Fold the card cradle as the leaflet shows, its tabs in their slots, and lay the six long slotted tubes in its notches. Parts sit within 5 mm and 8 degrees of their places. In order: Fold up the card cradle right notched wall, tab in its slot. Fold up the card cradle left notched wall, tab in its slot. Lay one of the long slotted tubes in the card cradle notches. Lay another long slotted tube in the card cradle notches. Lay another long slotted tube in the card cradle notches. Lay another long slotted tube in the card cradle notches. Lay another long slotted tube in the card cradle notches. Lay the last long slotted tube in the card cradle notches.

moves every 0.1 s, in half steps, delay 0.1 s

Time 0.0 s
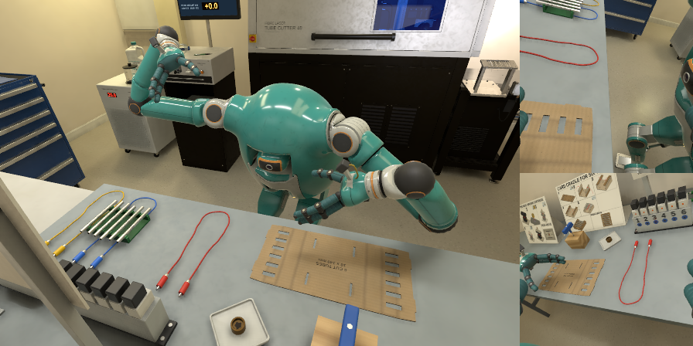C534 R436559457525539411409542493126t500425646i512574647m488574647e379596521 L526609389421544542537480591126t500575645i512426647m488426647e614638394

hold
R500494500 L500494500
R501482502e501484497 L500482500e488494496
R501468504498500501500e501470496 L501466502498500501500e480486496
R501454504e502458499 L501454502e482472496
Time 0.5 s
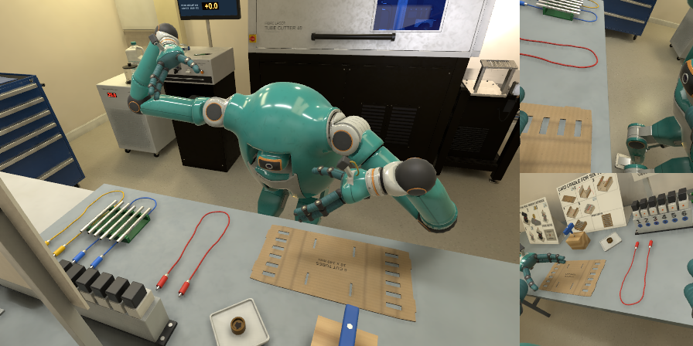C534 R436556458525539411409541493126t500425646i512574647m488574647e379594521 L526606389420544542537481591126t500575645i512426647m488426647e613637393

R501446504e504448505 L501444502e485460493
R501446504e504448505 L500446500498500501500e488458496
R503454501498500501500e503456503 L500454500e490460501
R501460502e503464503 L500460500e492464507
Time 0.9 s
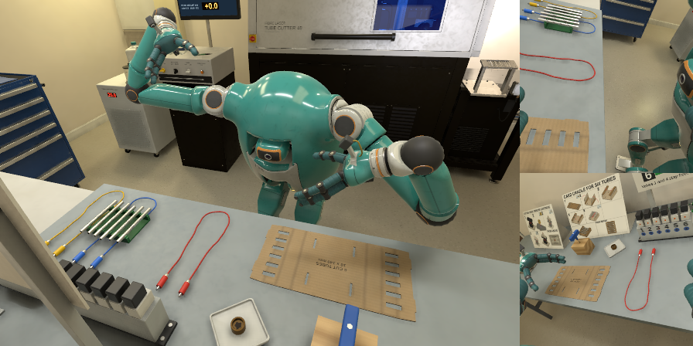C534 R436545458525538411409541492126t500425646i512574647m488574647e379584522 L526595390420544541537482591126t500575645i512426647m488426647e610629392

R501458502e504460505 L501458502e492460507
R500458500e506460506 L501458502e494460508
R500458500e506462506 L500458500e494458508
R500462500e507464508 L499462498e494460513
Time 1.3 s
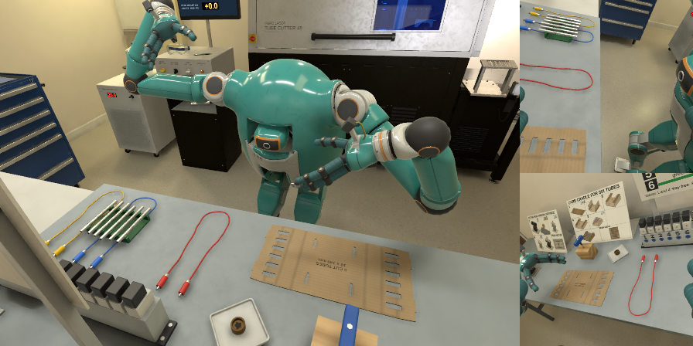C534 R436535459525538411409541492126t500425646i512574647m488574647e380575523 L527585390420544541537482591126t500575645i512426647m488426647e608621394

R497470497e507472508 L499472498e494464519
R496486493502500499500e508486506 L499488498502500499500e497474522
R495500491504500499500e504498501 L499502496503500497500e498490513
R496504493 L499506498
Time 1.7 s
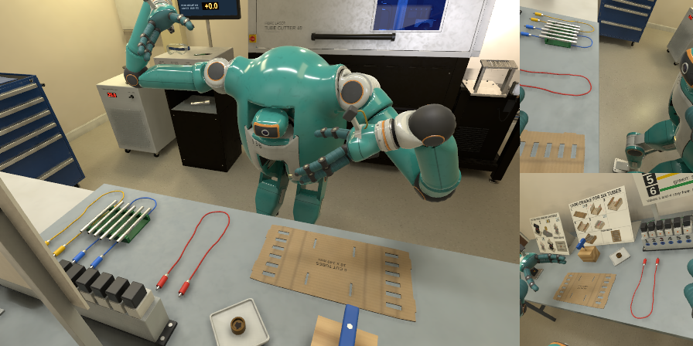C534 R436530458525538411409541492126t500425646i512574647m488574647e382569524 L526580389421544542538481591126t500575645i512426647m488426647e607613397

hold
hold
hold
hold
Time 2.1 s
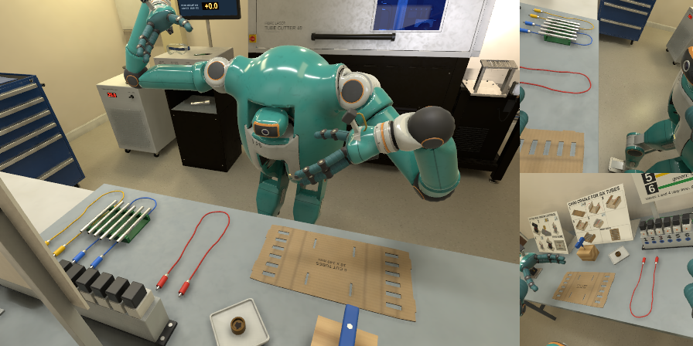C534 R435531457525539411409542493126t500425646i512574647m488574647e382570524 L526581389421544542537480591126t500575645i512426647m488426647e607613398

B498504502
B494510506
R506498500 B490516510
B486522514
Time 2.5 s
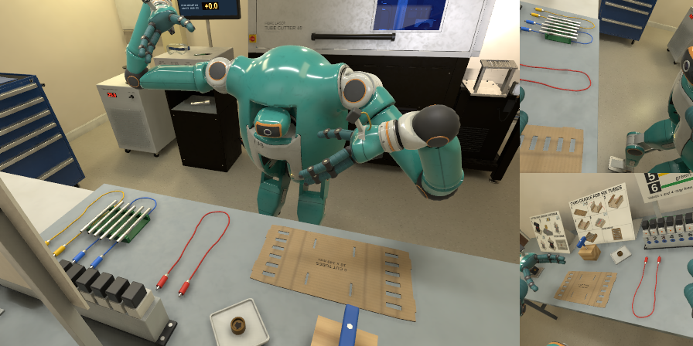C534 R438531456526539412410542492126t500425646i512574647m488574647e384569523 L530581389421545541536480591126t500575645i512426647m488426647e609613398

B483527516
B481530518
B480532520
B479534522
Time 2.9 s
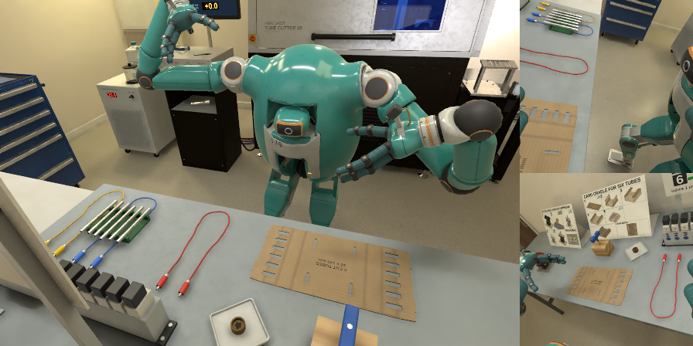C534 R455531453531539413410542487126t500425646i512574647m488574647e396569517 L550581391418544537531480593126t500575645i512426647m488426647e627613403

B479534521
B479533520
B481530519
B483527517
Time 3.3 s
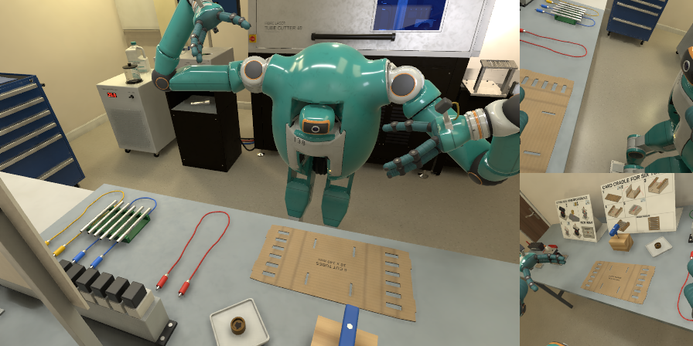C534 R476531450536539415411541481126t500425646i512574647m488574647e412569510 L574581394416544532525481595126t500575645i512426647m488426647e650613412

B486522514
B490517510
B494511507
hold
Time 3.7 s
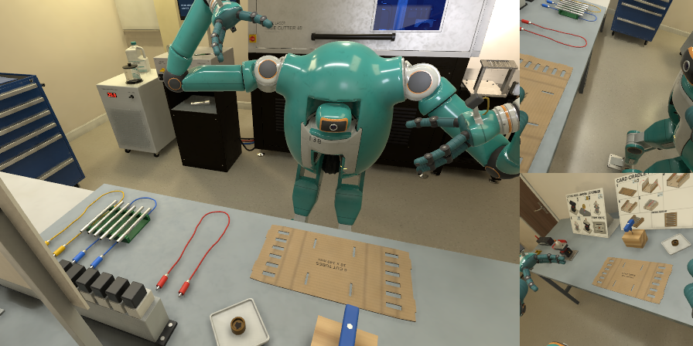C534 R488531449539539417412541478126t500425646i512574647m488574647e423569506 L589581397415544528522481596126t500575645i512426647m488426647e665613418

L496500499
hold
hold
hold
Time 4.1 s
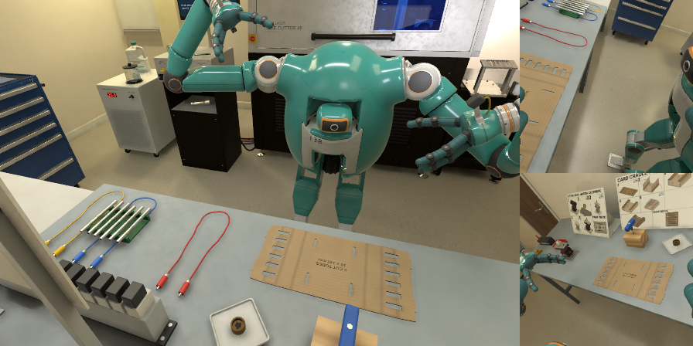C534 R488531449540539417412542478126t500425646i512574647m488574647e424569506 L589581397415544528522481596126t500575645i512426647m488426647e667613419

E499501
E488506
E471514
E460518
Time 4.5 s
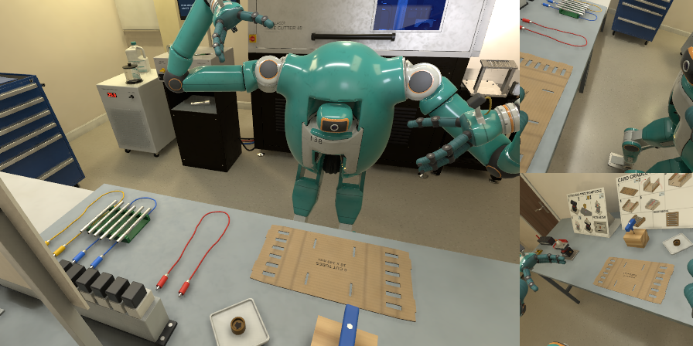C534 R488531449540539417412542478126t500425646i512574647m488574647e424569506 L589581397415544528522481596126t500575645i512426647m488426647e667613419

E467515
hold
hold
hold
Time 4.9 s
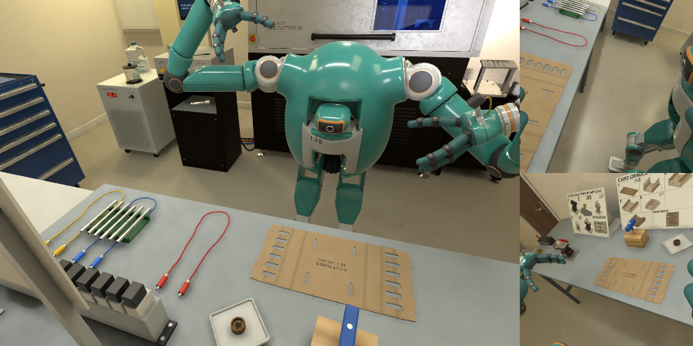C534 R488531449540539417412542478126t500425646i512574647m488574647e424569506 L589581397415544528522481596126t500575645i512426647m488426647e667613419

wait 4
R502500499
R507502502502496499500
R516504503503492497500
R525504504504488494500
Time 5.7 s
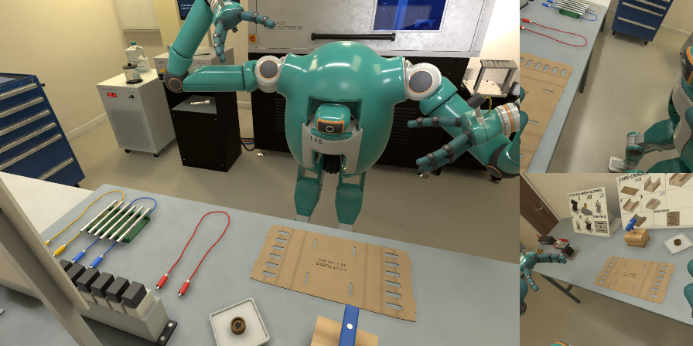C534 R489531449541539417412542477126t500425646i512574647m488574647e424569506 L589581397415544528522481596126t500575645i512426647m488426647e667613419

R534506508508482493500e501496502
R542506511509478491500e501496502
R547504516513476487500e498498501
R553504520515472482500e500498500
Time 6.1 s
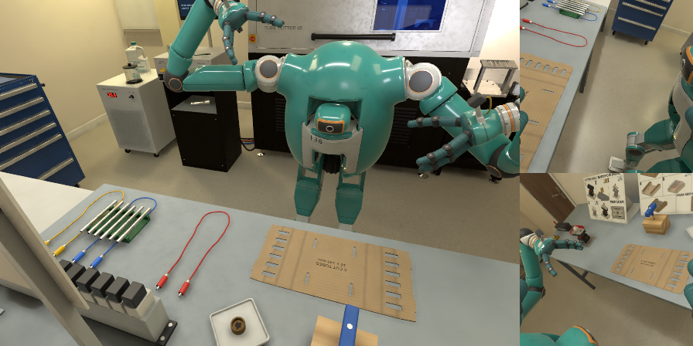C534 R496532451552541425418548469126t500425646i512574647m488574647e424569506 L589581397415544528522481596126t500575645i512426647m488426647e667613419

R557500525516468480500e500498500
R559496531520466477500e500498494
R560486535522466472500e500496494
R559478537527466466500e500498494
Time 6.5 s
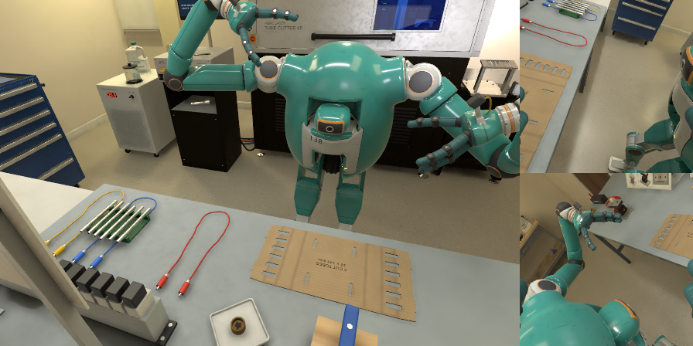C534 R509532457574540445435564459126t500425646i512574647m488574647e424568505 L589581397415544528522481596126t500575645i512426647m488426647e667613419

R555468539529466461500e501498496
R547458535534468457500e501496496
R539446529539470451500e501498496
R527436518542474448500e500500494
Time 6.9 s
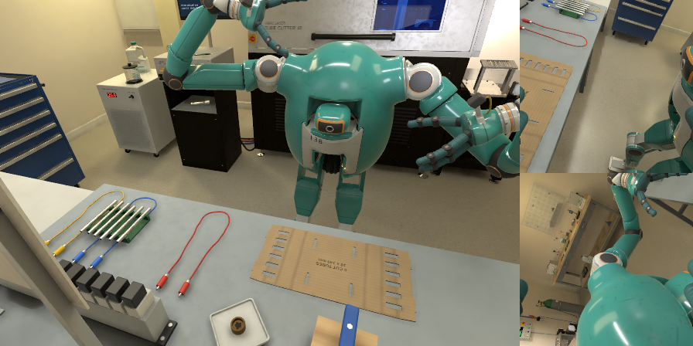C534 R522525465593524473467587463126t500425646i512574647m488574647e424566505 L589581397415544528522481596126t500575645i512426647m488426647e667613419

R516428505546478447500e500498494
R504420486551482443500e500498494
R491416467556488441500e501496496
R478422442563494441500e500498494
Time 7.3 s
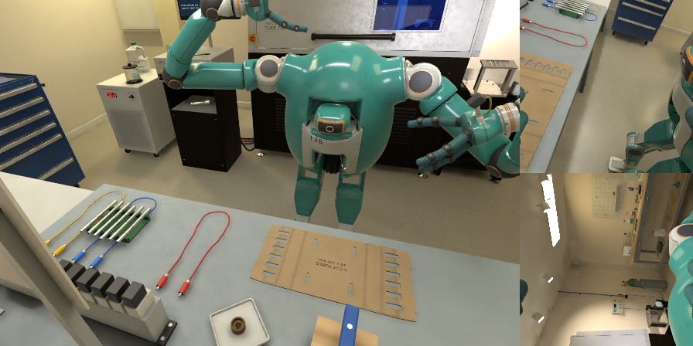C534 R526508467599490493510599494126t500425646i512574647m488574647e425565504 L589581397415544528522481596126t500575645i512426647m488426647e667613419

R467432420567500442500e502496493
R458448400570506443500e501498496
R453470383573510448500e501496496
R448498370579512453500e502496493
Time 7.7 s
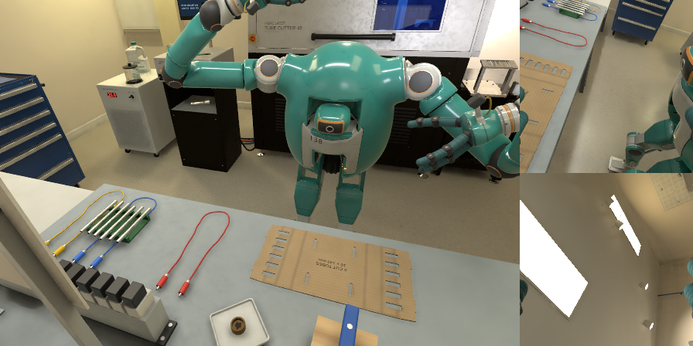C534 R519492450586454479550577539126t500425646i512574647m488574647e425564503 L589581397415544528522481596126t500575645i512426647m488426647e667613419

R448526363582514456500e500496494
R449556365584516461500
R453586372586516467500
R459608389585514471500e503496495
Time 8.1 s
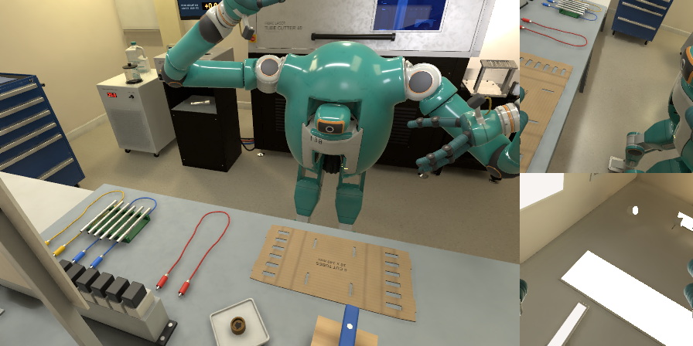C534 R507498420566453442573523565126t500425646i512574647m488574647e425563501 L589581397415544528522480596126t500575645i512426647m488426647e667613419

R467628408585514478500e501498496
R474642429587512482500e501496496
R482650451585508484500e501492497
R488648477581506490500e500492500
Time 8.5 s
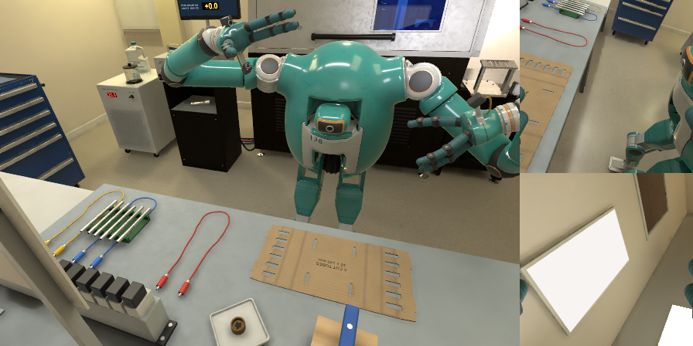C534 R500526398553489416578468554126t500425646i512574647m488574647e425562500 L589581397415544528521481596126t500575645i512426647m488426647e667613419

R494642500578504493500e501492497
R500634519576500494500e501494496
R504620532570498494500e499496498
R506606544566496495500e501496496
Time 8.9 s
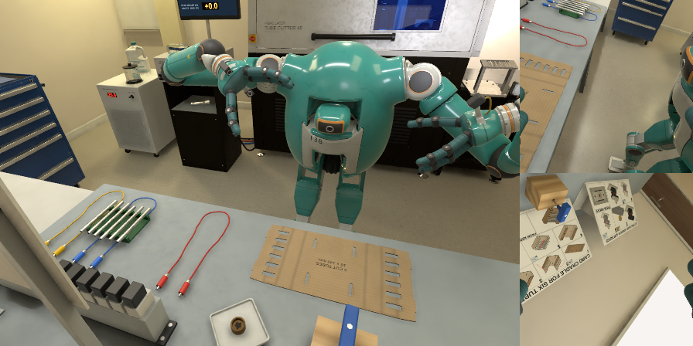C534 R498558398553535422575438523126t500425646i512574647m488574647e425561500 L589581397415544528522481596126t500575645i512426647m488426647e667613419

R509594552561494494500e501496496
R508578556554494497500e501496497
R508564556549492496500e499500498
R510548554543492496500e501498496
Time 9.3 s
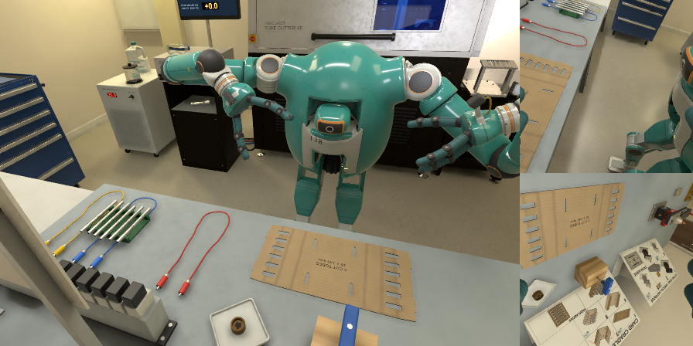C534 R500580409557562447572431496126t500425646i512574647m488574647e425560500 L589581397415544528522481596126t500575645i512426647m488426647e667613419

R508540548537492496500e501498496
R506528542530494496500
R505520534525494498500
R504514526516494499500
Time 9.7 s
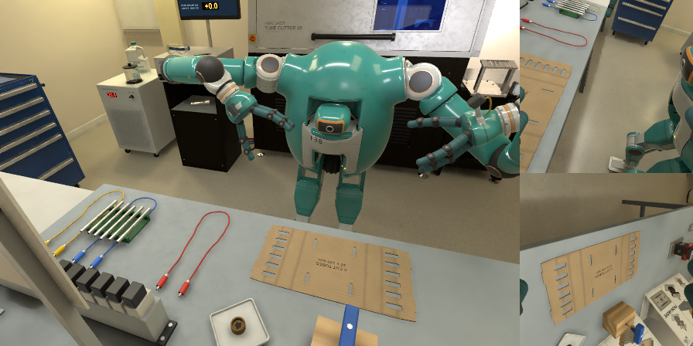C534 R502589420562572469570432480126t500425646i512574647m488574647e425560500 L589581397415544528522480596126t500575645i512426647m488426647e667613419

R502508518510496499500
R501504510506500500500
hold
hold
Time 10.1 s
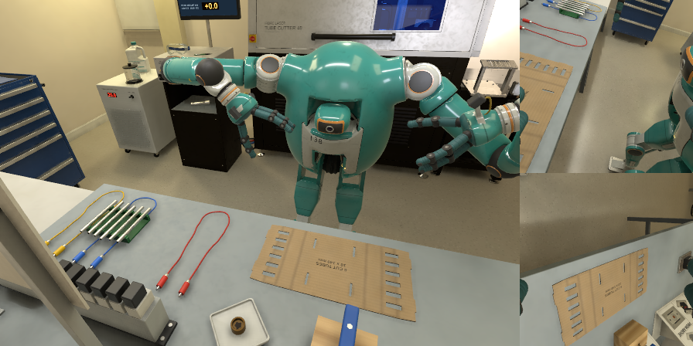C534 R503591425563574477570433476126t500425646i512574647m488574647e425560500 L589581397415544528522481596126t500575645i512426647m488426647e667613419

hold
hold
L496500501503500501500
L491496503505500503500
L484494508508500504500e501496497
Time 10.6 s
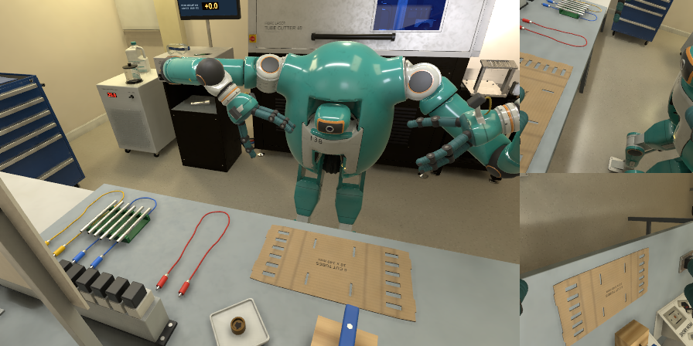C534 R503591425563574478570433475126t500425646i512574647m488574647e425560500 L589581397415544528522480596126t500575645i512426647m488426647e667613419

L476490510512500504500e506492498
L471488514516500505500e503492497
L465484516521500506500e501494496
L460482520526502508500e501494496
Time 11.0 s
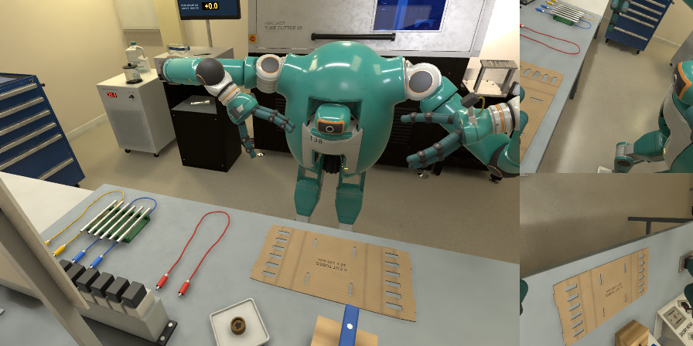C534 R503591425563574477570433475126t500425646i512574647m488574647e425560500 L584579400414539532522472593126t500575645i512426647m488426647e667612418

L454480522530500509500e501492496
L453480522535500509500e501492496
L451478525541500509500e503492495
L449476523549498507500e503490495
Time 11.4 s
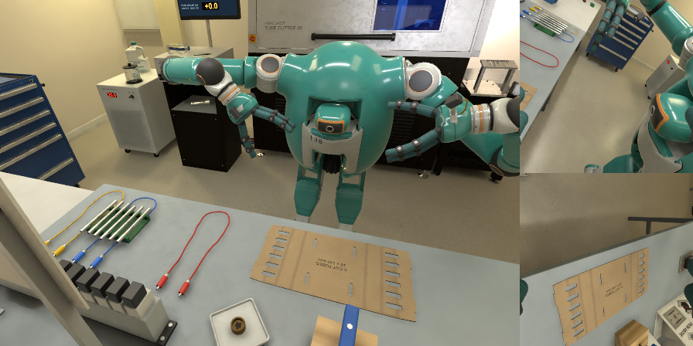C534 R503591425563574478570433475126t500425646i512574647m488574647e425560500 L574574405412526540525453585126t500575645i512426647m488426647e667610417

L448474522554498505500e502488493
L449472517559498506500e502488493
L449472511566496503500e502488493
L452466501574494501500e502486493
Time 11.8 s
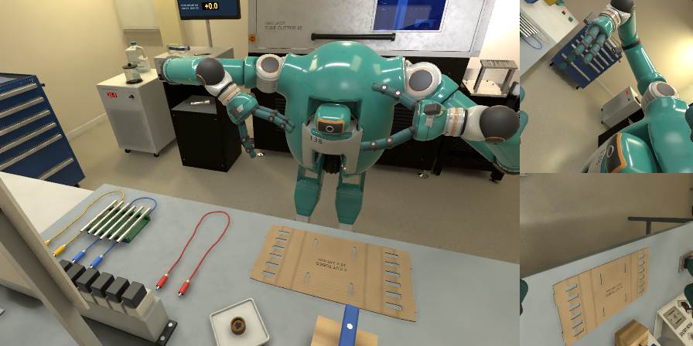C534 R503591425563574478570433475126t500425646i512574647m488574647e425560500 L563568409411504546527424559126t500575645i512426647m488426647e667607415

L456464489582492500500e504484492
L461462471590492499500e503484491
L465458453599492501500e501482489
L469456432606490501500e500476487
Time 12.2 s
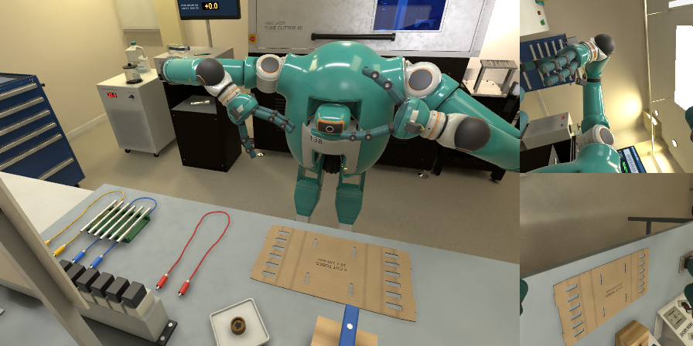C534 R503592425563574478570433475126t500425646i512574647m488574647e425560499 L553559407410479537524403504126t500575645i512426647m488426647e667603413

L475464411613490498500e500474487
L481474399618490499500e499474485
L487484392618490501500
L493500391619490502500
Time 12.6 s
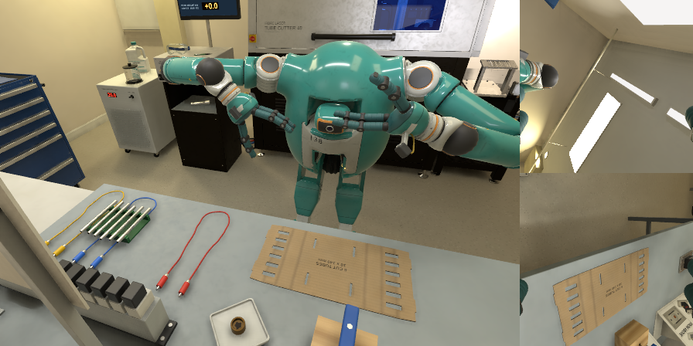C534 R503591425563574478570433475126t500425646i512574647m488574647e425560500 L547550388408462505524432431126t500575645i512426647m488426647e667598409

L499512395618488505500
L501526403616488506500
L505538414614488506500
L508550428611486505500e496470489
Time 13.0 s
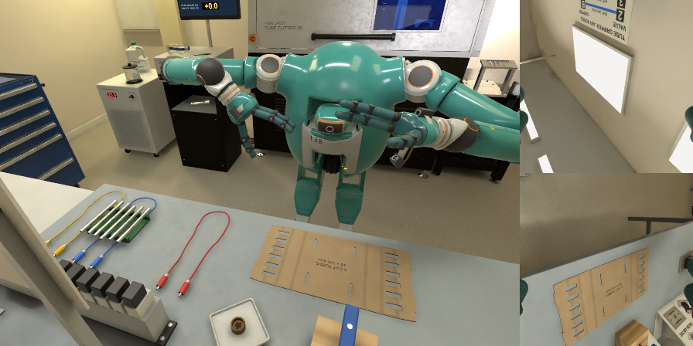C534 R503591425563574478570433475126t500425646i512574647m488574647e425560500 L545553364409473469529511405126t500575645i512426647m488426647e666591406

L511560444609484504500
L513566462607484504500
L516568478602482504500e499470490
L519564494597480501500e499466490
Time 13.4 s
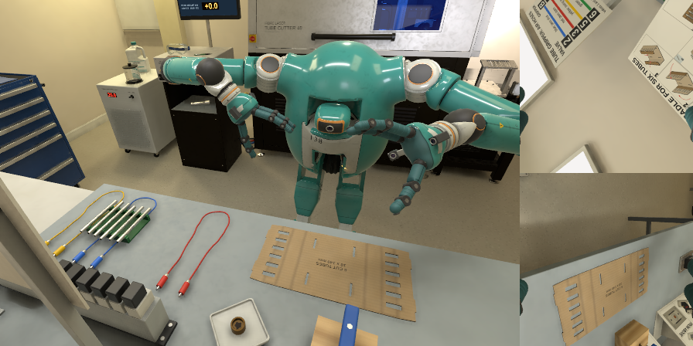C534 R503591425563574478570433475126t500425646i512574647m488574647e425560500 L547567351413507451536578448126t500575645i512426647m488426647e665585404

L520564508594480498500e497470492
L522558522589478496500e496470493
L523552532584478493500e498472494
L524548540580480492500e498476494
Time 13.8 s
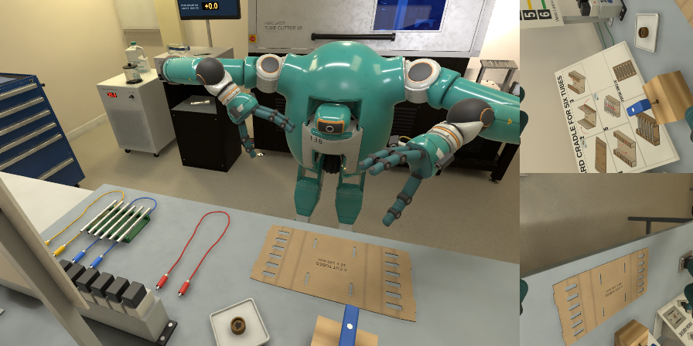C534 R503591425563574477570433475126t500425646i512574647m488574647e425560500 L551582353421543456540590517126t500575645i512426647m488426647e665579402

L524536547573480490500e499476496
L525530551566482489500e497478497
L526520552559484487500
L526516552554484486500
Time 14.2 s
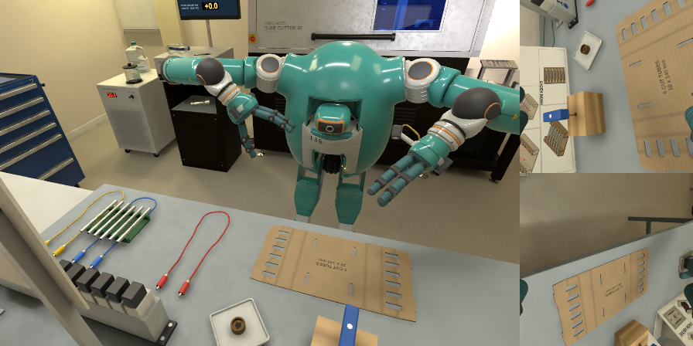C534 R503591425563574477570433475126t500425646i512574647m488574647e425560500 L557591363430568477539563567126t500575645i512426647m488426647e665574401

L525510549548486486500
L522506546542490486500
L520502540536490488500
L518500534530492490500
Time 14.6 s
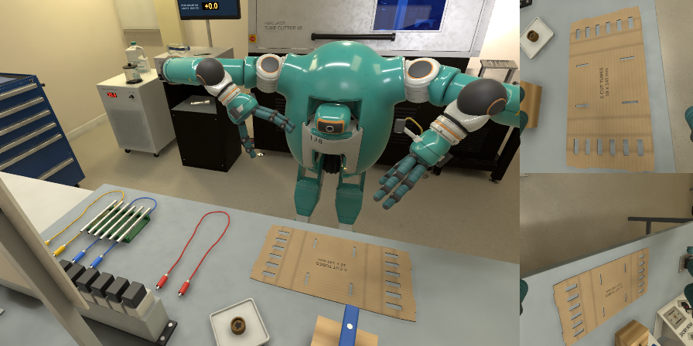C534 R503591425563574478570433475126t500425646i512574647m488574647e425560500 L563594374440580498536530588126t500575645i512426647m488426647e664571401

L516498528524494490500
L511496521516496492500
L507498515511498494500
L505500509508498497500
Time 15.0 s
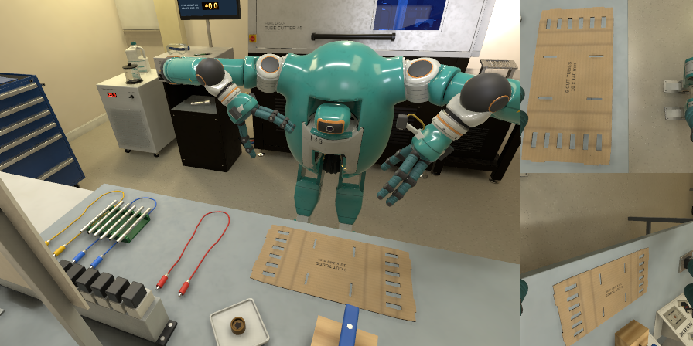C534 R503591425563574478570433475126t500425646i512574647m488574647e425560500 L566594381445583510533511594126t500575645i512426647m488426647e664569401

hold
hold
hold
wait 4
R499510496t500508500i500492500m500492500 L491508492t500492500i500509500m500509500
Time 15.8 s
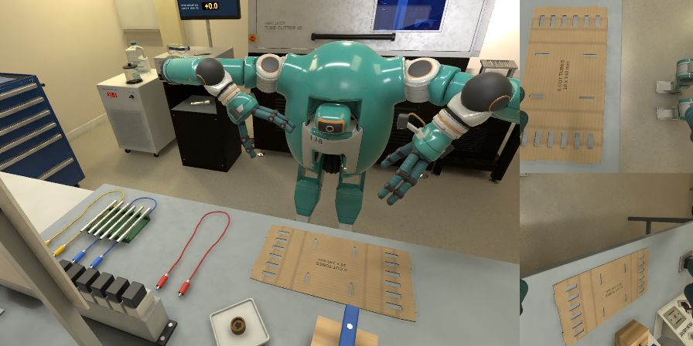C534 R503591425563574478570433475126t500425646i512574647m488574647e425560500 L567594382446584512533507594126t500575645i512426647m488426647e664569401

R498524494t500512500i500488500m500488500 L480520484t500488500i500512500m500512500
R496544489t500511500i500489500m500489500 L465536472t500489500i500511500m500511500
R493562485t500509499i500490499m500490499e497524492 L451548461t500491499i500511499m500511499e453524473
R492576482t500507500i500489500m500489500e499530492 L442558454t500493500i500510500m500510500
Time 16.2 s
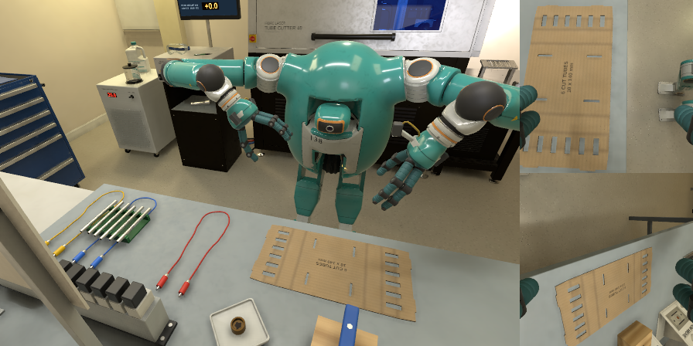C534 R503597424563574478570433475110t500436646i512563647m488563647e425563499 L563598379446583512533507594110t500564646i512437647m488437647e660572398

R491582480500500500500t500506500i500489500m500489500e500538487 L441560450t500494500i500504500m500504500
R494578481t500506500i500488500m500488500e502540487 L441562450t500496500
R495568485t500507500i500489500m500489500e503536489 L442560452497500499500t500496501i500508500m500508500
R494550489t500507500i500489500m500489500e503524495 L444556453t500502500i500502500m500502500
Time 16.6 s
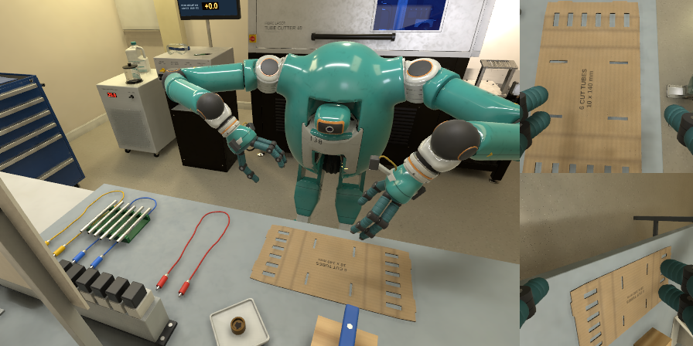C534 R501614419563574478570433475089t500444646i512550647m488550647e425571496 L550611368446583513533506594095t500557646i512444647m488445647e647579392

R497534492t500508500i500488500m500488500 L450556458500500500500t500499500
R499512496t500508500i500488500m500488500 L461538466t500484499i500510500m500510500
Rt500509500i500488500m500488500 L477528480t500497500i500499500m500499500
Rt500509500i500488500m500488500 L489512491
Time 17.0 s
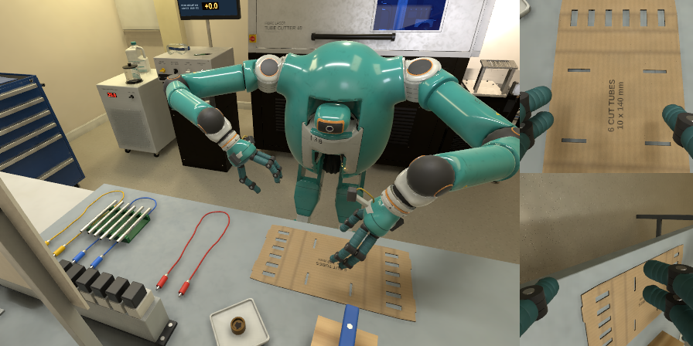C534 R501622418563574478570433475066t500453646i512536647m488536647e425575495 L538622359447584513533506594087t500553646i512449647m488449647e634584390

Rt500510500i500488500m500488500
Rt500512500i500489500m500489500 L500500500
Rt500512500i500494500m500494500
Rt500513500i500495500m500495500
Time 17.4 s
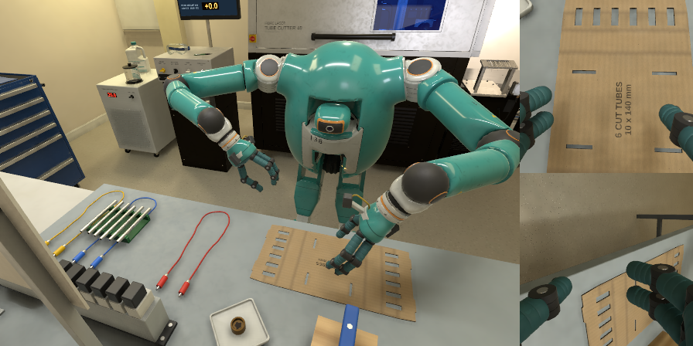C534 R501621418563574478570433475041t500464646i512523647m488523647e425575495 L537624358447584513533507594089t500553646i512447647m488448647e632585389

Rt500510500i500499500m500499500
Rt500509497i500491497m500491497
Rt500504500i500499500m500499500 L500502500
R499504498t500508497i500494498m500494498 L496510495
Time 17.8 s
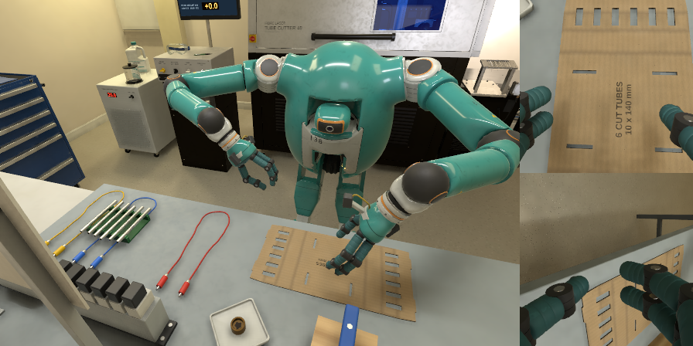C534 R501621418563574478570433475023t500478645i512518646m488518646e425575495 L537623358447584513533507594089t500553646i512447647m488447647e632585389

R499510498t500515495i500490497m500490497 L492518490
R501512497t500500501i500503501m500503501 L490530482
R501510497 L486540477502498499500
R499510496500498500500 L483546474
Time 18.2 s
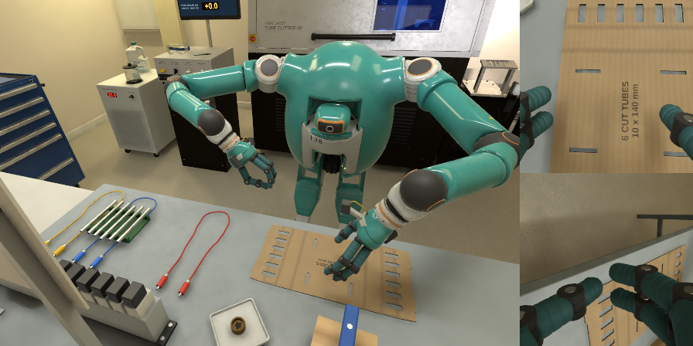C534 R501623417563574478570433475004t500489642i512510644m488510644e425576495 L536627356446583513533507594089t500553646i512447647m488447647e629587389

R499512496 L485544475501498497500
R501512497 L489540480
R501510497 L492534488500500500500
R499510498 L496528495
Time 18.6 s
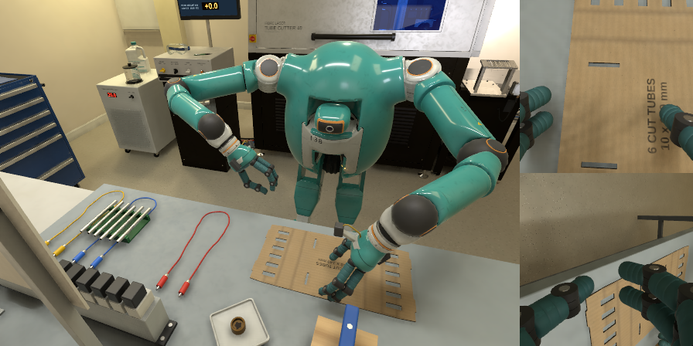C534 R501625417563574478570433476020t500481646i512518647m488518647e426577494 L532637351447584514532505595089t500553646i512447647m488447647e622590389

R499510498 L500522500
R501510497 L503514508
R501512496 L505514515
R501512496 L508514525t500502500
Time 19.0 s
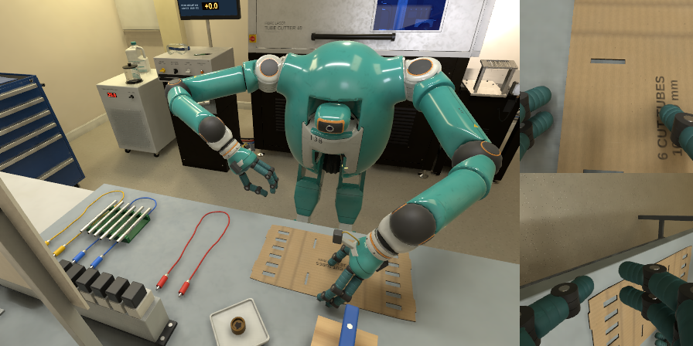C534 R501628416563574478570433476020t500481646i512518647m488518647e426579494 L532640351447583514532504595088t500552646i512447647m488447647e621592390

R501510497 L510514537t500505500
R499508498 L515514546t500507500e544508506
R499510496 L517514551t500508499e549506507
R501510496 L518514553t500508499
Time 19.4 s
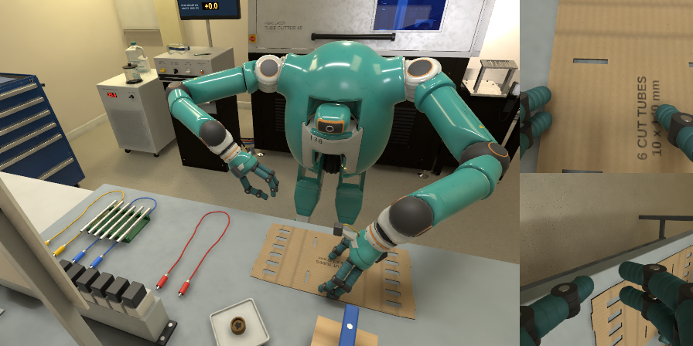C534 R501630416563574478570433476020t500481646i512518647m488518647e426580493 L534640357447583514532504595086t500550646i512447647m488447647e627593391

R501510497 L517514551t500508499
R499508498 L518514547t500508500
R499510498500498500500 L516514543t500508500
R501510496 L513514534t500508500
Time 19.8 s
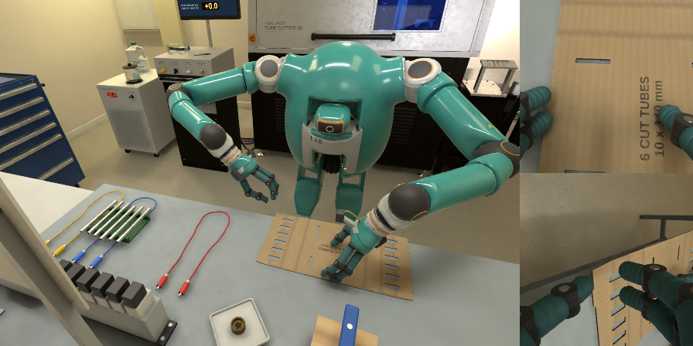C534 R501633415563574478570433476020t500481646i512518647m488518647e426582493 L537640367447583514531504595088t500552645i512447647m488447647e635594392

R501510496 L508514523
hold
hold
hold
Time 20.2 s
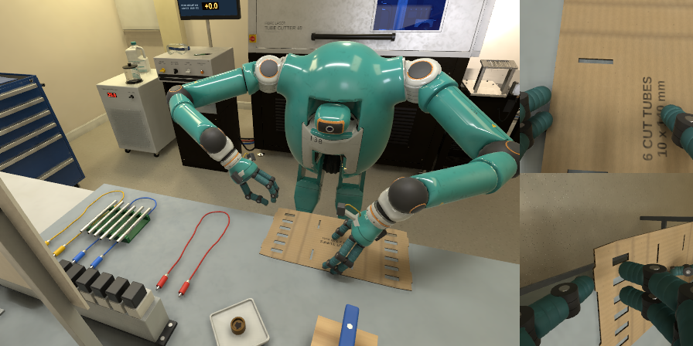C534 R501635415564574479570433477020t500481646i512518647m488518647e427583492 L538640371447583514532504595090t500554645i512447647m488447647e638594393

hold
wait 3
R503508497 L504502505
R508516493 L505494509
R513522494 L508492518494500502500
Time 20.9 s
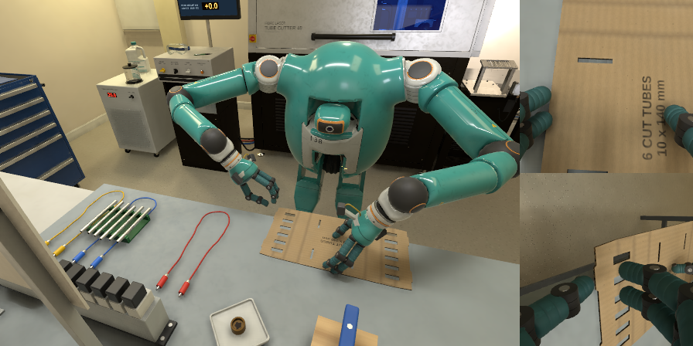C534 R501636414564574479570433477020t500481646i512518647m488518647e427584492 L539640371447584515532503595095t500558645i512447647m488447647e638594393

R515524493 L513498525492500503500t500497501
R515528493 L511514520494500502500t500495501
R515526493 L505524509496502501500t500495500
R515528493 L503534501t500496500
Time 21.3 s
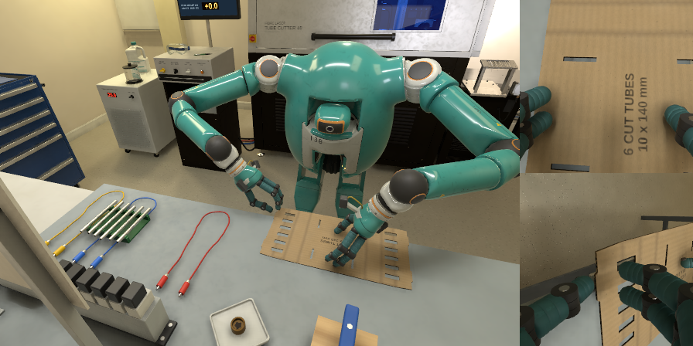C534 R505641413564574479571433477020t500481646i512518647m488518647e428588489 L541639375446583511532508594093t500557645i512447647m488447647e643594394

R516524492 L503540501497500499500t500496500
R520516491e507508483 L503540501
R526506489501500502500 L503540501493500498500t500495502
R521498489504500511500
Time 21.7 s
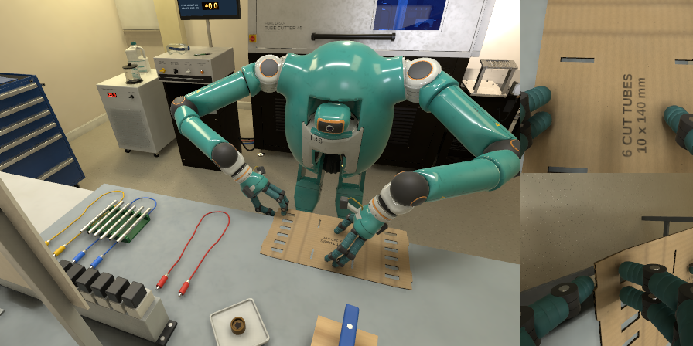C534 R509645412563574479571433477020t500481646i512518647m488518647e430591486 L541640375445583513532506594093t500556644i512447647m488446647e642595395

R514496491507500521500 Lt500495502m500501500
R508494493509502528500 Lt500494502
R504492494511502534500 Lm500502500
R503492495512500536500t500502499 Lt500494503
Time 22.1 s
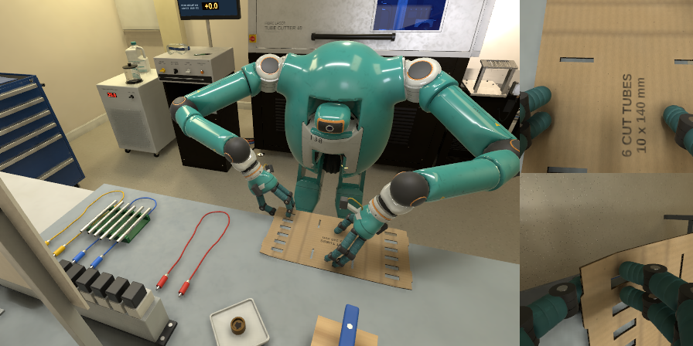C534 R512645411550585483580447473023t500479646i512519647m488519647e432589478 L541640376446583514533506594093t500556644i512447647m488446646e642595395

R503494495512500536500m500499500 Lt500493503
R504496494512500536500t500504499i500499500 Lm500503501
R504498494513500538500
R504500494513500538500t500506498 L502540499t500493502
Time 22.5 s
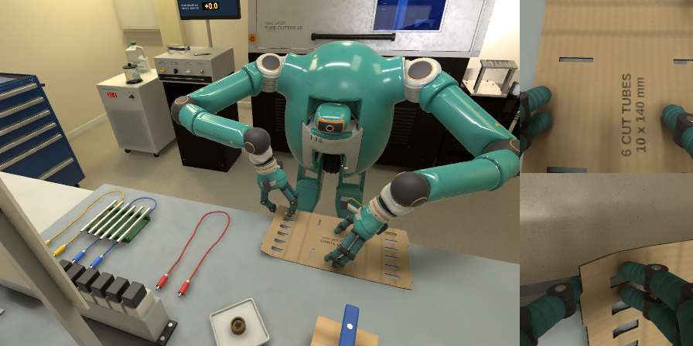C534 R512643411526596491591472470025t500477647i512519647m488519647e438584465 L541640376446583514533505594092t500555646i512447647m488445646e642595395

R506502494513502538500i500498500m500498500 Lt500493502m500504501
R506504494513502538500t500508497 L502540499t500492502
R506504492515500537500t500507497i500499500m500499500
R509504491515500537500t500509497i500498500m500497500 Lm500505501
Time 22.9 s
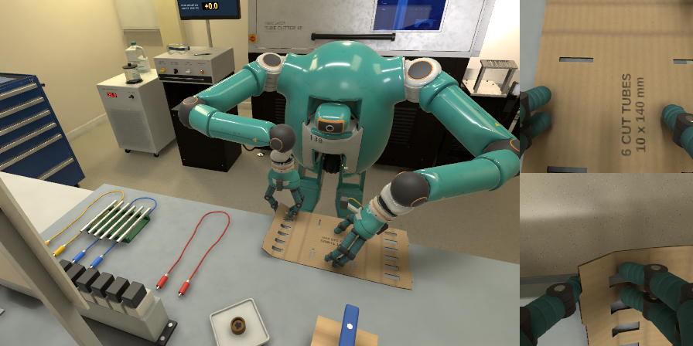C534 R513642410501600499595499468024t500477647i512518646m488518646e447580451 L541640376446583514533505594092t500555646i512447647m488446647e642595395

R513502489513500538500t500512496i500495499m500495499
R520502489510500528500t500516494i500493498m500492498e567484448 Lt500492501
R525498487506500519500t500517494i500493498m500493498 Lt500491501
R525488487504500513500t500513496i500497499m500496499e546476468 Lm500506501
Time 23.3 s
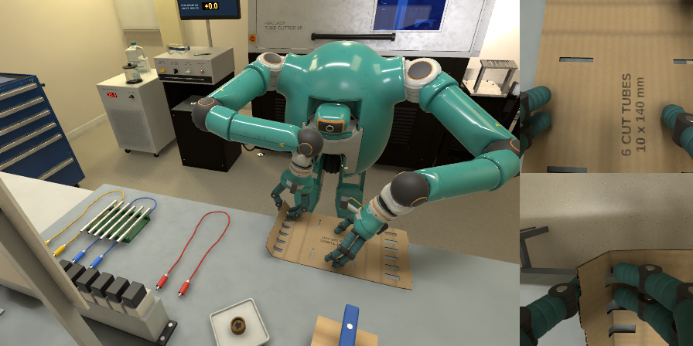C534 R516641409478597507592523469014t500481644i512512644m488512644e460577439 L541640376446583514533505594092t500555646i512447647m488446647e642595394

R523480488503500509500t500498502i500507503m500507503e538462475
R522476490t500497502m500508503e526466483 Lm500506500
R524476490501500497500 Lt500490501
R524480490499500490500 Lm500507500
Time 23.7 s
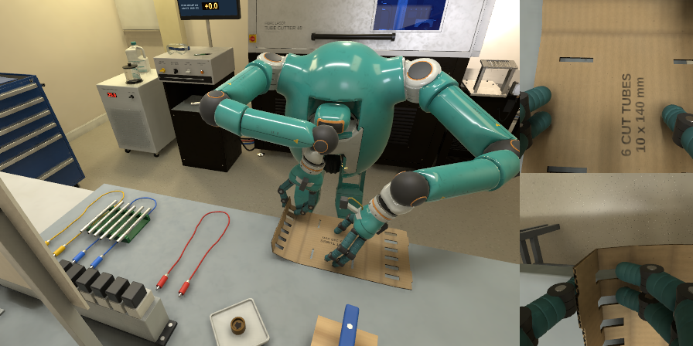C534 R519637408473596509591529469023t500476647i512517646m488516646e467571434 L541640376446583514533506594092t500555645i512447647m488446647e642595394

R526484489495500485500t500505498
R530488488494500481500t500508498
R532494487494498477500t500511497
R530498488494498475500t500515497 Lt500490502m500506501
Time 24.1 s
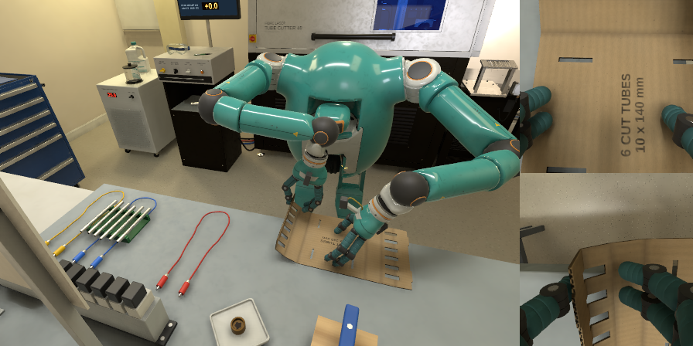C534 R524633406483598505593518468031t500470648i512518647m488518647e467570435 L541640376446583514533506594091t500555645i512447647m488447646e642595394

R528504489495500479500t500518496
R520506491497500486500t500520495 Lt500489502
Rt500519495
Rt500514496
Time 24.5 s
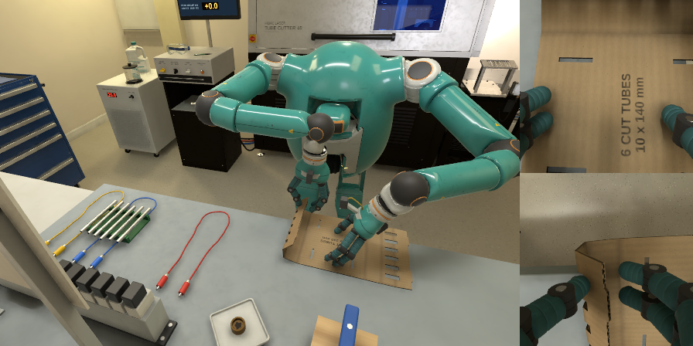C534 R528632405493600502594507468020t500480646i512518647m488518647e464571436 L541640376446583514533506594091t500555645i512447647m488447646e642595394

hold
Lm500505501
Rt500505498
R501504497501500496500t500501499i500503500m500503500
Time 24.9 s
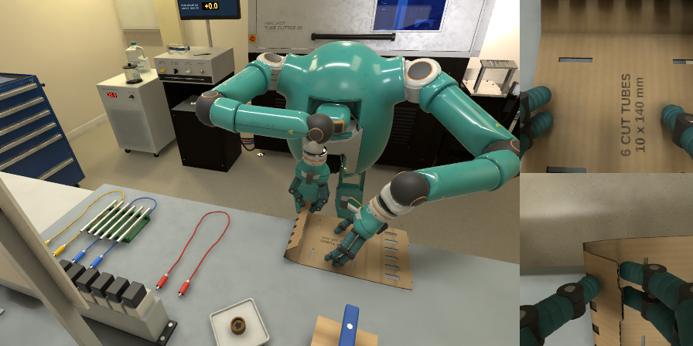C534 R528632405494600501594506468014t500486644i512518647m488518647e464571436 L541640376446583514533506594091t500555645i512447647m488447647e642595394

R496500499498498488500t500490500i500511500m500512500 Lt500488502
R489496504496498480500t500477500i500519500m500520500
R481494506491500473500t500473500i500519500m500520500
R477492508490500470500t500476499m500513500
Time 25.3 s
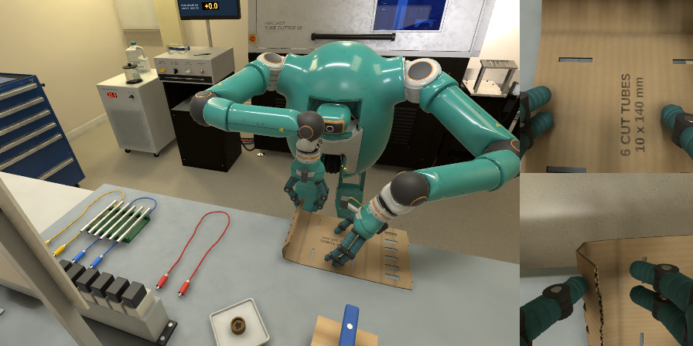C534 R527631406504600498595496468043t500470645i512531647m488531647e459572439 L541639376446583514533506594090t500555646i512447647m488447647e642595394

R475494506491500467500t500484499 Lt500488501
R476498504491500467500t500495500
R477504506491498467500t500503501 Lm500505501
R477508506491498467500t500506502
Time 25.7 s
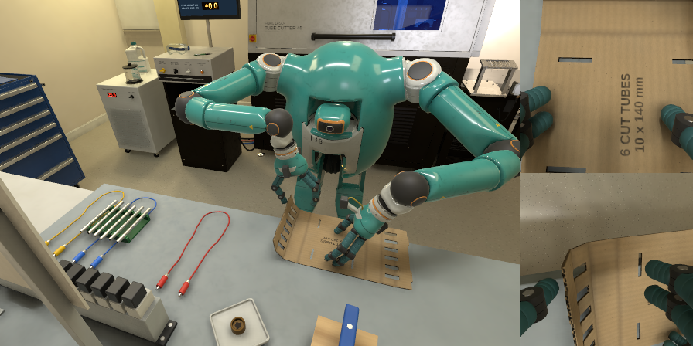C534 R523630407527596490591471470070t500452644i512540647m488540647e445576452 L541640376446583514533506594090t500554646i512447647m488447647e642595394

R478512503490500465500t500505501 Lm500505501
R480516503490500465500
R484520501489500468500
R489522499490500470500
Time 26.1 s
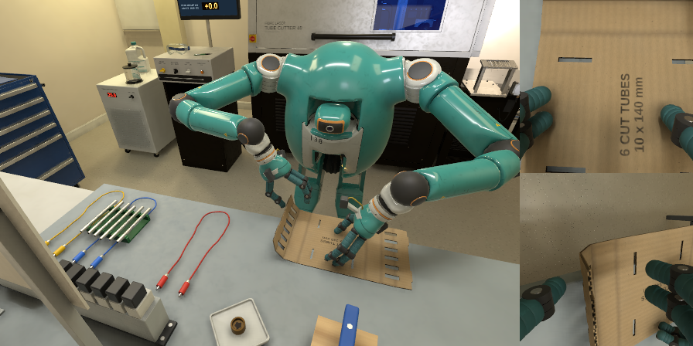C534 R519632409551584483580446473065t500458645i512540647m488540647e435583468 L541639376446583514533506594090t500554646i512447647m488447647e642595395

R493522498489500468500
R497522497489500468500 Lm500505500
R499520498492500471500e494532540
R501516496494500475500
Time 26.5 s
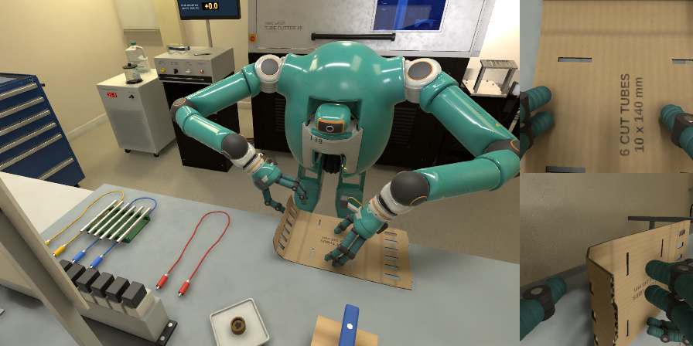C534 R518636409569569477565427478065t500458645i512540647m488540647e432591480 L541640376446583514533506594090t500554646i512447647m488447647e642595394

R501510496495500485500
hold
hold
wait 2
R499504496
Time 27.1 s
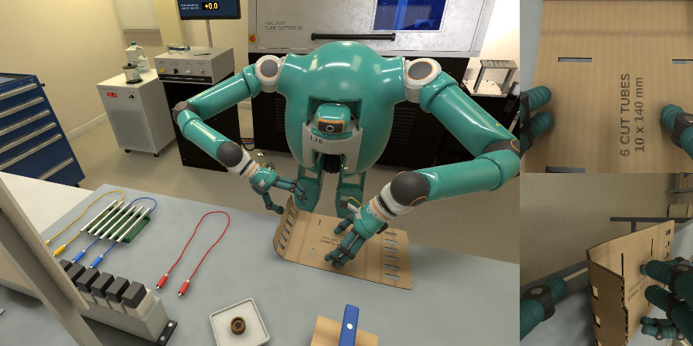C534 R519637409575561475558421481065t500458645i512540647m488540647e432595484 L541640376446583514533506594090t500554645i512447647m488447646e642595395

R498506494 Lt500488501
hold
hold
hold
R509508495499500498500
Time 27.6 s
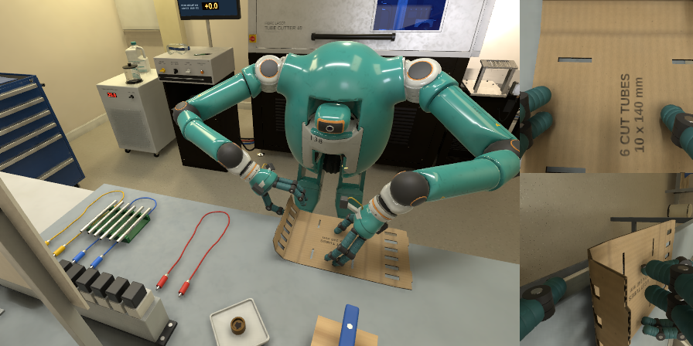C534 R519637408575561475558421481065t500458645i512540647m488540647e432595484 L541640376446583514533506594090t500554645i512447647m488447646e642595395

R520512491498500494500 Lt500489501
R527514487497500492500
R531510485498500494500 Lm500505501
R527496487
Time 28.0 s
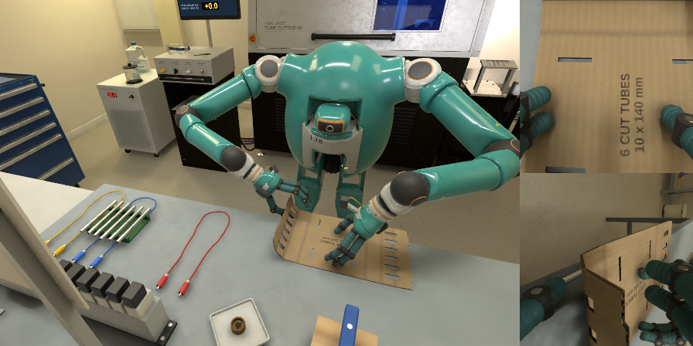C534 R523639407577558474556419482065t500458645i512540647m488540647e434598483 L541640376446583514533506594090t500554645i512447647m488447646e642595395

R521482489 Lt500489502
R518472490
R518466490
R524468490t500505500 Lt500489502
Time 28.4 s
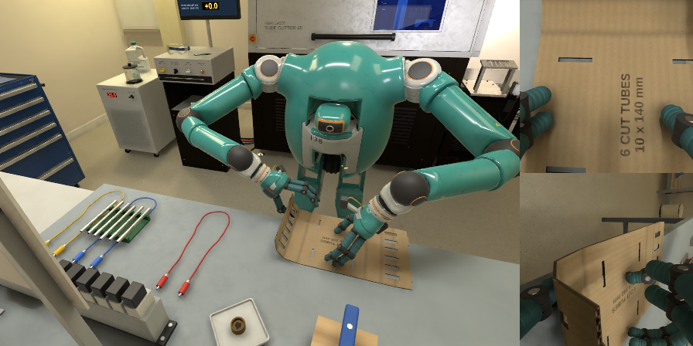C534 R528636405577558474555419482069t500454645i512540647m488540647e435598479 L541640376446583514533506594090t500555645i512447647m488447647e642595395

R532472487t500509500
R535478486t500513500e511492471
R534488487t500515500e513498475
R524496490t500516500e509504484
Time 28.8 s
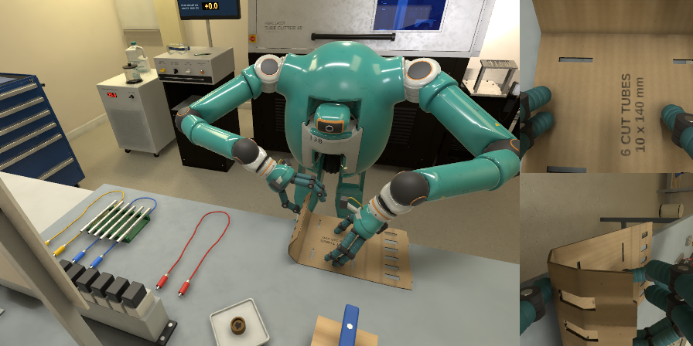C534 R532630404577559474556419482073t500450645i512540647m488540647e436596474 L541639376446583514533506594091t500555646i512447647m488448647e642594395

Rt500515500
Rt500514500
Rt500514500 Lm500503501
hold
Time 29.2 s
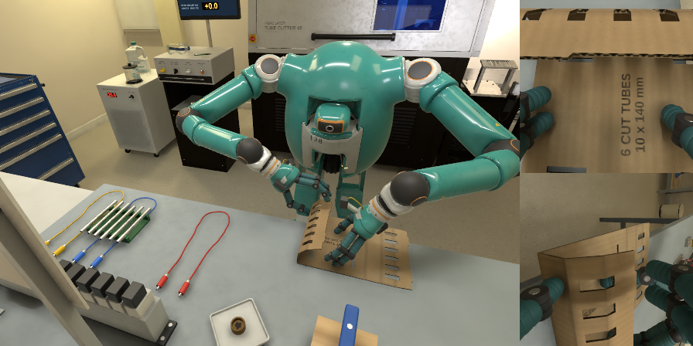C534 R534630403577559474556419482066t500456645i512540647m488540647e437596472 L541639376446583514533506594091t500555646i512447647m488448647e642594395

Rt500513499
Lm500503500
Rt500511499i500498500m500498500
R506500494503500503500t500507500i500495500m500495500
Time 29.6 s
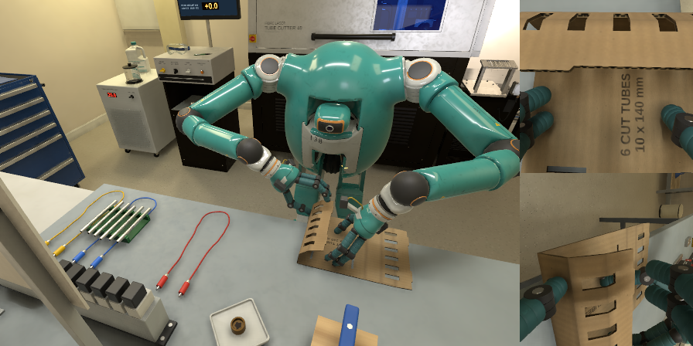C534 R534630403577559474556419482064t500459646i512540647m488540647e437596472 L541639376446583514533506594090t500555646i512447647m488448647e642594395

R508504493506500513500t500506500 Lt500490501
R508506493507500521500i500495500m500495500
R507508496508500523500t500505499i500497499m500497499 Lm500503500
R505510496508500525500t500506499i500497499m500497499
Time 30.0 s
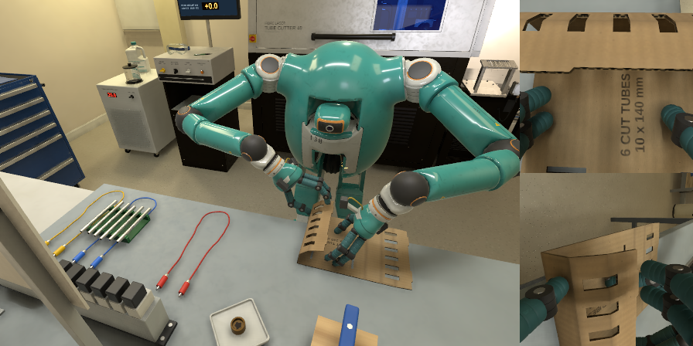C534 R535631403571567476563425479058t500460646i512535647m488536647e438593468 L541640376446583514533506594090t500555646i512447647m488447647e642594395

R504512494508500525500
R504510494509500527500
R504510494510500530500 Lm500503501
R504510494511500534500t500506500i500496500m500496500 Lt500490502
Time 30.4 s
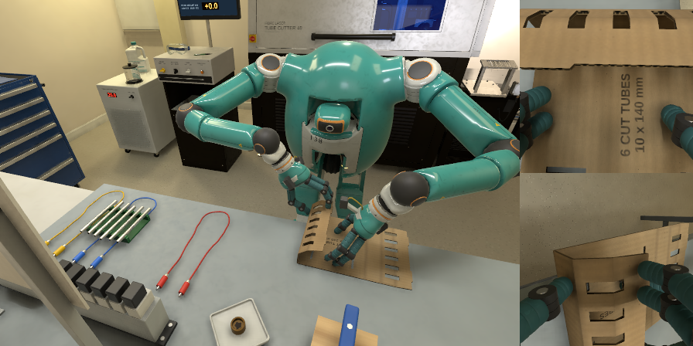C534 R535633403557580481576440475052t500464645i512533646m488533646e442587459 L541640376446583514533506594090t500554645i512447647m488447646e642595395

R504510494512500536500
R504510494512500536500i500495500
R504512494512502536500t500505500i500495500m500495500
R504512494512502536500 Lt500491502
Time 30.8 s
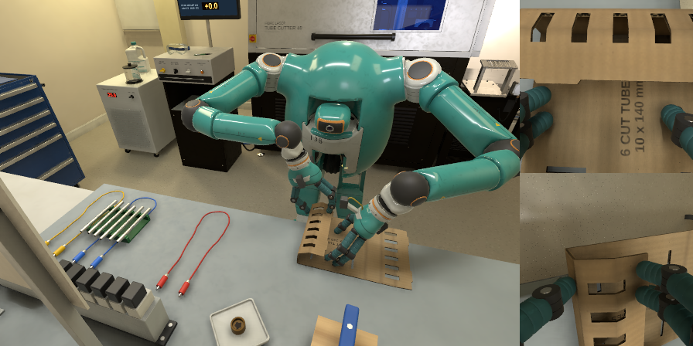C534 R536635403534593488589464471048t500467645i512532646m488532646e451581447 L541640376446583514533506594090t500555646i512447647m488447647e642595395

R503512495514500535500t500505499i500495499e559468451
R503514495513500534500t500505499i500495499m500495499
R503514495511500534500t500504499 Lt500491501m500502500
R503514495512500536500t500502500i500497500m500497500
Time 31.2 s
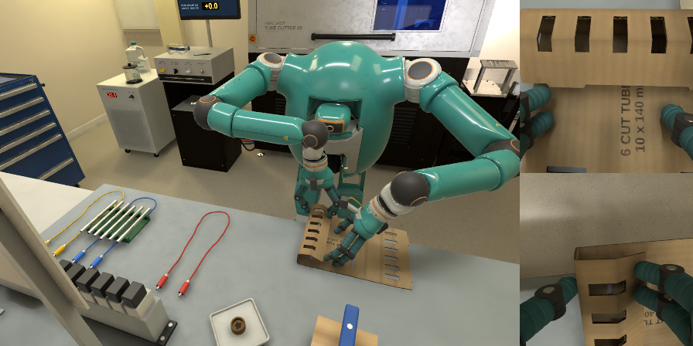C534 R536637403509600497594491468044t500469645i512530646m488530646e463574437 L541639376446583514533506594090t500555646i512447647m488448647e642595394

R503514495511500534500t500501500i500498500
R503512495508500525500m500498500
Rt500501500i500499500m500499500
Rt500500501
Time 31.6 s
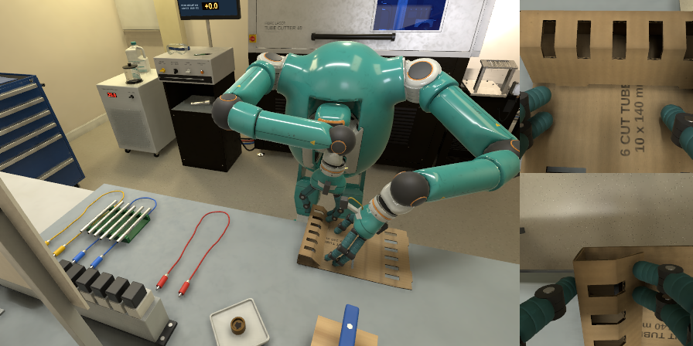C534 R537638403486599505594515469043t500469645i512529646m488529646e477572430 L541640376446583514533506594090t500554646i512447647m488447646e642595394

hold
Rt500501500 Lt500493502i500499500m500501501
R495506497t500505499i500496500m500496500 L499536498485504507500t500495502i500497500m500498501
R493504498499500498500 L498532501480514515500t500496502
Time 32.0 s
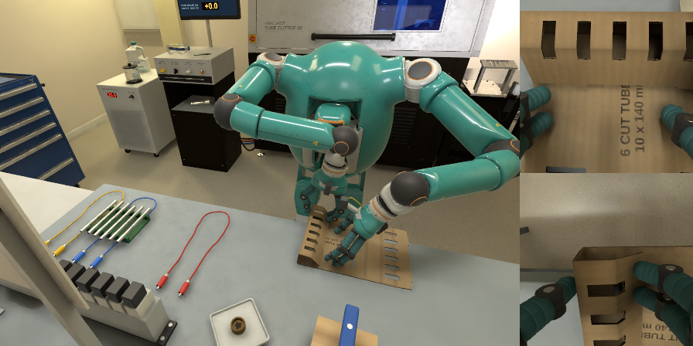C534 R537639402485599505594516469044t500468646i512529646m488529646e477572430 L541639376445582514533506594091t500555646i512447647m488447647e642595394

R491504499499500496500t500506499i500495500m500495500 L495528504475520519500t500497502m500497500
R491502499500500494500t500505499m500495499 L495528504473522520500t500497501
R493502498i500495499 L493526504473524520500t500498501
R493502498499500496500 L493526504473524520500t500499501
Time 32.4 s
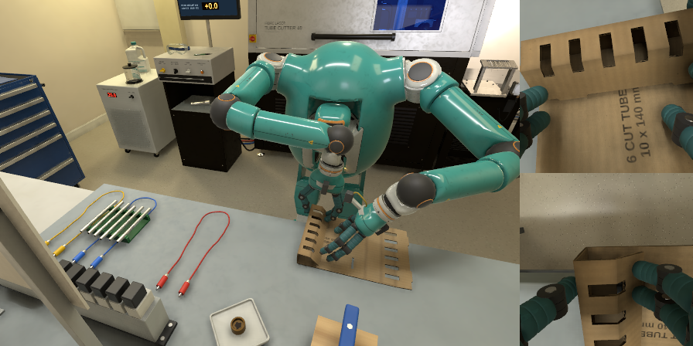C534 R536638403488599504594512469042t500470646i512529647m488529647e475572431 L540637377436575515545521587094t500555646i512445647m488445647e646597396

R495502497499500496500 L493526504472524518500
R493502498499500496500 L491526505472526516500t500500501
R493502498501500496500 L491526505473528515500t500501501
R493502498501500496500t500506498i500495499m500495499 L491526505475530513500
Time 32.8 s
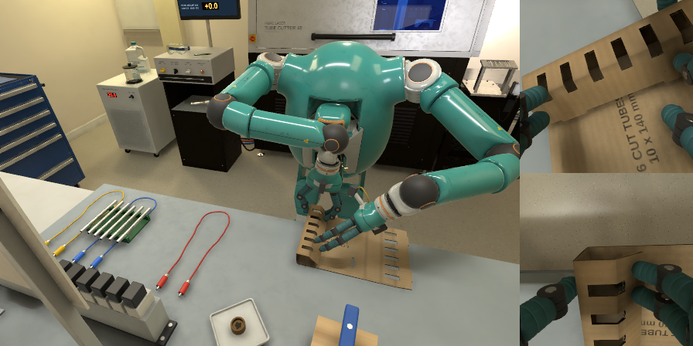C534 R535638403491600502595509469041t500470646i512529646m488528646e472572432 L538635379431570519557538573093t500555646i512445647m488444647e647599398

R493500498498500494500t500507498i500494499m500493499 L489526506476532510500t500503501
Ri500493499 L487526506477532508500t500505500
R497500499501500497500t500508498m500492498 L487530506483530499500t500507500
Rt500509498i500492499 L487534504491526491500t500509499
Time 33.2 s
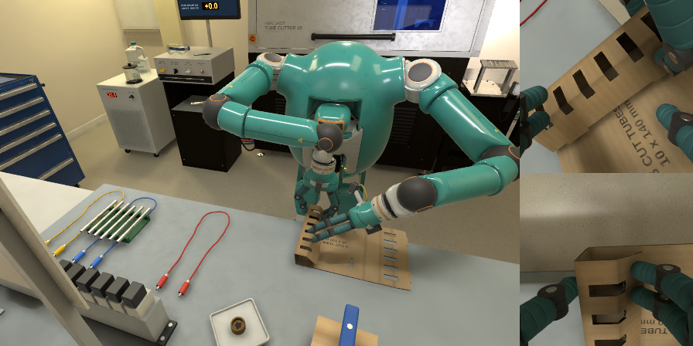C534 R534638403495600501595505469039t500471645i512527646m488527646e469573433 L536634381433569527570547553089t500550647i512445647m488444647e644600397

Rt500510497m500492498 L489534499493518492500t500511499
Rt500511497i500491498m500492498 L495532497t500513499
Rt500512497i500490498m500491498 Lt500513499
Lt500514499
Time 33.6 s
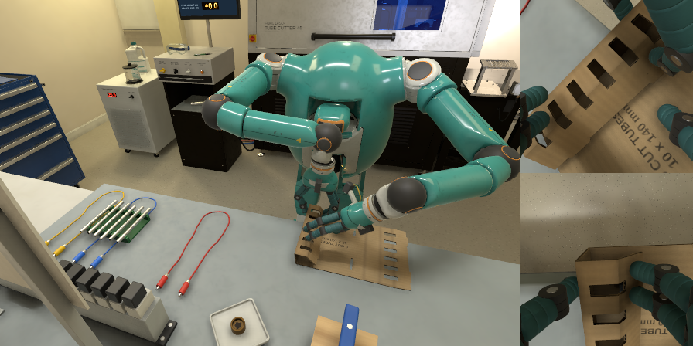C534 R534638403496600502595505469037t500472645i512527647m488526646e469573434 L535634382440573533578543545090t500552646i512445647m488444647e637598394

Rt500513496i500489497m500490498
Rm500490498 L501532497495502504500t500516498
R501502497501500502500t500505499i500495499m500496499 L503532497497500503500t500516498
R501504497501500504500t500499500i500501500m500501500 L503534497498500501500t500517498
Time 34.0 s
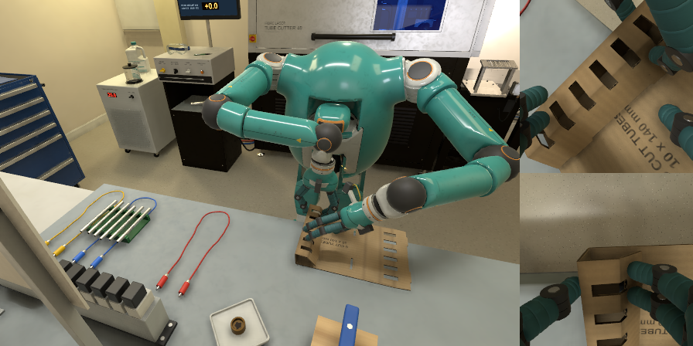C534 R534638403496600502595505469034t500473645i512525646m488525646e469573434 L534634382440573533578543545091t500553646i512445647m488444647e637598394

R503504497502500506500t500498500i500503500m500503500 L503534497498500501500
R505504496503502508500t500497500i500504500m500504500 Lt500517497
R505506496503502508500t500496500i500505500m500505500 Lt500517497
R503506497502500506500 Lt500518497
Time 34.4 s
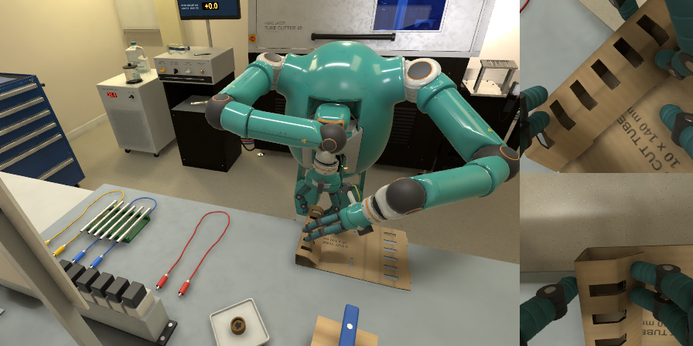C534 R535638403492600503594509468042t500469645i512528646m488528646e471572432 L534635382441574533578541546092t500553646i512445647m488444647e636598394

R503506497502500506500i500503501m500503500 Lt500518497
R503506497502500506500i500502501m500502500
Lt500519497
Ri500501500
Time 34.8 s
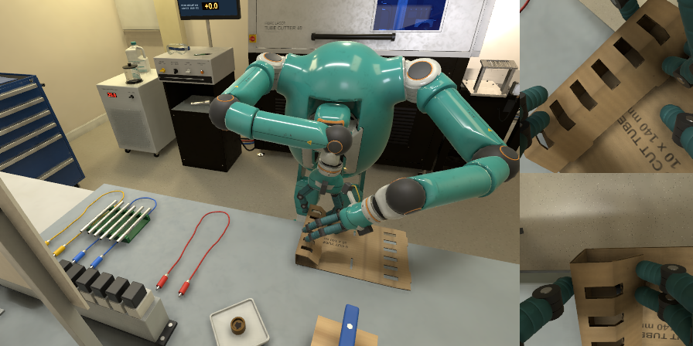C534 R536639403488599504594513468048t500466645i512532647m488531646e474572431 L534635382441574533578541547092t500554646i512445647m488444647e636598394

Rm500499500
Lt500519496
Rt500501500i500499500m500500501 Lt500520496
R499504496502500506500t500506499i500495499m500497500
R497504497503500509500 L508532499495502504500
R495504497506500511500m500496499
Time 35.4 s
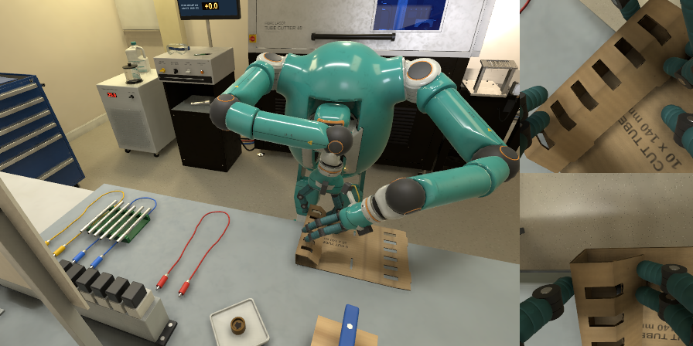C534 R536639403487599504594514468048t500467645i512532647m488532646e475572431 L534635382441574533578542547093t500555645i512445647m488444647e636598394

R496504499506500511500t500505499i500495499m500495499 L508532499495502504500
R496506499504500511500i500494499 Lt500520497
R496504499503500509500t500505499m500494499 Lt500521496
R496502499502500506500i500495500m500495500
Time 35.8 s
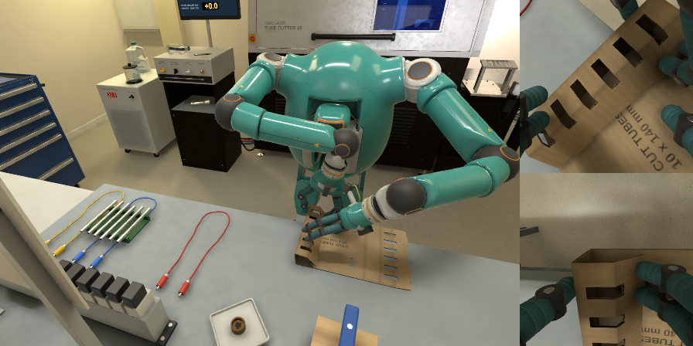C534 R535639403479598507592522469045t500469645i512531646m488531646e479572429 L534634382440573533578543546093t500555645i512445647m488444647e636598394

Rm500496500
hold
Lt500521496
hold
Lt500522496
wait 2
R495504497500500500500
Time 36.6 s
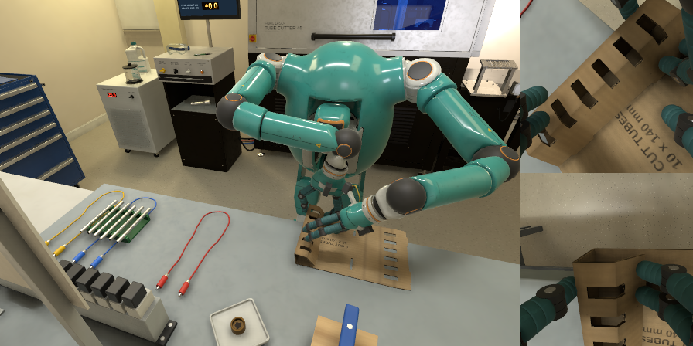C534 R535639403478597507592523469045t500470645i512532646m488532646e479571429 L534634382440573533578543546094t500555645i512445647m488444647e636598394

R495504497499500496500 Lt500522496
R496502499499500496500
R497500499499500496500
R499500498501500496500 Lt500523495
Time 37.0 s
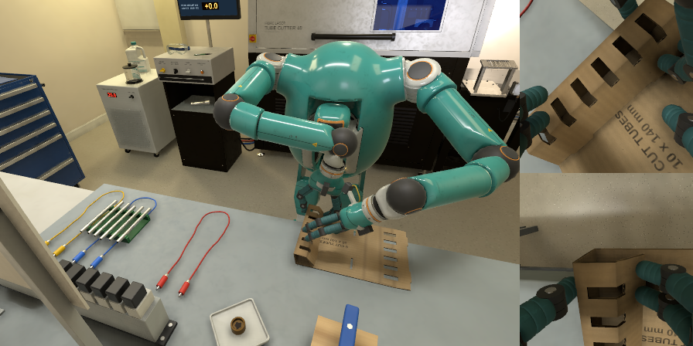C534 R534639403481598506593520469044t500470645i512532647m488531646e477572430 L534634382440573533578543546094t500555646i512445647m488444647e636598394

R499500496501500496500t500506499i500493499m500494499
Lt500523495
R499502498t500508499i500492499m500493499
Rt500509498i500491498m500492499 Lt500524495
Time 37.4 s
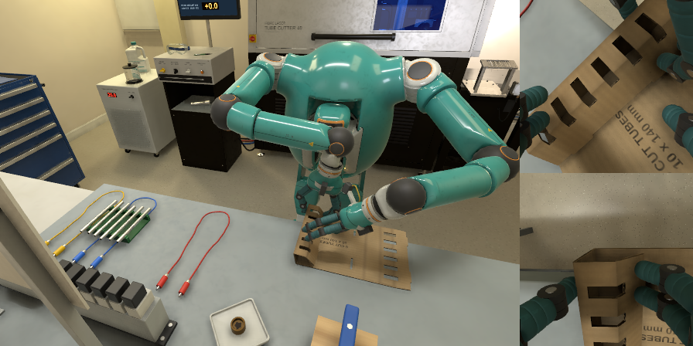C534 R534639403484598506593517469043t500471645i512531647m488531646e475572431 L534634382440573533578543546094t500556646i512445647m488444647e636598394

R499502498501500502500t500510498i500490498m500491499
Rt500510497i500489498m500490498
R501502497t500511497m500489498 Lt500524494
R501502497500500500500t500512497i500488498
R501502497t500513496m500488497
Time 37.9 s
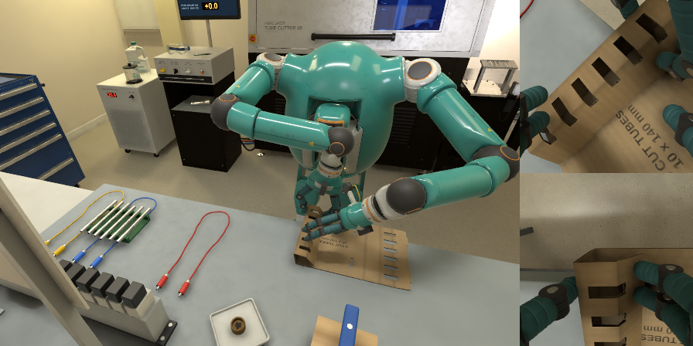C534 R534639403483598506593517469041t500472645i512530647m488530646e476572431 L534634382440573533578543546095t500556646i512445647m488444647e636598394

R503502497500500500500t500515496i500487497m500488497 Lt500525494
hold
R503502497500500500500t500516495i500487497m500487497
Rt500517494i500486496
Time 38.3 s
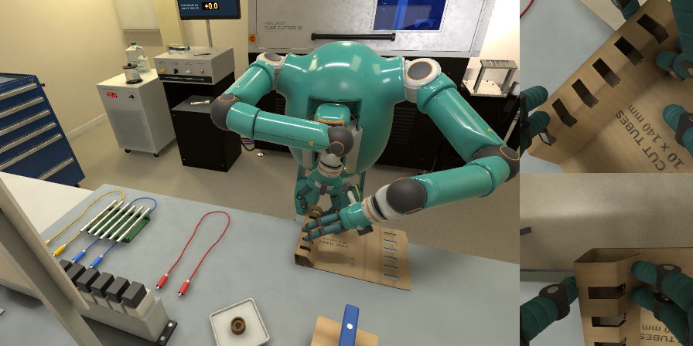C534 R534639403484599505593516468039t500472645i512528647m488528646e475572431 L534634382440573533578543546095t500556646i512445647m488444647e636598394

R503500497 Lt500525493
R503500497500500500500t500519494i500486496m500487497
R505500496
R505502496500500500500t500520493i500485496m500486496
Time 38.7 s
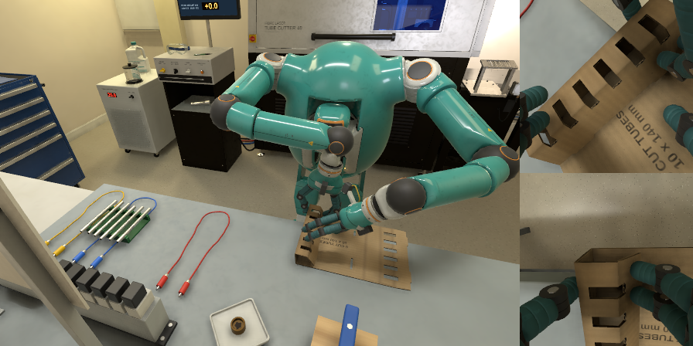C534 R535639403485599505594516468037t500473645i512527646m488527646e475572431 L534634382440573533578543546095t500557645i512445647m488444647e636598394

Rt500521492m500485496
Rt500522492i500485496
Rt500523492i500485496m500485496
Lt500524494
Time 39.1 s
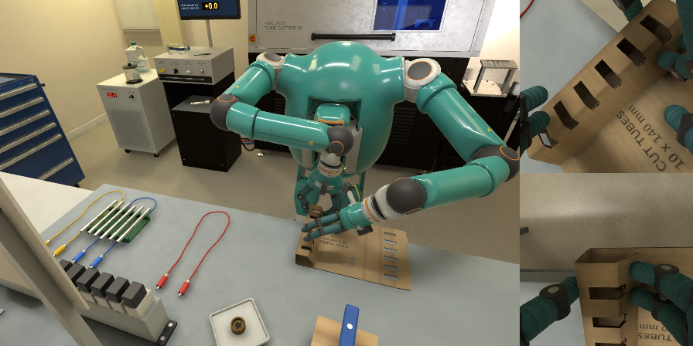C534 R535639403486599504594515468036t500473645i512526646m488526646e475572431 L534634382440573533578543546096t500557645i512445647m488444647e636598394

Rt500524491i500483495m500484495
Rt500525490m500483495 Lt500523494
Rt500526490i500482495m500482495
hold
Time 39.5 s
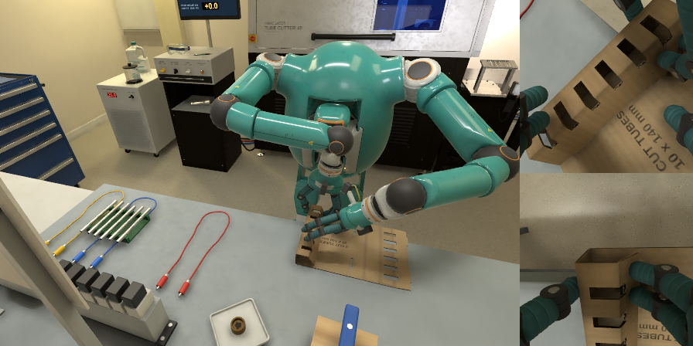C534 R535639403486599504594515468035t500473645i512526646m488526646e475572431 L534634382440573533578543546096t500557645i512445647m488444647e636598394

hold
R501502497t500524491i500483495m500483495 Lt500523495
Rt500525490 Lt500522495
Rt500529487i500479493m500479493
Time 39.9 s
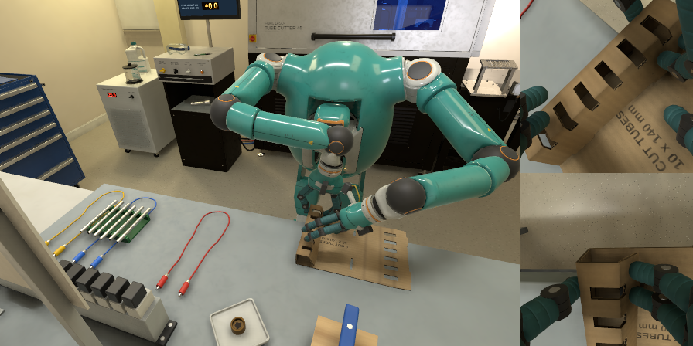C534 R535639403486599504594515468035t500474645i512526646m488526646e475572431 L534634382440573533578543546095t500556645i512445647m488444647e636598394

R499502498t500530487
Ri500478493m500478493
R499502498t500530486i500478492m500478492 Lt500522495
hold
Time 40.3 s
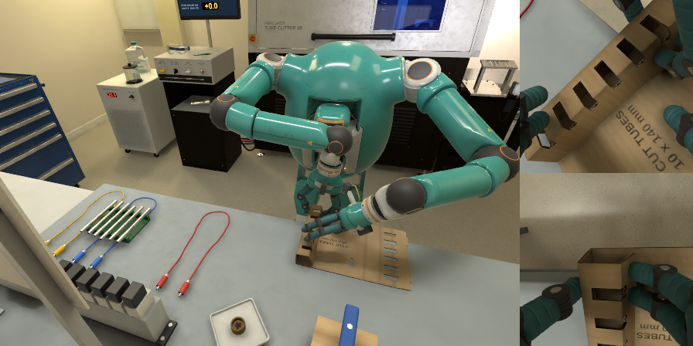C534 R535639403486599504594515468031t500475644i512524646m488524646e475572431 L534634382440573533578543546095t500556645i512445647m488444647e636598394

R501500496t500526489i500482494m500482494
R503498495t500519492i500489497m500489497 Lt500521496
R503498495t500513495i500495499m500495499 Lt500520496
R503498495t500508497i500500501m500499500
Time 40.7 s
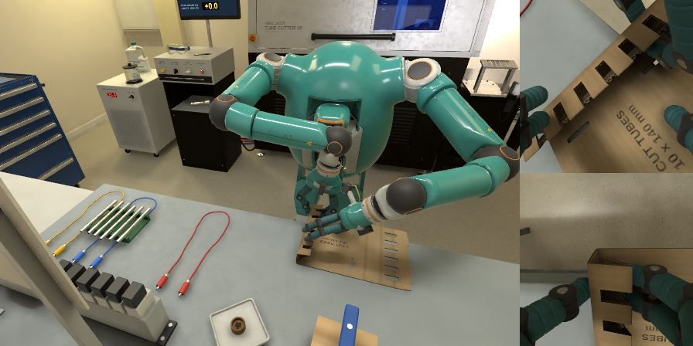C534 R534639404485599505594516468017t500482642i512516643m488516643e474572431 L534634382440573533578543546096t500557645i512445647m488444647e636598394

Rt500504499i500502501m500502501
R501500496t500502500i500503501m500503501
R501500496t500501500m500502501 Lt500519497
Rt500508498i500495499m500495499
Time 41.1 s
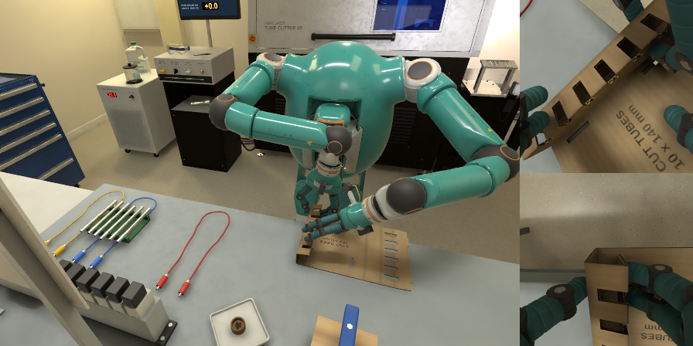C534 R534639403485599504594515468026t500478644i512522645m488522645e474572431 L534634382440573533578543546095t500557645i512445647m488444647e636598394

Rt500510497i500493499m500493499
Rt500511497
Rt500505499i500497500m500497500
R501502496503500501500t500499500i500501500m500502500
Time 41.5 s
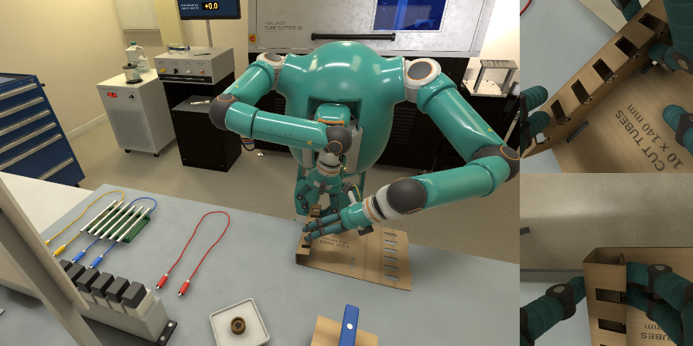C534 R534639403485599504594515468026t500478645i512521646m488521646e474572431 L534634382441573533578542546095t500556645i512445647m488444647e636598394

R503502495503500503500 Lt500519496
R503504495501500504500i500501500 L506536500498500501500
L506536498500500500500e506508504
R501504497501500504500 L504536499500500500500
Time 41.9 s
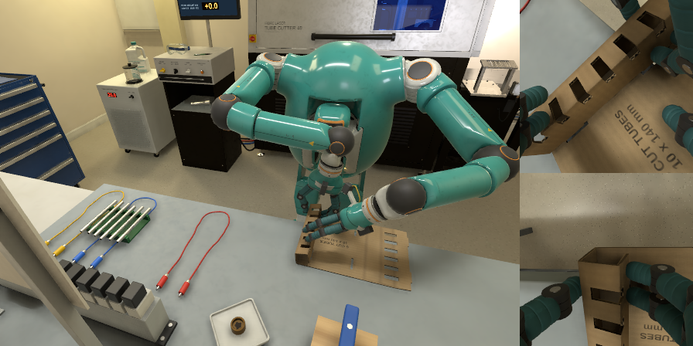C534 R534639403484599505593517468032t500474645i512523646m488524646e476572431 L534635382441573534578541547094t500555645i512445647m488444647e636598394

Rt500504499m500499500 L504536499498500501500t500509500i500501500
L506536500498500501500t500499501i500503500m500503500
Rt500505499 Lt500496501i500505500m500504500
Rt500506498i500498499 Lt500496501m500507501
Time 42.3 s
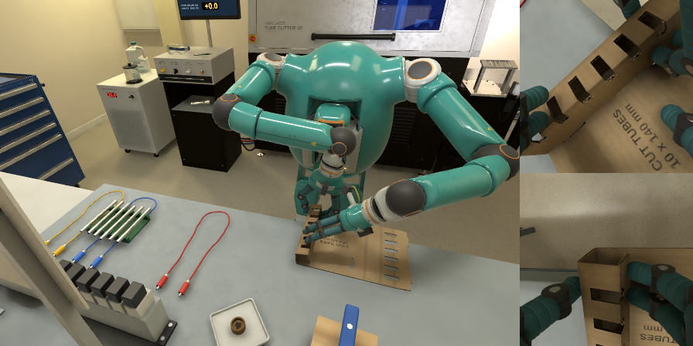C534 R534639403482598506593519468033t500474645i512524646m488524646e476572430 L534635382443574535579538548092t500553646i512446647m488442647e635597393

Rm500498499 Lm500507501
Rt500506498m500497499 Lt500500501i500499500m500506501
Rt500506498i500497499 Lt500502500i500498500m500505500
R501502496501500504500t500502500i500499500m500499500 Lt500503500i500497500
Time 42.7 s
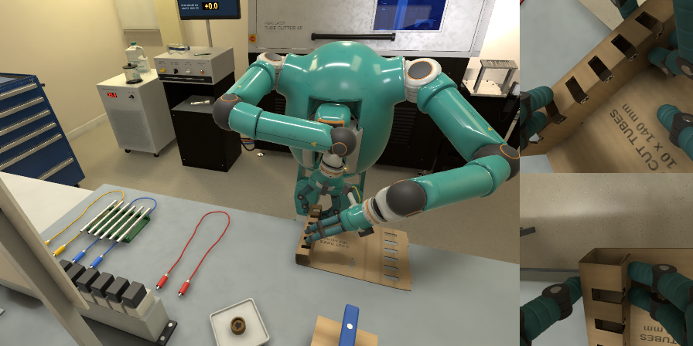C534 R534639403482598506593519468032t500475645i512525646m488525646e477572430 L535635382443574535579538548089t500551645i512449647m488442646e636597393

R501502496503500508500t500504500i500497500m500497500 Lm500504501
R501502496503500509500t500508498i500494499m500495499 Lt500504501i500498500m500504501
R501504496506500511500m500494499 L499530496497500503500
R501504496505500509500t500508498i500495499 L499530496498500501500
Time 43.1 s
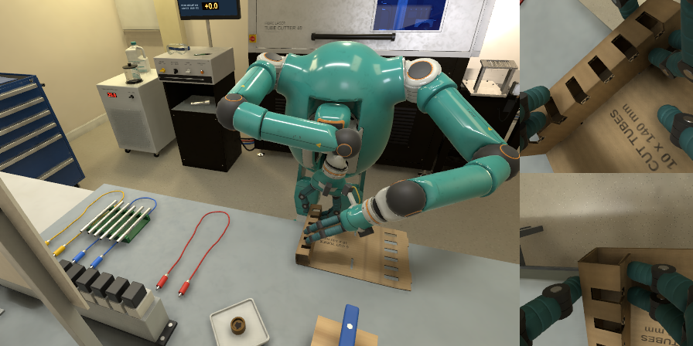C534 R534639403477597508592525469032t500475645i512524646m488524646e479572429 L535635382443574535579538548090t500551645i512446647m488442646e636597393

R503504497503498508500t500505499i500497500m500497500e519490494 L499532496498500501500i500499500
Rt500504499i500499500m500499500 L501532496500498500500m500503501
R499502496501500502500t500503499m500500501 L501534496502498499500
Rt500503499i500501500 L500534494503498497500t500504500
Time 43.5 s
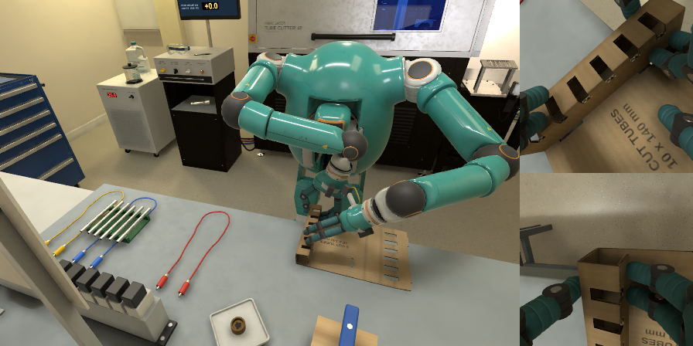C534 R535639403472596509591529470032t500474646i512523646m488523646e483570428 L535635381443574536579537549091t500552645i512445647m488442646e635597393

R499504496t500502499 L500534494505496496500
Rm500500499 L500536494504494494500m500504501
R499504496 L502536493506494494500
Rt500502500 L503536495508496493500t500501501i500502500m500507501
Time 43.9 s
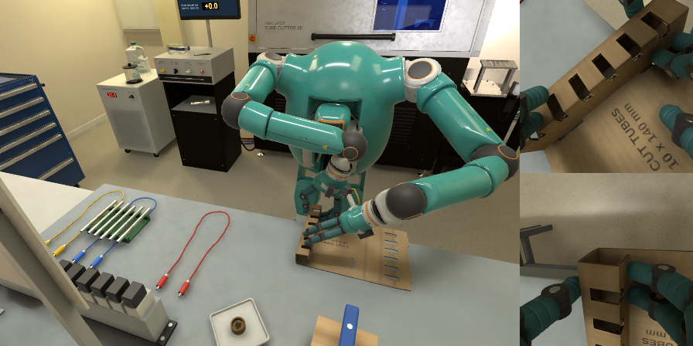C534 R535639403472596509591529469033t500474645i512524646m488524646e483570428 L534636381443574537578535551094t500553645i512445647m488439646e634597393

Rt500504499i500498500m500499500 L503534495508496493500m500508501
Rt500507498i500496499m500496499 L503534495508494491500
L502534493509492491500
Lt500501500
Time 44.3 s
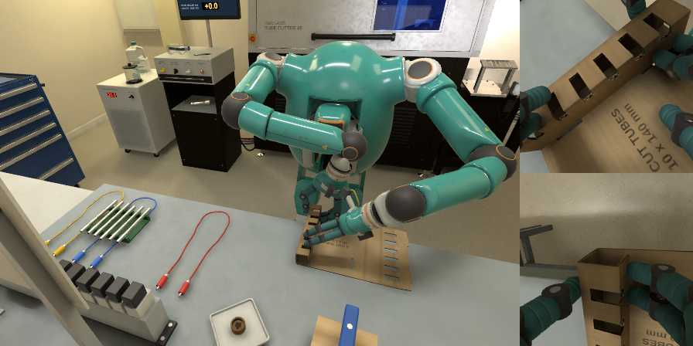C534 R534639403472596509591529470032t500475645i512524646m488524646e483570428 L534636381444573539578533553093t500553646i512447647m488439644e633597393

Rt500505499m500497500
Ri500497500 L505534496502498493500
Rm500498500 L506532498495500497500
Rt500504500i500498500 L504530501490504501500
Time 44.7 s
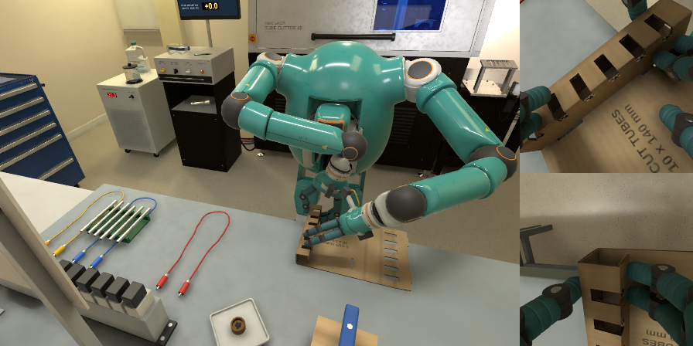C534 R534639403472596509591529470032t500475645i512524646m488524646e483570428 L534636381443573538578534553093t500553645i512447647m488439644e634597393

Rt500503500i500499500m500499500 L505528503485508505500
Rt500502500 L504526501485506507500
Rm500499500 Lt500505500i500498499m500503501
Rt500502499i500500499m500501500 Li500498500
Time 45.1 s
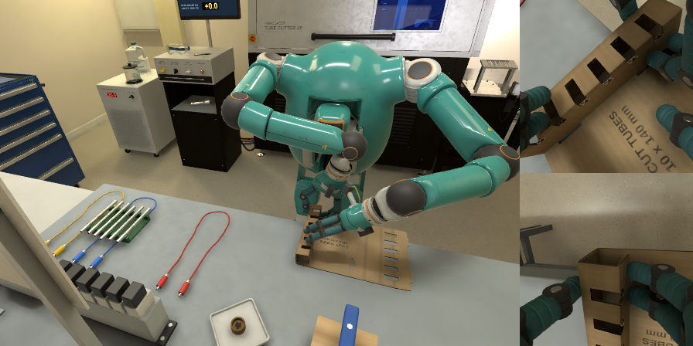C534 R534639403472596509591529470033t500474646i512524647m488524646e483570428 L535635382442574535578539548088t500550645i512447647m488444646e636597394

hold
Rt500502499i500501500 L500528494
R501504497i500499500m500499500 Lt500506501
Rt500506499i500496500m500496500
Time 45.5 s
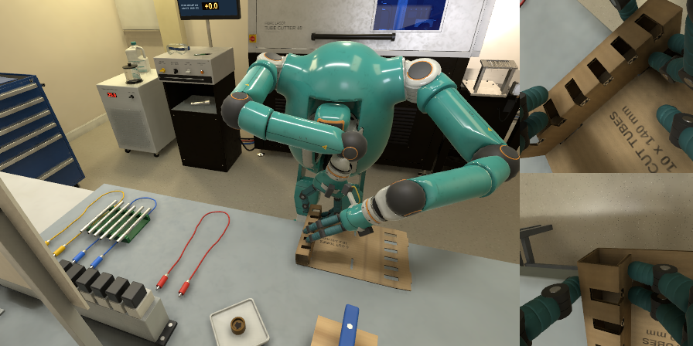C534 R534639403472596509591529469034t500474645i512525646m488525646e483570428 L535635382442574535578539548089t500550645i512445647m488443646e636597394

Rt500509498i500494499m500494499
hold
Rt500507498i500497499m500496499
Rt500505499i500498500m500498500
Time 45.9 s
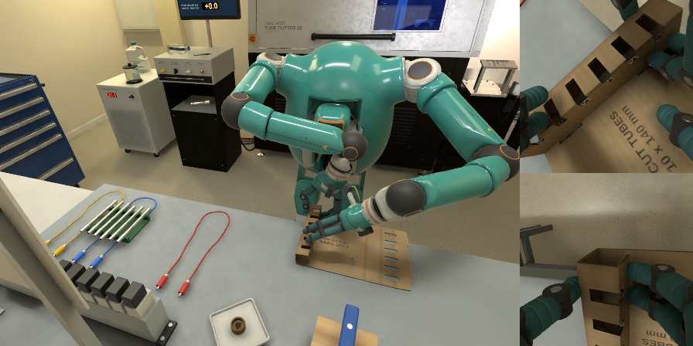C534 R534639403472596509591529469032t500474645i512524646m488524646e483570428 L535635382442574535579539548089t500551645i512445647m488444646e636597394

Rt500503499i500499500m500499500
Rt500502499i500500501m500500499
hold
R501502496 L500530494496502501500
R503502495i500499499m500499500
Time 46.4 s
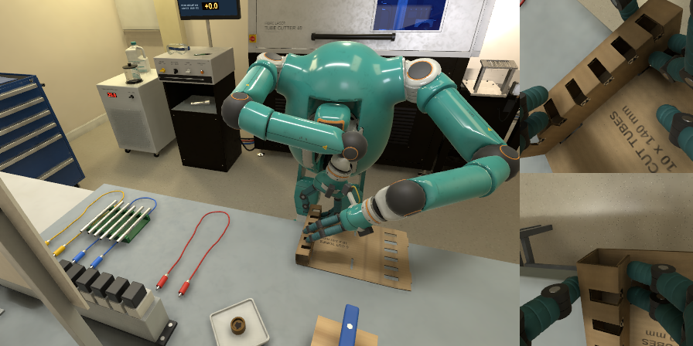C534 R535639403472596509591529470034t500473645i512525647m488524646e483570428 L535635382442574535579539548089t500550645i512445647m488444646e636597394

Rt500506499i500497499m500497500 L502532493498500501500
Rt500508498m500496499 L502532493500498500500
Rt500510498i500495499m500495499 L502532493499498498500
Rt500508498i500496499m500496499 L501534491501498497500
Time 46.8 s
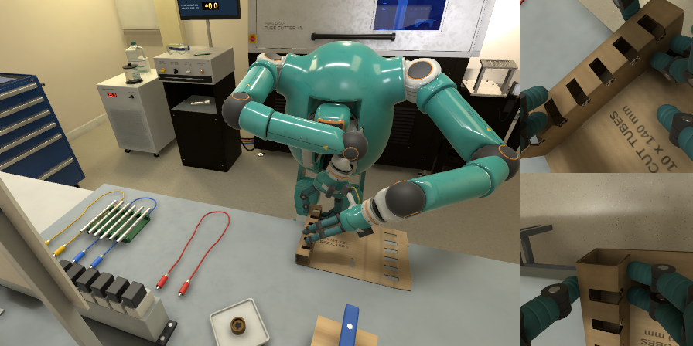C534 R535639403472596509591530470034t500473645i512524647m488524646e483570428 L534635382443574536579537549090t500551645i512445647m488443646e635597393

Rt500507498i500497499 L501534491503496497500
Rt500505499m500498500 L503534491504496494500
Ri500498500 L503534491506496494500
Rt500504499i500499500 L503536491509494491500
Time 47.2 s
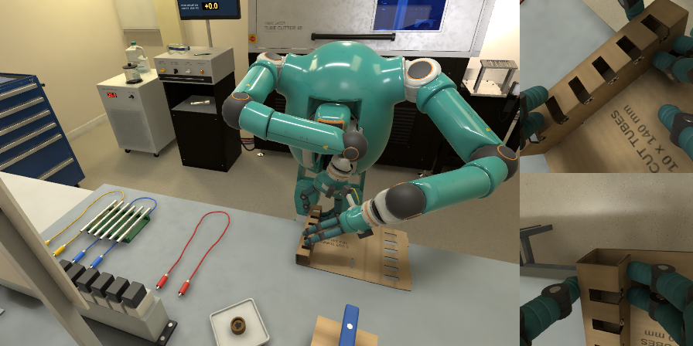C534 R535639403472596509591530470033t500474645i512524646m488524646e483570428 L534636381443573537579535551093t500552646i512445647m488440645e634597393

R501504496m500499500 L504536492509494491500t500502500i500503500m500507502
Rt500503500 L504534494506496492500
Rm500501500 L504534494506496492500
hold
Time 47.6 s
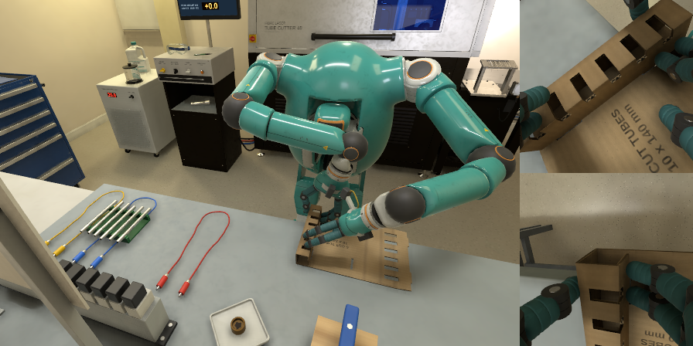C534 R535639403472596509591530470033t500473646i512524647m488524646e483571428 L534636381444573539578531554093t500553646i512447647m488438645e633597393

Rt500502499 L505532496501498496500
Ri500501500 L506530498494502500500
L504528501489504504500
L505526503484506508500
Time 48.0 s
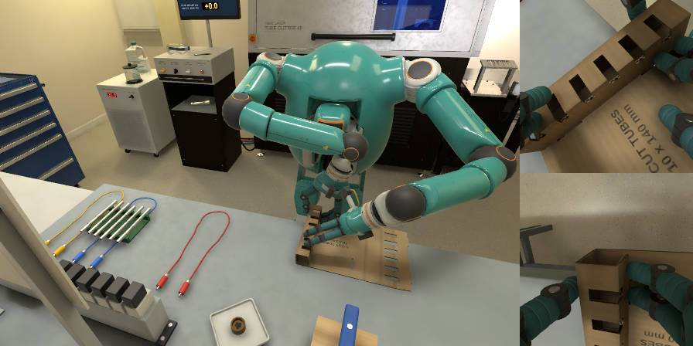C534 R535640403472596509591530470034t500473646i512524647m488524646e484571428 L534636381443573538578534552092t500552645i512448647m488439646e634598393

Rt500501500 L504526501484506508500
Rt500502500 L501528497t500505501i500497500m500502501
R499502496 Lm500499500
Rt500503500 Lt500508501i500497500
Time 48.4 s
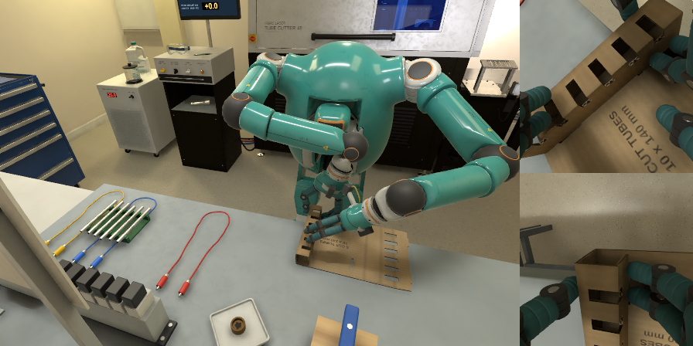C534 R535640403472596509591530470035t500472646i512525647m488524646e484571428 L535635382442574535579539548088t500550645i512446647m488445647e636598394

Rt500501500i500502500m500502500 L501528496t500505500i500501499m500500499
Rt500491500i500511500m500511500 L501518496t500495500i500510500m500509500
Rt500480499i500519500m500519500 L501500496t500492500i500511500m500511500
Rt500472499i500525500m500525500 L504486494494502506500t500492500i500512500m500512500
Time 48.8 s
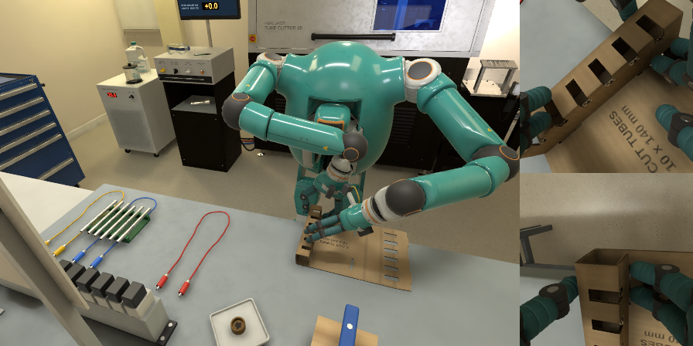C534 R535640403472596509591529470044t500469646i512530647m488530647e483571428 L535635382443574535579538548084t500549645i512450647m488446647e636597394

Rt500480500i500522500m500520500 L510474499494504506500t500494500i500512500m500512500
R501494502500502500500t500490500i500519499m500518500 L532472502489508506500t500496500i500512500m500512500
R502484499502504499500i500514498m500516499 L558472504484514508500t500496500i500512500m500512500e557478513
R503468495501506497500i500510498m500508499 L579478503480520509500t500494500i500512500m500512500e575478521
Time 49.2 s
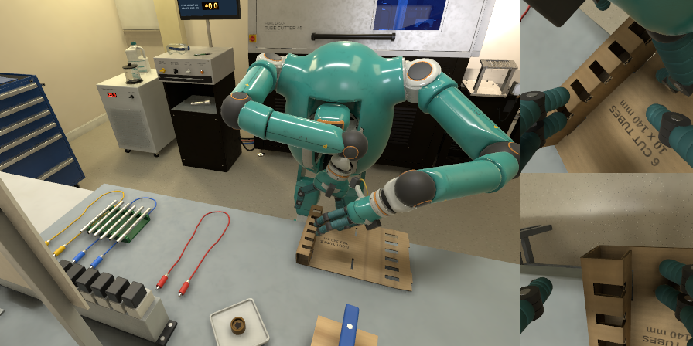C534 R535638403472596509590529469090t500446646i512553647m488552647e483570428 L540630382441574532579545541062t500541646i512464647m488461647e640596394

R502452493501510496500i500501500m500500499 L592486503477524512500t500489500i500512500m500512500e582482532
R501460491499520492500i500496501m500497500 L596492504477524512500t500488500i500512500m500512500
R501476485499528485500i500494501 L596492504476524510500t500488500i500505500m500512500
R502492480499532484500m500498501 L594496504476524510500t500488500i500505500m500505500
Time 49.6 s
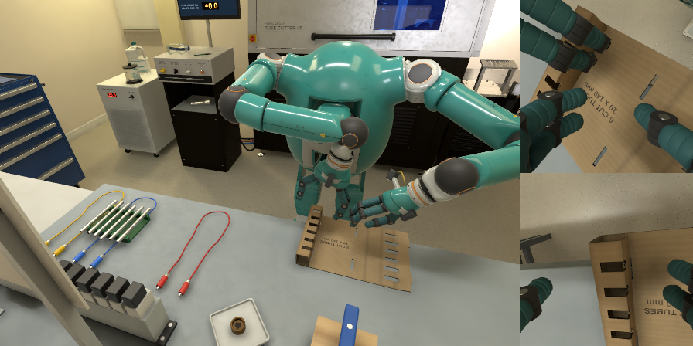C534 R535629401478597511588524458092t500446646i512556646m488555646e482566428 L560626382440575528580558519037t500530646i512478647m488475647e658591400

R501498478499534484500 L594500504476524510500t500495500i500503500m500505500
R502500480499534484500 L588508504478522509500t500495500
R503500482499534484500 L580520505480522509500t500492497i500507498m500508498
R502500480499532484500 L571530504482520508500t500499500i500501500m500501500
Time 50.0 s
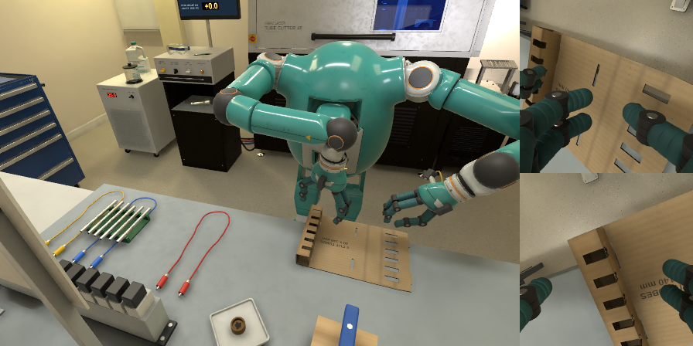C534 R536628396494599514576514437090t500446646i512553646m488553647e478568430 L580627382438575524576565494023t500521646i512481647m488481647e674586412

R502502480499532484500 L562536502484516508500t500499500
R502502480499534484500 L549534503487512504500
R502502480499534484500 L534526501491510503500
R502502480499534484500 L519514500
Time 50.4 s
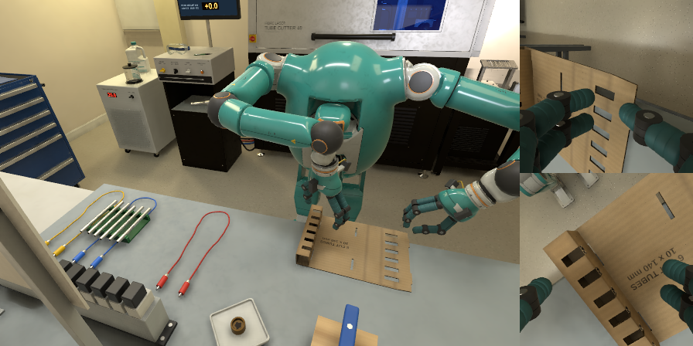C534 R537628392510599512559504419090t500446646i512553646m488553647e473570431 L592633383437574522571567478020t500519645i512482647m488482647e683585421

R503504482499532484500 L506506500
R503504482499532484500
R503504482499534484500e477510512
R503504482496534482500
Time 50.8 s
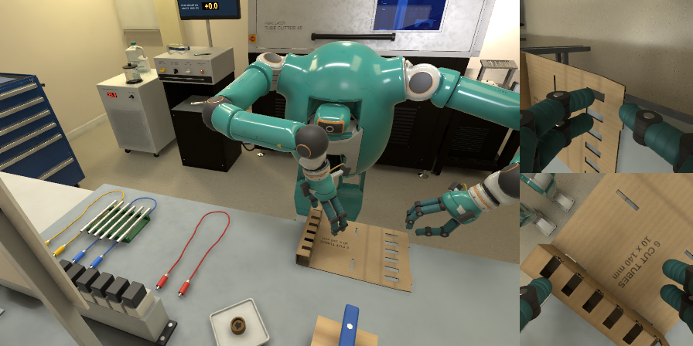C534 R538628388524597507537498407090t500446646i512553646m488553647e469574434 L593634382437574522570567476020t500519645i512482647m488482647e684585422

R503506482497534484500
R504506482499534484500
R503506482499532484500
R503506482499532484500
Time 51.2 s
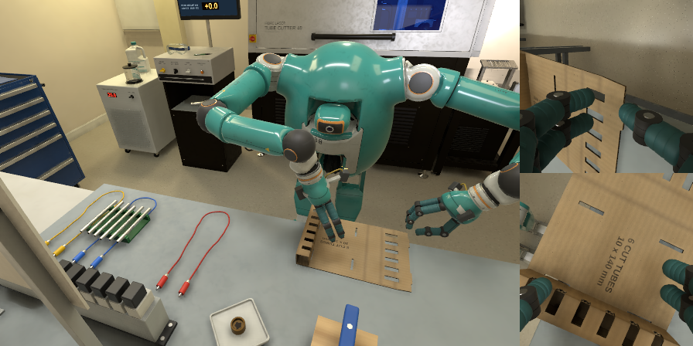C534 R539629383537593498511493401090t500446646i512553646m488553647e464577437 L593634383437574522570567476020t500519645i512482647m488482647e684585422

R504506482499534484500
R504508482497534484500
R503508482496534482500
R503506484499530484500
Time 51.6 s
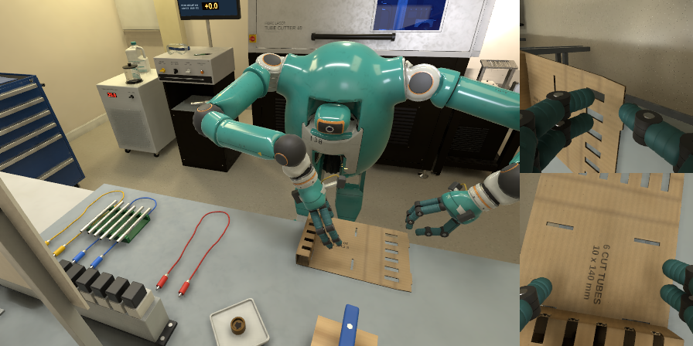C534 R540630379546588486485492402090t500446646i512553646m488553647e460581440 L593634383437574522570567476020t500519645i512482647m488482647e684585422

R502506487498526488500
R501504491497516492500
hold
hold
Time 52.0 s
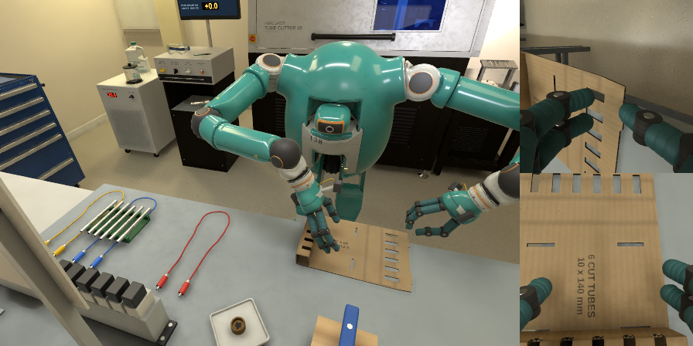C534 R540631376550584477469493405090t500446646i512553646m488553647e458585442 L593634383437574522570567476020t500519645i512482647m488482647e684585422

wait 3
R501500502
hold
R501500502
hold
hold
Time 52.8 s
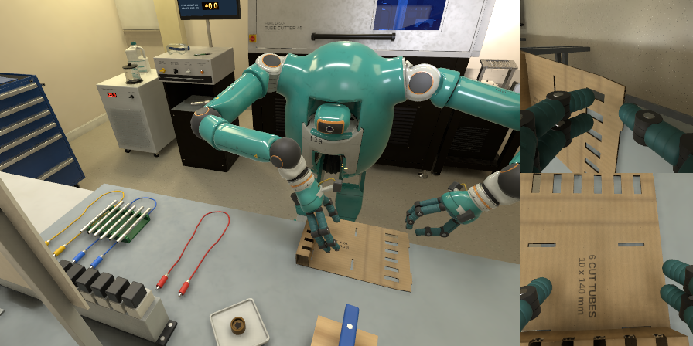C534 R541631377550584477469493405090t500446646i512553646m488553647e458585443 L593635383437574522570567476020t500519645i512482647m488482647e684585422

R499514498500502500500 L497510499
R501528497 L494520496500502500500
R501544496 L492526494
R498550494500502500500e506520504 L490526495500502500500
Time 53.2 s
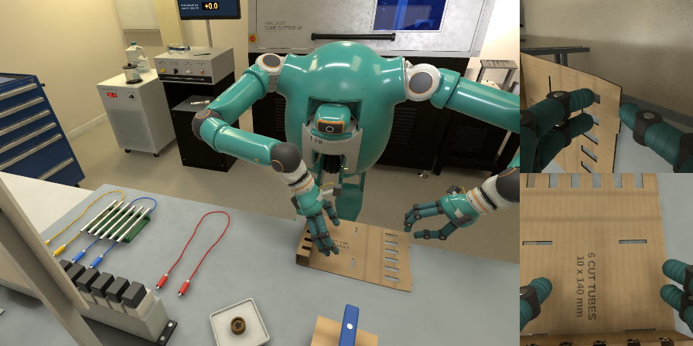C534 R541635376550584477468493406090t500446646i512553646m488553647e458586443 L592637382437574522570567476020t500519645i512482647m488482647e683587422

R497546499500502500500e504516505 L489528499
R500534500496500501500 L486526503
R501532502 L481520506
R501540502 L475510506499500498500
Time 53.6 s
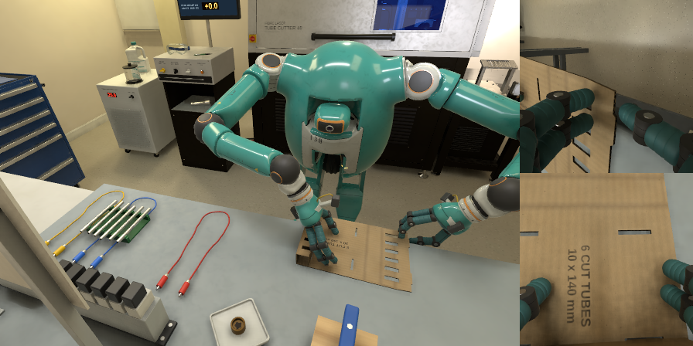C534 R541641376550583476467492406091t500445645i512553646m488553647e459590444 L590643382437574523570567475020t500519645i512482647m488482647e681591421

R499542503 L476502504495500491500
R499540503496500506500 L482498504494500483500e490482478
R501502496500500500500i500501500 L508500493504500505500e504502507
R501502496m500501500 L514502491
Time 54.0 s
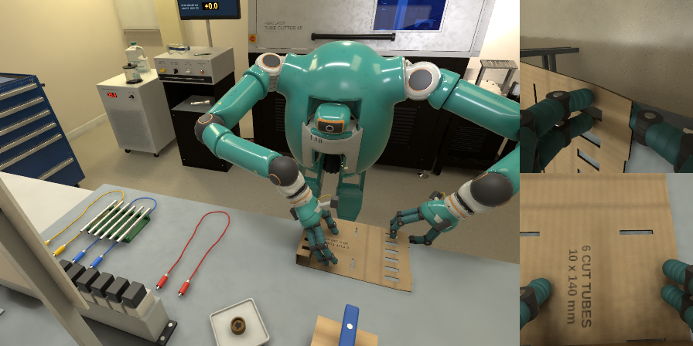C534 R541642376552582477468494405090t500446645i512553646m488554646e459591444 L586643384442579521574562474021t500520645i512482647m488482647e678591417

hold
hold
Rt500499500
R498506501499500503500m500499500 L500500500
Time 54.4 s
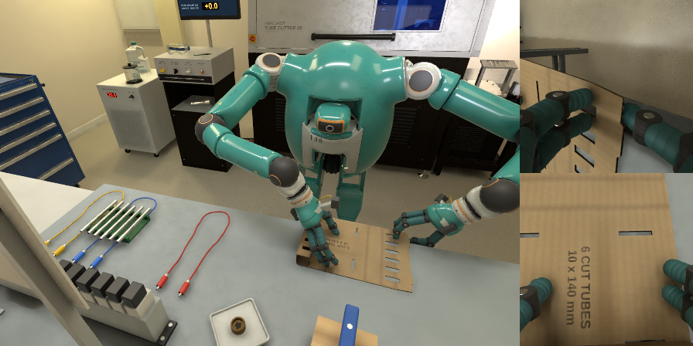C534 R541641375552582477468494406091t500446646i512554646m488554646e460590444 L587644383437575523570567475021t500519645i512481647m488481647e679593419

R499514503497500503500 L498500501
R497520505497500505500 L494500502
R497526505497500505500 L491500503498500501500
R497530503 L490500501496500493500
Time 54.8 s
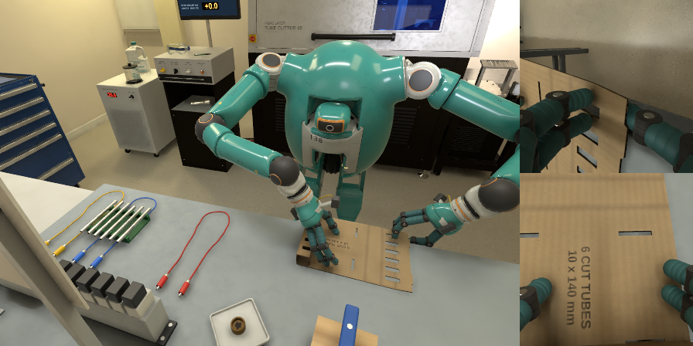C534 R541641375551583476467493406090t500446645i512554646m488554646e459590444 L587644383437575523570567475021t500519645i512481647m488481647e679593419

R497534505 L492498501494500481500
R497536505496500508500t500498501 L495494497490500472500
L495494497489500468500
Rt500497501 L495494497489500466500t500499500
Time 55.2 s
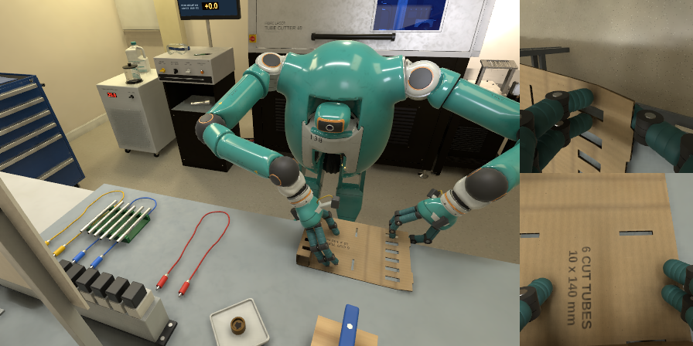C534 R541642375552583477467494406090t500447645i512554646m488554646e460590444 L585643384450584518580553472023t500521646i512481647m488481647e677590416

R495538504 L497496497488500464500m500501500
Rt500496501 L495496497488500464500t500497500
Rm500499501 L495498497488500464500t500496499i500502500m500502500
Rt500495501 L494500496487500462500t500495498m500503500
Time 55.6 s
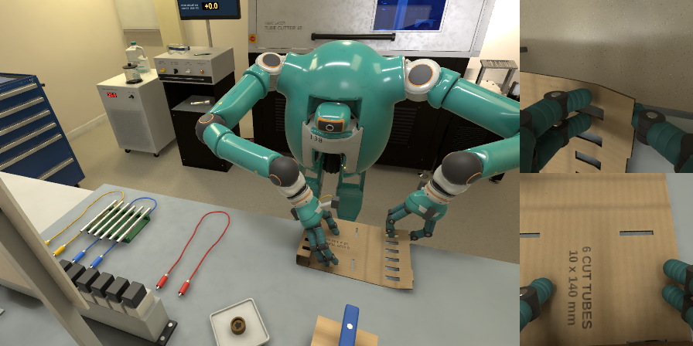C534 R541642375552582477467494406090t500447645i512554646m488554646e460590444 L585642384472596510590530468026t500523647i512480647m488480647e671587409

L492502496487500462500t500493498
R497538503t500495501 L492502496487500462500t500492497i500503500
Rm500499500 L492504496487500462500m500504500
Rt500494501 L489504497487500462500t500491497i500503500e431494458
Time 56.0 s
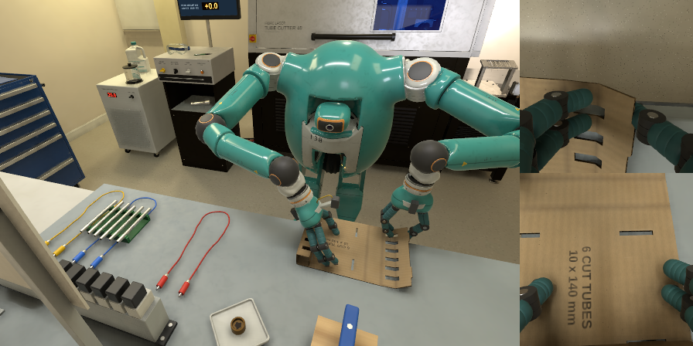C534 R541641375552582477467494406090t500447645i512554646m488554647e460590444 L584640385497600501594503466026t500523647i512481646m488481646e660587401

Rm500499500 L485504499487500462500t500491496e425482458
Rt500494501 L480502498487498468500t500490496e427478463
R501502496500500500500 L503502495503500509500e518506511
Rt500494500 Lt500490497i500499501
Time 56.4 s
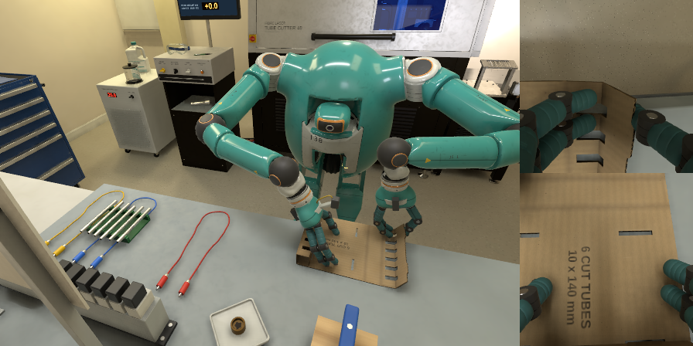C534 R541641375552583478468495406091t500446646i512554646m488554646e460590443 L582640385518598493593481467020t500521645i512485646m488485646e646583393

R503504497t500498499m500498501 Li500498501m500499501
Rt500503499 Li500498501m500498501
Li500498501m500498501
Lt500496499i500498501m500498501
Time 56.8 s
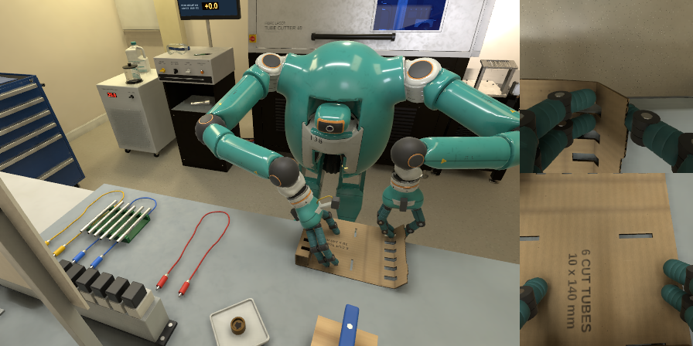C534 R541641375552582477467494406094t500443646i512554646m488554647e460591443 L583640384509600496594490467016t500516644i512483646m488484646e652585396

Rt500502500 Li500498501m500498501
R500506500 Lt500497499i500498501m500498501
R499512503499500503500 Lt500498500i500498501m500498501
R497518505
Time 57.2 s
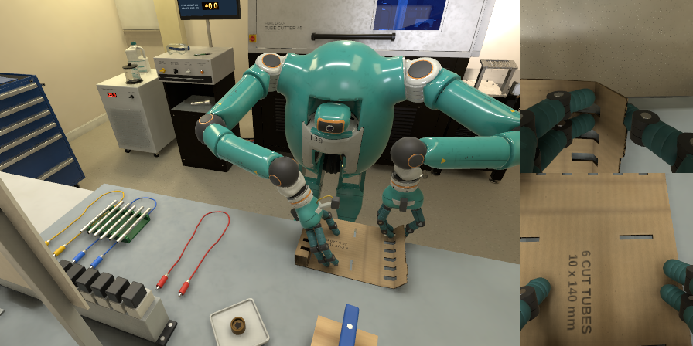C534 R541641375552582477467494406092t500444645i512554646m488553647e460590444 L583640384509600496594490467017t500516645i512483647m488483647e652585396

R496524506497500505500m500501500 Lt500499500m500497501
R496528506 Li500498501
R496530506497500505500
R493532504496500508500 Lt500498499i500498501
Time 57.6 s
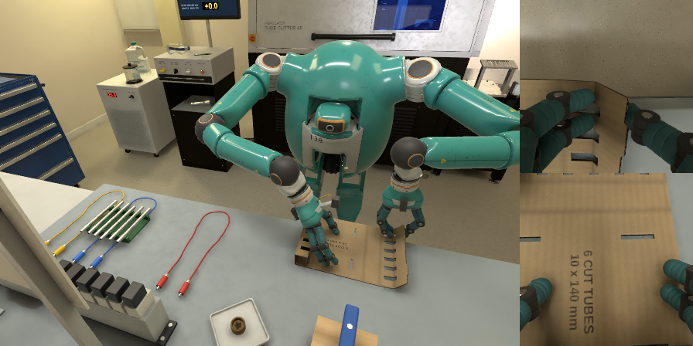C534 R541641375551582476467493406090t500446645i512554646m488553647e459590444 L583640384509600496594490467019t500518646i512482647m488483647e652585396

Lt500499499m500497501
Rt500499501 Li500497501
R495532504
Rt500498501m500500499 Lm500496501
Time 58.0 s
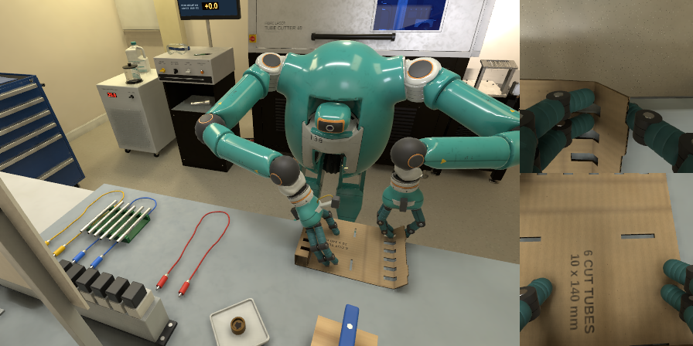C534 R541641375551583476466494406090t500446645i512554646m488554647e459590444 L583640384509600496594490467020t500520646i512482647m488483647e652585396

L498504501501500496500
L491504503497502486500t500497498
Rt500497501 L483504506493502479500e447492475
L473502507493502479500e440480472
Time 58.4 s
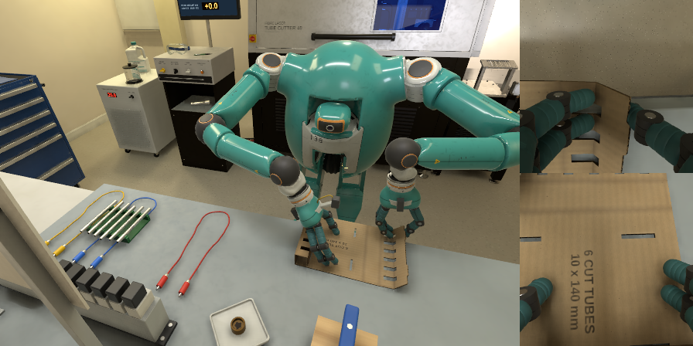C534 R541641375551583477467494406090t500446645i512554646m488554646e459590444 L583640385515599495593484467021t500521646i512483646m488483646e650585395

L469498508495502485500e443474475
Rt500496501 L471488508496502489500t500492498i500494502m500494502e451466479
L477478506497500492500t500489497m500495501e461462484
L477474506t500487497i500500499m500501499e473460488
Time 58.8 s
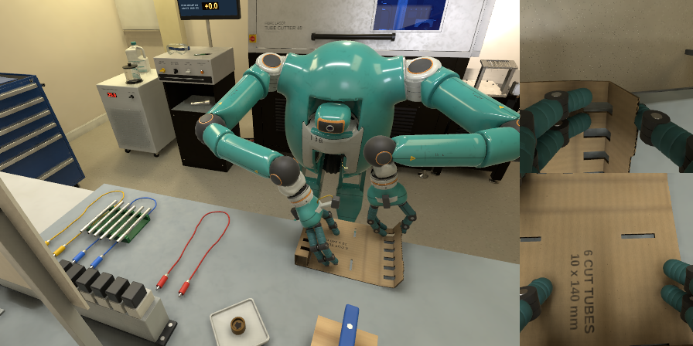C534 R541641375551583477467494406090t500446645i512554646m488554646e459590444 L579638386526596490590472467029t500526646i512480648m488479648e639580390

Rt500496501 L475478506501500504500t500487497i500502499m500503499e480460492
L471482508505502509500t500487497i500503499e492466494
Rt500496501 L469484508507502515500t500487497e499480498
L467488509507500521500t500486496
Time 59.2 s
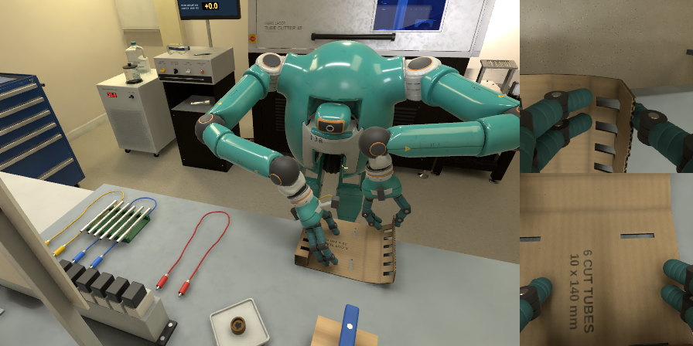C534 R541641375551583477467494406091t500446646i512554646m488554646e459590444 L575633388524597492591475467026t500524646i512481647m488481647e635571388

L465494510508500525500t500485496
Rt500495500 L469500508510502524500
L475502506509502520500t500488496
hold
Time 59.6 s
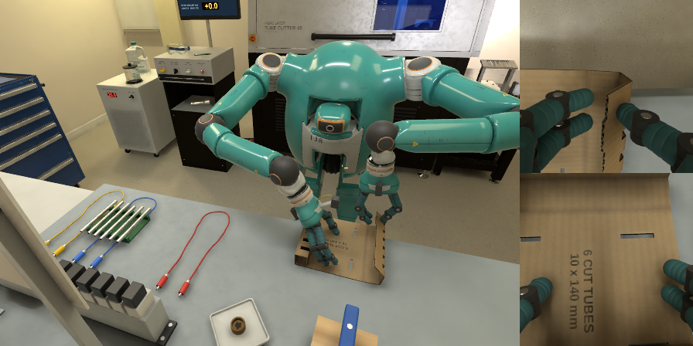C534 R541641375551583476466494406091t500446646i512554646m488554646e459590444 L569631390508600497594491466017t500515645i512482647m488481647e638571389

Lt500494498
L496502499501500502500t500496499
Lt500498499
Lt500499500
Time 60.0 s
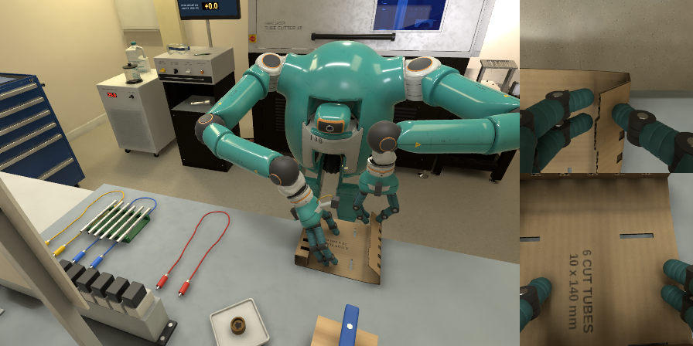C534 R541641375551583476466494406091t500445646i512554646m488554646e459590444 L568632390506600498594494466015t500513644i512482647m488481647e640572389

L499500498501500504500t500505500i500495500m500496500
Rt500495499 L507496496504500511500t500516501i500487500m500487500
L515494493507500521500t500527500i500479500m500479500
L521492493511500526500t500527499i500482500m500482500
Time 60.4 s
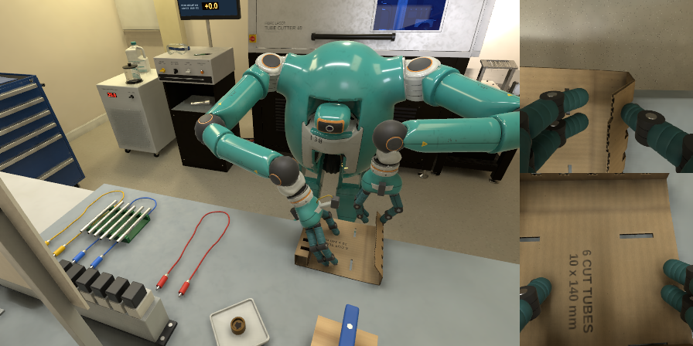C534 R541641375551583476466494406091t500445645i512554646m488554646e459591444 L569631390500600500594500466033t500525645i512474647m488474647e642571390

L523492492512502530500t500522498
L520494491511502532500t500513499
L522498491511500534500t500500501
L523504492513500534500t500493502
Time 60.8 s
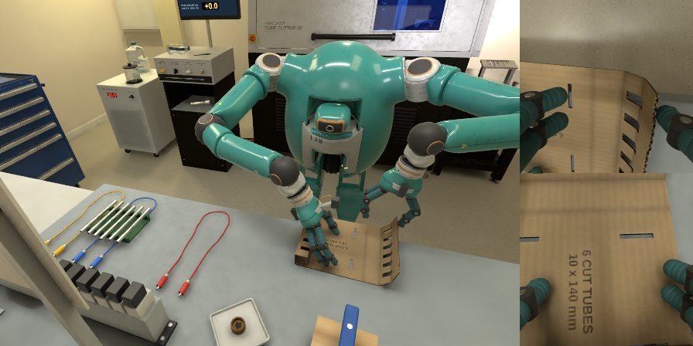C534 R541641375551583476466494406092t500445645i512554646m488554646e459591444 L573629388477597508591524466073t500550644i512460647m488460647e658571397

Rt500495501 L523508492513500532500
L521512493513500532500t500495501
L517516494513500532500
L513520494511500532500t500499500
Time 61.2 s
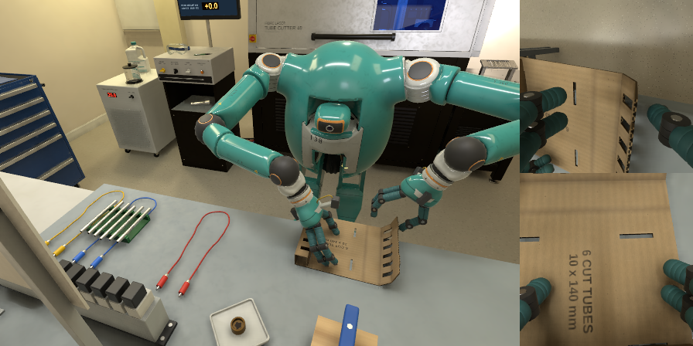C534 R541641375551583476466494406091t500445645i512554646m488554646e459591444 L577630387454587517582549470066t500542646i512460647m488460647e671572406

L509522495511500532500
L504522499513500532500
L502520499513500532500
L500518500510500528500
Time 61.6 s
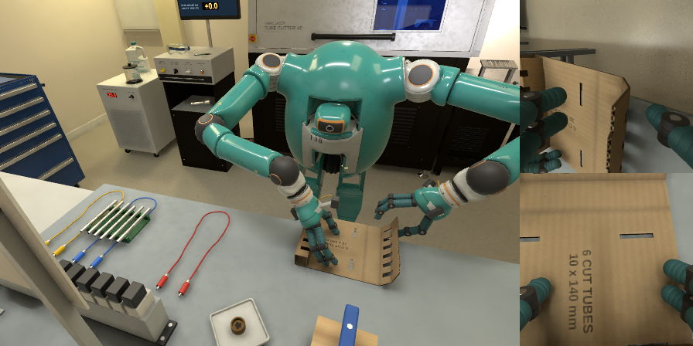C534 R541641375551583476466494406091t500445646i512554646m488554646e459590444 L578634386435572524568569476065t500542646i512460647m488460647e677577412

L498514501508500523500
L496508499
Rt500495500
L499500498500500500500
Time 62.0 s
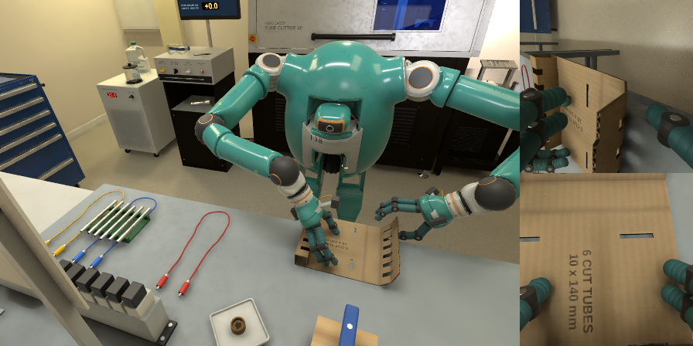C534 R541641375551583476466494406091t500445646i512554646m488554646e459591444 L578636386426562527558579479065t500542646i512460647m488460647e679583415

hold
L498504501
L489508504501500504500
L477512508503500508500e492514494
L470512510503500508500
L467506509
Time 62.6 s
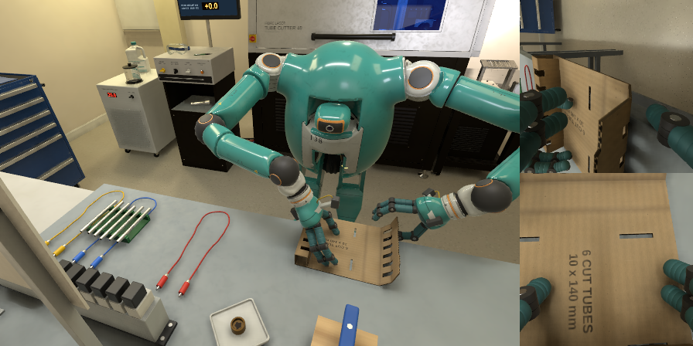C534 R541641375551583476466494406092t500445646i512554646m488554646e459591444 L575637387424559528556581480065t500542646i512460647m488460647e678585415

L471492508501500502500
L477478506
L483470506
Rt500496500 L481464506t500495500
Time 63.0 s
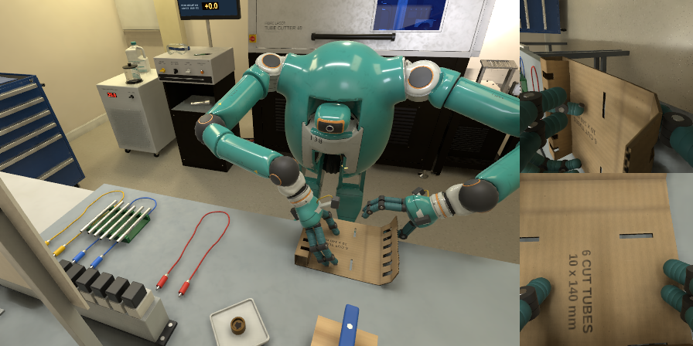C534 R541641375551583476466494406092t500445645i512554646m488554646e459590444 L570636389423558528554582480069t500546646i512460647m488460647e676586413

L473466507t500492500
L466470505t500488500
L463480508t500485500
L466490507t500484500
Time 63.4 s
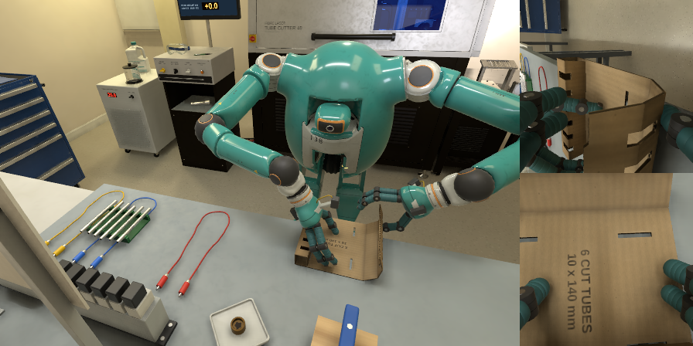C534 R541641375551583477467494406093t500444645i512554646m488554646e459590444 L566630391424558528555581480074t500551645i512460647m488460647e675584411

Rt500498501 Lt500484499
L485498501t500485499
hold
Rt500498501 Lt500487499
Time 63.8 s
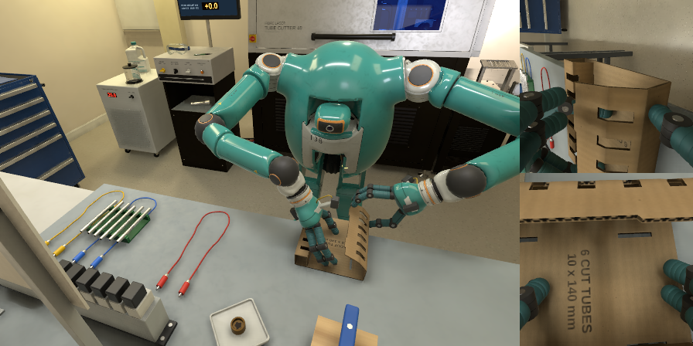C534 R541641375551583477467494406092t500444645i512554646m488554646e459590444 L563629392424559528555581480067t500544645i512460647m488460647e673584410

hold
Rt500498501
Lt500488499
Rt500499501 Lt500491500i500502500m500502500
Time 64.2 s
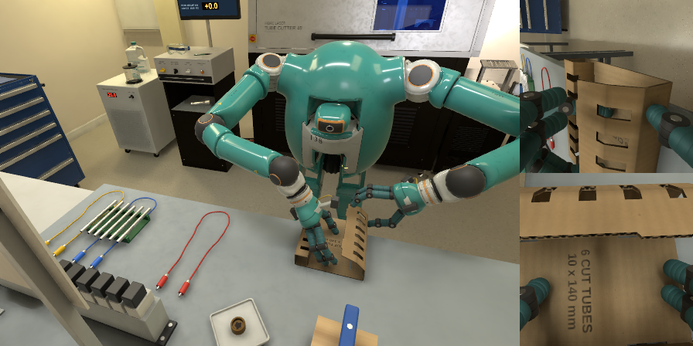C534 R541641375551583477467494406092t500444645i512554646m488554646e459590444 L562629392424558528555581480065t500542645i512460647m488460647e673584410

L494500500498500494500t500497500i500505500m500505500
L494504500495500485500t500499500
L493506498491500480500t500499500i500505500m500505500e483472480
L493508498491500478500t500498500i500501500m500501500
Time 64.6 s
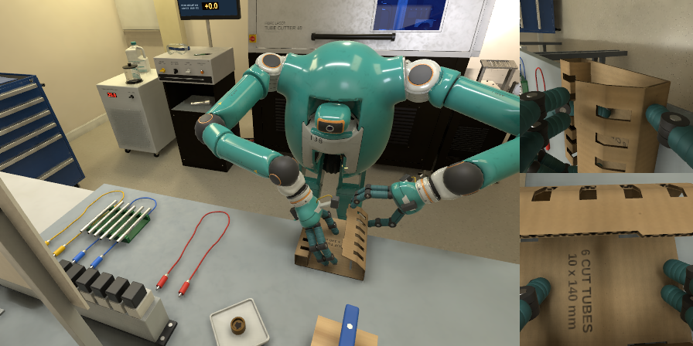C534 R541641375551583477467494406092t500445646i512554646m488554646e459590444 L562629392427563527559578479062t500542645i512463647m488463647e672582408

L495510497492500475500t500493499i500503499m500503499
L496512499492500475500
L496510499490500472500t500493500i500504500m500504500
R499532503494500506500t500499500 L495510497489500468500m500505500
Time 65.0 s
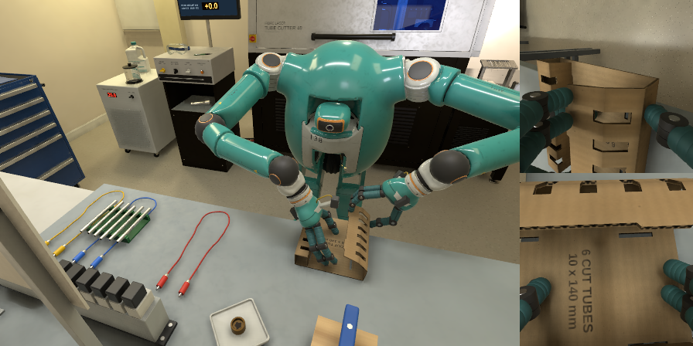C534 R541641376551583477467494406092t500445646i512554646m488554646e459590444 L562631393440577522572564474058t500539645i512465646m488464646e667577404

L495510497489500466500
L495508497486500465500t500494500i500506499m500507499
Rm500500501 L495508497486500465500t500494499i500506499m500508499
L495510497488500464500t500495499i500505499m500506499e438484466
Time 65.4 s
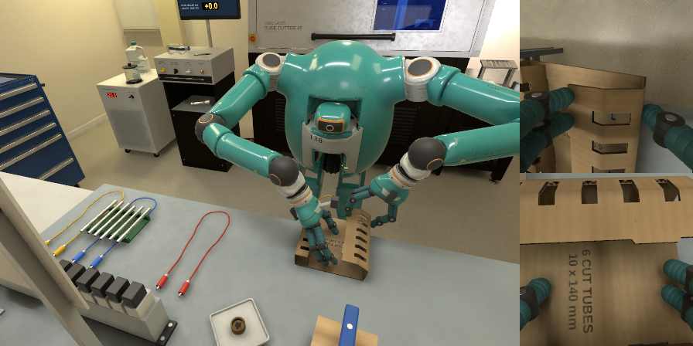C534 R541641376551583477467494406092t500445645i512554646m488554646e459590444 L561633393461591515585542469054t500537645i512466647m488465647e658574397

Rt500499501 L494510496488500464500
R497532503 L496510495487500466500t500495500m500506499
L496510495487500466500
L498510494488498464500t500495499i500504500
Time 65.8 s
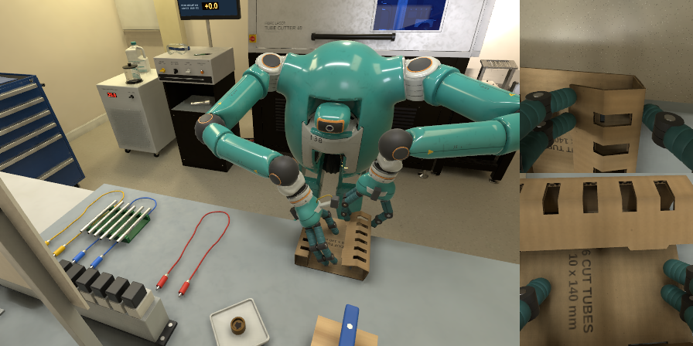C534 R541641376551583477467494406092t500445645i512554646m488554647e459590444 L561635393485599506593516466052t500536645i512468646m488467646e644572391

L498510494488498464500t500494499i500505500m500506499
L498512494486500465500t500492499i500507500m500508499
Rt500499501 L498508494490500476500t500492498i500508499m500509498
L498504494494500489500t500491499m500508499
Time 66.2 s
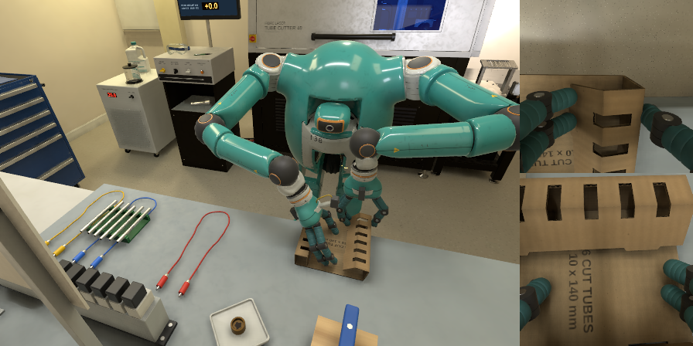C534 R541641376551583477467494406092t500445645i512554646m488554647e459590444 L561637393511599497593489466049t500534645i512469646m488468646e629571387

Lt500494499i500505499m500506499
Lt500496499i500503500m500504499
Rt500497501i500502500m500502500 Lt500497499m500505499
Rt500496501m500503499 L502502493499498498500t500487497i500510498m500512497
L502504493498496494500t500486497i500511498
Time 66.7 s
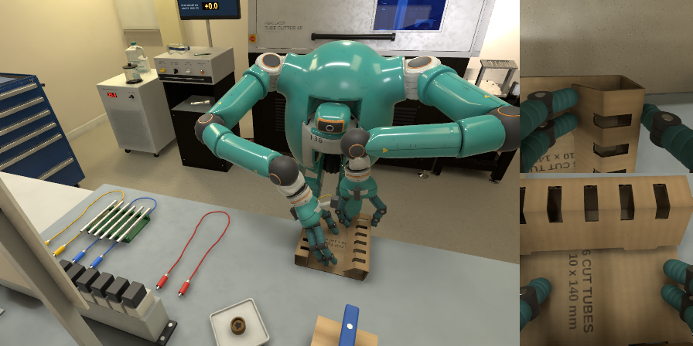C534 R541641376551583477467494406092t500445645i512554646m488554647e459590444 L561638393515599494593484466049t500534645i512469646m488468647e625571387

Rt500496501m500501500 L502504493497496492500t500485497i500512498m500514497
L498504494t500485497i500512498m500515497
R501530504487494504500t500496500 L496502495499498498500i500512498
R503526503475484502500t500495500 Lt500484496i500512498m500514497
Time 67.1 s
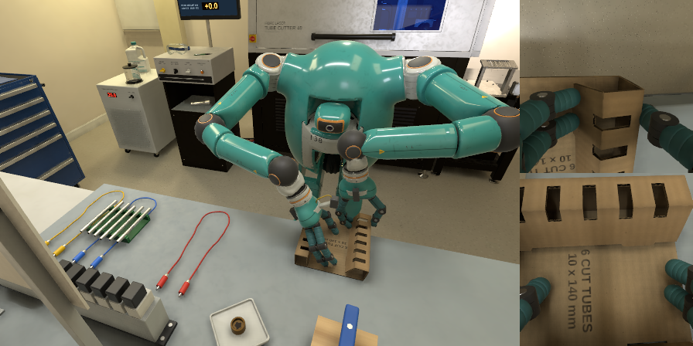C534 R540641375551583477467494406094t500444646i512556647m488556646e459590444 L561638393519598494592480468044t500532645i512472646m488470646e624571386

R506522504468478500500 Lt500483495m500514496
R506522504468476500500 L496502495499498504500
R506522504468474500500t500495500 L498502494t500479494i500514497m500516496
R506522504469472502500 L501502496501500502500t500480494i500515496m500515496
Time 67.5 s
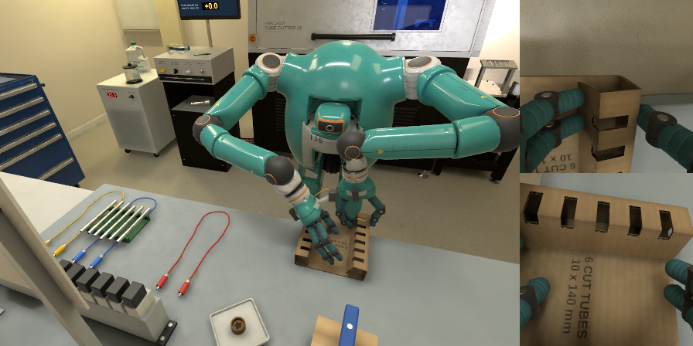C534 R542639376558576472479480404095t500444646i512556647m488556647e456593447 L561638393518598494593481468038t500530644i512475646m488475646e624571387

R505522503472472503500 L501502496501500502500t500479494i500516496m500516496
R505522503472472505500t500494499 L501502496t500478493i500515496m500515496
R505522503472470505500t500493499 Lt500478493i500514496m500514496
R505522503475470506500 L497502497t500485496i500508498m500508498
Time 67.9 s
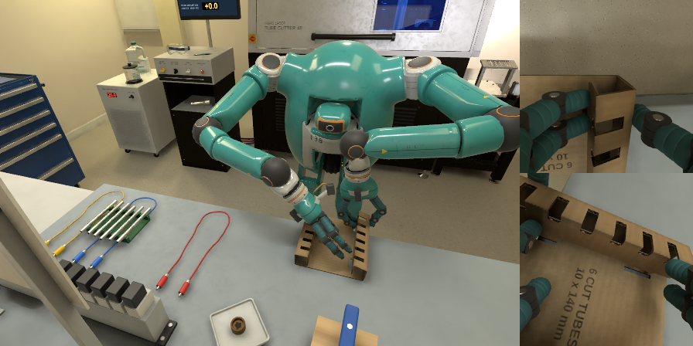C534 R545637376566570472498464407094t500445646i512556647m488556647e456595449 L562638393518598494593481469026t500524644i512481645m488481645e625571387

R505522503477468508500 Lt500492498i500502500m500503500
R506524500480466509500t500491499 Lt500497499i500498501m500499501
R508526497487468513500 L495502497503500501500t500499500i500496501m500497501
R507530496499472515500t500489499 Lt500499500i500497501m500497501
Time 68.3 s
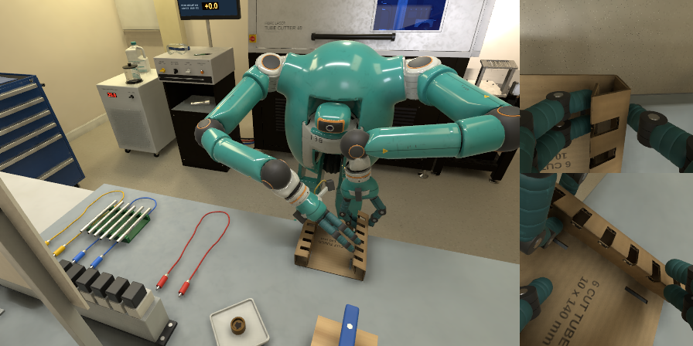C534 R547636378570568479520453414092t500446646i512556646m488556647e458596447 L562638393517598493593481469023t500523644i512483645m488483645e625571387

R503530495500482513500 Lt500499500i500498501
R497528497496492508500t500487499 Lt500499500i500499501m500499501
R495528497 L499504498t500499500i500499500
R493528498494498502500t500486498 Lt500499500
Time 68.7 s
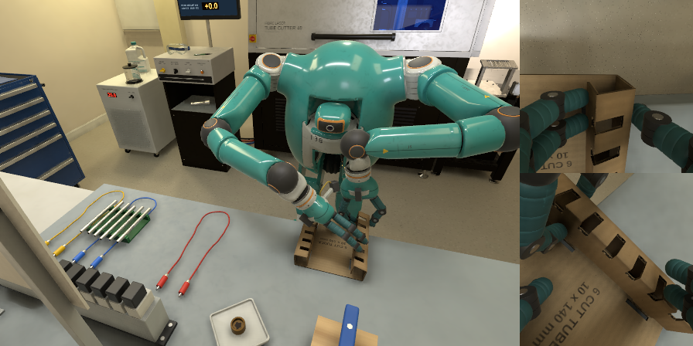C534 R549636378568573490534457416092t500446646i512556646m488556647e463594442 L561637393517598494593482469032t500527645i512478647m488478646e625571387

Rt500486498 Lm500500499
Rt500485498
Rt500485498 Lt500499499
Rt500484498 Lm500500501
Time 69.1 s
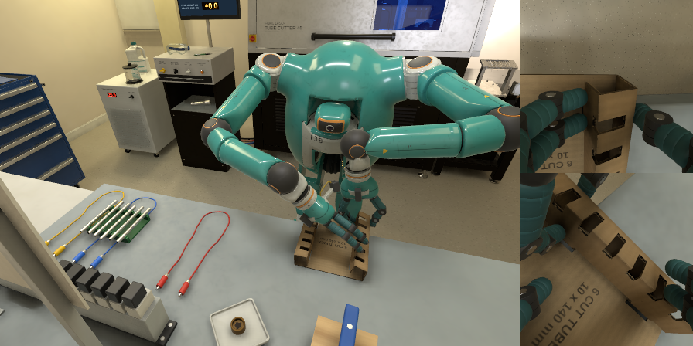C534 R549636377568573491534457416093t500446646i512556646m488556647e463593442 L561637393517598494593482469034t500528646i512477646m488477646e625571387

hold
Rt500483497 Lt500496499m500501500
Lt500494499i500502500m500503499
Rt500483497 Li500503500m500504499
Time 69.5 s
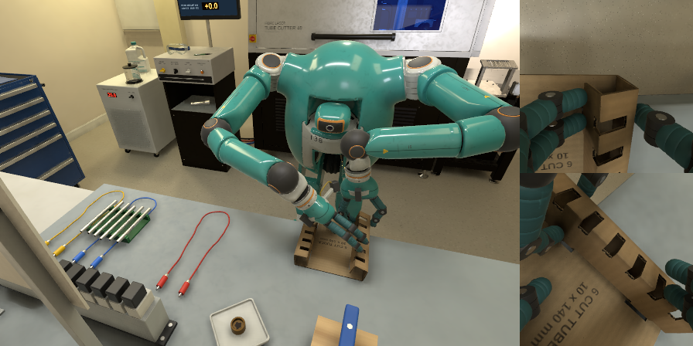C534 R549636377568573490534457416093t500445646i512556646m488556647e463593442 L561638393517598494593482469036t500529645i512477646m488476647e625571387

R491530499t500482497 L497504499t500490498i500506499m500507499
R491530499496500501500 L496504499499500496500t500485496i500511497m500511497
R491532499498502501500t500482496 L496504499498500494500i500509497
R491532499498502501500t500482496 L494504500498502494500t500487497i500507498m500508498
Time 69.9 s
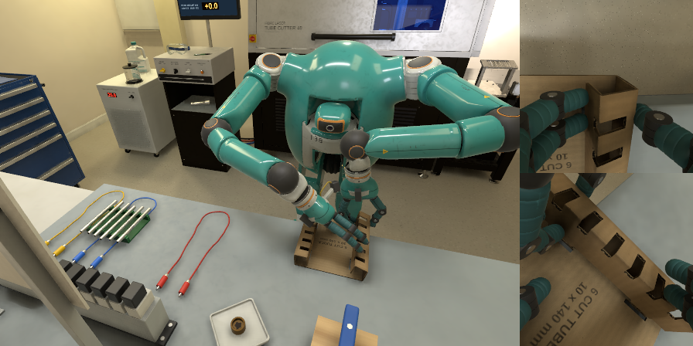C534 R549636377568573490534458416094t500444646i512556646m488556647e464593442 L561638393518598494593481469031t500527645i512479646m488479646e625571387

R489532499500500500500 L492504501498502494500t500492498i500503500m500503500
R490532501501502502500e496508506 L491504499499500496500t500495499i500500501m500501500
R490532501501502502500e496506506 L491504499499500496500t500497499i500499500m500499500
R490532501 L494504500t500497500i500499500m500499500
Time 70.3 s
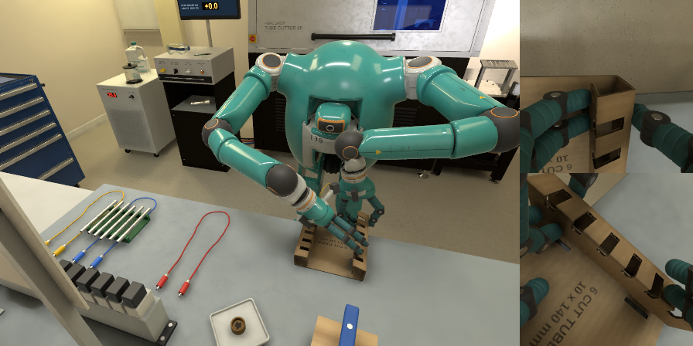C534 R549637376568573491531460414095t500443645i512556646m488556647e464593442 L561638393522597492592477469028t500525645i512480646m488480646e622571386

R490532501499500503500 Lt500497500
hold
Lt500495499
hold
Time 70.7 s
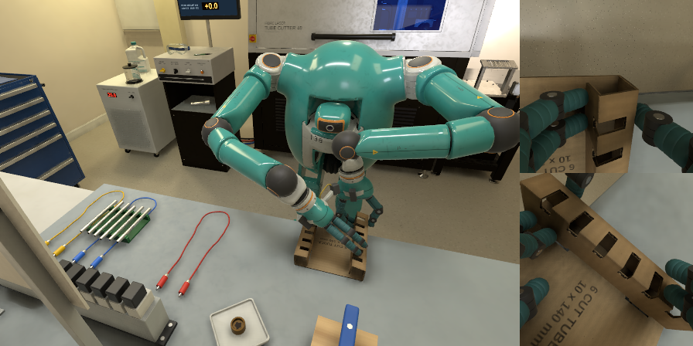C534 R549637376568572492530461413095t500443645i512556646m488556647e464593441 L560638393523597492592476469033t500528646i512478646m488478647e620571386

Lt500496499
R491532503499498503500 L497504499501500496500i500501500
R490532501501500502500 L497504499498500494500
R490532501503500503500m500499500 L497504497497500492500
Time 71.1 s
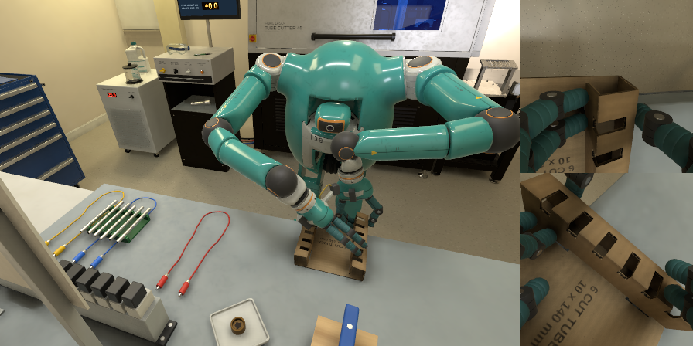C534 R549637376569572492530462412095t500443645i512556646m488556647e464593441 L560639393524597492591474469033t500528646i512477646m488477647e620571386

R490532501503500503500 L497502497497500492500t500495499i500502500
R490532501 L497502499498500494500
R491532503501500504500t500484497 L497502499498500494500i500503499m500503499
R491532503501500504500t500485497m500497500
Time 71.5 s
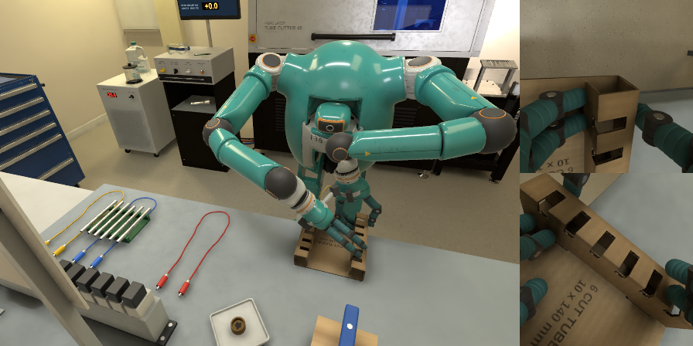C534 R549637376569572493529464411097t500442645i512556646m488558646e465593441 L560639393529595490590469469034t500528646i512477647m488477647e617571386

hold
Rt500486497m500496501
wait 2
R492532503501500504500 L499502498
R492532503504500505500t500487498m500495502
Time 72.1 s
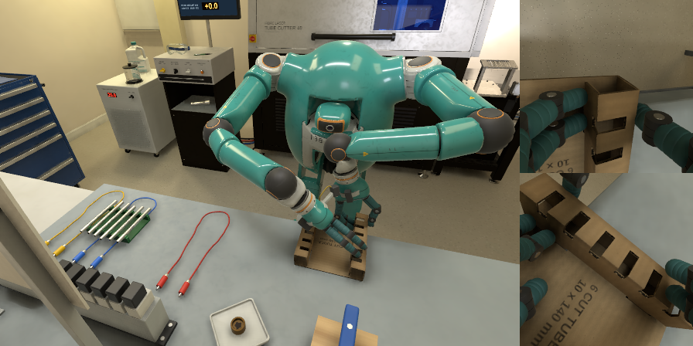C534 R549637376569572493529464411097t500442645i512556646m488557646e465593441 L560639393530595490590468469034t500528646i512477647m488477647e616571386

R492532503506500504500
R492532501509500503500t500488498 L501502496
R492534501511500503500t500489498
R491534499512502504500t500492498m500494501 L501504497
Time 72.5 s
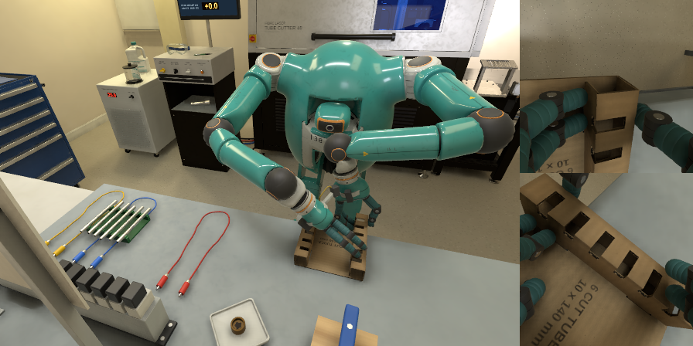C534 R549637376569572495529466411101t500439645i512556646m488558646e466593440 L560639393530595489590468469033t500527646i512477647m488477647e616571386

R491536499515502506500t500500501i500499500m500496501 Lt500496499
Rt500509501i500496500m500494501 Lt500497499i500502500m500502500
Rt500514502i500493501m500491502
R492534496510504505500t500515502m500489502
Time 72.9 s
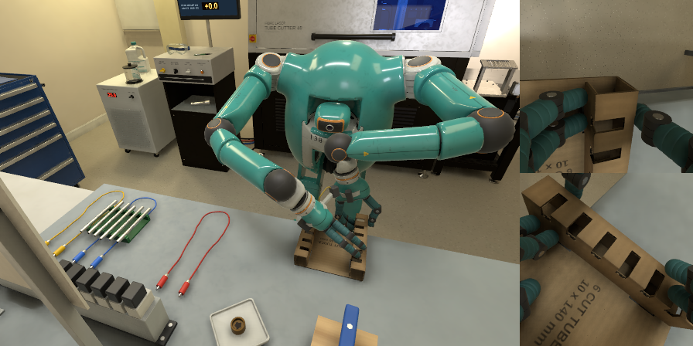C534 R548637376569572497530468410103t500437645i512555646m488560645e466593440 L560639393530595489590468469033t500527645i512477647m488477647e616571386

R493532498506504504500t500501500i500503500m500496502 L499502496
R494530500500500506500t500495499m500495502
R494526502494498506500
R495524504489498504500t500491500m500493502
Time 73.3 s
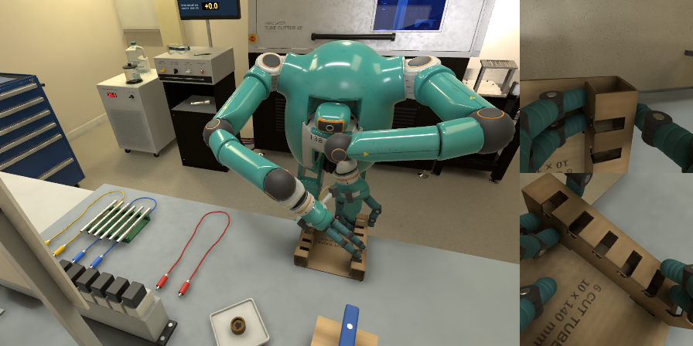C534 R548638376569572494530465411090t500450646i512553647m488560646e465594441 L560639393530595490590468469033t500527645i512477647m488477647e616571386

R494524502489500504500t500489500
R494524500t500487500i500501500m500499500
Rt500486499 Lt500498499
R494526500496498501500t500485499m500502499
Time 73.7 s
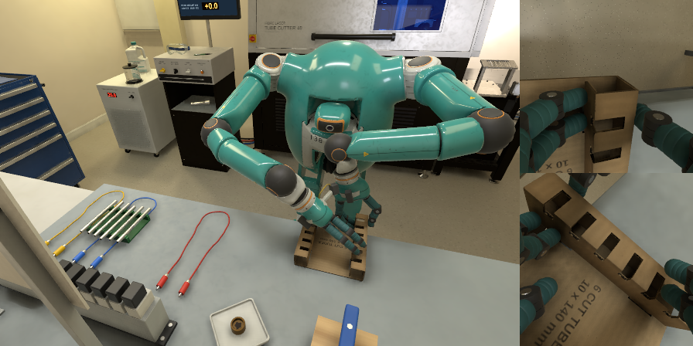C534 R549637377568573491530461413087t500450646i512555647m488554647e464593442 L560639393530595490590468469033t500527645i512477647m488477647e616571386

R494526500t500483498
Rt500482498 Lt500496499i500503499m500503499
Rt500481498 Lt500494499i500504499m500504499
Rt500480497 Li500505499m500505499
R492522503t500479497
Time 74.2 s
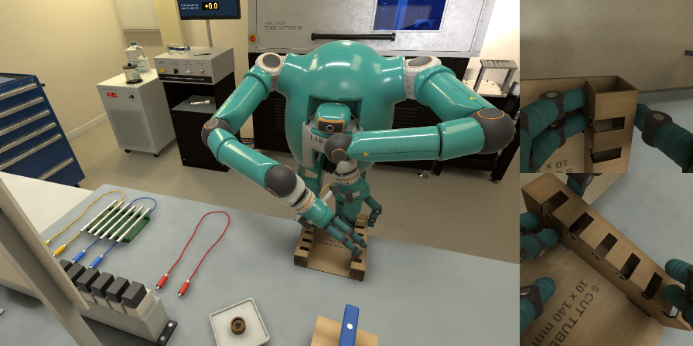C534 R549637376569572491530461413090t500448646i512556647m488556646e464594442 L560639393530595490590468469032t500526645i512477647m488477647e616571386

R492506503t500479496 Li500503499m500504499
R489484504t500478496 L501500497t500496499m500503499
R480460509t500482496 Lt500497499i500502499m500502499
R478446510t500498499
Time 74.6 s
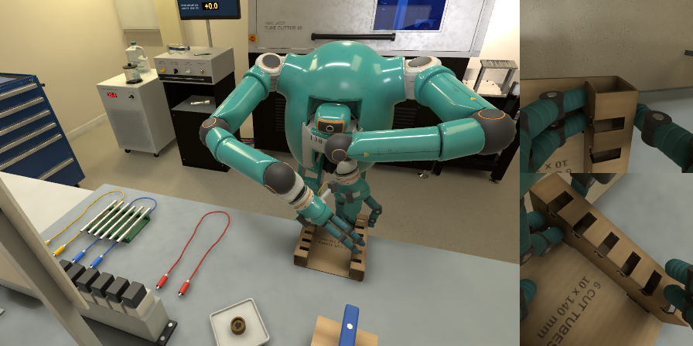C534 R547634377568573491531461413109t500430643i512556647m488556646e463593442 L561639392530595490590468469032t500526645i512477647m488477647e616571386

R485468507t500512502 Li500503499m500503499
Rt500514503 Lt500495499i500505499m500505499
R499502498t500511502 Lt500493499i500506499m500506499
Rt500506501 L500502500
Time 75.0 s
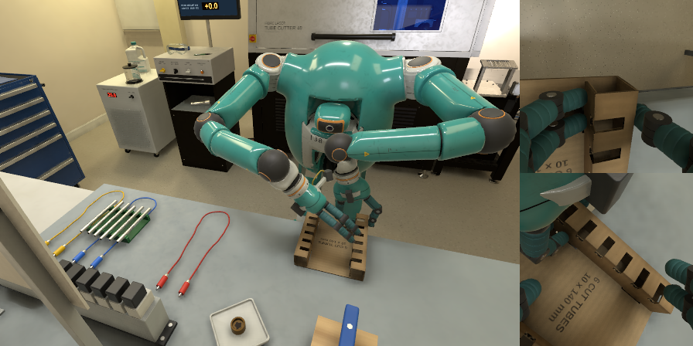C534 R544628378568573490531459414100t500439645i512556647m488556646e459589444 L561639392530595489590468469032t500526645i512477646m488477646e616571386

hold
Lt500495499i500503499m500504499
R503504501 L503504501t500497499i500502499m500503499
Lm500502499
R500504500 Lt500498500i500502500m500502500
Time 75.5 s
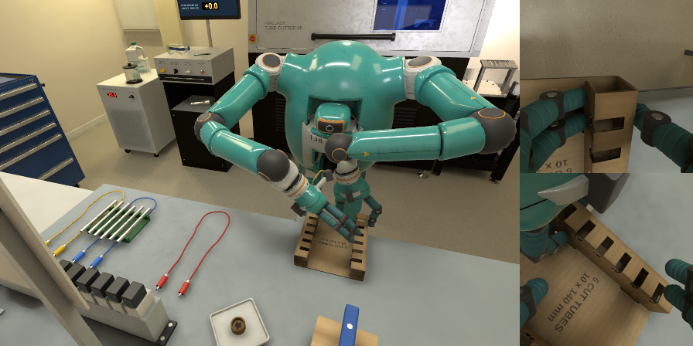C534 R544628378568573490531459414096t500443645i512556647m488556646e459589443 L561639392530595489590468469032t500526645i512477647m488477647e616571386

hold
Lt500497499i500503499m500503499
Lt500497499i500502499m500502499
Rt500498500i500502500m500502500
Rt500493501i500507501m500507501
Rt500487501i500513501m500513501 Li500502500
Rt500488501i500515500m500513501
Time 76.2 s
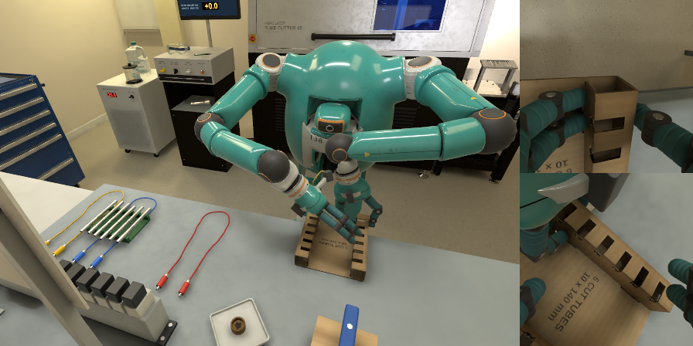C534 R544628378568573490531459414105t500438646i512560647m488561647e459589443 L561639393530595490590468469033t500527645i512477646m488477647e616571386

Rt500489499i500511499m500511499
Rt500494499
hold
hold
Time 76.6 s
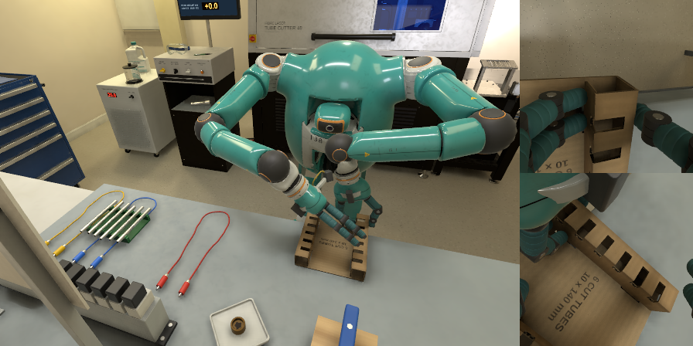C534 R544629378568573490531459414126t500426645i512573647m488573647e459589443 L561639393530595490590468469033t500527645i512477647m488477647e616571386

R491492503t500502500i500499500m500498500e489488504
R479482507501504502500t500511500i500490500m500490500 Li500503499m500503500
R458470514501508502500t500512500i500488500m500488500 Lt500496499
R440464522503512503500t500511500i500489500m500489500
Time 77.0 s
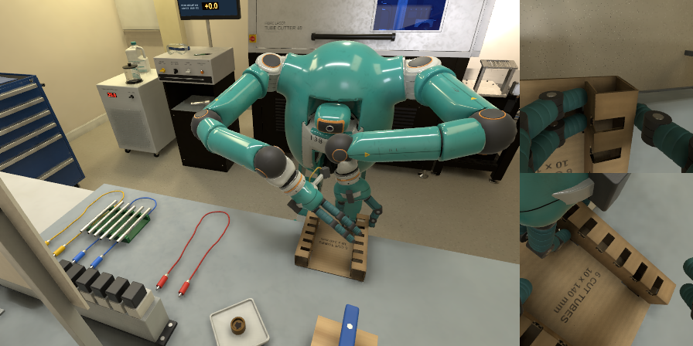C534 R541626379567573489530460413118t500432646i512567647m488567647e457587444 L561639393530595490590468469033t500527645i512477647m488477647e616571386

R419472529506522504500t500508500i500490500m500489500
R406486534506530506500t500506500i500489500m500489500 Lt500497499i500502500m500502499
R401494533507534508500t500505500i500489500m500489500 L498502494i500501500
R406496529507536508500t500505500i500490500m500489500e446464565 L496500487t500498500e496492499
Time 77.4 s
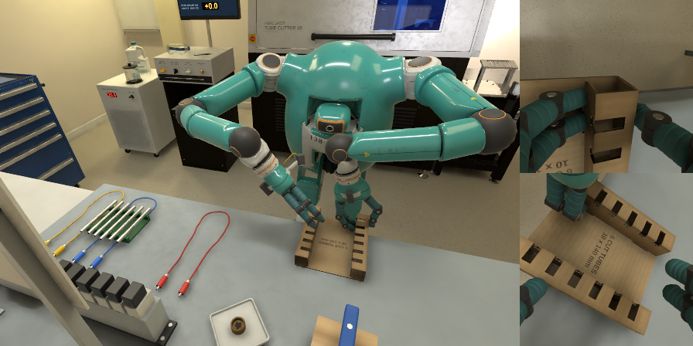C534 R523621385561577480514464408094t500442646i512554647m488554647e444582455 L561639392530595490590468469033t500527645i512477647m488477647e616571386

R417498522507536508500t500507500i500489496m500488495 L492500477t500497500i500502500
R423500517509536509500t500508500i500489493m500488491 L489500468t500496499i500503499m500503499
R432502512509534509500t500509500i500488487m500487485 L487502462
R435502509507534508500t500509496i500488487m500489488 L488500458m500502500
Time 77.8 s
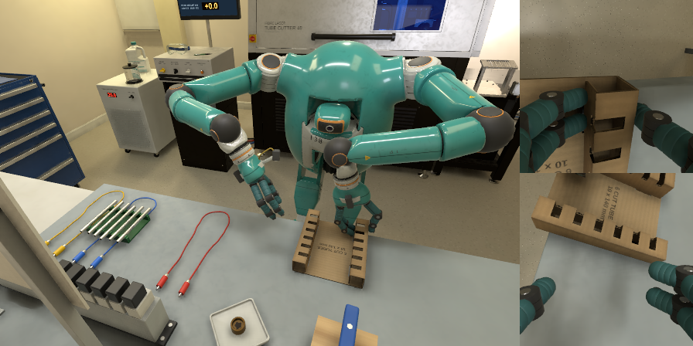C534 R504620390549582469491470405072t500450646i512540642m488538641e434575469 L559639387530595490590468469033t500527646i512477647m488477646e615570386

R437504508507536508500t500509493i500489491m500490493 L489500460t500497499i500502500
R437504508508536510500t500508490i500490496m500490498 L490500463t500496499i500503500m500503500
R439504508508536510500t500512487i500491499m500488500 L491500473m500504499
R439504508507536508500t500510490i500494499m500494499 L494500483i500503499
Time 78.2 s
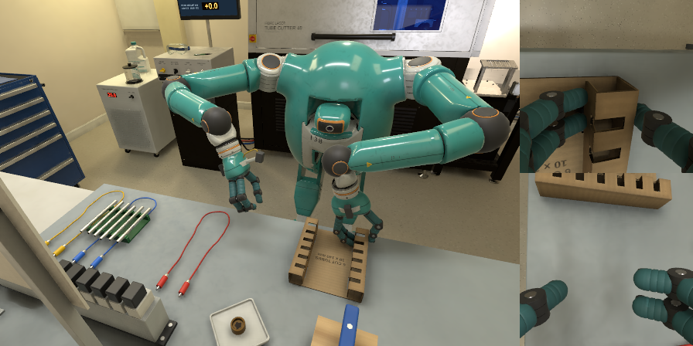C534 R490621391534586463467473409047t500462638i512526631m488525631e430570476 L556639379530595490590469469033t500527645i512477647m488477647e613570386

R439504508507536508500t500508494i500494499m500494499 L497502491i500502499m500502499
R439502506508536510500t500506498i500494499 Lt500497500m500502500
R441502505508536510500t500505500i500495500m500497500
R439504506507536508500t500506500i500497500e497482511 Lt500496499m500503500
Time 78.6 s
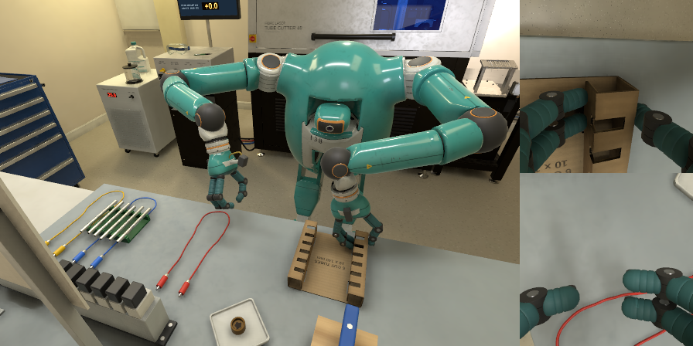C534 R476622393517590460445475420029t500472629i512519630m488518630e429567481 L555639377530595490590469469033t500527646i512477647m488477647e612570386

R439504506507536508500t500507500 Lt500497499i500502500m500502500
R439502506508536510500 Li500501500
R439506508508536510500t500505500
R439504506508536510500t500501499i500498499m500498499 Lt500498500
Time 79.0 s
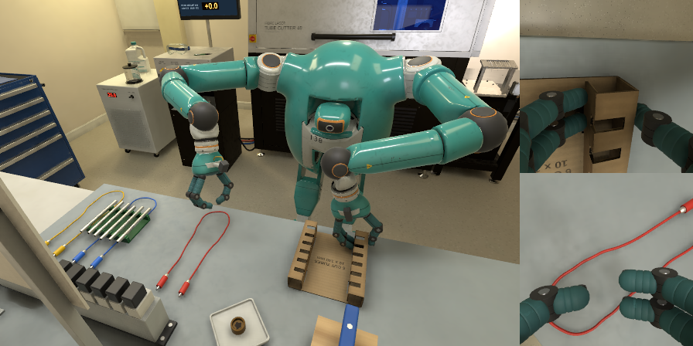C534 R462623394500593463427475436020t500479630i512517630m488517631e428564483 L555639377530595490590469469033t500527645i512477647m488477647e612570387

R441502505507536508500t500502500i500500501m500499500
R441502505507536508500t500502499i500498499m500498499 Lt500499500
R439504506508536510500t500501500i500501500m500501500 Lm500501500
R438504504508536510500
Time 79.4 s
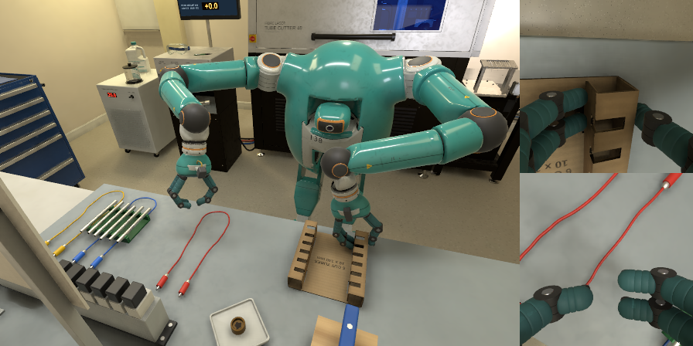C534 R448624396485594471414473457017t500482629i512516630m488516630e428564483 L555639377530595490590469469033t500527646i512477647m488477647e612570386

R440504503508536510500
R438504504508536510500
R439504506507536508500e505496484 Li500501500
R439504506507536508500
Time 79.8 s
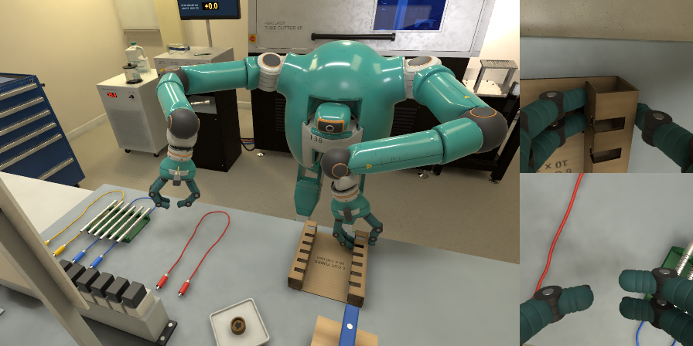C534 R435625397472594482407469480018t500482629i512517630m488517630e429564480 L555639377530595490590469469033t500527646i512477647m488477647e612570386

R440502503508536510500
R440502503508536510500
R438504504508536510500
R439508506508536510500
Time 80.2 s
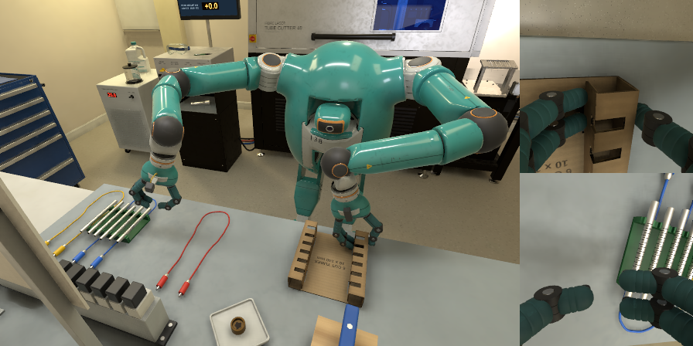C534 R421625399463593497407463504018t500482629i512517630m488517630e431564475 L556639377530595490590469469034t500527646i512477647m488477647e612570386

R442514504506536511500
R449520504505534509500
R463526504504526507500
R480526504504516505500
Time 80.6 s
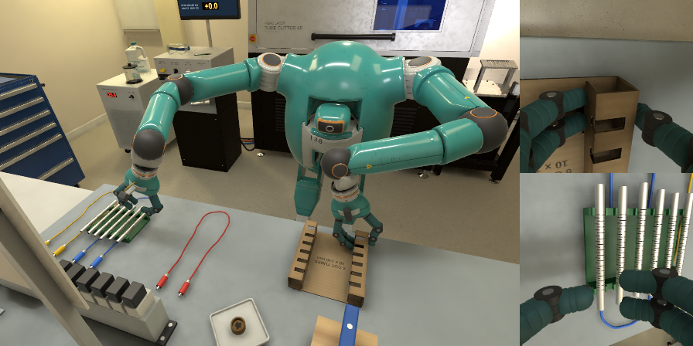C534 R409629400458590512414457526018t500482629i512517630m488517630e434567469 L556639377530595490590469469034t500527646i512477647m488477647e612570386

R492516503501508504500
hold
R500500500500500500500
hold
R502502499
R501508496 Lt500499500i500501500m500501500
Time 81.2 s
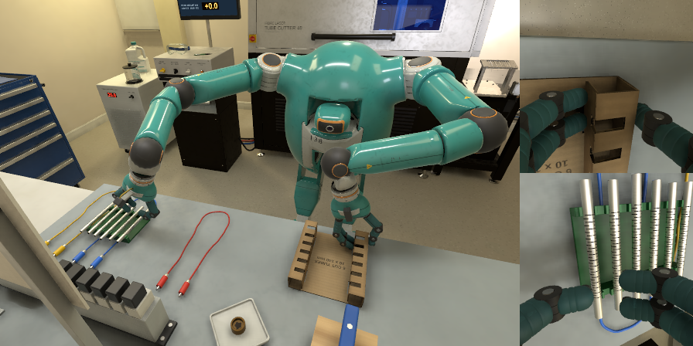C534 R407632401457589515416455530018t500482629i512517630m488517630e435570466 L556639377530595490590469469034t500527646i512477647m488477647e612570386

R497518492500498500500 Lt500501500i500499500m500499500
R494528489500496500500 L500498500t500502500i500498500m500498500
R494532487 L500494500t500504500i500496500m500496500
R491532492500498500500e509510489 L500486500t500505500i500495500m500495500
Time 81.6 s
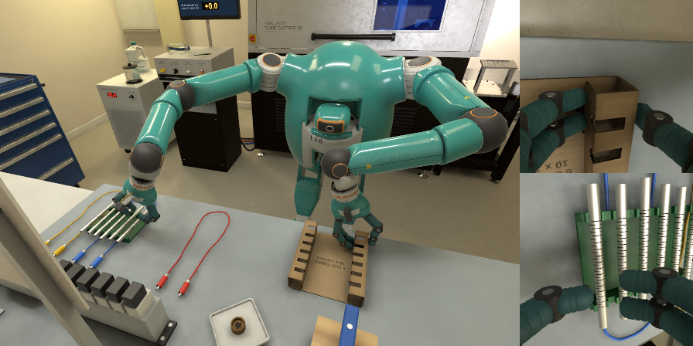C534 R407635399457589515415455528018t500482629i512517630m488517630e436572465 L556639377530595490590469469036t500529646i512476647m488476647e612570386

R489528497e504508494 L500476500t500503500i500494500m500494500
R490522501e502508499 L500462500
R492520503 L500456500
R494506500 L499458498
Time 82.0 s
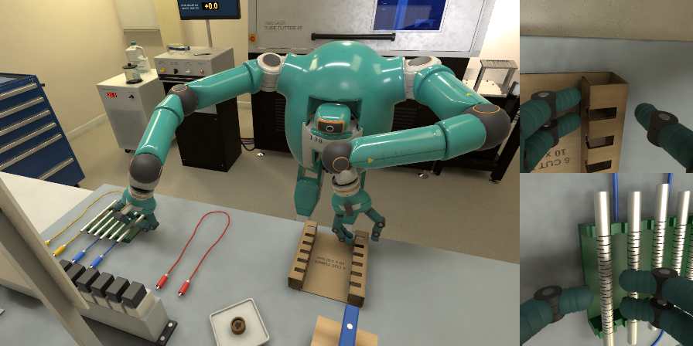C534 R405642398457589515415455527018t500482629i512517630m488517630e437574463 L556634377530595490590468469045t500532646i512470647m488470647e613568386

L501472502
L500484500
R500500500
hold
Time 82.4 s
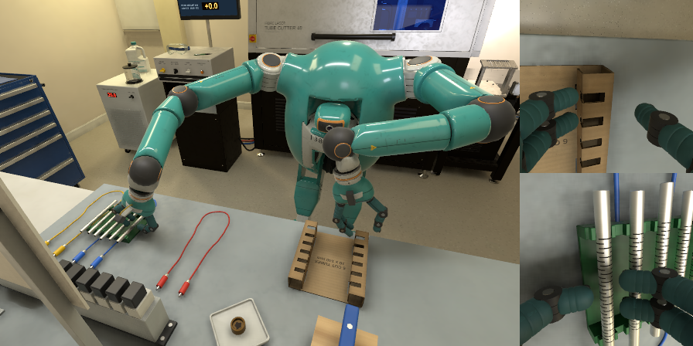C534 R404643399457589514415455528018t500482629i512517630m488517630e437575463 L556627377530595489590469469046t500532646i512469647m488469647e613564386

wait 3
R500498500
hold
R502498499
hold
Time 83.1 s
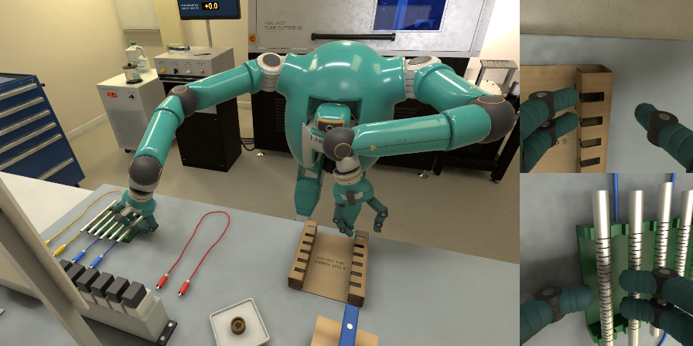C534 R404643399457589514415455528018t500482629i512517630m488517630e437575463 L556627377530595490590468469046t500532646i512469647m488469647e613564386

hold
hold
Rt500505500i500495500m500496500
hold
Rm500496500
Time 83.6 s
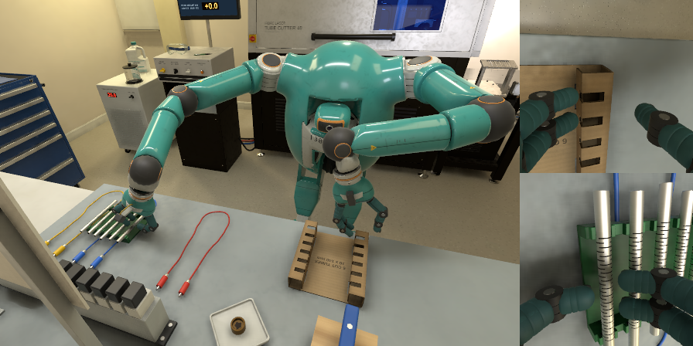C534 R404642398457589514415455528014t500484629i512515630m488515630e437574463 L556627377530595490590468469046t500532646i512469647m488469647e613564386

Rt500503500i500495500m500495500
Rt500503500i500495500
Rm500495500
Rt500499500i500499500m500500501
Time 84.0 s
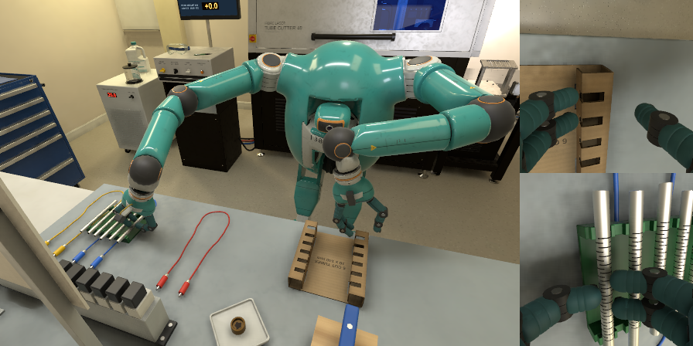C534 R404642399457589514415455528006t500488629i512510631m488511630e437574463 L556627377530595490590468469046t500532646i512469647m488469647e613564386

Rt500500499i500499499m500499499
Rt500503498i500497498m500498498
Rt500504497m500497497
R500500500m500497498
Rt500503499i500497499m500497499
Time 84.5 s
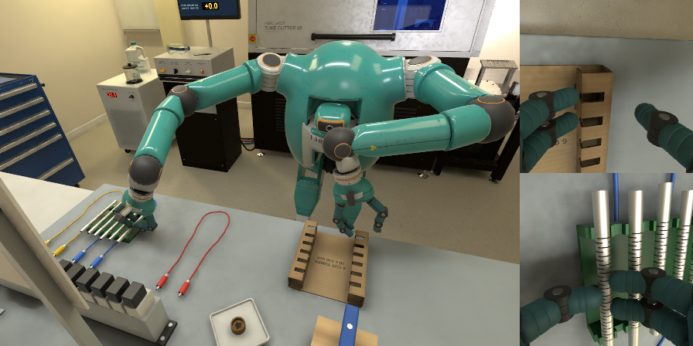C534 R404642399457589514415455528004t500488628i512510630m488510629e437574463 L556627377530595490590468469046t500532646i512469647m488469647e613564386

Ri500496499
Ri500496498
Rt500504498m500497499
R500496500 L502492499
R500486500 L502480499e503478501
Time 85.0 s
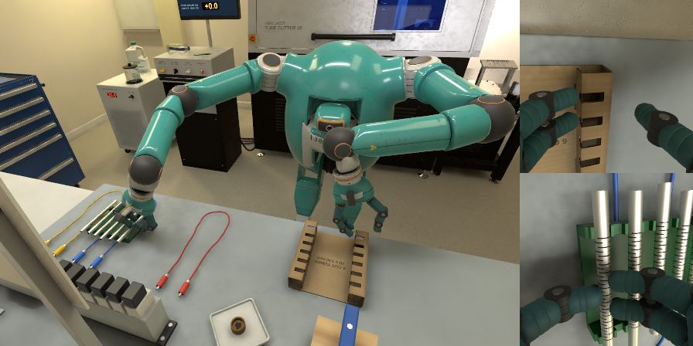C534 R404642399457589514415455528004t500488629i512509630m488509630e437574463 L556627377530595490590468469046t500532646i512469647m488469647e613564386

R500468500500494500500 L520472502e518458503
R500450500500486500500 L551470506e547458503
R510440499500478500500 L575474509e573472505
R531436492500470500500 L583476508e581480509
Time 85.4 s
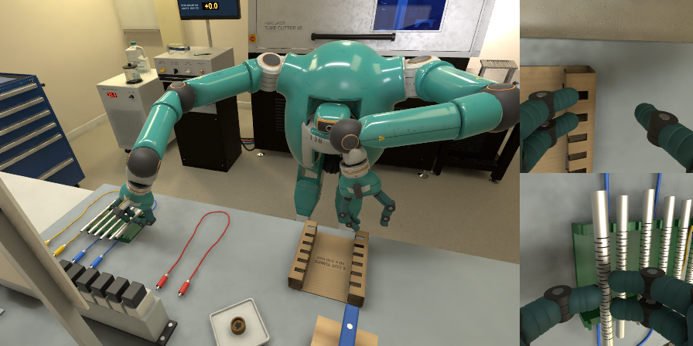C534 R404636398456589512414455523004t500488629i512509630m488509630e436571465 L561622377530595489590468469046t500532646i512469647m488469647e618557387

R557450481500466500500 L585476508502498499500e583480515
R582478468500468500500 L585476509
R599498461500470500500 L585476509502500499500
R602504459502470499500 L585478508
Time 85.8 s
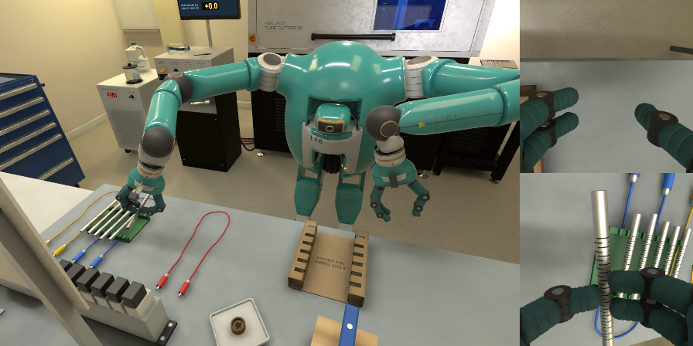C534 R416626394455589501411455503004t500488629i512509630m488509630e434566468 L580616379530595489590468470046t500532646i512469647m488469647e637553390

R603502461502470499500e522500465 L583478508
R603502461500472500500e525498462 L581476509
R603502461500472500500e529502461 L568480507
R603504461500470500500e530508458 L546488506
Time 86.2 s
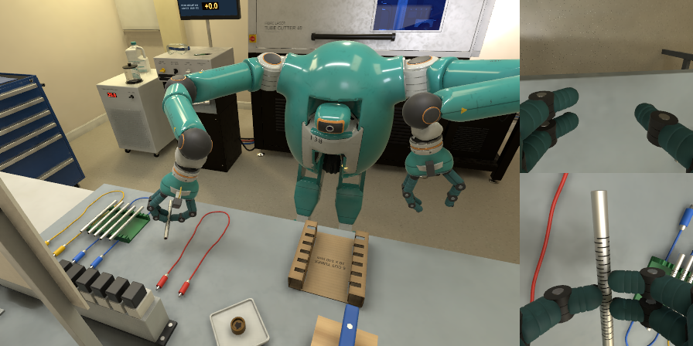C534 R438626385455589491413454482004t500488629i512509630m488509630e439566461 L598611380530595489590469469046t500532646i512469647m488469647e655549397

R602502459499470498500e534506457 L526492502
R602506459499470498500e540508455
R602500458500470500500e544504454
R603504461500470500500e548506454
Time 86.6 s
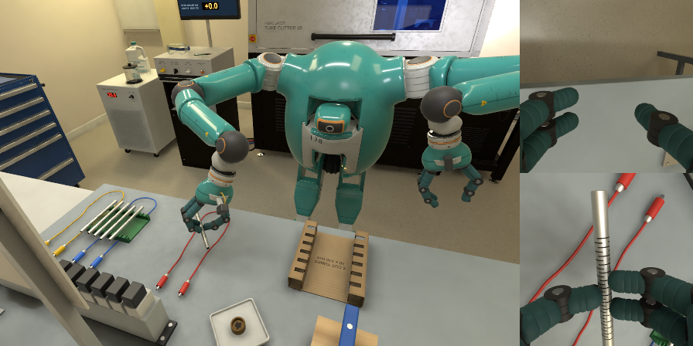C534 R461627376459589481419455463004t500488629i512509630m488509630e446568451 L605609381530595490590468469046t500532646i512469647m488469647e661547402

R603504461500470500500e551506456
R601498460500470500500e553502457 L500498500
R601506462500470500500e558506458
R602502459499470498500e561504461
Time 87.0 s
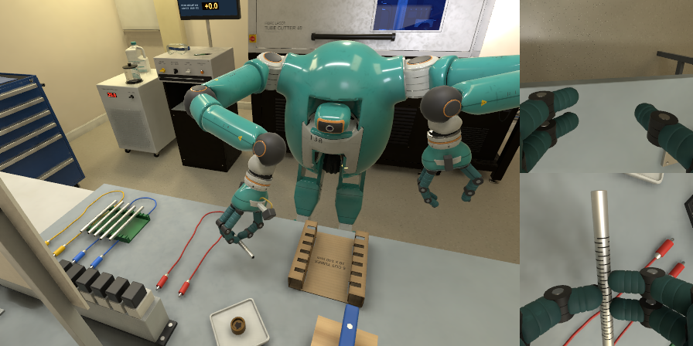C534 R484627367464589473429455445004t500488629i512509630m488509630e457569441 L605610381530595490590468469046t500532646i512469647m488469647e661547401

R602498459499470498500e564502464
R603502461500470500500e568504465
R601504462498470501500e571504468
R602502459497470499500e575504471
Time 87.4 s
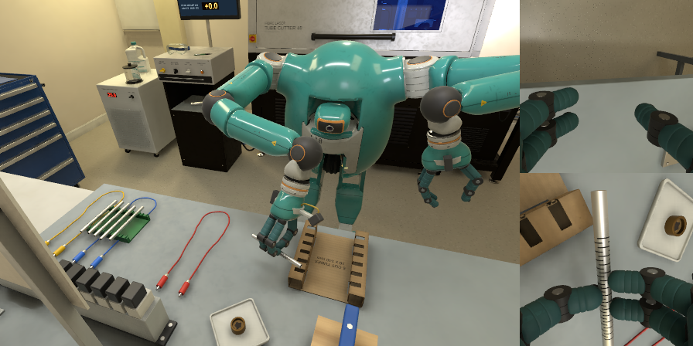C534 R507628358471589466443455431004t500488629i512509630m488509630e472570432 L605610381530595490590468469046t500532646i512469647m488469647e661547401

R597504461499470498500e572504476
R586512467500468500500
R559518476498470501500
R526524489500476500500
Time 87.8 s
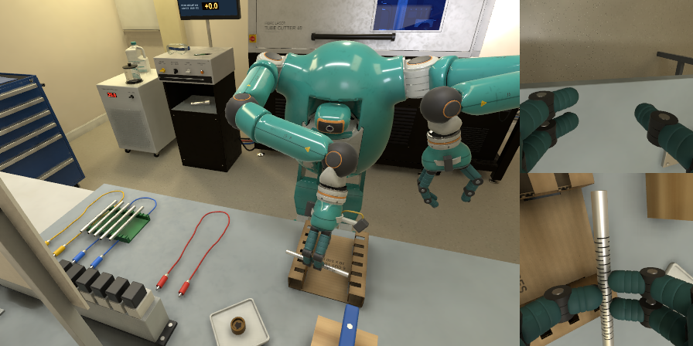C534 R528629349480589460461455420004t500488629i512509630m488509630e487571427 L605610381530595490590468469046t500532646i512469647m488469647e661548401

R504524499500484500500
hold
hold
hold
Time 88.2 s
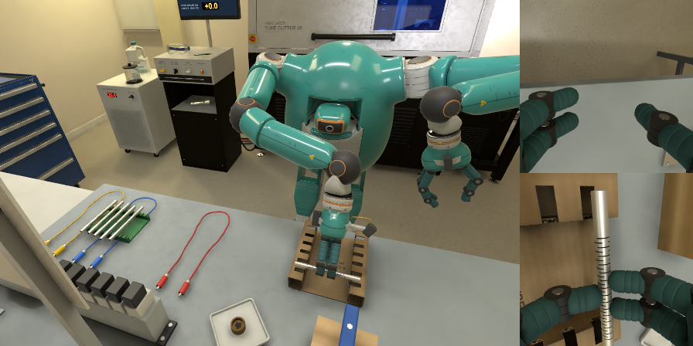C534 R531634348485589457471455416004t500488629i512509630m488509630e488574427 L605610381530595490590468469046t500532646i512469647m488469647e661547401

hold
R502508499497500492500
R504514499496500487500
R502516499496500489500
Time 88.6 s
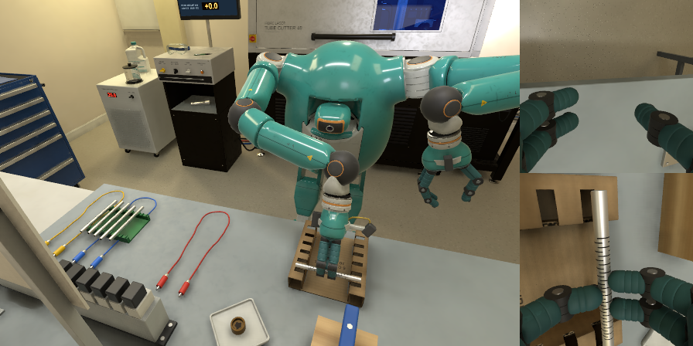C534 R532635348488589456470455416004t500488629i512509630m488509630e487574427 L605610381530595490590468469046t500532646i512469647m488469647e661547401

R502514499
R500514500500500500500
R498512501501500502500
R498510501502500506500
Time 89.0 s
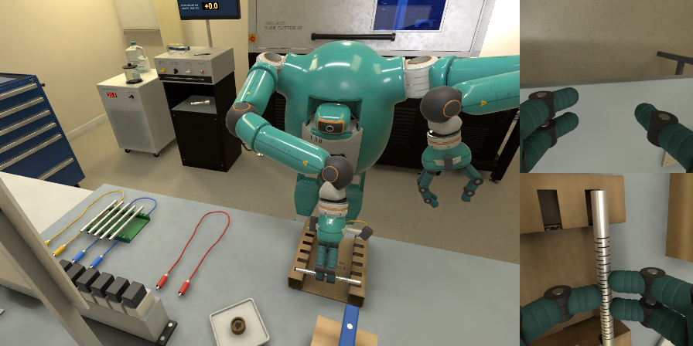C534 R532638348491589455468455417004t500488629i512509630m488509630e485577428 L605610381530595490590468469046t500532646i512469647m488469647e661547401

R500508500503500508500
R502506499503500508500
R500506500503500508500
R500504500
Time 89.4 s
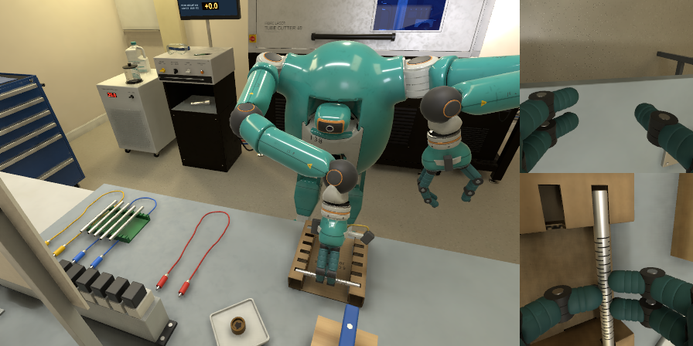C534 R532640348487589457471455416004t500488629i512509630m488509630e488577428 L605610381530595490590468469046t500532646i512469647m488469647e661547401

hold
hold
Rt500502498i500498499m500498499
Rt500500499i500499500m500499500
Rt500498500i500502500m500502500
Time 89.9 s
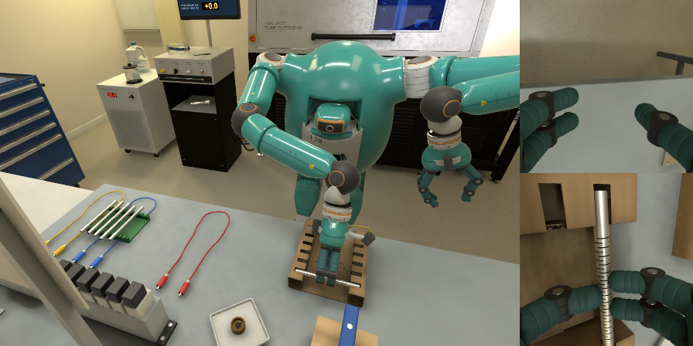C534 R532640348486589457471455416004t500488629i512509630m488509630e489577427 L605610381530595490590468469046t500532646i512469647m488469647e661547401

Rt500497500i500503500m500503500
Rt500496500i500505500m500505500
Rt500495500i500506500m500506500
hold
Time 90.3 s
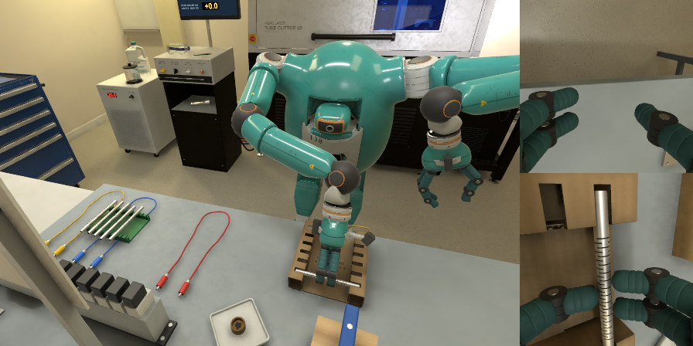C534 R532640348486589457471455416011t500485629i512513630m488513630e489577427 L605610381530595490590468469046t500532646i512469647m488469647e661547401

hold
Rt500499501
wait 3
R501494502500502500500
R503484508500506500500
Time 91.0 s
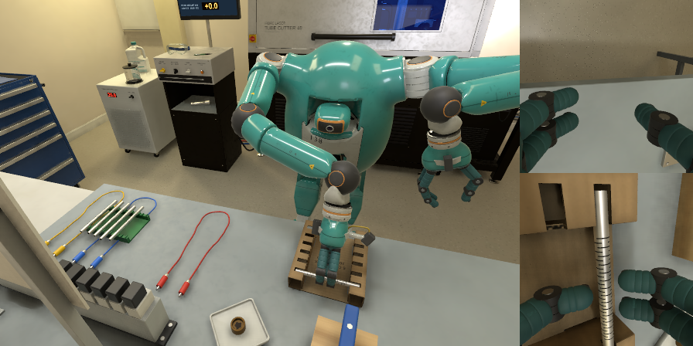C534 R532640348486589457471455416018t500481630i512517630m488517630e489577427 L605610381530595490590468469046t500532646i512469647m488469647e661547401

R501468516500512500500
R496454527500520500500e491468499
R473456534500526500500
R437474538500530500500
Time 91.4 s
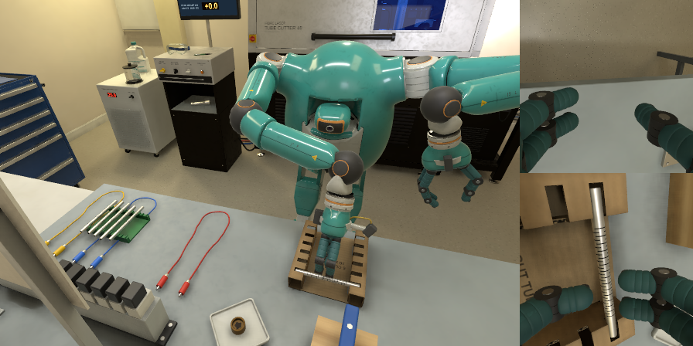C534 R532633351482589458464454419018t500482630i512517630m488517630e488574427 L605610381530595490590468469046t500532646i512469647m488469647e661547401

R411492536502532499500
R400498535502532499500
R402502535501530502500e433496527
R402502535501530502500e438492529
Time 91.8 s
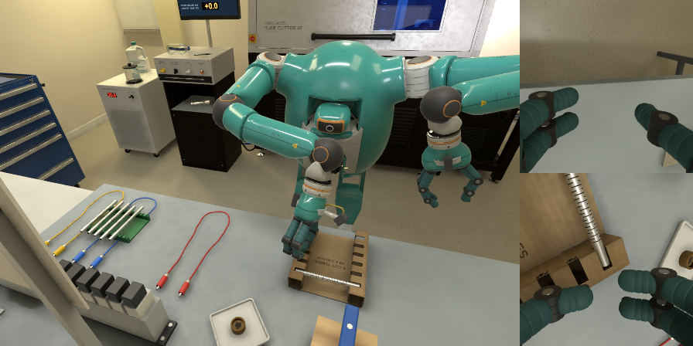C534 R514630360473589464445455429018t500482630i512517630m488517630e475572431 L605610381530595490590468469046t500532646i512469647m488469647e661547401

R402500535502530499500e439496533
R399498534500530500500e440496535
R399502534500530500500e444498535
R401502533502530499500e449498536
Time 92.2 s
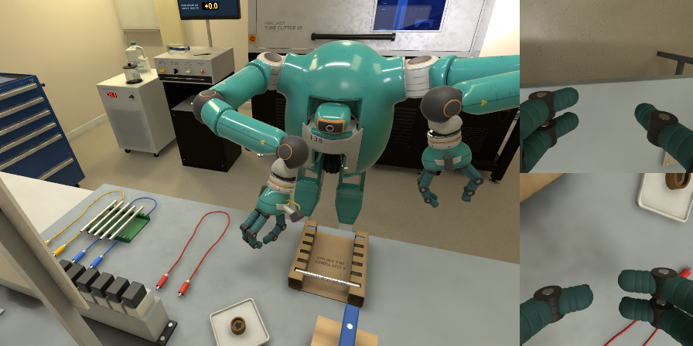C534 R492630367465589471431454444018t500482630i512517630m488517630e461571439 L605610381530595490590468469046t500532646i512469647m488469647e661547401

R401498533502530499500e452496539
R402502535501530502500e454498539
R401498533501530502500e458494539
R402502535500530500500e461496540
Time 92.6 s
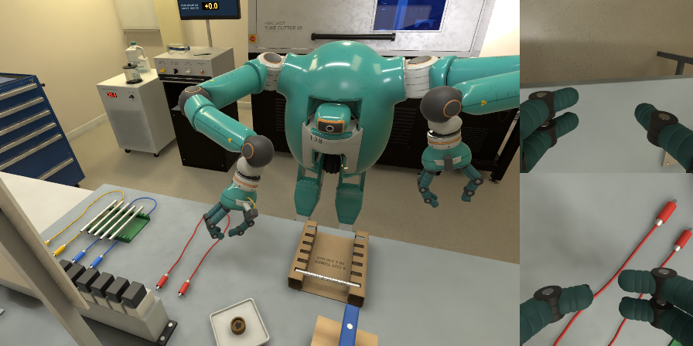C534 R470630375459589480420455461018t500482630i512517630m488517630e450570447 L605610381530595490590468469046t500532646i512469647m488469647e661547401

R401498533500530500500
R402502535500530500500
R400500535500530500500
R399498534500530500500
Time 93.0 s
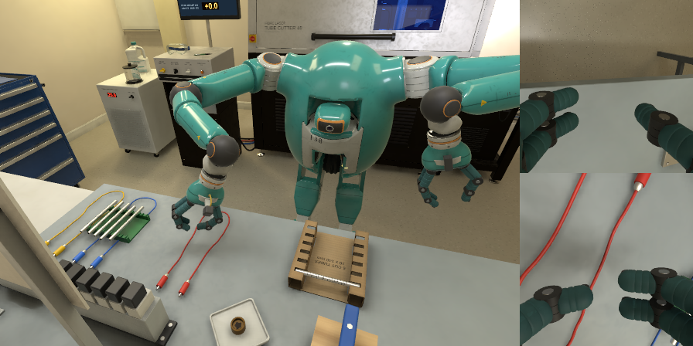C534 R449630383456589490413455480018t500482630i512517630m488517630e442570456 L605610381530595490590468469046t500532646i512469647m488469647e661547401

R399500534500530500500e479492530
R401500533500530500500e482490527
R401500533500530500500
R401502533501530502500
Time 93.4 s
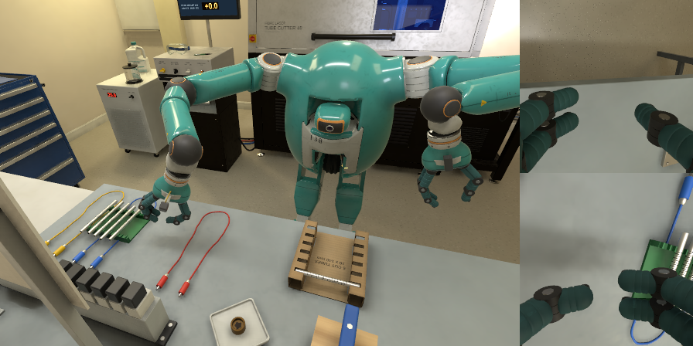C534 R427630391455589500411455500018t500482630i512517630m488517630e436568464 L605610381530595490590468469046t500532646i512469647m488469647e661547401

R405502532501530502500
R417508528500528500500
R437516521500524500500
R464522512501518502500
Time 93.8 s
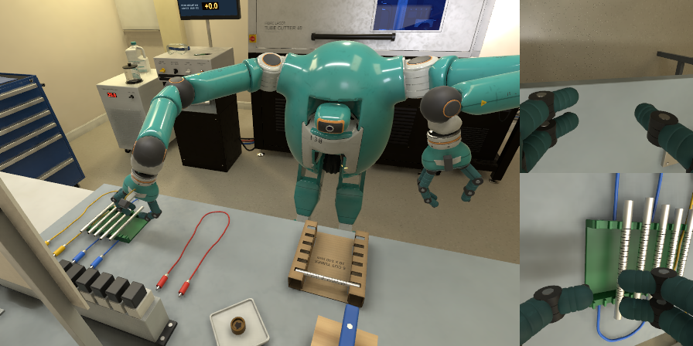C534 R406631398456589510413455520018t500482630i512517630m488517630e435569466 L605610381530595490590468469046t500532646i512469647m488469647e661547401

R487518504499510503500
R496508501
hold
R500500500500500500500
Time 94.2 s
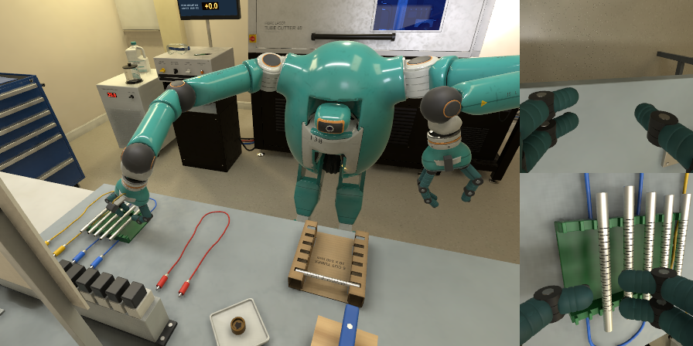C534 R401635400457589514415455528018t500482630i512517630m488517630e436571466 L605610381530595490590468469046t500532646i512469647m488469647e661547401

hold
hold
R496510499
R492520501
R488526502
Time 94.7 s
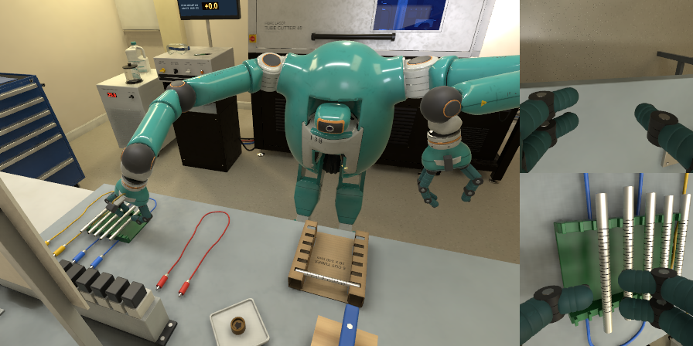C534 R401635400457589514415455528018t500482630i512517630m488517630e436572465 L605610381530595490590468469046t500532646i512469647m488469647e661547401

R486528503
R488526502
R491520503
R494510502
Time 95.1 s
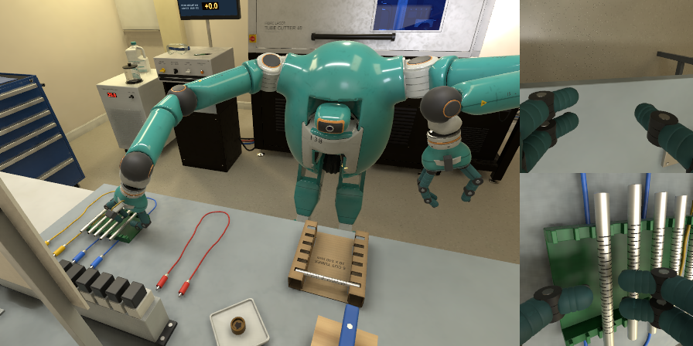C534 R398641400457589514415455528018t500482630i512517630m488517630e436575465 L605610381530595490590468469046t500532646i512469647m488469647e661547401

R498504501
hold
hold
Rt500505500i500496501m500496501
Rt500506500
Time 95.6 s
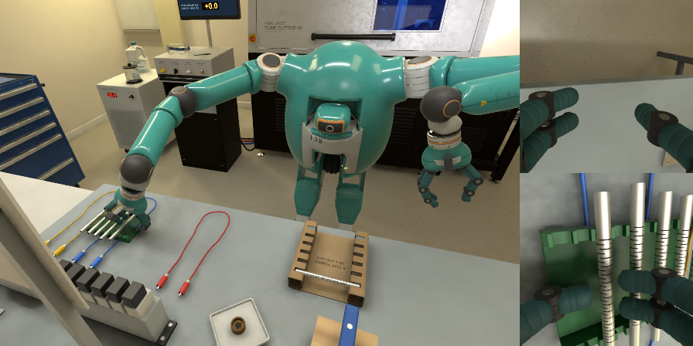C534 R398643400457589514415455528018t500482630i512516630m488517630e436576465 L605610381530595490590468469046t500532646i512469647m488469647e661547401

Ri500495500m500495500
Rt500504500i500494500m500495500
Rt500503500i500495500m500495500
Rt500498500i500499500m500495500
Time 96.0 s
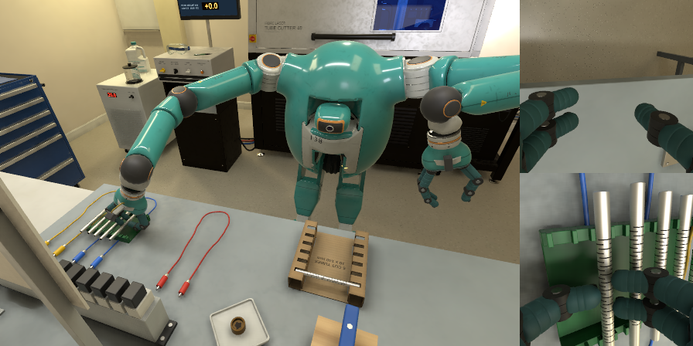C534 R398643401457589514415455528007t500487630i512511631m488511631e436576465 L605610381530595490590468469046t500532646i512469647m488469647e661547401

Rt500500499i500499499m500499499
Rt500503497i500498498m500499498
Rt500506496i500496497m500498497
Rt500505497i500497498
Ri500496498m500496498
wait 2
R500490500m500497499e500488500
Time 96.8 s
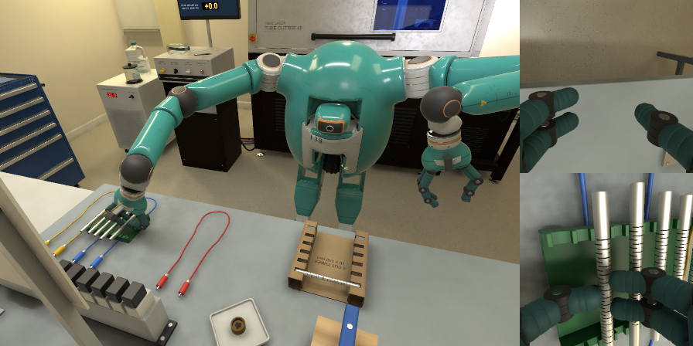C534 R398643401457589514415455528004t500488629i512510630m488510630e436576465 L605610381530595490590468469046t500532646i512469647m488469647e661547401

R500478500e497482503
R500460500500492500500e489476512
R504448501500482500500e484472522
R518436496500474500500e484464528
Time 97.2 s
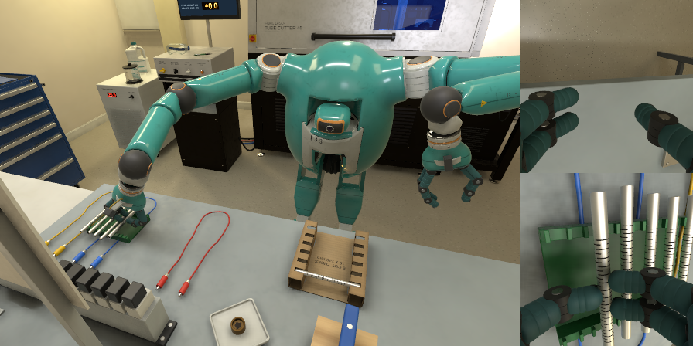C534 R398638401457589513415455525004t500488629i512510630m488510630e435572466 L605610381530595490590468469046t500532646i512469647m488469647e661548401

R537440492500470500500
R568464482502468499500
R591486470502470499500
R601500466500472500500
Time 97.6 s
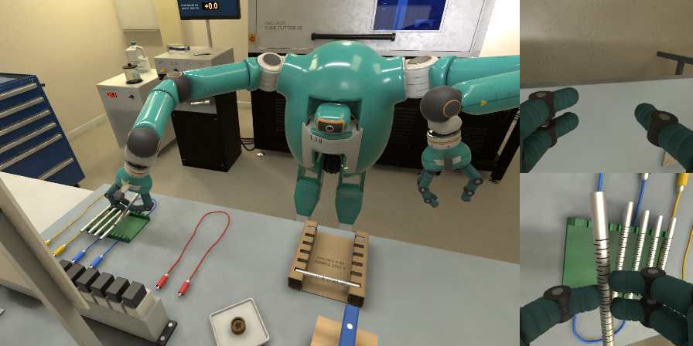C534 R406626398455589503411454506004t500488629i512510630m488510630e433566471 L605610381530595490590468469046t500532646i512469647m488469647e661547401

R602502466500474500500e511498477
R602502466500472500500e516498472
R602504466499472498500e519504468
R603502468499472498500e522506465
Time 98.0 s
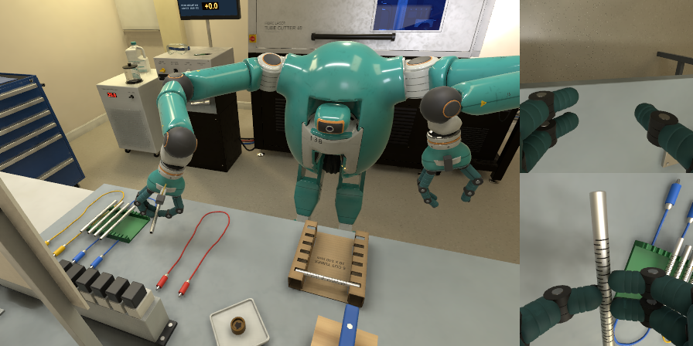C534 R428627390455589494412454487004t500488629i512510630m488510630e435566466 L605610381530595490590468469046t500532646i512469647m488469647e661548401

R603504468502472499500e525508460
R601504466502474499500e530506456
R601502466500474500500
R602498466500472500500
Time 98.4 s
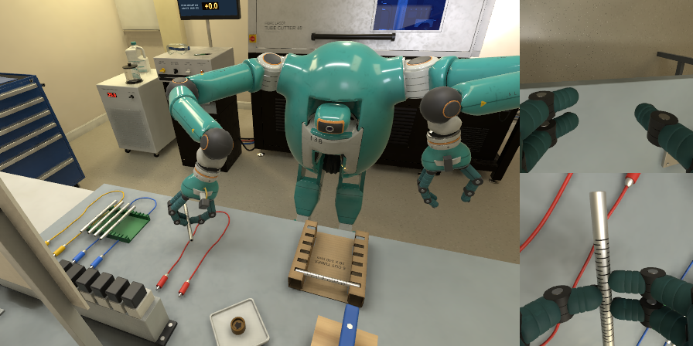C534 R451628383457589485416455469004t500488629i512510630m488510630e440568458 L605610381530595490590468469046t500532646i512469647m488469647e661548401

R601504468500472500500
R602502466499472498500
R602502466499472498500e547502457
R601502466500472500500e551498456
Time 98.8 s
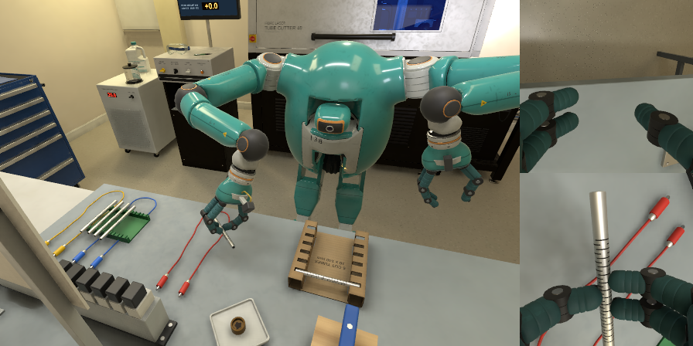C534 R474628375462589476425455452004t500488629i512510630m488510630e449570448 L605610381530595490590468469046t500532646i512469647m488469647e661548401

R601502468500472500500e555502456
R601504468500472500500e558506459
R601500466497472499500t500504499m500496498e561502463
R602504466499472498500e564504464
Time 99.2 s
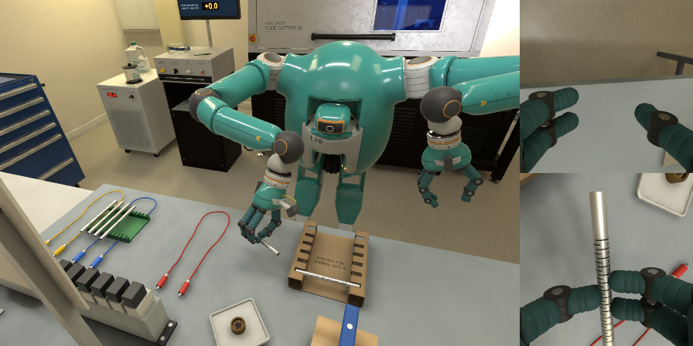C534 R496628368467589468437455437004t500488629i512510630m488510630e461570438 L605609381530595490590468469046t500532646i512469647m488469647e661547401

R601504466500472500500e568504465
R601502466500472500500e570504468
R599500467500472500500e571502472
R590508472500472500500e563506479
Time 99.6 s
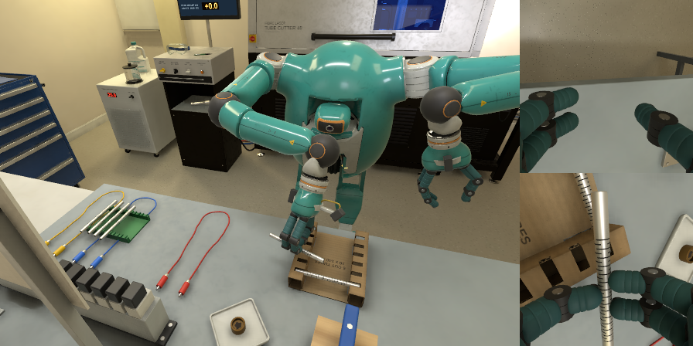C534 R518629360475589463451455425004t500488630i512510630m488509630e476571431 L605610381530595490590468469046t500532646i512469647m488469647e661547401

R573516478497470499500e548510486
R542522486497474499500
R513524496500480500500
R500518500500490500500
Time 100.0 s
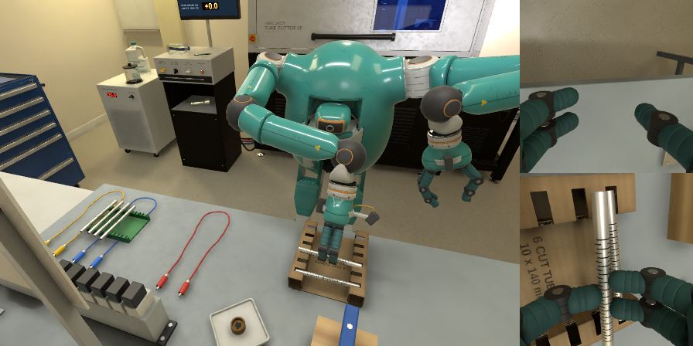C534 R534632355483589458468455417004t500488630i512510630m488509630e486572428 L605609381530595490590468469046t500532646i512469647m488469647e661547401

hold
hold
R497506499497498492500
R497512497496498487500
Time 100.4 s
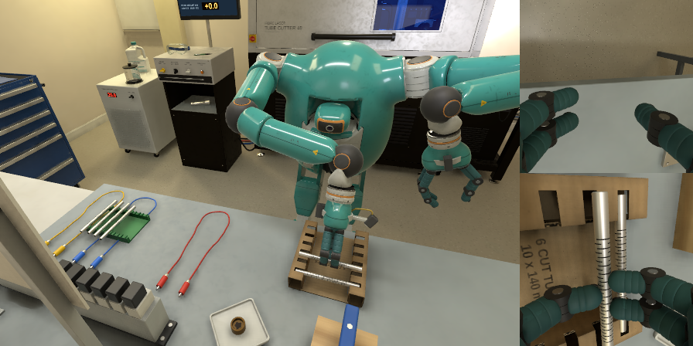C534 R534634355485589457471455416004t500488630i512509630m488509630e485574428 L605610381530595490590468469046t500532646i512469647m488469647e661547401

R497514497496500489500
R502514499t500505497i500496499m500496498
R500512500500500500500
R498512501501498502500
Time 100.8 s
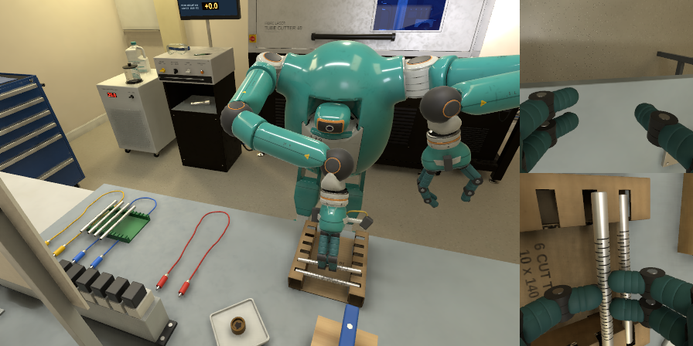C534 R534637354492589455469455417004t500488630i512509630m488509630e482577429 L605610381530595490590468469046t500532646i512469647m488469647e661547401

R498510501502500506500
R500510500503500508500
R502508499503500508500
R500506500503500508500
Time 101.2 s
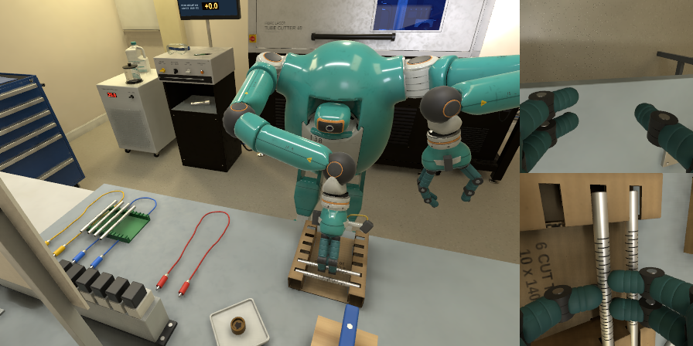C534 R534639354489589456471455416003t500488630i512509631m488509630e484577429 L605610381530595490590468469046t500532646i512469647m488469647e661547401

R500504500
hold
hold
Rt500502498i500498499m500498499
Rt500500501i500499500m500499500
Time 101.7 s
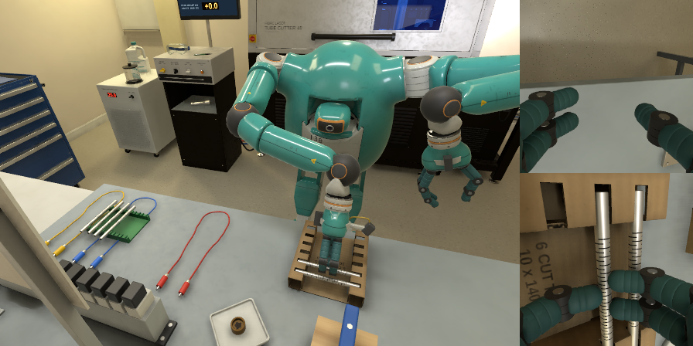C534 R534640354486589457472454415003t500488630i512509631m488509630e486577428 L605610381530595490590468469046t500532646i512469647m488469647e661547401

Rt500498500i500501500m500502500
Rt500497500i500503500m500503500
Rt500496500i500505500m500505500
Rt500494500i500507500m500506500
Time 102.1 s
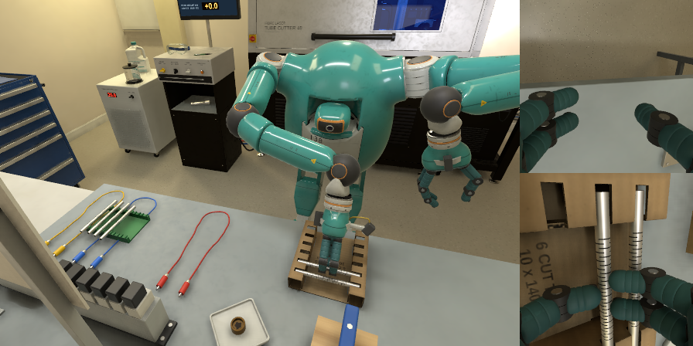C534 R534640354486589457472455415006t500487630i512510631m488511630e486577428 L605610381530595490590468469046t500532646i512469647m488469647e661547401

Rt500496500i500506500
hold
Ri500501500m500502501
hold
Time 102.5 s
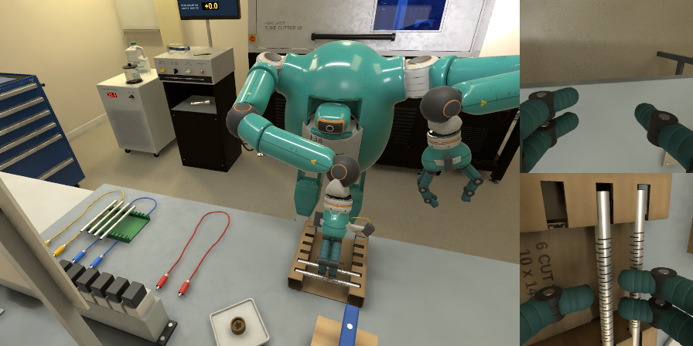C534 R534640354486589457472455415018t500482629i512517631m488517630e486577428 L605610381530595490590468469046t500532646i512469647m488469647e661547401

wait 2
R501494504500502500500
R503482508500506500500
R499466517500514500500
R492452528500522500500
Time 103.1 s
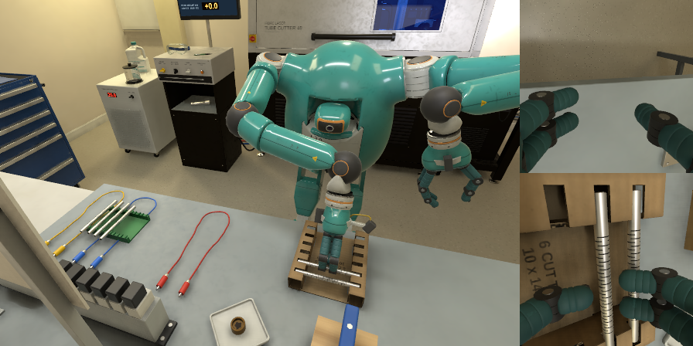C534 R534637356485589457469455416018t500482629i512517631m488517631e486577428 L605610381530595490590468469046t500532646i512469647m488469647e661547401

R467456534500528500500e473472503
R429476534500532500500e449480513
R403494532502532499500e434494522
R394500531502530499500e430498530
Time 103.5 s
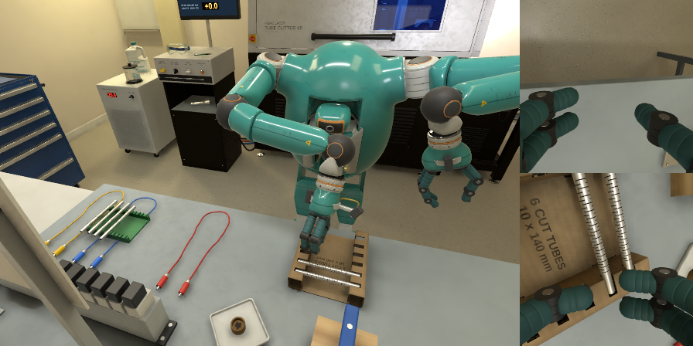C534 R524630363476589461452454425018t500482629i512517631m488517631e479572429 L605610381530595490590468469046t500532646i512469647m488469647e661548401

R394502531501530502500e432500531
R396500530501530502500e436498534
R397502532502530499500e439498537
R396500530500530500500e442496541
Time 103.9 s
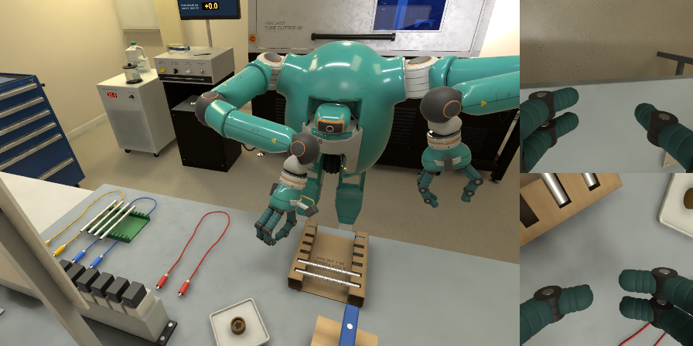C534 R500630370468589468436455438018t500482629i512517631m488517631e464572437 L605610381530595490590468469046t500532646i512469647m488469647e661548401

R396500530500530500500e444498540
R396500530500530500500e448498541
R396500530501530502500e453494541
R396498530501530502500
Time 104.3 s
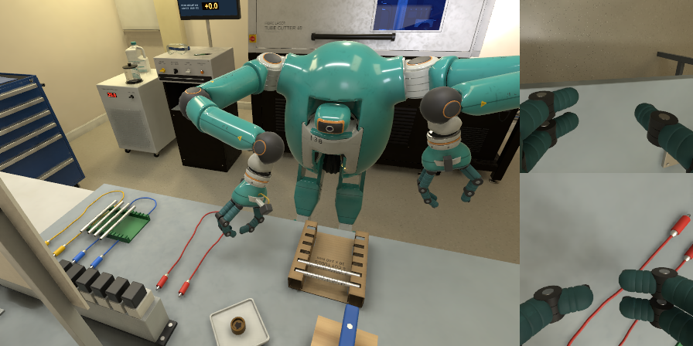C534 R477630377461589476424454454018t500482629i512517631m488517631e451571446 L605610381530595490590468469046t500532646i512469647m488469647e661548401

R396504530502530499500
R394500529500530500500
R394500531500530500500
R396500530500530500500e471490539
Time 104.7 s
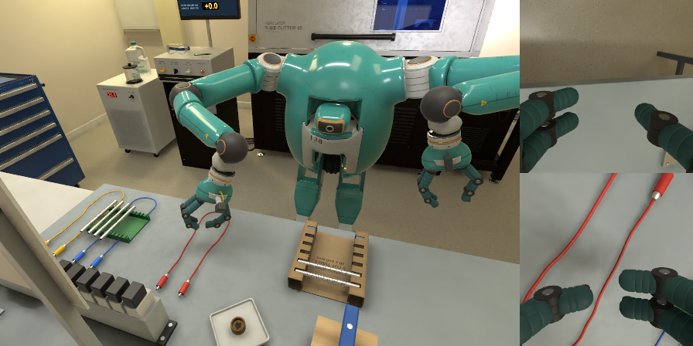C534 R454630384457589486415455472018t500482629i512517631m488517631e442570456 L605610381530595490590468469046t500532646i512469647m488469647e661548401

R396500530500530500500e476488535
R396498530500530500500e477492533
R396500530500528500500e480496530
R396502530500528500500e485498524
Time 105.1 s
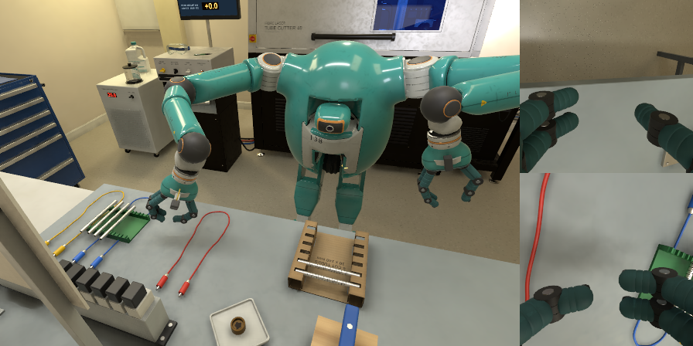C534 R431630391455589496411455492018t500482629i512517631m488517631e436568464 L605610381530595490590468469046t500532646i512469647m488469647e661547401

R394496529500530500500e490496520
R396500530501530502500e494500513
R401504527501530502500
R410510526500528500500
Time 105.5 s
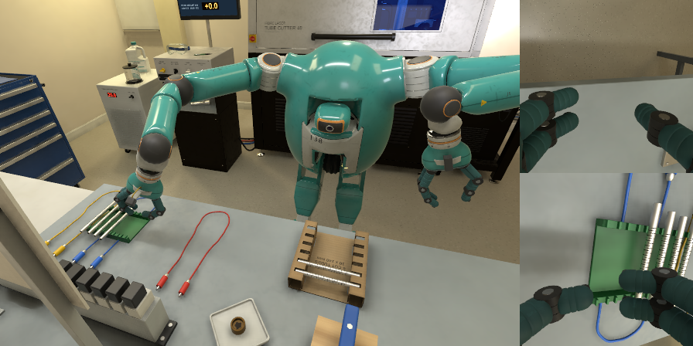C534 R408630398455589507412455512018t500482629i512517631m488517631e434568469 L605610381530595490590468469046t500532646i512469647m488469647e661547401

R432516518498524501500
R461520511499520503500
R484518503501512502500
R496510501
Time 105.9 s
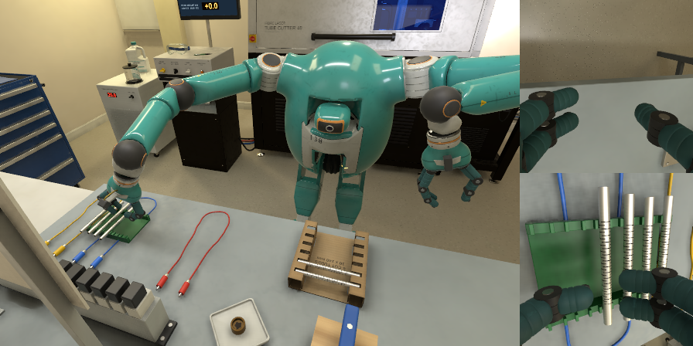C534 R395634402457589514415455527018t500482629i512517631m488517631e435571467 L605610381530595490590468469046t500532646i512469647m488469647e661547401

hold
hold
hold
R495508497
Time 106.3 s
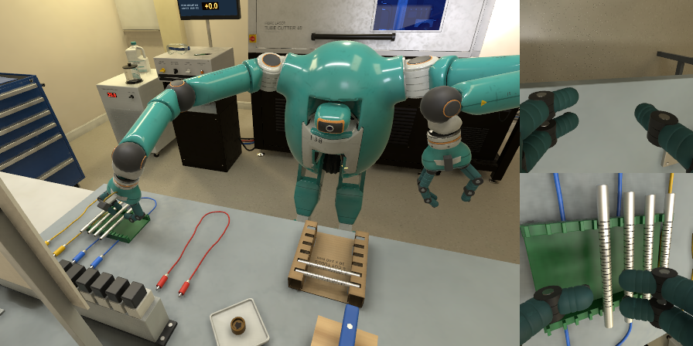C534 R395635402457589515415455528018t500482629i512517631m488517631e435571466 L605610381530595490590468469046t500532646i512469647m488469647e661547401

R488518496
R484526497
R483526499
R487524500
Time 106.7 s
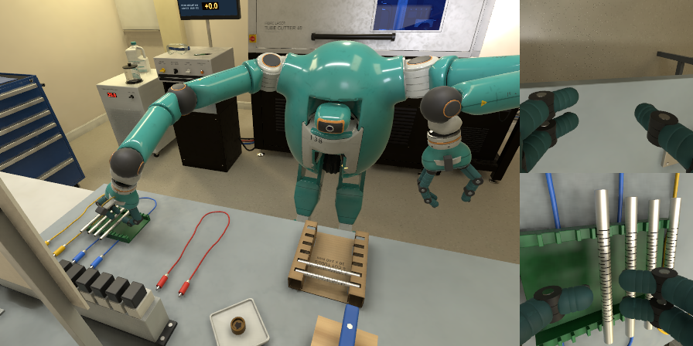C534 R393639401457589515415455528018t500482629i512517631m488517631e436573465 L605610381530595490590468469046t500532646i512469647m488469647e661547401

R490520501
hold
R498504501
hold
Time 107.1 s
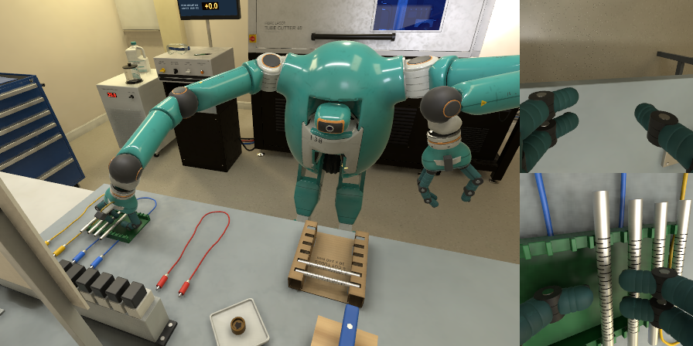C534 R391642402457589515415454528018t500482629i512517631m488517631e437576464 L605610381530595490590468469046t500532646i512469647m488469647e661547401

hold
Rt500505500i500496500m500496500
Rt500506500i500495500m500495500
Ri500495500m500495500
Rt500504500i500495500m500495500
Rt500503500i500495500m500495500
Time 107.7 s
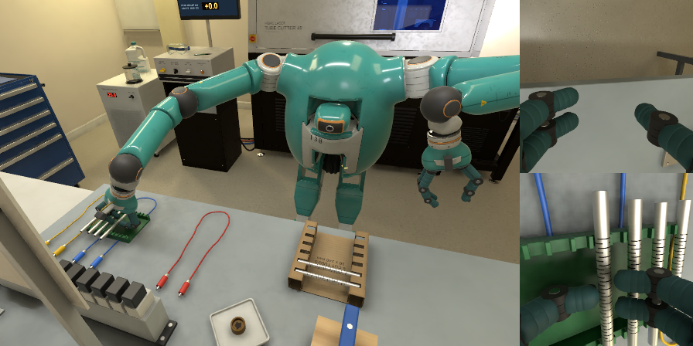C534 R391643402457589515415454528009t500487629i512513631m488513631e437576464 L605610381530595490590468469046t500532646i512469647m488469647e661547401

Rt500498500i500495500m500495500
R500500500t500500499i500499499m500499499
Rt500502498i500499498m500498498
Rt500505497i500498498m500498498
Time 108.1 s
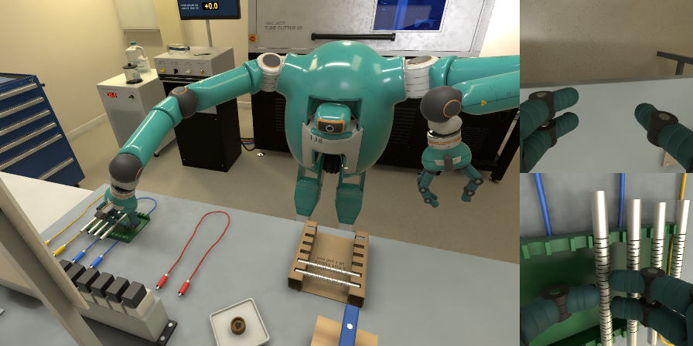C534 R391642402457589515415454528006t500486630i512509631m488509631e437576464 L605610381530595490590468469046t500532646i512469647m488469647e661547401

Rt500505497
Rt500505498i500496499m500496499
Rm500496498
hold
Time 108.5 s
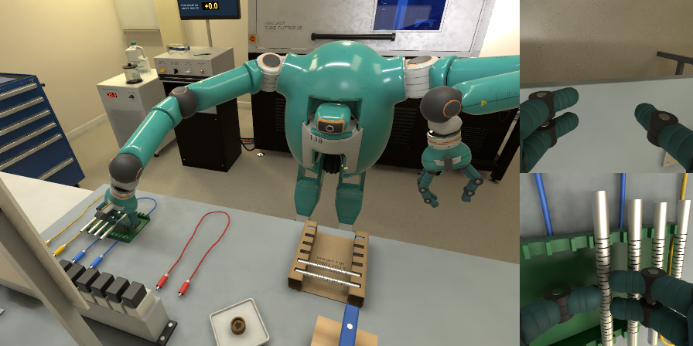C534 R391642402457589515415454528004t500488629i512510630m488510631e437576464 L605610381530595490590468469046t500532646i512469647m488469647e661547401

Ri500496498
hold
R500500500
R500492500
R500480500500498500500
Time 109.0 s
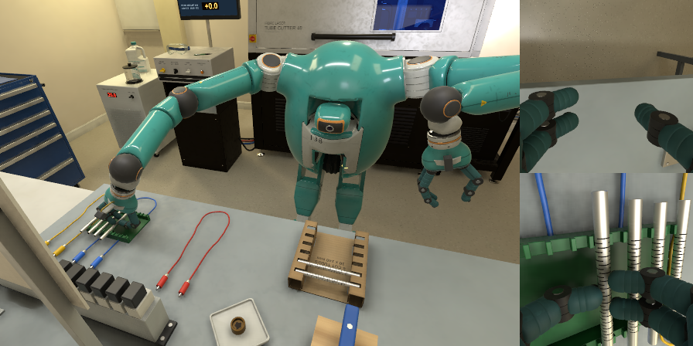C534 R391642402457589515415454528004t500488629i512509630m488509630e437576464 L605610381530595490590468469046t500532646i512469647m488469647e661547401

R500462500500492500500
R503448501500484500500
R515440499500476500500e480458534
R534440493500470500500
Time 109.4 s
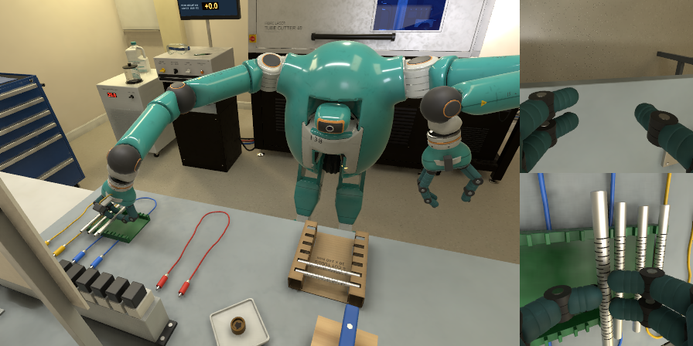C534 R391635402456589512414454522004t500488629i512509630m488509630e435572467 L605610381530595490590468469046t500532646i512469647m488469647e661547401

R562460484500470500500
R589484477500472500500
R601500473499474498500
R601504473501474497500
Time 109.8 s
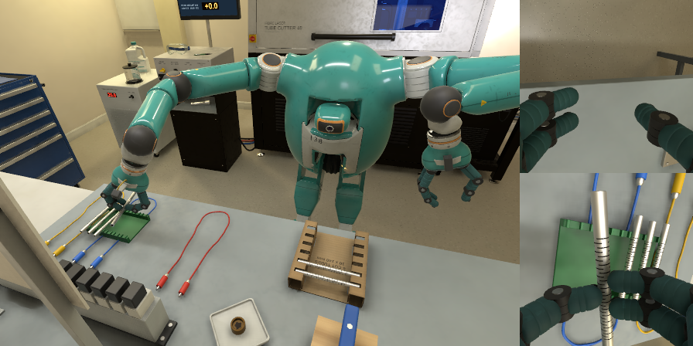C534 R404626398454589501411454503004t500488629i512509630m488509630e432566472 L605610381530595490590468469046t500532646i512469647m488469647e661548401

R601504475502474499500e509498482
R601502473500476500500e511498477
R602502472500474500500e516502472
R602504472502474499500e519506468
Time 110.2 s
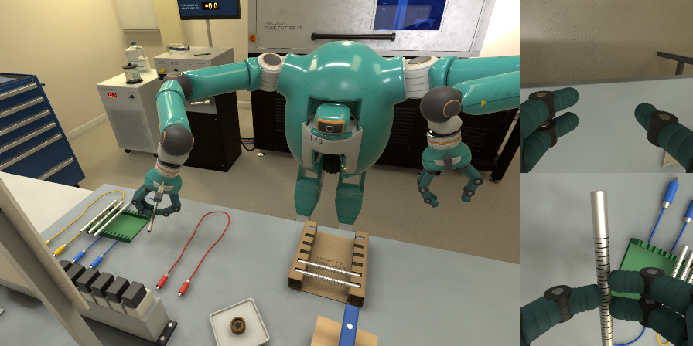C534 R426626392455589492412454485004t500488629i512509630m488509630e434566469 L605610381530595490590468469046t500532646i512469647m488469647e661548401

R601500473500476500500e522504465
R601504473499476498500e523506463
R601502473499474498500
R601504475502474499500
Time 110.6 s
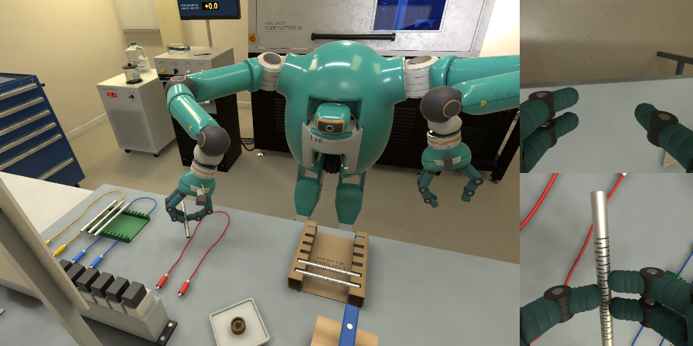C534 R449627385457589484417454469004t500488629i512509630m488509630e438567461 L605610381530595490590468469046t500532646i512469647m488469647e661547401

R601500473500474500500
R601502473500474500500
R601502473500474500500e544502454
R601502473500474500500e546500455
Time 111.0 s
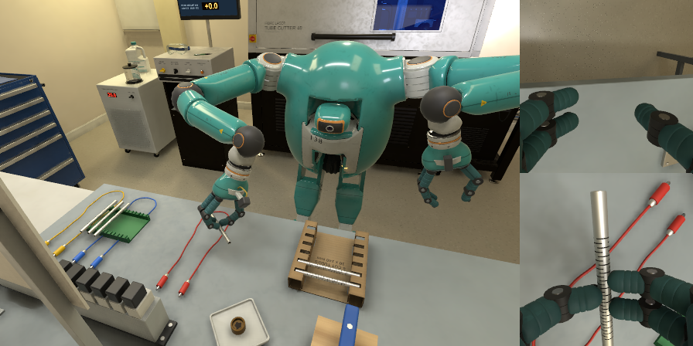C534 R471627379461589476425455453004t500488629i512509630m488509630e446570451 L605610381530595490590468469046t500532646i512469647m488469647e661547401

R601502473499474498500e551504456
R601504473499474498500e553506457
R601502473500476500500e558504458
R601502473500474500500e560504459
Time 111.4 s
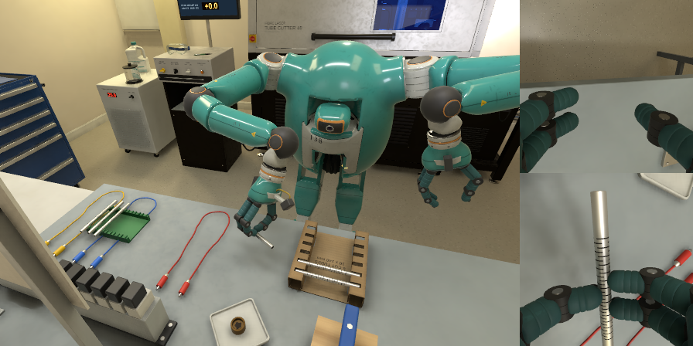C534 R493628373467589469435455439004t500488629i512509630m488509630e457570442 L605610381530595490590468469046t500532646i512469647m488469647e661547401

R601500473500474500500e561504463
R599502473500474500500e564504466
R601502473499474498500e568502469
R599502473499474498500
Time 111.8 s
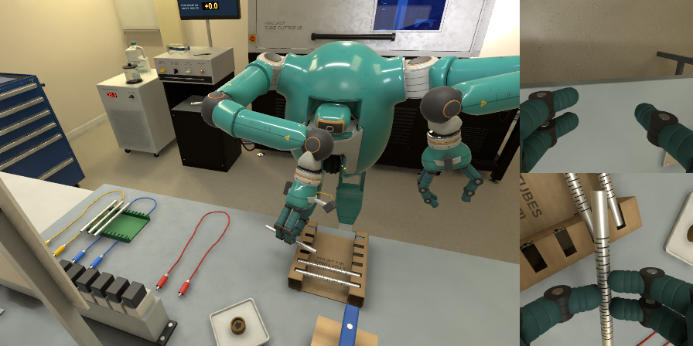C534 R516628367473589464448455427004t500488629i512509630m488509630e471571433 L605610381530595490590468469046t500532646i512469647m488469647e661548401

R587508477500472500500
R570516481498472501500
R540524489497476499500
R512526498499482498500
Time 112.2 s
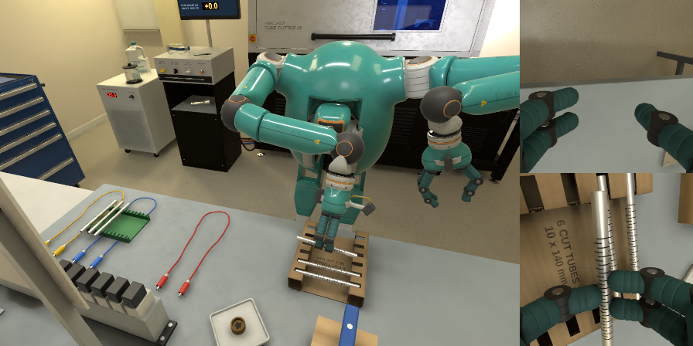C534 R535630362482589459464455418004t500488629i512509630m488509630e483572428 L605610381530595490590468469046t500532646i512469647m488469647e661548401

R498516501500490500500
R498504501500496500500
hold
hold
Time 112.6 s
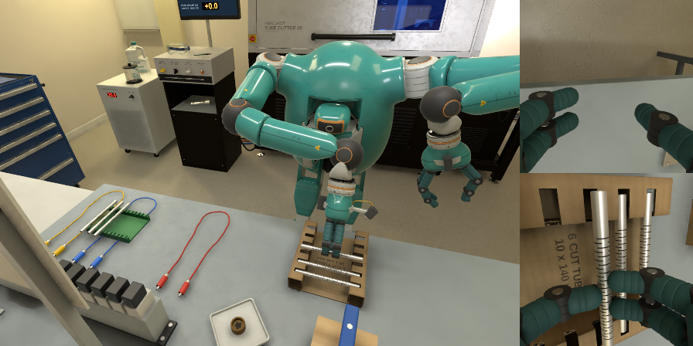C534 R537634361486589457472455416004t500488629i512509630m488509630e483575428 L605610381530595490590468469046t500532646i512469647m488469647e661547401

R499504498497500492500
R501508496496500487500
R499512496497500491500
R499514498
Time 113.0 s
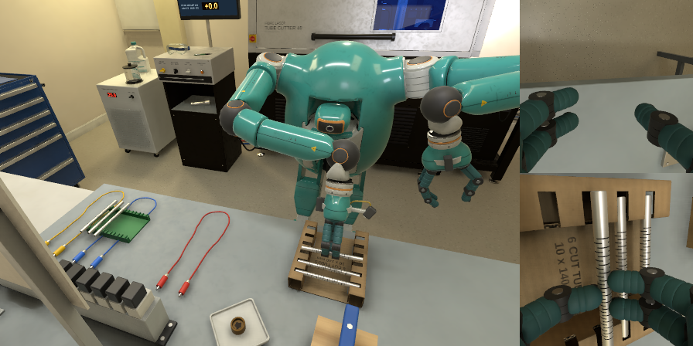C534 R537635361490589456469455416004t500488629i512509630m488509630e481576429 L605610381530595490590468469046t500532646i512469647m488469647e661548401

R500514500
R499512503501500502500
R498510501501500504500
R500508500503500508500
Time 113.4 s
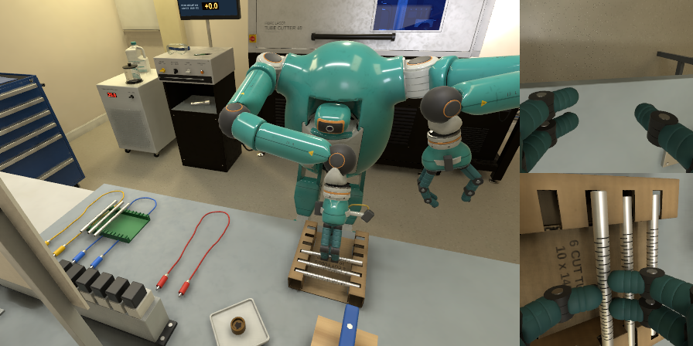C534 R537638361491589455469455416004t500488629i512509630m488509630e480578430 L605610381530595490590468469046t500532646i512469647m488469647e661548401

R502508499503500508500t500505497i500496498m500497499
R502506499503500508500e515492495
R500504500
hold
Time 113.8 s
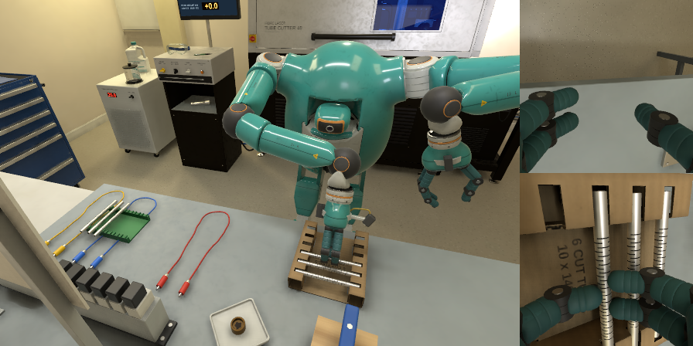C534 R536639361486589457471455416004t500488629i512509630m488509630e483577429 L605610381530595490590468469046t500532646i512469647m488469647e661548401

hold
Rt500503499i500498499m500498500
Rt500499500i500499500m500499500
Rt500498500i500502500m500502500
Rt500497500i500503500m500503500
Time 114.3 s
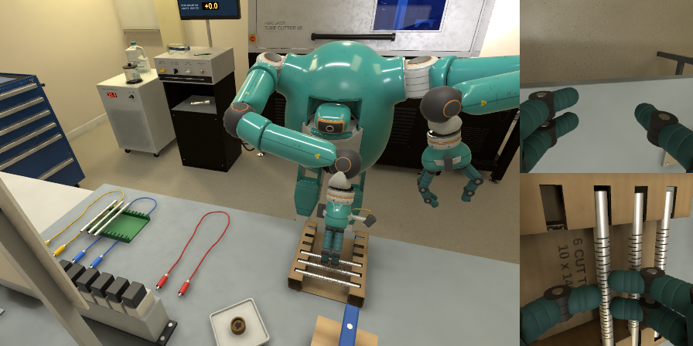C534 R537639361486589457472455415004t500488630i512509631m488509631e484577429 L605610381530595490590468469046t500532646i512469647m488469647e661547401

Rt500496500i500505500m500505500
Rt500495500i500506500m500507500
Ri500505500m500505500
Rt500498500
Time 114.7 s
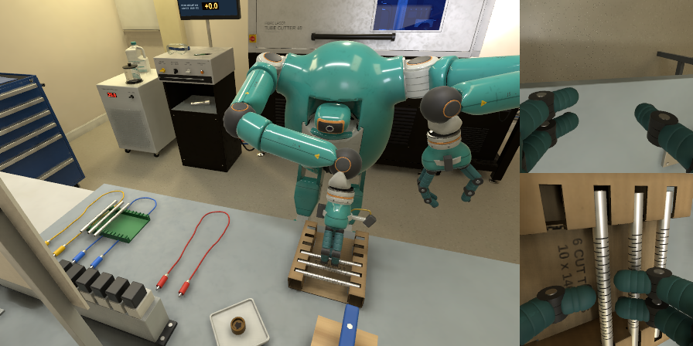C534 R536640361486589457472455415015t500483630i512514630m488515631e484577429 L605610381530595490590468469046t500532646i512469647m488469647e661548401

hold
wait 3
R501494504500502500500
R503484508500506500500
R501468516500514500500
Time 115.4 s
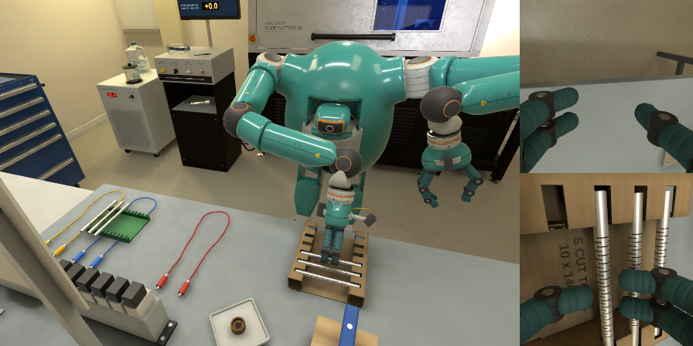C534 R537639361485589457471455416018t500482630i512517631m488517631e484577429 L605610381530595490590468469046t500532646i512469647m488469647e661548401

R494452527500522500500
R468456532500526500500
R432476529500528500500
R405494525500530500500e436492523
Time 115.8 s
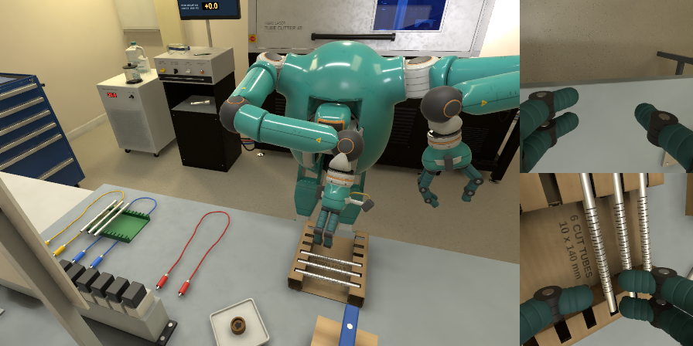C534 R532630367478589460457454422018t500482630i512517631m488517631e481573429 L605610381530595490590468469046t500532646i512469647m488469647e661547401

R396498524500528500500e431492527
R397500526503528501500e432496531
R397504526503528501500e437500534
R398498523500528500500e439496539
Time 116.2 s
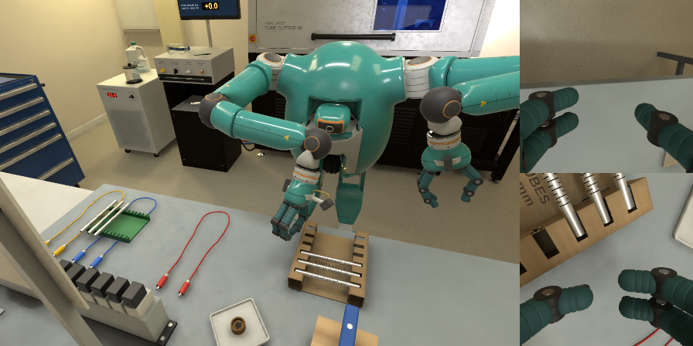C534 R509630373470589466441455433018t500482630i512517631m488517631e467572435 L605610381530595490590468469046t500532646i512469647m488469647e661548401

R397500526500528500500e442496541
R397502526500528500500e444496542
R396504524500528500500e447496543
R398498522500526500500
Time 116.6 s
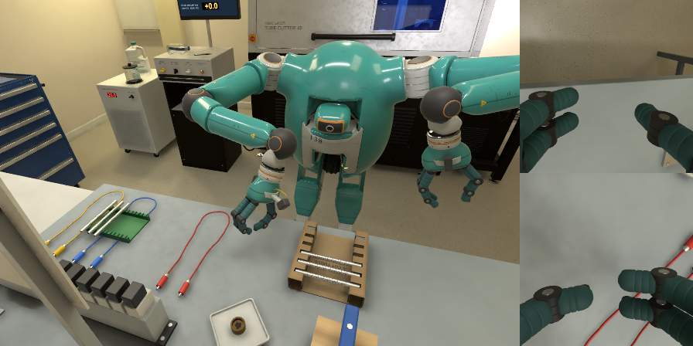C534 R486630378464589473428455447018t500482630i512517631m488517631e453571444 L605610381530595490590468469046t500532646i512469647m488469647e661547401

R396500524503526501500
R397500526501528502500
R399500525500528500500
R398500523500528500500e468490542
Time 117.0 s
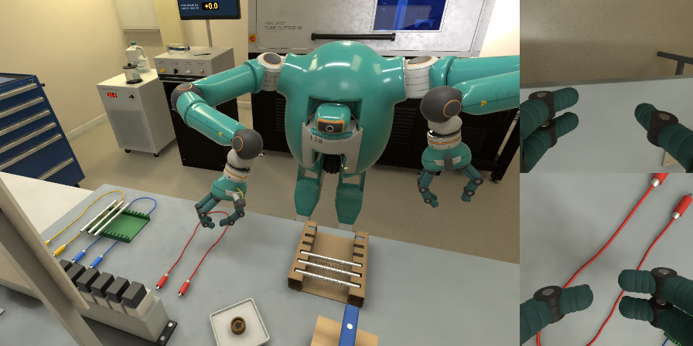C534 R463630384459589481419455463018t500482630i512517631m488517631e444570454 L605610381530595490590468469046t500532646i512469647m488469647e661547401

R398500523500528500500e471488539
R396500524500526500500e474492536
R396502524500526500500e478496535
R396498522500528500500e481494532
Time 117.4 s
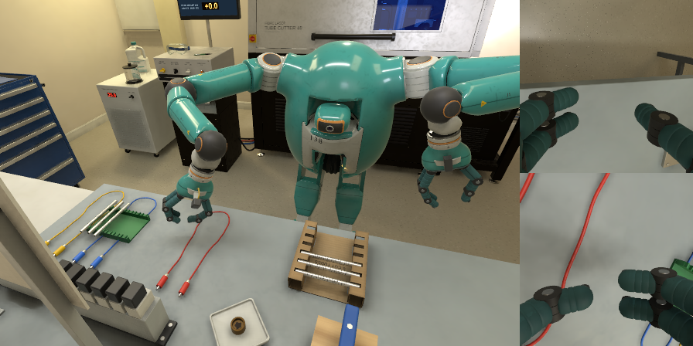C534 R441630390456589490413455480018t500482630i512517631m488517631e437569463 L605610381530595490590468469046t500532646i512469647m488469647e661548401

R396500524500528500500e485496526
R397502526501528502500e488498521
R398496523499526503500
R396502524500526500500
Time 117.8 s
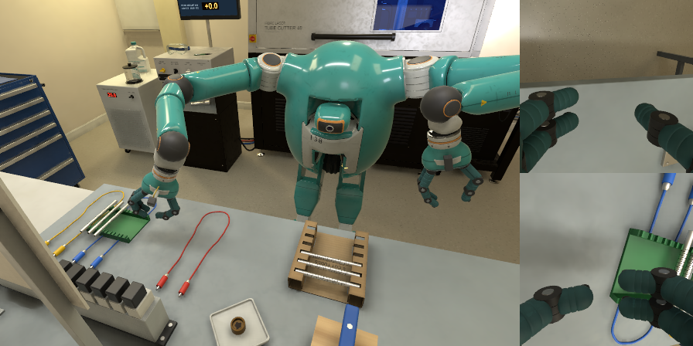C534 R418630395455589500411455499018t500482630i512517631m488517631e434568469 L605609381530595490590468469046t500532646i512469647m488469647e661547401

R396500524500528500500
R402502522498528501500
R411510519499526503500
R434516516501522502500
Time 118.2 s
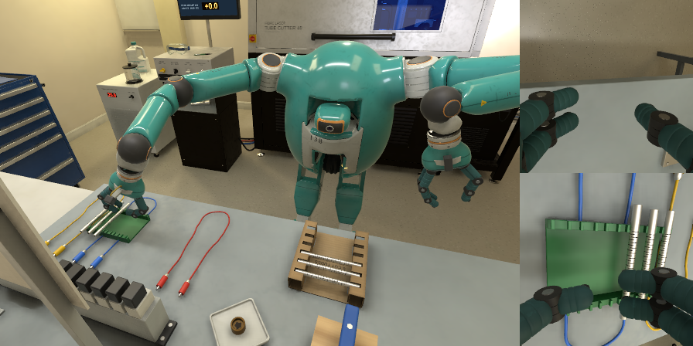C534 R396631401456589509412455518018t500482630i512517631m488517631e433569470 L605610381530595490590468469046t500532646i512469647m488469647e661547401

R463522508500518500500
R486518503498512501500
hold
R498500501501500502500
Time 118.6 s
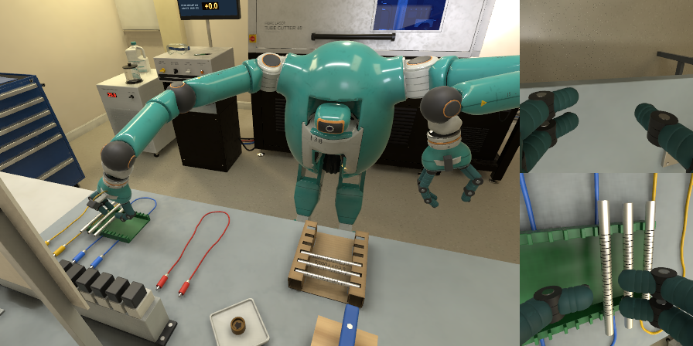C534 R389635403457589514415455528018t500482630i512517631m488517631e435572466 L605610381530595490590468469046t500532646i512469647m488469647e661547401

hold
hold
R497510503
R494518506
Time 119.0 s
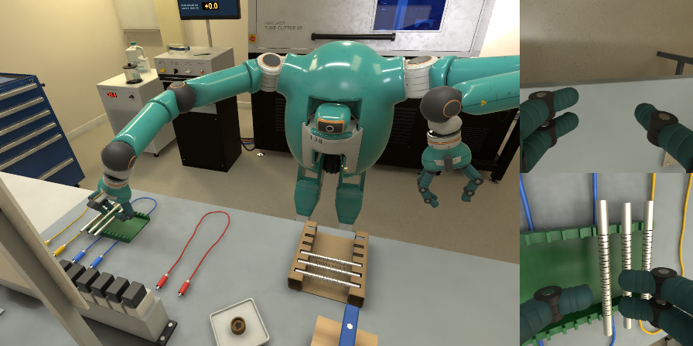C534 R388635403457589514415455527018t500482630i512517631m488517631e435572466 L605610381530595490590468469046t500532646i512469647m488469647e661547401

R490526508
R487528506
R489526506
R491520505
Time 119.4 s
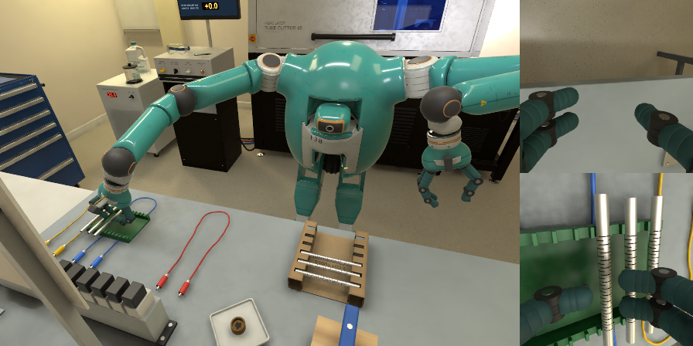C534 R386641405457589514415455527018t500482630i512517631m488517631e435575466 L605610381530595490590468469046t500532646i512469647m488469647e661547401

R494512502
hold
hold
Rt500506500i500496500m500495500
Ri500495500
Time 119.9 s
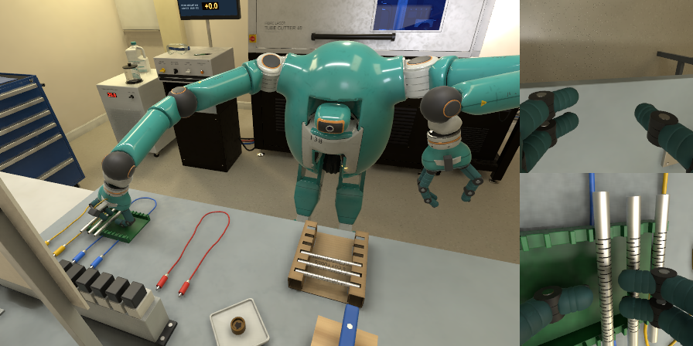C534 R385643405457589514415455527018t500482630i512517631m488517631e436576466 L605610381530595490590468469046t500532646i512469647m488469647e661547401

Rt500506500i500495500m500495500
Rt500504500i500495500m500494500
Rt500498500i500495500m500495500
Ri500498500m500499500
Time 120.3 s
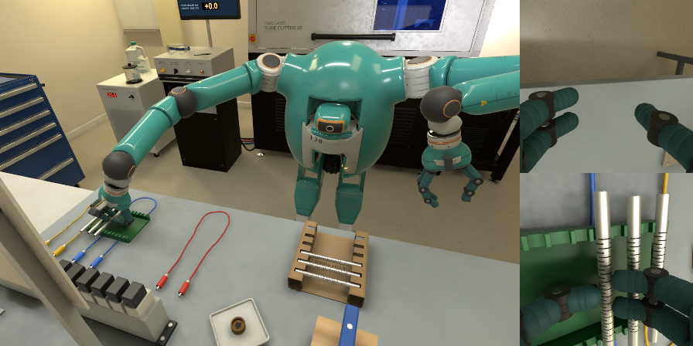C534 R385643405457589514415455527006t500488630i512511631m488511631e436576466 L605610381530595490590468469046t500532646i512469647m488469647e661547401

Rt500501498i500499499m500499498
Rt500505497m500498498
Rt500506497i500498498m500497498
hold
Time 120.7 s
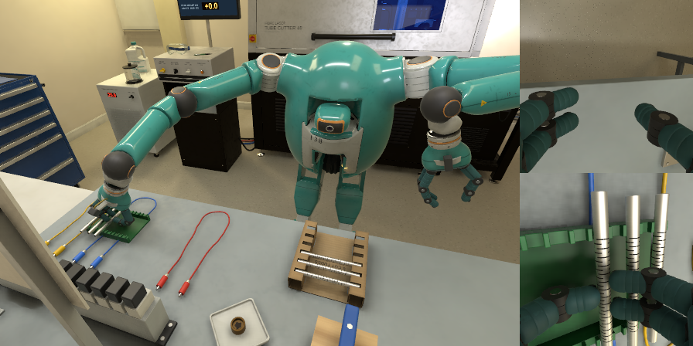C534 R385643405457589514415455527005t500487629i512510630m488510630e436576466 L605610381530595490590468469046t500532646i512469647m488469647e661547401

Ri500496498m500496498
hold
hold
R500490500t500504499e500488500
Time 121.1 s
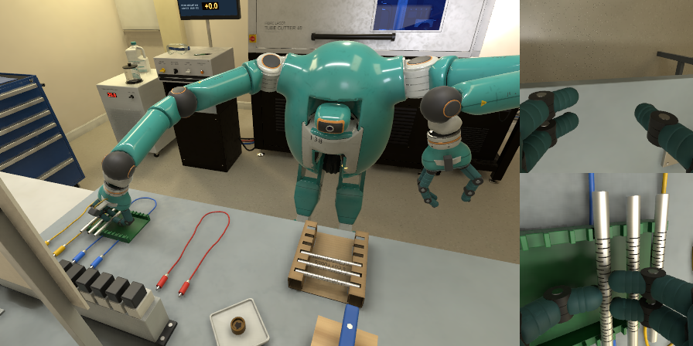C534 R385643405457589514415455527004t500488628i512510630m488509630e436576466 L605610381530595490590468469046t500532646i512469647m488469647e661547401

R500478500e497480503
R500458500500492500500
R504448501500482500500
R520436497500474500500
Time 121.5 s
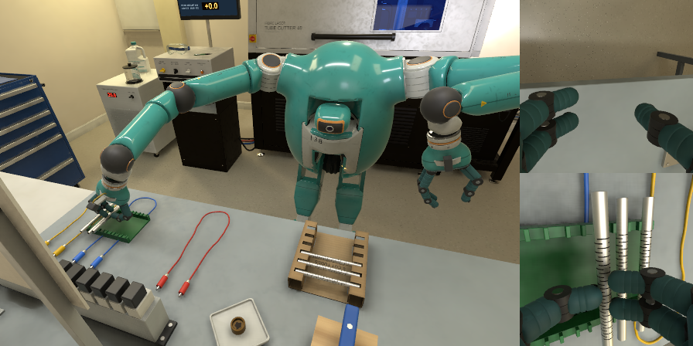C534 R385636405456589512414455524004t500488629i512509630m488509630e435573467 L605610381530595490590468469046t500532646i512469647m488469647e661548401

R542440492500468500500
R571462485500470500500
R594488479500474500500
R606502475502474499500
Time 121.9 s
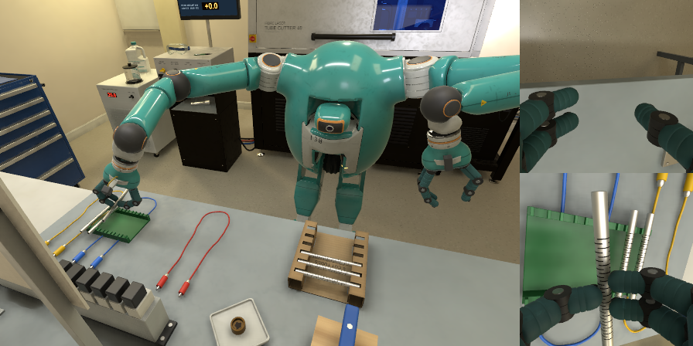C534 R397626402454589502411454504004t500488629i512509630m488509630e431566475 L605610381530595490590468469046t500532646i512469647m488469647e661547401

R606504475502474499500e504494492
R606502475499474498500
R606502475499476498500
R608504475502476499500
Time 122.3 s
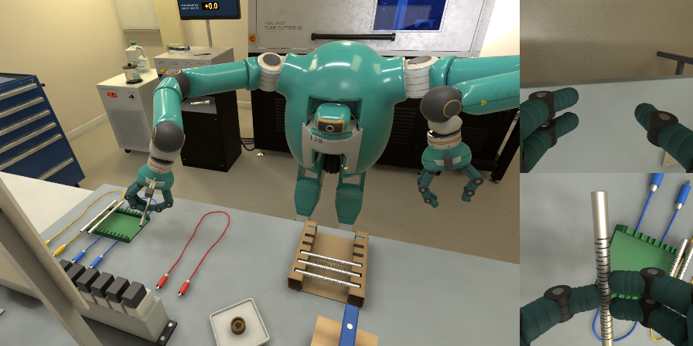C534 R420626396455589493412454487004t500488629i512509630m488509630e431565474 L605609381530595490590468469046t500532646i512469647m488469647e661547401

R608502475502474499500
R606502475500474500500e518502466
R604502476499476498500e521502461
R604502476499476498500t500505497m500496499e526506458
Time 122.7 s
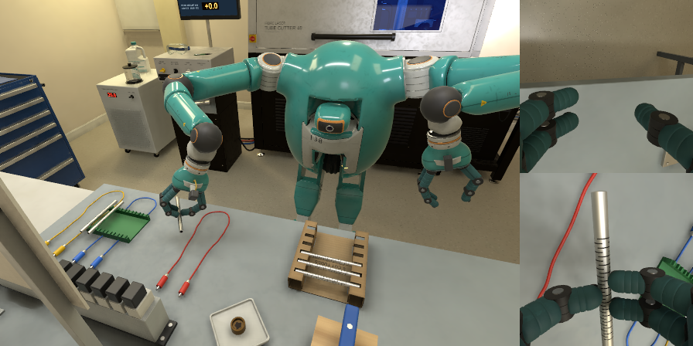C534 R444627391457589484416454470004t500488629i512509630m488509630e434567468 L605609381530595490590468469046t500532646i512469647m488469647e661547401

R606506477502474499500e529510454
R606500475500474500500e534506451
R606504475500476500500e538510449
R603500474500476500500e542508450
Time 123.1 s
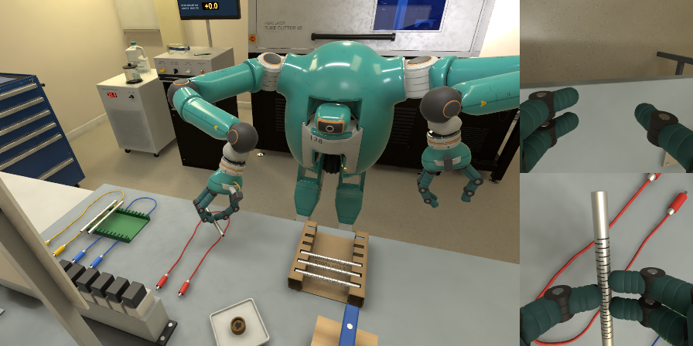C534 R467628385461589477423455454004t500488629i512509630m488509631e441568458 L605610381530595490590468469046t500532646i512469647m488469647e661548401

R604502476500474500500e547508451
R606504475499474498500e549508452
R606502475499474498500e554506453
R606500475500474500500e558506453
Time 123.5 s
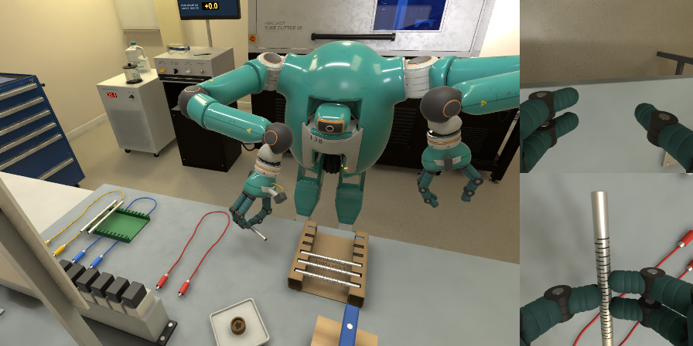C534 R490628379466589470433455441004t500488629i512509630m488509631e451570447 L605610381530595490590468469046t500532646i512469647m488469647e661547401

R606502475500474500500e563506454
R606504475500474500500e566504457
R604500476500474500500
R606500475499474498500
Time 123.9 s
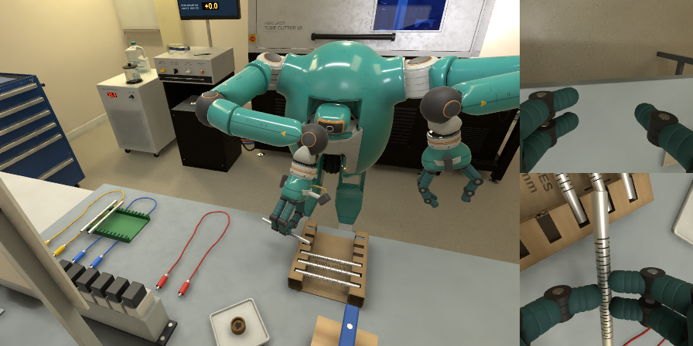C534 R514628374472589464447454429004t500488629i512509630m488509631e464571436 L605610381530595490590468469046t500532646i512469647m488469647e661548401

R604504476499474498500
R592508478500474500500
R576516481500472500500e551502483
R545522489499476498500
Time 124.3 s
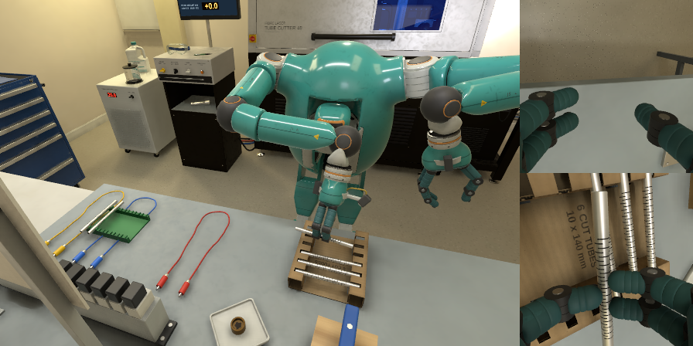C534 R535630369480589460462455419004t500488629i512509630m488509631e479573429 L605610381530595490590468469046t500532646i512469647m488469647e661547401

R514524497499480498500
R498518501500488500500
hold
hold
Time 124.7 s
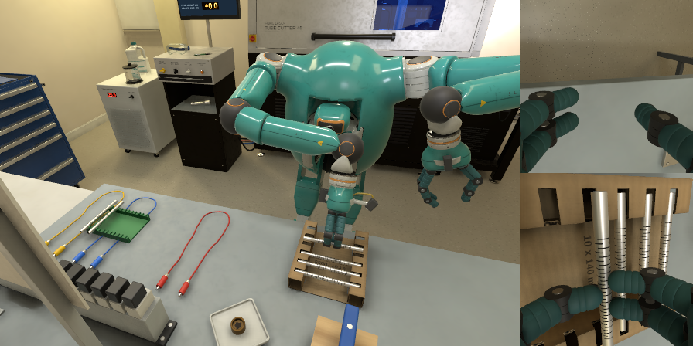C534 R539634368486589457472455415004t500488629i512509630m488509631e482574429 L605610381530595490590468469046t500532646i512469647m488469647e661547401

hold
R500504500498502494500
R502508499496502489500
R502512499497500491500
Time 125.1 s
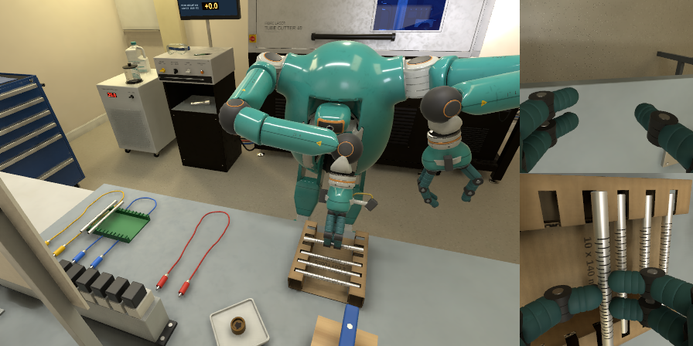C534 R539634368488589456470455416004t500488629i512509630m488509631e481575429 L605610381530595490590468469046t500532646i512469647m488469647e661547401

R499514498
R498514501
R498512501501500502500
R498510501502500506500
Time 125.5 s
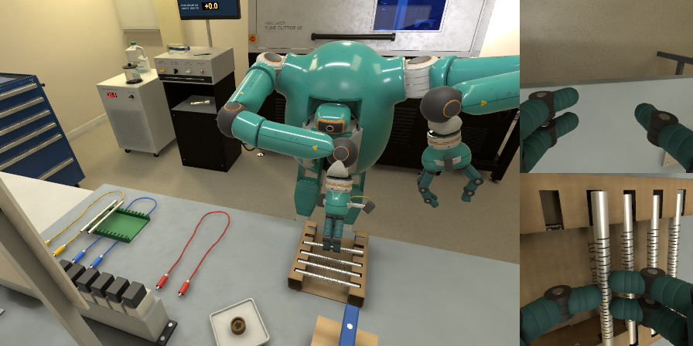C534 R539637368490589456469455416004t500488629i512509630m488509631e479577430 L605610381530595490590468469046t500532646i512469647m488469647e661547401

R500508500503500508500
R502508499503500508500
R502508499503500508500
hold
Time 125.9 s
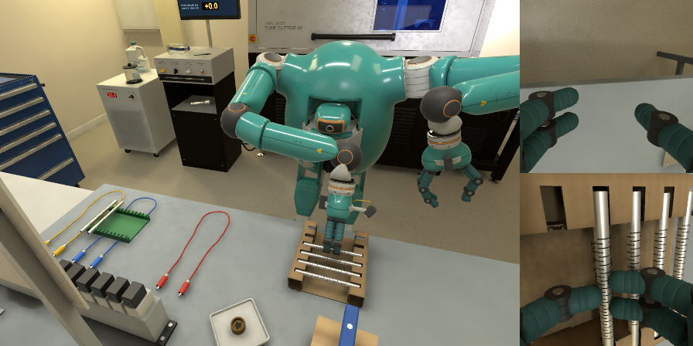C534 R539639368486589457471455416004t500488629i512509630m488509631e482578429 L605610381530595490590468469046t500532646i512469647m488469647e661547401

hold
hold
Rt500503499i500498500m500498499
Rt500499500i500499500m500499500
Rt500498500i500502500m500502500
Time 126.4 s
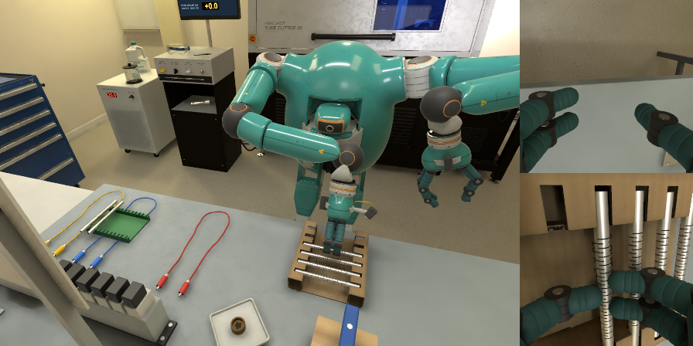C534 R539639367485589457472455415004t500488629i512509630m488509631e483578429 L605610381530595490590468469046t500532646i512469647m488469647e661547401

Rt500497500i500503500m500503500
Rt500496500i500505500m500505500
Rt500495500i500506500m500507500
hold
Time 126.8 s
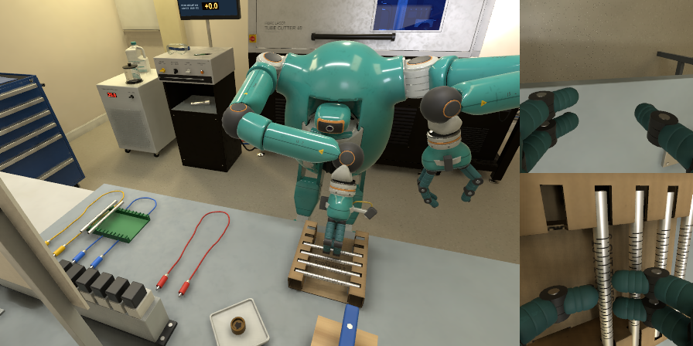C534 R539639367485589457472455415011t500485630i512513630m488513631e483578429 L605610381530595490590468469046t500532646i512469647m488469647e661547401

Rt500498500
hold
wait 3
R501494504500502500500
R503482509500506500500
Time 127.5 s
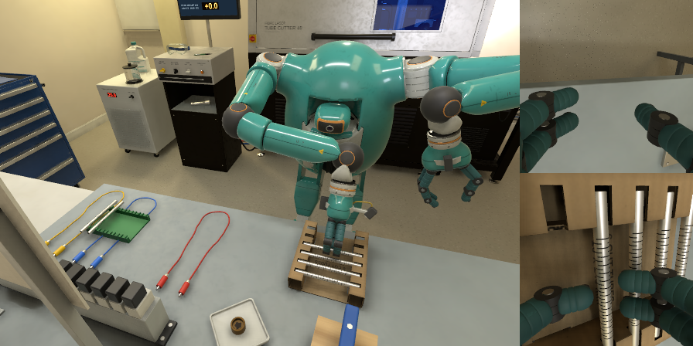C534 R539639368484589458471455416018t500482630i512516630m488517631e483578429 L605610381530595490590468469046t500532646i512469647m488469647e661547401

R499466517500514500500
R490452527500524500500
R461456530500528500500e476474504
R423476528500528500500e446482516
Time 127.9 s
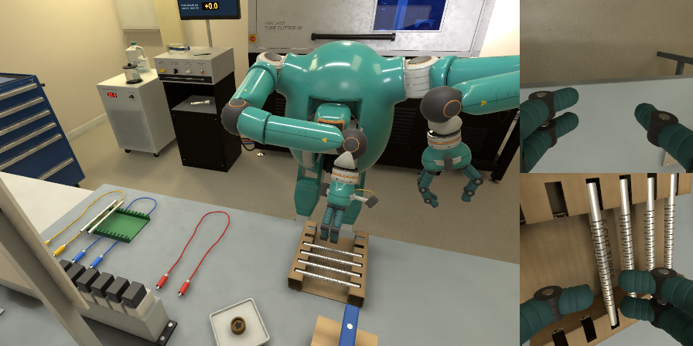C534 R537631372479589460461455420018t500482630i512516630m488517631e482575429 L605610381530595490590468469046t500532646i512469647m488469647e661547401

R399494525500528500500e430494525
R392500523500528500500e429500532
R391502522501528502500e430500536
R393500521500528500500e433498539
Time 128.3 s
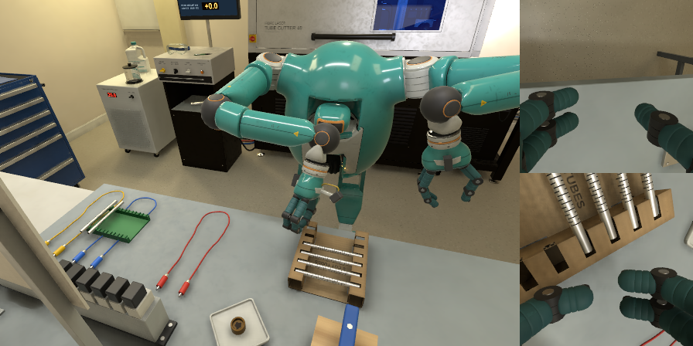C534 R515630378471589465445454430018t500482630i512516630m488517631e468573434 L605609381530595490590468469046t500532646i512469647m488469647e661548401

R391502522502528499500e434498543
R391500522500526500500e439494546
R392502523500526500500e442494547
R393500521500528500500e446494547
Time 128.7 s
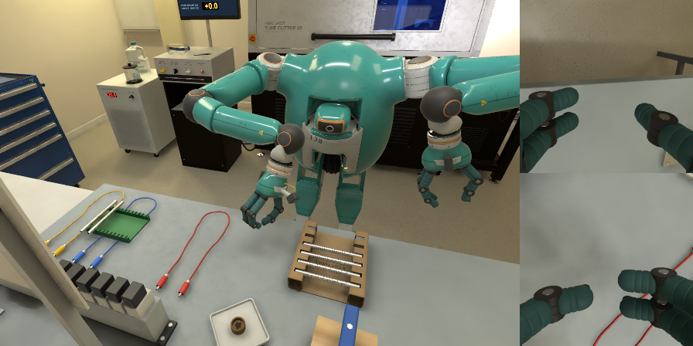C534 R491630383465589471432455443018t500482630i512516630m488517631e454572444 L605609381530595490590468469046t500532646i512469647m488469647e661547401

R393500521501528502500e453494547
R393498521501528502500e457492548
R392502523500528500500e460492549
R391502522500526500500
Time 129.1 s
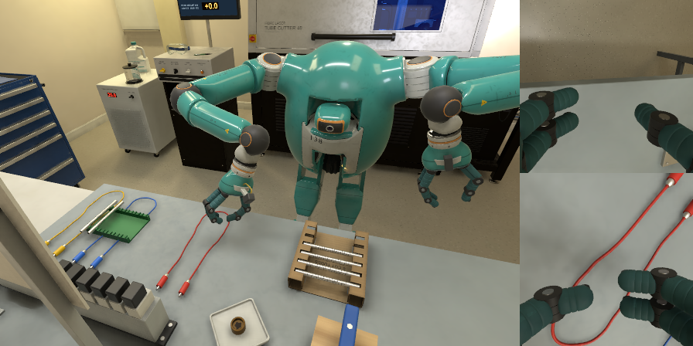C534 R468630388459589480421455459018t500482630i512516630m488517631e443570455 L605610381530595490590468469046t500532646i512469647m488469647e661547401

R391500522500526500500
R393500521500528500500
R393498521500528500500
R391498522500526500500e480488536
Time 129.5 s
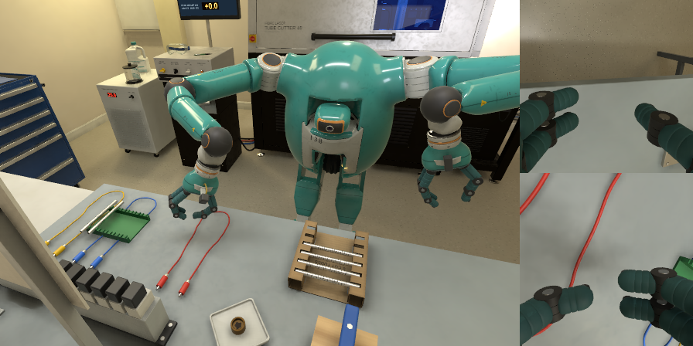C534 R444630393456589488414455476018t500482630i512516630m488517631e436569465 L605610381530595490590468469046t500532646i512469647m488469647e661547401

R391500522500526500500e483488531
R391500522498528501500e487494525
R393502521498528501500e490500520
R392496519499526503500e494498513
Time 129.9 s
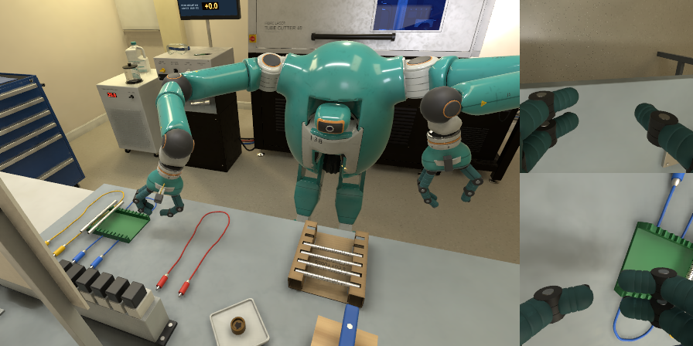C534 R420630398455589497411455494018t500482630i512516630m488517631e432568472 L605610381530595490590468469046t500532646i512469647m488469647e661548401

R392502523501526502500e497502505
R391500522500526500500
R397502520500526500500
R407512518500526500500
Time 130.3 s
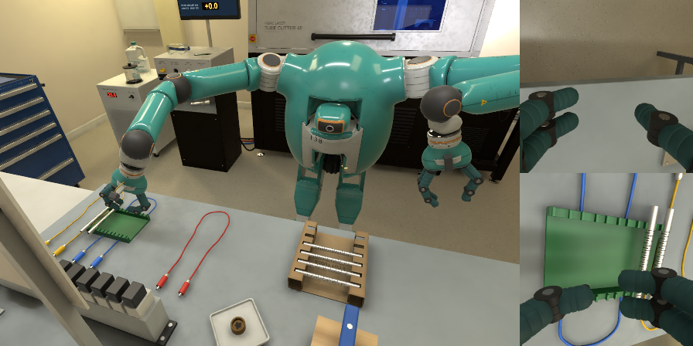C534 R396630403456589507412455512018t500482630i512516630m488517631e431568473 L605609381530595490590468469046t500532646i512469647m488469647e661547401

R430516513498524501500
R460522507499518503500
R484518503499512503500
R496510499
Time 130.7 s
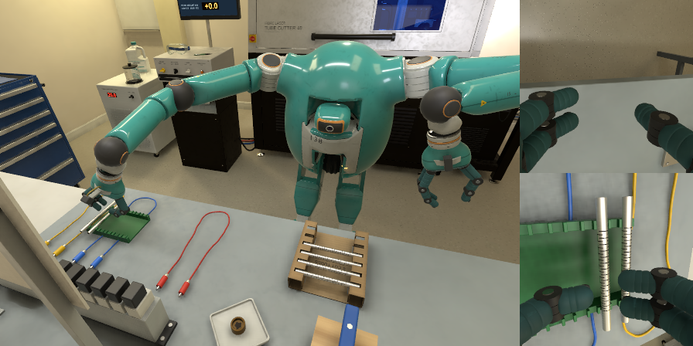C534 R383634406457589514415455526018t500482630i512516630m488517631e434571468 L605610381530595490590468469046t500532646i512469647m488469647e661547401

hold
R502500499
hold
hold
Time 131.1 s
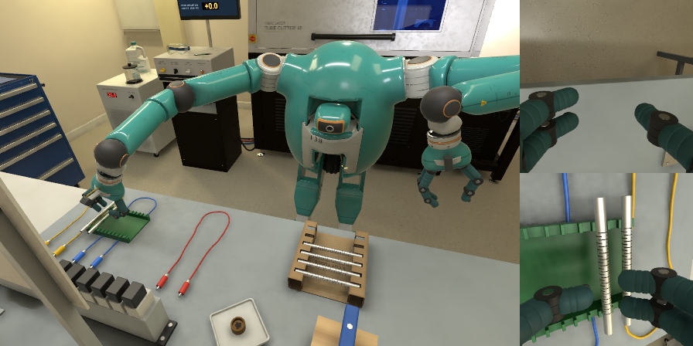C534 R383635406457589514415455528018t500482630i512516630m488517631e435572467 L605610381530595490590468469046t500532646i512469647m488469647e661547401

R497510503
R493520504500498500500
R491526505
R489528504500498500500
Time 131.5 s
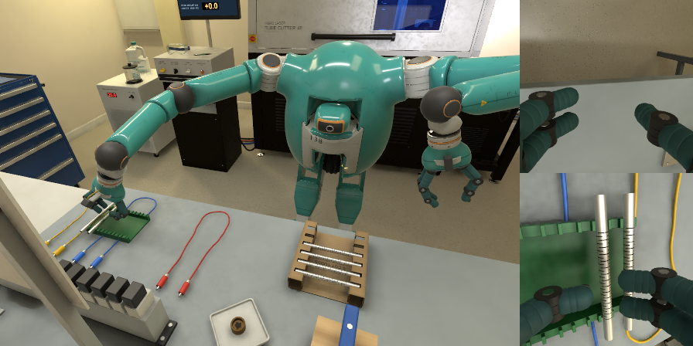C534 R382637407457589514415455527018t500482630i512516630m488517631e434573468 L605610381530595490590468469046t500532646i512469647m488469647e661547401

R489526504
R491520503
R494510502
hold
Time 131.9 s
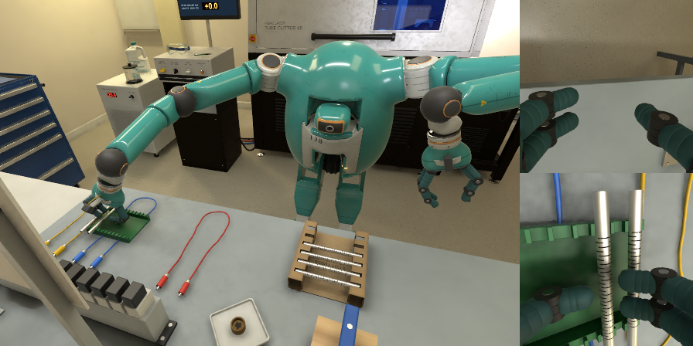C534 R379642408457589514415455527018t500482630i512516630m488517631e435576467 L605610381530595490590468469046t500532646i512469647m488469647e661547401

R500500500
hold
Rt500506500i500496501m500495500
hold
Rt500506500i500495500m500494499
Rt500504500i500494500m500494500
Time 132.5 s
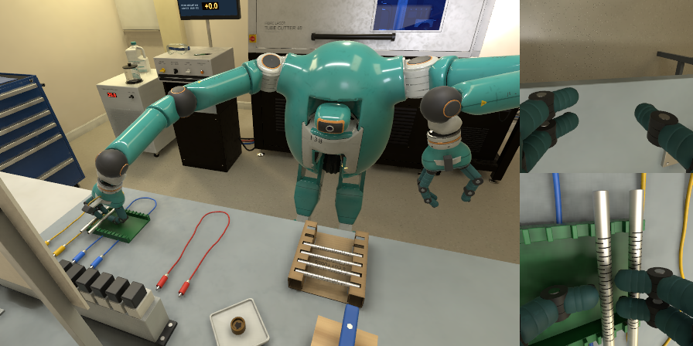C534 R379643408457589513415455527010t500487630i512514631m488513631e435576467 L605610381530595490590468469046t500532646i512469647m488469647e661547401

Rt500503500i500494500m500495500
Rt500499499i500499499m500500499
Rt500501498i500499498m500499498
Rt500503496i500498497m500498497
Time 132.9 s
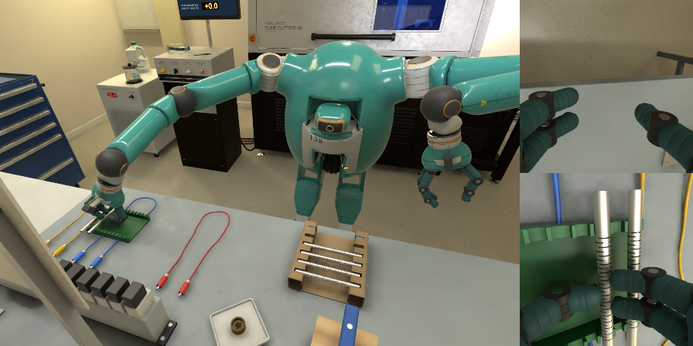C534 R379642408457589513415455527006t500487630i512511631m488511631e435576467 L605610381530595490590468469046t500532646i512469647m488469647e661547401

Rt500504497i500497498m500497498
hold
Ri500497499m500497499
hold
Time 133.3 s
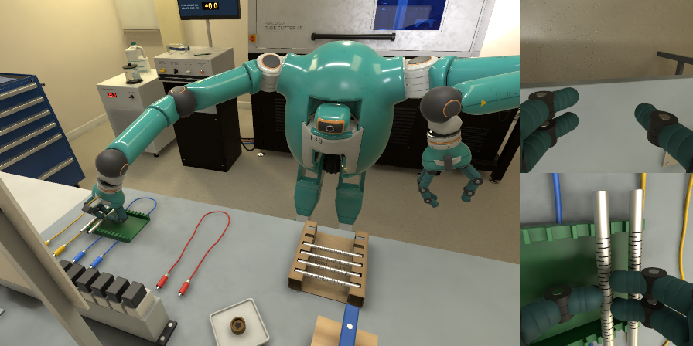C534 R379643408457589513415455527004t500488628i512510630m488510630e435576467 L605610381530595490590468469046t500532646i512469647m488469647e661547401

hold
R500490500t500504499i500497499m500497499
R500480500500498500500
R500462500500492500500i500497499m500497499
R503448501500484500500i500496499m500496499e484464527
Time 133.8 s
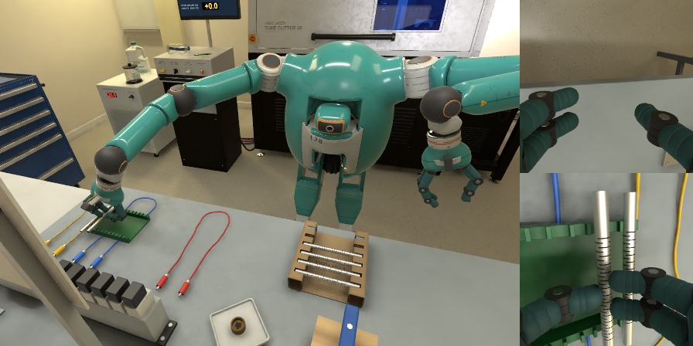C534 R379640407457589513415455525004t500489629i512510630m488510630e435575468 L605610381530595490590468469046t500532646i512469647m488469647e661547401

R516436499500476500500
R537438496500470500500t500505497
R566462490502470499500
R591486482502474499500
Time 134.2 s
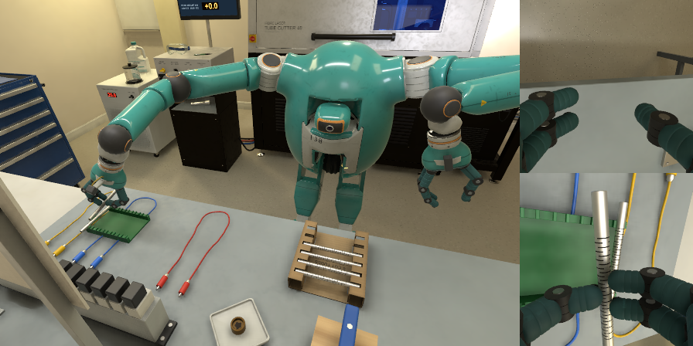C534 R385627407454589504412454509004t500489629i512509631m488509630e431567475 L605610381530595490590468469046t500532646i512469647m488469647e661547401

R604500478500476500500
R603502480500478500500e499492503
R603502480501478497500e503492495
R605502480501476497500
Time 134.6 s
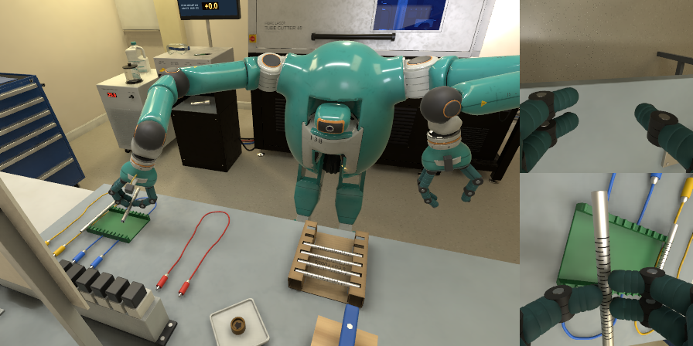C534 R407626402454589496412454492004t500489629i512509631m488509630e429565479 L605610381530595490590468469046t500532646i512469647m488469647e661547401

R605504480500476500500
R603504480500478500500
R603502480501478497500
R604502478501476497500e516502465
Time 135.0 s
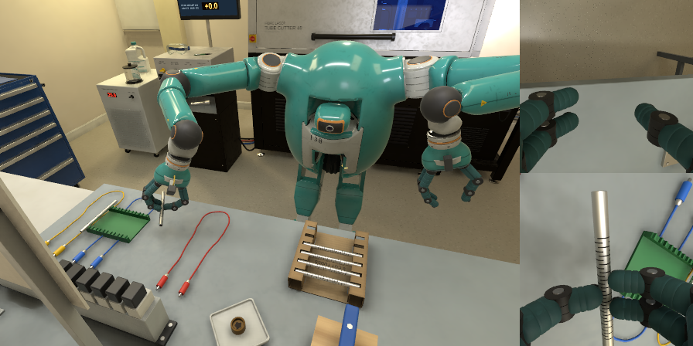C534 R430627397456589488414454477004t500489629i512509631m488509630e431566476 L605610381530595490590468469046t500532646i512469647m488469647e661547401

R604502478500476500500
R603502480500476500500
R603502480500476500500
R605502480500476500500
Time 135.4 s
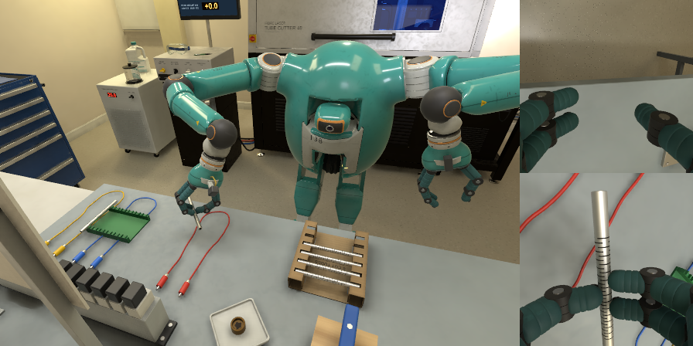C534 R453627393459589480420454461004t500489629i512509631m488509630e434567467 L605610381530595490590468469046t500532646i512469647m488469647e661547401

R604502478500478500500e535506448
R603502480501478497500e539504447
R603502480501476497500e542506448
R603504480500476500500
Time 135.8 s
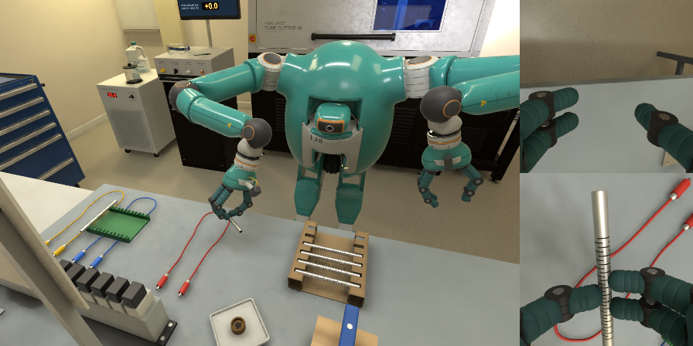C534 R476628388464589474428455448004t500489629i512509631m488509630e442569456 L605610381530595490590468469046t500532646i512469647m488469647e661547401

R602500478500476500500
R603502480500476500500
R602502478500476500500
R602502478500476500500e563502454
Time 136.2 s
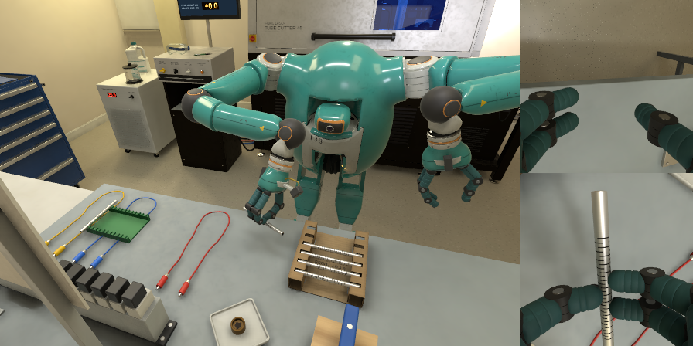C534 R499628383469589467439455435004t500489629i512509631m488509630e453572445 L605610381530595490590468469046t500532646i512469647m488469647e661547401

R605502480499476498500e566498457
R605502480499476498500e569500460
R602502478500476500500e572504463
R601502479500476500500e571504468
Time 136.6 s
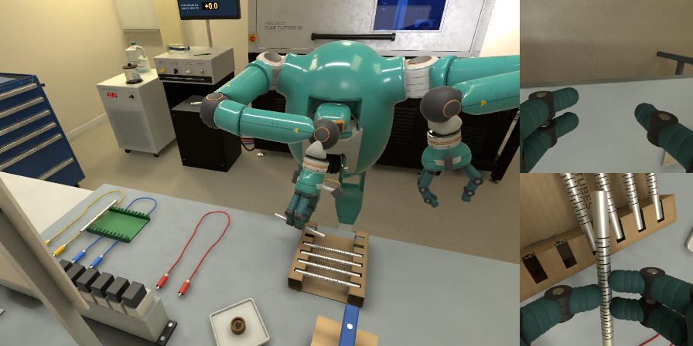C534 R522628378475589463451455425004t500489629i512509631m488509630e467572435 L605610381530595490590468469046t500532646i512469647m488469647e661547401

R591508482499476498500e561504475
R573516486497474499500
R542522492498476501500
R514524497500480500500
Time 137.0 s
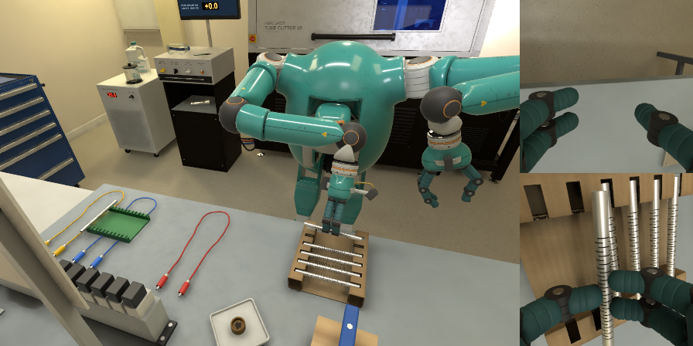C534 R541631374483589458466455418004t500489629i512509631m488509630e481573429 L605610381530595490590468469046t500532646i512469647m488469647e661548401

R500516500
R498506501
hold
hold
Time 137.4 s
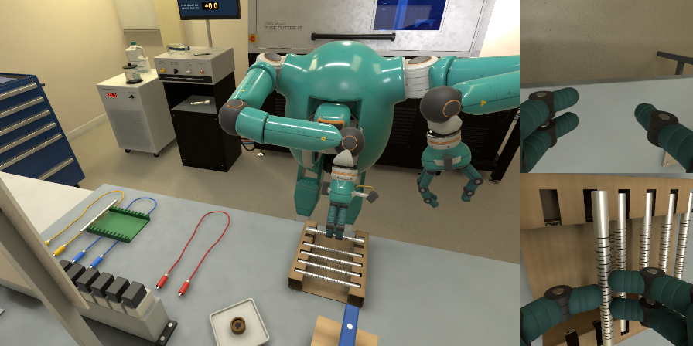C534 R541634374485589457471455415004t500489629i512509631m488509630e481575429 L605610381530595490590468469046t500532646i512469647m488469647e661547401

R499504498497500492500
R499508496496498487500
R497512497497498491500
R498514501499500496500
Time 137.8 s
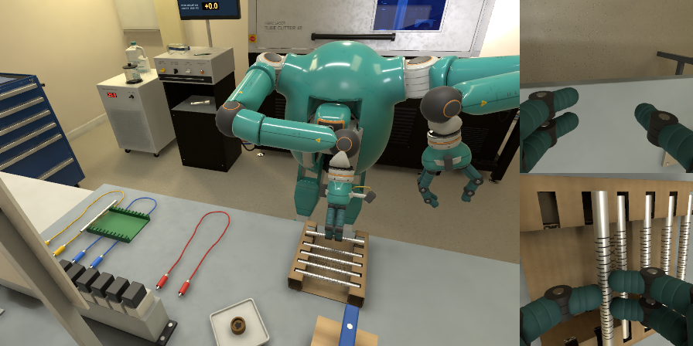C534 R541635374491589455469455416004t500489629i512509631m488509630e478577430 L605610381530595490590468469046t500532646i512469647m488469647e661547401

R498514501
R500510500501500502500
R500510500502500506500
R500508500503500508500
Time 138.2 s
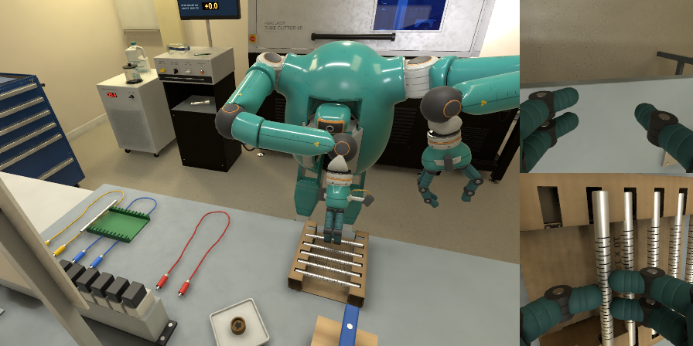C534 R541638374491589455469455416004t500489629i512509631m488509630e478579431 L605610381530595490590468469046t500532646i512469647m488469647e661547401

R500508500503500508500
R500506500502500506500
R500504500501500504500
hold
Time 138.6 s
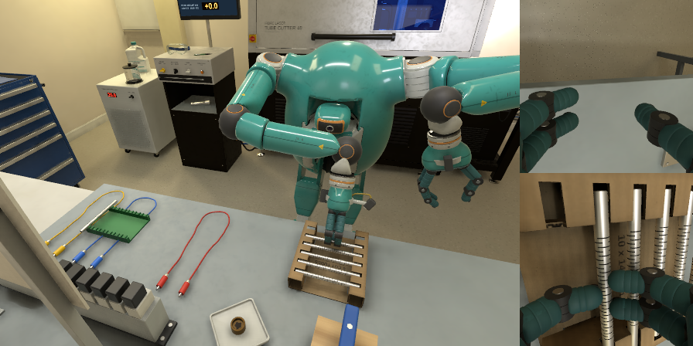C534 R541639374486589457472455415004t500489629i512509631m488509630e480579430 L605610381530595490590468469046t500532646i512469647m488469647e661547401

hold
Rt500504498i500497498m500497499
Rt500501499i500499499m500499499
Rt500499500i500501500m500501500
Rt500498500i500502500m500502500
Rt500496500i500504500m500504500
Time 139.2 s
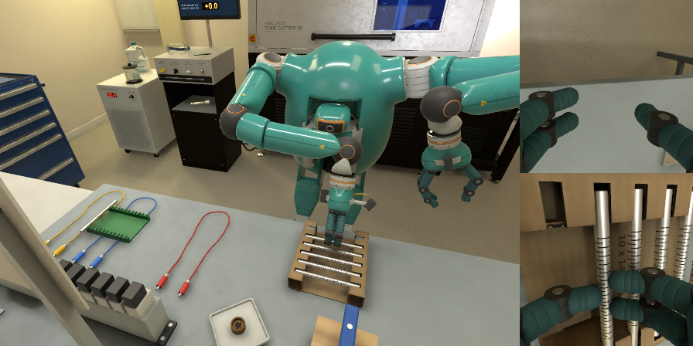C534 R541639374486589457472455415004t500488630i512510630m488510630e481579430 L605610381530595490590468469046t500532646i512469647m488469647e661547401

Rt500495500i500505500m500505500
Rt500495500i500506500m500506500
Rt500497500
hold
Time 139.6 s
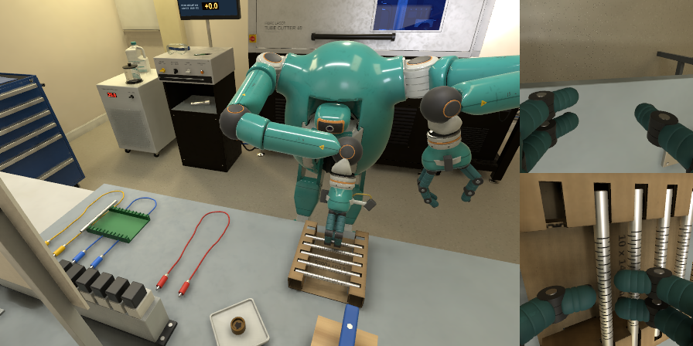C534 R541639374486589457472455415014t500483630i512514631m488514630e481579430 L605610381530595490590468469046t500532646i512469647m488469647e661547401

hold
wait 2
R500498500
R504490505500504500500
R504476511500510500500
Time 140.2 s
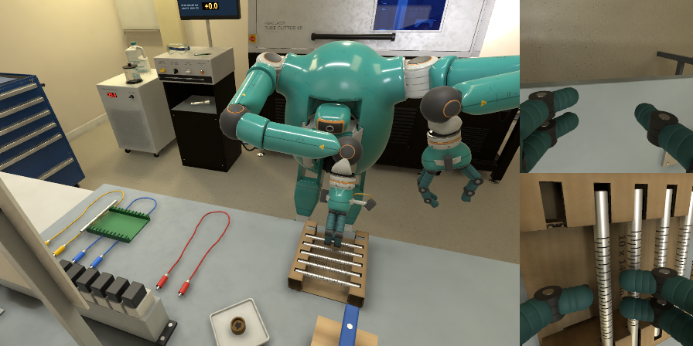C534 R541639374486589457471455415018t500482630i512517631m488517631e481579430 L605610381530595490590468469046t500532646i512469647m488469647e661547401

R497460522500518500500
R482450529500524500500e491470499
R446464527500526500500e465476510
R412486521500528500500e440490522
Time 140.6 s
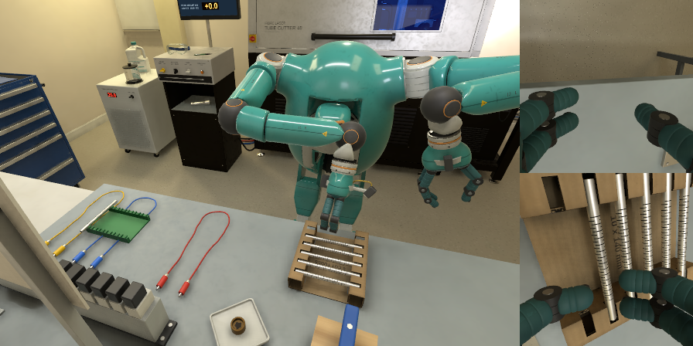C534 R538630379480589459460455421018t500482630i512517631m488517631e480575429 L605610381530595490590468469046t500532646i512469647m488469647e661548401

R397500520500526500500
R394500518501526502500
R394500518501526502500
R396500518500526500500
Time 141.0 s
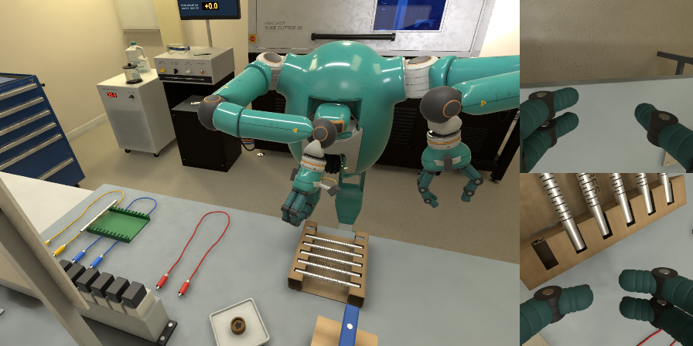C534 R515630384472589464445454430018t500482630i512517631m488517631e466574436 L605610381530595490590468469046t500532646i512469647m488469647e661547401

R394500518500524500500e435492545
R394500518502524499500e440488547
R394502518502526499500e445490550
R394500518500526500500e448490551
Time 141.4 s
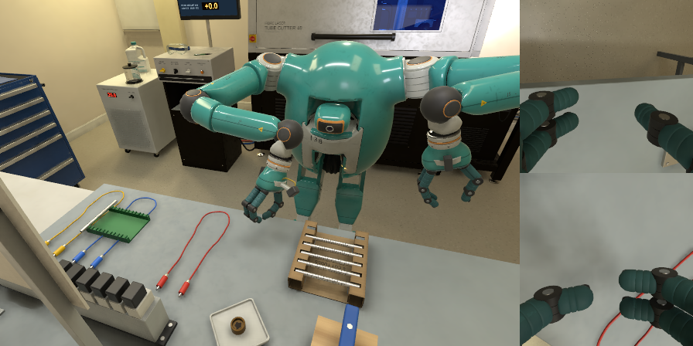C534 R492630388466589471432455442018t500482630i512517631m488517631e451573446 L605609381530595490590468469046t500532646i512469647m488469647e661548401

R394502518501526502500e452492552
R396500518501526502500e458492550
R394498516500526500500e460490551
R394502518500524500500e464492550
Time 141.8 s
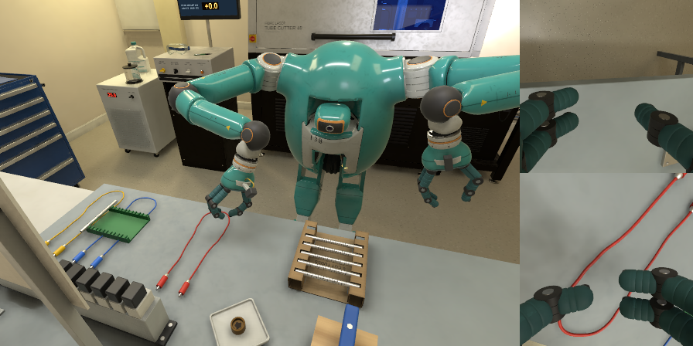C534 R469630392461589478422455456018t500482630i512517631m488517631e441570458 L605609381530595490590468469046t500532646i512469647m488469647e661547401

R394500516500524500500e470490548
R394498516500526500500e475490544
R394500518500526500500e478490541
R394502518500526500500
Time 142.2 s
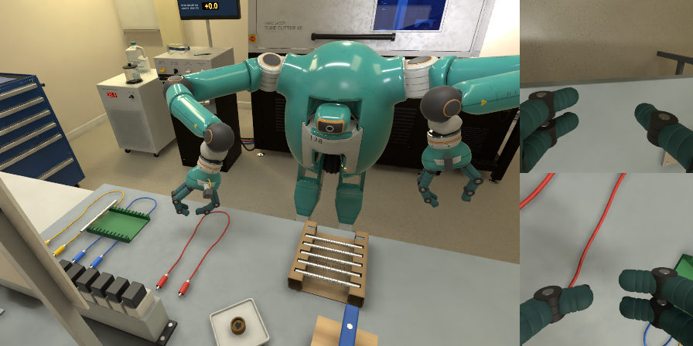C534 R445630396457589486415455472018t500482630i512517631m488517631e434568468 L605610381530595490590468469046t500532646i512469647m488469647e661547401

R394500516499524503500
R394500516499524503500
R394500518500526500500
R396498518500526500500
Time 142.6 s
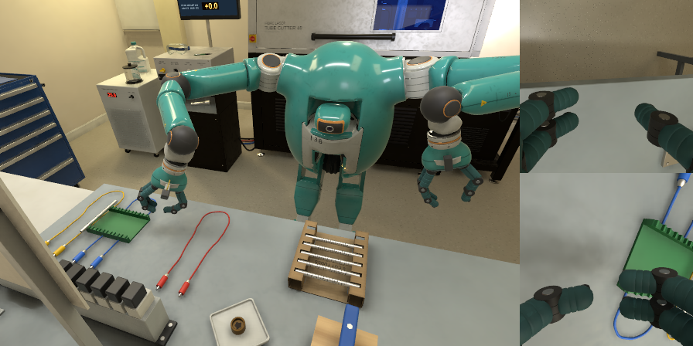C534 R422630400455589494412455489018t500482630i512517631m488517631e430568476 L605610381530595490590468469046t500532646i512469647m488469647e661548401

R394500518500524500500e498494507
R394500516500524500500
R394498516499524503500
R396504518501526502500
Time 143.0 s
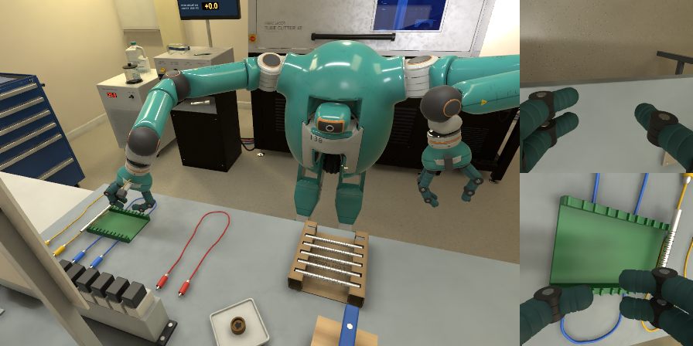C534 R398630404455589503411455506018t500482630i512517631m488517631e430567477 L605609381530595490590468469046t500532646i512469647m488469647e661547402

R404506515498526501500
R420512512498524501500
R448520509501518502500
R475522502501514502500
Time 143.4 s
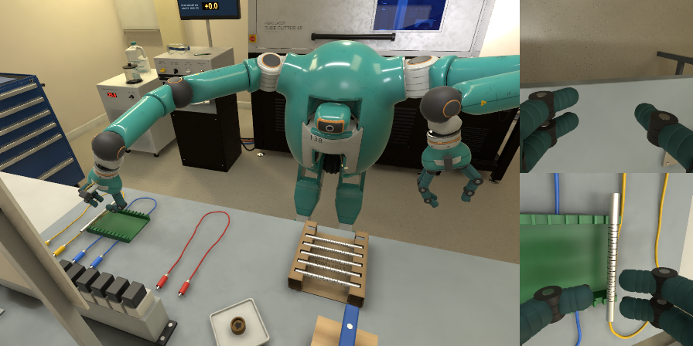C534 R379632409457589512413455523018t500482630i512517631m488517631e432570471 L605610381530595490590468469046t500532646i512469647m488469647e661547401

R492514501
hold
hold
hold
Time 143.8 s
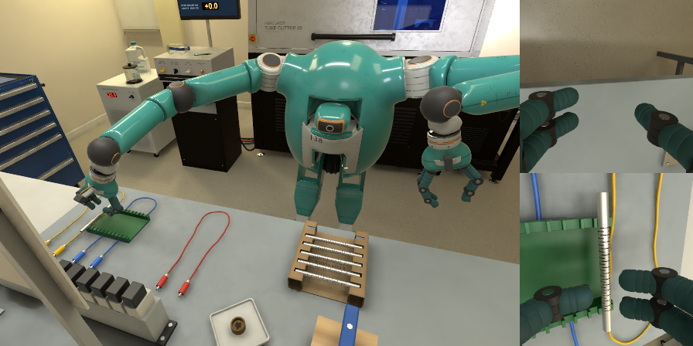C534 R377635409457589514415455526018t500482630i512517631m488517631e434573468 L605610381530595490590468469046t500532646i512469647m488469647e661547401

R496510499500502500500
R491520499
R489528499
R488528502
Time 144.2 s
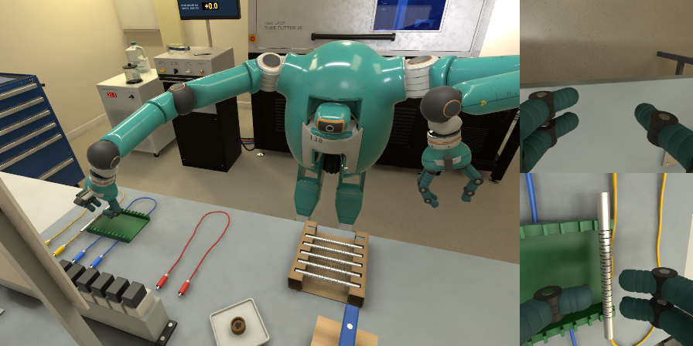C534 R376638409457589514415455527018t500482630i512517631m488517631e435574466 L605610381530595490590468469046t500532646i512469647m488469647e661547401

R488524502
R491518503
R494512502
hold
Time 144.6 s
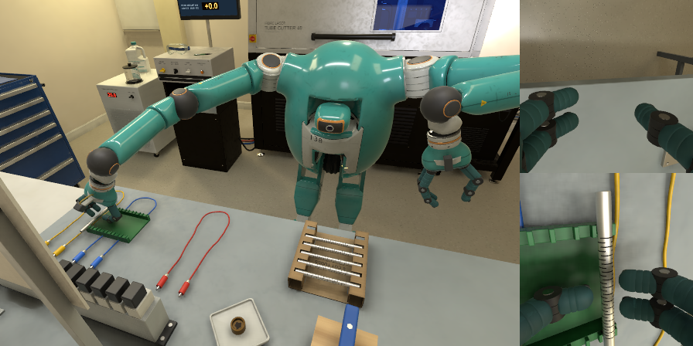C534 R374643409457589514415455527018t500482630i512517631m488517631e437577464 L605610381530595490590468469046t500532646i512469647m488469647e661547401

R500500500
hold
hold
Rt500505500i500496500m500496500
Rt500506500i500495500m500495500
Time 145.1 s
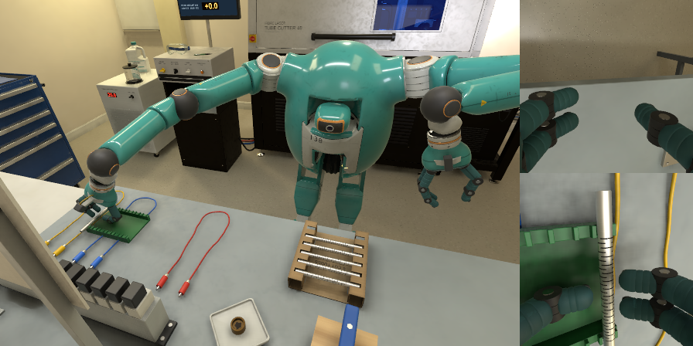C534 R373643409457589514415455527018t500482630i512517631m488517631e437577464 L605610381530595490590468469046t500532646i512469647m488469647e661547401

Ri500495500m500495500
Rt500504500i500495500m500495500
Rt500503500i500495500m500495500
Rt500501500i500499500m500498500
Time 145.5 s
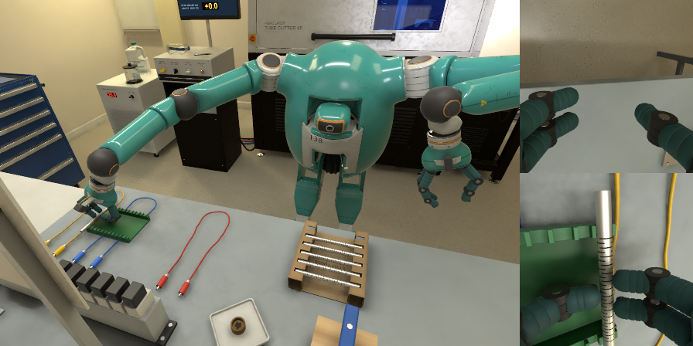C534 R373643410457589514415455527007t500487630i512512631m488512631e437577464 L605610381530595490590468469046t500532646i512469647m488469647e661547401

Rt500500499i500499499m500499499
Rt500502497i500498498m500498498
Rt500504497i500496498m500497498
Ri500497498
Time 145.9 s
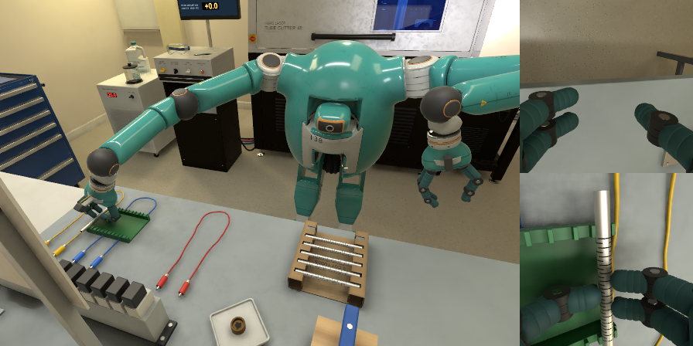C534 R373643409457589514415455527006t500488629i512511630m488511630e437577464 L605610381530595490590468469046t500532646i512469647m488469647e661547401

Rt500504498i500496498m500496498
hold
hold
R500490500
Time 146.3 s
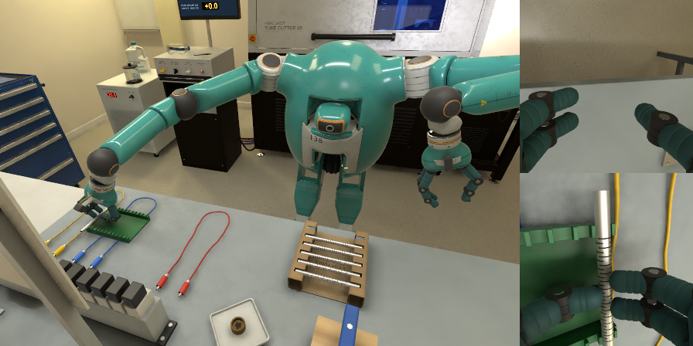C534 R373643410457589514415455527004t500489628i512510630m488510630e437577464 L605610381530595490590468469046t500532646i512469647m488469647e661547401

R500478500
R500460500500492500500t500504498i500496499
R504444501500482500500e475462538
R520434497500474500500e471452552
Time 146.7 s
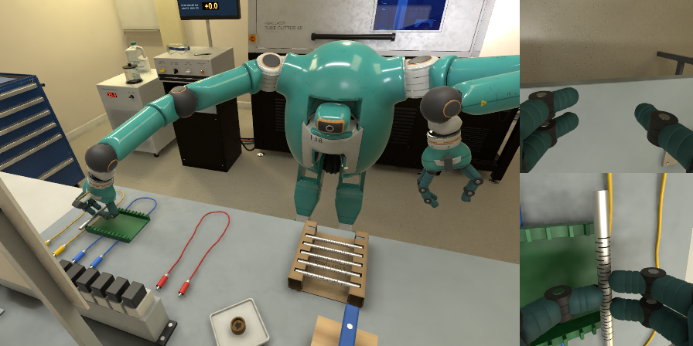C534 R373638409457589513414455525004t500489629i512510630m488510630e436575466 L605610381530595490590468469046t500532646i512469647m488469647e661547401

R543440496500470500500
R573462490500472500500
R597488487500474500500
R608502483502476499500
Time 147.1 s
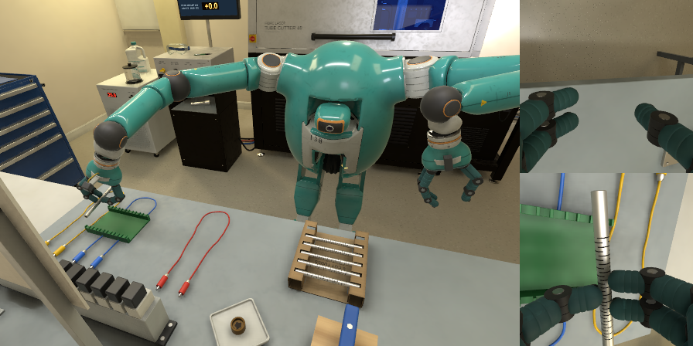C534 R383626408454589503411454507004t500488629i512509630m488509630e430566478 L605609381530595490590468469046t500532646i512469647m488469647e661547401

R610504482501476497500
R610504482499476498500e499492503
R609502485499478498500
R608502483502478499500
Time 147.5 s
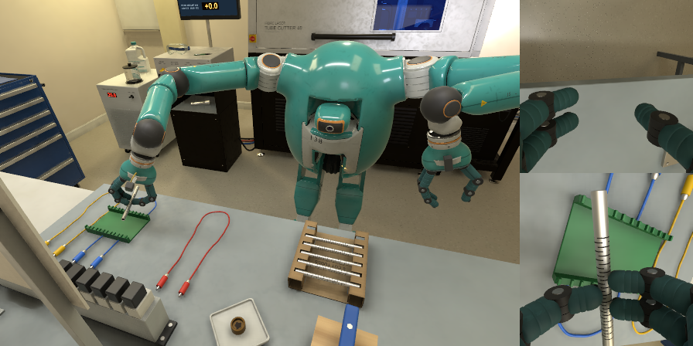C534 R406626404454589495412454490004t500488629i512509630m488509630e428565482 L605610381530595490590468469046t500532646i512469647m488469647e661547401

R610504482502476499500
R610504482499476498500
R608502483499476498500e513504468
R608502481500476500500e516504461
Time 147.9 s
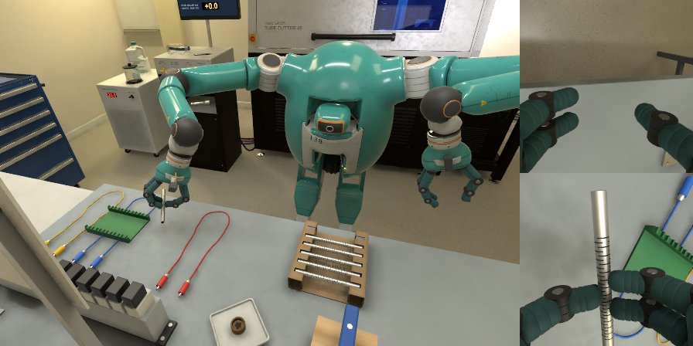C534 R431627400456589487415454475004t500488629i512509630m488509630e430566478 L605610381530595490590468469046t500532646i512469647m488469647e661548401

R610502482502476499500e521508455
R608502483502478499500e524510452
R608502483500478500500e527510449
R608504483499476498500
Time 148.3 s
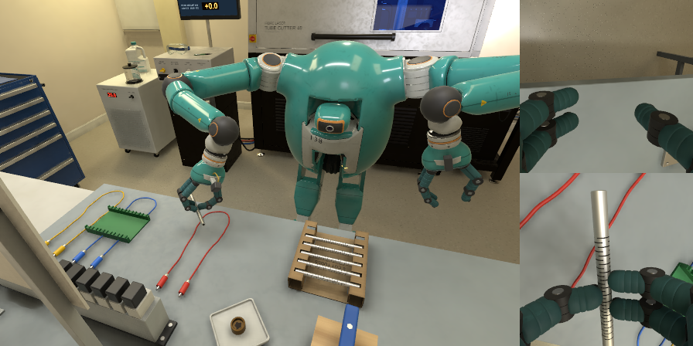C534 R454627396459589480421454460004t500488629i512509630m488509630e434567468 L605609381530595490590468469046t500532646i512469647m488469647e661547401

R608502483502476499500
R608500483500476500500
R608502483500476500500
R608504483500478500500e552506442
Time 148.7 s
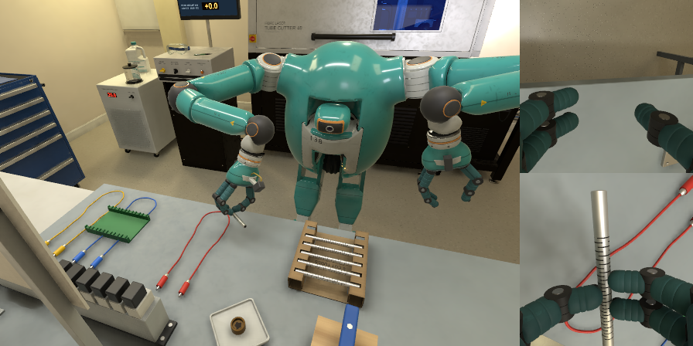C534 R479627392464589472429454446004t500488629i512509630m488509630e442570456 L605610381530595490590468469046t500532646i512469647m488469647e661548401

R608502483500478500500e559504442
R608500481499476498500e561506448
R606502482501476497500e564508451
R608502483500476500500e570506451
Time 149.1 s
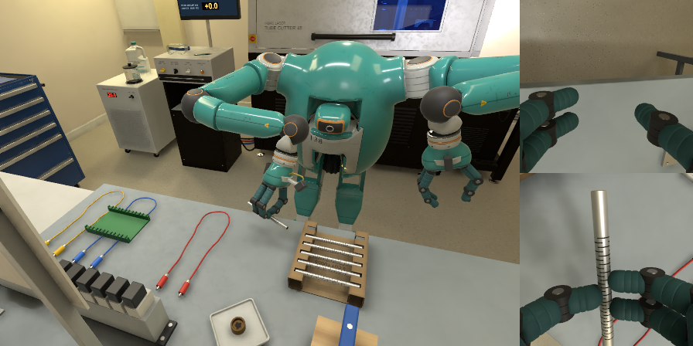C534 R502628388469589467440454435004t500488629i512509630m488509630e454572443 L605610381530595490590468469046t500532646i512469647m488469647e661547401

R610504482500476500500e573504454
R608502483499476498500e575504460
R604502484499476498500e575502465
R596508485500474500500
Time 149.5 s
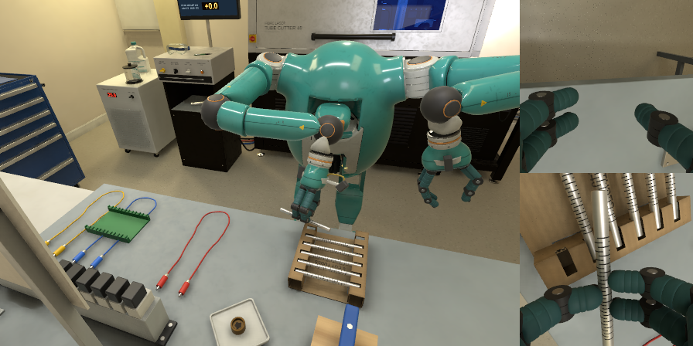C534 R526628384476589462452455425004t500488629i512509630m488509630e470573433 L605610381530595490590468469046t500532646i512469647m488469647e661547401

R582514487500472500500t500505497i500496498m500497500
R548522492499476498500
R514526497499480498500
R498518501
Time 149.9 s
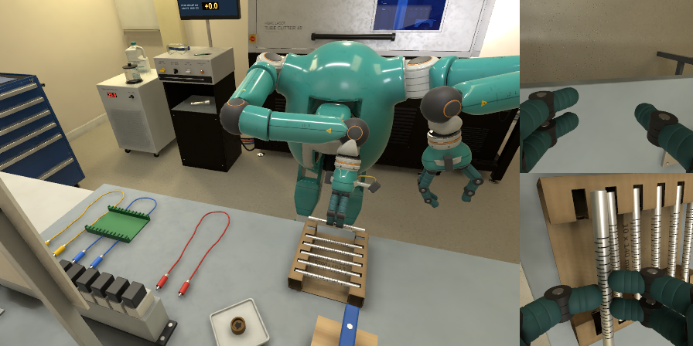C534 R544631381483589458467455417004t500489629i512509630m488509631e482575429 L605610381530595490590468469046t500532646i512469647m488469647e661548401

hold
hold
R500504500498500494500
R499508498496502489500
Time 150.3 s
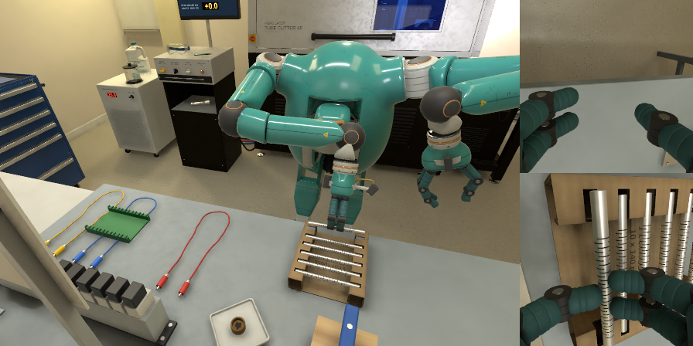C534 R544634381486589457471455416004t500489629i512509630m488509631e480576429 L605610381530595490590468469046t500532646i512469647m488469647e661548401

R497512499
R500514500
R500514500
R498512501501500502500
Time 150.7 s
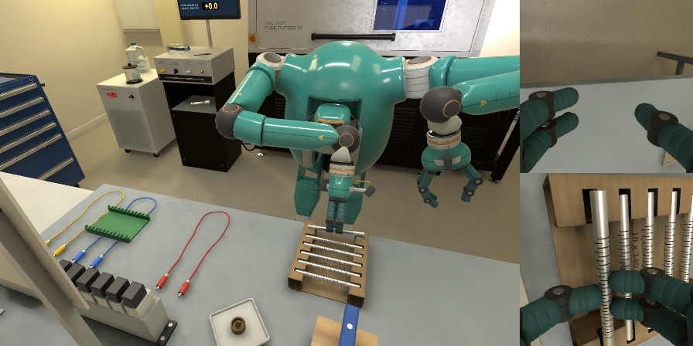C534 R543636381490589456468455417004t500489629i512509630m488509631e478579431 L605610381530595490590468469046t500532646i512469647m488469647e661548401

R498508501502500506500
R500508500503500508500
R502508499503500508500
R502508499502500506500
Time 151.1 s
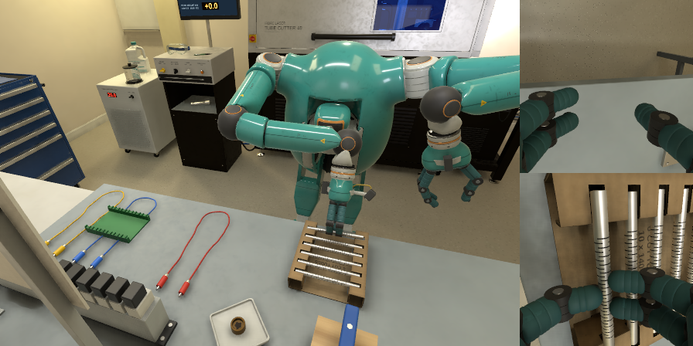C534 R543638381487589457470455416004t500489629i512509630m488509631e480579430 L605610381530595490590468469046t500532646i512469647m488469647e661548401

R500504500501500504500
Rm500496498
hold
hold
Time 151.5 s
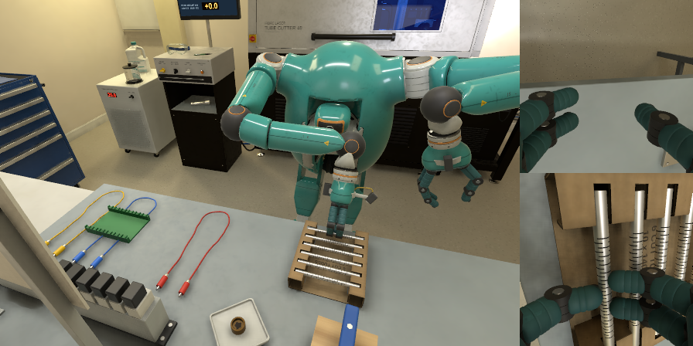C534 R543639381484589458471455416004t500489629i512509630m488509631e481579430 L605610381530595490590468469046t500532646i512469647m488469647e661548401

Rt500503499i500498499m500498499
Rt500501500i500499500m500500501
Rt500498500i500502500m500502500
Rt500497500i500503500m500503500
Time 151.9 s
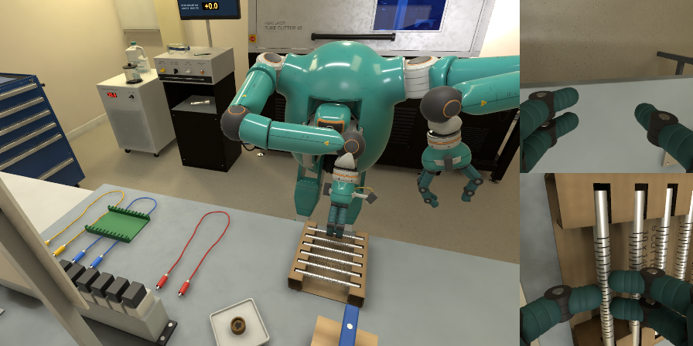C534 R543639381484589458471455416004t500488630i512509631m488509631e481579430 L605610381530595490590468469046t500532646i512469647m488469647e661548401

Rt500495500i500505500m500504500
Rt500492500i500508500m500509500
Rt500494500m500507500
Ri500505500
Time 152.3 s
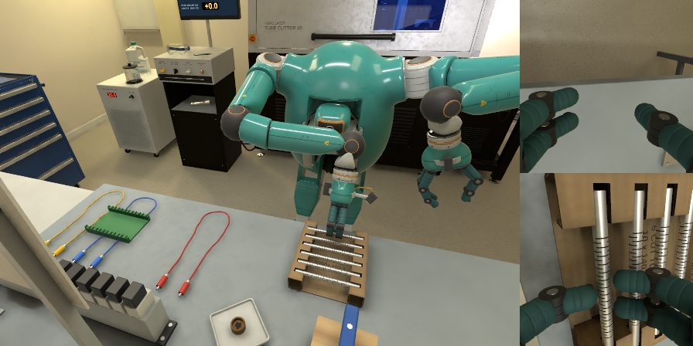C534 R543639381484589458471455416013t500483630i512514631m488514631e481579430 L605610381530595490590468469046t500532646i512469647m488469647e661548401

hold
hold
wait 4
R501494504
R504484507
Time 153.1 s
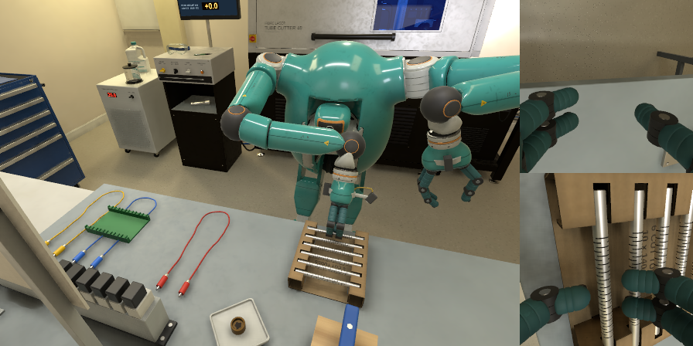C534 R543639381484589458471455416022t500479630i512519631m488519631e481579430 L605610381530595490590468469046t500532646i512469647m488469647e661548401

R505468515e499476498
R504452524
R494442534
R480440540
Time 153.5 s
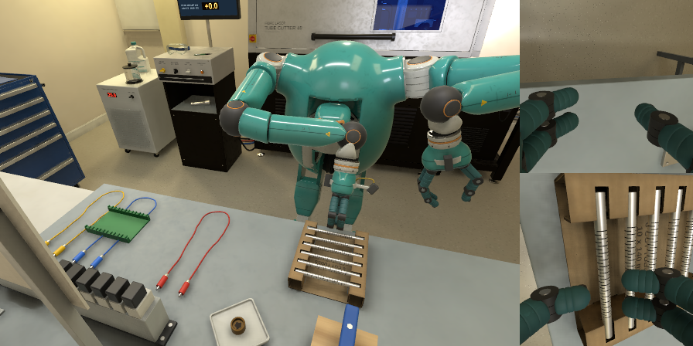C534 R544632384484589458471455416022t500479630i512519631m488519631e481575429 L605609381530595490590468469046t500532646i512469647m488469647e661547401

R462440544
R450440546
R446444547e445462525
R448448545e448444528
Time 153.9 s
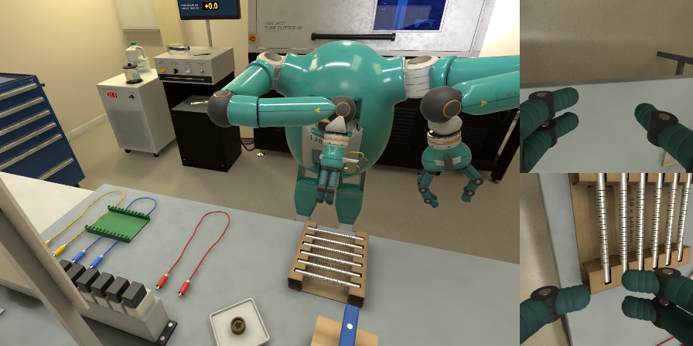C534 R537619394485589457471455416022t500480630i512519631m488519631e472569432 L605610381530595490590468469046t500532646i512469647m488469647e661547401

R457458535e458442525
R472472524e472464518
R485486513
R493492504
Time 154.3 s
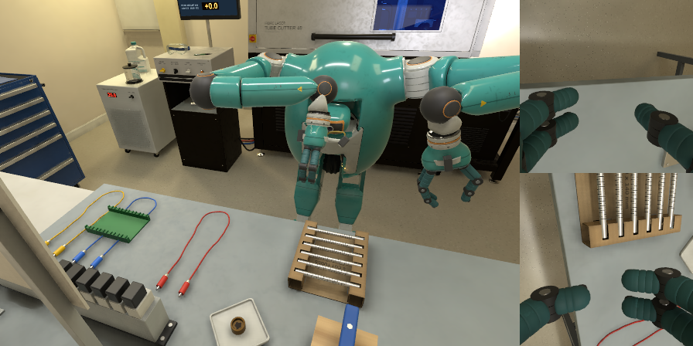C534 R527610402484589458471455416022t500480630i512519631m488519631e462559438 L605610381530595490590468469046t500532646i512469647m488469647e661548401

hold
hold
hold
hold
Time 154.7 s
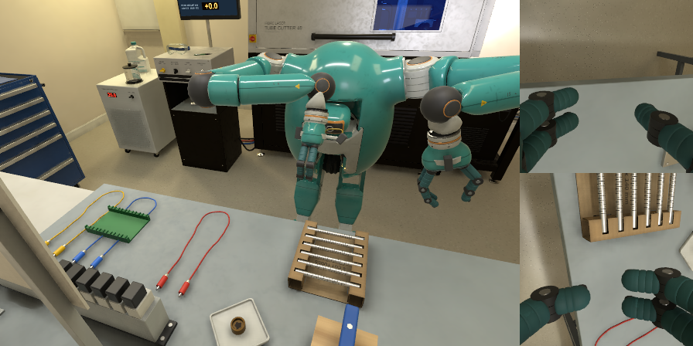C534 R527609402484589458471455416022t500480630i512519631m488519631e461558438 L605610381530595490590468469046t500532646i512469647m488469647e661548401

hold
hold
hold
hold
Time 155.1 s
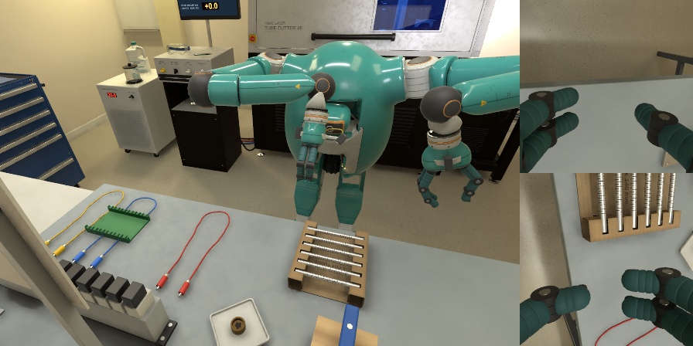C534 R527609402484589458471455416022t500480630i512519631m488519631e461558438 L605610381530595490590468469046t500532646i512469647m488469647e661548401

hold
hold
hold
hold
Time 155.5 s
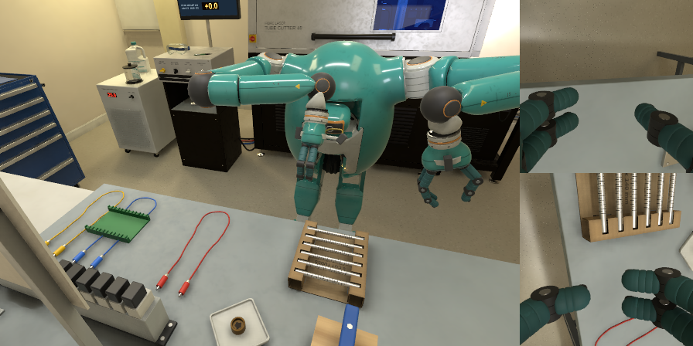C534 R527609402484589458471455416022t500480630i512519631m488519631e461558438 L605610381530595490590468469046t500532646i512469647m488469647e661548401

done
